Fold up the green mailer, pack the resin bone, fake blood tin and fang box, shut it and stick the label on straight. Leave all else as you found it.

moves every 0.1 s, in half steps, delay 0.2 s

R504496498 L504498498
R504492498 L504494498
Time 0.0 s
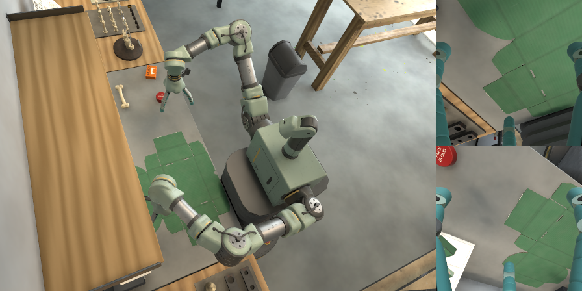C559 R489762463500600500539500408142t500418647i571541647m429541647e552685492 L490776335500600500461500592142t500582647i571459647m429459647e547717293

R504482498e493486499 L504482498e497486503
R504464498e493468499 L504464498e497470503
R502446499e495452498 L504446498e497452503
R504434500e496444495 L504434500e498442505
R504432500e496442495 L504434500e499442507
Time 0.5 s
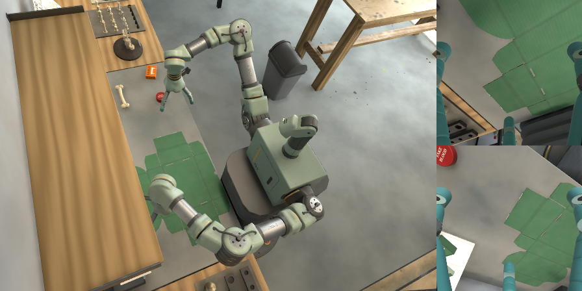C559 R489759463500600500539500408142t500418647i571541647m429541647e552681492 L490773335500600500461500592142t500582647i571459647m429459647e547713293

R504438498e494444496 L502438499e496444506
R502442499e492444497 L502442499e495448504
R502440499e492444497 L502442499e497446503
R502440499e494444496 L504442498e497446503
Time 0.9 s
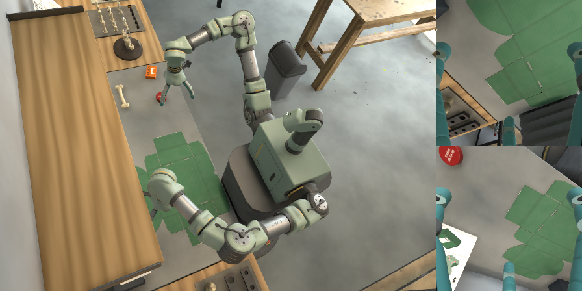C559 R490748463500600500539500408142t500418647i571541647m429541647e552671492 L490762335500600500461500592142t500582647i571459647m429459647e547703293

R504442498e493446499 L504444498e497448503
R504448498e491448500 L504450498e496452502
R504460498e490456502 L504460498e496460500
R504476498
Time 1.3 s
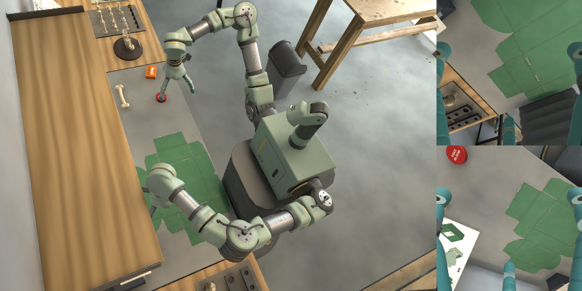C559 R489739463500600500539500408142t500418647i571541647m429541647e552662492 L490753335500600500461500592142t500582647i571459647m429459647e547694293

hold
L502490499
R504496500
hold
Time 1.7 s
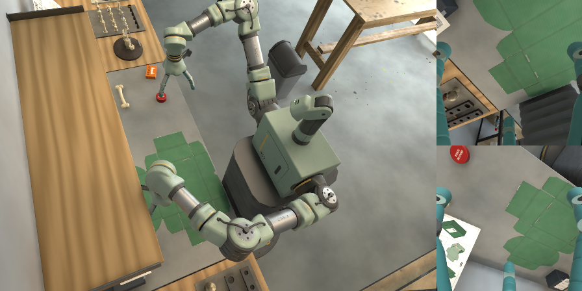C559 R489736462500600500539500408142t500418647i571541647m429541647e551658492 L490750335501600500461501592142t500582647i571459647m429459647e547691293

hold
hold
B497498500
B490494499
B479488499
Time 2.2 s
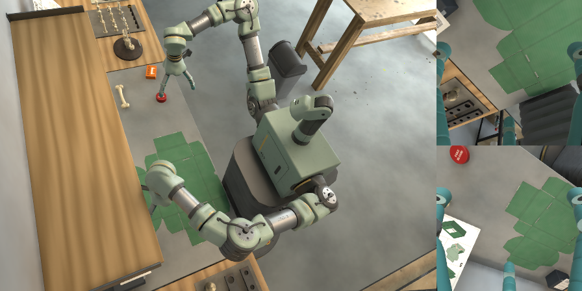C559 R489735463500600500539500408142t500418647i571541647m429541647e552658493 L490750335501600500461501592142t500582647i571459647m429459647e547691293

B467481499
B457475498
B450471497
B445469497
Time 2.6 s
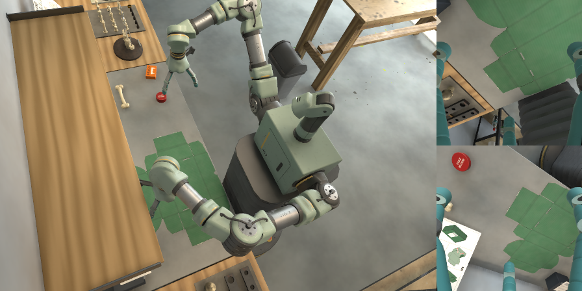C559 R496735471501600500539500408142t500418647i571541647m429541647e562658505 L496750343501600501461500592142t500582647i571459647m429459647e556690305

B443468498
B444468498
B448470497
B454474497
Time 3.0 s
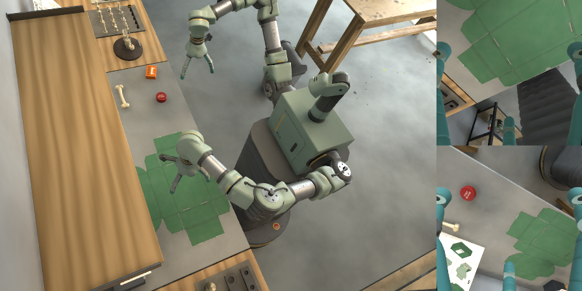C559 R514735495500600500538500408142t500418647i571541647m429541647e578658526 L513749367500600500462500592142t500582647i571459647m429459647e571691327

B462478498
B472484499
B483490499
hold
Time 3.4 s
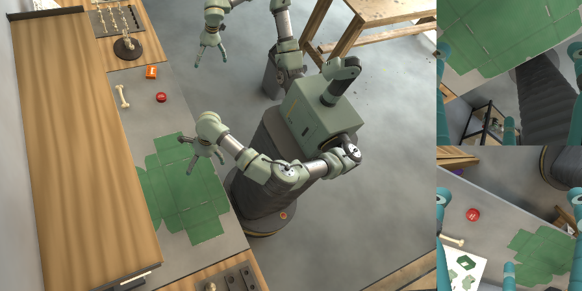C559 R527735512500600500538500407142t500418647i571541647m429541647e590658541 L526749385500600500462500593142t500582647i571459647m429459647e582691342

hold
hold
hold
hold
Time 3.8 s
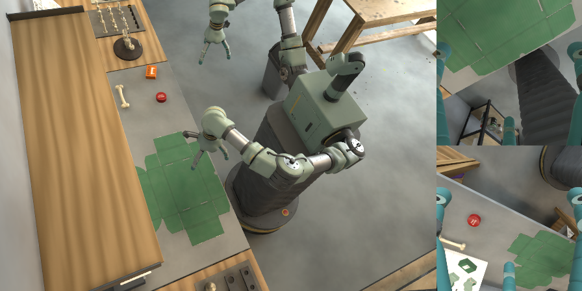C559 R528735514500600500538500407142t500418647i571541647m429541647e591658542 L527750386500600500462500593142t500582647i571459647m429459647e583691343

hold
hold
hold
hold
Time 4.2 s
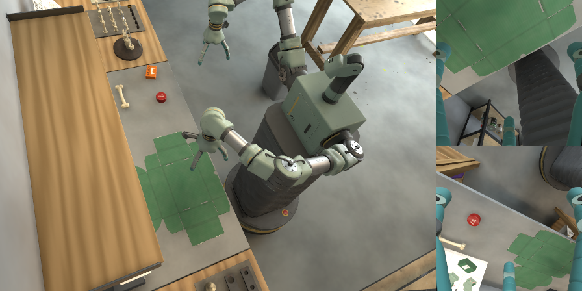C559 R529735515500600500538500407142t500418647i571541647m429541647e592658543 L527749387500600500463500593142t500582647i571459647m429459647e583691343

hold
hold
hold
hold
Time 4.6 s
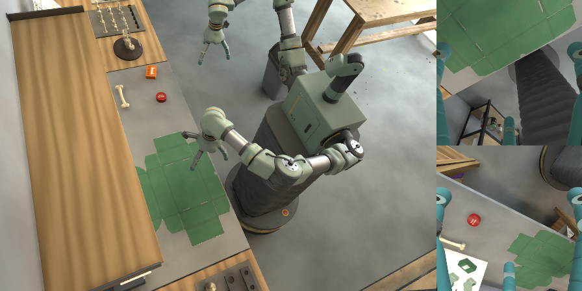C559 R529735514500600500538500407142t500418647i571541647m429541647e591658543 L527750386500600500462500593142t500582647i571459647m429459647e583691343

hold
L504498500
L503500503504500498500
L505502506506500499500
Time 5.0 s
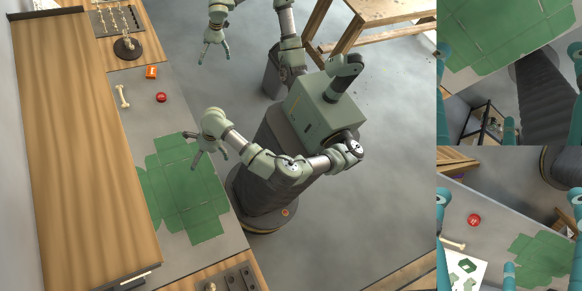C559 R529735515500600500538500407142t500418647i571541647m429541647e591658543 L527749387500600500462500593142t500582647i571459647m429459647e583691343

L508502512511498500500e499504498
L510502517514498498500e500506496
L512502523518496496500e500506496
L515502528521496497500e499508494
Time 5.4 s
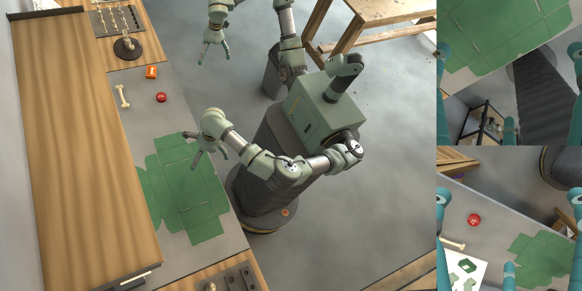C559 R529735514500600500538500407142t500418647i571541647m429541647e591658543 L528750388501600504462497592142t500582647i571459647m429459647e583691343

L516502535524496496500e501508493
L517500538529494496500e500508491
L520498544532492494500e503510488
L519494548536490493500e504512485
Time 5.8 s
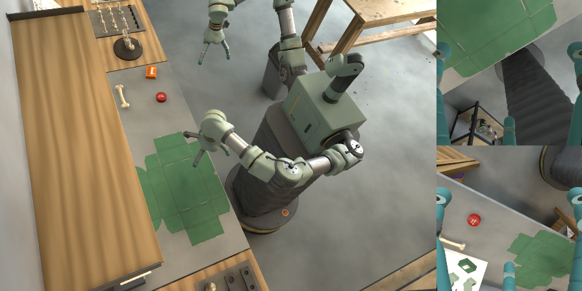C559 R529735514500600500538500407142t500418647i571541647m429541647e591658543 L530751394503599516460487591142t500582647i571459647m429459647e584692341

L521488552540488491500e503516483
L521482556543484489500e503516483
L520476559545480489500e506516480
L518470560548478485500e508518479
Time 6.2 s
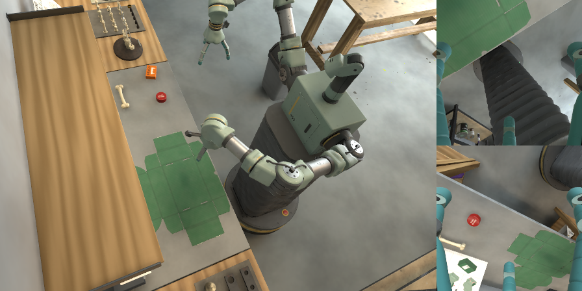C559 R529735514500600500538500407142t500418647i571541647m429541647e591658543 L532750403506593536454471584142t500582647i571459647m429459647e585694338

L515462559552474483500e507520477
L513454558555472480500e509518476
L507446554556468477500e509520476
L502440549557464475500e511520475
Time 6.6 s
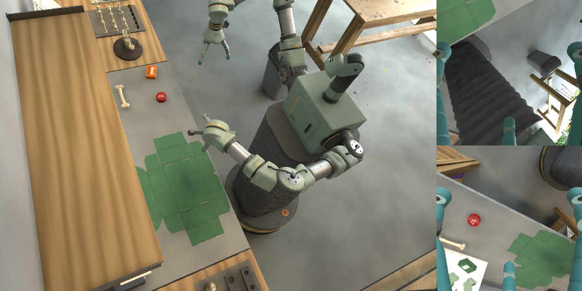C559 R529735514500600500538500407142t500418647i571541647m429541647e591658543 L535745414507579560440455566142t500582647i571459647m429459647e587696334

L495434542557460470500e514524472
L486430533558456468500e514524472
L478426523560454462500e516522471
L469426509558450459500e514524472
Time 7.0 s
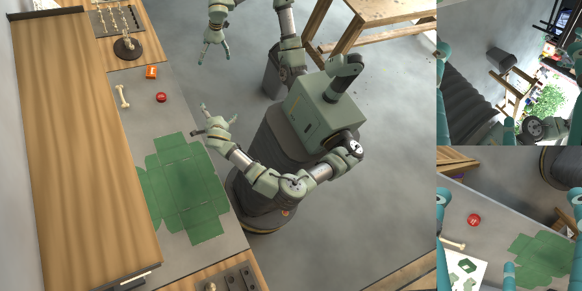C559 R529735514500600500538500407142t500418647i571541647m429541647e591658543 L534734423502556583422449536142t500582647i571459647m429459647e589699329

L462430497558448454500e516526471
L453434484557446451500e515524474
L448446471556446444500e516526473
L442458458554446441500e518528472
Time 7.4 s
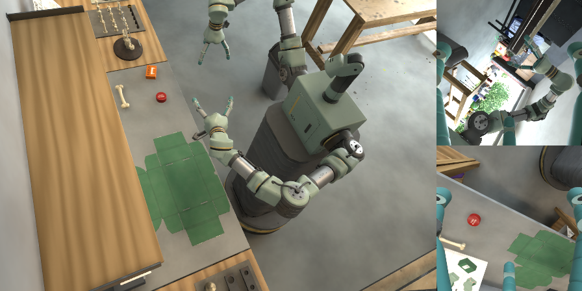C559 R529735514500600500538500407142t500418647i571541647m429541647e591658543 L528722425486527595407465496142t500582647i571459647m429459647e592702324

L439472446553444437500e520526471
L441488437551444433500e519524474
L443506427550444430500e521524473
L448524423546444427500e523526472
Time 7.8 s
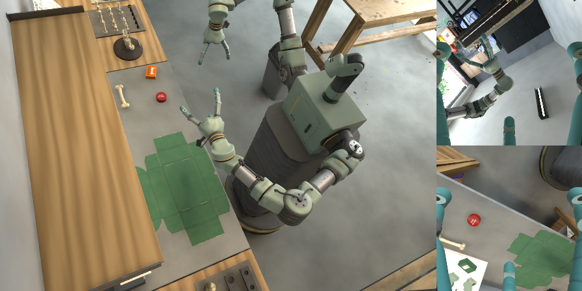C559 R529735514500600500538500407142t500418647i571541647m429541647e591658543 L517715418461507592408504461142t500582647i571459647m429459647e595705319

L453542416542446427500e522522475
L463558412535446427500
L474576407527446429500
L486586401518446433500e528514474
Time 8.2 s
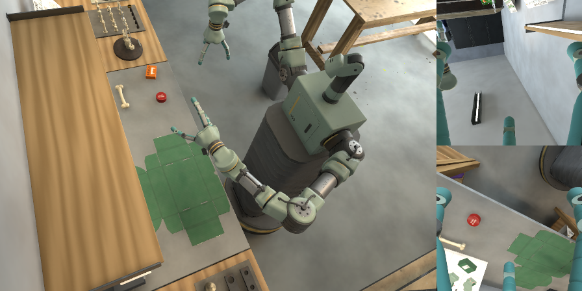C559 R529735514500600500538500407142t500418647i571541647m429541647e591658543 L507719405437507577436551443142t500582647i571459647m429459647e600709315

L503594398504450437500e530514474
L520600399494456442500e532514473
L538602404484462444500e532504475
L552600411480470445500e530504478
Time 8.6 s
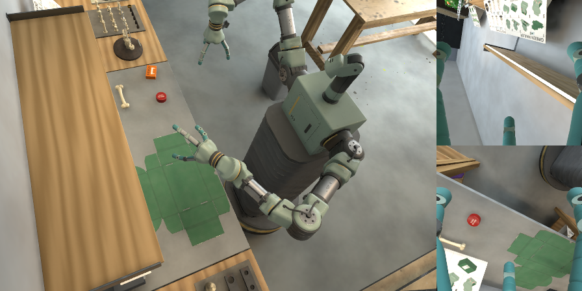C559 R529735514500600500538500407142t500418647i571541647m429541647e591658543 L504734388422528557479574436142t500582647i571459647m429459647e605711310

L566594418478476446500e527500481
L577588426478482446500e529500481
L586580433477486449500e529504481
L594574440477492449500e524504485
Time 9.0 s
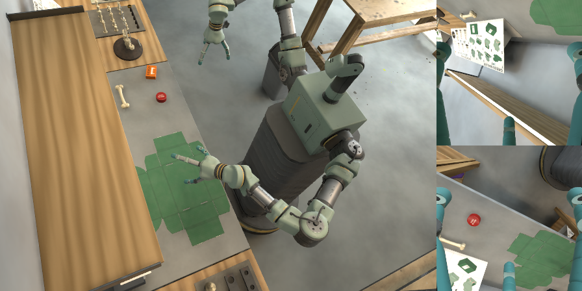C559 R529735514500600500538500407142t500418647i571541647m429541647e591658543 L512752373427557539514567427142t500582647i571459647m429459647e610712306

L597566448480496450500e524504485
L600556453481500454500e524506485
L598546459484504455500e519502489
L597538463486506458500e521502488
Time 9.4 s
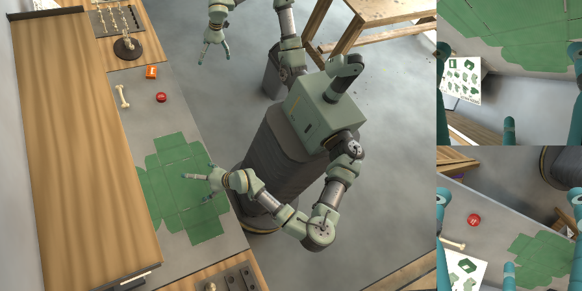C559 R529735514500600500538500407142t500418647i571541647m429541647e591658543 L527766362445579527535550421142t500582647i571459647m429459647e615713302

L594534469486508460500e519504489
L588526472488510464500e517506490
L579518476490510467500e516506491
L572514479491510471500e511502495
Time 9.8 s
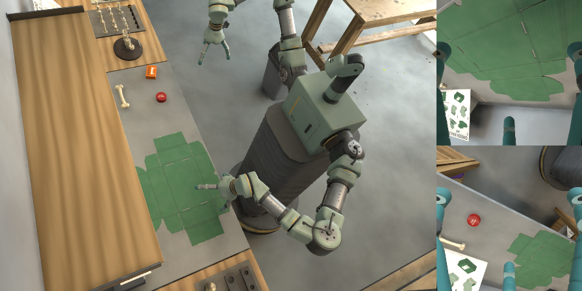C559 R529735514500600500538500407142t500418647i571541647m429541647e591658543 L544773356467592521542534416142t500582647i571459647m429459647e619713300

L564512482493510475500e509500496
L557508485495510478500e507502497
L549504487494508483500e505500498
L542502490496508486500e504506498
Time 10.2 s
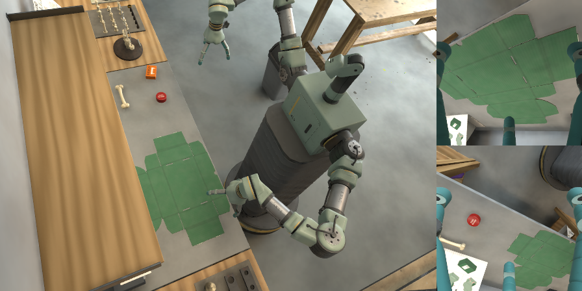C559 R529736514500600500538500407142t500418647i571541647m429541647e591658543 L556776352483597518542523412142t500582647i571459647m429459647e622714299

L532502492497506488500
L522500495
L514498496
hold
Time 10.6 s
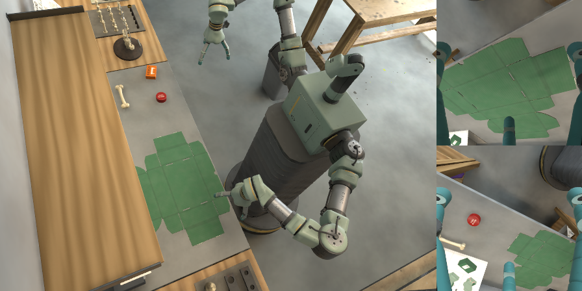C559 R529735514500600500538500407142t500418647i571541647m429541647e591658543 L562777351492598516540518410142t500582647i571459647m429459647e623714298

hold
hold
hold
hold
hold
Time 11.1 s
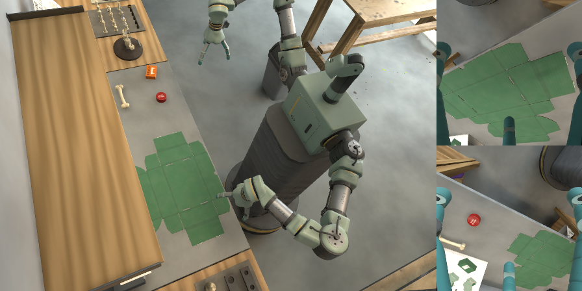C559 R529735514500600500538500407142t500418647i571541647m429541647e591658543 L563777350493598516540518410142t500582647i571459647m429459647e624714298

L504496500
hold
hold
hold
hold
hold
hold
L502498499
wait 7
R503498497498500501500
R504500494494498501500
R503504488488496503500e501506508
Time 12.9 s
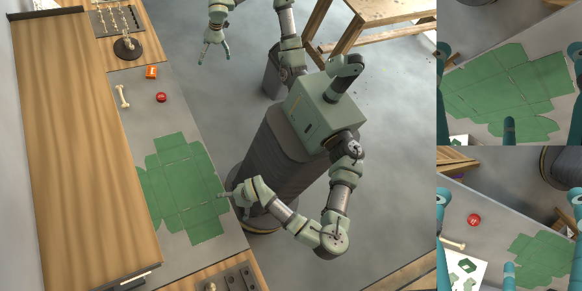C559 R529735514500600500538500407142t500418647i571541647m429541647e591658543 L564777350493598516540518410142t500582647i571459647m429459647e624714298

R505506482482496504500e503510512
R505508478476494506500e507512516
R505508472471494509500e510518522
R502508464466492511500e512524527
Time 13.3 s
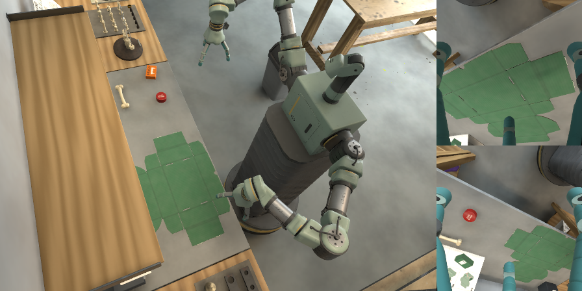C559 R529737511499600491540492409142t500418647i571541647m429541647e593660545 L564777350493598516540518410142t500582647i571459647m429459647e624714298

R501506458460492514500e514528531
R498504451455494516500e516534535
R494500448452496519500e516540537
R490494443447498524500e517546538
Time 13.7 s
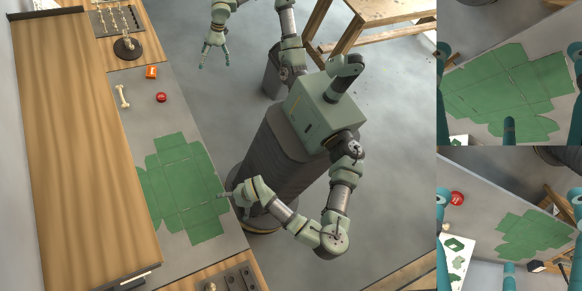C559 R528738504492595470545476414142t500418647i571541647m429541647e596664550 L564777350493598516540518410142t500582647i571459647m429459647e624714298

R486486440443500525500e516552541
R481478438442504528500e514556542
R474472442441508529500e513562543
R467468447440514531500e510566542
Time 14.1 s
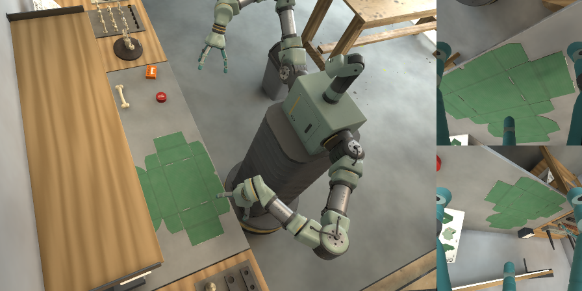C559 R525736494480579442550457425142t500418647i571541647m429541647e599672557 L564777350493598516540518410142t500582647i571459647m429459647e624714298

R463464455441520531500e506572539
R459464463442526528500e504576538
R455468472445532525500e498580534
R452476480450538520500e492582530
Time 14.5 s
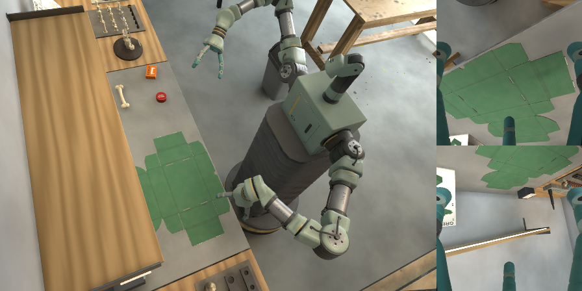C559 R518730485462551423552443437142t500418647i571541647m429541647e601683563 L564777350493598516540518410142t500582647i571459647m429459647e624714298

R450486487456542513500e485582524
R453502493463544506500e478582519
R456522495471544498500
R463542495481542491500e467578508
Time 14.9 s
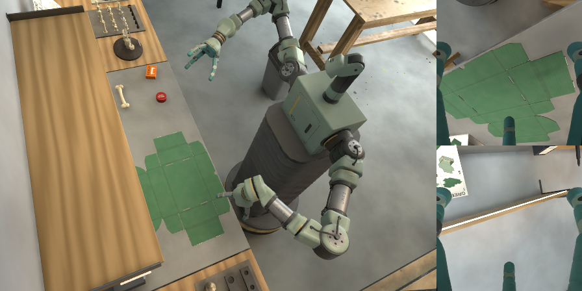C559 R509727483441525424544431443142t500418647i571541647m429541647e600696568 L564777350493598516540518410142t500582647i571459647m429459647e624714298

R472560491490538483500e459574501
R484578483500532476500e452572495
R496592476508526468500e444566488
R507602466517518464500e435562481
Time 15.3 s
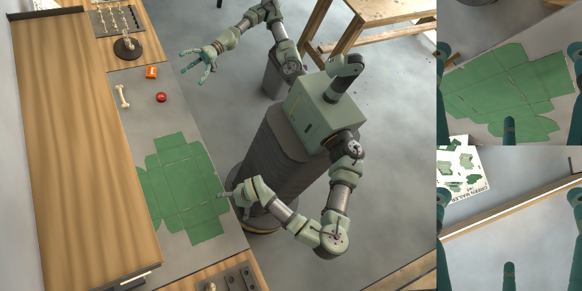C559 R503736482427524436525423441142t500418647i571541647m429541647e595709569 L564777350493598516540518410142t500582647i571459647m429459647e624714298

R518608457524510461500e428556475
R525610449530502458500
R530606445534492458500
R531598442536486458500e408540451 Le499502503
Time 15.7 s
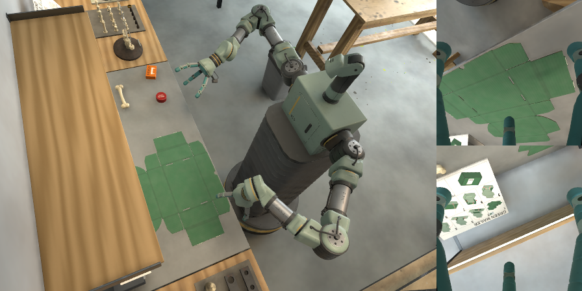C559 R504754476430546446504427432142t500418647i571541647m429541647e584718566 L564777350493598516540518410142t500582647i571459647m429459647e624714298

R532586440538478459500e405532444
R529572437538474463500e400520433
R528562435539468465500e399510427
R525548434538466468500
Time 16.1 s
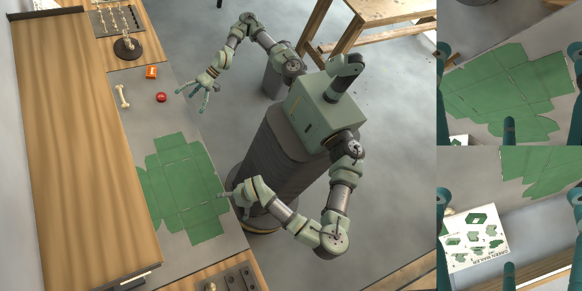C559 R509771466449571452497443418142t500418647i571541647m429541647e570724558 L564777350493598516540517410142t500582647i571459647m429459647e624714298

R526534436534464469500
R525522438533464472500
R527514444530462474500e423482416
R527506448529462476500
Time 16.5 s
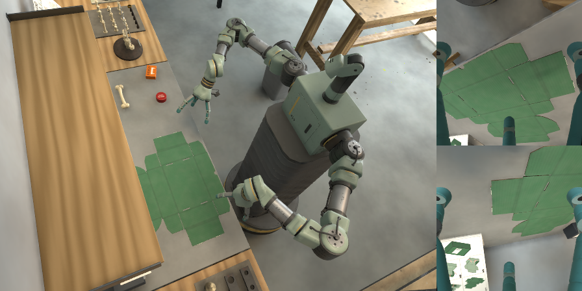C559 R513779456472588460506460408142t500418647i571541647m429541647e554724545 L563777350493598516540518410142t500582647i571459647m429459647e624714298

R527498453526464480500
R527492457523466483500
R525488463521468484500
R524488470518472486500
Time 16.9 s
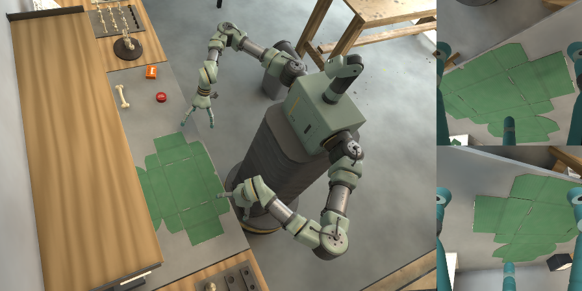C559 R518780448491595471521473406142t500418647i571541647m429541647e544721532 L564777350493598516540518410142t500582647i571459647m429459647e624714298

R522486475517476488500
R520486480513478490500e476476452
R517486484512482492500
R512488488508486494500
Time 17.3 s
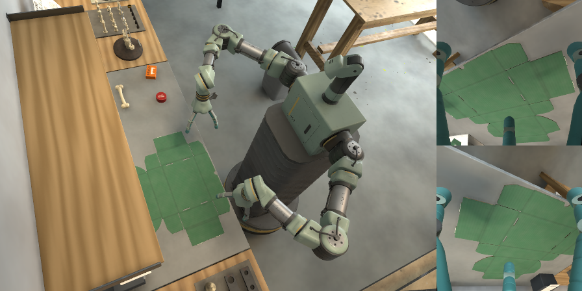C559 R522778443503598480534480408142t500418647i571541647m429541647e539717523 L564777350493598516540518410142t500582647i571459647m429459647e624714298

R509492491505492496500
R506494495503494497500
hold
hold
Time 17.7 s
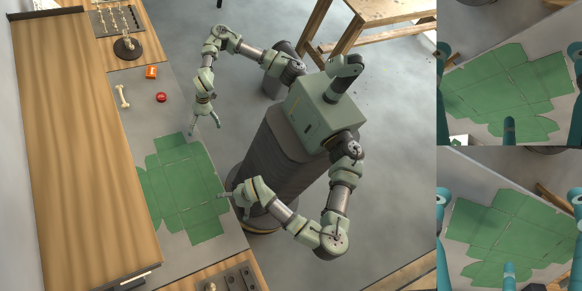C559 R523777442507598484539482410142t500418647i571541647m429541647e537715519 L564777350493598516540518410142t500582647i571459647m429459647e624714298

R503498501
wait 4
R503496501
R504494500
hold
R503496501
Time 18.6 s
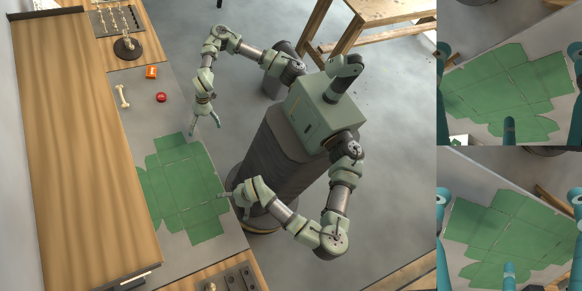C559 R523777442507598484540483410142t500418647i571541647m429541647e537715519 L564777350493598516540518410142t500582647i571459647m429459647e624714298

hold
hold
R503498501
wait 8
R466510478492502506500 L463510490500500509500
R431522454483502512500 L420524479502498519500
R402536437477502517500 L388536469503498527500
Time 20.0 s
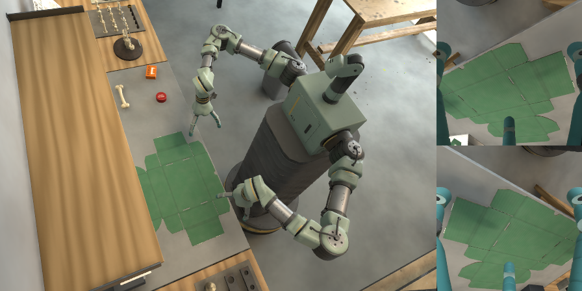C559 R523777442507598484540483410142t500418647i571541647m429541647e537715519 L563777350493598516540518410142t500582647i571459647m429459647e624714298

R392540430475502518500 L377540465502498530500
R390540431474502520500 L377540465503498531500
R392538430474502520500 L377540465504496533500
R393538432474502520500 L380540466504496533500
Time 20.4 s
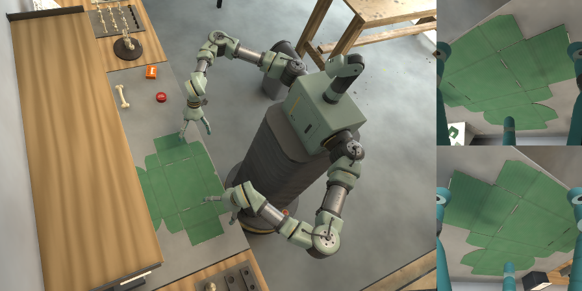C559 R507782431499596472540475412142t500418647i571541647m429541647e534723512 L545783345479596518537524411142t500582647i571459647m429459647e618723301

R395540431474502520500 L379540464502496534500
R393542432474504520500 L380540466502496534500
R396544435474504520500 L382544467501496532500
R414550444479502516500 L404550473501498528500e457554541
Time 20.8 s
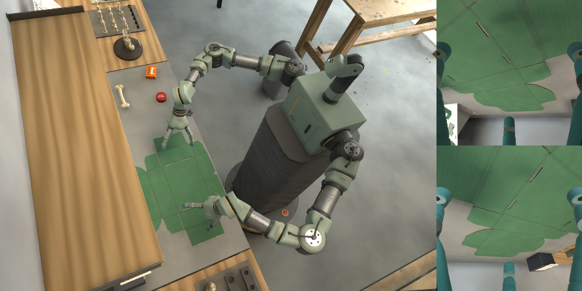C559 R489789419489591459543467416142t500418647i571541647m429541647e532733503 L524789340462591519534533412142t500582647i571459647m429459647e612733305

R436554461484502514500 L429554479500498520500
R463554477489502509500 L459552488501498513500
R484550489 L482548495
R497546497 L496544500
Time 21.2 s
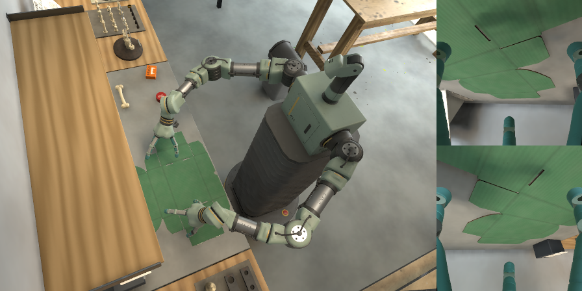C559 R474798410482584449545461419142t500418647i571541647m429541647e532742493 L508798335450584520530538413142t500582647i571459647m429459647e606741311

R502540499 L500540500499500503500
R502528499 L503530501
hold
hold
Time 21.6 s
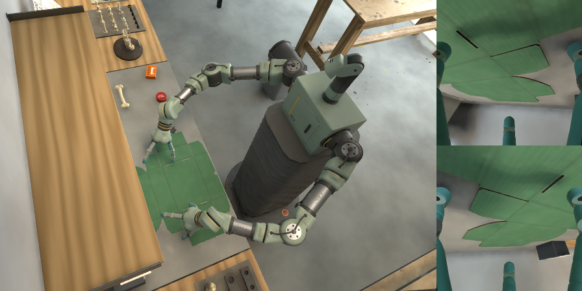C559 R473805409479583448545460420142t500418647i571541647m429541647e533746491 L506805335448583520530539413142t500582647i571459647m429459647e606745313

hold
hold
hold
R514512507t500498500e500502511 L513512505t500501500
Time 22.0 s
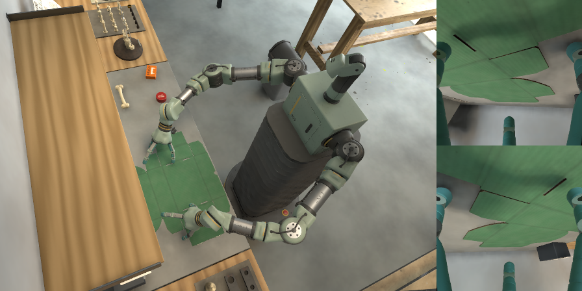C559 R473805409478583449545462419142t500419647i571541647m429541647e533746490 L506805335448583518529537412142t500581647i571459647m429459647e605745313

R528510514 L527510512
R547508521t500498499 L544508520t500502499
R561508528t500498499 L561508528
R568508529t500498499 L569508531
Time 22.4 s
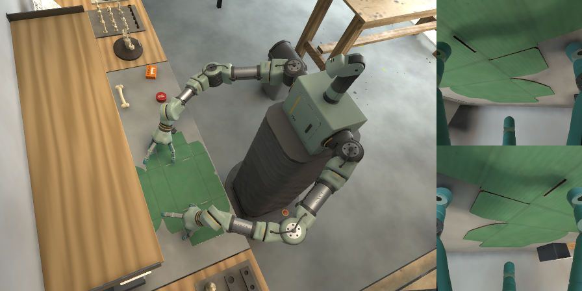C559 R474805410478583449546463419142t500419647i571541647m429541647e533745494 L507805335448583518529537412142t500581647i571459647m429459647e607745311

R570508530 L571508532t500502500
R570508530 L569508531
R570508530 L568508529
R570508530 L568508529
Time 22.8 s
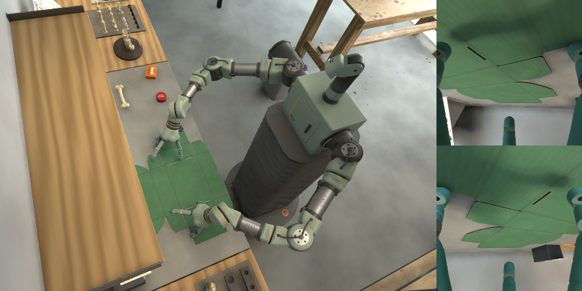C559 R484805414478583449546463420142t500417646i571541647m429541647e535745504 L517805340448583518528537412142t500582646i571459647m429459647e615745306

R570508530 L569508531
R570508530 L569508531
R570508530 L569508531t500500499
R571510532 L569508531
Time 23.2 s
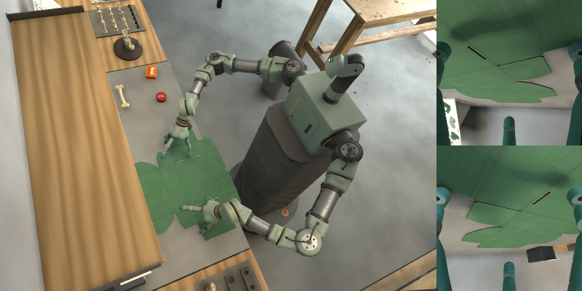C559 R494805418478583448546462420142t500417646i571541647m429541647e538745513 L527805344447583518528537412142t500583647i571459647m429459647e622745303

R569510531498504495500 L566508530505500498500
R552508523 L549508522
Rt500500499
Lt500500501
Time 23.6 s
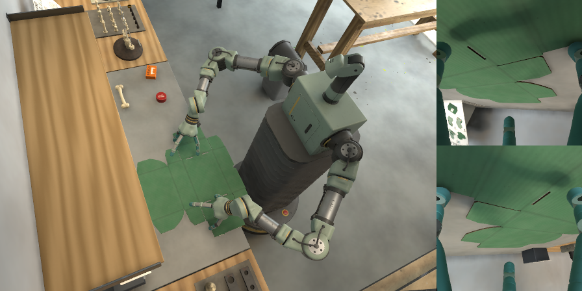C559 R504805423477583449546463420142t500417646i571541647m429541647e541745520 L537805348448583518528537412142t500582646i571459647m429459647e627746300

Rt500501500
R507508501
hold
R505486498t500500501 L503488501507496497500
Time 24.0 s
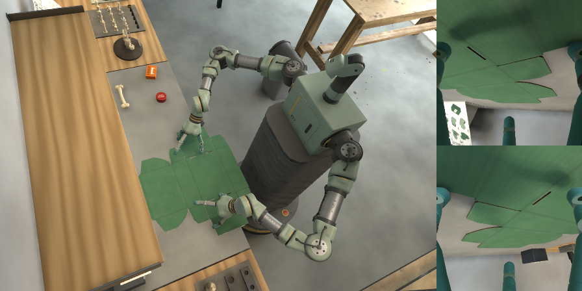C559 R506805424477583449545462419142t500418646i571541647m429541647e541745520 L539805349448583518528537411142t500582647i571459647m429459647e628746300

R501446493499500498500 L496452500507492490500
R518420487503496512500 L494434501506482480500
R555414482510492533500 L501438506502470466500e434432514
R598438480518486549500 L512466512498458452500e417432526
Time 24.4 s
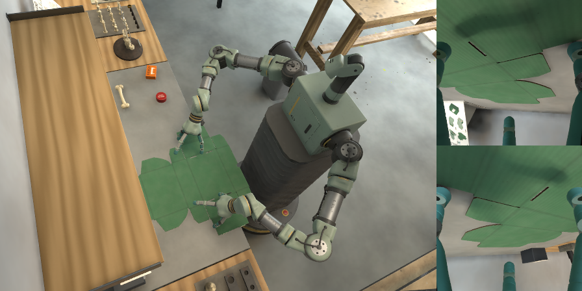C559 R506799423477583449546463419142t500418647i571541647m429541647e540742520 L538800349451585518533538414142t500582647i571459647m429459647e626742300

R623456476522484560500 L518488516493450446500
R627468470524484564500 L521502517489444446500
R623474460524486564500e463516368 L521510517485444447500
R615478444525486561500e458498313 L516508512486452458500
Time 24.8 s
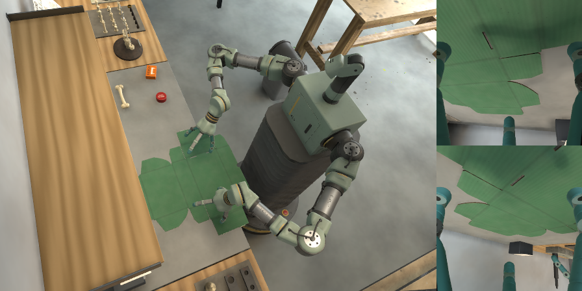C559 R524791419457579456560489421142t500418647i571541647m429541647e537741514 L541797351474596506563522426142t500582647i571459647m429459647e612731305

R607482426529488559500e462472258 L512504508490470474500
R604486423528490553500e485452231
R601490433526492548500e514436228
R600494449522492540500e543422244
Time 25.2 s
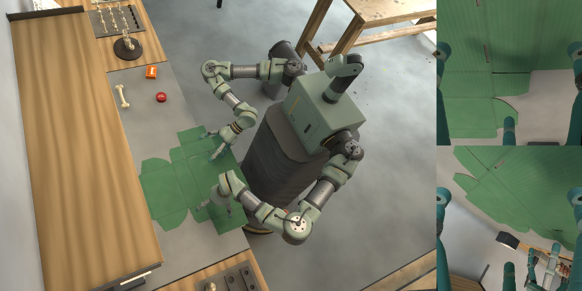C559 R541788409435567463564522426142t500418647i571541647m429541647e531739480 L543799352492600496580504440142t500582647i571459647m429459647e603726311

R572496470515494528500e546434315
R540496486509498516500e532456396
Re512488468
hold
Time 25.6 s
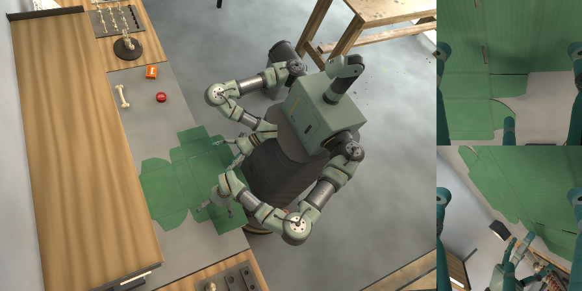C559 R553787402425557467561540432142t500418647i571541647m429541647e537727445 L544799351492600497580504441142t500582647i571459647m429459647e602726311

R502498505
L501498502
hold
B497499501
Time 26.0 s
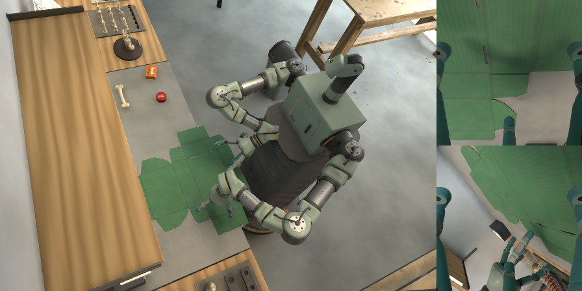C559 R553788402425557468561541432142t500418647i571541647m429541647e538727443 L544799352492600496580504440142t500582647i571459647m429459647e602726311

B487494504
B474488508
B468486510
B473488509
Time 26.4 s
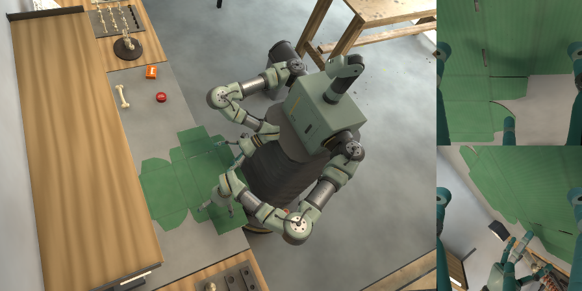C559 R556788404425558467562541433142t500418647i571541647m429541647e542726446 L547800353493600497581504441142t500582647i571459647m429459647e608726315

B485494505
hold
hold
hold
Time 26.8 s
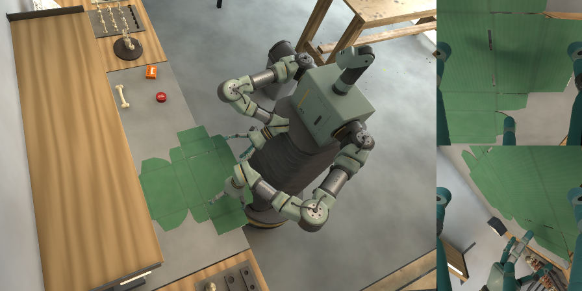C559 R566787411425557465562541433142t500418647i571541647m429541647e547728451 L557798360491600495582504443142t500582647i571459647m429459647e615726320

hold
hold
hold
hold
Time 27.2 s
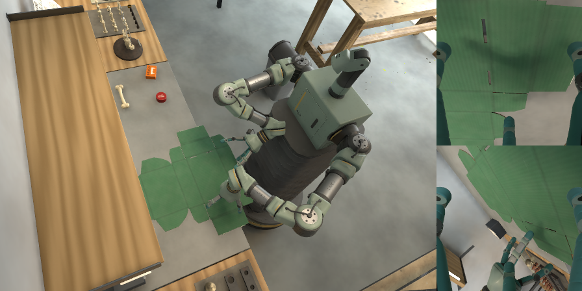C559 R563788409426558466563541434142t500418647i571541647m429541647e547726449 L555799358492600496582504443142t500582647i571459647m429459647e615726319

hold
hold
hold
hold
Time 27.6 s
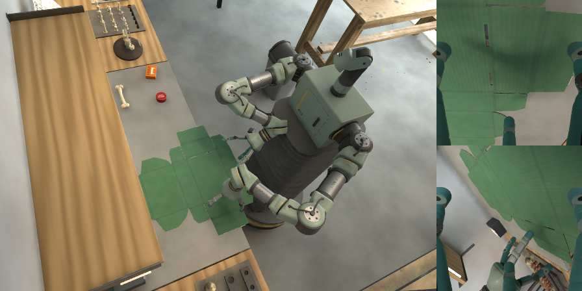C559 R564788409426557466563541434142t500418647i571541647m429541647e547727450 L555799358492600496582504443142t500582647i571459647m429459647e615726320

hold
R514522518e510500483 L484530514503502492500
R523548531500502500500e525496454 L464562523507504486500
R529568540500504500500e539506435 L462578523507506486500
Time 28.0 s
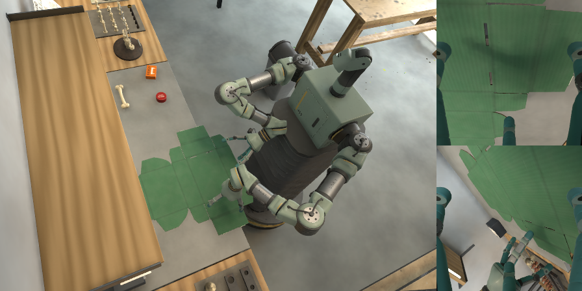C559 R564788410426557466562541433142t500418647i571541647m429541647e547726449 L555799359493600496582504443142t500582647i571459647m429459647e615726320

R524572540 L473570514505504491500
R506566524498504501500 L490558507
R487560506 L500548504
R468554492e463586589 L503532503
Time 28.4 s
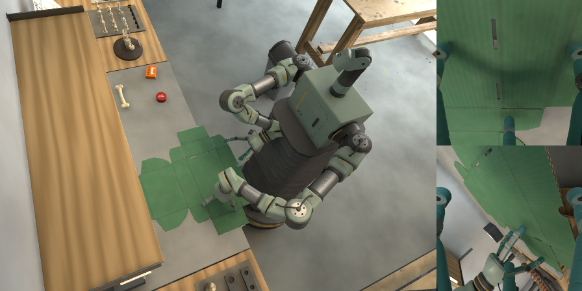C559 R567800415425557467561541432142t500418647i571541647m429541647e553729439 L550812361500600500580500441142t500582647i571459647m429459647e609735327

R459554488e463578593 Lt500498500
R453554484e471556577
R454548481e482536554 Lt500497500
R458522479e484518547 Lt500496501
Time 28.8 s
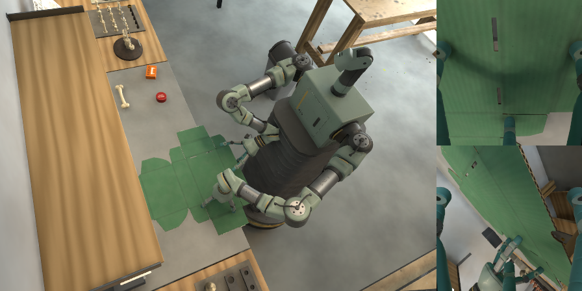C559 R561809413424557467560541431142t500418647i571541647m429541647e548742452 L550813362499600500580501441142t500585645i572460646m428460646e609736327

R464492483501498497500e481500546 Lt500495502m501498500
R470462487502500495500e475480546 Li498499501
R474448492506500489500e476466544 Lt500494503
R472450491509500481500e472442541 Li498498501
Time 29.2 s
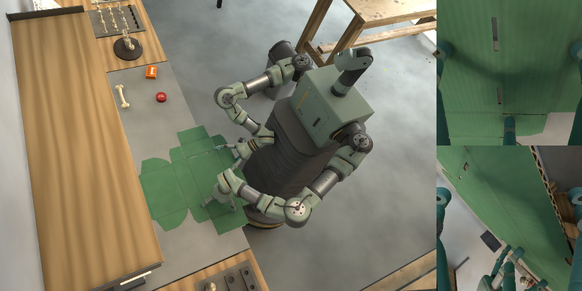C559 R555811410425558467561541432142t500418647i571541647m429541647e546743459 L550813362499600500581501441142t500585645i572460646m429459646e609736327

R466458487514500472500 Lt500493504
R464470483516500462500i497498502 Li498499501
R466480482518500457500i496498502 Lt500493503
R468490483518500457500i495497503 Lm503498501
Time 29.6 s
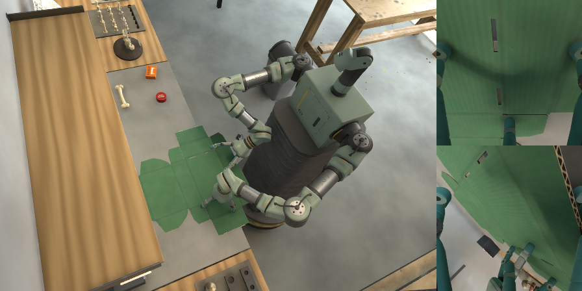C559 R551805409434570472566536434142t500418647i574543645m429541647e541733466 L549813362500600500581500441142t500584646i571458647m427459646e608736328

R469498485518500457500i494497503 Lt500493502
R472504486518500457500i493497503 Li499501500
R472508486519500454500 Lt500493502m504499501
R475512487519500454500i493497504 Lt500492503m504499502
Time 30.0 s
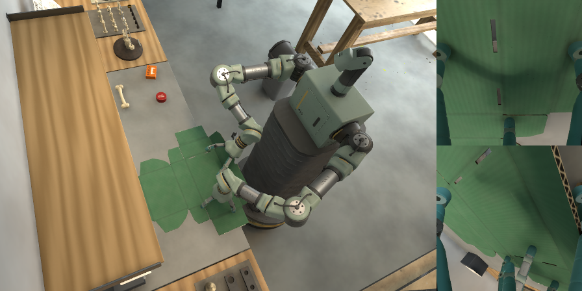C559 R547805408453586480574526438142t500418647i574542645m429541647e539725472 L550813361500600500581500441142t500583646i571457647m427459646e608736328

R477516488520500456500i493498503 Li499502501
R481518491518502457500 Lm505499502
R484518494518502457500i493498503 Li498503501
R488516497518502457500i494498503
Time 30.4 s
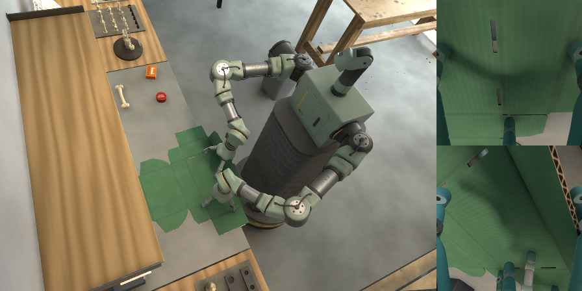C559 R545807406477597490579513441142t500418647i571541646m429541647e539724474 L550813361500600500581500441142t500583646i571457646m428459647e608736328

R490514498519502459500 Lt500491503
R493508499513502470500 Li498504501m505499501
R496506500508500483500 Li498504502
Lt500490503m506500501
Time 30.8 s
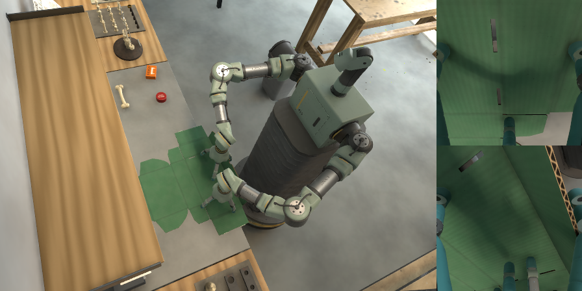C559 R544809406500600500580500441142t500418647i569541647m429541647e539726472 L549813361500600499581500442142t500583646i572458646m428459647e608736328

hold
Ri498497502
Ri498497501 Li497505502
R498502501502500499500i499497501 Lt500488501i491507501m510505501
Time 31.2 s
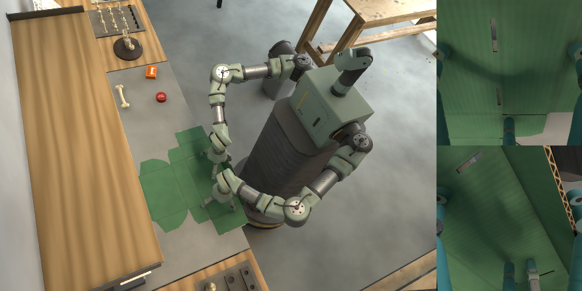C559 R544809406503600501581498441142t500418647i569541648m429541647e539726471 L549813361500600500581500442142t500583646i572458646m428458646e608736328

R496506502503498497500 L506526504t500486501i488508501m513507501
R496518502 Lt500485501m513508501
R496532502503498497500i499498501 Lt500483503i485509503m516509503
R497536503i498498501 L511500495t500483503i483510503m517510503
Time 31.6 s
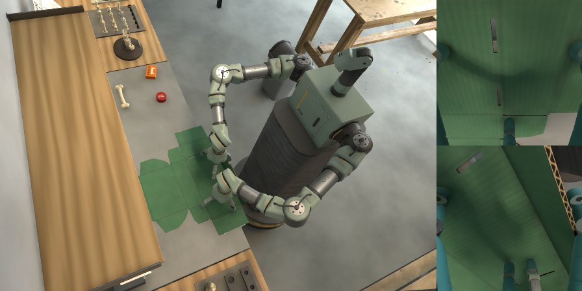C559 R544810406504600501581497442142t500418647i570541647m429541647e539727471 L549813362500600500581500441142t500583643i571458643m430460643e608736328

R499530503 L518460486503500501500t500483503i483511503m517510503
L531422471506498504500t500497503i484510503m516509503
R500520504501500497500t500501500i497499501 L544392456511494506500t500506501i487508501m513507501
R500520504 L563388450517490508500i489507500m511506500
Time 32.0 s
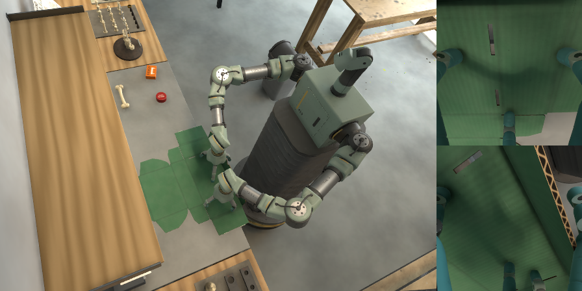C559 R544812406504600501581498442142t500417647i571540647m429541647e540729471 L552809360499600501581501441113t500568647i555468646m446469646e611733325

L577396448521488508500i490506500m510506500
L595418462520486506500i489506499m510506498
L611446488520482504500t500489501i492504500m507504500
Rt500502501i497500501 L619488510516482502500t500471500i476514494m524514494
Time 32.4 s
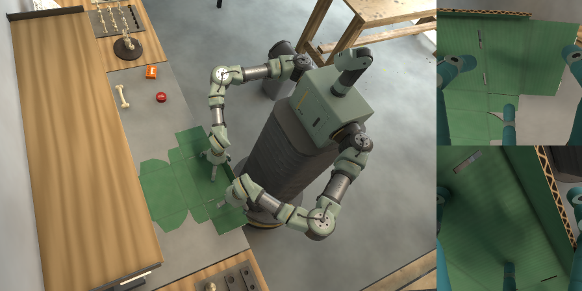C559 R544812406504600501581498442142t500417646i571540646m429541647e540729471 L563791352494599511584511447099t500576647i543475646m458476646e627724312

L611528523513482501500t500488500i496502498m503502498
L581568520509486500500t500489499i501500498
Rt500503501m499499500 L541600514t500492499
L511600506t500488499
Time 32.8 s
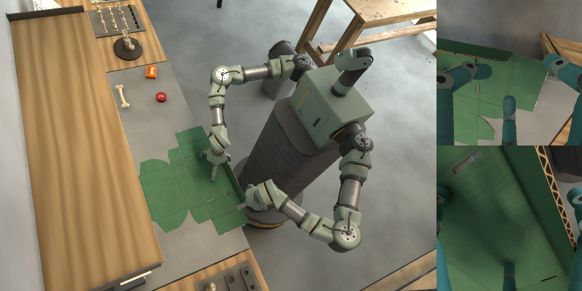C559 R544812406504600501581498442142t500417646i571541646m429541647e540729471 L582793354491598518589516457071t500557647i531482644m469482643e644726304

L499568503t500489498
Lt500491499i489506497m511506497
Ri498499502 Lt500480496i474515490m526514490
Rt500504502 Lt500498498i502499500m498499500
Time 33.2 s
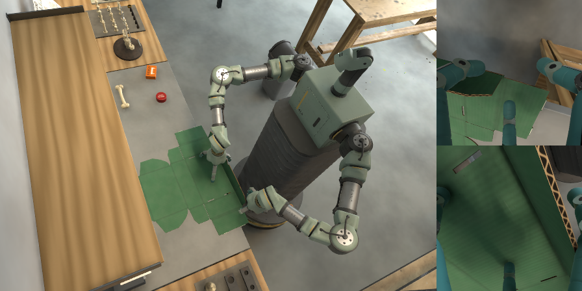C559 R544812406504600501581498442142t500417646i571541646m429541647e540729471 L583806354491598518589516458065t500543646i534481643m466481643e645733305

hold
Lm484491505
Ri496498502
Ri496498502 L496498502
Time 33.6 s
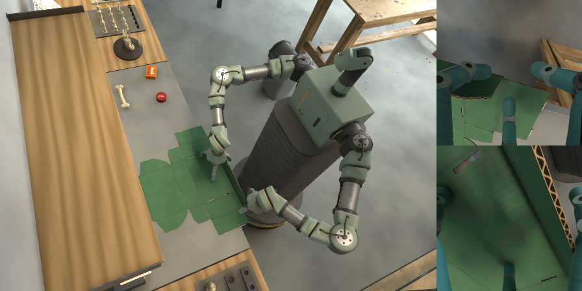C559 R544812406504600501581498442142t500417646i572542646m429541647e540729471 L583806354491598518589516458062t500540644i533481643m467481643e645733305

L495500502
Ri495498502
hold
Rt500505502i496498501
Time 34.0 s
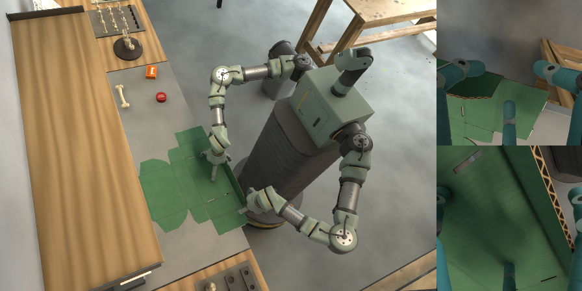C559 R544812406504600501581498442142t500417646i571541647m429541647e540729471 L583806355491598518589516458066t500541644i536480643m465480644e644734305

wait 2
L474504490
Ri499499501 L449508479
Rt500505502 L426506476
Rm499498501 L418502484
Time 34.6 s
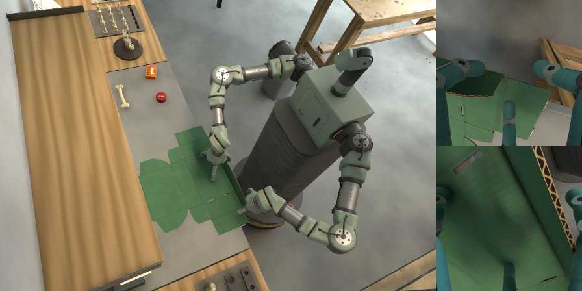C559 R544812406503600501581498442142t500417647i570540647m429542646e540729471 L580807353491598518589516458066t500541644i536480643m465480644e642734306

Ri498499501 L415498501
Rt500506502 L417496520500500500500
Rm500499500 L425496542i499498501
Ri500499500 L437496559i499497501
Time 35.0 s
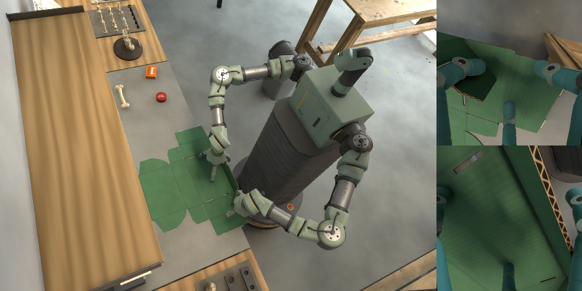C559 R543812406503600501581498442142t500417647i569540647m428541647e540729471 L566807352491598519589516458066t500541644i537481643m465480644e632735310

Ri501500500m501499500 L457498574
L475498581
L499500586i500498500
Rm502499501 L516500580
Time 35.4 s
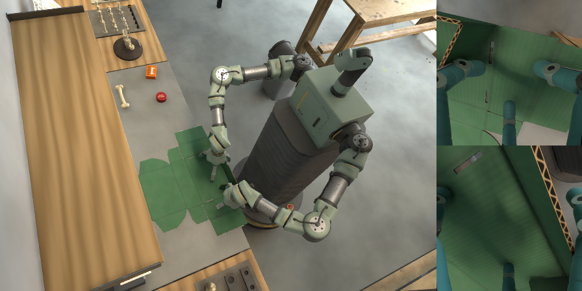C559 R543813406502600501581499442142t500417646i571541647m428541646e540729471 L558807363491598519589516458066t500541644i535479644m464480644e622735316

Rt500506502 L519500557i501499500
Li502500500
Rm503499501 L505500511
L502500504i502501500
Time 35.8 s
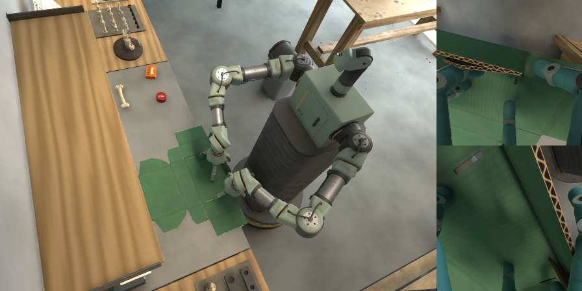C559 R543813406502600501581499442142t500418646i572541646m427541646e540729471 L560807373491598518589516458066t500541644i534478644m465480644e618735319

Ri498499500
Rt500507502m504499501 Li503502499
Ri497499501 L494500483t500495495i495506490m507504490
Rm504499502 L482498449t500490491i491507489m510506489
L482498416t500489490i491506491m510505491
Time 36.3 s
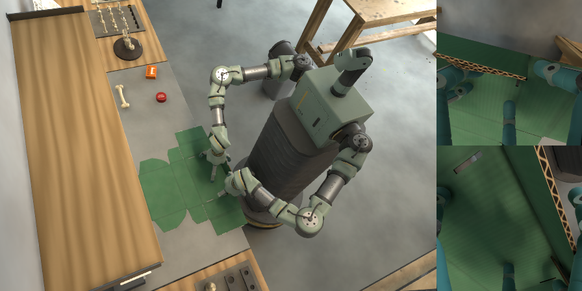C559 R543813406502600501581499442142t500417646i572541646m428541646e540729471 L560807373491598519590516458065t500541644i534479643m465480643e618736319

Ri498498502 L501498399t500491493i491506496m509505496
Rm505498502 L515498406499510503500i495503499m506503499
Rm505498502 L513496426497530508500t500497499i495503500m505503500
Rt500507503 L498494452493552514500t500496500i496502500m504502500
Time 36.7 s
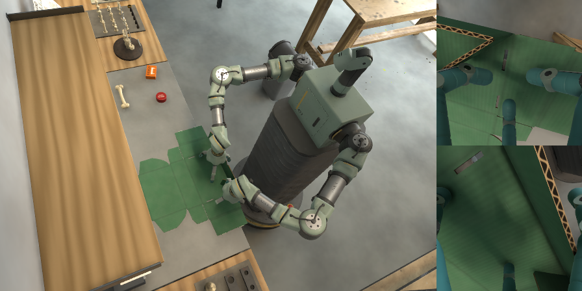C559 R543813406502600501581499442142t500418646i571542646m428542646e540728471 L558807360491598519589516458039t500528633i523487633m477486633e624735315

Ri497498501 L482494471490570517500t500495500
Rm505498503 L471494480487580519500i499501499m501501499
Rm506498503 L468496483487584519500t500494498i495503497m505503497
L468496483485584520500t500500499i498501499m502502499
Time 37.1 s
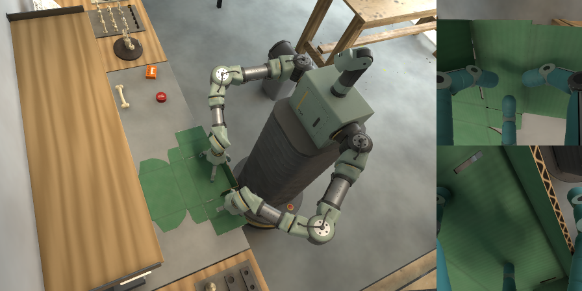C559 R543813406502600501581499442142t500418646i570541647m428541646e540729471 L558807352489598518572521434029t500523633i519489633m481489633e627737313

Ri500499500 L469496481485584520500t500497498i494504497m506504497
L465498476485584520500t500501501i502499501m498499501
L455502468484582518500i503498502
Ri500500501 L442508464489554509500
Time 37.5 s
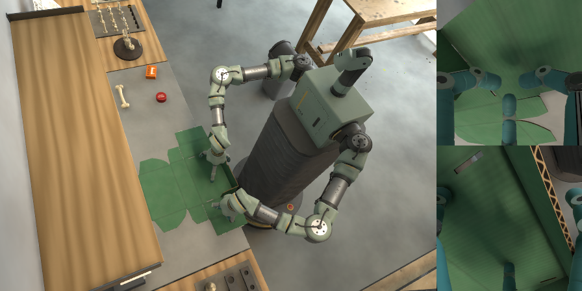C559 R543812406502600501581499441142t500418647i570540647m428541647e540729471 L553806349487598516530520407020t500520631i515492630m485492631e625739315

L429516464496504495500
Ri499500501 L424522468503458483500m499499501
Rm506497502 L423524469505428476500
L439520477504434479500
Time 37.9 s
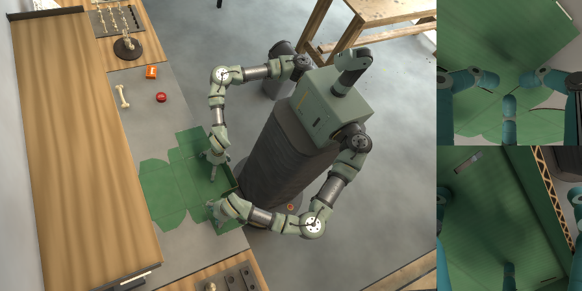C559 R543812406502600501581499441142t500418647i572541647m428541647e540729471 L543808343487598515506516401026t500521632i519489633m482490632e617741321

L463512486501456487500
Ri498499500
Rm507497502
hold
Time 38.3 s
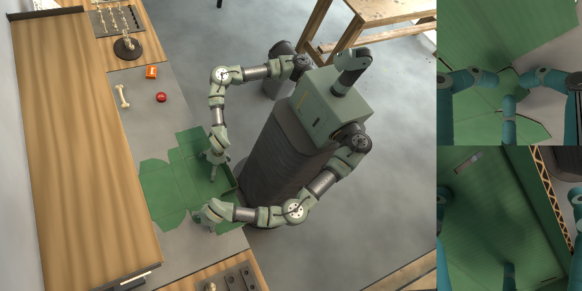C559 R543812406502600501581499441142t500418647i571541647m429541646e540728471 L534811339494599514540516410027t500521632i519489633m482489633e607741331

hold
L496506502
Ri499500501 L493516503500502500500
Rm507497503 L489524505
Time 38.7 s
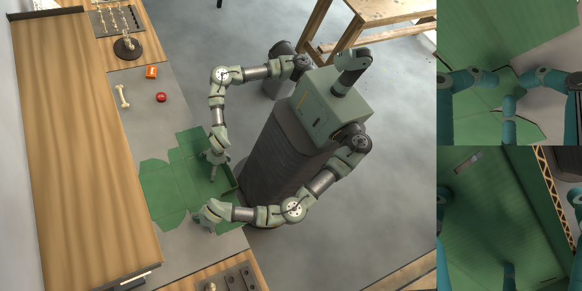C559 R543813406502600501581499441142t500418647i571541646m429542646e540728471 L533812339493599514541515410027t500521632i519489633m482489633e607741331

L489524505500504500500
L488516508
Rm507496504 L489508514
Rm508496504 L490502517
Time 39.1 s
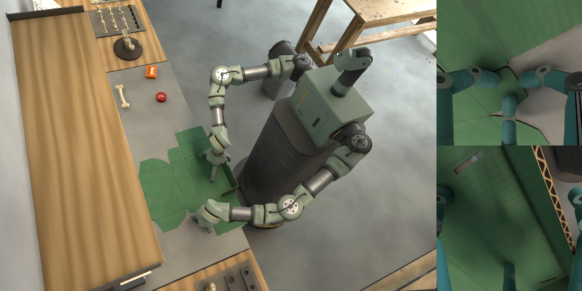C559 R543813406502600501581499441142t500418647i572541646m428542646e540728471 L531816339494599514539515409027t500521632i519489633m482489633e604743334

L492500521
Ri498499501
hold
Lt500496500
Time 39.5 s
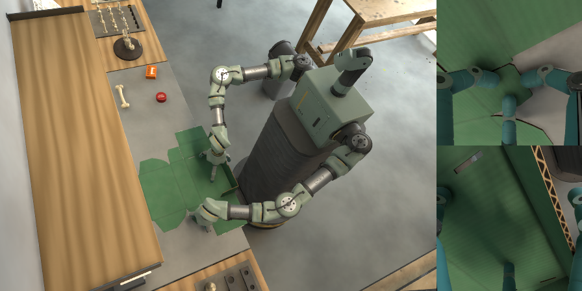C559 R543812406502600501581499441142t500418647i571541646m429541647e540729471 L530815341494599513539515409029t500524633i519489633m482489633e603743336

Lt500495500
hold
Rt500507502i498498501 Lt500494499
L497500512t500493499
L499492512t500493498
Ri498499501 L499482512511500504500t500492498
Rt500507503 L497468512522500510500
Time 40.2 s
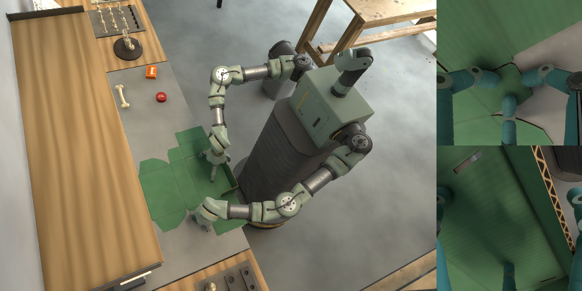C559 R543813406502600501581498441142t500417646i571540647m429541647e540729471 L530815341494599513539514409029t500524634i519489633m482489633e603743336

L496454515533500514500t500491496
Ri498500501m508496503 L496448520536502517500
L494448525535500519500t500490495e526496471
L492450532531500521500t500490495
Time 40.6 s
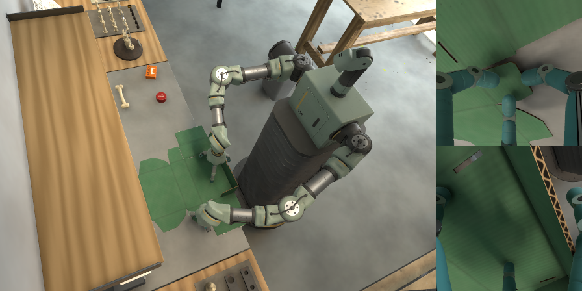C559 R543812406502600501581499441142t500417647i571540647m429541647e539729471 L530809341488596526538529412028t500524635i519489633m482489633e606743331

Ri499500501 L489454540528500523500t500491495
L488462547525500522500
L488472547522500519500t500498501
L484478547521498517500t500502503
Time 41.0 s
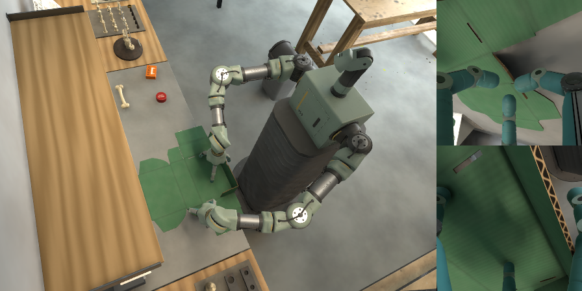C559 R543812406502600501581499441142t500417647i572541647m429541647e540729471 L528801346477588541534546418022t500514627i519489633m482489633e612742326

L481490546t500505505
L479508547502498504500t500507505
Ri497499501 L482518539495500498500t500509507
Rm508497502 L488520527t500510507
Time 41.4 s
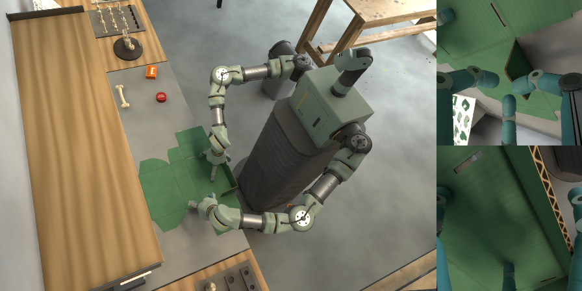C559 R543812406502600501581499441142t500418647i571541647m429541647e540729471 L525798353470583547531555423021t500513627i519489633m482489633e613744326

Ri498499500 Lt500505503
Lt500503501
Ri499499500m508497503
hold
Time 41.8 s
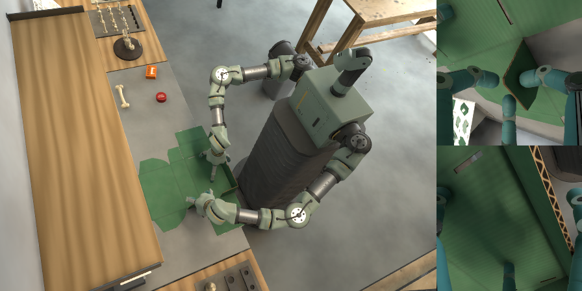C559 R543813406502600501581499441142t500418647i570541647m429541646e540728471 L524800356472584545531553421028t500523634i519489633m482489633e611745328

Lt500499499
Rt500506502m509497504
Lt500498499
Ri500500501 L501500502
Lt500497499
Lt500497498
L501498502
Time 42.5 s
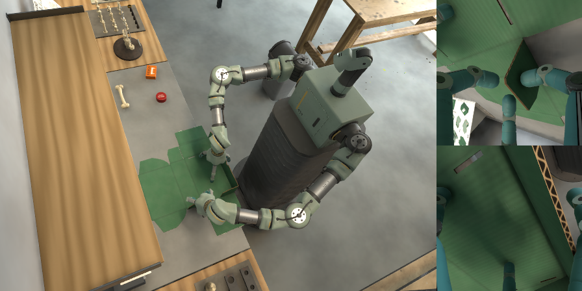C559 R543812406502600501581499441142t500418647i571541646m429541647e540728471 L524801356471584545531553421028t500523634i519489633m482489633e611745328

hold
Lt500498499
Ri497499501m508497503 L501498502497500499500t500499500i496502500m504502500
Ri497498501 L502502504486500493500t500501500i496503500m504503500
L500504504473498488500t500501500i496503500m504503500
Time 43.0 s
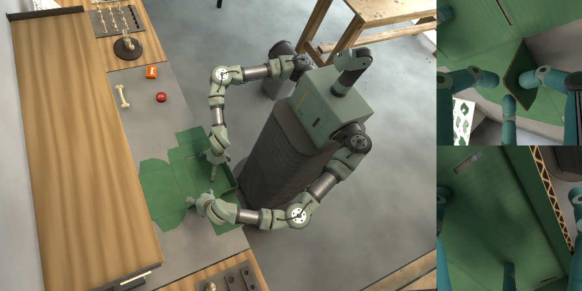C559 R543812406502600501581499441142t500418647i572542647m429541647e540728471 L524801356471584545531553421027t500521632i519489633m482489633e611745328

Rt500505502 L499508507461498482500i496503500m504503500
L499508507456498480500i495502500m505502500
Ri499500500 L499510507454498481500i495502500m505502500
L500508504454498481500i495502500m505502500
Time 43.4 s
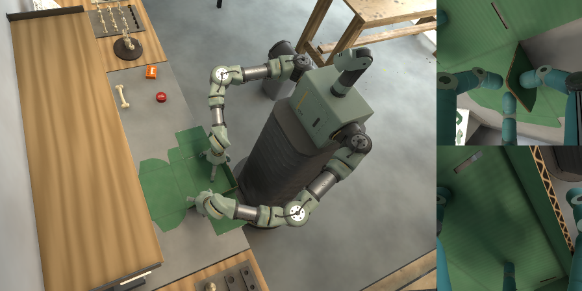C559 R543812406502600501581499441142t500418647i570540647m429541647e540729471 L524802356477592532535538415019t500522632i514492633m487493633e607741331

L500510504456498480500i496503500m504503500
Ri500500501 L499508503459498481500i496503500m504503500
Ri500500501 L499506503470498487500i495503500m505503500
Ri500500501 Lt500498500i499500499m501500499
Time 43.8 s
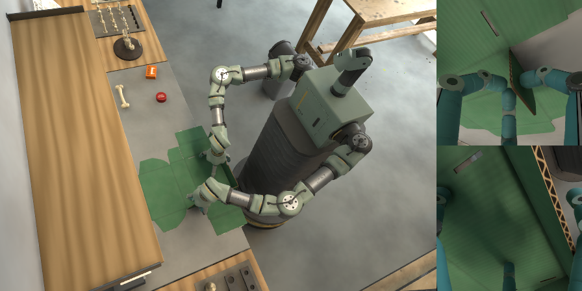C559 R543812406502600501581499441142t500418647i570541647m429541647e540728471 L525804356487599507539511408012t500522633i508495633m492495633e599736338

Ri499499500 Lt500492497i493504494m507504494
Ri498499500 L502498499497500499500t500486492i485508485m515508485
Lt500481487i478512476m522512476
Lt500484489i478511476m523510476
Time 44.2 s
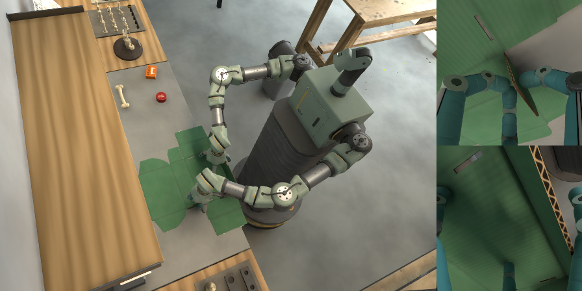C559 R543812406502600501581499441142t500418647i572541646m429541647e540728471 L525805355492600497540500408006t500518631i507497632m494498632e597735341

Lt500483489i476511476m524512475
Li476512476
Ri499499501 Li476512475m525513474
Lt500483488i475513474
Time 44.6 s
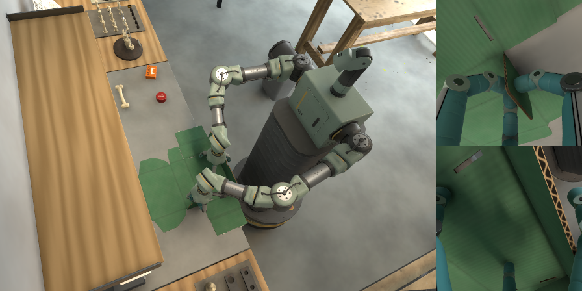C559 R543812406502600501581499441142t500418647i571541646m429541647e540728471 L524805356492600497539500408000t500514630i505499631m495499631e597735341

Lm526513472
Ri498499501
L508496503497502503500t500483487i475513473
Rt500504501 L520492511493506510500m526513472e518488472
L534488518489510516500
Rm508497502 L546490523487512521500
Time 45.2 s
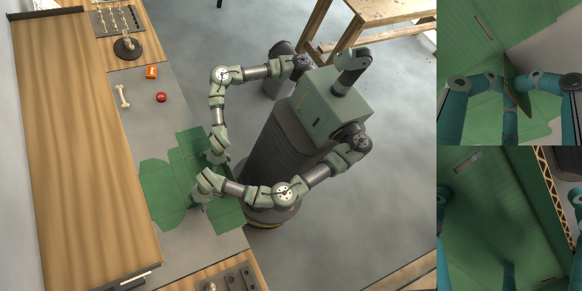C559 R543812406502600501581499441142t500418647i571541646m429541647e540728471 L525804356491599496539500408000t500514631i505499632m495499632e598734339

Ri498499501 L551494525486514524500t500483486
Rt500504502m505495502 L552500527486514524500
Rm503495502 L552508527486514524500i476513472
Ri497500502 L551518530487514521500
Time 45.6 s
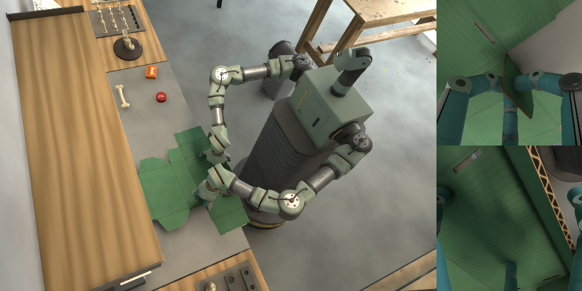C559 R543812405502600500582498442142t500418646i572540646m434544647e539728471 L531803358478597489533497406000t500514631i504498633m494499633e605733330

Rm501495502 L549528531487516521500
Rm500494502 L545540528485516520500
Rm500494502 L542548525487514519500
Rm499493502 L535556519488512516500
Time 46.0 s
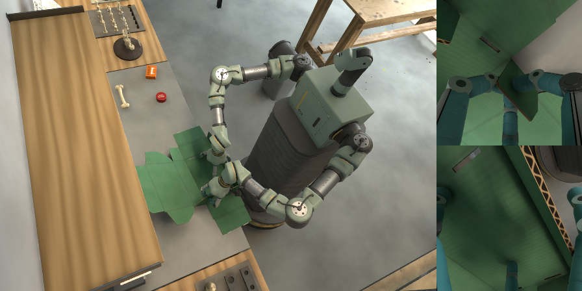C559 R543812406502600500582498443142t500418647i571541647m434544647e540729471 L537804361463591483526493404000t500514631i504498633m494499633e611735325

Ri498500500m498493501 L524556515490510513500t500483488
Rm498492501 L510554509t500483489
Ri499500500m498493501 L502544505
Rm499494500 L499528503
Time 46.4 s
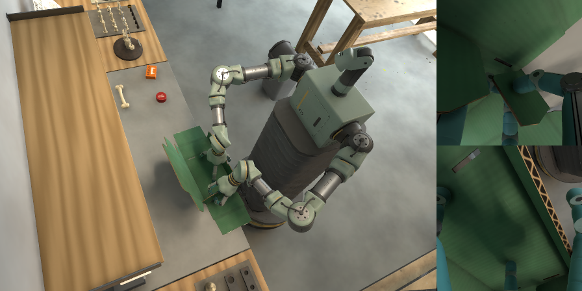C559 R544812406503600500582498443142t500417646i569541647m431541648e540729471 L543810363452585479522488403000t500514629i503497633m494498633e614742324

Ri500499500
Ri501499500
Rm500496501
Ri501498500
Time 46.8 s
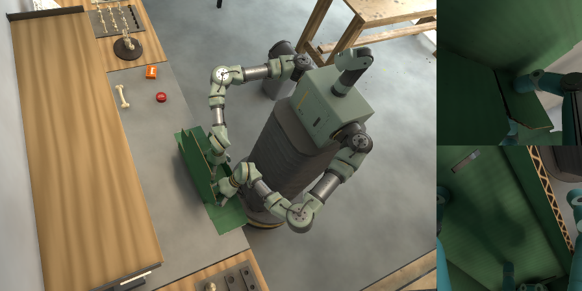C559 R543813406503600500582498443142t500416646i570542647m429540647e540729471 L543812363451585479521488403000t500514630i503497633m494499633e614743324

Rt500506502 L500514504500502500500
Rm501497501 L500512504494502511500
Rt500507503 L500512504490502526500
L500512504484502538500
Ri499499501 L501510502484502542500
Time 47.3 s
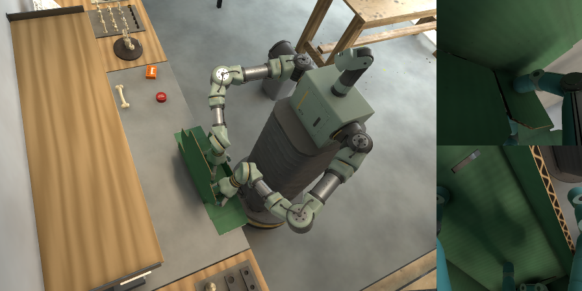C559 R543813406503600500582498443142t500416646i572541646m428540647e540729471 L543812363446581477521486403000t500514630i503497633m494499633e615745324

Rm501498501 L501510502487502530500
L502514504493502518500t500482487
hold
Rt500507502
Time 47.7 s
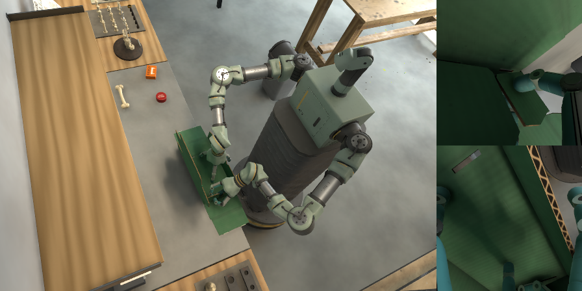C559 R543812406502600501582498443142t500417647i572541647m429540647e540729471 L541811363434570472523484404000t500514631i503498633m494499633e618750324

Rm501498501
Ri498499500
R505504506t500511501i499500500m508495500
R511478510t500513501m511494500
R521450513t500513500
R529426516t500510500m510494500
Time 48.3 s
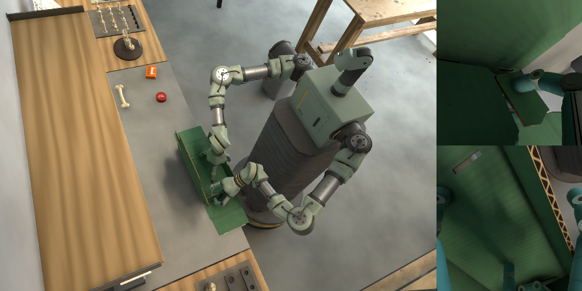C559 R543812406503600501582499443142t500420646i570541646m430540646e539728471 L541811363434570472523484404000t500514631i503498633m494499633e618750324

R528406518501502497500t500506499m510495499
R521392521501504497500t500505500m510495500
R504396538499520498500t500504500m510494500
R487420565497544497500t500504500m511494500
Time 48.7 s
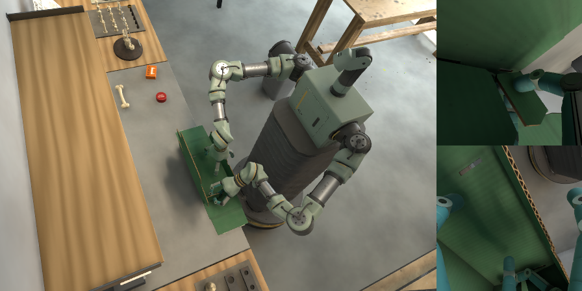C559 R547801408505600502581497442125t500434647i571541647m445532646e539718474 L541811363434570473523484404000t500514631i503498633m494499633e618750324

R475454590494566496500t500505500m510494500
R470480605491580495500t500505500m510494499
R472496609490586493500t500505500
R475502610490586493500t500505500
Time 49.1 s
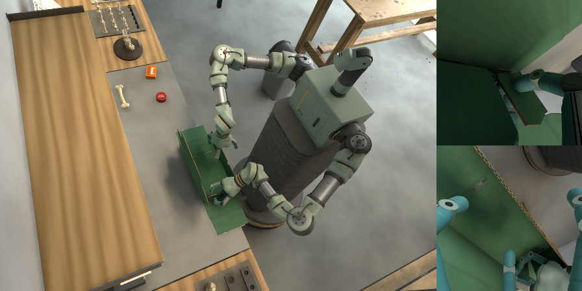C559 R545788419506600498564495423112t500439647i571541647m457525646e538709490 L541811363434570473523484404000t500514631i504498633m494499633e618750324

R478504608491586491500t500505500m503498498
R484506606492586488500t500505500
R486516601492584486500t500505500m502499498
R490534594493580485500t500505500
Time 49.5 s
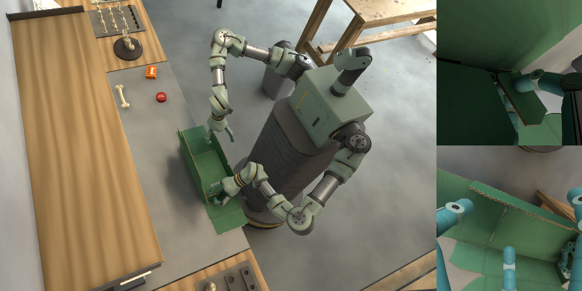C559 R541788437507599489519488403103t500446647i571541647m463521645e541709513 L541811363434570473523484404000t500514631i504498633m494499633e618750324

R491562572494564487500t500504500e524538573
R494596540496540491500t500504500
R495598513498518496500t500503500
R498566501t500503500
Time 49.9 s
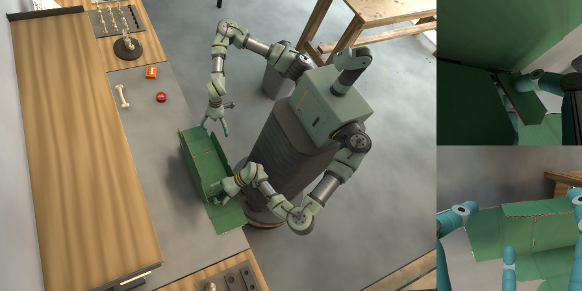C559 R539795452508598481475484405098t500451647i571541647m464520643e545714527 L541811364433569473523484404000t500514631i503498633m494499633e618750324

Rt500504500
Rt500504498
Rt500504497
R502498499t500506499i489494503m508495498
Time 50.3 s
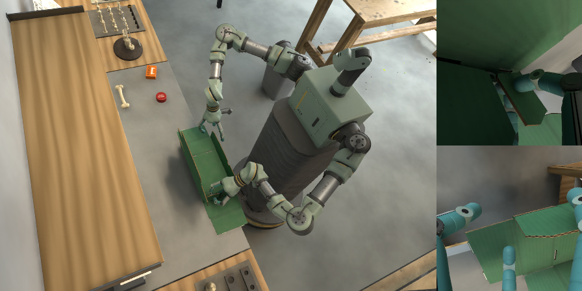C559 R538806452508598480471484406095t500455647i571541647m464521643e544719527 L541811364434570473522484404000t500514631i504498633m494499633e618750324

Rt500519496i468481505m524486491
Rt500500499i495497499m499501500
R500498496i497498497m492505502
Ri502501496
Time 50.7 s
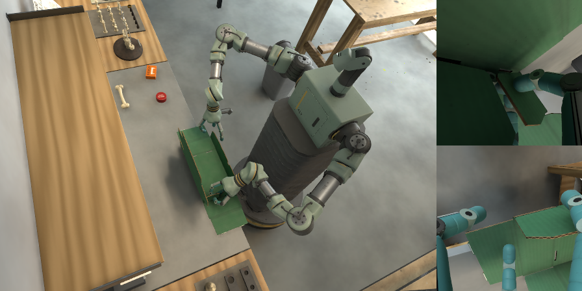C559 R538806452508598480471483406063t500468643i553531651m477513640e544719527 L541811364434570473522484404000t500514631i504498633m494499633e618750324

R500498496i495497498
Ri492495499
Ri491494499
Ri490494500
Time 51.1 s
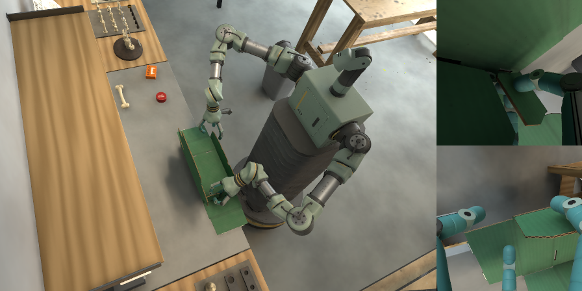C559 R538806452508598480471483406079t500459643i553530647m465520643e544719526 L541811364434570473522484404000t500514631i504498633m494499633e618750324

Ri489494500
R497500497t500504499i494497500m505497499
R474504490500502500500t500516496i480489496m519489494
R447506480500504500500t500499500i498499499m499500500
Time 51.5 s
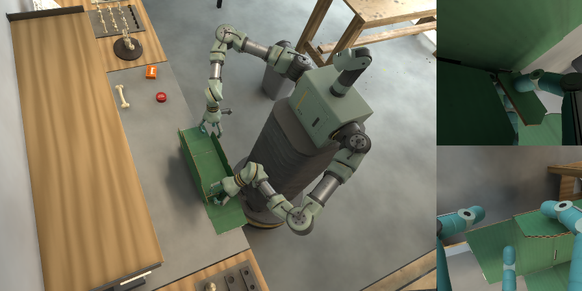C559 R538806452508598480471483406070t500459643i541524646m465521643e544719526 L541811364434570473522484404000t500514631i504498633m494499633e618750324

R433504458i499499497
R437500438m489506503
R458498416i502503498
R482496405
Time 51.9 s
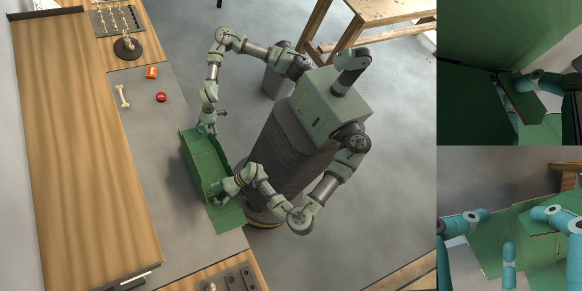C559 R530807448508598480469483406062t500461643i535519644m467519643e542720520 L541811364434570473523484404000t500514631i503498633m494499633e618750324

R509496404i501503500
R537498411i501503500
R564500428
R577500448e493492446
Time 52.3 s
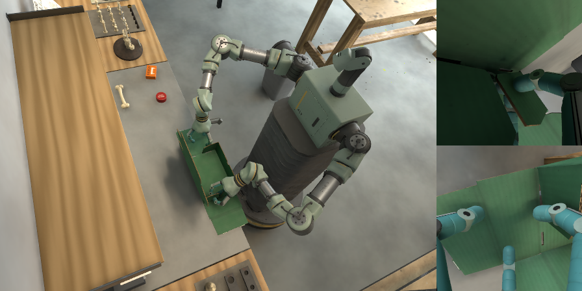C559 R527807434508598480469484406066t500459643i536520643m465520643e538721506 L541811363434570473523484404000t500514631i503498633m494499633e618750324

R563500470
R536498486i501500501
hold
hold
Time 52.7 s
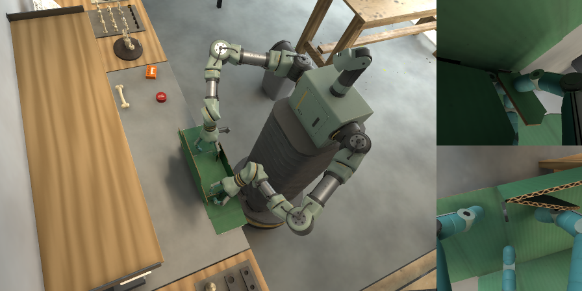C559 R537807425507598480469484406067t500459643i536522643m465520643e537719500 L541811363433569473522484404000t500514631i504498633m494499633e618750324

hold
R466498513i500499500
R435498531
R421498557i500498500
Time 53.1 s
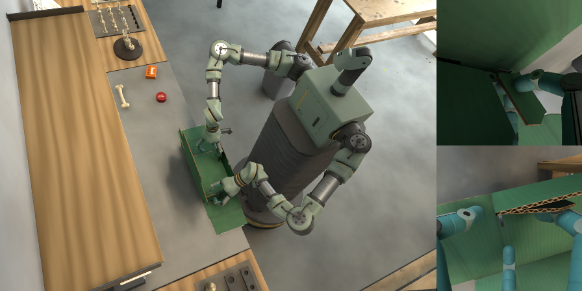C559 R538807425508598480469483406067t500459643i537522644m465520643e537719500 L541811364433570473522484404000t500514631i504498633m494499633e618750324

R430496578500504500500
R433484585498518505500i499499500
R426470579494536511500
R412454563486556517500
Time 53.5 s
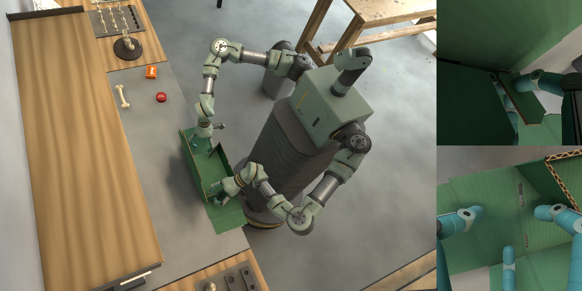C559 R526807434507598480468483407067t500459643i537521644m464520643e539720510 L541811364434570473522484404000t500514631i504498633m494499633e618750324

R399448549483568521500
R386456525480568518500
R382472496481562515500e497500493
R398504469483548510500e487518462
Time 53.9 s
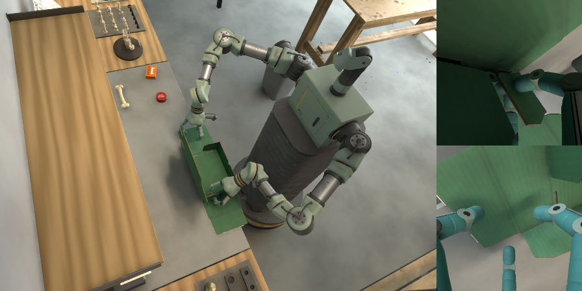C559 R511800445491596473443473422066t500459643i536521644m464520643e542717521 L541811364433570473522484404000t500514631i504498633m494499633e618750324

R428532451486536508500e483528442
R481558452e486538449
R527560462495510504500e492532468 Le501522506
R565540484
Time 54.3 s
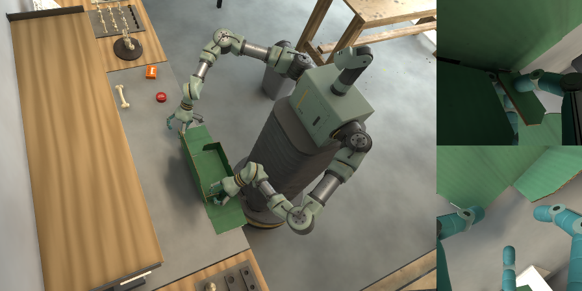C559 R494801441478592469426463444066t500459643i536521644m464520643e540721514 L541811364433569473522484404000t500514631i504498633m494499633e618750324

R585516504
R593500502
R595496486
R585496460
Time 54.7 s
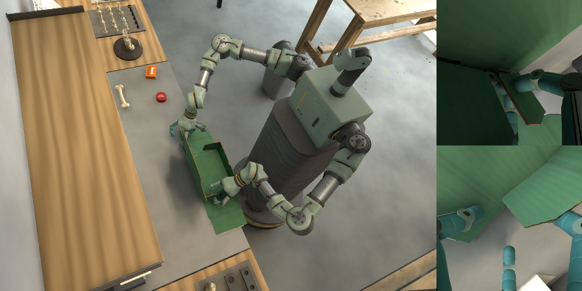C559 R503808438475591468425461446066t500459643i535522644m464520643e541722517 L541811364433570473522484404000t500514631i504498633m494499633e618750324

R572496435i502498500
R548498417
R526498407
R498500407i502500500
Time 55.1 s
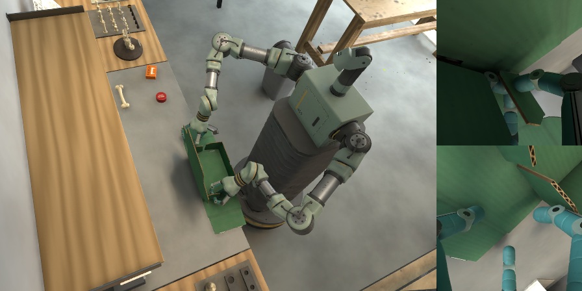C559 R517807432476591468425461446065t500459643i534520644m464520643e539722511 L541811364433569473522484404000t500514631i504498633m494499633e618750324

R477502414i502500500e489502413
R476502441
R485500467
Ri501502500
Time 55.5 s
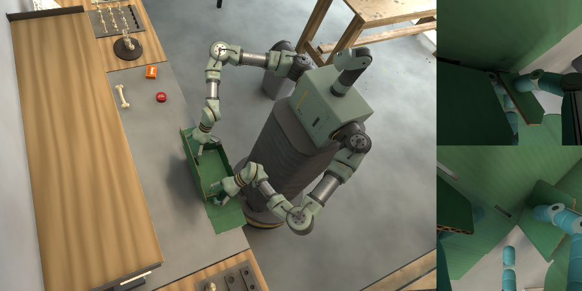C559 R516808417476592468425461446066t500459643i536519643m464520643e537723497 L541811364433569473522484404000t500514631i504498633m494499633e618750324

hold
Ri501503500
hold
R510500517i500503500
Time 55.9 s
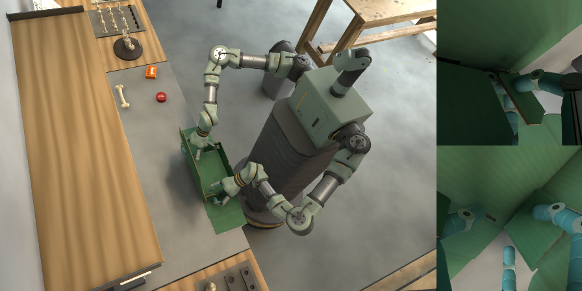C559 R515808415476592468425461446066t500459643i537519643m464520643e537723496 L541811364433569473522484404000t500514631i504498633m494499633e618750324

R529500550
R531500585
R516500605i499501500
R500496616501496506500i499500500
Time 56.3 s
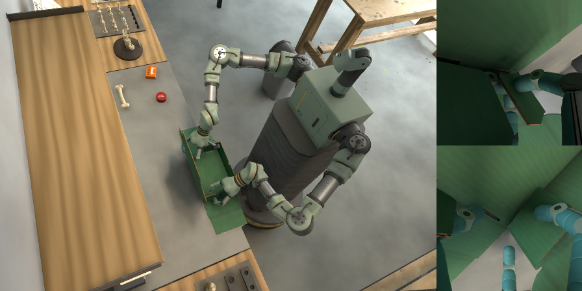C559 R517808419476592468425461446067t500459643i537522643m464520643e538723503 L541811364433569473522484404000t500514631i504498633m494499633e618750324

R497488620500486520500i499499500
R510482625499476538500 L506524499498500505500
R531480628501472552500 L506528499501500502500
R554486629504478562500i500499500 L506532499501500497500
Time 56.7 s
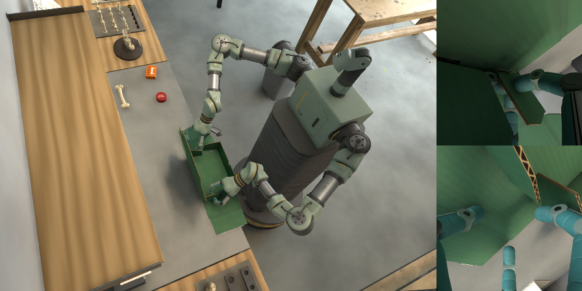C559 R518807438471590467430457443067t500459643i536522643m464520643e543723523 L541811364433569473522484404000t500514631i504498633m494499633e618750323

R570496627505492566500 L506536499502500495500
R574506622504502568500e582570599 L504536500501500497500
R574512620505508570500 L504534498500500500500
R561508598502508558500
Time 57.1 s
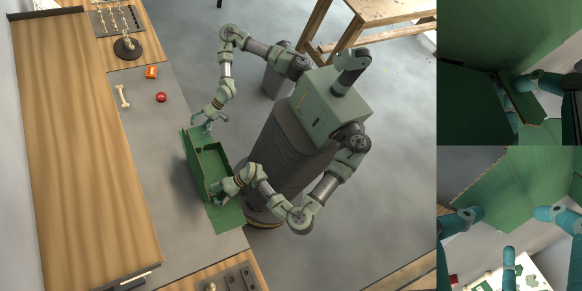C559 R526806460446577465455439435066t500459643i536521643m464520643e557732546 L542812364437573474522485404000t500514631i503498632m494499633e617749324

R540504559501506537500
hold
hold
hold
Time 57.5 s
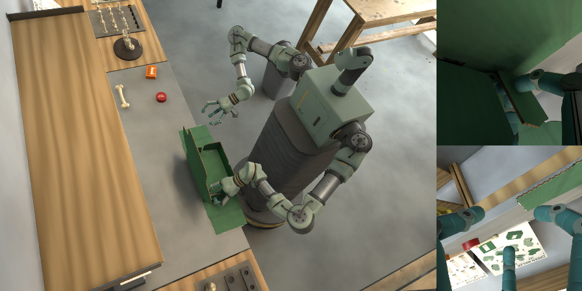C559 R535807476425558468473429435066t500459643i536521643m464520643e565740554 L542812364437574474522485404000t500514631i503498632m494499633e617748324

hold
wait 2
R508528499500502500500
R516558497500504500500
R523584496500506500500e488560464
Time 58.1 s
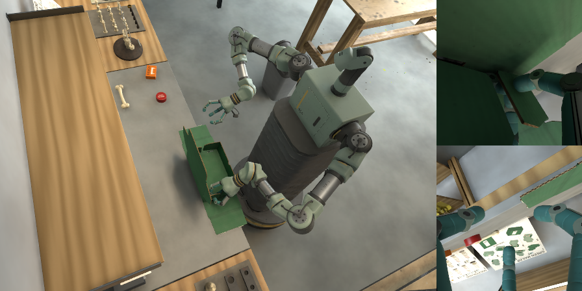C559 R535807476424557469473429435066t500459643i536521643m464520643e565741553 L542812364437574474522485404000t500514631i503498632m494499633e617748324

R522586495500506500500e489562461
R505560491e488540468
R484526488e488514479
R467500486
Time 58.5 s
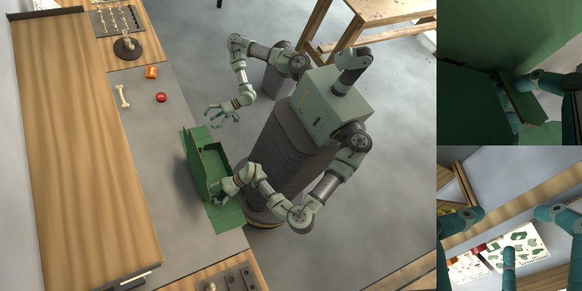C559 R538820476423557471471429436066t500459643i536521643m464520643e563750548 L542812364437574474522485404000t500514631i503498632m494499633e617748324

R460492483
R460490483
R461490482
R473490488
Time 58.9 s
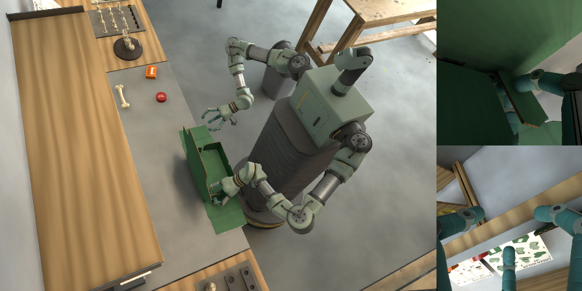C559 R533821474423557471471429436066t500459643i536521643m464520643e561749546 L542812364437574474522485404000t500514631i503498632m494499633e617748324

R486492493
R495484498
R499472498
R500458496497500499500
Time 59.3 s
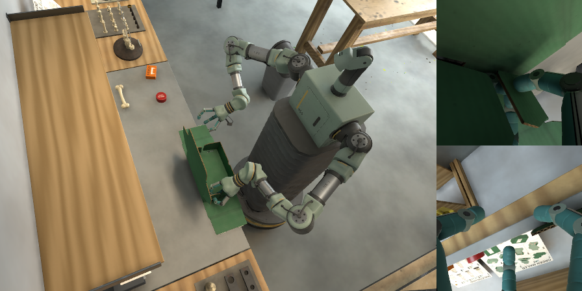C559 R529820472423557472471429436066t500459643i536521643m464520643e560747545 L542812364437574474522485404000t500514631i503498632m494499633e617748324

R501448493495498498500e501466517
R502432484487492495500
R503418472481484491500i499501500
R504414459475476487500
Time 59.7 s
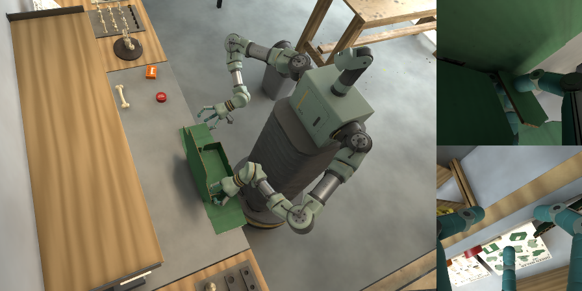C559 R529813472424557470471428437066t500459643i536520643m464520643e561743548 L542812364437574474522485404000t500514631i503498632m494499633e617748324

R505416447474468485500
R506426440481462482500
R506436436492456482500i499503500
R504444430503450483500i499503500e482434488
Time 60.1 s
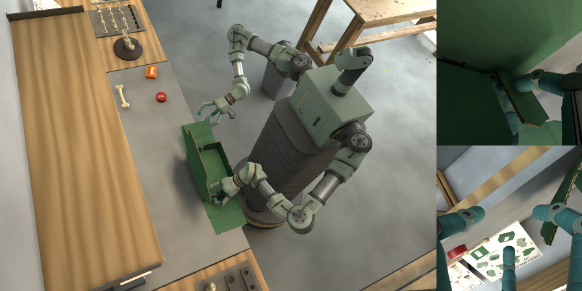C559 R530800465433557453474422444066t500459643i536519643m464520643e564733555 L542812364437574474522485404000t500514631i503498632m494499633e617748324

R501450425515444485500i499503500e465428470
R501456419524438485500e446410443 Le503522507
R500460417530434484500i500503500e432382408
R499470428527442486500e435368393
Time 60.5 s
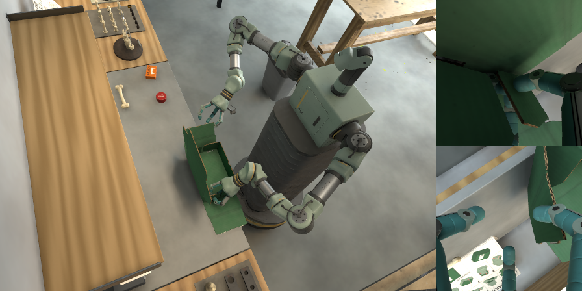C559 R531791453455564438484426435066t500459643i535520643m464520643e560722551 L542812364437574474522485404000t500514631i503498632m494499633e617748324

R497478449521456488500e451374399
R496486467517468490500e468400414
R495492474516474491500e476426423
R495494474514476492500e481448432
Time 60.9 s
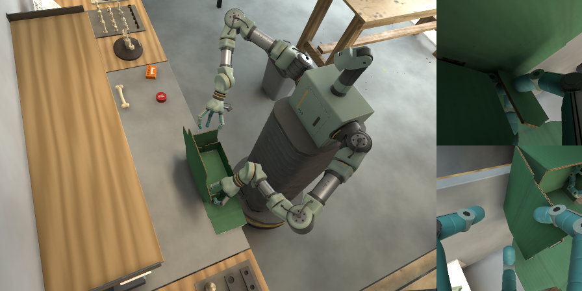C559 R532787443481575437501436423066t500459643i535522643m464520643e551702535 L542812364437574474522485404000t500514631i503498632m494499633e617748324

R494496472514476492500i501500500e482464440
R495496469514472492500i501500501
R495498465517466488500
R499500463519458483500e474558470
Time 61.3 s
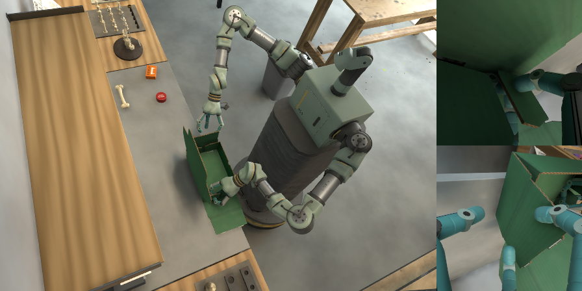C559 R531787439493581442509442419067t500459643i536522643m464520643e548695525 L542812364437574474522485404000t500514631i503498632m494499633e617748324

R501502462518456481500
R503500472513466485500
R503498483505482491500
R501498493i501500500
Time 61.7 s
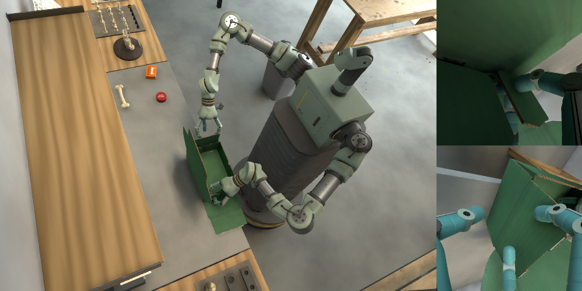C559 R531787434512586451524449417066t500459643i536521644m464520643e543703520 L542812364437574474522485404000t500514631i503498632m494499633e617748324

hold
hold
hold
Ri500501499
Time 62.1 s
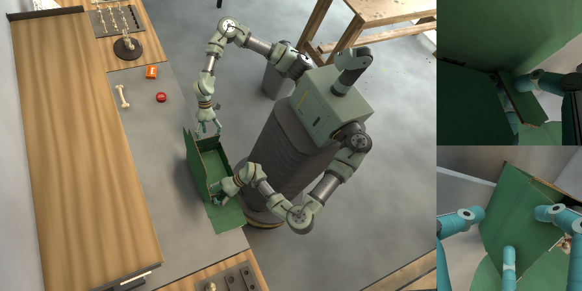C559 R531787433517586452526449418066t500459643i536520644m464520643e543704519 L542812364437574474522485404000t500514631i503498632m494499633e617748324

hold
R500500496
hold
Ri500502500
hold
Ri500502501
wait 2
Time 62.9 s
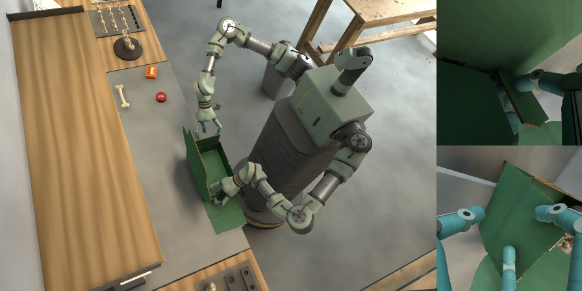C559 R531787433517586452526449418066t500459643i536521643m464520643e543704519 L542812364437574474522485404000t500514631i503498632m494499633e617748324

R503504492t500505495i492496490m507496490
R504508485500498500500t500511490i489494489m510494489e495516494
R506512480498498501500t500513491i490494491m510495491e493524490
R505512478t500509494i497498496m503499496e493526490
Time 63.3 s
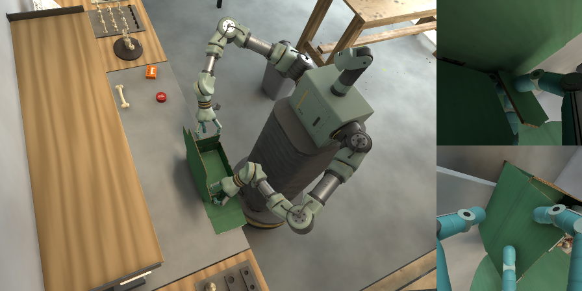C559 R531788432517586452527449418053t500464639i529517636m471517636e543705518 L542812364437574474522485404000t500514631i503498632m494499633e617748324

R505512478498498501500i497498499m503499499
R505512478498498501500t500502499m502498500
R505512478498498501500t500499503i492495497m508495497
R505512478497498499500t500506499i482490490m518489490
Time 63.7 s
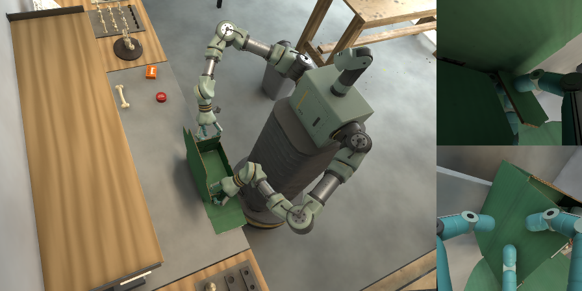C559 R532790429517586451528448419039t500473633i524514633m476514633e542709517 L542812364437574474522485404000t500514631i503498632m494499633e617748324

R505514476497498499500t500499500i500501500m500500501
R505514476t500500498i505505503m495503503
R504518479498500501500i511508507
R505522482i509507505m494504502
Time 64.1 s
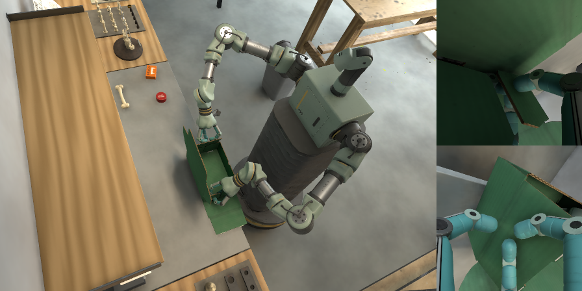C559 R533792425518585450529447420028t500474633i518509629m482510631e541711514 L542812364437574474522485404000t500514631i503498632m494499633e617748324

R504528485i508506504m495503502
R504532485
R504536489m497502501
R503540492i506502503
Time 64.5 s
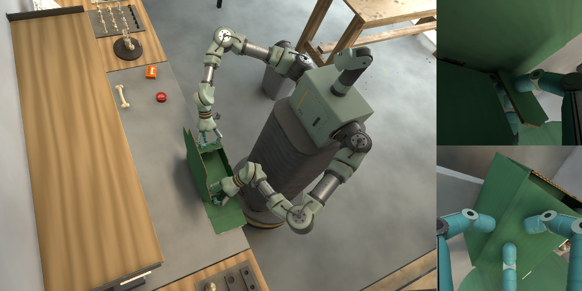C559 R533795423518584449529446421037t500473632i523515632m477514632e540713512 L542812364437574474522485404000t500514631i503498632m494499633e617748324

R500542496i505501503
R501542497503500501500i504499503m497500502
R499540498513500505500m497499502
R500540500528500509500i500497501m497497502e491490445
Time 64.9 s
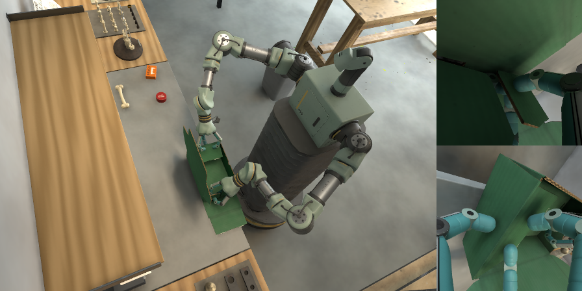C559 R533801422518584449529446421042t500473632i527517634m477516632e539717510 L542812364437574474522485404000t500514631i503498632m494499633e617748324

R499540498541500514500i499496500m498496502e490482423
R497536497547500516500i498495499m499495501e491488416
R497532497548500518500i497496498m500494500e494492413
R496526495548500520500i497496498m501494499e497496405
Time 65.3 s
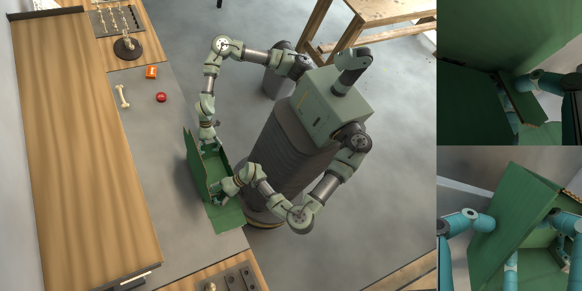C559 R533807422513593465532463413042t500473632i527515635m474516634e538715500 L542812364437574475522485404000t500514631i503498632m494499633e617748324

R498524495548500520500i497497498m502495499e501500399
R497522493546502519500i497497499e504506402
R497518497534502513500i497497499
Rm501495499
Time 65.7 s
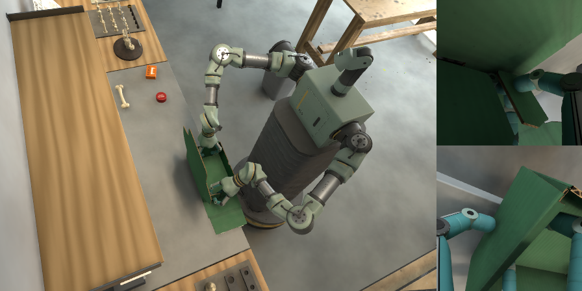C559 R533811421503600491534491407039t500473632i524514633m476514633e537715485 L542812364437574475522485404000t500514631i503498632m494499633e617748324

hold
Ri498498499m501495499
Rt500502500
hold
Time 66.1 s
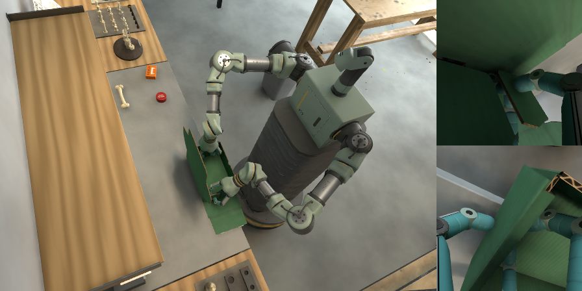C559 R533812421499600499534500406038t500472633i523513633m477514633e538715480 L542812364437574475522485404000t500514631i503498632m494499633e617748324

R497504508t500501500i495497500m504496500
R496500511499500498500m504497500
R495498513497500497500t500500499
R493494514495500498500i495495499m505496499
R495492513492500497500m505495499
R495492513489500494500i494494498
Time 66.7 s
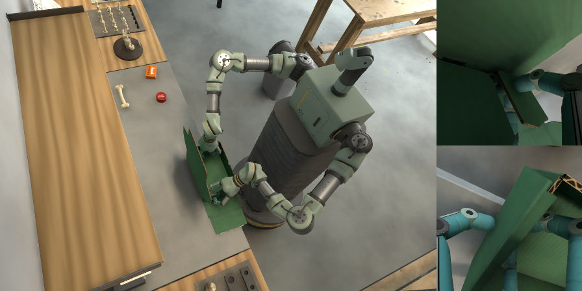C559 R532812421500600498534498406037t500473632i521515634m478515634e538715482 L542812364437574475522485403000t500514631i503498632m494499633e617748324

R496490515483500492500i494493498m505494499
R494492516481500491500t500500501m505493498
R493490514482500493500i499495498m505493498
R494492511487500495500m506492497
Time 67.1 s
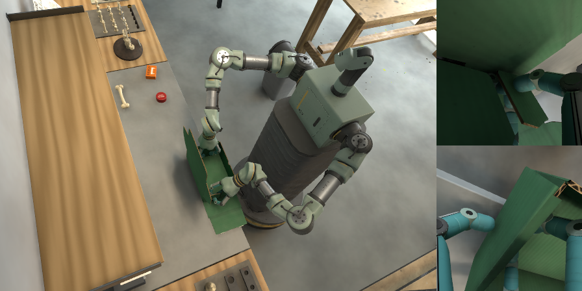C559 R532810422503600491534491406034t500473632i517515635m481515635e537716488 L542812364437574475522485403000t500514631i503498632m494499633e617748324

R496490511
R495490509m506491497
R495490509m506491497
R495490509
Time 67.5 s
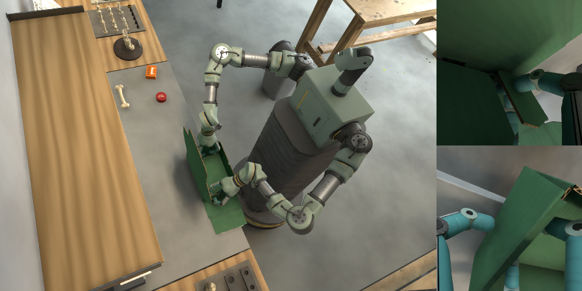C559 R532809422506599484534483407032t500472633i517514635m484515635e537717493 L542812364437574475522485403000t500514631i503498632m494499633e617748324

R497492508m506491497
R497494508m506491497
Rm507490496
Rm507490496
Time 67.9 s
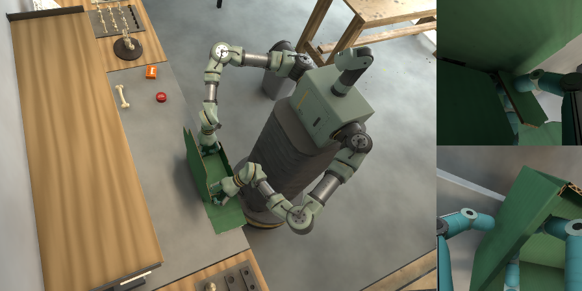C559 R532807422506598484534483407030t500473633i518513634m486514636e537716493 L542812364437574475522485403000t500514631i503498632m494499633e617748324

Rm507490496
Rm508490496
Rm508490495
Rm508489495
Rt500508497i492493494m510488490
Rt500516492i482488486m520482479
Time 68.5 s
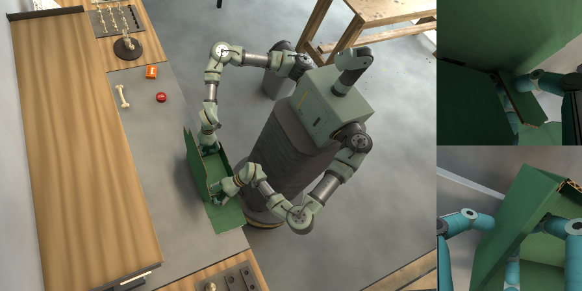C559 R532807422505598483534482407028t500473633i518512634m489513638e537716493 L542812364437574475522485403000t500514631i503498632m494499633e617748324

R498500510t500521487i475483476m527478467
R496496511t500518489i478484478
Rt500520488i481483481m520478475
R496496511t500520487
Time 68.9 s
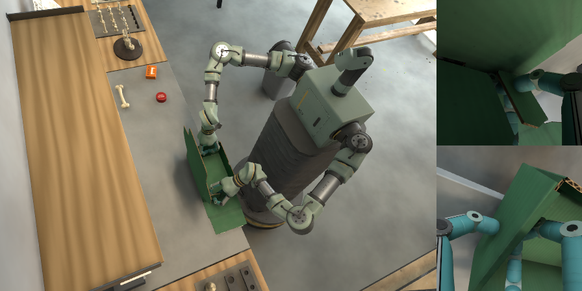C559 R532807422506598483534482407015t500479631i510511630m497511632e537716493 L542812364437574475522486403000t500514631i503498632m494499633e617748324

Rt500521485i479484479m522479474
R497498508t500521485i478485479
Rt500521484m523482474
Rt500519486i477488479m523483475
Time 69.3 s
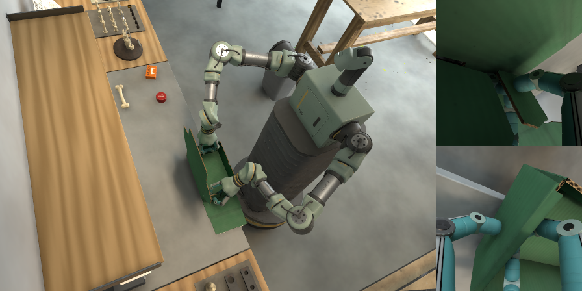C559 R532807423505599484534483407005t500484631i510504630m499504630e537715493 L542812364437574475522485403000t500514631i503498632m494499633e617748324

Rt500520485i476487477m524483473
hold
R499500503500500500500t500520484
R499504503508500503500m524482471
R499510503517500508500
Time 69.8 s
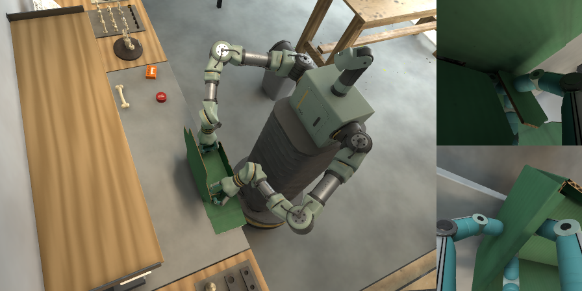C559 R532806423505599484533483407005t500484632i509505632m499505632e537715493 L542812364437574475522485403000t500514631i503498632m494499633e617748324

R499514503524500509500
R499520503528500509500
R497524503528500509500
R498528505529500511500m523482472e506510436
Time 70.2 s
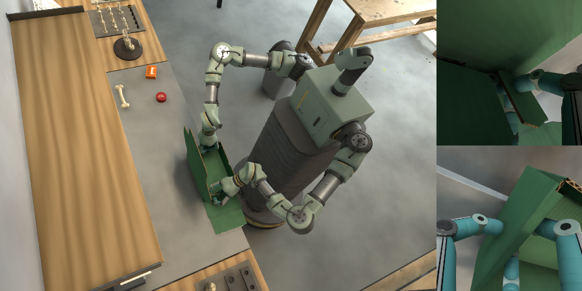C559 R532807423502600493534493406005t500484632i509505632m499505632e537713486 L542812364437574475522485403000t500514631i503498632m494499633e617748324

R498530505529500511500t500519486e506524440
R498532505528500509500e508524444
R498530505520500506500
hold
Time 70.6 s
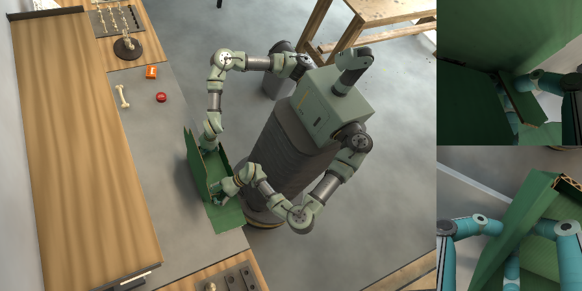C559 R532808423495599509533510406006t500484631i510506632m499505632e539713476 L542812364437574475522486403000t500514631i503498632m494499633e616748324

hold
R497524508504498498500
hold
hold
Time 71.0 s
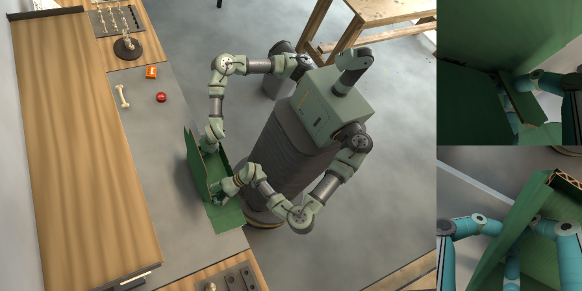C559 R532809423493599515532516407006t500484630i510506632m500505632e539713473 L542812364437574475522486403000t500514631i503498632m494499633e616748324

R497500499500500500500
hold
hold
hold
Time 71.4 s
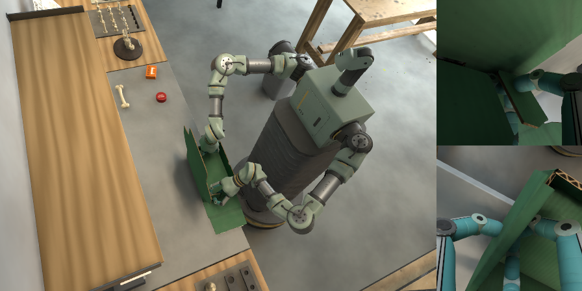C559 R532808423493599514533516407006t500484630i510506632m500505633e539713473 L542812364438574475522485403000t500514631i503498632m494499633e617748324

Rm523481470
R500500500500500500500
Rm522481470 Li478513472m526513471
Ri477486475m521481470 Li479513472
Ri478486474 Lm525513471
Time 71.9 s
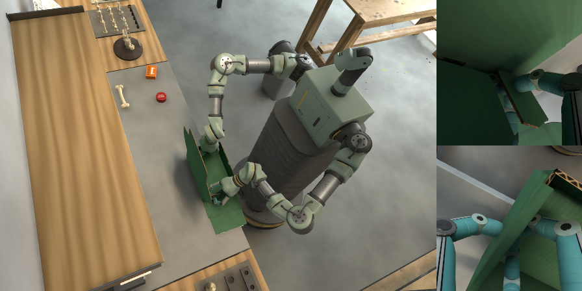C559 R531808423493599514532515407006t500484630i510506632m500505633e539712474 L542812364438574475522485403000t500514631i503498632m494499633e617748324

R500500500500500500500 Li480513472m524513472
Ri479486474m520481470 Li481513472
Rm519481470 Lm523513472
Ri480486474 Li482513473m522513472
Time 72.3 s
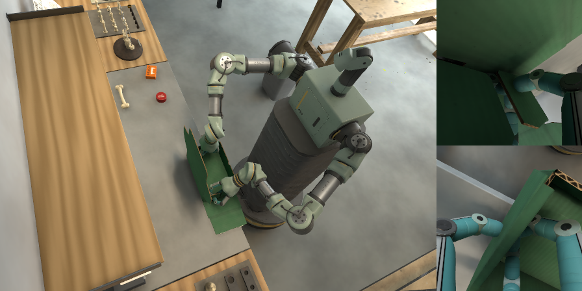C559 R531808423494599513532514406006t500484630i510506632m500505633e539712474 L542812364438574475522486403000t500514631i503498632m493499632e617748324

Rt500515491i485489482m514485479 Lm523513473
R499512503504498500500t500505497i498496495m502494494 Li481513473m524513473
R499522507508496499500t500499500i506500500m494500500 Li480513474m525513473
R499524507t500498501i508501501m492501501
Rt500497500i509502502m491501502 Li479513474m526513473
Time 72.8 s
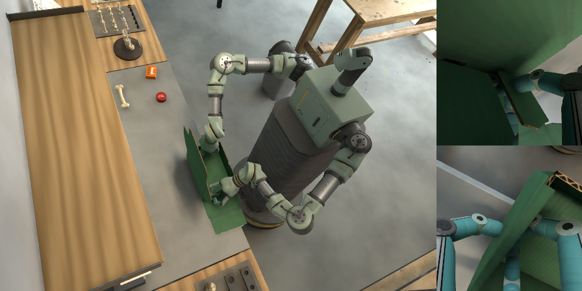C559 R531809423493599514533515407008t500483630i511506630m499506631e539713474 L542812364438574475522486403000t500514631i502498631m493499632e617748324

Rt500496500m493501501
Rt500488501i511506501m480507501
Rt500485506i517511503m470512502
Rt500480514i523515512m462517510
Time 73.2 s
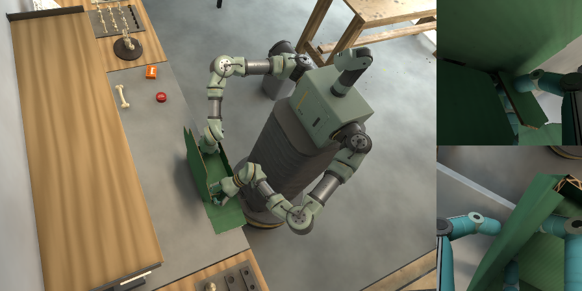C559 R531812424494599516534517407023t500478631i520509632m489510632e539715473 L542812364438574475521486403000t500514631i502498631m493499632e617748324

Rt500485514i514509511m478511510 Li478513474m527513473
Rt500493507i505504507m494503507
Rt500499500m505498502
Rt500500499i497499500m506497501
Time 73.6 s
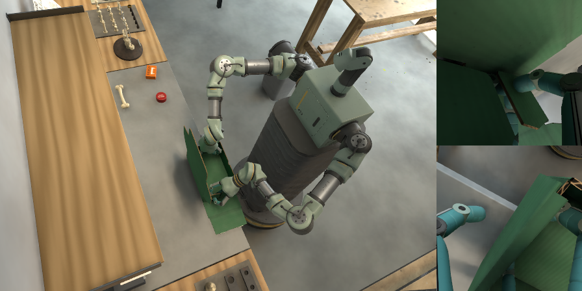C559 R531812424494599516534517407075t500458645i540522643m457524643e539715473 L542812364438574475521486403000t500514631i502498632m493499632e617748324

Rt500501498i497499500m504498500
Rt500500499i497499500
Ri499499500
R500498500497500499500i498500500m502500500
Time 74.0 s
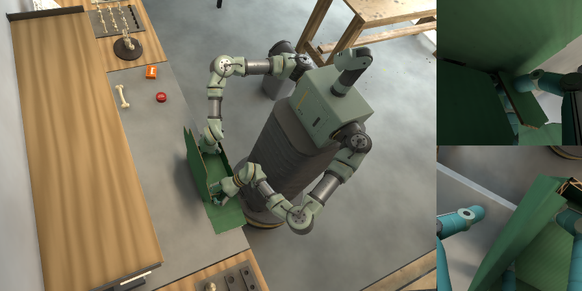C559 R531812424494599516534517407067t500459643i536521643m463521643e539715473 L542812364438574475521486403000t500514631i502498632m493499632e617748324

R497498497485500496500
R494494496472500491500i499500500
R491484495471500493500
R491470495476500500500i501500500
R493458494484500507500
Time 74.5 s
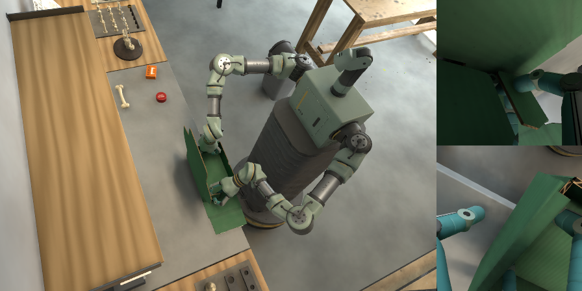C559 R531811424497600507534507406066t500459643i535521643m464521643e538716481 L542812364438574475521486403000t500514631i502498632m493499632e617748324

R493448494490500511500
R495424494495496509500
R502406490500490504500
R515410460504466498500
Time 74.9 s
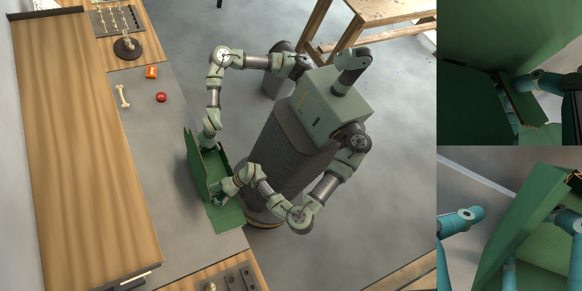C559 R529804423493600497534500406066t500459643i536521643m464521643e538711486 L542812364438574475521485403000t500514631i502498632m493499632e617748324

R529436428507442492500
R537470402509426490500
R536500400508424488500
R528538426505444491500
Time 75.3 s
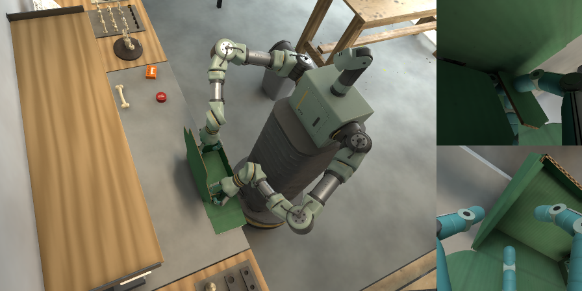C559 R532791416494600498553501415066t500459643i536521643m464521643e539705479 L542812364438574475521485403000t500514631i502498632m493499632e617748324

R514572459502468495500
R506592484
R501594497
R500578500e502550486
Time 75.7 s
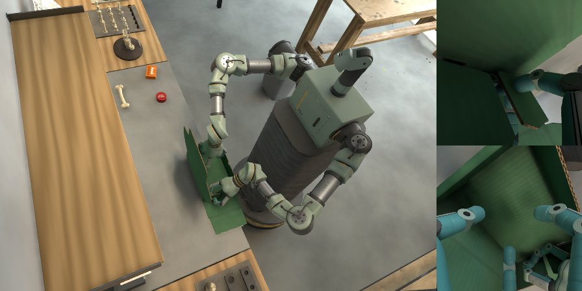C559 R536798404500600500576500435066t500459643i536521643m464521643e540715469 L542812364438574475521486403000t500514631i502498632m493499632e617748324

R500560500e503536492
R500546500e503530492
R500540500
R500528500
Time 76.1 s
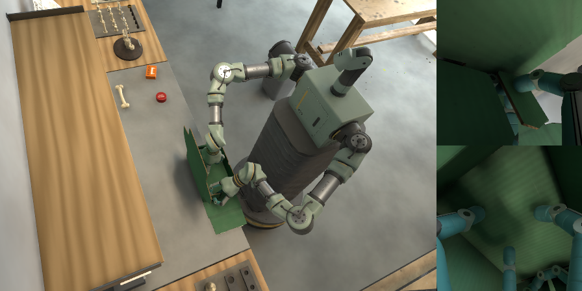C559 R536811404500600500576500435066t500459643i536521643m464521643e540722468 L542812364438574475521486403000t500514631i502498632m493499632e617748324

Ri500500501
Rt500500501m499500501
hold
hold
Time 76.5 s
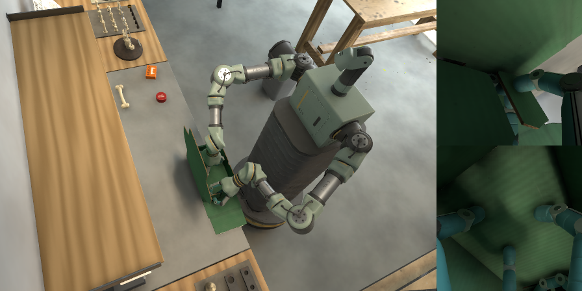C559 R536813404500600499576500435066t500459643i536520642m465521643e540724467 L542812364438574475521485403000t500514631i502498632m493499632e617748324

L497500499500500500500
Ri500500502
Rm498500501 Li478513473
Lm527513472
Ri499501502 L500502500
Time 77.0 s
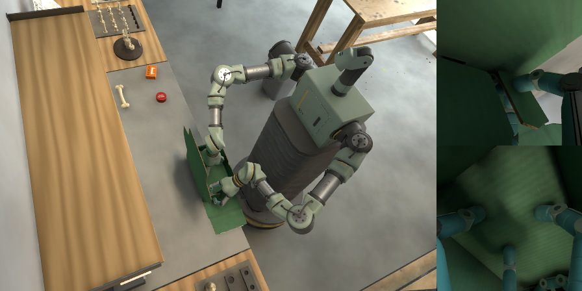C559 R536813404500600500576500435066t500459643i537520643m466520643e540724467 L542812364439576476521486403000t500514631i503498632m493499632e616747324

L501498502500500500500
Rt500499501i498501502m497501502
Li479513472m526513472
Ri498501502m496501502 Lm525513472
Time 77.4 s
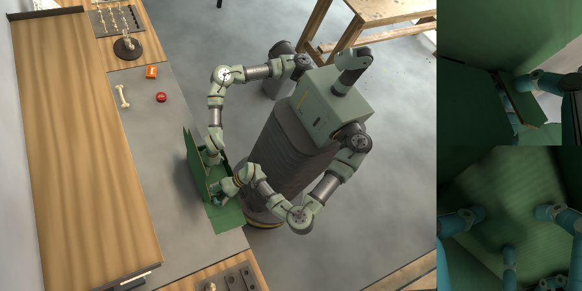C559 R536813404500600500576500435066t500459643i537520643m466520643e540724467 L542812364439575476521486403000t500514631i503498632m493499632e617747324

Ri498501502 L501500502t500486490i483511479m520511479
L502514499497500503500t500494496i495505493m507505493
Rm495501501 L504528498494500507500t500501500i504500500m496500500
Rm495502501 L505530498t500502500i506499500m494499500
Lt500504501i508498501m493498501
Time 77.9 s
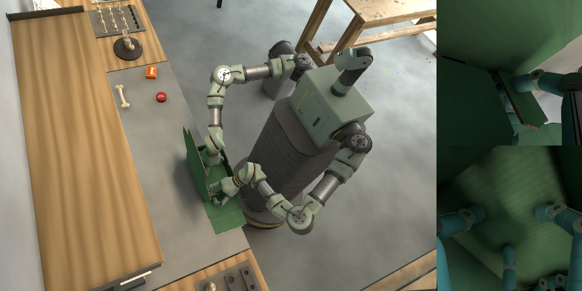C559 R536813404500600499576499435066t500459644i536520643m465520644e540724467 L542812364438574475521486403001t500514631i503498631m493499632e617748324

Ri498502502 Lt500504500i510497502m494497500
L506528499t500511501i522490504m489492500
Lt500520503i533483505m484488500
Lt500526510i546476514m480485509
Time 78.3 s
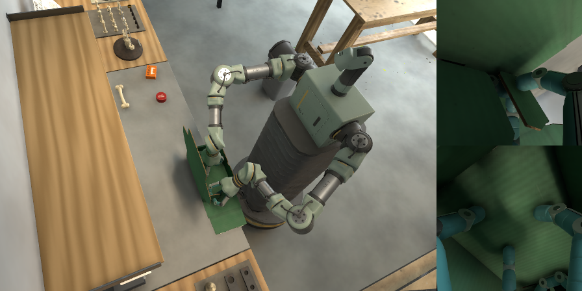C559 R536813404500600499577499436066t500459644i536521644m464520644e540724467 L541813364438575475521485403009t500519631i502498627m485497632e617748324

L511528504498500505500t500529513i552473517m483488511
Lt500512510i555471516m490492509
Lt500499505i559470511
Lt500492500i562468506m500499501
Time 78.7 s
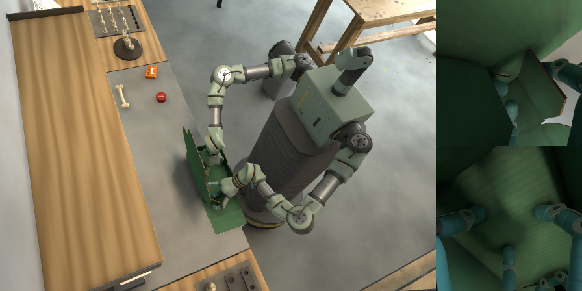C559 R536813404500600500577500436066t500459644i536520644m464520644e540724467 L540811362436573474522485404052t500549643i510492631m464482641e617748324

Rm496503501 Lt500493498i562469503
Lt500499499i560470501
L515546513t500498498i559471499m501500500
Rt500499500 Lt500499499i558472498
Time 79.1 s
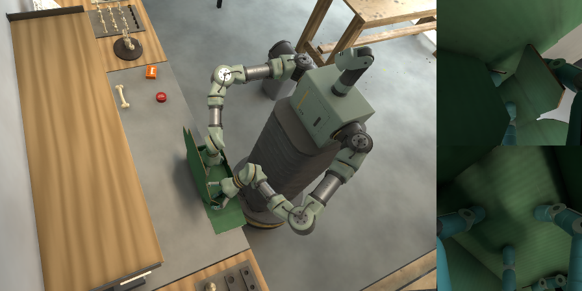C559 R536813404500600500577500436066t500459644i536520644m464520644e540724467 L540810362436572474522485404054t500542644i516489640m463480643e617748323

Ri498503501 Li558472498
Li558473498
hold
hold
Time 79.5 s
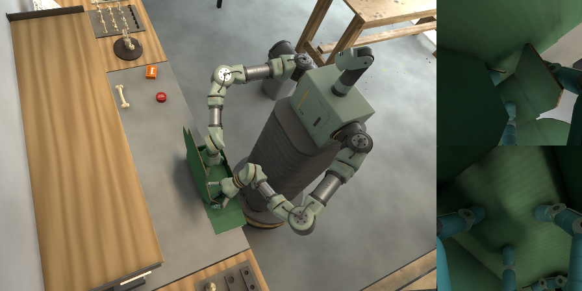C559 R536813404500600499577499436066t500459643i536520643m464520643e540724467 L540810362436572474522486404053t500541643i517489640m463479643e617747323

hold
hold
Li558473498
hold
Rm496503501
Rt500499500
Rt500499500 Li558473498
Rt500499500
Rt500501500 Li558474498
Ri498503502
hold
R501518502501500502500m496503501 Li558474498
hold
hold
Rm496503502
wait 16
L518546512498500496500
L517544514507496486500
L518538516515492474500
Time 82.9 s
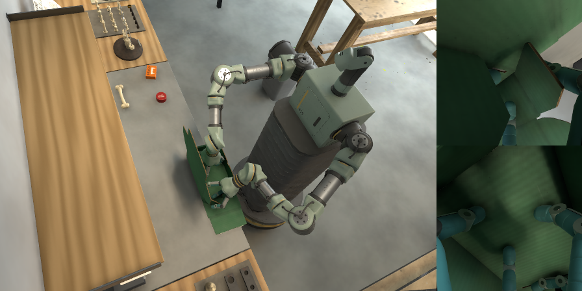C559 R536813404500600499577499436066t500459643i536521643m464521643e540724467 L540810362436572474522486404053t500541643i517490640m463479643e617747323

Ri498502502 L520532520523490463500i558474498
R501518502 L518528520526488460500
L515524519526486460500
L514518518525486458500
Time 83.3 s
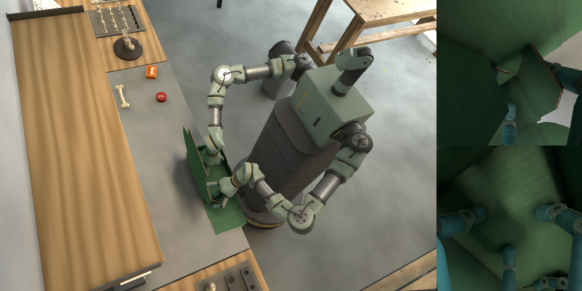C559 R536813404500600499577499436066t500459643i536521643m464521643e540724467 L541810363447582479525491404057t500541643i523487640m464479643e615743324

L514510518523486459500i547478498
L516502517520488461500
Rt500501501 L519490513516490467500i535482498
L522478514511496471500i525487499
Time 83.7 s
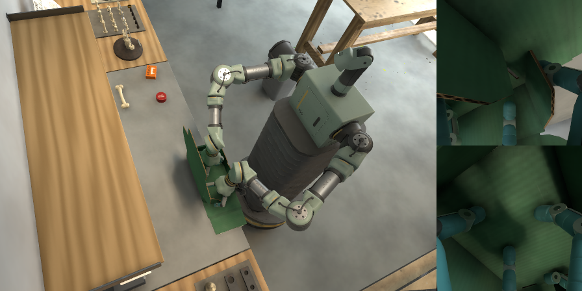C559 R536813404501600499577499436066t500459643i536521643m464521643e540724468 L543810365469594488531499405072t500542643i543479641m464479643e610737326

L523464512509498476500t500497500i509493502m504502500
L521446508508500479500t500486497i466515506m518510495
L520424504506500484500t500474491i443528498m531517486
Ri498501502 L514402498t500469486i436533486m535520478
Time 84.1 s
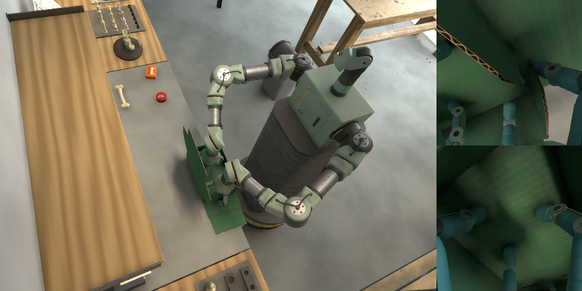C559 R536813404500600500577499436066t500460644i536521644m464521644e540724467 L547806368486599495534500406091t500541643i571464641m465480643e608732327

Rt500499500 L509416496t500481491i459521486m522512487
L505450496t500522506i512492502m474485511
L502482499t500529511i525485508m468482516
Ri498501502 Lm470483513
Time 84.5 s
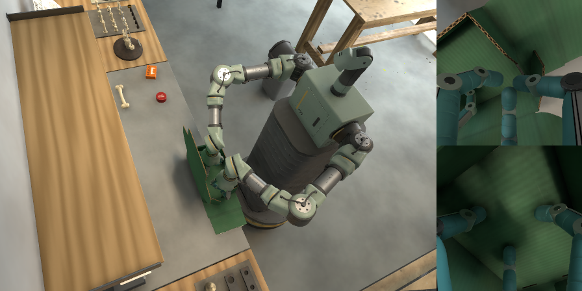C559 R536813404500600500577499436066t500460644i536521644m464521644e540724467 L549793368491600497534500406002t500512633i510494635m497498627e608722326

Rm496502501
Rt500499499 Lt500503501
hold
hold
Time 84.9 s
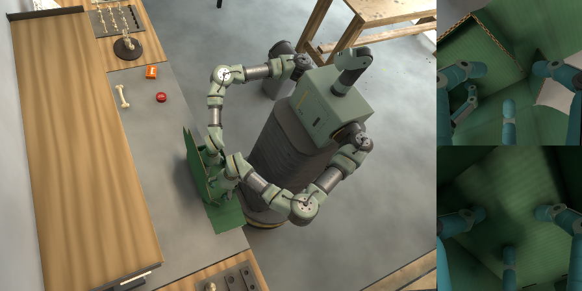C559 R536813404501600499577499436066t500460643i536521644m464521644e540724467 L549792367491600497534500406064t500540644i534480643m465480643e608722326

Rt500500501 L501498482504480505500
Rt500500501 L501496458509454511500
Ri497501501m495503501 L501496434514432518500
L503496424518422520500
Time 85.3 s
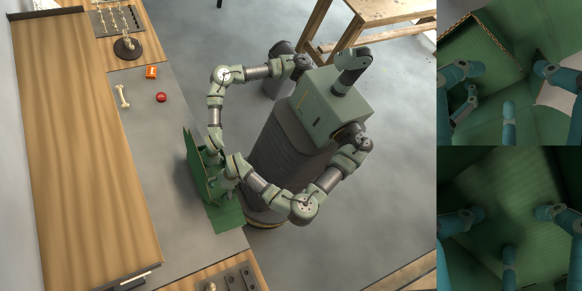C559 R536813404501600499577499436066t500459643i536521644m464520643e540724467 L549792366490599497539501408066t500541644i535480643m464480643e610722324

L504498426522420519500
L504500430523418518500
L503502433525420517500
Rm495503502 L503504437528420518500
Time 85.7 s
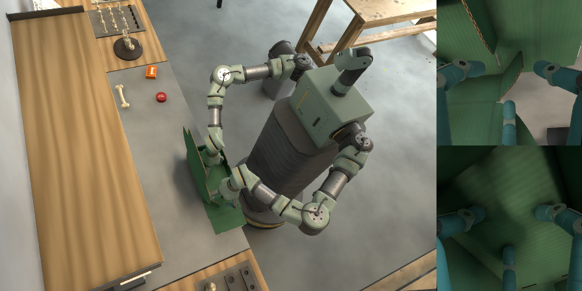C559 R536813404501600500577499436067t500459643i536521643m464521643e540724467 L549791354480598501573516434066t500541644i535480643m464480643e621723316

L502504440530420517500
L501506445532422517500
L495528454530432513500
L485558467525446511500
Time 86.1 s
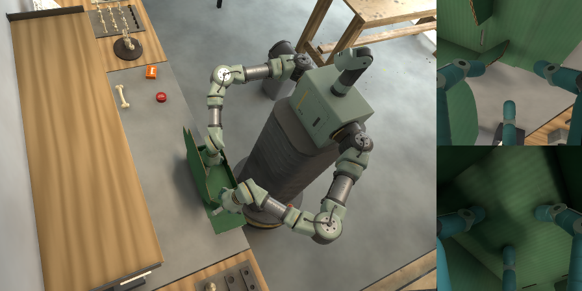C559 R536813404500600500577499436067t500459643i536521643m464520643e540724467 L549792344469595505592531477066t500541644i535480643m464480643e631726310

L484584488517464508500
L490592507
L507572534
L524540559
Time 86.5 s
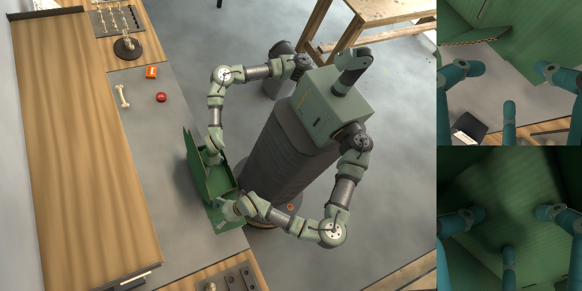C559 R536813404500600499577499436067t500459643i536521643m464520643e540724467 L547801339462592507592537510066t500541644i535480643m464480643e633734310

Ri496501502 L525512581e484508509
L512500591e468502517
L486498592i501500501e445502529
L461498585
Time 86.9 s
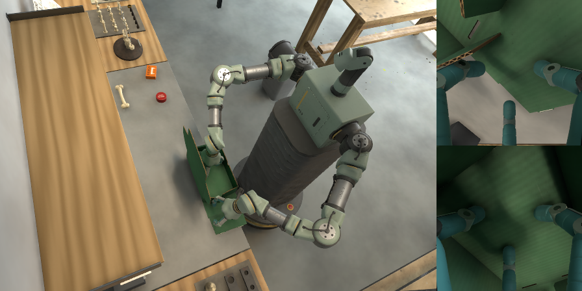C559 R536813404500600500577499436066t500459643i536521643m464520643e540724467 L550808348461592507592538512066t500541644i535479643m464480643e631737311

L439500569i502500501
Ri496501501 L424500550i502500500
L458500523
L517500494
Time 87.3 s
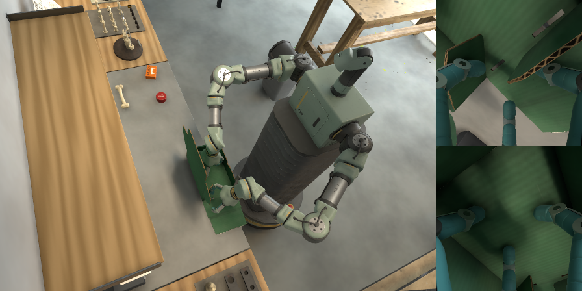C559 R536813404501600500577499436066t500459643i536521644m464520643e540724467 L544808361461592507592538511066t500541644i535480644m464480643e620738318

Ri496501501 L563500461
Ri496501501m494503502 L579500432
Rt500499501 L575498423497504503500
L572496431492512506500
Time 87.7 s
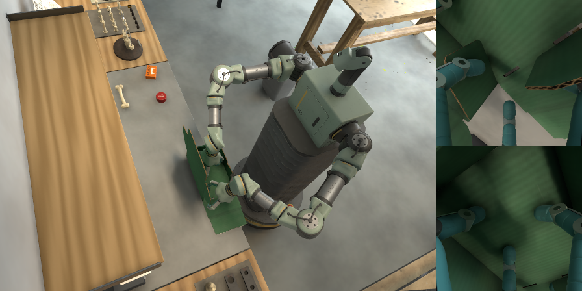C559 R536813404501600499577499436066t500459643i536521643m464521643e540724467 L546809360461592507592538511067t500541644i536480644m464480643e626738314

L578492459487520510500i499500500
L587490489482524514500
L571492525486522513500
Rt500499500m494504501 L535494554
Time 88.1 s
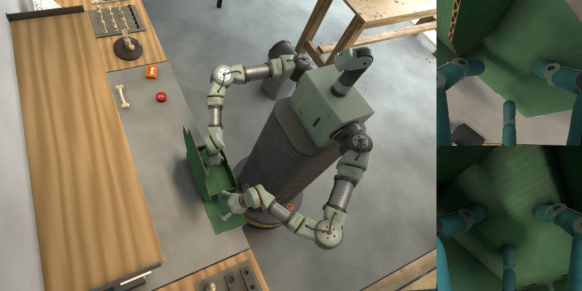C559 R536813404500600500577500436066t500459644i536521643m464520644e540724467 L558808349458590505591542503067t500541644i536480644m464480643e641737307

L497496576
L477498587
L485498555
L507494501
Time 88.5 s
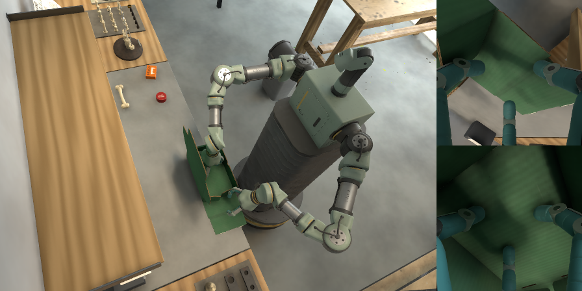C559 R536813404500600500577500436067t500459643i536521643m464520643e540724467 L564807358454588505588547494066t500541644i535480644m464480643e638740308

L526492451
L536490425498500501500i501500500e569474469
L550490416491502510500
L567488415482504523500
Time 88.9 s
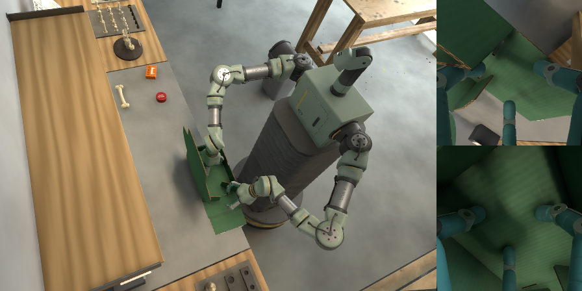C559 R536813404500600500577499436067t500459643i536521643m464521643e540724467 L565806358454589504588546494066t500541644i535480644m464480643e642738307

Ri495501501m495504502 L588496421468502536500
Rt500500501 L602504430456498544500
L609512440449494547500
L608514447447490548500
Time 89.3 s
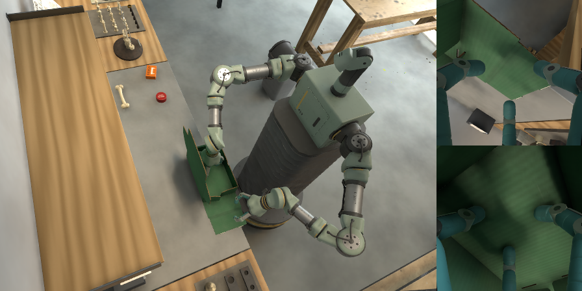C559 R536813404500600500577499436067t500459643i536521643m464521643e540724467 L576805344442581495581557487066t500541644i536480644m464480643e664739302

L583508461458492538500
Rt500500499 L549502478474496525500
hold
hold
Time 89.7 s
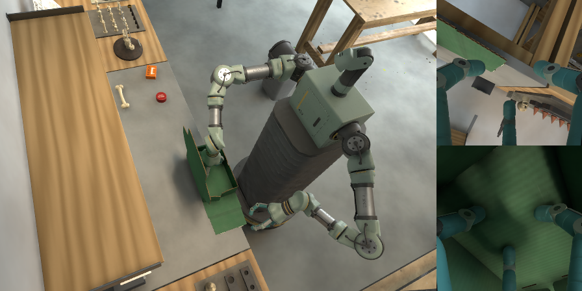C559 R536813404500600500577500436067t500459644i536521643m464521643e540724467 L592807334425561473567570473066t500541644i536480644m464480643e681745304

Rt500500501
Rt500500501
L501506502
Rm495503502 L501532502
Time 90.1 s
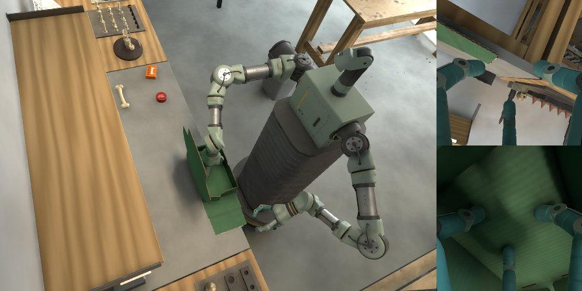C559 R536813404501600499577499436066t500459643i536521643m464521643e540724468 L593807334424558471564571471066t500541644i536480644m464480643e682745304

Rt500499500 L499560503
L499582503e476540511
Ri495501502 L496582502
L485554496
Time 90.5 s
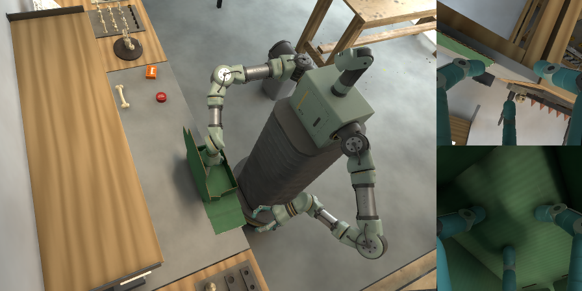C559 R536813404500600499577499436066t500459643i536521643m464521643e540724467 L593813333424558471564571471066t500541644i536480644m464480643e680749305

L472522491
L464500488
Rt500499501 L459492486
L459490486
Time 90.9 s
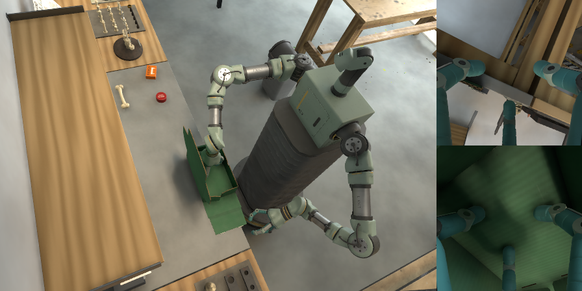C559 R536813404501600499577499436066t500459643i536520644m464520643e540724468 L590822333423558471564571471066t500541644i536480644m464480643e676752306

Ri495501501 L461490487
L474492490
Rm496504502 L485492496
L496482500
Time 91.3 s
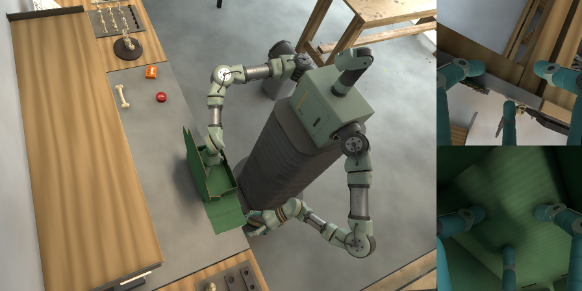C559 R536813404501600499577499436066t500459644i536520644m464520644e540724467 L584821330424558471564571471066t500541644i536480644m464480643e673752306

L498470501
Rt500499500 L499456503503500501500
Rm496504501 L496446506506504504500e510466489
Ri495502501 L490430513515510504500
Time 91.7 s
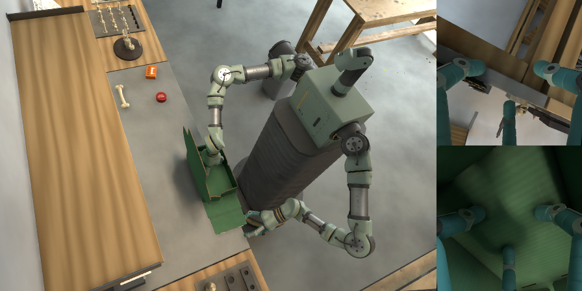C559 R536813404500600499577499436066t500459644i536520644m464520644e540724467 L583818330424558471564571471066t500541644i536480644m464480643e673750305

L484418523523516507500i499499500
L476412535529524507500
L469416544529532507500i499498500
L465426549524538500500i499497500
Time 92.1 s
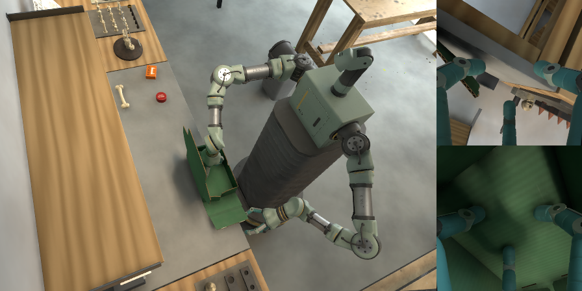C559 R536813404501600499577499436066t500459643i536521644m464520643e540724467 L581807332421558481561575474066t500541644i536481644m464480643e677742303

Rm496505501 L461438550516544493500
L456446555509550485500i499496500
L451450557502556479500e427422489
Ri495502500 L450456555494558476500
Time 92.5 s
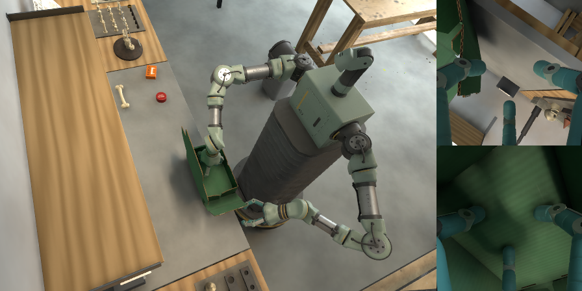C559 R536813404501600500577499436066t500459643i536521643m464520643e540724467 L576795341420560506556578471066t500541644i535480644m464480643e676733301

Rt500498500 L451462553490558472500
Rm497504502 L456470548487556471500i501498500
L460478538488550473500e380388525
Ri495502501 L465486529491544475500e400424527
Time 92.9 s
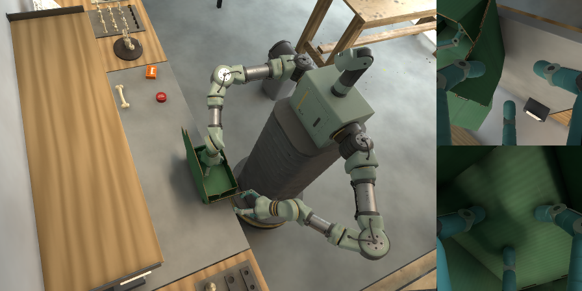C559 R536813404500600500577499436067t500459643i536521643m464521643e540724468 L569789350435570528553569451066t500541644i534479644m464480643e659717301

L468490527494540476500e416462527
Rt500499501 L467494530495544474500i501499500e419500525
L465498535494554468500e405522532
L464500538498560466500
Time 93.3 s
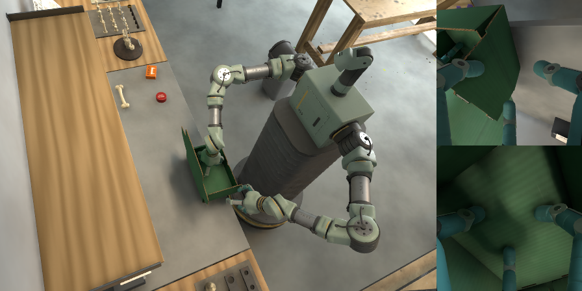C559 R536813404500600499577499436067t500459643i536521643m464521643e540724468 L563787355454580538547559434067t500541644i536478644m464480643e644707305

Rm497503502 L474498531499546474500i500500499
Ri495501502 L487498521502524486500
hold
Li501500501
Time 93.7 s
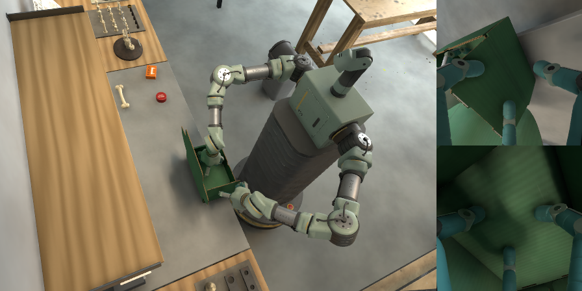C559 R536813404500600499577499436067t500459643i536521643m464521643e540724468 L559787361481587546535550421066t500541644i536479643m464480643e631711310

Rt500499500
Lt500499498i499501498m501501498
Rm498503501 L496502506500500500500t500494494i491505489m509505489
Rt500501500 L494506511501502502500t500489490i489506490m510506490
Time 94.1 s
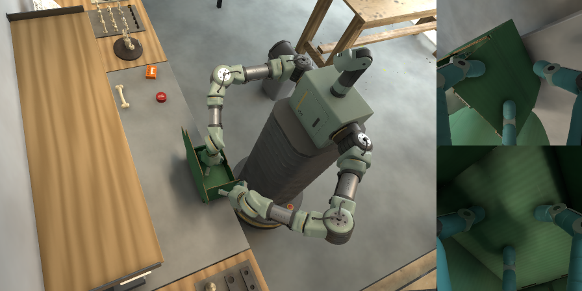C559 R536813404500600499577499436067t500458643i536520644m464521644e540724468 L559787361482587547534550421066t500541644i536480643m464480643e631711310

Ri495502501 L492510517t500488491i490505493m510505492
L491510519502502504500i497501498m503501497
L489512520i497501499m503501499
L491512519501502502500t500499501m502501499
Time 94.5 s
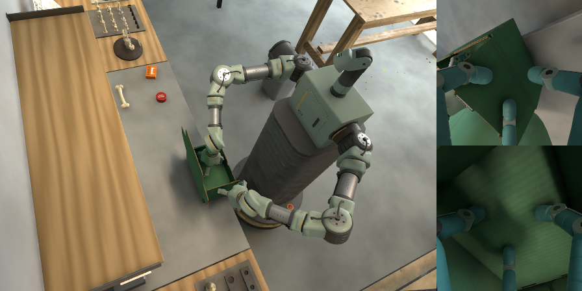C559 R536813404501600499577499436067t500459643i536521643m464521644e540724468 L558788363482586548533551420042t500529634i525486633m475486633e629712311

L491512519501502502500t500501503i489506495m511506495
L489512520t500507504i499500500m501501500
L489512520503502501500t500499498
Rt500501500 L489514520503502501500i505496503
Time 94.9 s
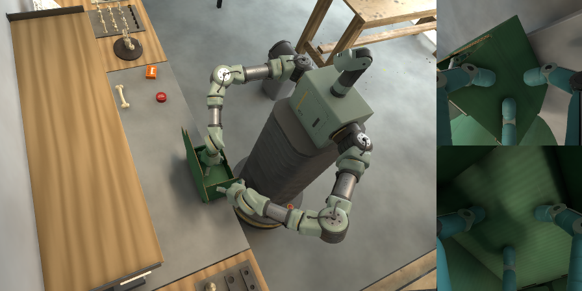C559 R536813404501600499577499436067t500459643i536521643m464521644e540724468 L557790366482586549532552421032t500528635i520490631m481489630e627714312

L493516518m496498502
Rm499502501 L493522518501500502500i504497502
L494526516m497498502
L493532514i504498502m497498502
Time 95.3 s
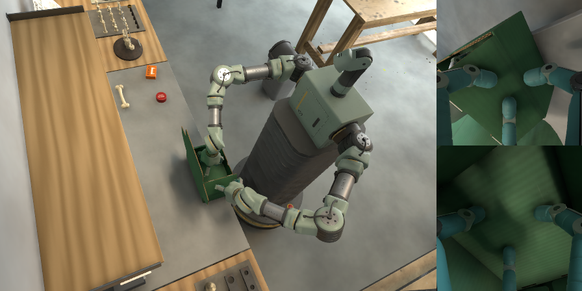C559 R536813404500600499577499436067t500459643i536521643m464521644e540724468 L555793368482585550530553421035t500527632i521487632m479488632e625716313

L496534511m497498502
L496538506i503500502e483518510
Rt500502500 L499542503i503500502m496500502
L500542500497500499500i503501502
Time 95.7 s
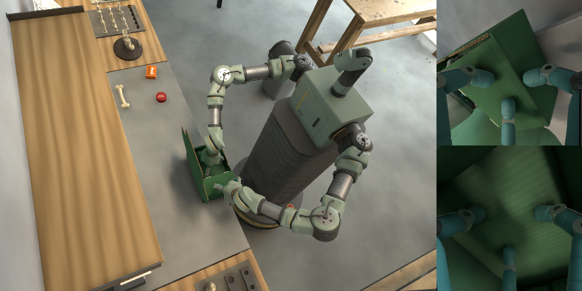C559 R536813404500600499577499436067t500459643i536521643m464521644e540724468 L554797370481584550530554421037t500527632i523485632m479486632e623719314

L501540502489500496500i502502502m495501502
Rm499501501 L501542502476500491500
L500540500465500485500i500503501m497503501
Rm500501501 L497536499457500482500t500499500i498504499m500503499
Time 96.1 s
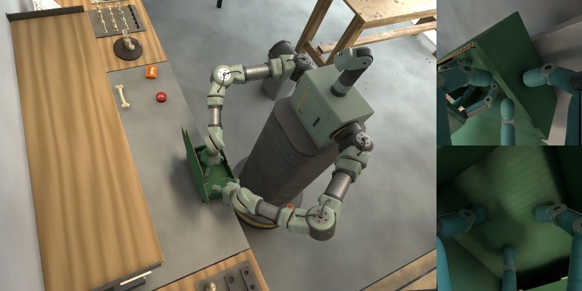C559 R536813404500600499577499436067t500460643i536521643m464521643e540724468 L554803371482586548531552420041t500527632i525484634m476484633e620720316

Rt500501500i495501501 L497530499452500482500t500496499i493505496m507505497e428470561
L496528502452500480500t500492496i488508492m512508493e430486564
Rm500500501 L495524504452500482500t500501501i499501499m502502500e432496568
L495524504452500482500i503500501e432508572
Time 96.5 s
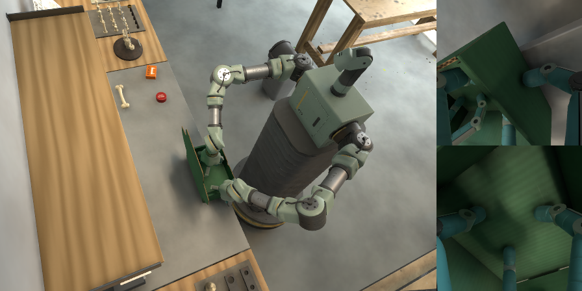C559 R536813404500600499577499436067t500460643i536521643m464521644e540724467 L553809371490596527534528410036t500524632i522486633m477486632e609715325

L497520503461500487500t500503502i506501503m495501503e447512559
L498512501t500502501i505501502m496502502
Ri496500501 Li504502501m496503501
Rt500500499 Li503503501
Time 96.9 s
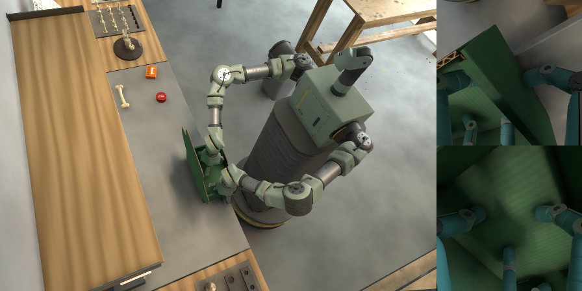C559 R536813404501600499577499436066t500460643i536521643m464521644e540724467 L553812371499600502536502407037t500527633i522485632m478485632e600715335

Rm501499501 Li503503501
Lm497504501
Rt500499501 Lt500499499i497504500m503505500
L506500493502500499500m504504500
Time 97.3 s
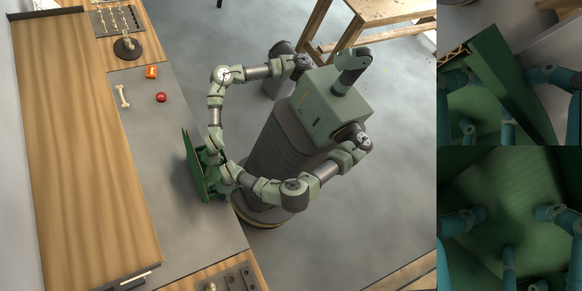C559 R536813404501600499577499436066t500460642i536520643m464521643e540724468 L552812371500600500536500407039t500528633i523485633m477485633e600715335

Rt500499501 L507496490503500501500i496504500
L507494486505500502500i495504499m505504499
L507492486508502503500m505505499
Rt500498501 L507490486511500504500i495505498m505506498
L507490486515500504500i495506498m505507498
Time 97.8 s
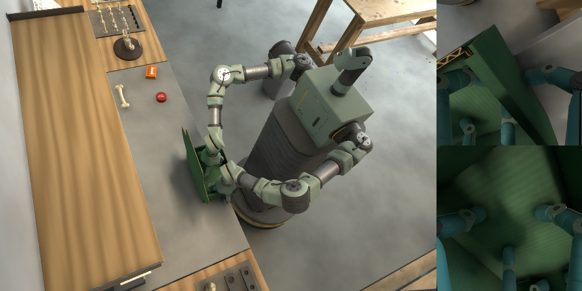C559 R536813404501600499577499436066t500460643i536521643m464521644e540724467 L553812370499600502536502407037t500527633i521485634m479485634e601715333

Rm502500501 L505490487518500507500m505507498
L505490487518500507500i495507499m505507498
Rt500497501 L505490487516500506500m505507498
L504490489511500504500i495507498m506507497
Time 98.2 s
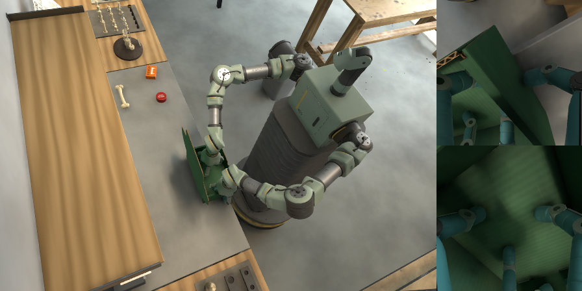C559 R536813403500600499577499436066t500460643i535521643m464521644e540724467 L553810370496599511535511407033t500527632i518486634m482486635e606717328

Rm502499500 L504490489i494508497m506508497
Rt500497501i497500501 L503490492
L503488492i495507498m505507498
Rm503498500 Li494507497m506507497
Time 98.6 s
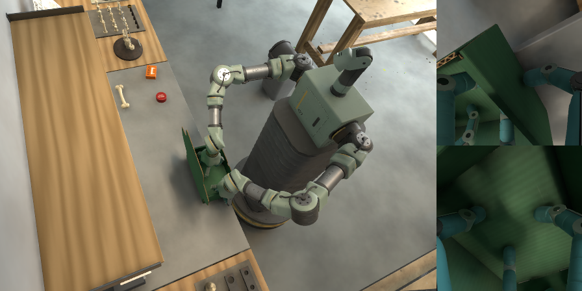C559 R536813403500600499577499436066t500460643i535521643m464522644e540724467 L553809369494598516535517408028t500527632i515487635m485487635e608717326

Rt500496501i498499501 L503492492i494507497m506507497
Li494508497m506508497
Li494508497
Rm503498500 Li494508497m506508497
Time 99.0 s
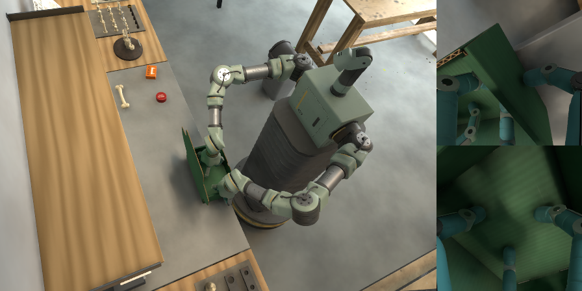C559 R536813403500600499577499436066t500459643i535521643m463521644e540724467 L553808370494598517535518408024t500527632i512489635m488489635e609717325

Li494508497m506508497
Rt500496501i499499501 Li493508497m506508497
Lt500506502m507508497
Rm504497500 Lt500499499i490510490m510510490
Lt500490493i480516479m520516479
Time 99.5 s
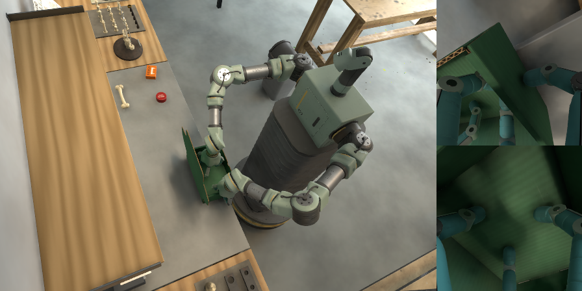C559 R536813403500600499577499436066t500459643i535521643m464521644e540724467 L553807370494598517535518408020t500527632i509490636m491490636e609716325

Rt500495501 L504500489t500480487i474520467m526520467
Ri500498502 L504496489t500484490i476518471m523518471
L504492489
Lm523518473
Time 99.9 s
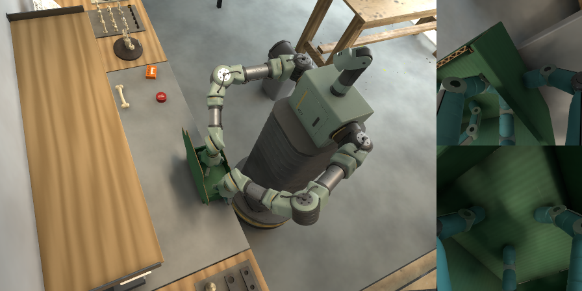C559 R536813403500600499577499436065t500459643i535522643m465520643e540724467 L553807370494598517535518408013t500525631i505493633m495493633e609716325

Ri501498502m502499500 Lm523516473
Li477514473
Rt500496501 Lt500488491
Rm501500500 Lt500483491i472514473m528514473
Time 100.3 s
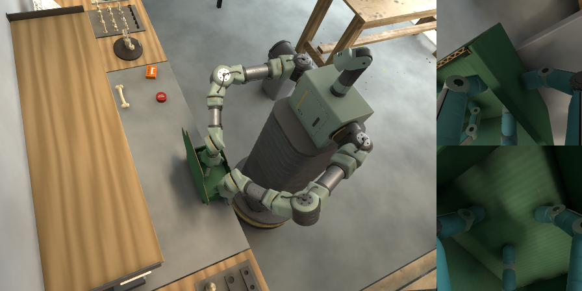C559 R536813403500600499576499436065t500458643i535521643m466519643e540724467 L553807369494598516535517408005t500521629i505500631m495500631e609716325

Rt500497501i502498502 Li472514472
Lm528514472
Rm500501501 Lt500483488i472514469m528514469
L501494497t500481487i471514468m529514468
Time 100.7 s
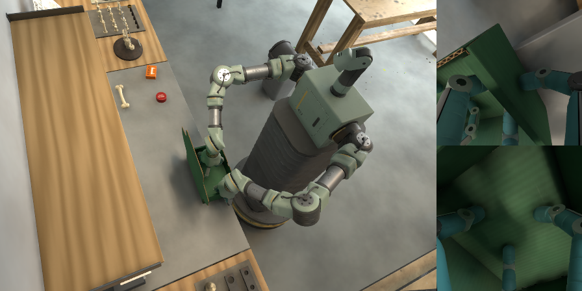C559 R536813403500600499576499436065t500458643i535521643m466519643e540724467 L553807369494598516535517408004t500520631i505500634m495500633e609716325

Rt500498501i503498502 L501492497
Rt500498500m499501500
L501492497
Rm499502500 Lt500481486i471515467
Rt500499501m498502501
Rt500499501i504498502
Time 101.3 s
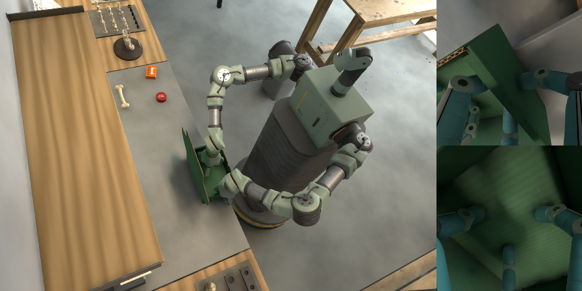C559 R536813403501600499576499435065t500459643i535521643m465520643e540724467 L554807369494599516535517408003t500520632i505499634m495499634e609716325

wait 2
Rm497502501 L501498497492500497500
L501502497484500494500
Rt500499501i505497502 L501508497479500492500
L501512497476500491500
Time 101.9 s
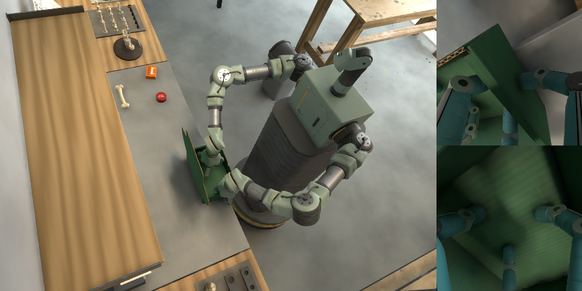C559 R536813403500600500576499435065t500459643i535521643m466520643e540724467 L554807369496599513535514407003t500520632i505499635m495499634e607715327

Rm496502501 L501518497476500491500
L502520495476500491500
Rt500499500 L502520495482500493500
Ri506497502
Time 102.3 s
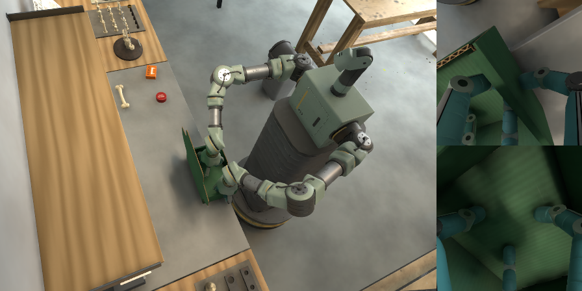C559 R536813403500600499576500435066t500459643i535521643m464521643e540724467 L554807369500600500536500407003t500519631i505499634m495499634e602712333

Ri506496502 Lt500482488
hold
Ri507496502
Rt500500501
L500500500500500500500
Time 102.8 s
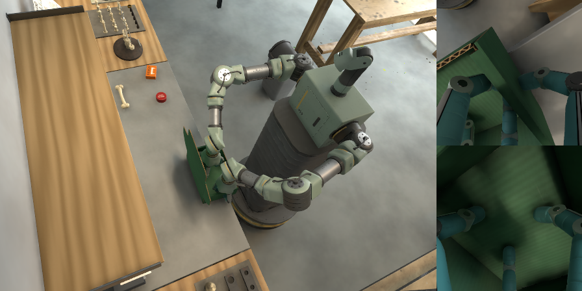C559 R536813403500600499576499435066t500459643i535521643m464521643e540724467 L553808369501600496536495407003t500519630i505499635m496498634e600712335

hold
Ri507496502
Ri507496502
Rt500501500 L500498500
Ri507497502
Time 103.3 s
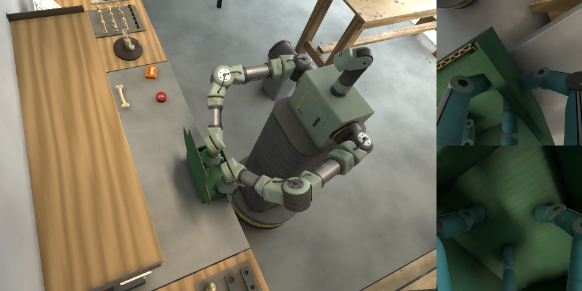C559 R536813403500600499576500435066t500459643i536521643m464521643e540724467 L553808369501600496536496407003t500519631i505499635m496498634e600712335

Li472515466m528515467
Ri507497502 Lm527516467
L501498502500500500500i473515466
Rm497500501 Li474516466m526516467
Ri507497502 Li475516466m525516467
hold
L500500500t500485490i480513474m520513474
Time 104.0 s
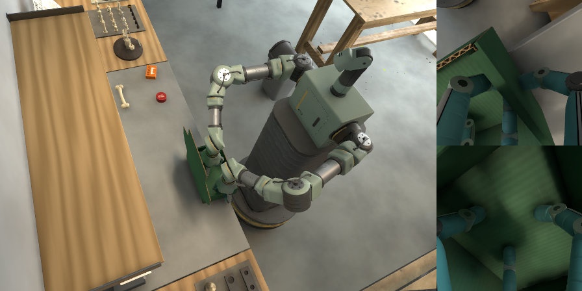C559 R536813403500600499576499435066t500459643i536520643m464521643e540724467 L553808369501600496536497407003t500519631i505498635m496498634e600711335

L501506497t500494497i494506492m505506492
L502512495497500497500t500501500i506500500m494500500
L503512497t500502500i508500501m492500501
L503512497t500504500i509499501m491499501
Ri508497503 Lt500504500i507499501m493499501
Lt500510502i515491499m485491499
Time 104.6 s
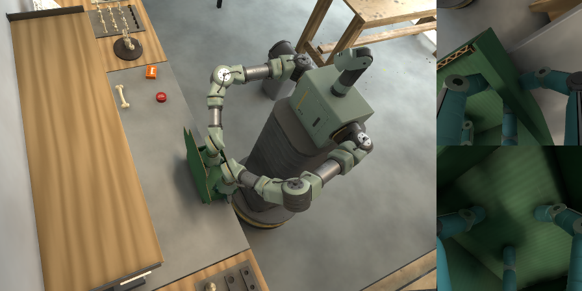C559 R536813403500600499576499435066t500459643i536520643m464521643e540724467 L554809368501600495536495407011t500521630i509497634m491497634e600712335

Lt500512506i522486498m478486498
Rt500500499m498499501 Lt500518514i529480505m471480505
Lt500518514i520486510m481487510
Ri507498502 Lt500511509i515490510m492495509
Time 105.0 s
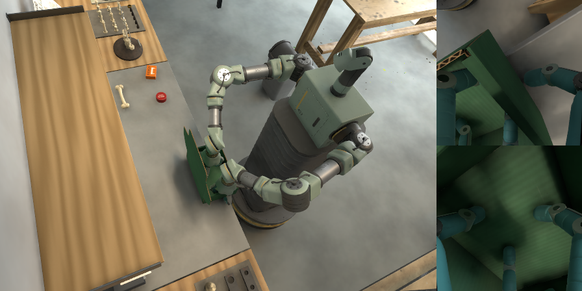C559 R536813403501600499576499435066t500459643i536520644m464521643e540724467 L554810367502600495536495407044t500532634i525487633m474487633e600713335

Rt500500501i506499502 Lt500502503i507495506m501501505
Rt500499501m496500501 Lt500496498i502498503m504502501
Li499500501
Ri506500502 L502498504500502500500t500497497i497502500m502501500
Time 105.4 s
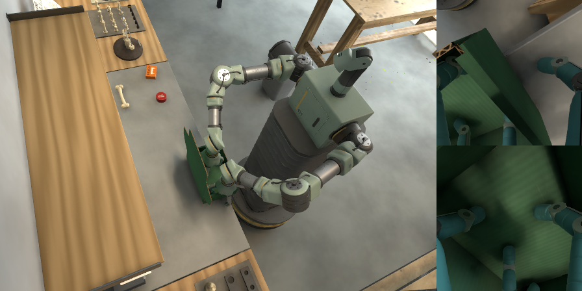C559 R536813403501600499576498435066t500459643i537519643m465520643e540724467 L554810367502600495536495407077t500545647i543475645m461478643e600713335

Lt500499499i496503500
Li496503500
Ri505500502m496501501 Li495503499m501500500
Rt500498501 Li496503499
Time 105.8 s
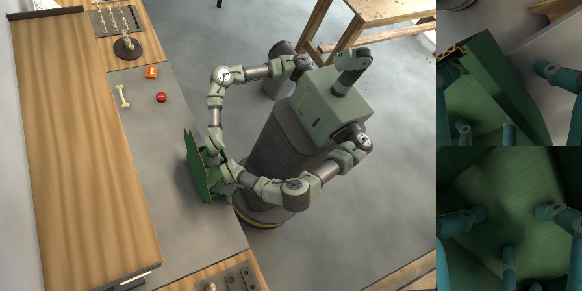C559 R536813403501600499576499436066t500460643i537520643m465520643e540724467 L554810368502600496536495407070t500541644i539476645m463479643e600713335

Ri505501502 Li497502498
Li498502499
L496494500503500503500
Rt500497501 L491490500510500507500i500501499
L487476499508500512500i501500500
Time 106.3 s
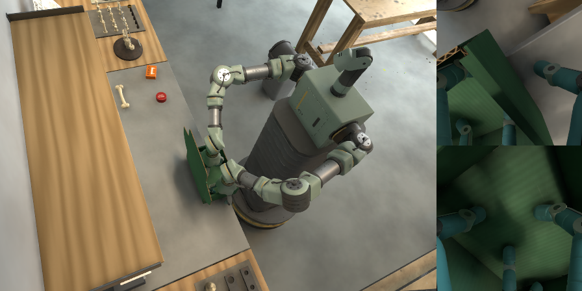C559 R536813403501600499577499436066t500460643i537520643m465521643e540724467 L554810368502600495535495407066t500541644i534480644m464479643e600713335

L487460499502500514500
Rt500496501 L491432495498500514500
Ri504501502 L498410490499504512500i501499500
L510410465510522517500
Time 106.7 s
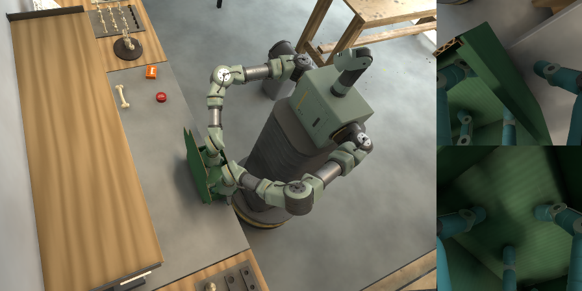C559 R536813403500600499577499436066t500460643i537520643m464521643e540724467 L552806368496600499535500406066t500541644i535480643m464479643e603710332

Ri504502503 L522426437523542522500
L531450412534560531500
Rt500495502 L530470401537568538500
Rt500495501m496500501 L527480398534570546500
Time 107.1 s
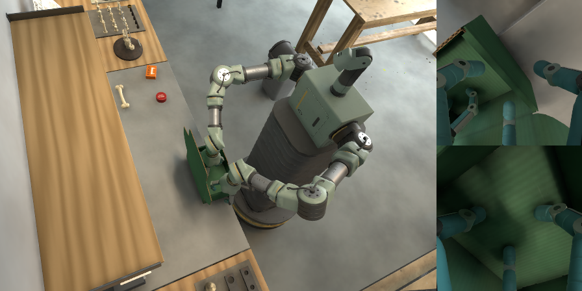C559 R536813403500600499577499436066t500460643i536521643m464521643e540724467 L553792361486599507521510403067t500541644i535479643m464479643e618707319

L522484402533568553500e641604433
L507484403528564558500e616614457
L490484404524560559500e577616481
Rt500497501m497501501 L451484410517544547500e510590507
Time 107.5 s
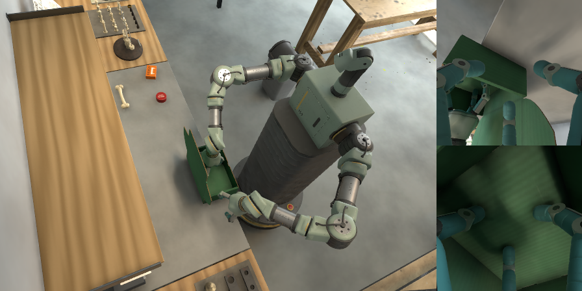C559 R536813403500600500577499436067t500458644i536520644m464520644e540724467 L557788346470588536478530407067t500541644i535479643m464479643e642723305

L414484425509528531500
Ri505503502 L383486449
L376486472501504506500
Rt500498500 L400490516
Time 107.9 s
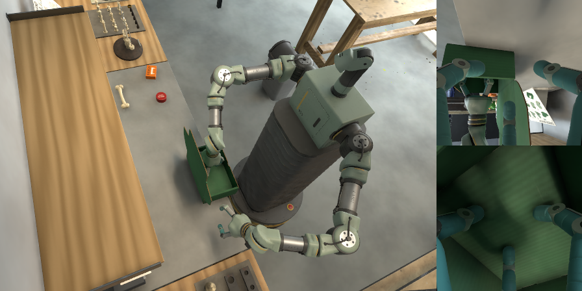C559 R536813403500600500577499436067t500458644i536520644m464520644e540724467 L548786331460575553449530419067t500541644i535479643m464479643e638735308

Rt500498500m498500501 L433492556
L483494574e489494505
Rt500499500 L524494573499494503500
Rt500499501 L558496562497482503500
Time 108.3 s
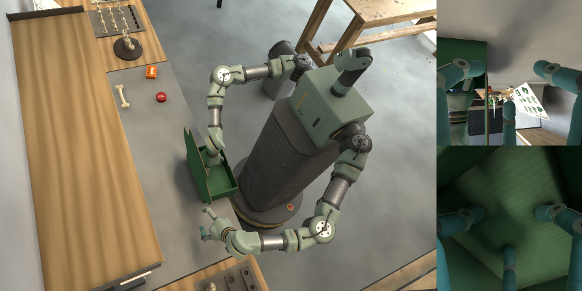C559 R536813403500600499577499436068t500458643i536521643m464521643e540724467 L532785334460574553448530420067t500541644i535479643m464479643e626735314

Rt500500501 L575498561496466502500
L572498568498458501500
L561496582499454503500m501500500
Rt500501500m498499501 L537498593499454503500
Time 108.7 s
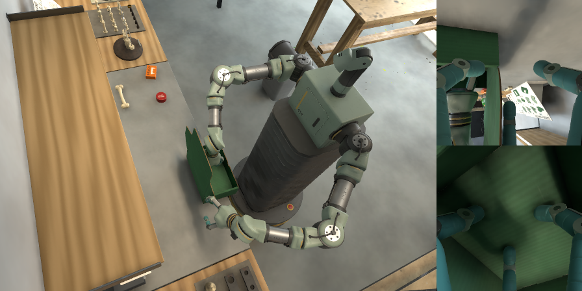C559 R536813403500600499577499436068t500458644i536521643m464521644e540724467 L541785343453575546458527413067t500541644i535479643m463480643e640733307

L518496599499456503500m502498501
Ri504503502 L494496599498458501500m501495501e454514519
L468496595498456501500m499494501e423530534
Rt500502500 L444496580496452502500m498492501
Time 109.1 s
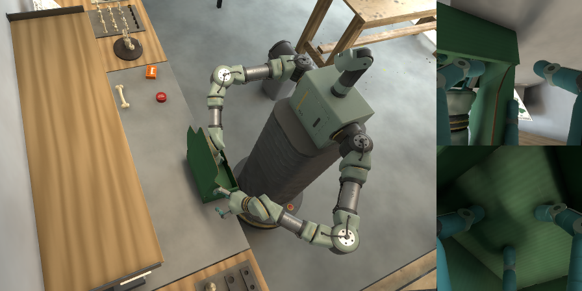C559 R536813403500600500577500436068t500458644i536521643m464521644e540724467 L547785356442575532482527405064t500541644i536479643m466486643e642730306

L428496559496448502500m498492501
Rm498498501 L433496537496456502500m498493501
Ri503502502 L454496519496472502500
Lm496496501
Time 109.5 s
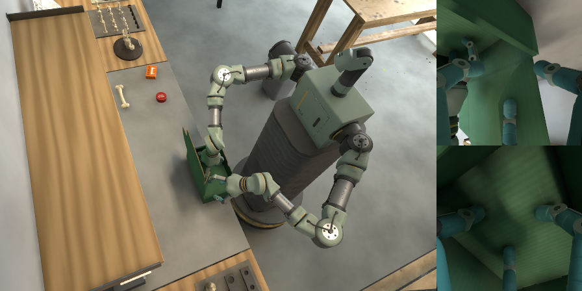C559 R536813403500600499577499436068t500459644i536521643m464522644e540724467 L539784368435575514508526404065t500541644i536479643m466480644e627735313

hold
Lm495498500
Rt500502499i503501502
L504498500501502497500m496500500
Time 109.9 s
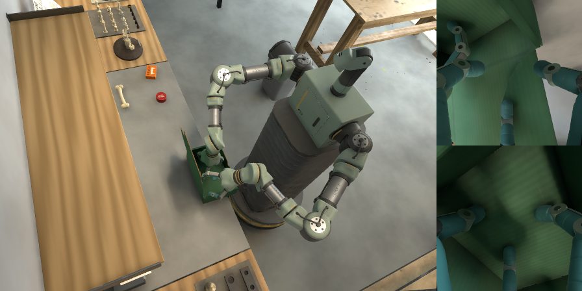C559 R536813403500600499577499436067t500458644i536521643m464521644e540724467 L535784369433574508516525404067t500541644i536479643m466476644e623735315

Rt500503499m498497500 L536496493501506488500m496501500
Rt500500501 L568492481504512479500m496502500
Rt500499501 L583490454501520467500
Rt500498501m499498501 L580486434497528460500m498502500
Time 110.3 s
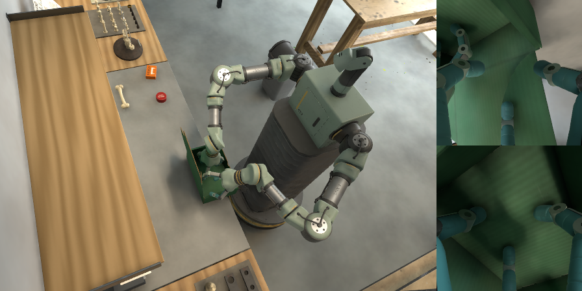C559 R536813403501600499577499436066t500461643i536521643m464521643e540724467 L539784368437577510515524404068t500541644i536479643m463477644e626733313

L576482429493534455500m499502500
R501510508t500497501 L578480443488534453500m501502500
R504476509 L595478482485532452500m503501500
R509434509501500502500 L605480523481528452500
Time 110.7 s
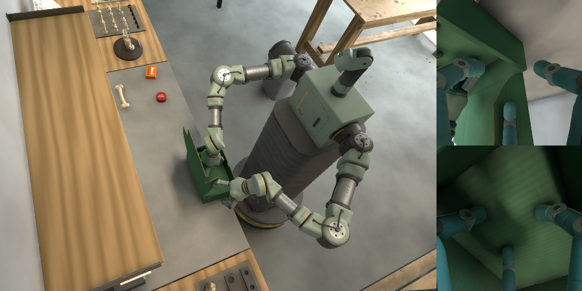C559 R536813403500600499577499436066t500460643i536520643m464520643e540724467 L553782357459590516504519402068t500541644i536479643m461479644e634723308

R516392511t500499500m501500500 L581488569480526454500
R524370515499498503500i499499499m501501500 L544498603479522459500
R537374529t500501499i497499498m501502499 L496508624481518467500
R541386547497496499500 L460516630482514475500
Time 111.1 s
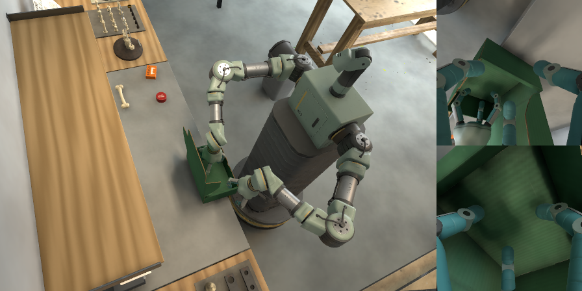C559 R538800404499600500577500436069t500458644i538522645m463519644e540713470 L567780364485598510492509401067t500541644i536479643m464480644e628713312

R532412576490494498500 L430524617486512482500
R514436601483490497500 L413530598489510485500
R497462620476488495500 L402544561
R486474629472486497500 L400556527
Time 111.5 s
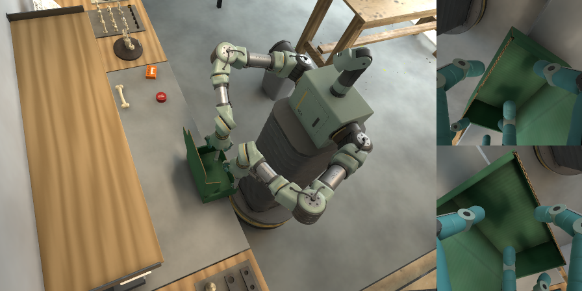C559 R543784414500600495579497439067t500459643i536521643m464521643e539702484 L558784383498600502486501401067t500541644i536479643m464480644e604711330

R481484633471486498500e522538701 L427576504
R478486632469484499500e541542699 L461590496
R477488631469484499500 L489598494
R480488623470486500500 L500596496
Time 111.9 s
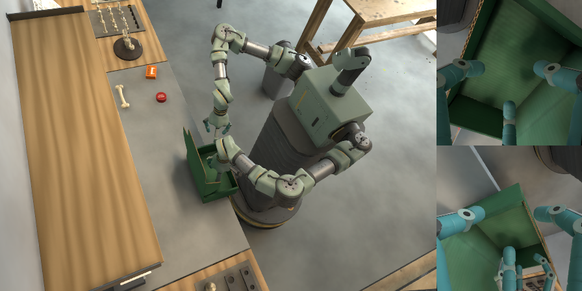C559 R540780436502598478583486447067t500459643i536521643m464521643e542706517 L545796387501600500484501401067t500541644i536479643m464480644e596721341

R486492587478490501500 L503578497
R495494548 L504560498
L503546497
R502498499 L503540497500500500500
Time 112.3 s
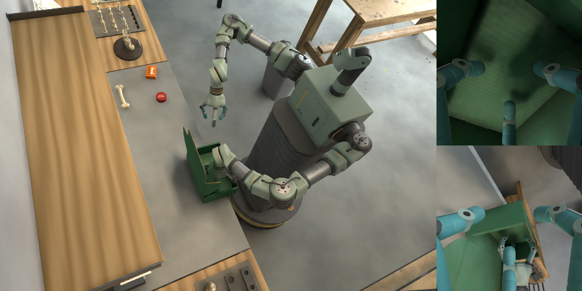C559 R537779452504593464587479455067t500459643i536521643m464521643e552713540 L544810387500600500484500401067t500541644i536479643m464480644e596731342

L503528497
hold
Li500501501
hold
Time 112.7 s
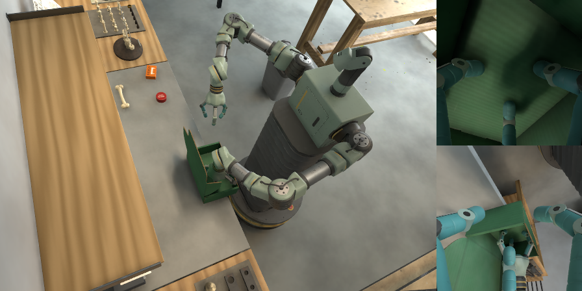C559 R538779452504593465587480455067t500459643i536521643m464521643e552713540 L544813386500600500484500401067t500541643i536479643m464479643e596733343

hold
hold
R461512496481494502500 Lm500500501
R419528495462488504500
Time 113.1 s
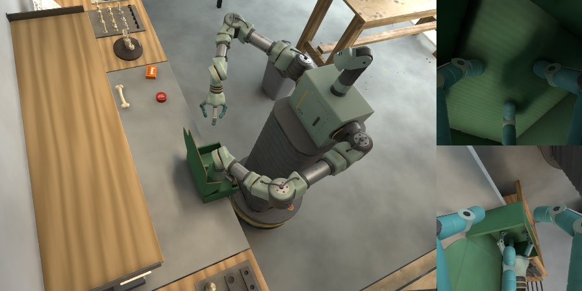C559 R537779452504593465587479455067t500459643i536521643m464521643e552713540 L544813386500600500485500401067t500541643i536479643m464479643e595733343

R381538494448484506500 Lt500500501
R369538491445484509500
R365526482457488511500 Li499501502m500500502
R366514470471494509500e468546442
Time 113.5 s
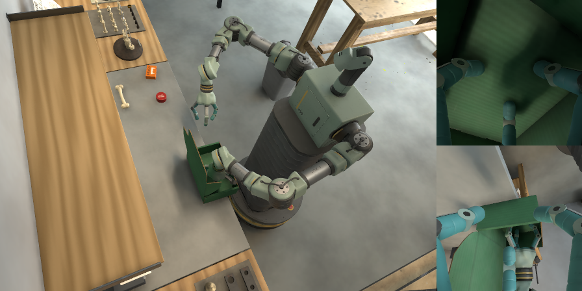C559 R522784451506583444591472468067t500459643i536521643m464521643e554723543 L544813386500600500485500401067t500541643i536479643m464480643e595733343

R369498458483498506500e453526416 Lt500500501
R378492447
R408488436
R447490425 Lm499499501
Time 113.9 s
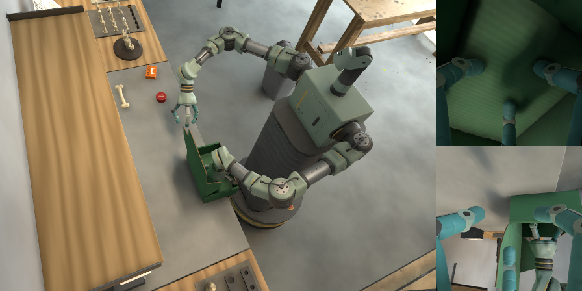C559 R500785445505574433592471475067t500459643i536521643m464521643e547729532 L544813386500600500485500401067t500541643i537479643m465480643e595733343

R493492420 Li498501501
R526494425501502502500
R556496458501508502500e503486512
R576498492501516502500e516476550 Lm498499501
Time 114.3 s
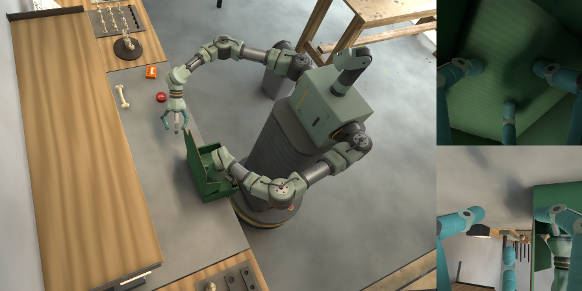C559 R494784433505574433592471475067t500459643i536521643m464521643e542730520 L544813386500600500485500401067t500541643i537479643m465480643e595733343

R589498513501528502500 Li497501501
R595500512499536503500 Lt500501501
R589498493499538503500m501500500e516454541
R582498477499538503500e504460514
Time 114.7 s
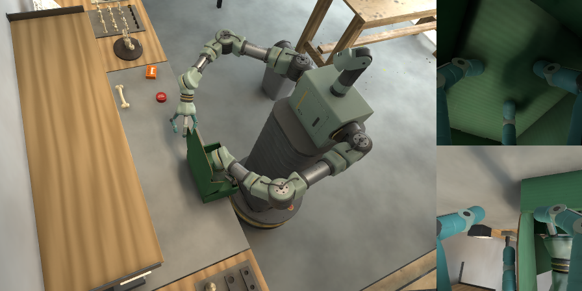C559 R507784433494575434589473462067t500459643i536521643m464521643e546725530 L544813386500600500484500401067t500541644i536479643m465480643e595733343

R572498461501536502500e495484489 Le500512504
R564498447501536502500e488518473 Le500514504
R554498434501538502500m501505501e479536453 Lm498498501
R535496421499542503500m499506501
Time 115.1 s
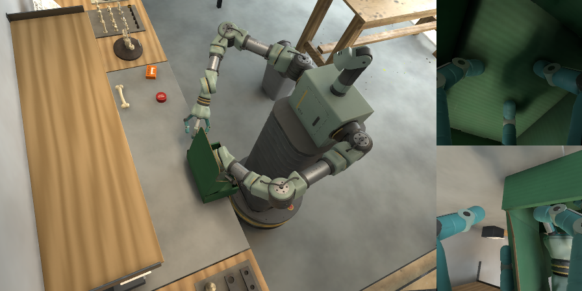C559 R519784429480575437578474444064t500459643i536521643m465515643e546721531 L544813386500600500484500401067t500541644i536479643m465480643e595733343

R515496410500546504500m498507501
R492496409502548504500m498508501 Li497500501
R475496419502546504500m498508501 Lm497498501
R475496445502534504500m498507501 Lt500501500
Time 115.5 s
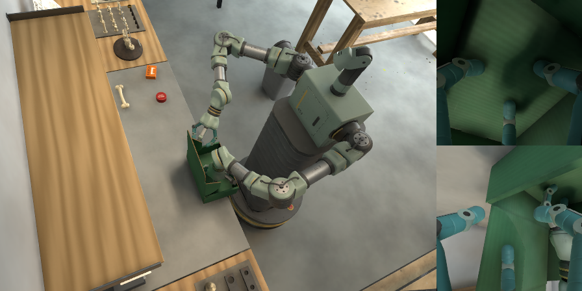C559 R522784416464574443562474426065t500459643i536521643m465519643e541726518 L544813386500600500484500401066t500541644i536479644m465480643e595733343

Li497501501m497498501
hold
Rm496502500
hold
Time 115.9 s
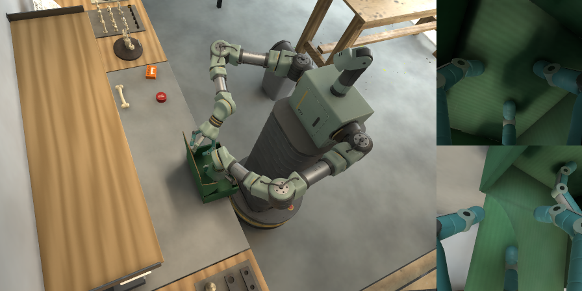C559 R519784410455574449551475418066t500459643i536521643m467524644e539727508 L544813386500600500484501401067t500541643i536479643m464480643e595733343

hold
R520498526506496493500m496500500 Lt500500501
R538494555512490484500m496499501 Lm497497502
R534490586520480476500m496498501
R515488598524474472500m497497501 L504518500498500501500
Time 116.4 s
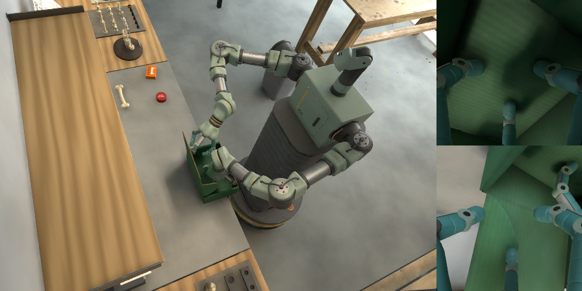C559 R520784411457575450552475418068t500459643i536521643m464525643e539726511 L544813386500600501484501401067t500541643i536479643m464479643e595733343

R489482603529472472500 L495502504498500505500i496502501
R476478603532474473500m500498500 L482486508496500511500
R482466607531486471500m502499499 L463478510491500524500
R500456612532500468500m503499499 L448476512485500535500i496501500m499500500
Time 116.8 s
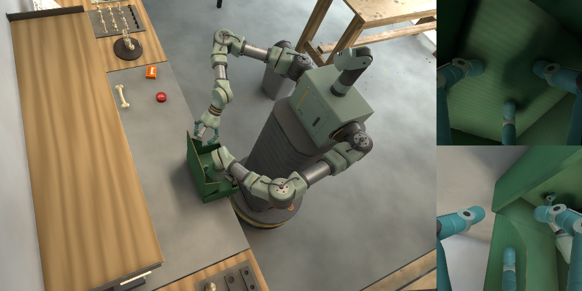C559 R523782428475587457559479422069t500459643i536521643m461522644e543717523 L544813387499600500484500401067t500541644i537480644m464479644e595733343

R516448618532512468500 L444478512484500542500t500500499i501500499m502502498
R523448615531516471500 L443480510483500545500i503499499
R519462581523512479500 L440486498487498534500m502501499
R511478543 L434490486493496523500
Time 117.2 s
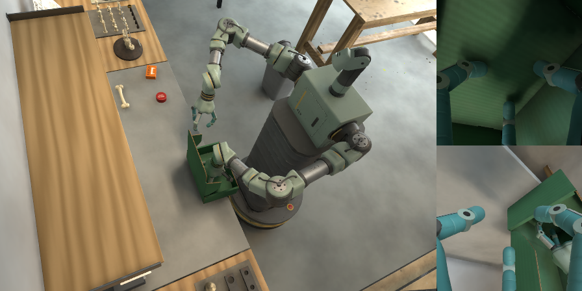C559 R522776447491596473556482419067t500459643i536521643m463521643e547708531 L534810388481598492485489402065t500541644i533481644m463479644e593731346

L431496474
L432498467500494504500
L435498468499494503500
R504496498500502500500 L440496470
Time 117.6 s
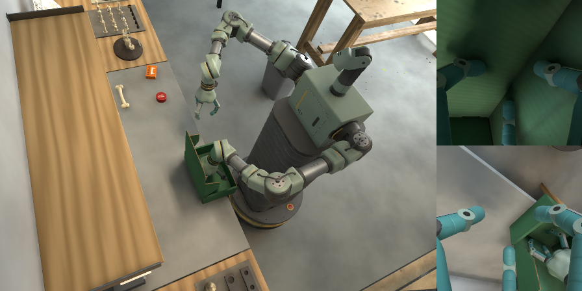C559 R524773455498598480552484416067t500459643i536521643m464521643e549705533 L522808386469594488488483402066t500541643i536480644m464479643e592733349

R504496500 L460496479
L482494488500498500500
R504498498500500500500 L512482503
R504498498 L534464513
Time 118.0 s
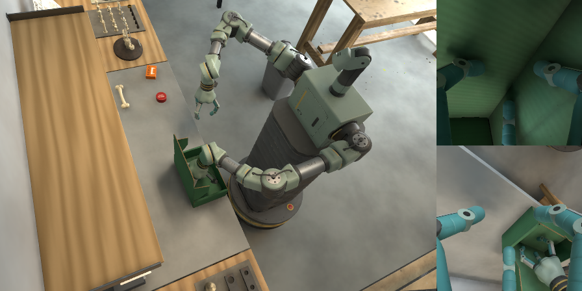C559 R524773455498598480551484415067t500459643i536521643m464521643e549705533 L513808382469594486491483402066t500541643i536479643m464479643e590734354

L540432515
L536404512e506428475
L537386510502498499500
L549384511504496494500
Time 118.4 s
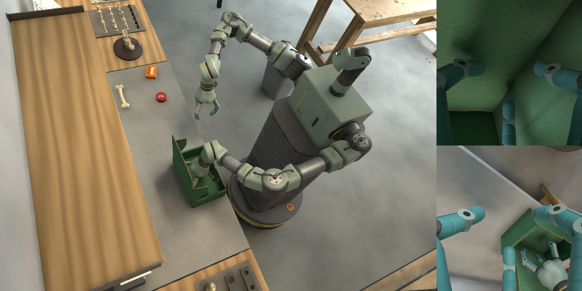C559 R524773455498598480551484416067t500459643i536521643m464521643e549705533 L517802383469594486491483402066t500541643i536479643m464479643e591728350

L576404514506494489500
L600424517511492484500
L617440516512490482500
L621448505513488481500
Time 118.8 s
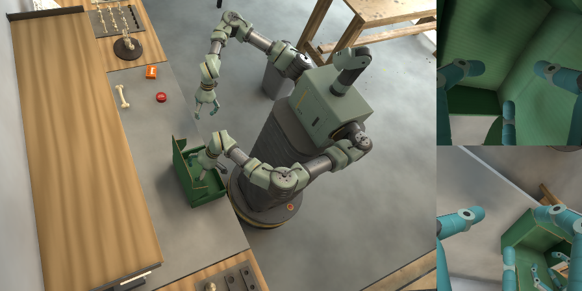C559 R524773455498598480551484416067t500459643i536521643m464521643e549705533 L526784386472595488493485401066t500541643i536479643m464479643e594713344

L617458478514486483500
L606468444516484486500
L592480411518484492500
L578486391517484494500
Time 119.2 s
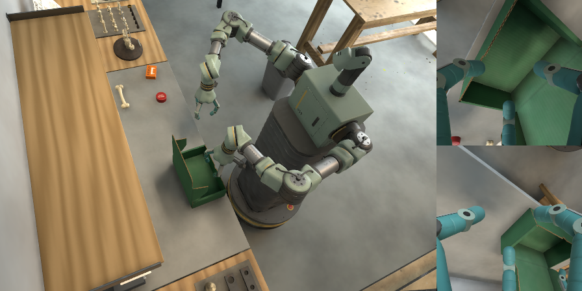C559 R524773455498598480551484416067t500459643i536521643m464521643e549705533 L545776385481598493499493400066t500541643i536479643m464479643e602705334

L571492380518484496500
L569492379516482497500
L567492380517482499500
L565492381516482497500
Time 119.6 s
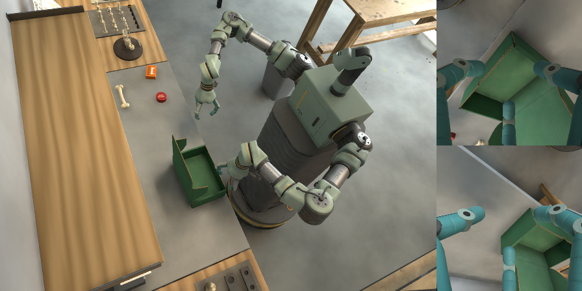C559 R524773455498598480551484416067t500459643i536521643m464521643e549705533 L558774368485599502508503400066t500541643i536479643m464479643e620706317

L565492381516484497500
L563492386514484498500
L546494418510488498500
hold
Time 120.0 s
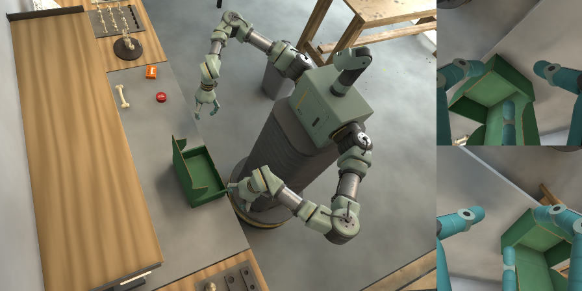C559 R524773455498598480551484416067t500459643i536521643m464521643e549705533 L568773348485598510518512402066t500541643i536479643m464479643e640710306

L508498488502498499500
hold
hold
hold
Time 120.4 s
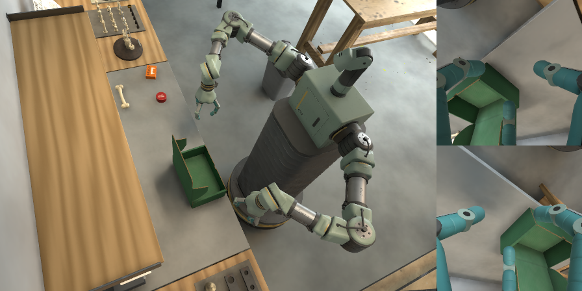C559 R524773455498598480551484415067t500459643i536521643m464521643e548705533 L572773340485598513522516404066t500541643i536479643m464479643e645711304

hold
L504496500
R505494502 L506496499
hold
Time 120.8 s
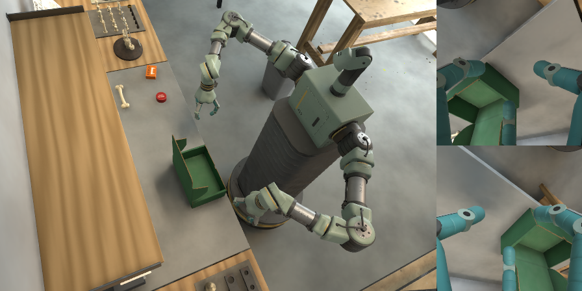C559 R524773455498598480551484416067t500459643i536521643m464521643e548705533 L572773340485598513522516404066t500541643i536479643m464479643e645711304

hold
R503496503
hold
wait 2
Lt500501500i501500500m499500500
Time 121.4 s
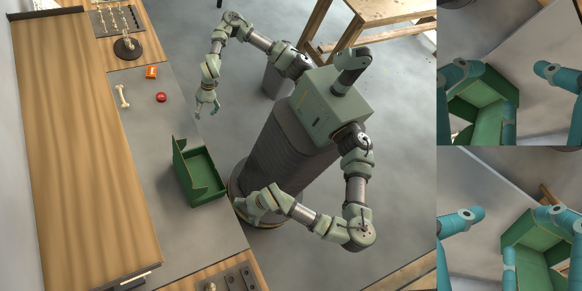C559 R524772455498598480551484415067t500459643i536521643m464521643e549705533 L573773340485598513522516404067t500541643i536480643m464479643e646711304

Lt500508504i507496503m493496503
Lt500522506i519489505m481489505
Lt500530505i529483504m471483504
Lt500531500i528484500m472484500
Lt500519498i518489498
Lt500511498
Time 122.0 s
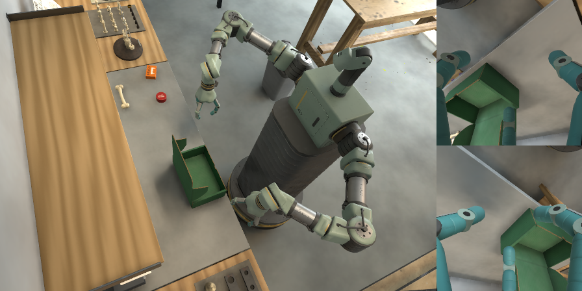C559 R524772455498598480551484415067t500459643i536521643m464521643e549705533 L573773340485598513522516404128t500572649i563464649m437464649e646711304

Lt500504499
hold
Rt500499501i501500501
Rt500492504i507504503m494504503
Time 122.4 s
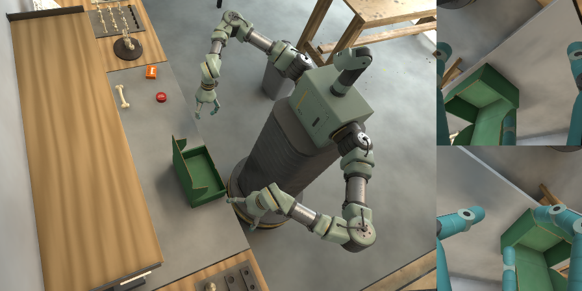C559 R524772455498598480551484415067t500459643i536521643m464521643e549705533 L573773340485598513522516404142t500582647i571459647m430459647e646711304

Rt500478506i519510505m482511505
Rt500470504i527516504m473516504
Rt500470500i528516500m474515501
Rm481511498
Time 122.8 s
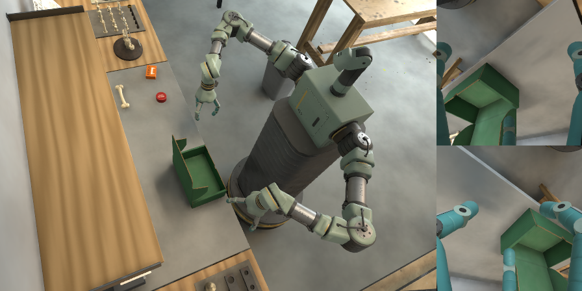C559 R524772455498598480551484415105t500439649i552530649m448530648e549705533 L573773340485598513522516404142t500583647i571459647m430459647e646711304

Rt500489498
hold
hold
R498500501500504500500t500501500i500499500m501500500 L507498497t500499500m500501500
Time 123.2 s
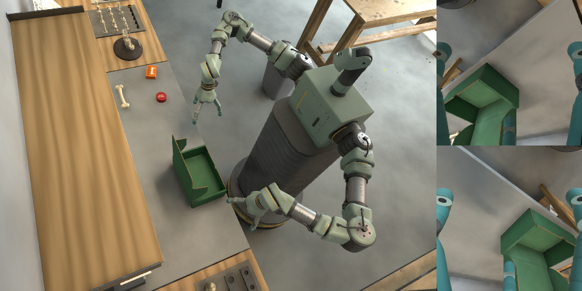C559 R524772455498598480551484416142t500418647i570541647m430541647e549705533 L573773340485598513522516404142t500583647i571459647m430459647e646711304

R480506496501526497500t500513500i492495500m508495500 L539496480500498500500t500490500i492505500m508505500
R460514489502554495500i490494500m510494500 L575494462500494500500t500488500i490506500m510506500
R446520482502574495500t500510499i491495499m509494499 L605492446502492499500t500489500i491506500m510505500
R440522479502582495500t500506499i491495499m509495499 L617492439502492499500t500492499i491505499m509505499
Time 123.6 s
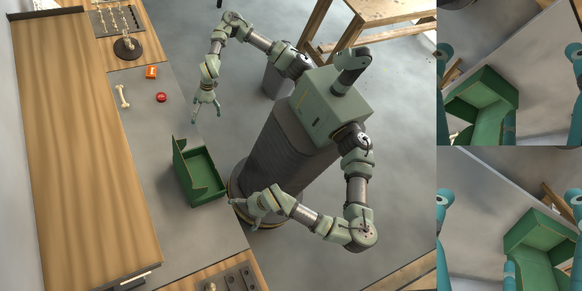C559 R521774455497598481540484410130t500428647i564536647m436537647e548705531 L577772338485598512523516404131t500574647i564463647m436464647e651711303

R438522479500584496500t500506500i490495500m510494500e479490444 L619492438502492499500t500494500i491505500m509505500
R436522480498584496500t500505500i489494500m511494500 L617492439501492497500t500495500i491505500m509506500
R435522483498584496500t500506500i489494500m511494500 L616492441501492497500t500494500i490506500m510506500
R434522484497584497500t500507500i490494500m511494500 L616490441501492497500t500493500i491506500m510506500
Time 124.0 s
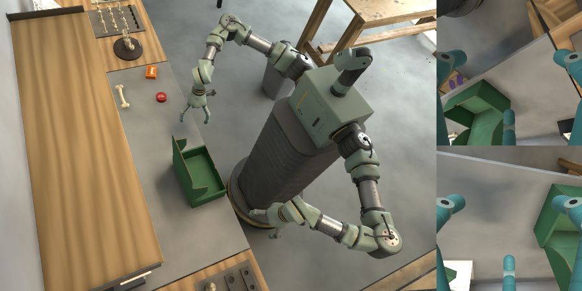C559 R511778451492598484494484402107t500436647i552530647m448530647e545704523 L596772327485598513528517405109t500565647i553469647m447470647e673714300

R435522483497584497500t500508500i490494500m511494500 L616490441501492497500t500492500i490506500m510505500
R435522483495584498500t500508500i490494500m510494500 L616492441501492497500t500492500i490506500m510506500
R437522482493582499500t500509500i496497500m504497500 L615492440499492498500t500492500i491505500m504502500
R435524483493582499500t500509500i496497500m504498500 L616492441500494500500t500492500i496502500m504503500
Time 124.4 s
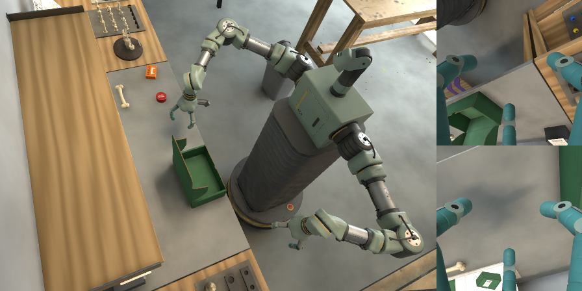C559 R499782448488599488448483416082t500445647i540523647m460523647e542704514 L615770317485598513533517407085t500556647i542476647m459476647e694718303

R435524483492584501500t500509500m502499500 L616492441502492499500t500492500i497502500m503502500
R441522485492580501500t500502499i495497499m505497499 L616492441501492497500t500494500i499500500m501500500e589530543
R458514490495556502500t500513498i480489495m519489495 L616492441501492497500t500492499i487507497m512507497
R479506496496530502500t500502500i498500500m501499500 L611492444501494497500t500497500i499501500m502501500
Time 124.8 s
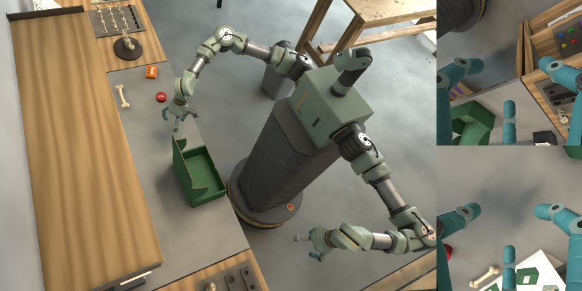C559 R488786445483598491415481451070t500454647i536520646m464521646e539706504 L634770306485598513537518409072t500547647i537479647m463479647e713722309

R494500501t500513498i489494497m511494497 L580494462t500492499i492505498m509505498
Rt500498501i510506502m490506502 L544494480t500499500i505497501m496498501
L514496498499498498500
Rm491505502 Lm495497501
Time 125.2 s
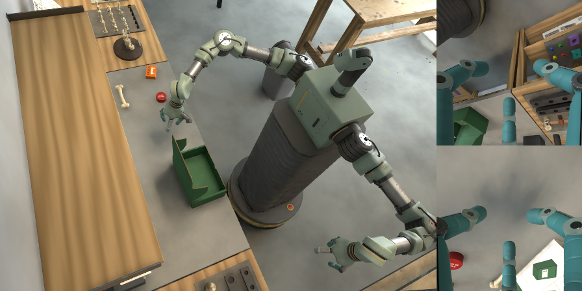C559 R486787445482598492410480463049t500464645i527515645m473515644e539706501 L649769299485598513539518410058t500540646i531483646m469482646e722726315

hold
hold
hold
hold
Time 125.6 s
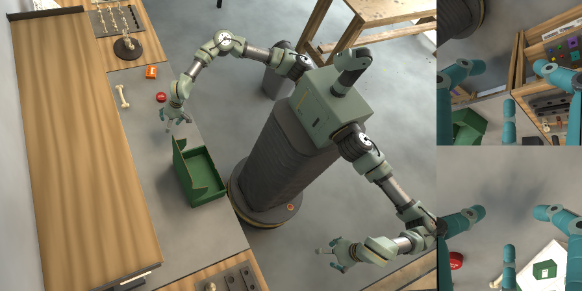C559 R485787444482598492410480462066t500459647i536521646m465520646e539706501 L649769299485598513540518410066t500541646i535480647m465480646e723725315

R501496506
L500496504
hold
hold
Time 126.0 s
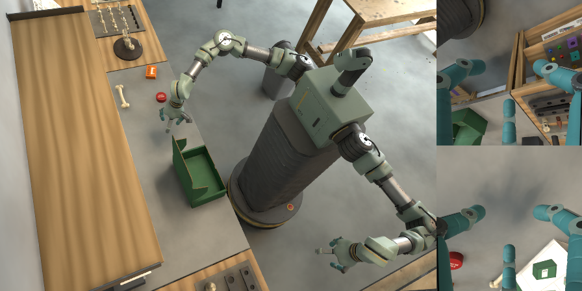C559 R485787445482598492410480462066t500459647i536521646m465520646e539706502 L649769299485598513540518410066t500541646i535480647m465480646e723725315

hold
hold
B502495500
B507486500
B512476500
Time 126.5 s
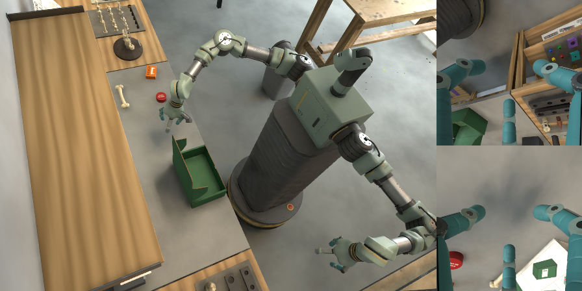C559 R485787445481598492410480462066t500459647i536521646m465520646e538706502 L649769299485598513540518410066t500541646i535480647m465480646e722725316

B516467500
B520458499
B524450499
B527445499
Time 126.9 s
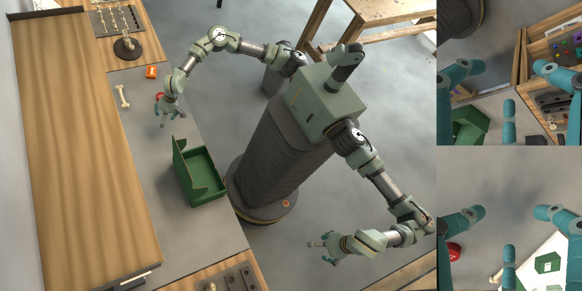C559 R474787455482598492410480462066t500459647i536521646m465520646e527707512 L637769308485598513540518410066t500541646i535480647m465480646e711725325

B529441500
B530438500
B531437499
B530438499
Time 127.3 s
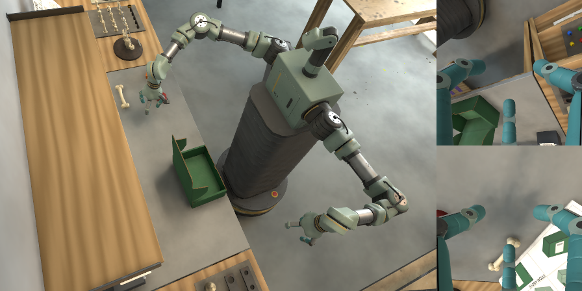C559 R453787472481598492410480462066t500459647i536521646m465520646e507706529 L617769326485598513540518410066t500541646i535480647m465480646e690725342

B529441499
B527445500
B524451499
B520458499
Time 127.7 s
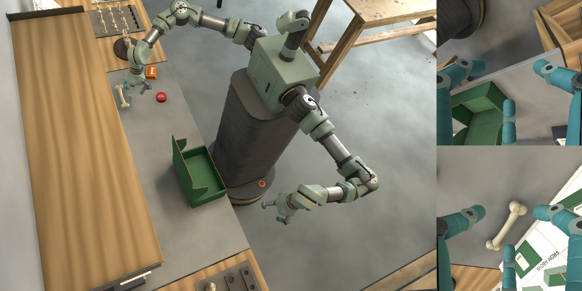C559 R432787491482598492409480463066t500459647i536521646m465520646e486706547 L595769345486598513540517410066t500541646i535480647m465480646e669725360

B516466500
B512476500
B507486500
hold
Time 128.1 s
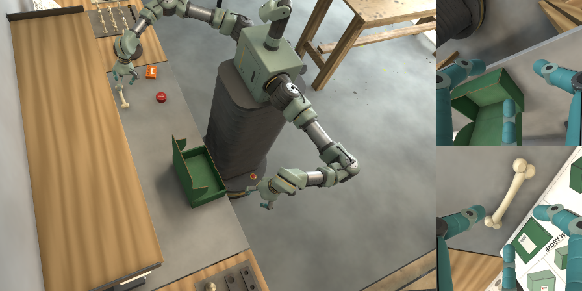C559 R419787503482598491409480463066t500459647i536521646m465520646e474706559 L582768356486598512540517410066t500541646i535479647m465480646e657726371

hold
hold
R503498501
hold
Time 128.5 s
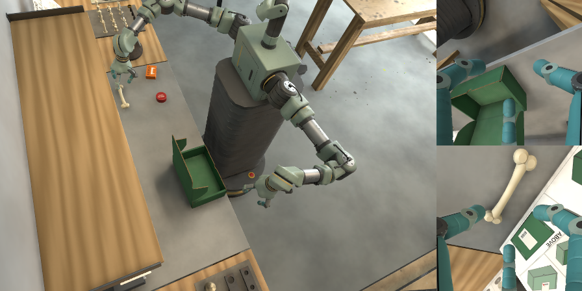C559 R419787502481598492410480463066t500459647i536521646m465520646e473706559 L582769356485598513540518410066t500541646i535479647m465480646e656726372

hold
hold
hold
hold
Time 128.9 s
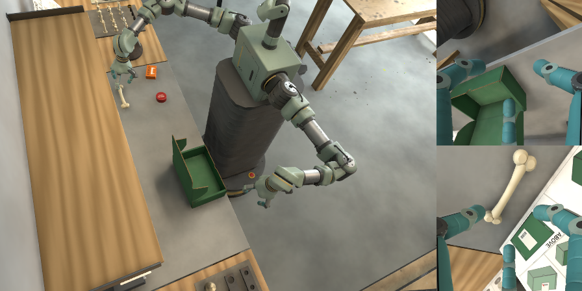C559 R419787503482598492409480463066t500459647i536521646m465520646e473706559 L581769356486598513540517410066t500541646i535479647m465480646e655725372

hold
hold
hold
R495536494505500487500t500502500i498499500m502499500
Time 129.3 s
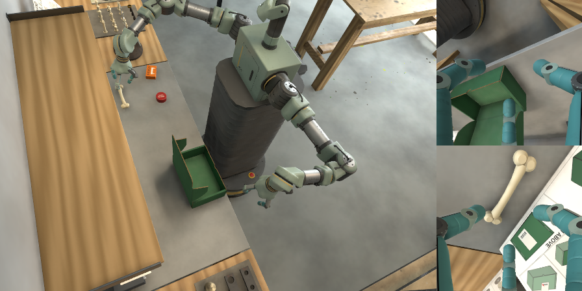C559 R419787503481598492409480463066t500459647i536521646m465520646e473706559 L582769356485598513540518410066t500541646i535479647m465480646e655725372

R489574485513500475500t500505500i496498500m504498500
R488600479515498469500
R491602480512498473500t500505500i496498500m504498500
R497590488t500505500i496497500m504498500
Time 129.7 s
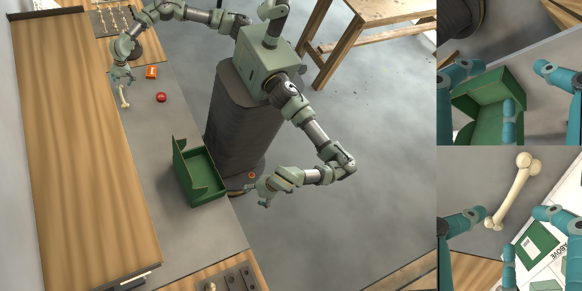C559 R418796501492600497408492462059t500462647i533519646m467519646e471715549 L582769356485598513540517410066t500541646i535479647m465480646e655725372

R501576497503500492500t500505500m504498500
R504550505t500505500i496498500m504498500
R502526505t500505500i496498500m504498500
Rt500505500i496498500m504497500
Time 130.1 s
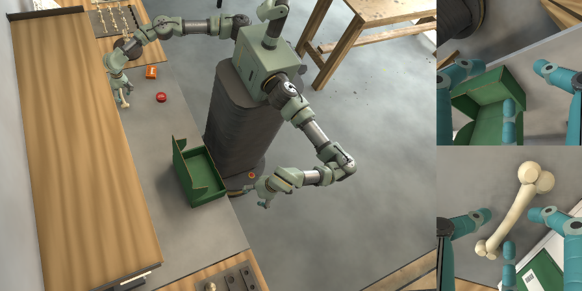C559 R417810499500600500408500461049t500468647i529517646m472517646e472728538 L582769356485598513540518410066t500541646i535479647m465480646e655725372

Rt500505500i496498500m504497500
Rt500505500i496498500m504497500
Rt500505500i496498500m504498500
Rt500505500i496498500m504498500
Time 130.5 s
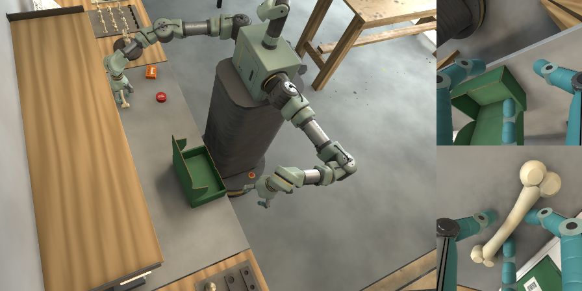C559 R417812499500600500408500461038t500475647i524514646m476514646e472729538 L582769356486598513540518410066t500541646i535479647m465480646e655725372

Rt500505500i496498500m504498500
Rt500505500i496498500m504497500
R503496503t500505500i496497500m504497500
Rt500499500i496497500m504497500
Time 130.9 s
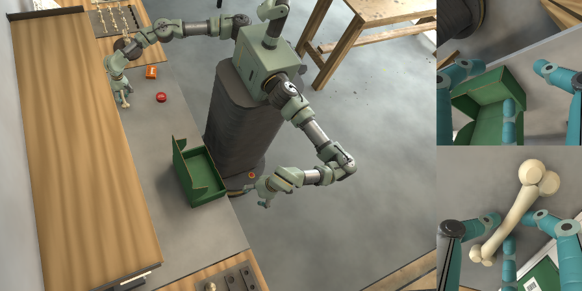C559 R417812499500600500408500461028t500480647i520512646m480512647e472729538 L582769356485598513540518410066t500541646i535479647m465480646e655725372

Ri496497500m505497500
Rt500499499i495497499m501499499
Ri495497499
Ri496497500
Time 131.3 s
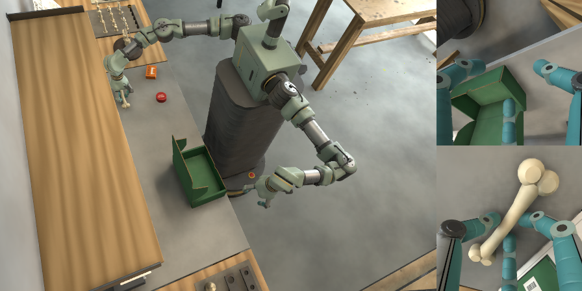C559 R417812499500600500408500461024t500478647i516510647m484510647e472729538 L582769356485598513540518410066t500541646i535479647m465480646e655725372

Ri496497500
Ri496496500
Rt500503499i497497498m502498499
Rt500507497i494495496m506496497
Rt500511495i491493493m510494495
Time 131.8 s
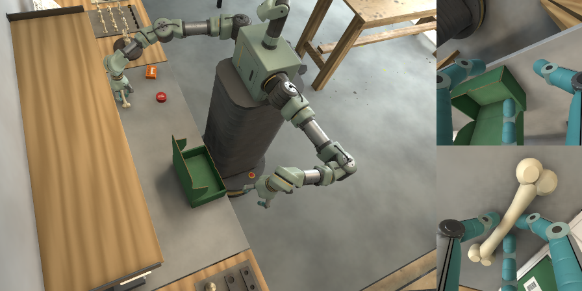C559 R417812499500600500408500461023t500478647i513509648m483511646e472729538 L582769356485598513540518410066t500541646i535479647m465480646e655725372

hold
Rt500510496i493493495m505495497
Rt500509497i494493496m504495498
hold
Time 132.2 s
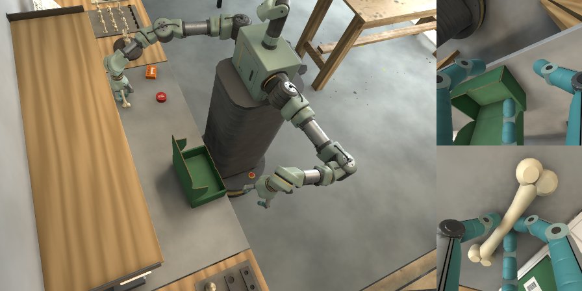C559 R417812499500600500408500461015t500479646i509508644m489509643e472729538 L582769356486598513540518410066t500541646i535479647m465480646e655725372

hold
R503490503
R510454507497500503500
R520414511497500508500e493418558 Le494500496
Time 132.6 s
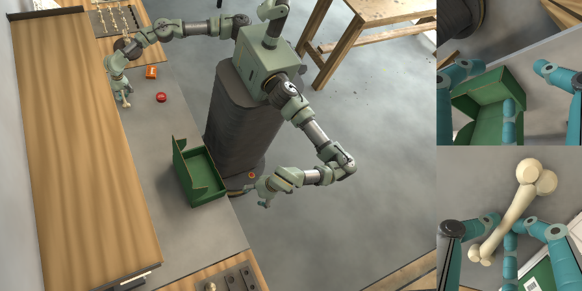C559 R417812499500600500408500461014t500479647i508508644m490508643e472729538 L582769356485598513540518410066t500541646i535479647m465480646e655725372

R537384519493500514500e495384588
R554378524492500517500e506382602
R579394519491500515500e515394598
R601412510492500512500e519414581
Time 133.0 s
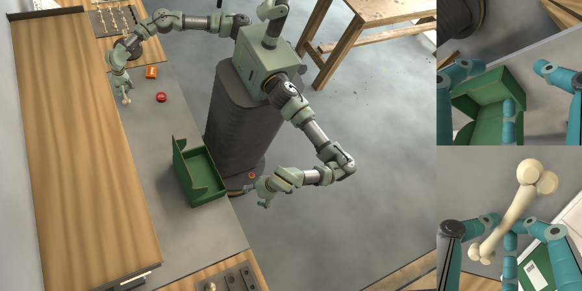C559 R420798500494600498408494461013t500479647i507508644m490508643e471712551 L581769356485598513540518410066t500541646i535479647m465480646e655726372

R619440493e517442558
R628464482500498500500e512462532
R634482475502498495500
R634490471503498492500
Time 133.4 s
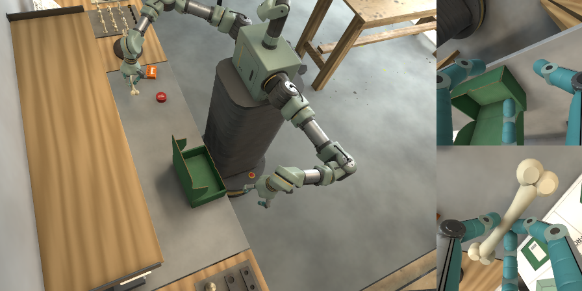C559 R436785501487599494409486462013t500479647i507508644m490508643e474700564 L582769356485598513540518410066t500541646i535479647m465480646e655726372

R636496470504498489500
R636498470
R636496472504498489500
R636496472
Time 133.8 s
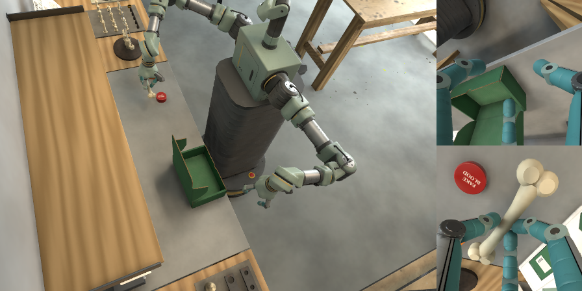C559 R458784496491600496409490460013t500479647i507508644m490508643e475695561 L582769356486598513540518410066t500541646i535479647m465480646e655726372

R636496470504500489500
R636496470503500492500
R636496470503498492500
R630498472503498492500
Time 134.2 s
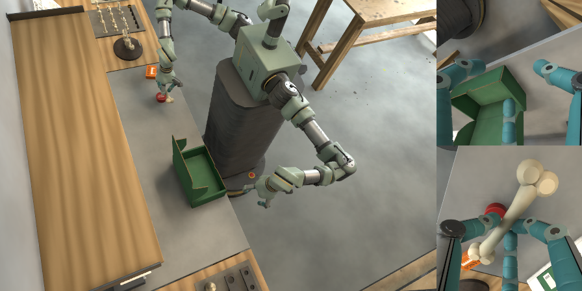C559 R481783490495600498409495460013t500479647i507508644m490508643e476690551 L582769356485598513540518410066t500541646i535479647m465480646e655726372

R597498481
R553498492502500495500
hold
hold
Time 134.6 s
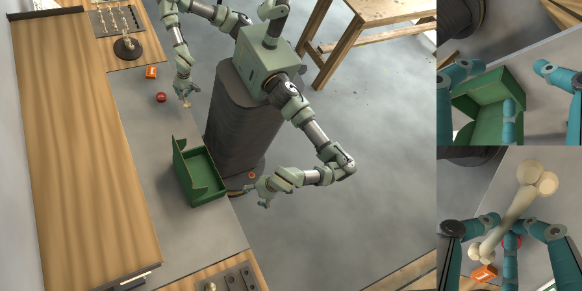C559 R500783485499600500409499459013t500479647i507508644m490508643e477686540 L582769356485598513540518410066t500541646i535479647m465480646e655726372

hold
hold
hold
hold
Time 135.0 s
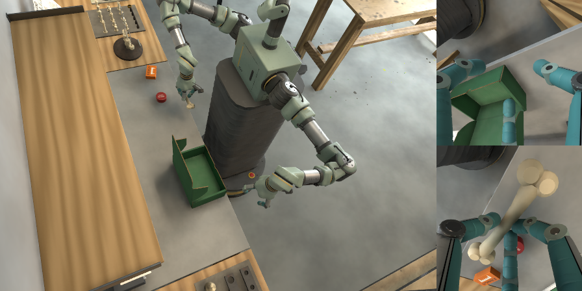C559 R501783485500600500409500459013t500479647i507508644m490508643e477687540 L582769356486598513540517410066t500541646i535479647m465480646e655726372

R500498500
hold
hold
hold
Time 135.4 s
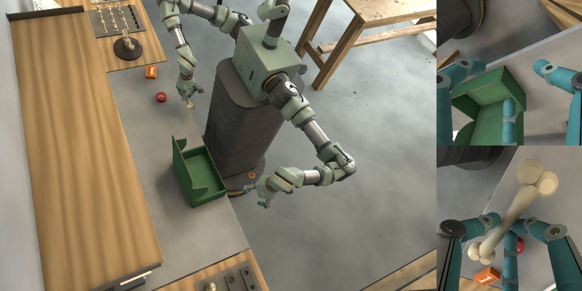C559 R501783485500600500409500459013t500479647i507508644m490508643e477687540 L582769356485598513540518410066t500541646i535479647m465480646e655726372

hold
B500502500
B500510500
R503498501 B500522500
B501533500
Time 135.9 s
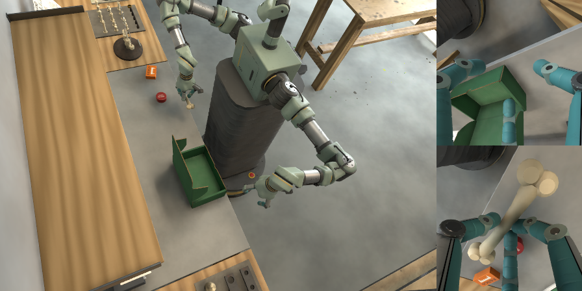C559 R501783485500600500409500459013t500479647i507508644m490508643e478687538 L582769356486598513540517410066t500541646i535479647m465480646e656726370

B501543500
B501551500
B500556500
B500556500
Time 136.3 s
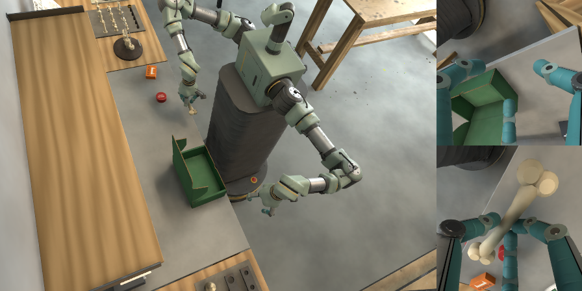C559 R507784471500600500409500459013t500479647i507508644m490508643e484687522 L587769342486598512540517410066t500541646i536479647m465480646e662726355

B500554500
B501549500
B501542500
B500533500
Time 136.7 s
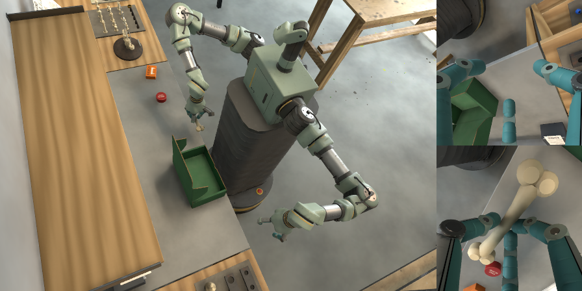C559 R517783449500600500409500459013t500479647i507508644m490508643e493687502 L597769320485598513540518410066t500541646i536479647m465480646e671726334

B500522500
hold
hold
hold
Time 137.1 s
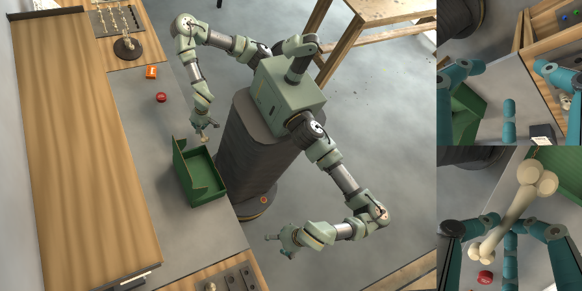C559 R521783437500600501409500459013t500479647i507508644m490508643e497687493 L601769308485598513540518410066t500541646i536479647m465480646e674726325

hold
hold
hold
hold
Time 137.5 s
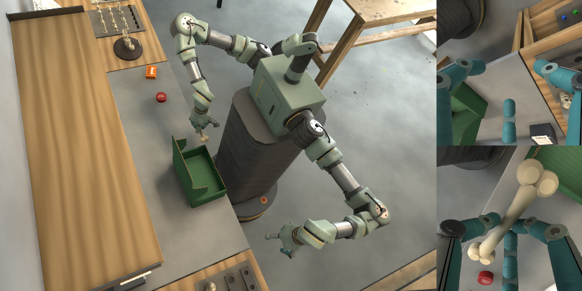C559 R520784439500600500409500459013t500479647i507508644m490508643e497687493 L601768310486598512540517410066t500541646i535479647m465480646e674726325

hold
hold
hold
hold
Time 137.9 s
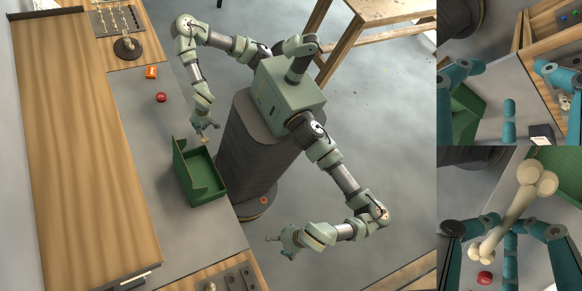C559 R521783438500600500409500459013t500479647i507508644m490508643e497687493 L601769309485598513540518410066t500541646i536479647m465480646e674726325

hold
hold
R525498463
R545500425
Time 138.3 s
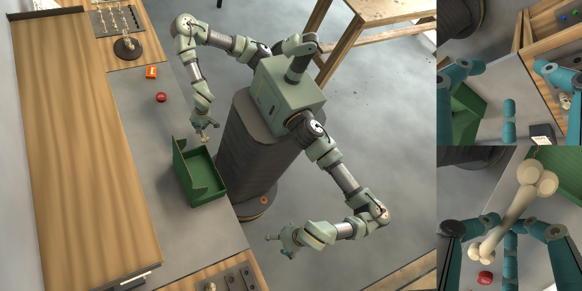C559 R521783438500600500409500459013t500479647i507508644m490508643e497687493 L601769309486598513540518410066t500541646i536479647m465480646e674726325

R566502392
R570502381
R573502380
R571502380
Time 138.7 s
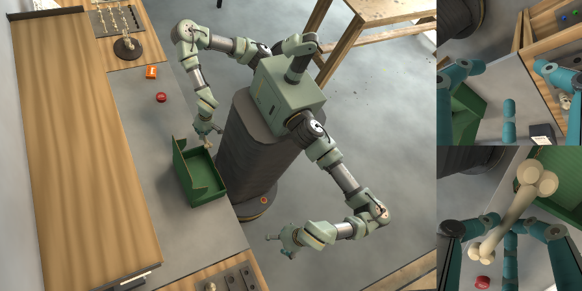C559 R528784426500600501409500459013t500479647i507508644m490508643e501686475 L601769309486598513540517410066t500541646i536479647m465480646e674726325

R563502382497502503500
R546506383495508509500e561520387
R503512389492518521500
R458522401489528534500e550526421
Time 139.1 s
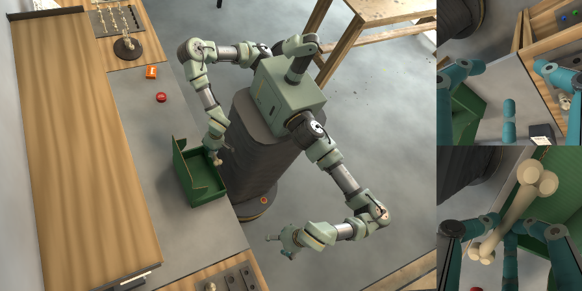C559 R538785405499600501408499460013t500479647i507508644m490508643e510687454 L601769309486598513540518410066t500541646i536479647m465480646e674726325

R421540421486532537500e527546444
R410558442486528533500e500578465
R413582462490518522500e476614485
R427596478e465630500
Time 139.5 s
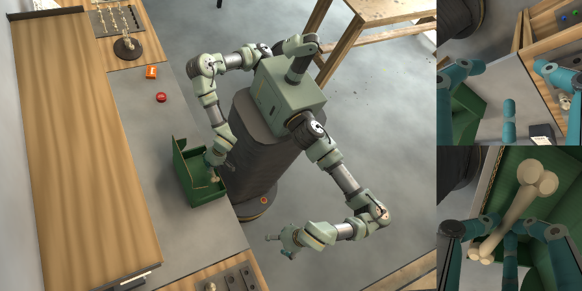C559 R531790389482598497405482474013t500479647i507508644m491508643e516694443 L601769309485598513540518410066t500541646i536479647m465480646e674726325

R448594492496504506500e471622504
R471578500e481598506
R488550503
hold
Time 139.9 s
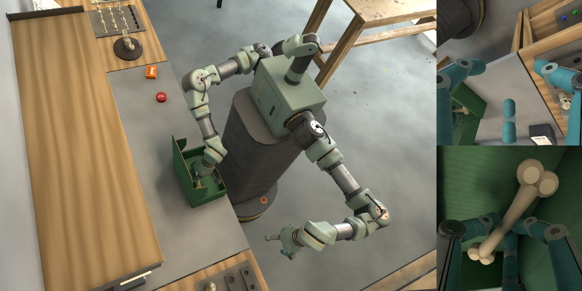C559 R520805384475597495405475481013t500479647i507508644m490508643e511713443 L601769309486598513540517410066t500541646i536479647m465480646e674726325

hold
hold
hold
R502498504
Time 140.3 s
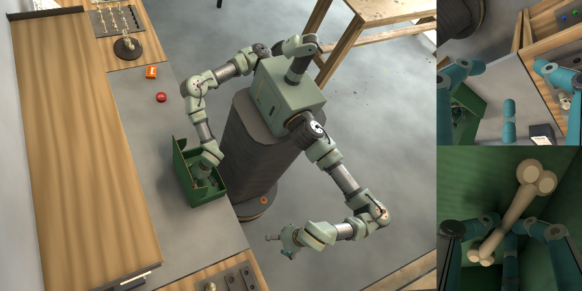C559 R519809384474597495405474481013t500479647i507508644m491508643e511717444 L601769309485598513540518410066t500541646i536479647m465480646e674726325

hold
Rt500508496i498495498m501497499
Rt500502498i505499501m495501501
Rt500496500i514504503m488504503
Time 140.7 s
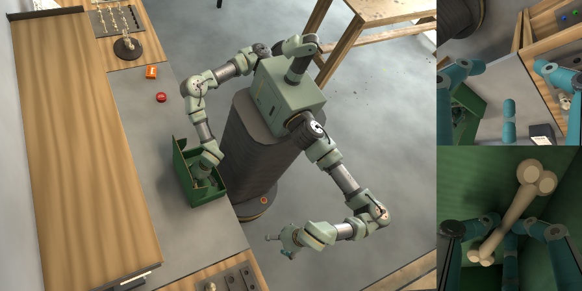C559 R519809384474597495405474481013t500479647i507508644m491508643e511717444 L601769309486598513540518410066t500541646i536479647m465480646e674726325

Rt500494500i516506503m486506503
Ri515506502m488505503
Ri507504500m494503501
Ri503501500
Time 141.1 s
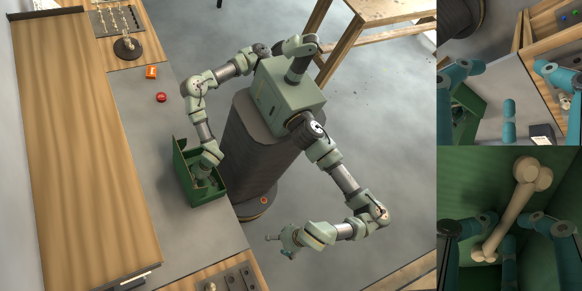C559 R519810384474597495405474481035t500474646i521513647m478513646e511717444 L601769309486598513540518410066t500541646i536479647m465480646e674726325

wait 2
Ri499500500
R506482504
R518456507
R530430508
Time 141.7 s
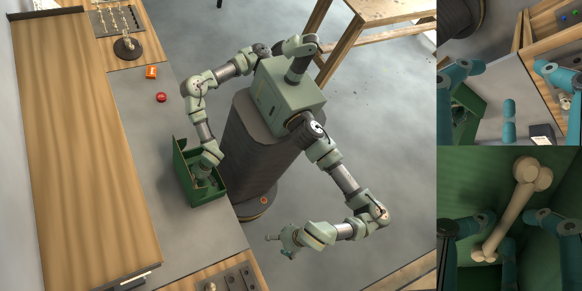C559 R519809384474597495405474481039t500473646i524514646m476514646e511716444 L601769309486598513540518410066t500541646i536479647m465480646e674726325

R537416510 L502496504
R533426509
R521452508
hold
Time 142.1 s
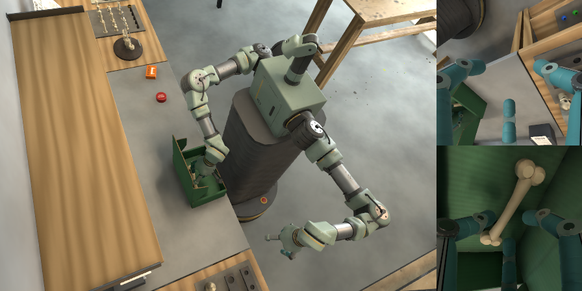C559 R524797385474596494406474481039t500473646i523514646m476514646e512706444 L601769309485598513540518410066t500541646i536479647m465480646e674726325

hold
hold
hold
hold
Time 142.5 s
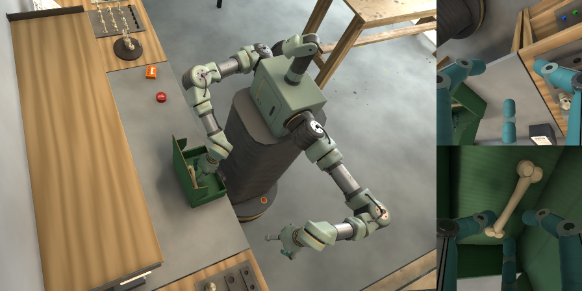C559 R525795386474597495405474481039t500473646i523514646m476514646e512704444 L601769309486598513540518410066t500541646i536479647m465480646e674726325

hold
hold
R500498504
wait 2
R527466516502500495500t500491500i508504500m493504500
R553436531503500488500t500483500i515508500m485509500
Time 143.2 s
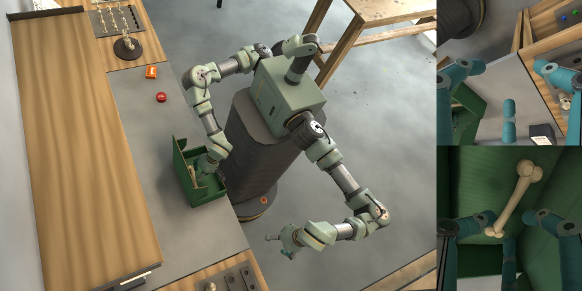C559 R525795386474597495405474481039t500473646i523514646m476514646e512704444 L601769309485598513540518410066t500541646i536479647m465480646e674726325

R577428555505500476500t500476500i521512500m479512500
R587444577507500466500t500477500i521512500m479512500
R575464600508500464500e458486563
R554476616508500468500
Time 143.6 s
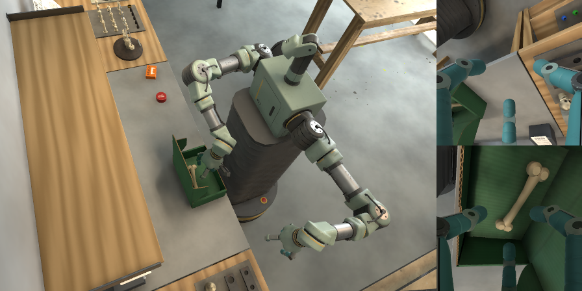C559 R534787391482598496404482480076t500453647i539522647m460523647e511696448 L601769309485598513540518410066t500541646i536479647m465480646e674726325

R523486630505500478500
R500492636
R483496639502498495500e452492609
R474496639502494499500e454498617
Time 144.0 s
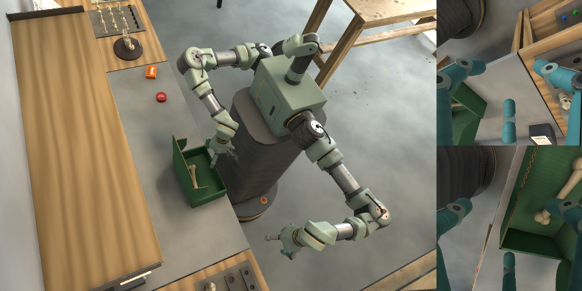C559 R542783410499600499402499480099t500442647i550529647m450529647e503693463 L601769309485598513540518410066t500541646i536479647m465480646e674726325

R462498635502488499500
R447498631500480500500
R432502622500470500500
R420504615500462500500
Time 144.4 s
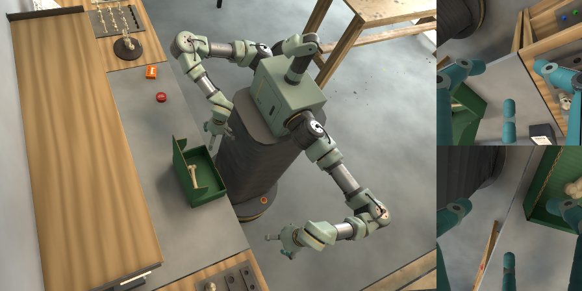C559 R537783432500600500403500476100t500442647i550529647m450529647e496694484 L601769309485598513540518410066t500541646i536479647m465480646e674726325

R412506607503454501500
R406506603503450501500e501542659
R404506600503448501500
R402506599501446502500
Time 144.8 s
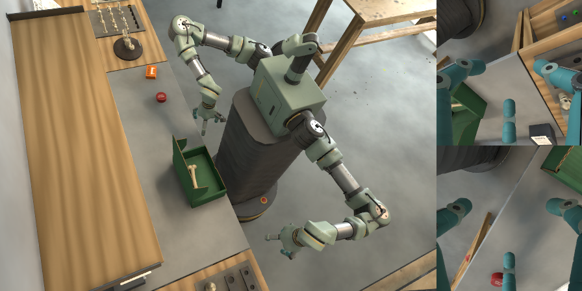C559 R524784451500600499411500455100t500442647i550529647m450529647e493698512 L601769309485598513540518410066t500541646i536479647m465480646e674726325

R400506600501446502500
R400506600501446502500
R400506600502446499500
R402506599502446499500
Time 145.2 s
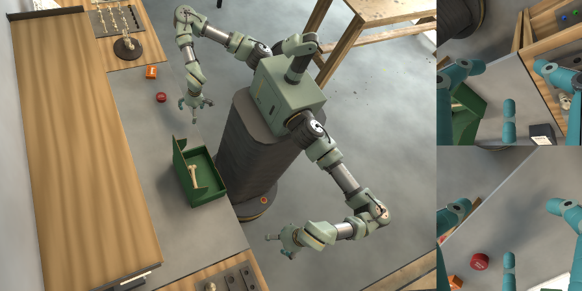C559 R508785467500600499428499430100t500442647i550529647m450529647e498706536 L601769309485598513540518410066t500541646i536479647m465480646e674726325

R402506599501446502500
R402506599501446502500
R399506598501446502500
R400506600501446502500
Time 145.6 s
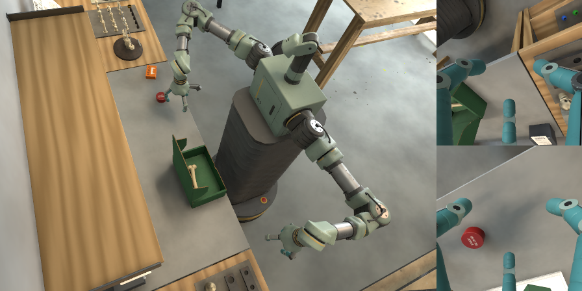C559 R491786483500600500453500412100t500442647i550529647m450529647e506711552 L601769309485598513540518410066t500541646i536479647m465480646e674726325

R401506597500446500500
R406506594501450502500
R434504567501464502500
R466500537501480502500
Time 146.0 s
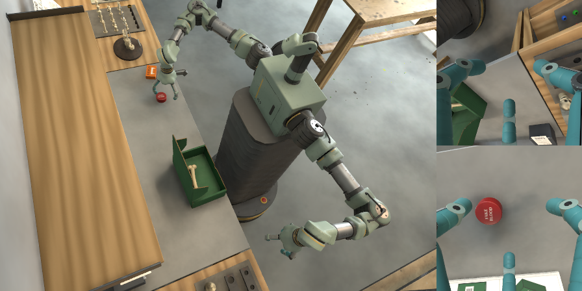C559 R474788500500600500482500402100t500442647i550529647m450529647e511715559 L601769309485598513540518410066t500541646i536479647m465480646e674726325

hold
hold
hold
hold
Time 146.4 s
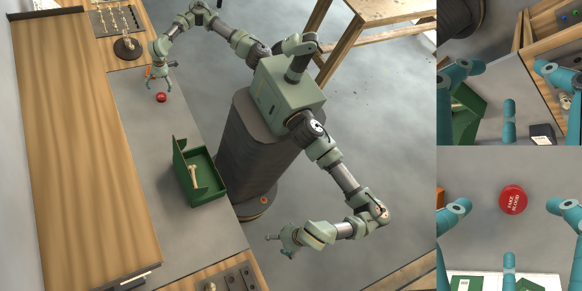C559 R468788506500600500494500400100t500442647i550529647m450529647e512716560 L601769309486598513540517410066t500541646i536479647m465480646e674726325

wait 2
R500498500
hold
R502498499
hold
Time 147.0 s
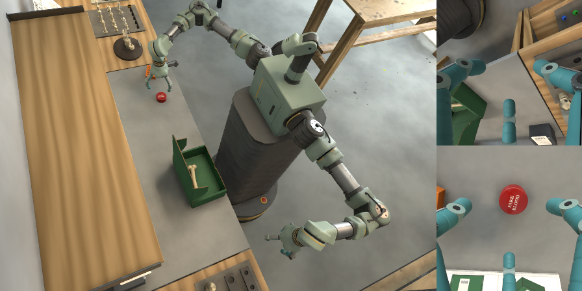C559 R468788506500600500494500400100t500442647i550529647m450529647e511716560 L601769309486598513540517410066t500541646i536479647m465480646e674726325

hold
hold
R504540498500482500500t500506500i496498500m503498500
R506578493500466500500t500507500m504498500
R507602492500460500500i496498500m504498500
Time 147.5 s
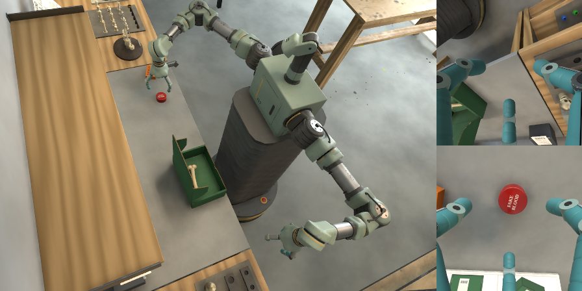C559 R468789506500600500496500400098t500443647i550529647m450529647e511717560 L601769309485598513540517410066t500541646i535479647m465480646e674726325

R506596495500468500500t500502500i496497500m504498500
R505582498i496497500m504498500
R504568500t500501500i496497500m504498500
R503544501t500504500i496498500m504497500
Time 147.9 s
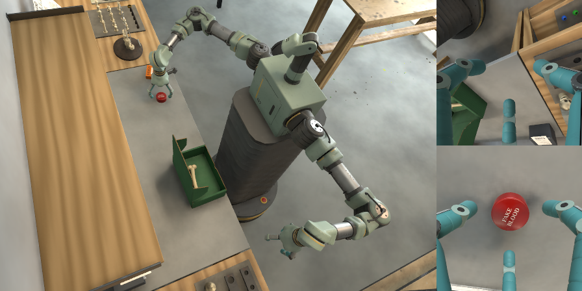C559 R469806504500600500515500401087t500448647i544525647m455526647e509724557 L601769309486598513540517410066t500541646i536479647m465480646e674726325

Ri495498500m504497500
Rt500505500i495498500m504497500
Rt500505500i496498500m504498500
Rt500505500i496497500m505498500
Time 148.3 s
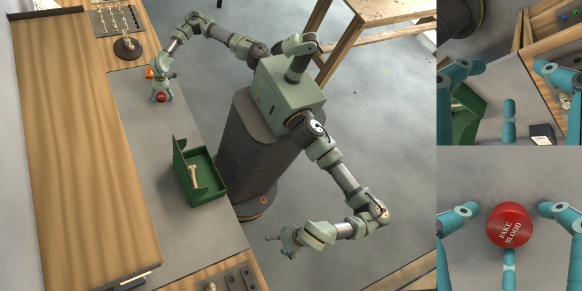C559 R469811504500600500516500401077t500452647i539523647m459523647e509726556 L601769309486598513540517410066t500541646i536479647m465480646e674726325

Rt500505500i496497500m505498500
Rt500505500i496497500m504498500
Rt500505500i495498500m504497500
Rt500505500i495498500m504497500
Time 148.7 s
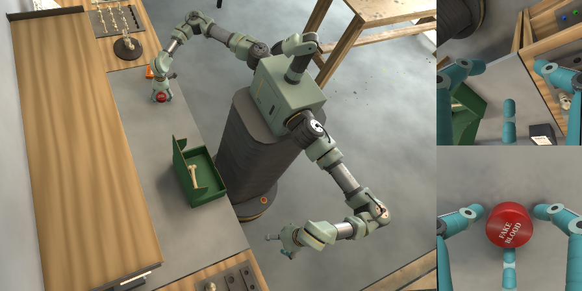C559 R469811504500600500515500401066t500458647i535520647m464521647e509726556 L601769309486598513540518410066t500541646i536479647m465480646e674726325

Rt500505500i495498500m504497500
Rt500505500i496497500m505497500
Rt500505500i496497500m505498500
Rt500501500i500499500m505498500
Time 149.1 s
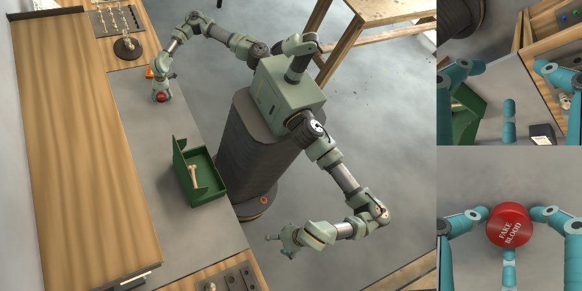C559 R469811504500600500515500401055t500464647i530518647m469518647e509726556 L601769309486598513540518410066t500541646i536479647m465480646e674726325

Rt500503499i496497499m504498499
Rt500507498i491495497m508495497
Rt500510497i487493496m511493496
hold
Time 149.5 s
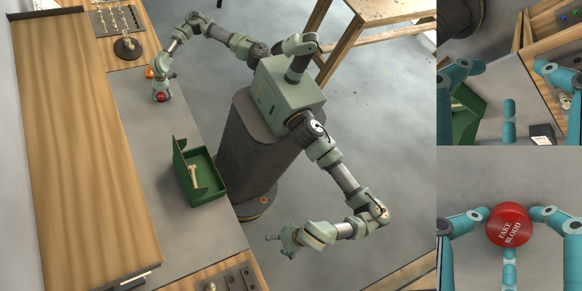C559 R469811504500600500515500401053t500465647i530517647m471517647e509726556 L601769309486598513540517410066t500541646i535479647m465480646e674726325

R501482502
R501438502
R504396498498498501500e507454515
R511368491e510440513
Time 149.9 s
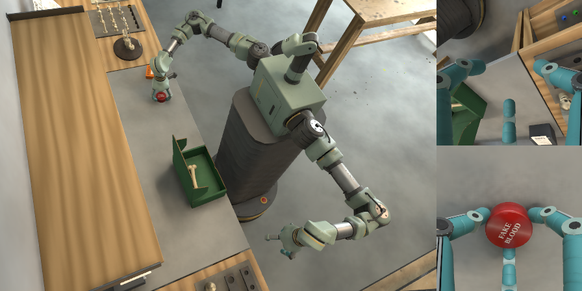C559 R469809504500600500515500401052t500466646i529517647m471517647e509725557 L601769309486598513540517410066t500541646i536479647m465480646e674726325

R526372475500496500500
R547394448500494500500
R566426422502490499500
R579458403502488499500
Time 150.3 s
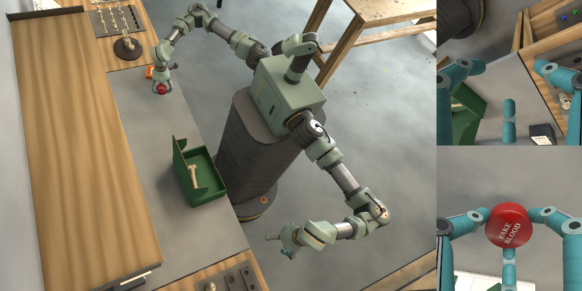C559 R472789501499600500517500402052t500466646i529517647m471517647e510716559 L601769309485598513540517410066t500541646i536479647m465480646e674726325

R586480394502488499500
R590492392499488498500
R591496391499488498500
R592498393497488499500
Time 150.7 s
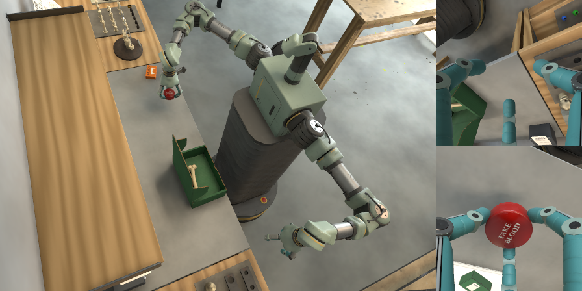C559 R485784483499600501524501403052t500466646i529517647m471517647e505712550 L601769309486598513540517410066t500541646i536479647m465480646e674726325

R591498391500488500500
R591498391500488500500
R591496391499486498500
R590496392497486499500
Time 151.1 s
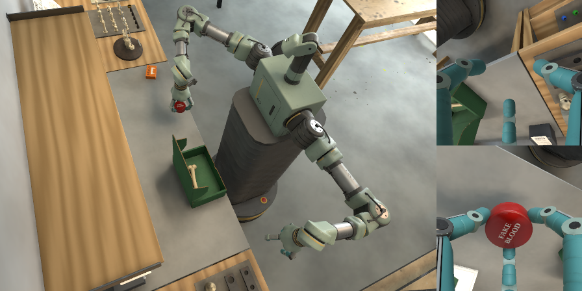C559 R500784465499600501531501405052t500466646i529517647m471517647e497709533 L601769309486598513540517410066t500541646i536479647m465480646e674726325

R590496394497486499500
R590498394497488499500
R581496407500490500500
R555496438
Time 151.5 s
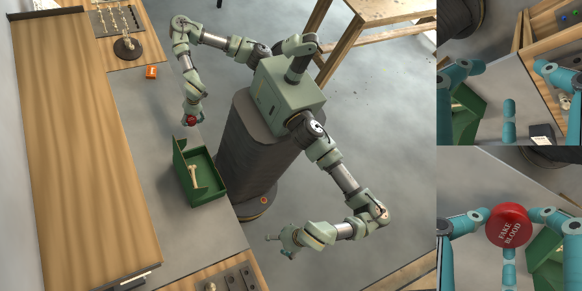C559 R514783446500600500538500408052t500466646i529517647m471517647e492706510 L601769309486598513540517410066t500541646i536479647m465480646e674726325

R527496473500496500500
hold
hold
R500498504497500499500
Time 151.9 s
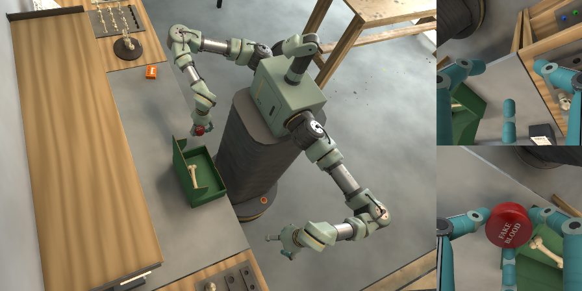C559 R521783438499600501541501409052t500466646i529517647m471517647e491705499 L601769309485598513540518410066t500541646i536479647m465480646e674726325

hold
hold
R519498459
R535500416
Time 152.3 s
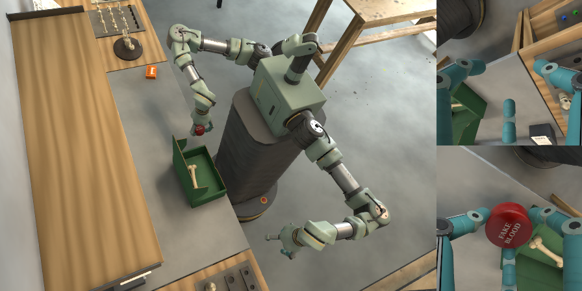C559 R521783438500600500541500409052t500466646i529517647m471517647e491705499 L601769309486598513540518410066t500541646i536479647m465480646e674726325

R549502379
R555502368
R557502367
R556500370e548510362
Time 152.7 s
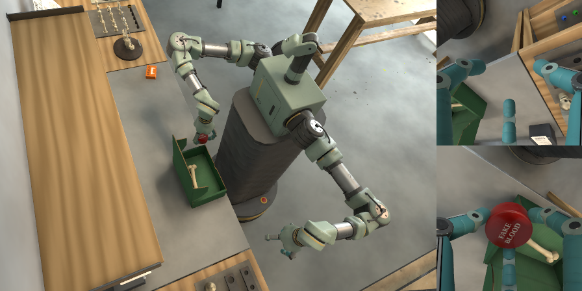C559 R527784422500600500541500409052t500466646i529517647m471517647e494705480 L601769309486598513540518410066t500541646i536479647m465480646e674726325

R557500372e555518368
R552502372e559522377
R538508369e564530384
R520518368e564542394
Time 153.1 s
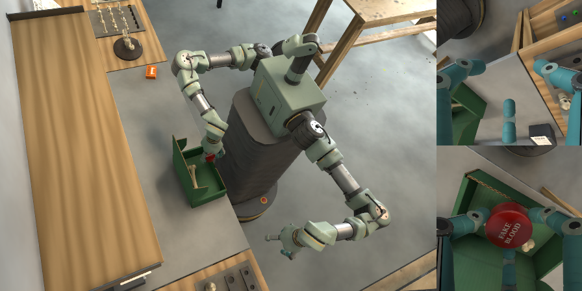C559 R536785399500600501541500409052t500466646i529517647m471517647e502706458 L601769309486598513540517410066t500541646i536479647m465480646e674726325

R497542385
R479568409
R475594445
R484608474
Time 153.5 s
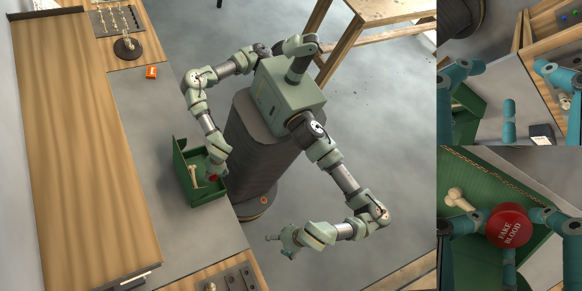C559 R537791379500600501541500409052t500466646i529517647m471517647e512715443 L601769309485598513540518410066t500541646i536479647m465480646e674726325

R494600496
R497582503
R500548504
hold
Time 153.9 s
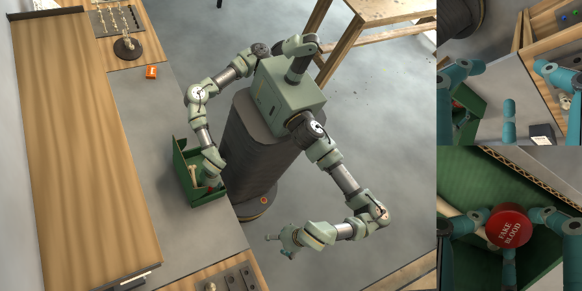C559 R535807375500600500541500409052t500466646i529517647m471517647e514728440 L601769309486598513540517410066t500541646i536479647m465480646e674726325

R502504504
hold
hold
hold
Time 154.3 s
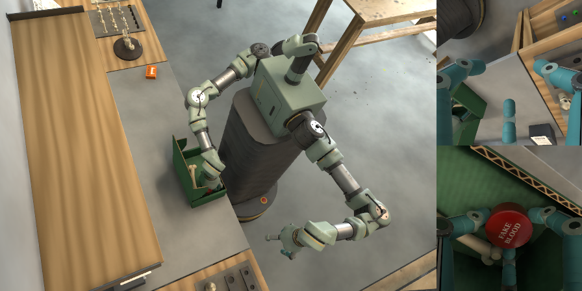C559 R535811375500600500541500409052t500466646i529517647m471517647e514731440 L601769309485598513540518410066t500541646i535479647m465480646e674726325

hold
hold
hold
R500496504
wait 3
Rt500507498i491495497m508495497
Rt500502499i497498499m503498499
Rt500499500i501500500m499500500
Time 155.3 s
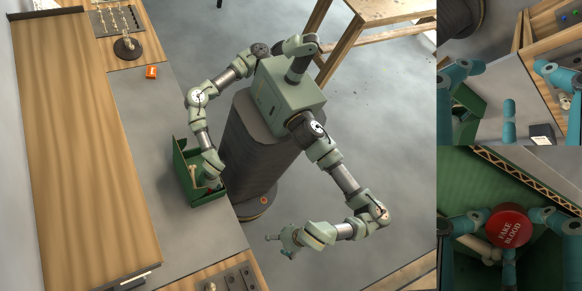C559 R535811376500600500541500409053t500465646i529517647m470517647e514730440 L601769309485598513540518410066t500541646i536479647m465480646e674726325

Rt500498500i502501500m498501500
Rt500497500i503502500m497502500
Rt500496500i504502500m496502500
Rt500493500i507504500m494504500
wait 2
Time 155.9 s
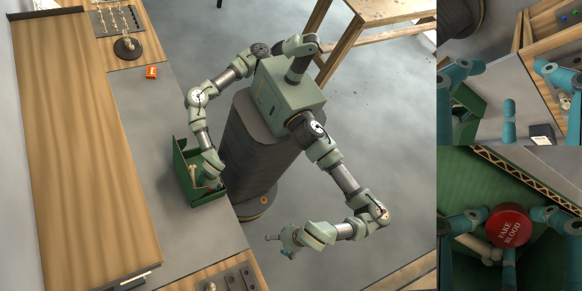C559 R535810376500600500541500409061t500461647i533519647m467519647e514730440 L601769309485598513540518410066t500541646i536479647m465480646e674726325

hold
hold
R503496503
R502488504
R500454504500506500500
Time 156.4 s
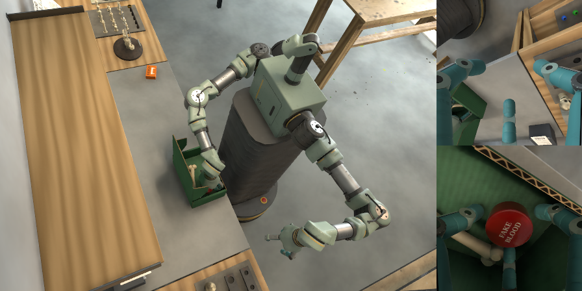C559 R535810376500600500541500409070t500457647i537521647m463522647e514730440 L601769309486598513540518410066t500541646i536479647m465480646e674726325

R494422507499514503500i502501500
R488418512497536503500i501501500
R484440518498560505500
R481468522495576504500i499500500
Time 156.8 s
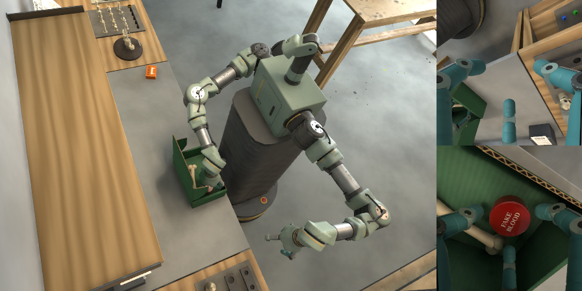C559 R534801376499600499534500406071t500457647i538522647m463522647e513723441 L601769309485598513540518410066t500541646i536479647m465480646e674726325

R480482520495584504500
R482490519494586505500
R482490519494586505500
R483492521491586504500
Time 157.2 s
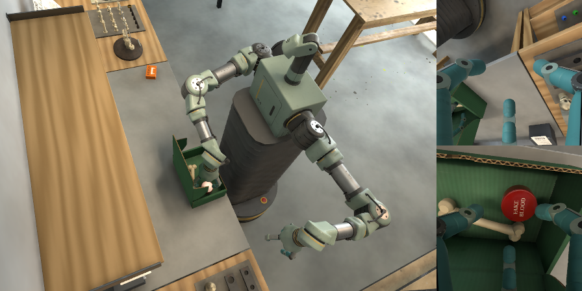C559 R531797379496600498489498401071t500457647i538522647m463522647e511715443 L601769309485598513540518410066t500541646i535479647m465480646e674726325

R481492522491584504500
R481492522489584505500
R483492521488584503500
R483492521488586503500
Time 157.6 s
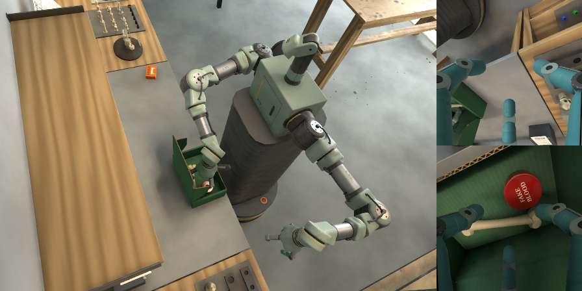C559 R527796382491600496444492418071t500457647i538522647m463522647e511708445 L601769309485598513540518410066t500541646i536479647m465480646e674726325

R482492519487586501500
R482490519487586501500
R482492519486580502500
R488492516490558502500
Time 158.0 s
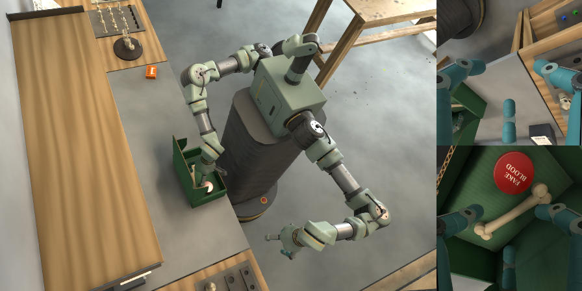C559 R524795385488599494412487455071t500457647i538522647m463522647e511702446 L601769309485598513540518410066t500541646i536479647m465480646e674726325

hold
hold
hold
R501498502
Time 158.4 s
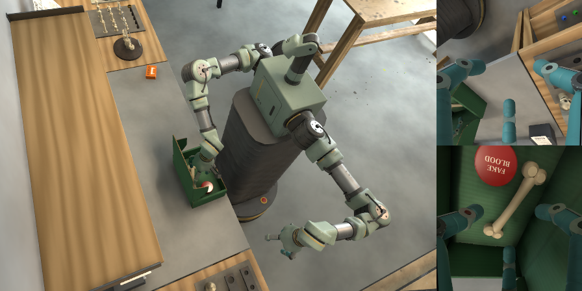C559 R523795386485599494403484479071t500457647i538522647m463522647e512698446 L601769309485598513540518410066t500541646i536479647m465480646e674726325

hold
R496518500498502501500t500505500i496497500m504497500e493530499
R484554498496508502500e487566495
R479580496496510502500t500505500i496497500m504497500e481594497
R481586497t500505500i495497500m505498500e484600498
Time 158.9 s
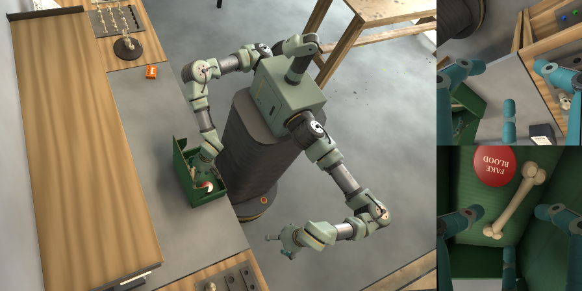C559 R522798386485599493403484481065t500460647i535520647m465520647e511702446 L601769309485598513540518410066t500541646i536479647m465480646e674726325

R490566498t500505500i495497500m505498500e489582500
R496538502t500505500i495497500m505498500e497552497
Rt500505500i495497500m504497500e499524498
Rt500505500i495497500m504497500
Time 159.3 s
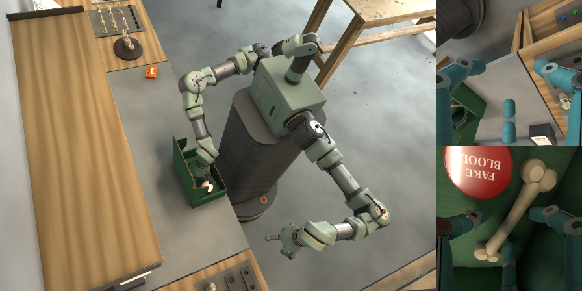C559 R519810385485599493403484484053t500466647i530517647m470518647e509715446 L601769309486598513540518410066t500541646i535479647m465480646e674726325

Rt500505500i495497500m504497500
Rt500505500i495497500m505497500
Rt500505500i495497500m505497500
Rt500505500i495497500m505497500
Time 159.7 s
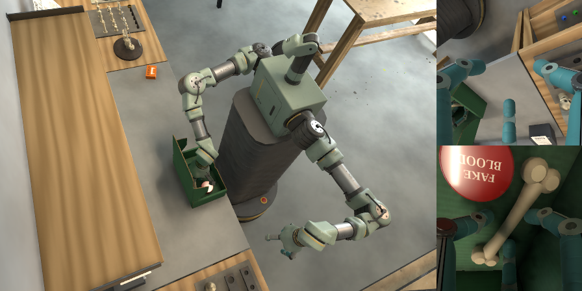C559 R519811385484598493403483484041t500472647i524514647m475515647e508716447 L601769309485598513540518410066t500541646i536479647m465480646e674726325

Rt500505500i495497500m505497500
Rt500505500i495497500m505497500
Rt500505500i495497500m505497500
Rt500505500i495497500m505497500
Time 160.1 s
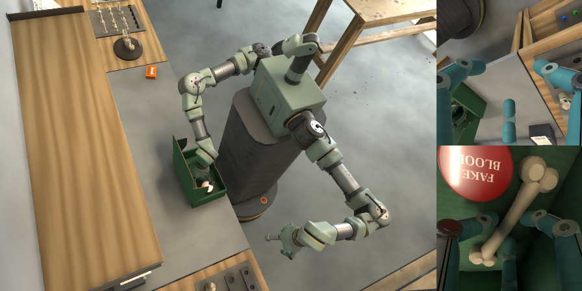C559 R519811385484598493403483484029t500478647i519511647m480512647e508716447 L601769309485598513540518410066t500541646i536479647m465480646e674726325

Rt500499500i499500500m505497500
Ri500500499m506496499
Rt500499499m506496499
Rm506496499
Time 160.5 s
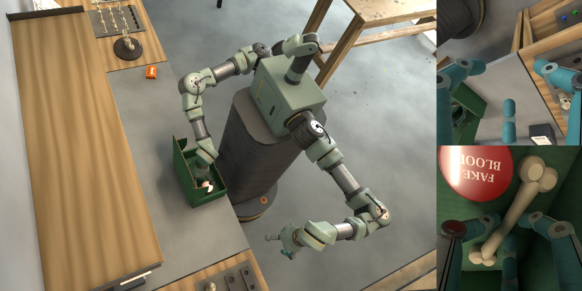C559 R519811385484598493403483484024t500478647i517510647m485510648e508716447 L601769309485598513540518410066t500541646i536479647m465480646e674726325

Rm505496499
Rm505496499
Ri499499500m502497499
Rt500505498i495496498m505495496
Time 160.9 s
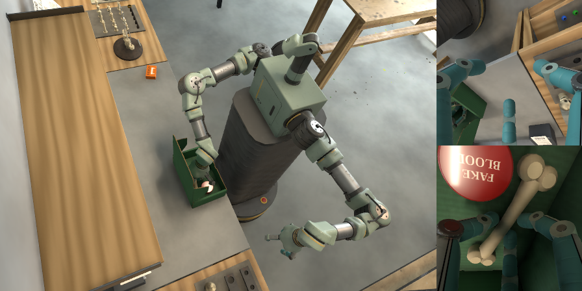C559 R519811385484598493403483484022t500477647i517510647m489508648e508716447 L601769309485598513540518410066t500541646i536479647m465480646e674726325

Rt500509497i491494496m509493494
Rt500510496i490494495m511492493
Rt500510496i493496496m508493495
Ri495496497m508492495
hold
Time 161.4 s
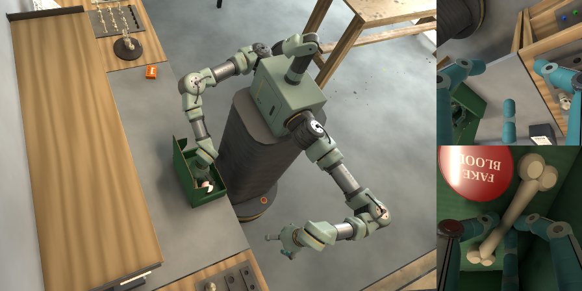C559 R519811385484598493403483484013t500478646i510507644m494507645e508716446 L601769309485598513540518410066t500541646i536479647m465480646e674726325

hold
R496488500500492504500
R488482499501486506500
R482480495500476511500
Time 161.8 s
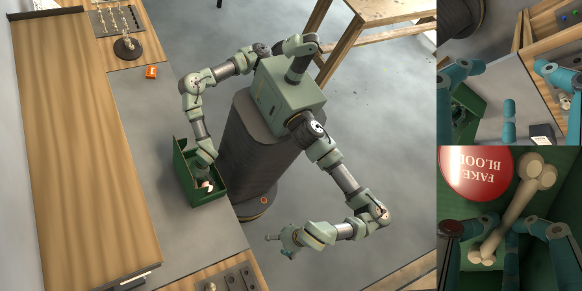C559 R519811385484598493403483483012t500478646i509507643m495507645e508716446 L601769309485598513540518410066t500541646i536479647m465480646e674726325

R480488494501470513500
R478500495502468514500
R480508496501470513500
R486508498501480508500
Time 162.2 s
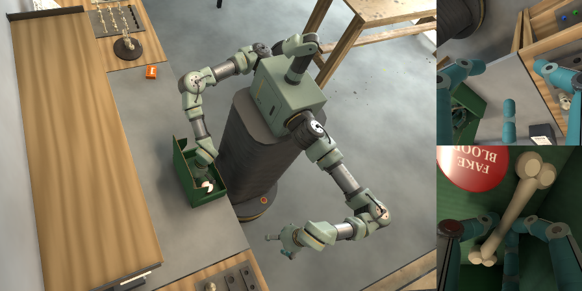C559 R515809384479597491408477469012t500478646i509507643m495507645e508715447 L601769309485598513540518410066t500541646i536479647m465480646e674726325

hold
hold
hold
hold
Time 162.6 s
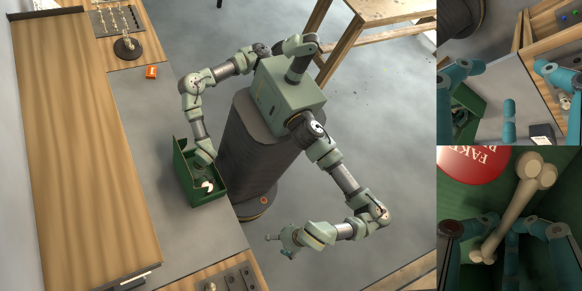C559 R513810383476597490412474461012t500478646i509507643m495507645e508716447 L601769309485598513540518410066t500541646i536479647m465480646e674726325

Rt500505498i498498499m503496498
Rt500499500i499500500m501500500
Rt500498500i501501500m499501500
Rt500498500i503501500m497501500
Rt500497500i504502500m496502500
Rt500494500i509504502m489505501
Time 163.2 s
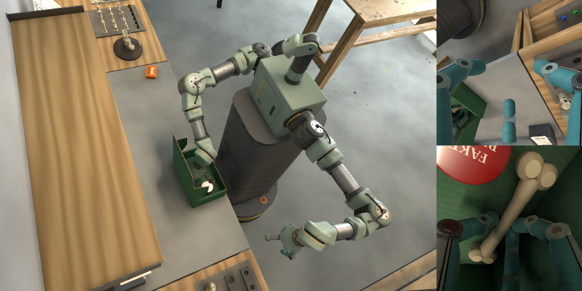C559 R513810383476597490412474461015t500476647i509508643m494508645e508716447 L601769309485598513540518410066t500541646i536479647m465480646e674726325

Rt500495500i510505502m486506501
Rt500499500i509504502m487504501
Rt500502500i506503502m491502501
Ri504501501
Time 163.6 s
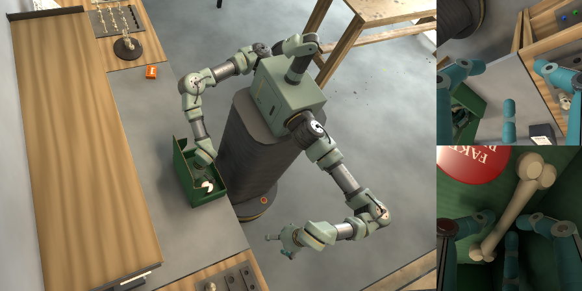C559 R513810383476597490412474461032t500470647i518512645m483513646e508716447 L601769309485598513540518410066t500541646i535479647m465480646e674726325

hold
R501496502
R507480506m499500500
R517454510
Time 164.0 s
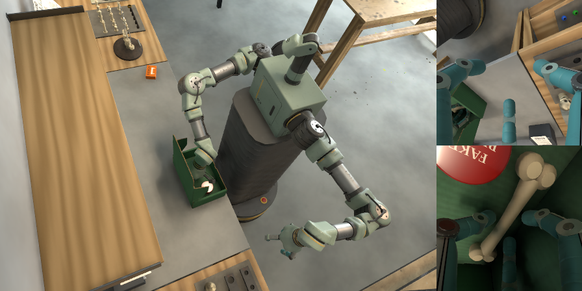C559 R513810383476597490412474461037t500473647i523513646m477514647e508716447 L601769309485598513540518410066t500541646i536479647m465480646e674726325

R526428515
R532414518
R527424516
R518452512
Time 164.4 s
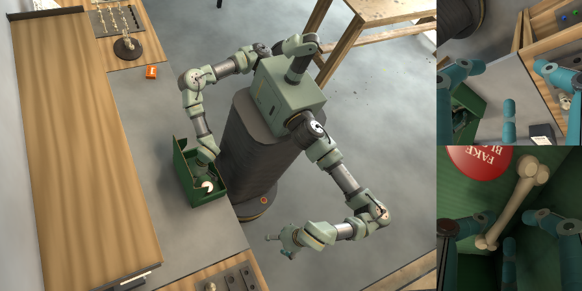C559 R517801384476597489412474461038t500473647i523513646m477514647e508708448 L601769309486598513540518410066t500541646i536479647m465480646e674726325

hold
hold
hold
R501496502
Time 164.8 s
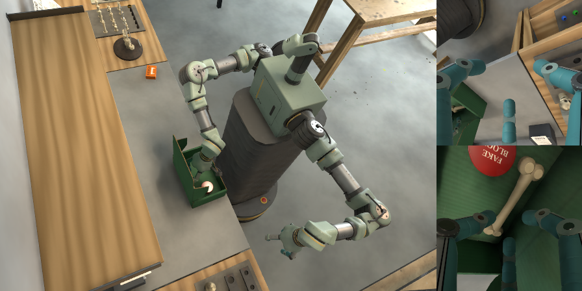C559 R519795385476597489412474461038t500473647i523513646m477514647e509703448 L601769309485598513540518410066t500541646i536479647m465480646e674726325

R505490506t500496500i504502500m496502500
R524464520502500495500t500488500i511507500m489506500
R545438541506500489500t500480500i518511500m482510500
R562432571510500478500t500475500i522513500m478513500
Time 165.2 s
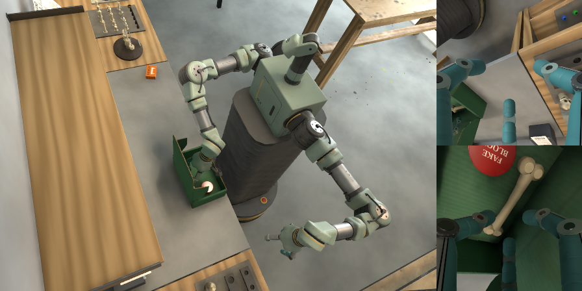C559 R520794386477597490412475461046t500468647i527515646m473515647e509702449 L601769309486598513540518410066t500541646i536479647m465480646e674726325

R568446594516500467500t500477500i521512500m479512500
R552466617515500465500
R527478628513500470500
R492486635e451496610
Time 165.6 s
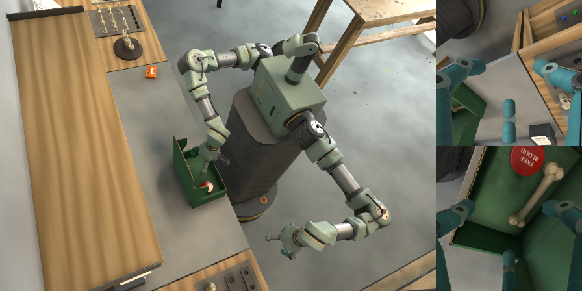C559 R530784399492600496409491459101t500441647i550529647m450529647e506693457 L601769309485598513540518410066t500541646i536479647m465480646e674726325

R469490637505500491500
R455494634503498497500
R448496633502496499500
R445498632502490499500
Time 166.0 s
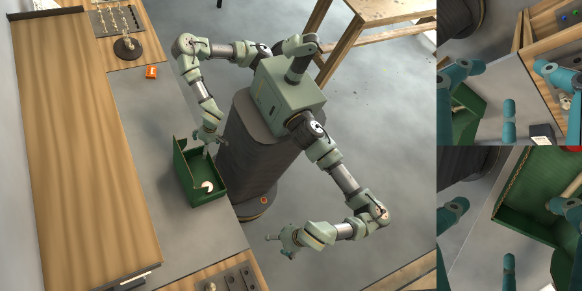C559 R527783421499600499409499459106t500439647i553531647m447530647e498692477 L601769309486598513540518410066t500541646i536479647m465480646e674726325

R440500630502486499500
R436500627502480499500e486526651
R431502625502476499500
R428502624502472499500
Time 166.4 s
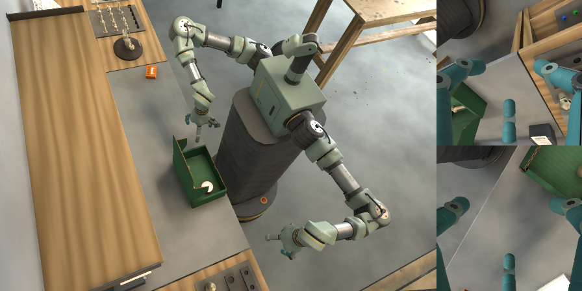C559 R518783443500600499412500453106t500439647i553531647m447530647e494693502 L601769309485598513540518410066t500541646i536479647m465480646e674726325

R426504623501468502500
R428504622501466502500
R427504620501466502500
R425504621502466499500
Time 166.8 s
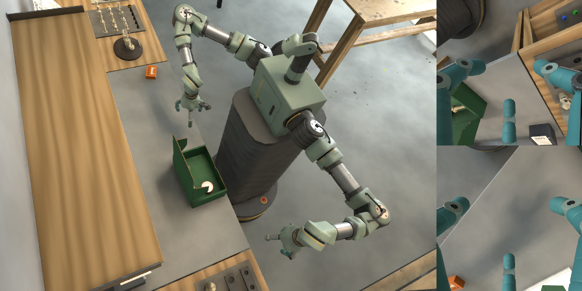C559 R505784463500600499422500438106t500439647i553531647m447530647e497699528 L601769309485598513540518410066t500541646i536479647m465480646e674726325

R423504622502466499500
R425504621500466500500
R425504621501466502500
R425504621501466502500
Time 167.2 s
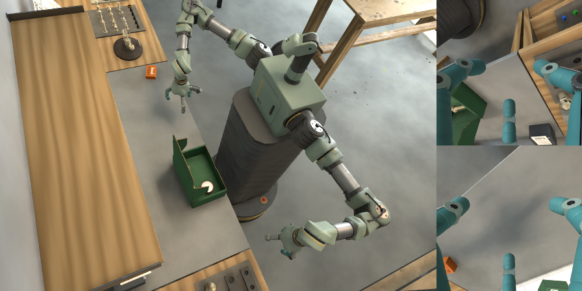C559 R493784483500600500435500424106t500439647i553531647m447530647e505705549 L601769309485598513540518410066t500541646i536479647m465480646e674726325

R425504621503464501500
R424504619501464502500
R424504619501464502500
R424504619500466500500
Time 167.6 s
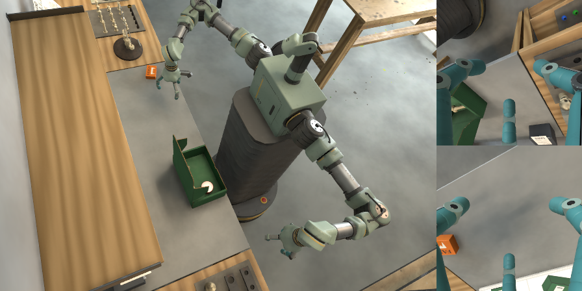C559 R480785503500600500452500412106t500439647i553531647m447530647e514711562 L601769309485598513540518410066t500541646i536479647m465480646e674726325

R424504619502466499500
R424504619501466502500
R424504619501464502500
R424504619501464502500
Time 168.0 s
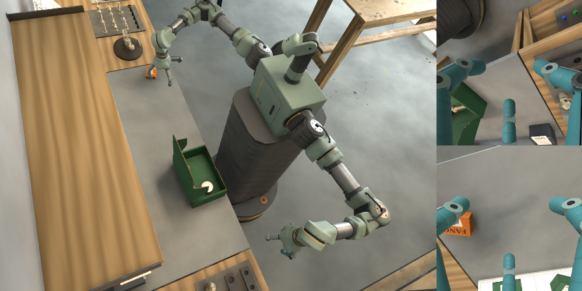C559 R467787522501600499470500405106t500439647i553531647m447530647e519715568 L601769309485598513540518410066t500541646i536479647m465480646e674726325

R424504619501464502500
R423504618501466502500e480504480
R427502611501468502500
R450500579501476502500
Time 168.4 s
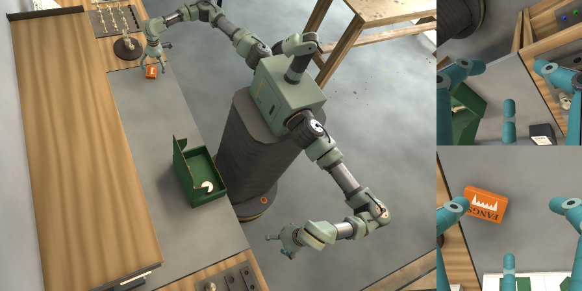C559 R454788542500600499490499401106t500439647i553531647m447530647e519717568 L601769309485598513540517410066t500541646i536479647m465480646e674726325

R475498542
hold
hold
hold
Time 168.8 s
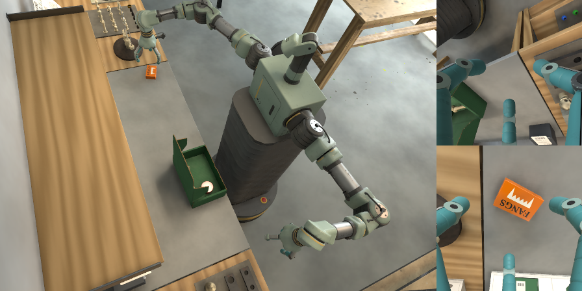C559 R448788553500600499500499400106t500439647i553531647m447530647e516717565 L601769309486598513540517410066t500541646i535479647m465480646e674726325

hold
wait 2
R501498497
hold
hold
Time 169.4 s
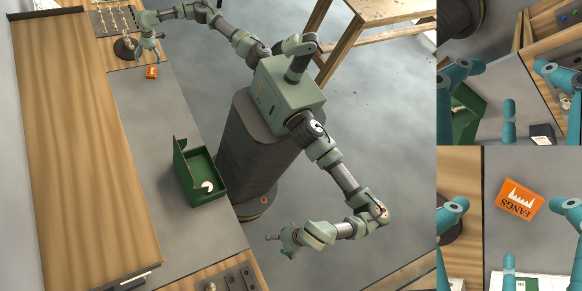C559 R448788552500600500500500400106t500439647i553531647m447530647e516717565 L601769309486598513540517410066t500541646i536479647m465480646e674726325

hold
hold
R509540496500498500500t500507500i496497500m504498500
R514578492500496500500
R516602491i496497500
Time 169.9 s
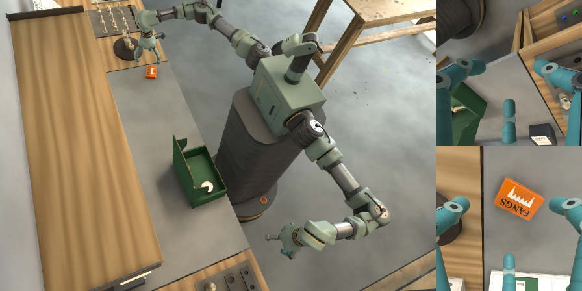C559 R448788552500600500500500400106t500439647i553531647m447530647e516717565 L601769309486598513540517410066t500541646i535479647m465480646e674726325

R512596492500496500500t500501500i495498500m504498500
R506582495i495498500m504498500
R504568498t500500499i495498500m504498500
R503542501t500502500i496497500m504498500
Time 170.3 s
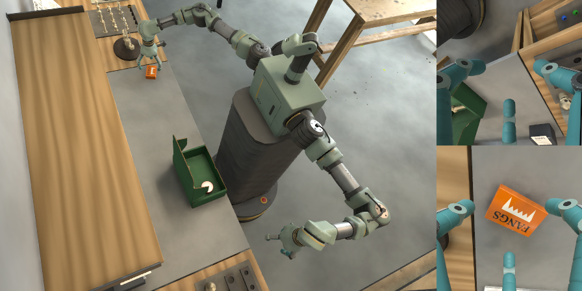C559 R450804551500600500502500400094t500445647i548527647m452528647e515723564 L601769309486598513540517410066t500541646i536479647m465480646e674726325

R503520501t500503500i496497500m504498500
Rt500504500i496497500m504498500
Rt500504500i496498500m504497500
Rt500505500i496498500m504497500
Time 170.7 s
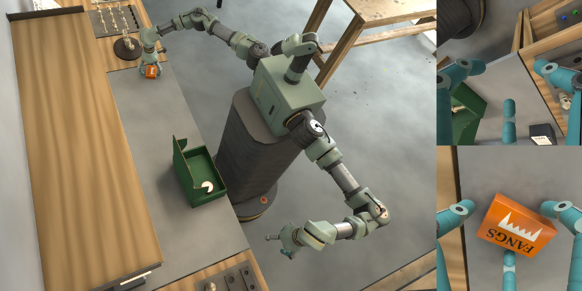C559 R450811551500600500503500400086t500447647i543524647m456526647e514726562 L601769309486598513540517410066t500541646i536479647m465480646e674726325

Rt500505500i496498500m504497500
Rt500505500i496498500m504498500
Rt500505500i496498500m504498500
Rt500505500i496498500m505498500
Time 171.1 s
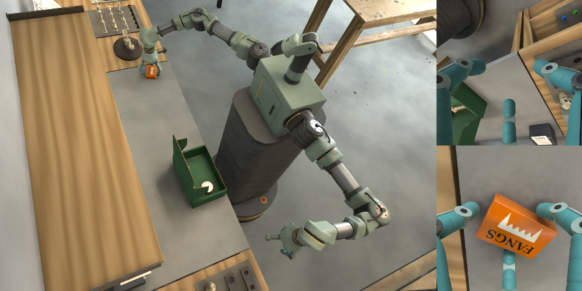C559 R450812550500600500503500400075t500453647i538522647m460523647e514726562 L601769309486598513540517410066t500541646i536479647m465480646e674726325

Rt500505500i496497500m505497500
Rt500505500i496497500m505497500
Rt500505500i496497500m505497500
Rt500502499i497499499m503499499
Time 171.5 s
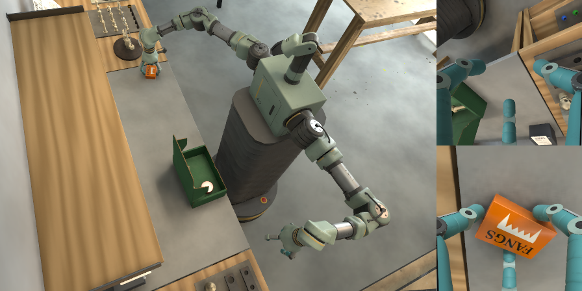C559 R450812550500600500503500400064t500459647i534519647m465520647e514726562 L601769309486598513540517410066t500541646i536479647m465480646e674726325

Rt500505499i493497498m507496498
Rt500508498i489494497m511494497
Rt500509498i488494497m512493497
hold
R502476499
R502434499m512494497e507470510
R505392496e516456521
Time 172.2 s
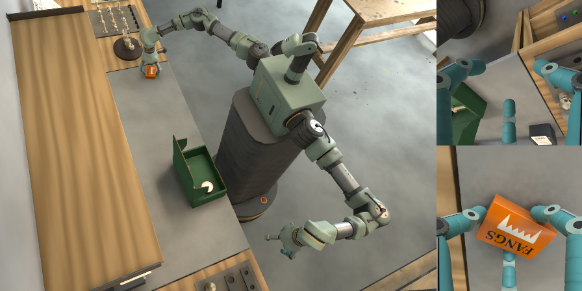C559 R450811550500600500503500400060t500461646i533519646m467519647e514726563 L601769309486598513540517410066t500541646i536479647m465480646e674726325

R510368489e520448520
R524374472500496500500
R542398442500494500500
R558430415500490500500
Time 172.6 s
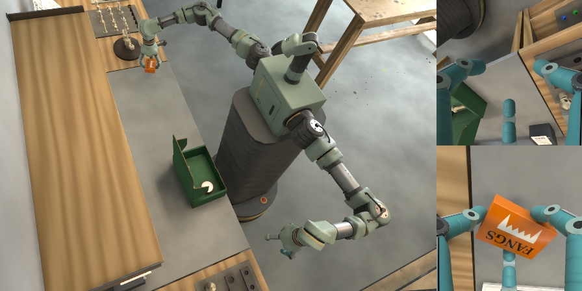C559 R451792549500600500503500400060t500461646i533519646m467519647e518718567 L601769309486598513540517410066t500541646i536479647m465480646e674726325

R569460395500490500500
R575482388500488500500
R579492383499488498500
R579496383499488498500
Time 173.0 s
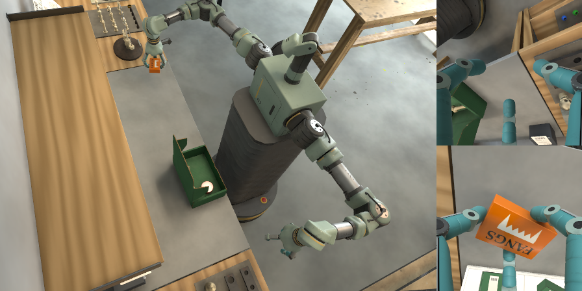C559 R461784533499600500509500400060t500461646i533519646m467519647e521715570 L601769309486598513540517410066t500541646i536479647m465480646e674726325

R580498381499488498500e476484476
R578498382499486498500
R579498383499486498500
R579498383499488498500
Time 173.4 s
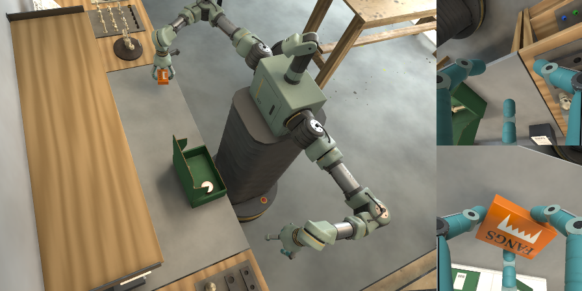C559 R473784513499600500516500401060t500461646i533519646m467519647e518713567 L601769309486598513540517410066t500541646i535479647m465480646e674726325

R581498383499488498500
R579496383500488500500
R579496383500488500500
R579496383498488501500
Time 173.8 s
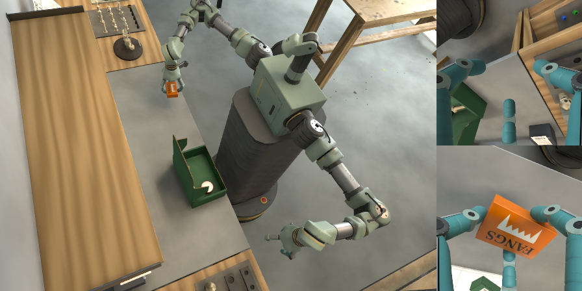C559 R486783493500600501523501403060t500461646i533519646m467519647e510711558 L601769309486598513540517410066t500541646i536479647m465480646e674726325

R579498383497488499500e443476396
R579498383497486499500e445474387
R580498385499488498500
R580496385499488498500
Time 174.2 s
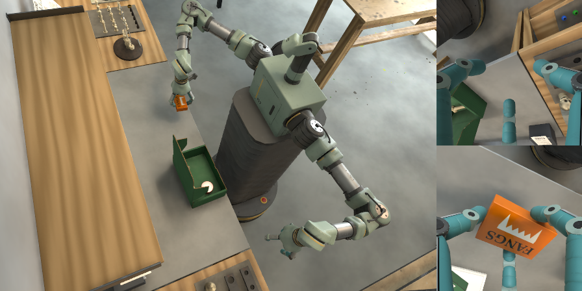C559 R499783473499600500530500405060t500461646i533519646m467519647e500707541 L601769309486598513540517410066t500541646i536479647m465480646e674726325

R577496384500488500500
R577498384498488501500
R577498384498486501500
R569498404497488499500
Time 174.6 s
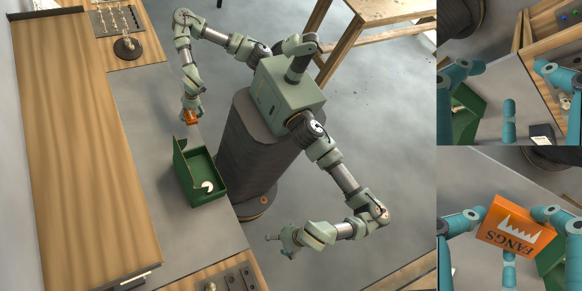C559 R511783453499600501536501407060t500461646i533519646m467519647e493702517 L601769309486598513540517410066t500541646i536479647m465480646e674726325

R545498438
R522498475
hold
Ri488495497m512495497
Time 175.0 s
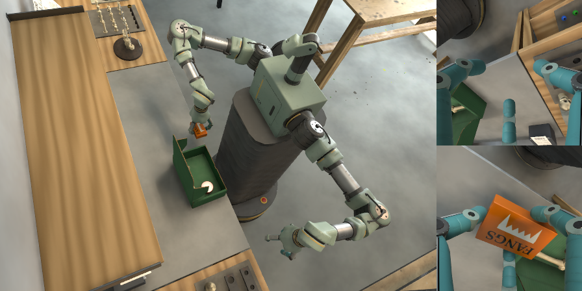C559 R520783440499600500541501409060t500461646i533519646m467519647e492701501 L601769309485598513540518410066t500541646i536479647m465480646e674726325

hold
hold
hold
R516498462
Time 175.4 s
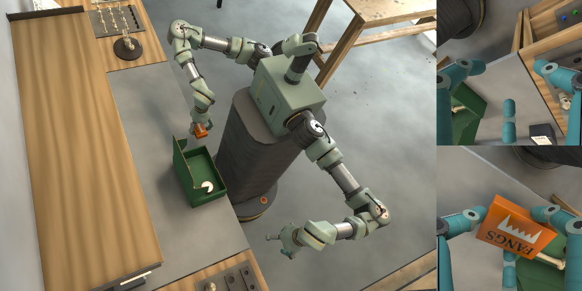C559 R520783440500600500541500409060t500462646i533519646m467519647e492701501 L601769309486598513540517410066t500541646i535479647m465480646e674726325

R529500423
R542502389
R545504379
R544506377
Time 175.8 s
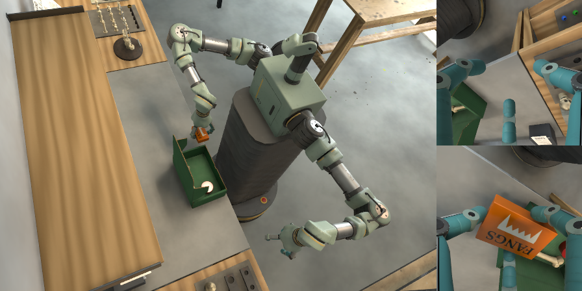C559 R523784430500600500541500409060t500462646i533519646m467519647e493701489 L601769309486598513540517410066t500541646i536479647m465480646e674726325

R536508379e532522381
R510514381
R486526390
R471552410
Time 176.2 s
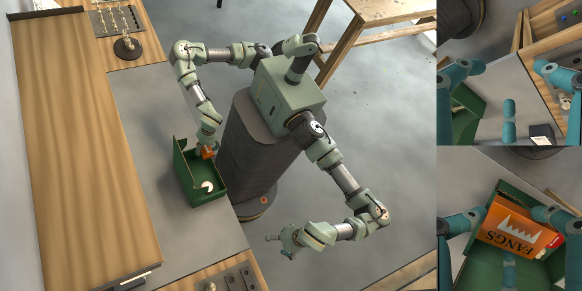C559 R529785409500600500541500409060t500462646i533519646m467519647e498703468 L601769309485598513540518410066t500541646i536479647m465480646e674726325

R469576435
R477596464
R487602486
R496590500
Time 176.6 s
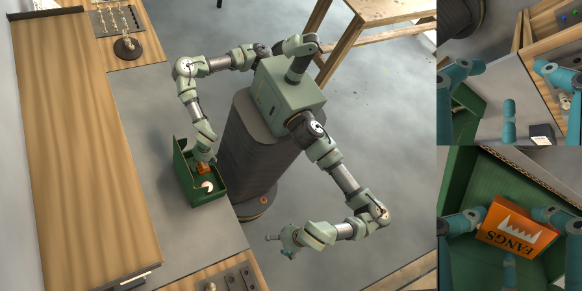C559 R524796396500600500541500409060t500462646i533519646m467519647e501714459 L601769309486598513540518410066t500541646i536479647m465480646e674726325

R502570504
R502542504
hold
hold
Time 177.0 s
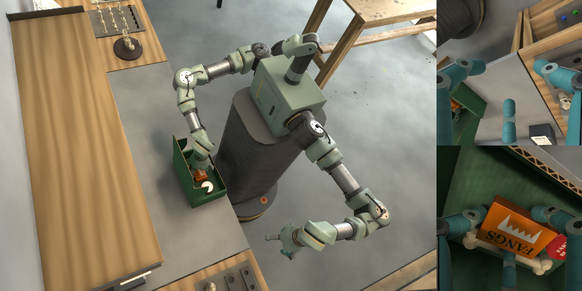C559 R524810396500600500541500409060t500462646i533519646m467519647e501725458 L601769309486598513540517410066t500541646i536479647m465480646e674726325

R502498504
hold
Rt500507499m513495497
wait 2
R500496504
hold
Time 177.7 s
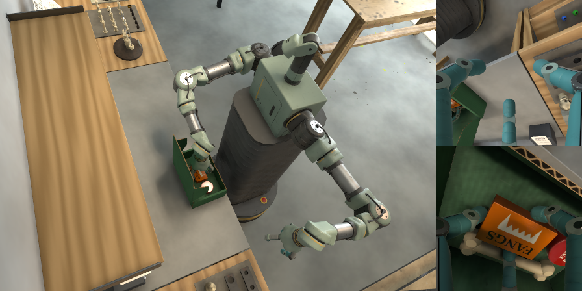C559 R524811396500600500541500409060t500462646i533519646m467520647e501725458 L601769309485598513540518410066t500541646i536479647m465480646e674726325

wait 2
Rt500505499i491496498m510496498
Rt500502500i497499500m503499500
R502496504t500499500i501500500m499500500
Rt500498500i502501500m498501500
Rt500497500i502502500m497502500
Rt500496500i503502500m497502500
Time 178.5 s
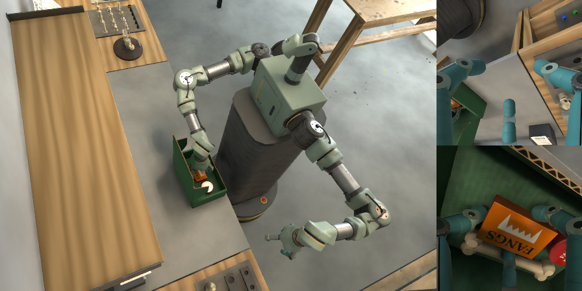C559 R523810396500600500541500409063t500461647i534520647m466520647e501725458 L601769309485598513540518410066t500541646i536479647m465480646e674726325

Rt500492500i507504500m493504500
hold
hold
hold
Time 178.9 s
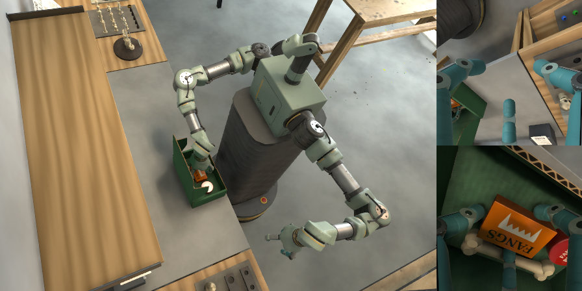C559 R524810396500600500541500409074t500454647i539522647m461523647e501725458 L601769309485598513540518410066t500541646i536479647m465480646e674726325

hold
hold
R501490502
R501454502
R501410502
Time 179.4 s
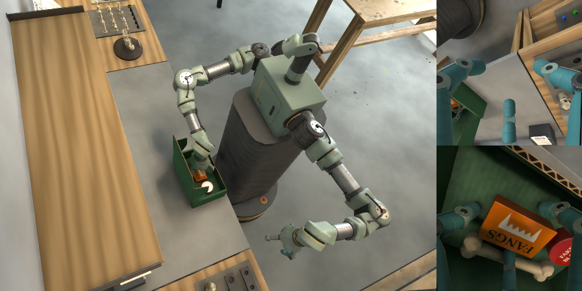C559 R523810396500600500541500409080t500452647i542524647m458525647e501725458 L601769309485598513540518410066t500541646i536479647m465480646e674726325

R503376503500498500500
R507362506500492500500
R512360512500476500500
R518362516500456500500
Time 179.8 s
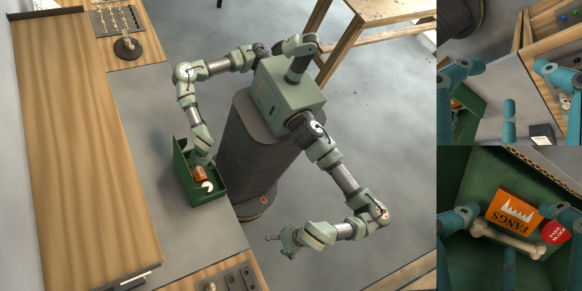C559 R524793396500600500542500409081t500452647i542524647m458525647e501712459 L601769309486598513540518410066t500541646i536479647m465480646e674726325

R524362520502442499500
R527364521502434499500
R528364523502432499500
R527372521500434500500
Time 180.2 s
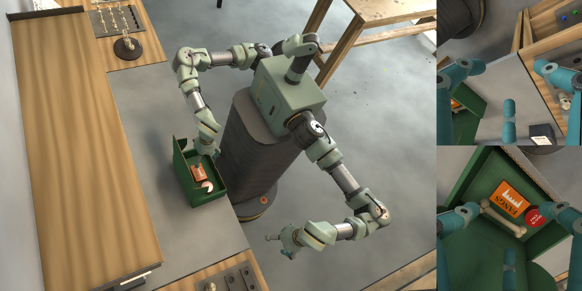C559 R527771399500600500566500425081t500452647i542524647m458525647e502697463 L601769309485598513540518410066t500541646i535479647m465480646e674726325

R520406515500452500500
hold
hold
hold
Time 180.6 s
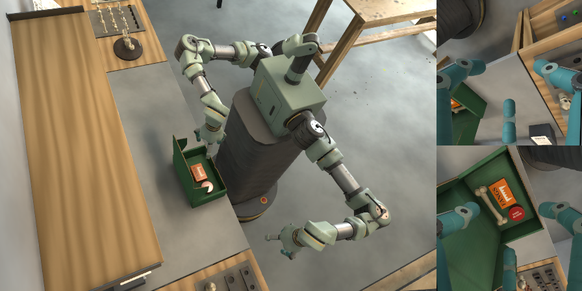C559 R530754401500600500585500448081t500452647i542524647m458525647e503688466 L601769309485598513540518410066t500541646i536479647m465480646e674726325

hold
R502498504
R495486494498486505500t500509500i493496500m507496500 L485502520
R479464479497460512500t500512500i490494500m510494500 L455510551503500501500
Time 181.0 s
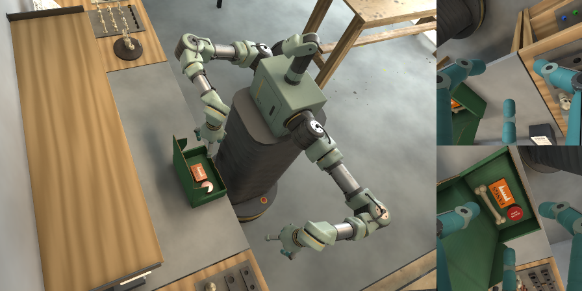C559 R530754401500600500586500449081t500452647i542524647m458525647e503688466 L601769309486598513540518410066t500541646i536479647m465480646e674726325

R465444461495436522500t500512500i490494500m510494500 L425520577505500502500
R455434452496422526500t500511500i489494500m511493500e513504470 L408524594506500504500
R451432450498418529500t500503499i496498499m504498499 L404526598507500506500
R451432450500418530500t500506499i492496498m508495498 L403526601507500506500
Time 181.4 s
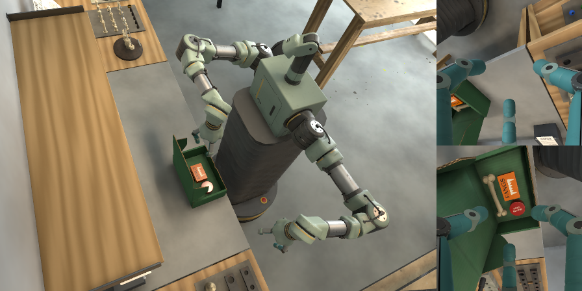C559 R525747395491600496597508475056t500465647i532518647m468519647e505687463 L591772319485598515540520410066t500541646i536479647m465480646e669724322

R454430451503420531500t500501500i499500500m502499500 L402528599509500505500
R453430449506420532500t500504500i496497499m505497499 L400528595508502503500
R462442460506434528500t500501501i500500501m500500501 L395530589512502501500
R474464477504458518500t500502499i497498499m503498499e509508481 L389530580513502501500e364478466
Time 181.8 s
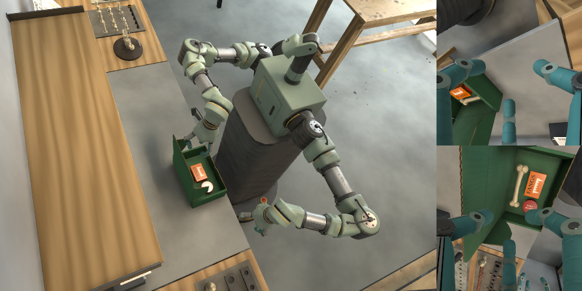C559 R517735386477597490595524522045t500469646i527516646m474515646e507688458 L575777335483597519539524411066t500541646i536479647m465480646e654720315

Rt500499501i501501501m499500501e503510488 L383534572516502497500e354480473
L379534563518502496500
R502496504t500499501i501501501 L400528551515502495500
L438518532
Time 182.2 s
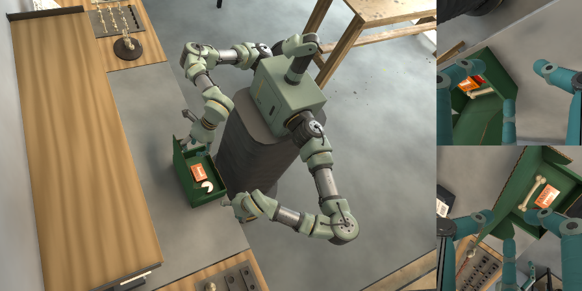C559 R513731383472595488587531539044t500470647i526515646m474515647e508689456 L556783347485595527538531413066t500542646i536479647m465480646e631716310

hold
hold
hold
hold
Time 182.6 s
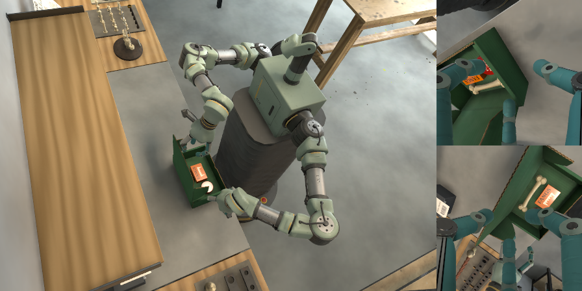C559 R513731383472595487587531539045t500469647i526516647m474515647e509688456 L548786351487594531538534414066t500541646i536479647m465480646e621717310

R472520491500498500500t500505500i496498500m505498500 L482520519500498500500
R450542481t500506500i496497500m505497500 L467544534
R452564480t500506500i496497500m505497500 L467552534500498500500
R472568491t500506500i496497500m505497500 L481544522
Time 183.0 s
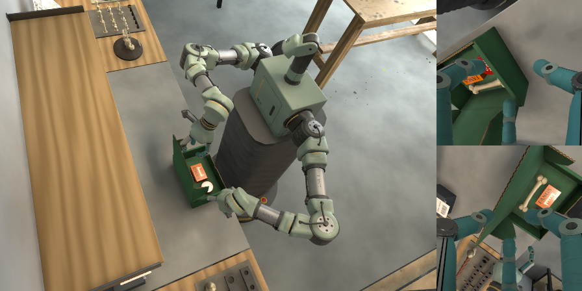C559 R510734381472595487587531540038t500473647i524514647m477514647e508692455 L546788353486594531539534414066t500541646i536479647m465480646e618718310

R493550499t500506500i496498500m505497500 L495532509
Rt500506500i495498500m505497500 L504526505
Rt500506500i495498500m505497500 L504516505
Rt500506500i495497500m505497500
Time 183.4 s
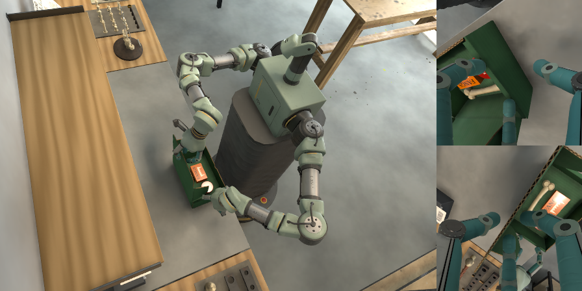C559 R506743379472595487586531540026t500480647i520511647m482510647e506700454 L543795356486594531539534415067t500541646i536479647m465479646e614720311

Rt500506500i496497500m506497500
Rt500506500i495497500m506497500
Rt500506500i495497500m506497500 Li502502501
Rt500506499i495497500m506497499 Lm501502501
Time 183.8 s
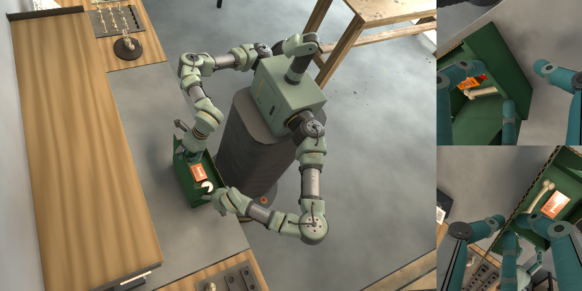C559 R506743380472595487586531540013t500487647i514508647m488507647e506700454 L543795356485594532539535415067t500541646i535478646m464478646e614721311

Rt500501499i495497500m506496499
R502498504i495497500m506495499
Ri494496499
Ri494496499 Li502502501
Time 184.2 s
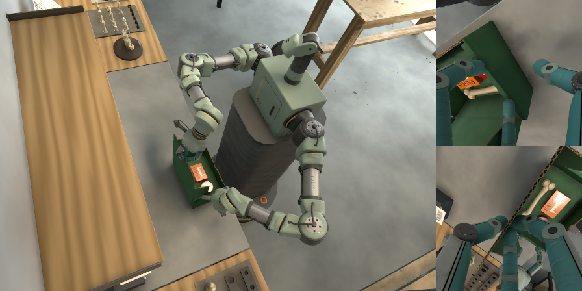C559 R506743380472595487586531540005t500488648i509506647m493506648e506700454 L543795356485594532539535415067t500541646i535479646m464479646e614721311

Rt500511495i489493493m512492492
Rt500520489i480488484m522486482 Li502502502m500502501
Rt500527484i472484475m529482473
Rt500525484i473484476 Li502503502
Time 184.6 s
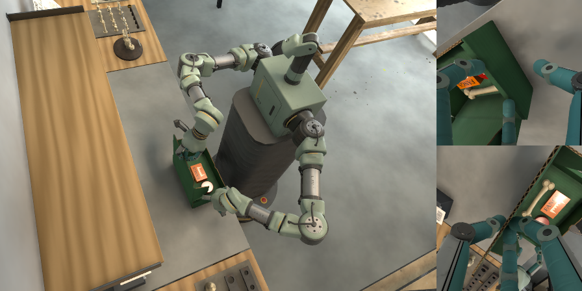C559 R506743380472595487586531540001t500488647i506504647m495504647e506700454 L543795356485594532539535415067t500542646i536479646m465479646e614721311

Rt500525484
Rm528482475
R508496507496500506500
R529498516491500519500
R546502525484500533500
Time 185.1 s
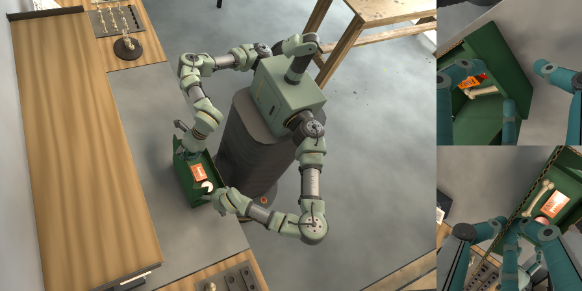C559 R507743380472595487587530540000t500489647i506504646m496504647e506700454 L543795356485593532539536415066t500542646i535479647m464479647e614721311

R552504527481500541500
R546508523479500542500e506482499
R538508520479500542500e513482490
R534510518480500544500e518482481 L503510503
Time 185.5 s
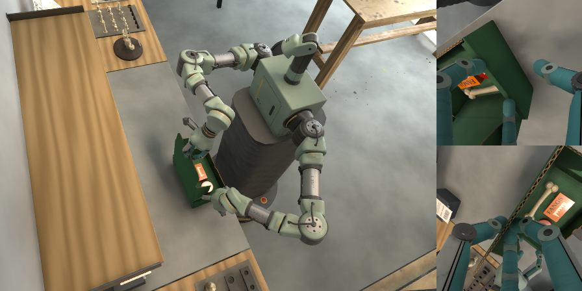C559 R513744383456588480580548537000t500489647i506504646m496504647e506696456 L543795356485593532539536415066t500542646i535479647m464479647e614721311

R529514516480500544500e525478473 Li503502500
R524520514480500544500
R520526511480500544500
R515534509480500544500
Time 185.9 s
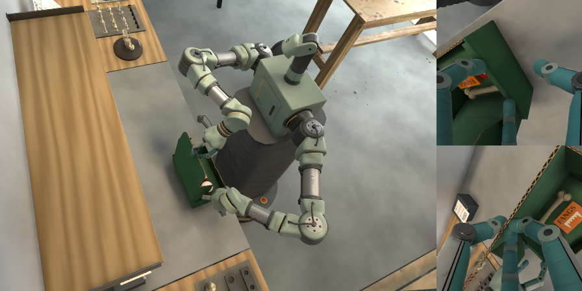C559 R517746385436572471565570530000t500488647i506504646m496504647e509692453 L543795356485593532539536415066t500542646i535479647m465479647e614721311

R507546506479500542500 Li503502501m499502500
R496558502479498542500
R484568494480498539500e543542435
R471572489482500539500t500524485e530564440 Li504502501
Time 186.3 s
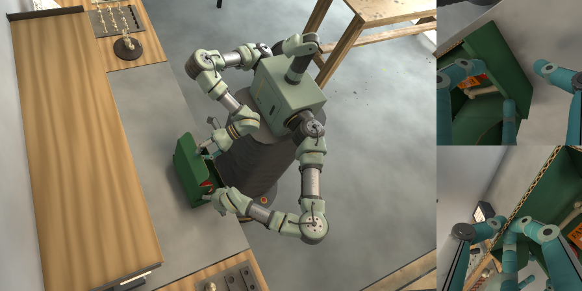C559 R519750386421550464545587521000t500489647i506503646m496503647e517689444 L543795356485594532539535415066t500541646i535479646m464479647e614721311

R460570485483500536500e511592456
R454566481483500536500e502602466
R451562478483500536500e497612475 Lm500501500
R457554482486502533500e493604485
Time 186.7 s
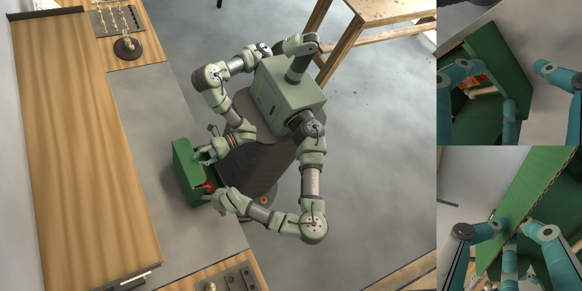C559 R514760383413526459524597511000t500490646i506504646m496504647e521700435 L543795356485594532539535415067t500542646i535479646m464479646e614721311

R474540490492502521500 Li504502501
R499518503502502499500t500523486i474485478m527483476
R530486517516502467500 Lm500501501
R555458530528502441500t500520490i479487484m522486482 Li504502502
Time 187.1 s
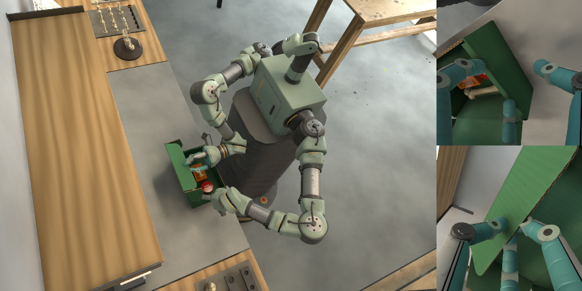C559 R507766380409505458505600502000t500489646i506504646m496504647e521712433 L543795356485594532539535415067t500542646i536480646m464479646e614721311

R567444536536500425500t500516492i484490488m517488487e450422569
R560446532534500428500t500512495i489493492m512491491e453440567 Li504502502
R540464521524498450500t500508497i494496496m507494495e462466552
R521484513514498472500e481494526
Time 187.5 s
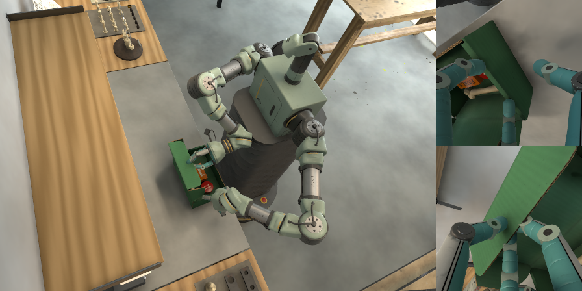C559 R515760384415536461533593515000t500489646i506504646m496504647e515700441 L543795356485593532539536415067t500542646i535479647m464479647e614721311

Li505502501
hold
Rt500507497
Lm499502500
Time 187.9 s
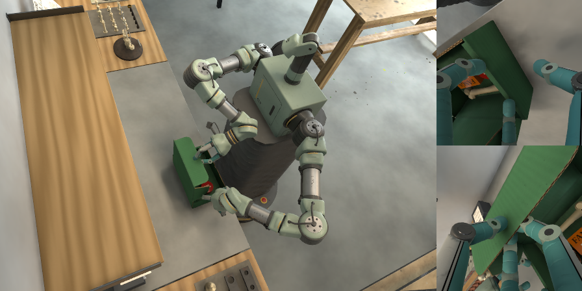C559 R519757385422551464547586522002t500489647i507505647m495505647e513698445 L543795356485593532539536415066t500542646i536479647m465479647e614721311

Rt500505498i495497497m505496497
Rt500501499i499499499m501499499
Rt500499500i501500500m499500500
Rt500498500i502501500m498501500
Rt500497500i503502500m497502500 Li505502501
Rt500495500i505503500m494503500
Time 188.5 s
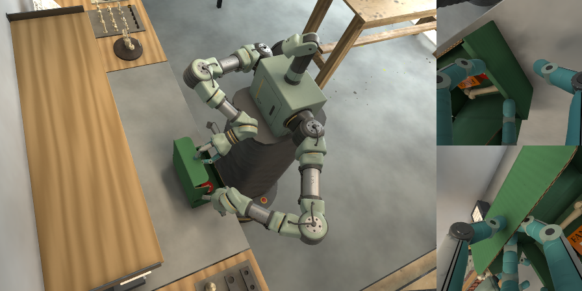C559 R519757386423552464547585522005t500487647i508506647m494506648e513698445 L543795356485593532539536415066t500542646i535479647m464479646e614721311

Rt500485500i512506500m487506499
Rt500480499i517509500m486507499
Rt500475498i522512500m476512499
Rt500475499i525514500m474514500
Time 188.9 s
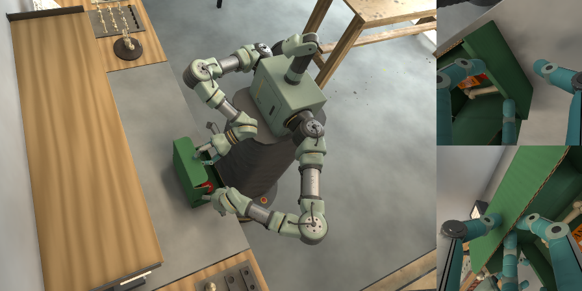C559 R519757386423553464548585522029t500473647i518511647m484511647e513698445 L543795356485593532539536415067t500542646i536479646m465479646e614721311

Rt500474500i522512500m477512501 Lm498502501
Rt500476501i525514500m473515500 Li505501501
Rt500473500i522512499m475515499
Rt500479501i522512500m476514500
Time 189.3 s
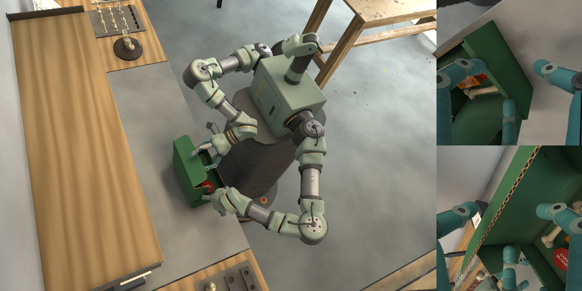C559 R519757386423553464548585522092t500441647i545526648m456526648e513698445 L543795356485593532539536415067t500542646i536479646m465479646e614721311

Ri514508500
Ri508505500m491505499
Rt500497499i506504499m496502499
Rt500496499
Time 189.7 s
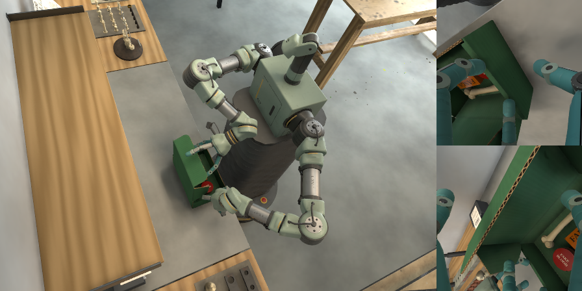C559 R519757386423553464548585522141t500420647i567539647m431540647e513698445 L543795356485593532539536415067t500541646i536479646m465479647e614721311

Rt500497499
R501500502504500489500t500507500i496498500m504498500 Lm498501501
R499508503516500467500t500506500 Li506502501
R496516502527500442500t500505500m504498500e450560549
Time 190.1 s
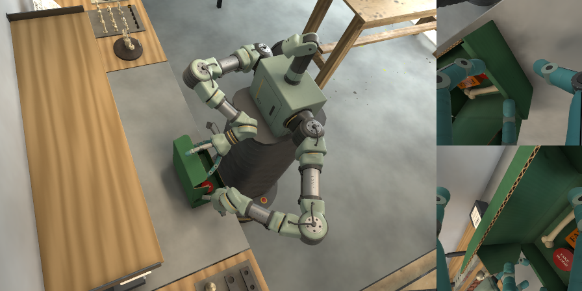C559 R519757386423554465549584523142t500419647i570541647m430540647e513698445 L543795356485593532539536415067t500542646i536479646m465479647e614721311

R496520502534500428500i500499500m499500500e449568552
R504520505535500425500t500506502i492495503m508495503e460562542
R523516512535500425500t500501500i498499500m501499500e474546529
R548512524532500429500t500505501i492496502m508495502 Lm497502500
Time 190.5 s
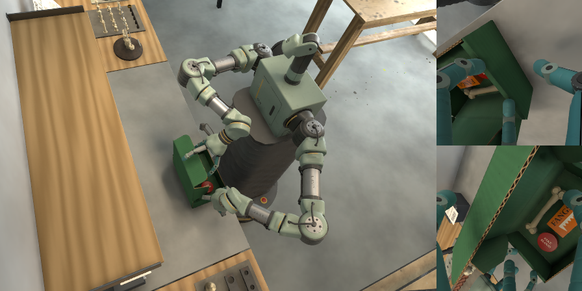C559 R519762386448582477574557534136t500425647i566538647m434538647e505707453 L543795356485594532539535415067t500542646i536480646m465479647e614721311

R575504536527500438500t500511502i485492502m515492502 Li504501501
R592512544527500442500t500512504i493496502m507496502
R592522544527500442500t500500499i506503498m494504498 Li505501502m497501501
R575540536526500445500t500494498
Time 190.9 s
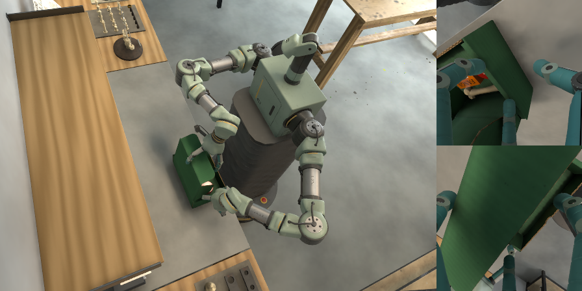C559 R530764391482598491589520541113t500430648i553531650m447531650e504709455 L543795356485593532539536415067t500542646i536479646m464479646e614721311

R544562524523500453500t500496498i509505497m491505497
R510572509516500467500e496592502
R486572498
R474564492t500503501
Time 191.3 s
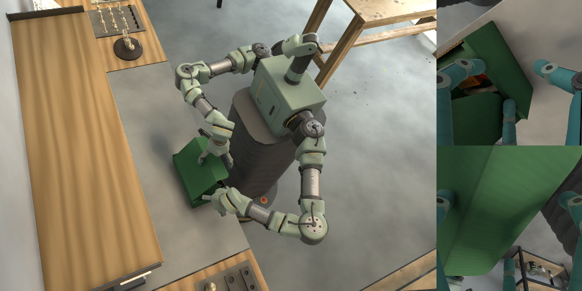C559 R540772395509600504591490541134t500422645i564537647m436537647e503719455 L543795356485593532539536415067t500542646i536479647m464479647e614721311

R471552489499500503500 Li505501501
R471542489497500508500t500504501
R471536489496500511500
R476532491496500511500
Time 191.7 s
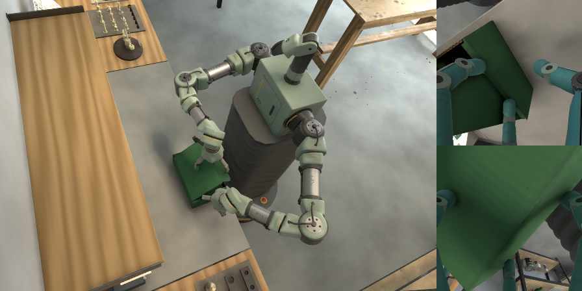C559 R536781393511599505590488541135t500423646i565538647m435538647e503728455 L543795356485593532539535415067t500542646i536479647m464479647e614721311

R485526496494500511500t500503501m500498500
R496520500494500511500i500498500
R502518504493500514500t500503502m500497500
R502516504493500514500i500497500
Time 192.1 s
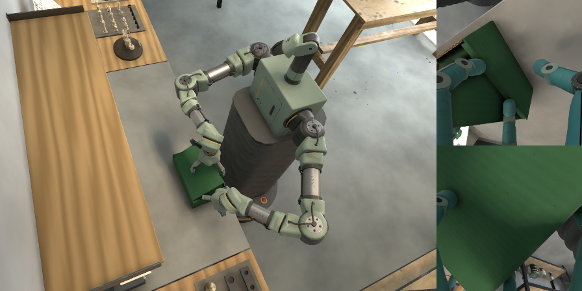C559 R533786392504600502591495542135t500425646i565539646m435539646e503731455 L543795356485593532539535415067t500542646i536479647m464479647e614721311

R502518504493500514500
R502518504495500513500t500503501m500497500 Lm498501500
R502518504495500513500
R507516506495500509500i500497501
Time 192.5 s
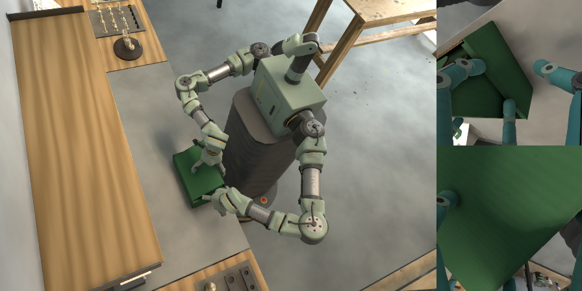C559 R534788392496600498591504542134t500425647i565538646m435538646e503732455 L543795356485593532539535415067t500542646i536479647m464479647e614721311

R512514508498500501500m501497501
R519510513504500489500
R526506515512500477500
R534502518515500469500m500499500
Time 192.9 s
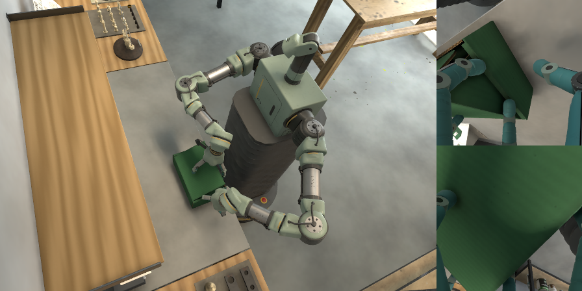C559 R535791393493600496590508542134t500423646i565536647m435536647e504733455 L543795356485593532539536415067t500541646i536479647m464479646e614721311

R542500521515500469500t500508502i500501500m500501500
R548498524513500475500i500502500m500502500
R549496526511500480500t500507502 Li505501501
R546494523508500483500t500505501e505512496
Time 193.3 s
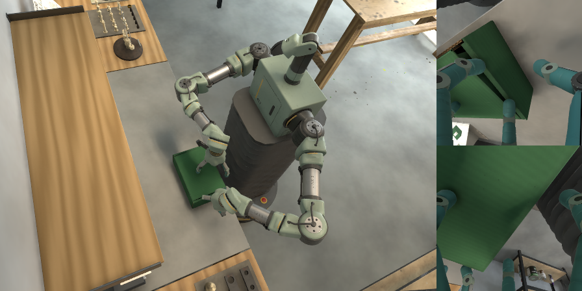C559 R542791396508600504590491542132t500425647i565536647m436536647e504735455 L543795356485593532539536415067t500542646i536479647m464479646e614721311

R530496517
Lm498501501
Rt500502500
Rt500501500
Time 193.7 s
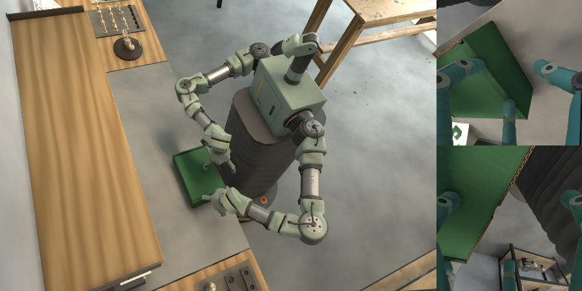C559 R548791399515599507589483541131t500428647i565537647m436537647e504736455 L543795356485593532539536415067t500542646i536479646m464479646e614721311

Rt500500499
R499494503500502500500t500503500i498499500m502499500 L505506502t500497500i500502501m501502501
R489466509498510501500t500510500i491495500m509494500 L508484499496500500500t500489500i491506500m510506500
R476434520499522503500t500510500i491495500m510494500 L516458493493502503500t500488500i490506500
R454428538496542506500t500508500i491495500m509495500 L538436496479510516500t500489500i489506500m511506500
R434446558494562507500t500504500i491495500m510495500 L560426502461520531500t500497500i495502499m504502499
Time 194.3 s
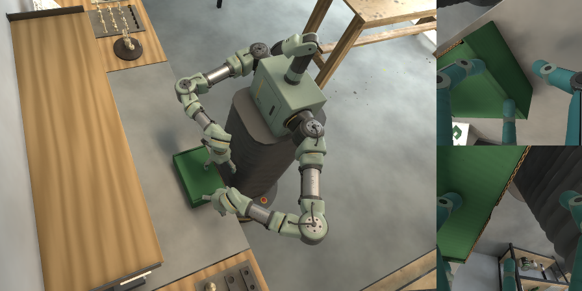C559 R547789399516599507591483539119t500434647i560534647m441534647e502732457 L544795355485594531539535415057t500535646i533482647m468482647e615720311

R420468571494574507500t500503500i491495500m510495500 L563434494447528539500t500490497i487507495m513507495
R411478575494580505500t500504500i491495500m510494500e456476618 L543442479440532542500t500499499i498501499m503501499
R408480574493582503500t500506500i491495500m510494500e462482625 L498460451446530535500t500491497i489506496m511506496
R405482571490584502500t500508500i490495500m510494500e469486628 L454478431453528528500t500503502i503498503m496498503e508498499
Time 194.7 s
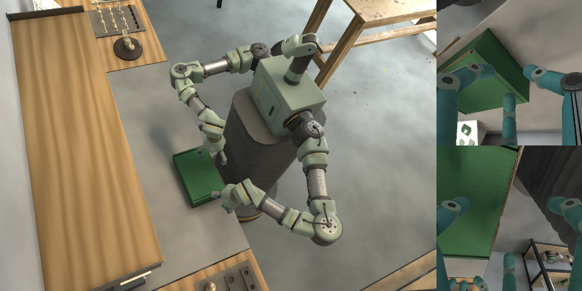C559 R536780408513599499599487506098t500441647i549528647m452528647e495723473 L552784353472595514524521405033t500525645i521488644m479488644e629717310

R406484573491584500500t500508500i490494500m510494500e478490628 L423494416464522518500t500497500i495503499m504503499
R411482571490580498500t500508500i490494500m510494500 L408498412473520512500t500504502i505497503m494497503
R436486553492558497500t500508500i489494500m511494500 L405500411476516511500
R468492532t500512500i489494500m511494500 L406500413478516510500t500503501
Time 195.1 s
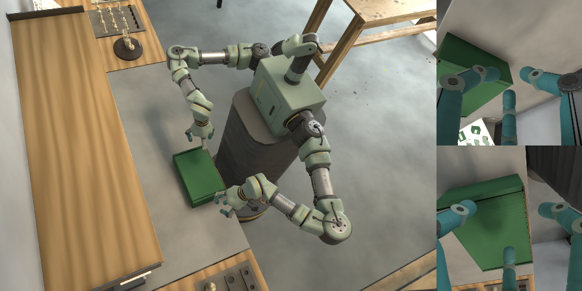C559 R520777420509599489591487460075t500450647i538522647m464521647e490721495 L544780341458590495507498400028t500523645i518489645m481489645e629717310

Rt500512500i489494500m505497500 L406500413478516510500
R499496503t500513500i495497500m505497500 L405500411477514508500
Rt500512499i495497499 L403502410477514508500
Rt500506498i492495497m510494497 L403502410477514508500e426506507
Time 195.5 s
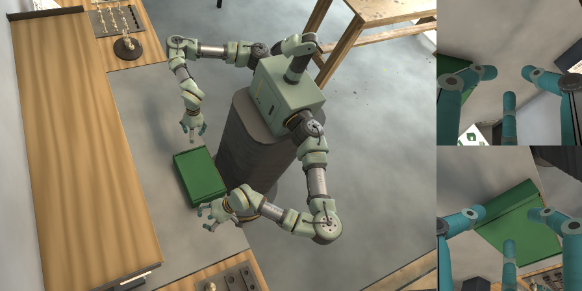C559 R514776425507598484581485444049t500463647i526515647m474515647e490721501 L528781326452587489498486401036t500526646i522487647m477487647e620718310

Rt500503500i498499500m502499500 L402502413477514508500e427506509
Rt500504499i495497498m506496498 L402500414477514508500e424504512
Rt500512496i488493494m512493494 L404500414476514506500
Rt500501500i501500500m499500500 L408502416476512506500
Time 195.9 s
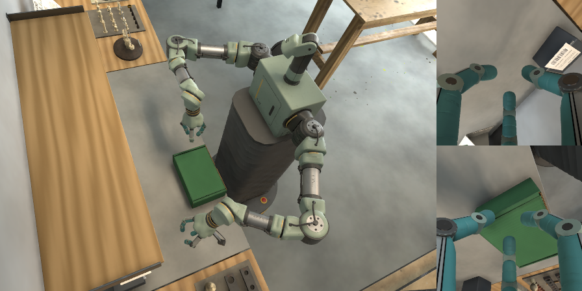C559 R514776424507599484581485444035t500471646i521512646m480512646e490720501 L511781310448583482491473404036t500526646i522487647m477487647e609718311

Ri505503502m494504502 L433500438483510506500
Rt500495503
Rm495503502
L500496500
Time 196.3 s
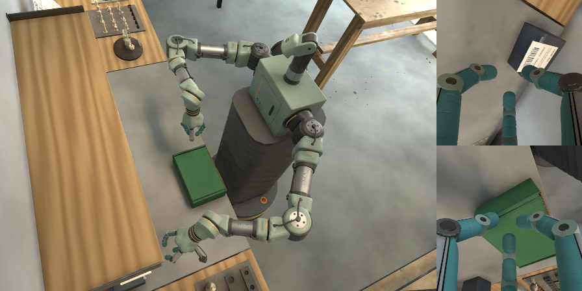C559 R514776424507599484581485444032t500474646i520512645m480511646e490721501 L496782297444580477485462409036t500526646i522487647m477487647e599720314

hold
R502498504
L500496504
hold
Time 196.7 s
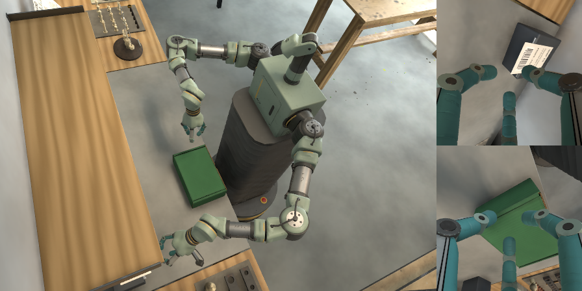C559 R514776424507599484581485444036t500474647i522513646m477513647e490720501 L496782297443579476485461409036t500526646i522487647m477487647e598720314

L499498503499498503500
L493512499492498517500
L484532494484498533500
L477548493479500547500e522592501
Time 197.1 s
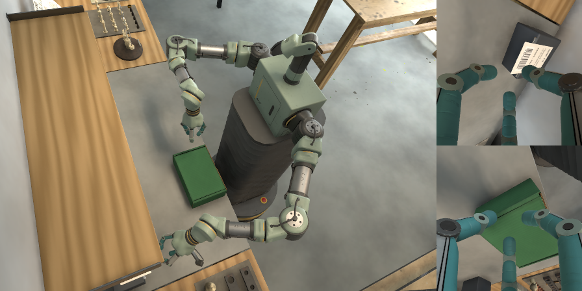C559 R514776424507599484581485444036t500474647i522513646m477513647e490721501 L495782297443578476485461409036t500526646i522487647m477487647e599721314

L473552494477502552500e524626509
L473552494476502554500e527648521
L471544489478502549500e512644532
L467538486483500540500e496624539
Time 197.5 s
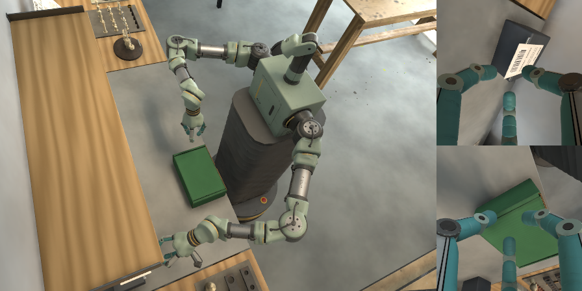C559 R514776425507599484581485444036t500474647i522513646m477513647e490721501 L490789295426559468496449414036t500526646i522487647m477487647e603738314

L461526482488500527500
L457516482
L465504485
L479498492
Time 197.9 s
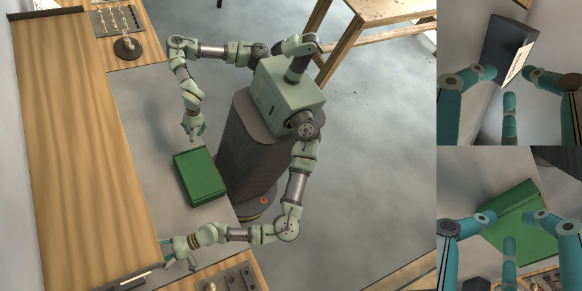C559 R514776424507599484581485444036t500474647i522513646m477513647e490721501 L484795292415539464508442419036t500526646i522487647m477487647e601754320

L493496499
hold
hold
hold
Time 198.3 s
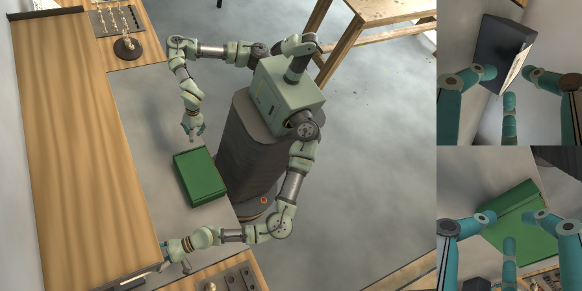C559 R514776424507599484581485444036t500474647i522513646m477513647e490721501 L480796290414537464509442419036t500526646i522487647m477487647e598754321

L491498500t500495500i495503500m505503500
L483498497
L483498497m505503500
L492496497t500495500i495503500m505503500
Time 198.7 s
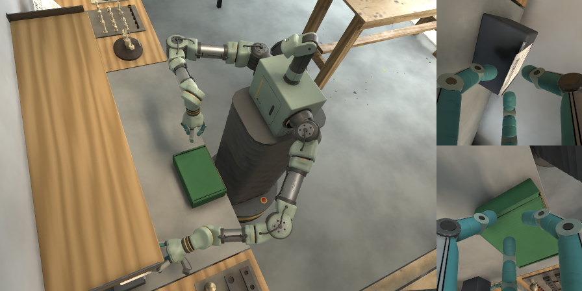C559 R514776424507599484581485444036t500474647i522513646m477513647e490721501 L479796290414537464509442419032t500524646i521488647m479488647e597754322

Li495503500m505503500
Lt500495500i495503500m505503500
Lt500495500i495503499m505503499
L502496504t500495500i495503499m505503499
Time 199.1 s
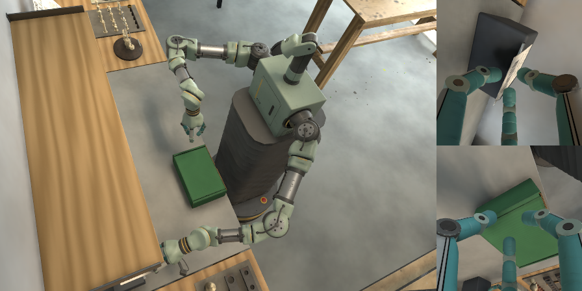C559 R514776424507599484581485444036t500474647i522513646m477513647e490721501 L478796289414537464509442419020t500518646i515491647m485491647e595754322

Lt500495500i495503500m505503500
Lt500495500m504502500
Lt500495500i496502500m504502500
Lt500495500i500500499m505502499
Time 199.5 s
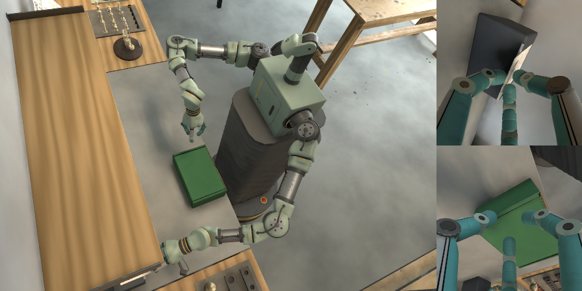C559 R514776424507599484581485444036t500474647i522513646m477513647e490721501 L478796289414537464509442419008t500512646i510494647m489495647e595754322

Lt500495500m506502499
Lt500499500i498501499m503500499
Lt500489493i482511489m517508489
Lt500478484i468518475m530516475
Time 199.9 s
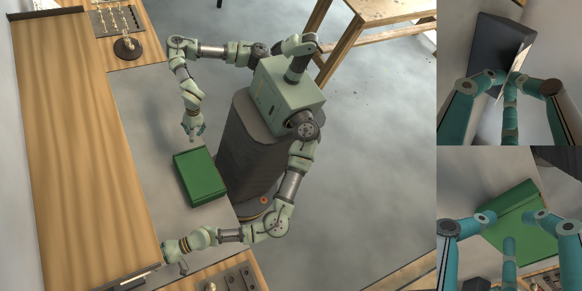C559 R514776425507599484581485444036t500474647i522513646m477513647e490721501 L478796289414537464509442419003t500507647i511494647m492496647e595754322

R483498510 L502492504t500475481i466520470m534517469
R448498521 L502482504t500473479i465520466m536518465
R414498534 L505468506t500472478i465520464m536518463
R395498540 L510454509
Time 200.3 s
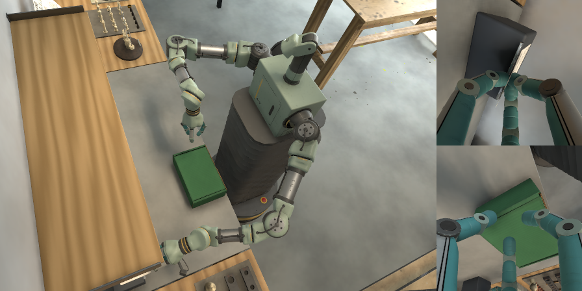C559 R512776425507599484581485444036t500474647i522513646m477513647e490721503 L477795289414537464509442419000t500505645i506496645m493499646e595754322

R391496545 L519434513i466521465
R391496545 L528410514t500477484i471519473m531516472
R390496543 L534404531t500481487i475517479m527514478
R390498543 L532408558501500497500
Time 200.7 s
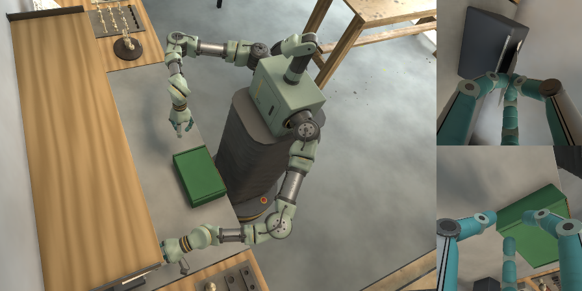C559 R496776431508598484581485444036t500474647i522513646m477513647e491722512 L479788290414537464509441419000t500505645i505496645m493498646e599748318

R406498535 L526432592503500497500
R443498524 L516460620502500495500t500478484i471518474m531516473
L511482637502498495500t500475481i469520469m533517468
L508494645502498495500t500472479i466521465m536518464
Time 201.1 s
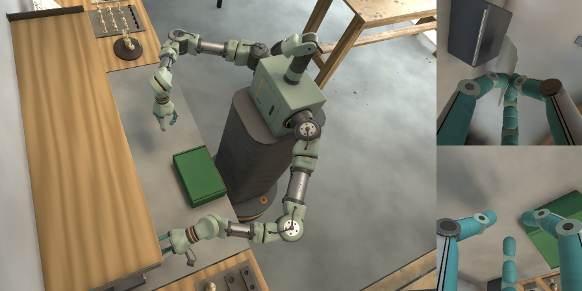C559 R478776437508598484581485444036t500474647i522513646m477513647e491724515 L484774300415538464508442419000t500505645i505496645m493498646e604742315

L507496648502498495500
L507498648502500495500
L507498648502500495500
L506498646502500495500t500475482i469520470m533517469
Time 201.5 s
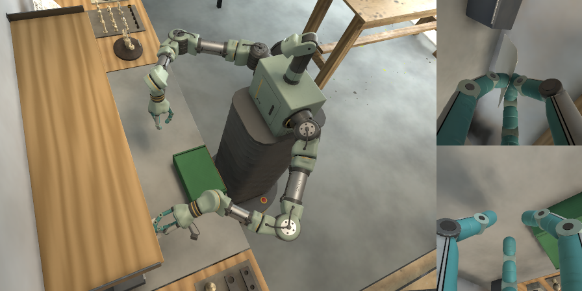C559 R476776438507598484581485444036t500474647i522513646m477513647e491724515 L485773323417542464507443418000t500505645i505496645m493498646e598747318

L506498646504498494500t500478484i472518474m530515473
L508500645504498494500t500479485i473518476m529515475e415538555
L509500647502498495500t500481487i475517478m527514477e410540564
L508498645502500495500
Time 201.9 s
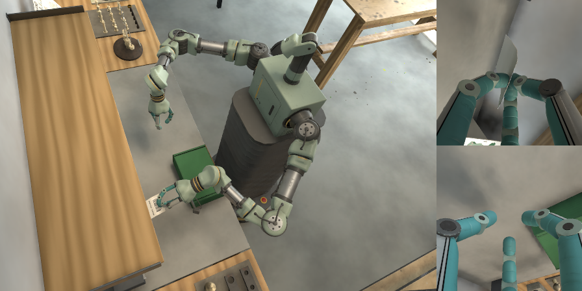C559 R476776438507598484581485444036t500474647i522513646m477513647e491724515 L486774347418545464506444417000t500505645i505496645m493498646e587753325

L506498646502500495500
L506498646502498495500
L508498645501498493500
L509498647501498493500
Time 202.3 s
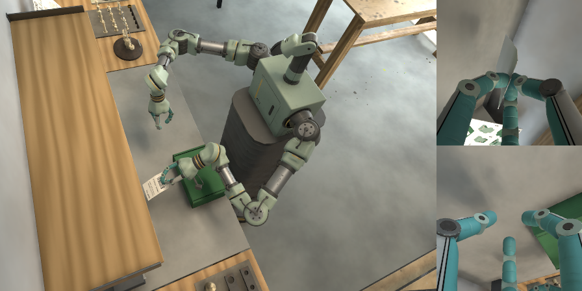C559 R476776438507598484581485444036t500474647i522513646m477513647e491724515 L488774372420548465504445416000t500505645i505496645m493498646e572761339

L508498645502498495500
R503498501 L508498645502498495500
L507498619
L508496576e476522579
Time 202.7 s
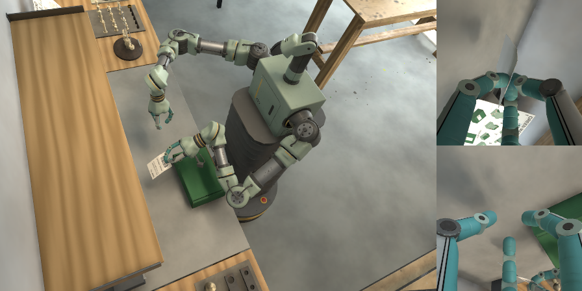C559 R476776438507598484581485444036t500474647i522513646m477513647e491724515 L489775396422551465503446416000t500505645i505496645m493498646e561772362

hold
hold
hold
hold
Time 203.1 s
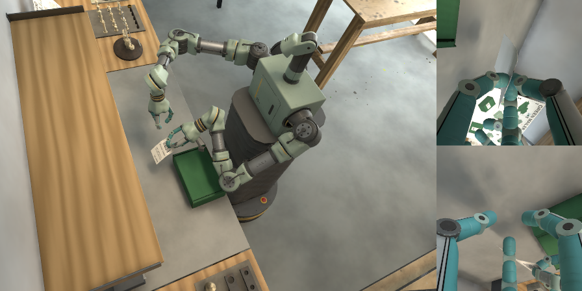C559 R476776439507598484581485444036t500474647i522513646m477513647e491724515 L489775409423553464503446416000t500505645i505496645m493498646e558776372

hold
hold
R504496500
R505496498 L504498498
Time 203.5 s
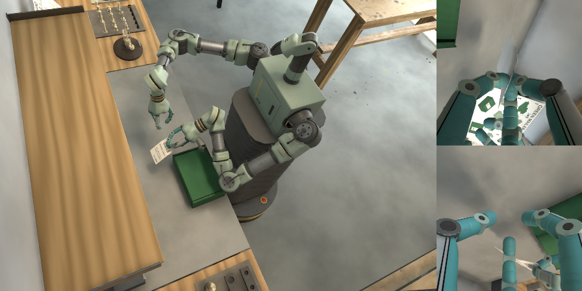C559 R476776438507598484581485444036t500474647i522513646m477513647e491724515 L489775408423553464503446416000t500505645i505496645m493498646e558776372

hold
hold
hold
hold
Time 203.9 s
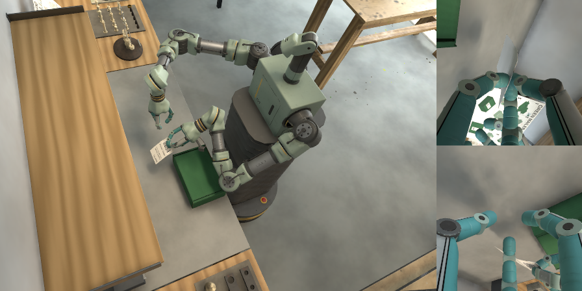C559 R477776438507598484581485444036t500474647i522513646m477513647e491724515 L489775408423553464502446416000t500505645i505496645m493498646e558776372

hold
B494506500
B484516500
L511494495 B473527499
B464535499
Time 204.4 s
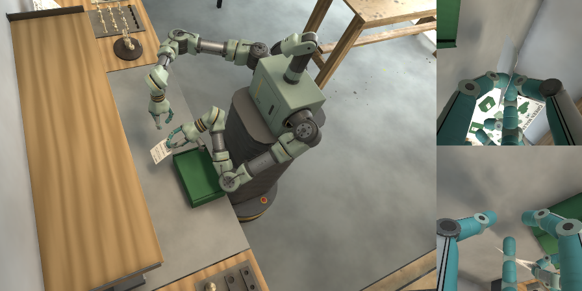C559 R477777438508598484581484444036t500474647i522513646m477513647e495723514 L490776408423553464502446416000t500505645i505496645m493498646e562776371

B459540500
B458540500
B462537499
B469531499
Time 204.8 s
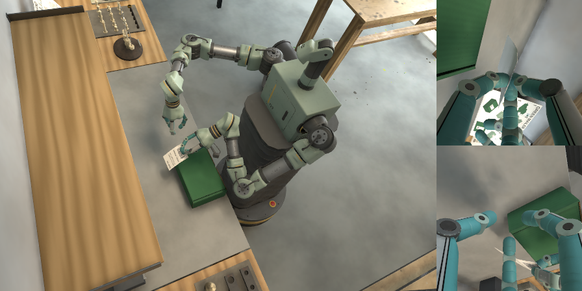C559 R499775430507599484581485444036t500474647i522513646m477513647e516723506 L512775399423552464503447416000t500505645i505496645m493498646e583776362

B479521500
L493502503 B490509500
hold
hold
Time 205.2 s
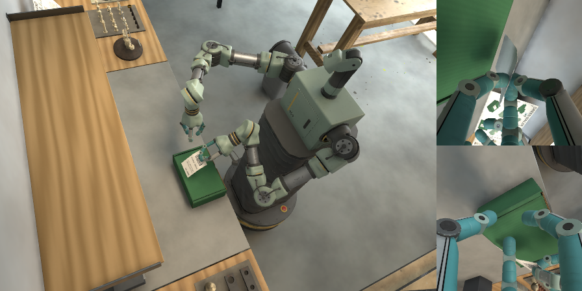C559 R514776424507599484581485444036t500474647i522513646m477513647e529724501 L527775393422552465503447415000t500505645i505496645m493498646e595775357

hold
hold
hold
hold
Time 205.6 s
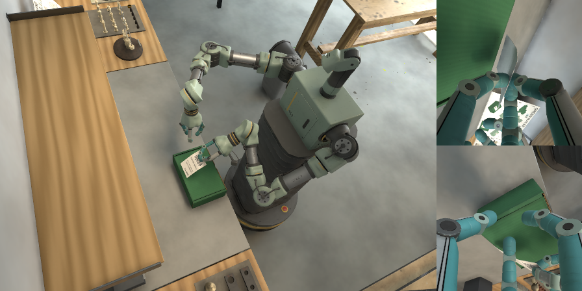C559 R512777425508598484581485444036t500474647i522513646m477513647e528724501 L525775395423553465502446416000t500505645i505496645m493498646e595776358

hold
hold
hold
hold
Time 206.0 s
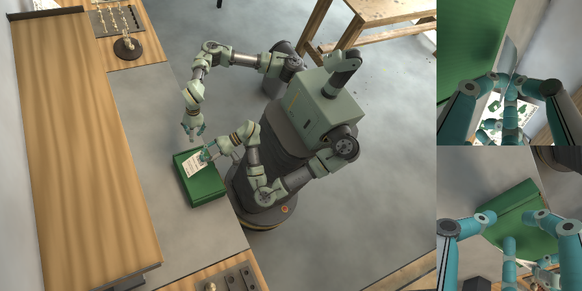C559 R514776424507598484581485444036t500474647i522513646m477513647e528724501 L526775394423553465502446416000t500505645i505496645m493498646e595776358

hold
hold
L509504496
L510514493499502498500
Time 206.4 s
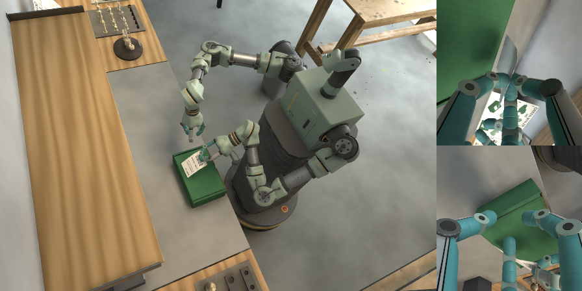C559 R513776425507598484581485444036t500474647i522513646m477513647e528724501 L526775395423553465502446416000t500505645i505496645m493498646e595776358

L511524495
R503500492 L513530499500500496500
R503508457505500502500 L514532502502500495500
R504516417511500504500 L518534505504500494500
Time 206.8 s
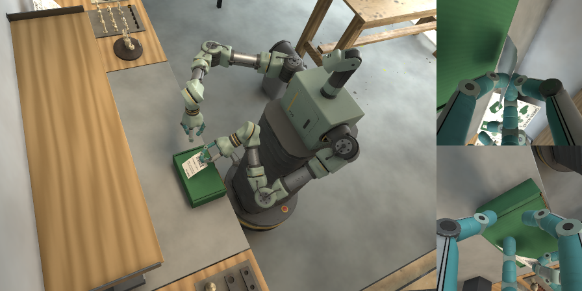C559 R513776425507598484581485444036t500474647i522513646m477513647e528724501 L527778394423553465501446416000t500505645i505496645m493498646e596776356

R505524384514500507500 L520532506505500491500
R506526370517500508500 L520534506507500486500
R505526369516500511500 L520532506510500478500
R505528375516500511500 L517528508511500475500
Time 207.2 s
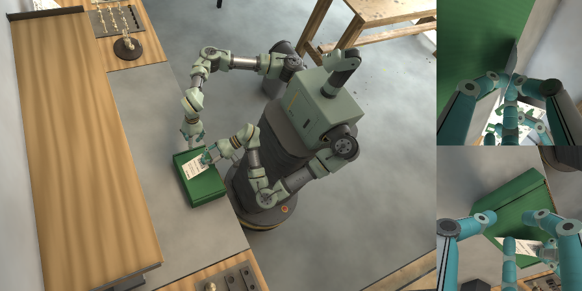C559 R513779412506599490581490443036t500474647i523513646m477513647e527724482 L529784395425557466499448415000t500505645i505496645m493498646e599780357

R506534396513500510500 L513520505509500481500
R507540422508500507500 L509508505
R506542456
R506542480500500504500
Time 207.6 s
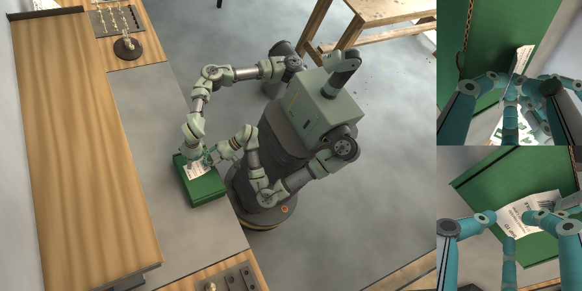C559 R513785392501600499582499442036t500474647i523513646m477513647e532725459 L532789396433567469493453412000t500505645i505496645m493498646e600783360

R505538496
R505534502
R505524502499500503500
hold
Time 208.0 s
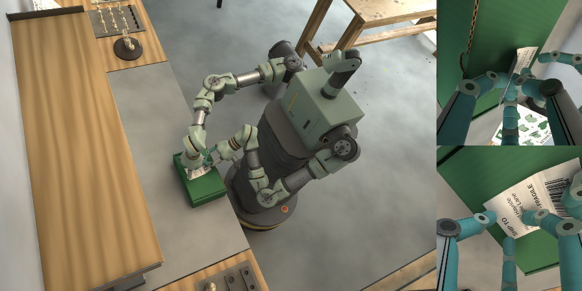C559 R514792388499600500582501442036t500474647i523513646m477513647e533730456 L532789396433568470493453412000t500505645i505496645m493499646e600783360

Lt500477484i471518474m531515473
Ri502501502 Lt500475481i469519469m533517468
Ri502502502 Lt500472478i466521465m536518464
R503508503
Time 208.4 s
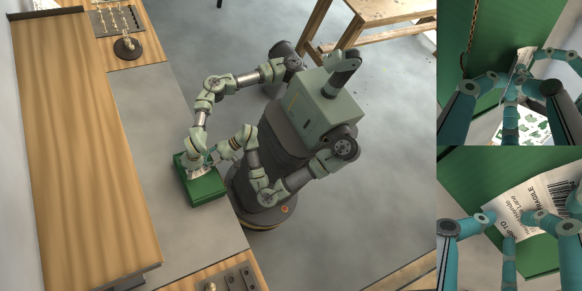C559 R514793388498600499582501442035t500474647i522512645m477513647e533730456 L532789396433568469493453412000t500505645i505496645m493499646e600783360

Ri503502502 Le487478482
Rm499501500 Le475456463
Ri504503502 Le462432449
Le456416445
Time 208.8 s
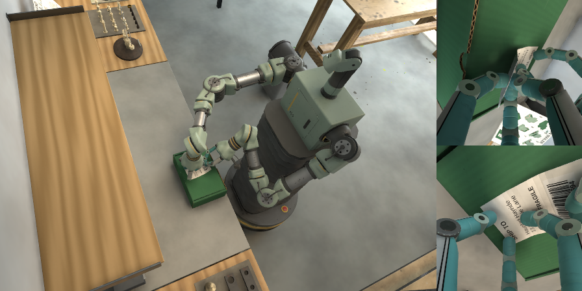C559 R514793388498600499582501442035t500474647i521512646m477513647e533730456 L532789396433568469493453412000t500505645i505496645m493499646e599780358

Ri504503503 L503496501e455406448
Le455400454
Rt500499500i505504503 Le457394462
Le457392469
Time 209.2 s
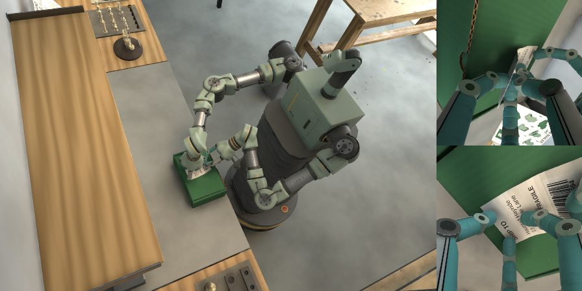C559 R514793388498600499582501443035t500474647i522512646m477513646e533730456 L532789396433568469493453412000t500505645i505496645m493498646e592766350

Le460390479
Ri506505503 Le463392486
Rm500500501 Le464386494
Lt500474480i468521467m534518466e467388504
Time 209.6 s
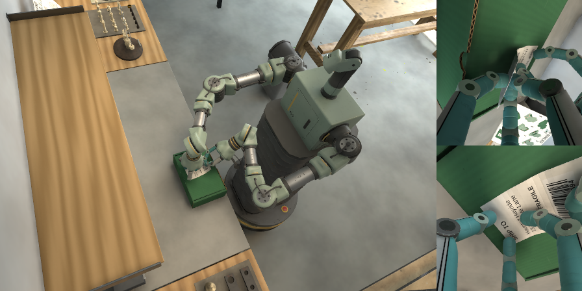C559 R514793388498600499582501443036t500473647i521512646m477513646e533730456 L532790396433568469493453412000t500505645i505496645m493498646e585748346

Ri507506503 Lt500487492i482511487m519510487e475408507
Lt500501500i499500500m501500500
Rm499500500 Lt500502500i501499500m499499500
Ri507506503 Lt500502500i502499500m498498500
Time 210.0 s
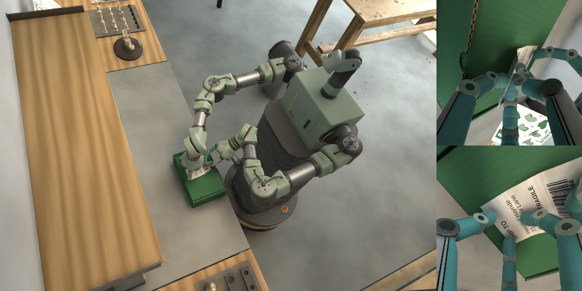C559 R514793388498600499582501443036t500473647i522512646m477513647e533730456 L532789396433568469493453412000t500506645i505496645m493498646e580733347

Lt500503499i503499499m498498499
Ri508507503 Lt500505500i505498499m496496499
Rt500501500 Lt500506501i507498500m496496500
Rm499499501 Lt500505501i507499500
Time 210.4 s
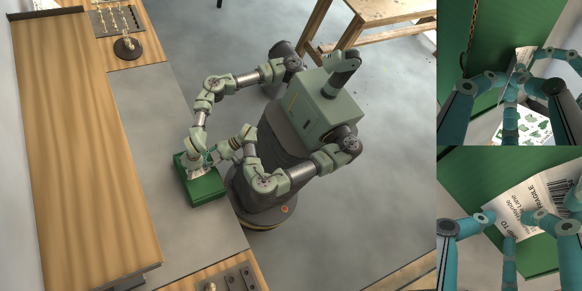C559 R514793388498600499582501443036t500473647i522512646m477514646e533730456 L532789396433568470493453412004t500509645i508493646m490496646e580732347

R503508503 Lt500503501m498498501
Ri509507503 Lt500502501i504501500
Li503502500
Rm498499500 L504496500i501502500
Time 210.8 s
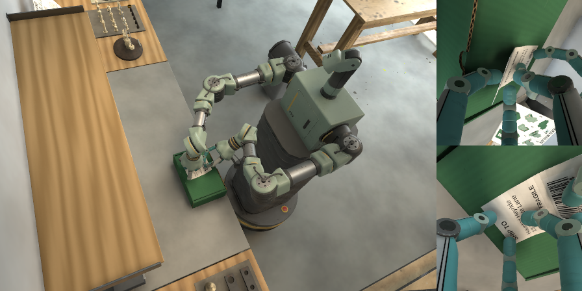C559 R514793388498600499582501443036t500474647i522513646m478513647e533730456 L532789396433568469493453412016t500515646i515490646m487493646e580732347

Rm497500501 Li500502500
Rt500499500 Li499502500
Ri508506503m497500501 L512496503i498503499
L524496509i498503499
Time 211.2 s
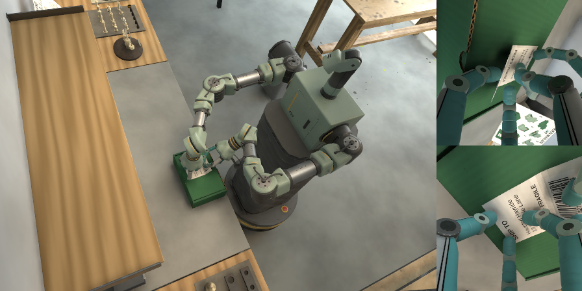C559 R514793388498600499582501443036t500474646i523514647m478513646e533730456 L532789396433568469493453412018t500516647i517490647m486493646e580732347

Rm497500501 L535496515i497503499
L544492520i497503498
Ri503502502 L548472509i496503498
Ri499499501m500501500 L551440491i495503497
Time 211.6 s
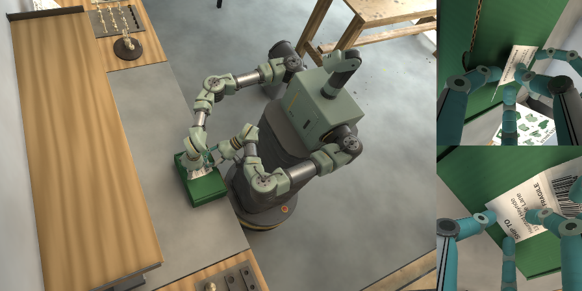C559 R514793388499600499582500443042t500473646i528518648m476513647e533730456 L535789397433568469493453412018t500516647i517491648m486493646e579731348

Ri492495500m501501499 L543432483i494503496
Ri485489499 L531448486i493506495
Ri481486498 Li489510493
Ri481485497m501500500 L509484500i487512492
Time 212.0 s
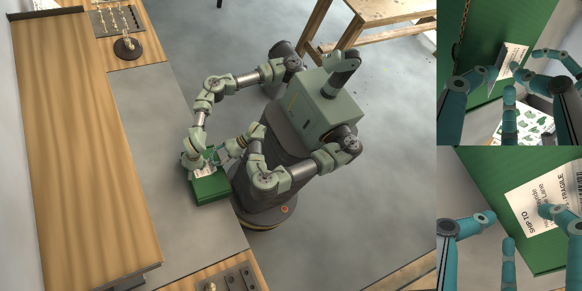C559 R515792388501600500582499443051t500473646i539526649m476513647e533730456 L541783396433568470493453412023t500516647i521484651m486493646e579723347

Ri482487496 Li493507496
Ri487491497 L500498500i501499501
Ri491493498 Li504497503
Ri497497500
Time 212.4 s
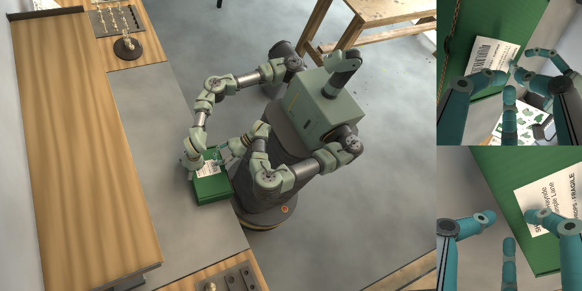C559 R515793388499600500582500443035t500473646i521512646m477513646e533730456 L543780395433568470493453412012t500516647i510495644m486493646e579721347

Ri500499501 L500500500
Ri501501501 L500500500
Ri502502502
Ri504502502 L500498500
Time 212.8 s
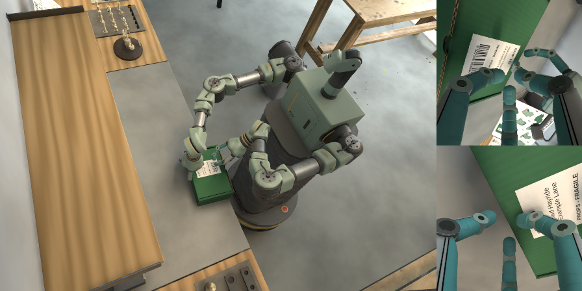C559 R514794388499600499582501443032t500473646i517509645m477513646e533730456 L543780395433568469493453412015t500516647i514493647m486493646e579722346

Ri505503503
Ri506504503
Ri507504503
Ri508505503 L505498491505498498500t500505500i504497500m496497500
Ri509505504 L517496460527488492500t500513500i511493500m488493500
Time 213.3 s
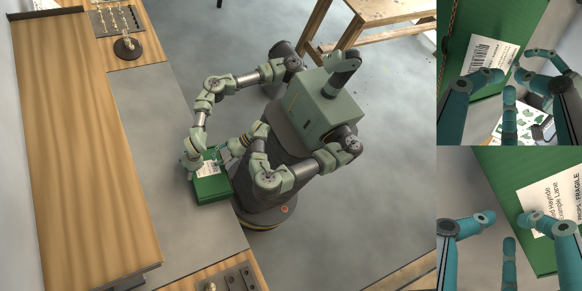C559 R514794388498600499582501443032t500473646i517510645m477513646e533730456 L542781395433568469493453412015t500516647i514492647m486493646e579722346

Ri510506504 L531496423550478484500t500521500i518489500m482489500
Ri511506504 L542496393565470478500t500521500i519489500m481489500
Ri512506504 L544496382570466475500e657542336
Ri513506504 L540498384570464471500e663540359
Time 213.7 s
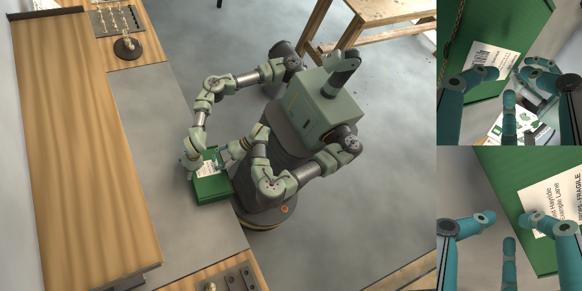C559 R514794388498600499582501442033t500473646i518511645m477513646e533730456 L545781388440576477498469405045t500532647i526485647m474485647e590725330

Ri513507504 L530502386568462465500e653528387
Ri513508505 L509510393565464460500
Ri513508505 L484518400564468456500
Ri514509505 L459528413562474453500
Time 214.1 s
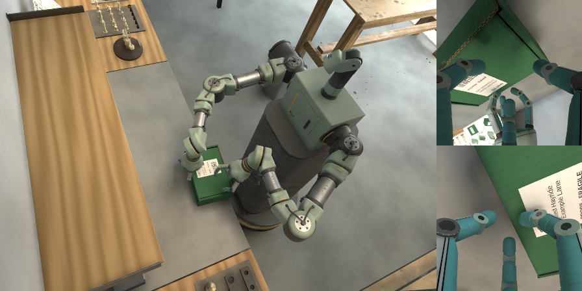C559 R514794387498600499582501442034t500473646i520511645m477513646e533730456 L552782369458591499516507402067t500542647i536479647m464479646e615729309

Ri514509505 L447540430557480455500
Ri515509505 L452550460538488468500
L467556491
Ri515510505 L484550507506498495500
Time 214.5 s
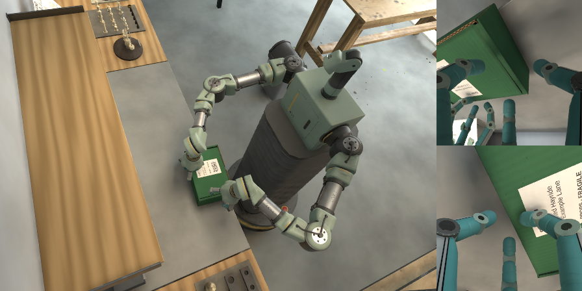C559 R514793387498600499582501442035t500473646i521512646m477513646e533730456 L546788355482595527536532412067t500542647i536479647m464479646e618733308

L495540509
Ri516510504 L500524504
hold
hold
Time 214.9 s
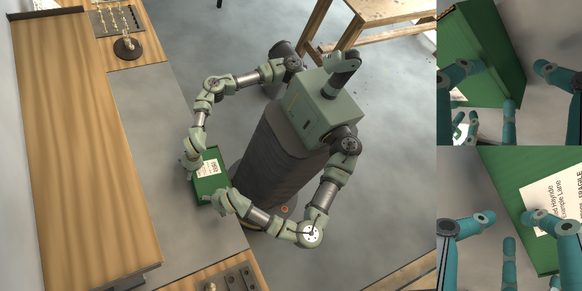C559 R514793388498600499582501442036t500473646i522512646m477513646e533730456 L543795355485594532539535415067t500542647i536479647m465479646e617737309

hold
R519508509499506503500i514509504 Lm499502502
R537508514498512505500
R552508518500514504500 Li499501500
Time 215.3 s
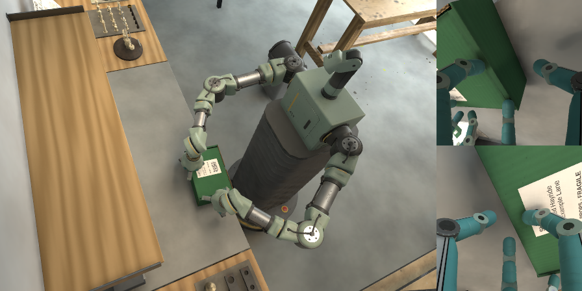C559 R514793388498600499582501442037t500473646i524513646m477513646e533730456 L543796355484593532539536415067t500542647i536479647m465478645e617738309

R557508519500514500500 Lm498502502
R555510519501514497500 Lm498502502
R553510520500512496500 L503510503498500495500m498502502
R553510520 Li500501500
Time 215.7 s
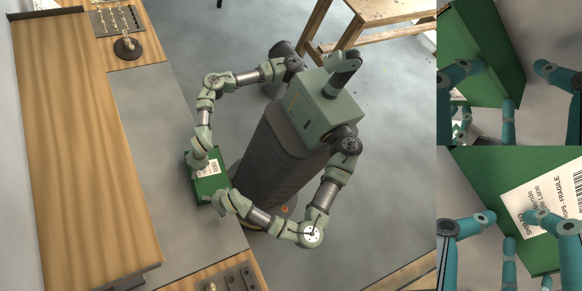C559 R521793390496600499577503436038t500473646i524514647m477513646e532729460 L543795355483593532539536415067t500542647i536479647m465479646e617738309

R553510520 Lm497503502
R553508520i512508504
R553508520 Li500501500
R553508520i512507504
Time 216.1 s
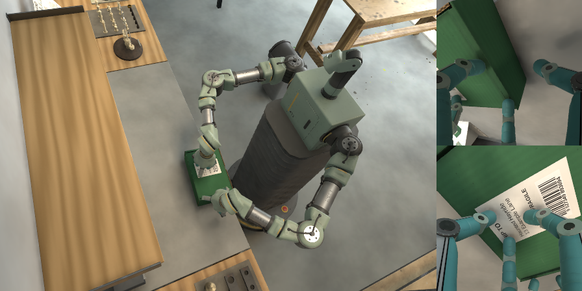C559 R529793392497600499574501433038t500473646i524514647m477513646e531728463 L543795355484593532539536415067t500542647i536479647m465478647e617738309

R553508520 Lm496503501
R554508522i510506503 Lm496503501
R551508521501500497500
R548506520505500487500i509505503
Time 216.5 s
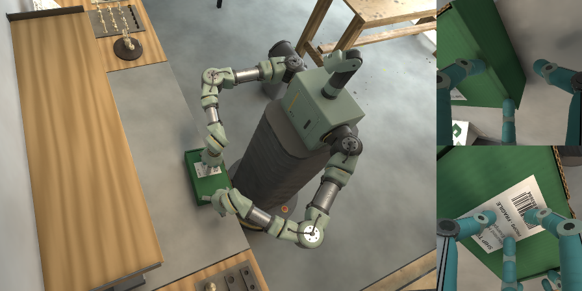C559 R537793395498600499574501433039t500473646i525515648m477513646e530727465 L543795355484593532539536415067t500542647i536479647m465479647e617738309

R546506519510500474500 Lm496504501
R542504516514500463500i506503502
R540502515514500459500i501500499
R530504513509500467500i501500499
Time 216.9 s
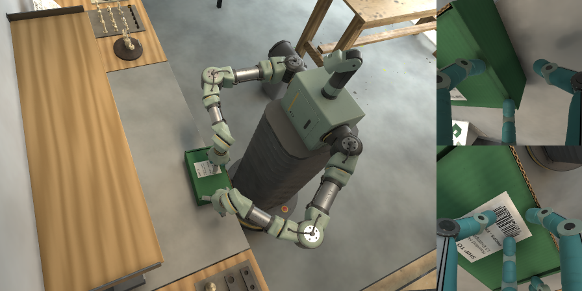C559 R545794397506600502574497433042t500473646i529517650m477512646e530727465 L543795355484593532539536415067t500542647i536479647m465479647e617738309

R522500510503500483500i494496498m499502501 Lm496503501
R535484510495500509500t500499501i493496498 Li499500500
R559466513491500533500t500501500i492495497m502499500 L504504500i500499500
R584462517483500556500t500506498i490494495m508496497 L516470486495504494500i500499500
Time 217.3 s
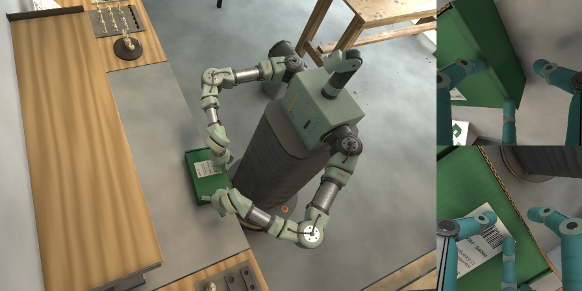C559 R550793399521598507573489433039t500474646i528516648m478512646e530727465 L543795355484593532539536415067t500542647i536479647m464479646e617738309

R594470519479500566500t500500501i499499499m499500500e513432455 L532430468490506493500i500501500
R575484515481500550500t500498501i502501501e513454457 L552400450486510493500i500501500m499501500
R543492509488500527500m495503502 L571392438482512493500m503498500
L580398434478516490500m503497499
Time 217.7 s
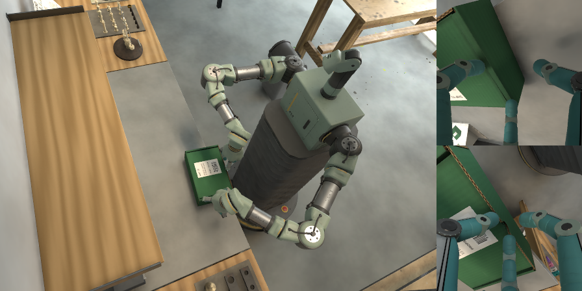C559 R561789401490600498574506433030t500476646i520511645m480511645e532716459 L545790352486595530538533413068t500542647i536479647m461482647e620731307

L578408434478516490500
L557434455483512492500
hold
hold
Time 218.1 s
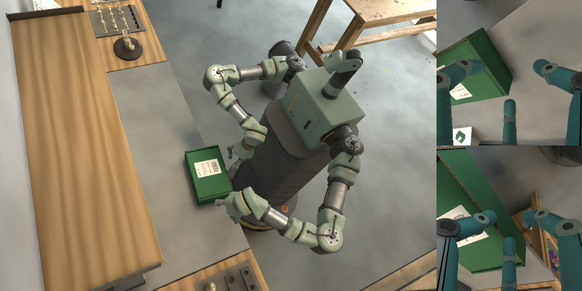C559 R564788401483598495573509433037t500473647i523513647m477513647e532715458 L558773340492598520532521408067t500542647i536479647m464480647e628719302

hold
L501496502499502498500
hold
hold
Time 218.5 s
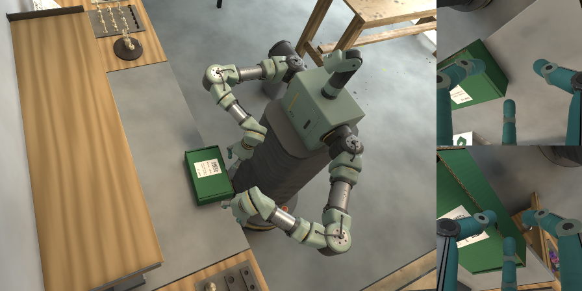C559 R564788401483598495573509433037t500473647i523513647m477513647e532715458 L560771338494598517530518407067t500542647i536479647m464479646e629718302

hold
hold
hold
R500498504 L502496505
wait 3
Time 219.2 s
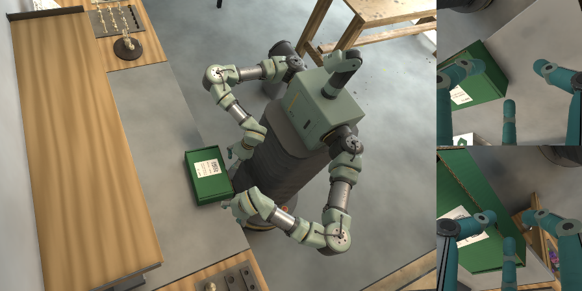C559 R564788401483598495573509433037t500473647i523513647m477513647e532715458 L560771338495598517530518406067t500542647i536479647m464479646e628718302

hold
R502524499496500511500
R501550497492500521500
R500568496490500526500
R492564493492498526500
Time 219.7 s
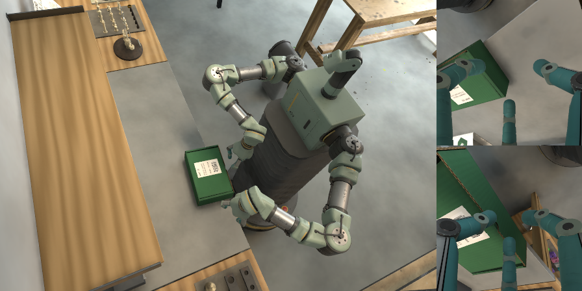C559 R564790401481598494573510432037t500473647i523513647m477513647e533717456 L560771338495598517530518406067t500542647i536479647m464479646e628718302

R482544493493496518500
R471522493496494511500
R465506496497494503500e491528528
R461500496500492500500e489522534
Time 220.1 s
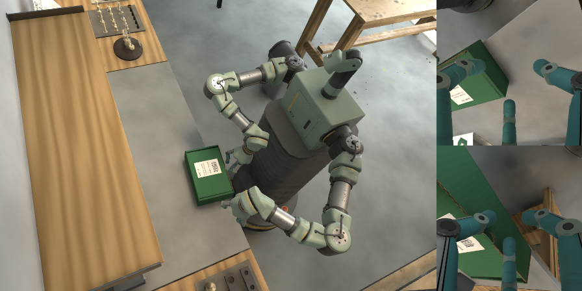C559 R562800399468594490572517433037t500473647i523513647m477513647e534724453 L560771338495598517530518406067t500542647i536479647m464479646e628718302

R458498495500492500500
R460498494500492500500m500499500
R460498494500492500500
R463498495500492500500
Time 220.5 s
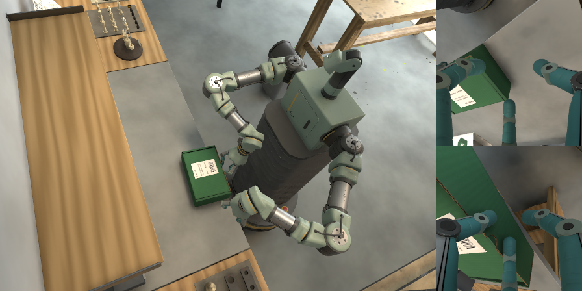C559 R555801398468594488575517436037t500474647i523513647m477514647e532726458 L560771338495598517530518406067t500542647i536479647m464479646e628718302

R472498497
hold
hold
hold
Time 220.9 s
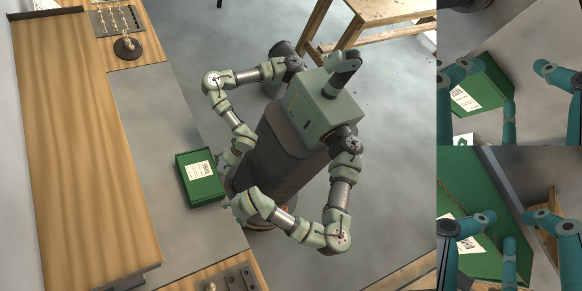C559 R549801397469594487577517439037t500474647i523513647m477513647e531727462 L560771338495598517530518406067t500542647i536479647m464479646e628718302

hold
R510458517t500491500i507504500m492504500
R513420534t500480499i514508500m482510499
R496388550500506491500t500475499i520512500m478513499
R471384561504516479500t500482500i517510500m483510500
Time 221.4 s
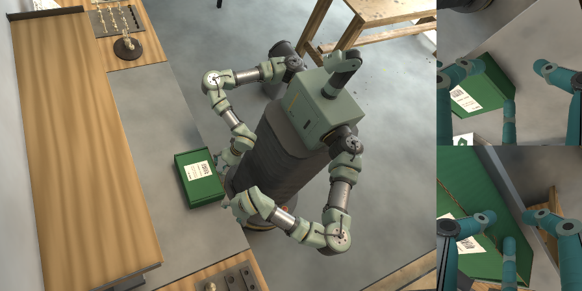C559 R550798398469594487577517439044t500469647i526515647m474515647e531723463 L560771338495598517530518406067t500542647i536479647m464479646e629718302

R443388569508524468500e486428605
R427394572511530460500
R421396573512532459500
R425402568512530459500
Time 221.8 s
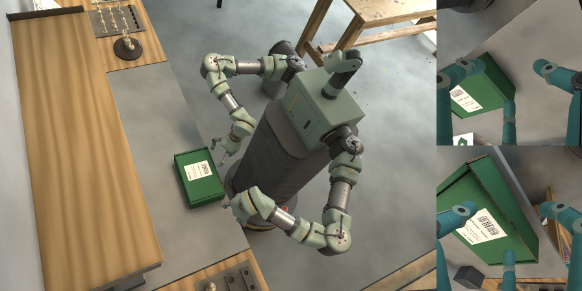C559 R545780408478597492573510433087t500448647i544525647m455526647e528709478 L560771338495598517530518406067t500542647i536479647m464479646e628718302

R450428549509522472500
hold
R496486511502504495500
hold
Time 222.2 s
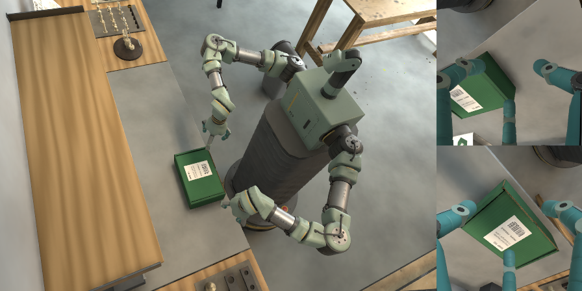C559 R534766418498600499563500422089t500447647i545526647m454526647e529701489 L560771338495598517530518406067t500542647i536479647m464479646e629718302

R501496502
hold
hold
hold
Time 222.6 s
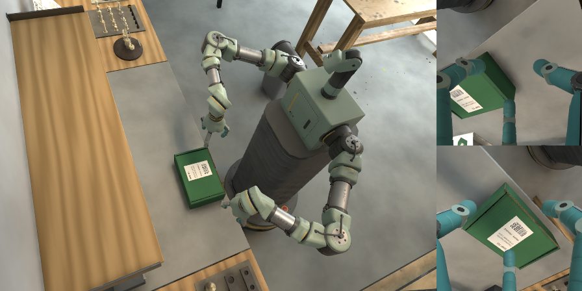C559 R534765419500600500562500422089t500447647i545526647m454526647e529700489 L560771338495598517530518406067t500542647i536479647m464479646e629718302

hold
hold
hold
hold
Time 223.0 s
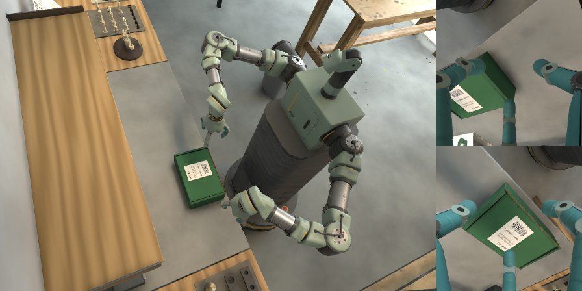C559 R534765419500600500562500422089t500447647i545526647m454526647e529700489 L560771338495598517530518406067t500542647i536479647m464479646e629718302

hold
hold
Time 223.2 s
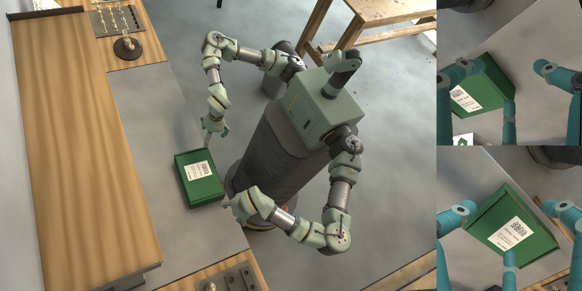C559 R534765419500600500562500422089t500447647i545526647m454526647e529700489 L560771338495598517530518406067t500542647i536479647m464479646e629718302

hold
hold
hold
hold
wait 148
done
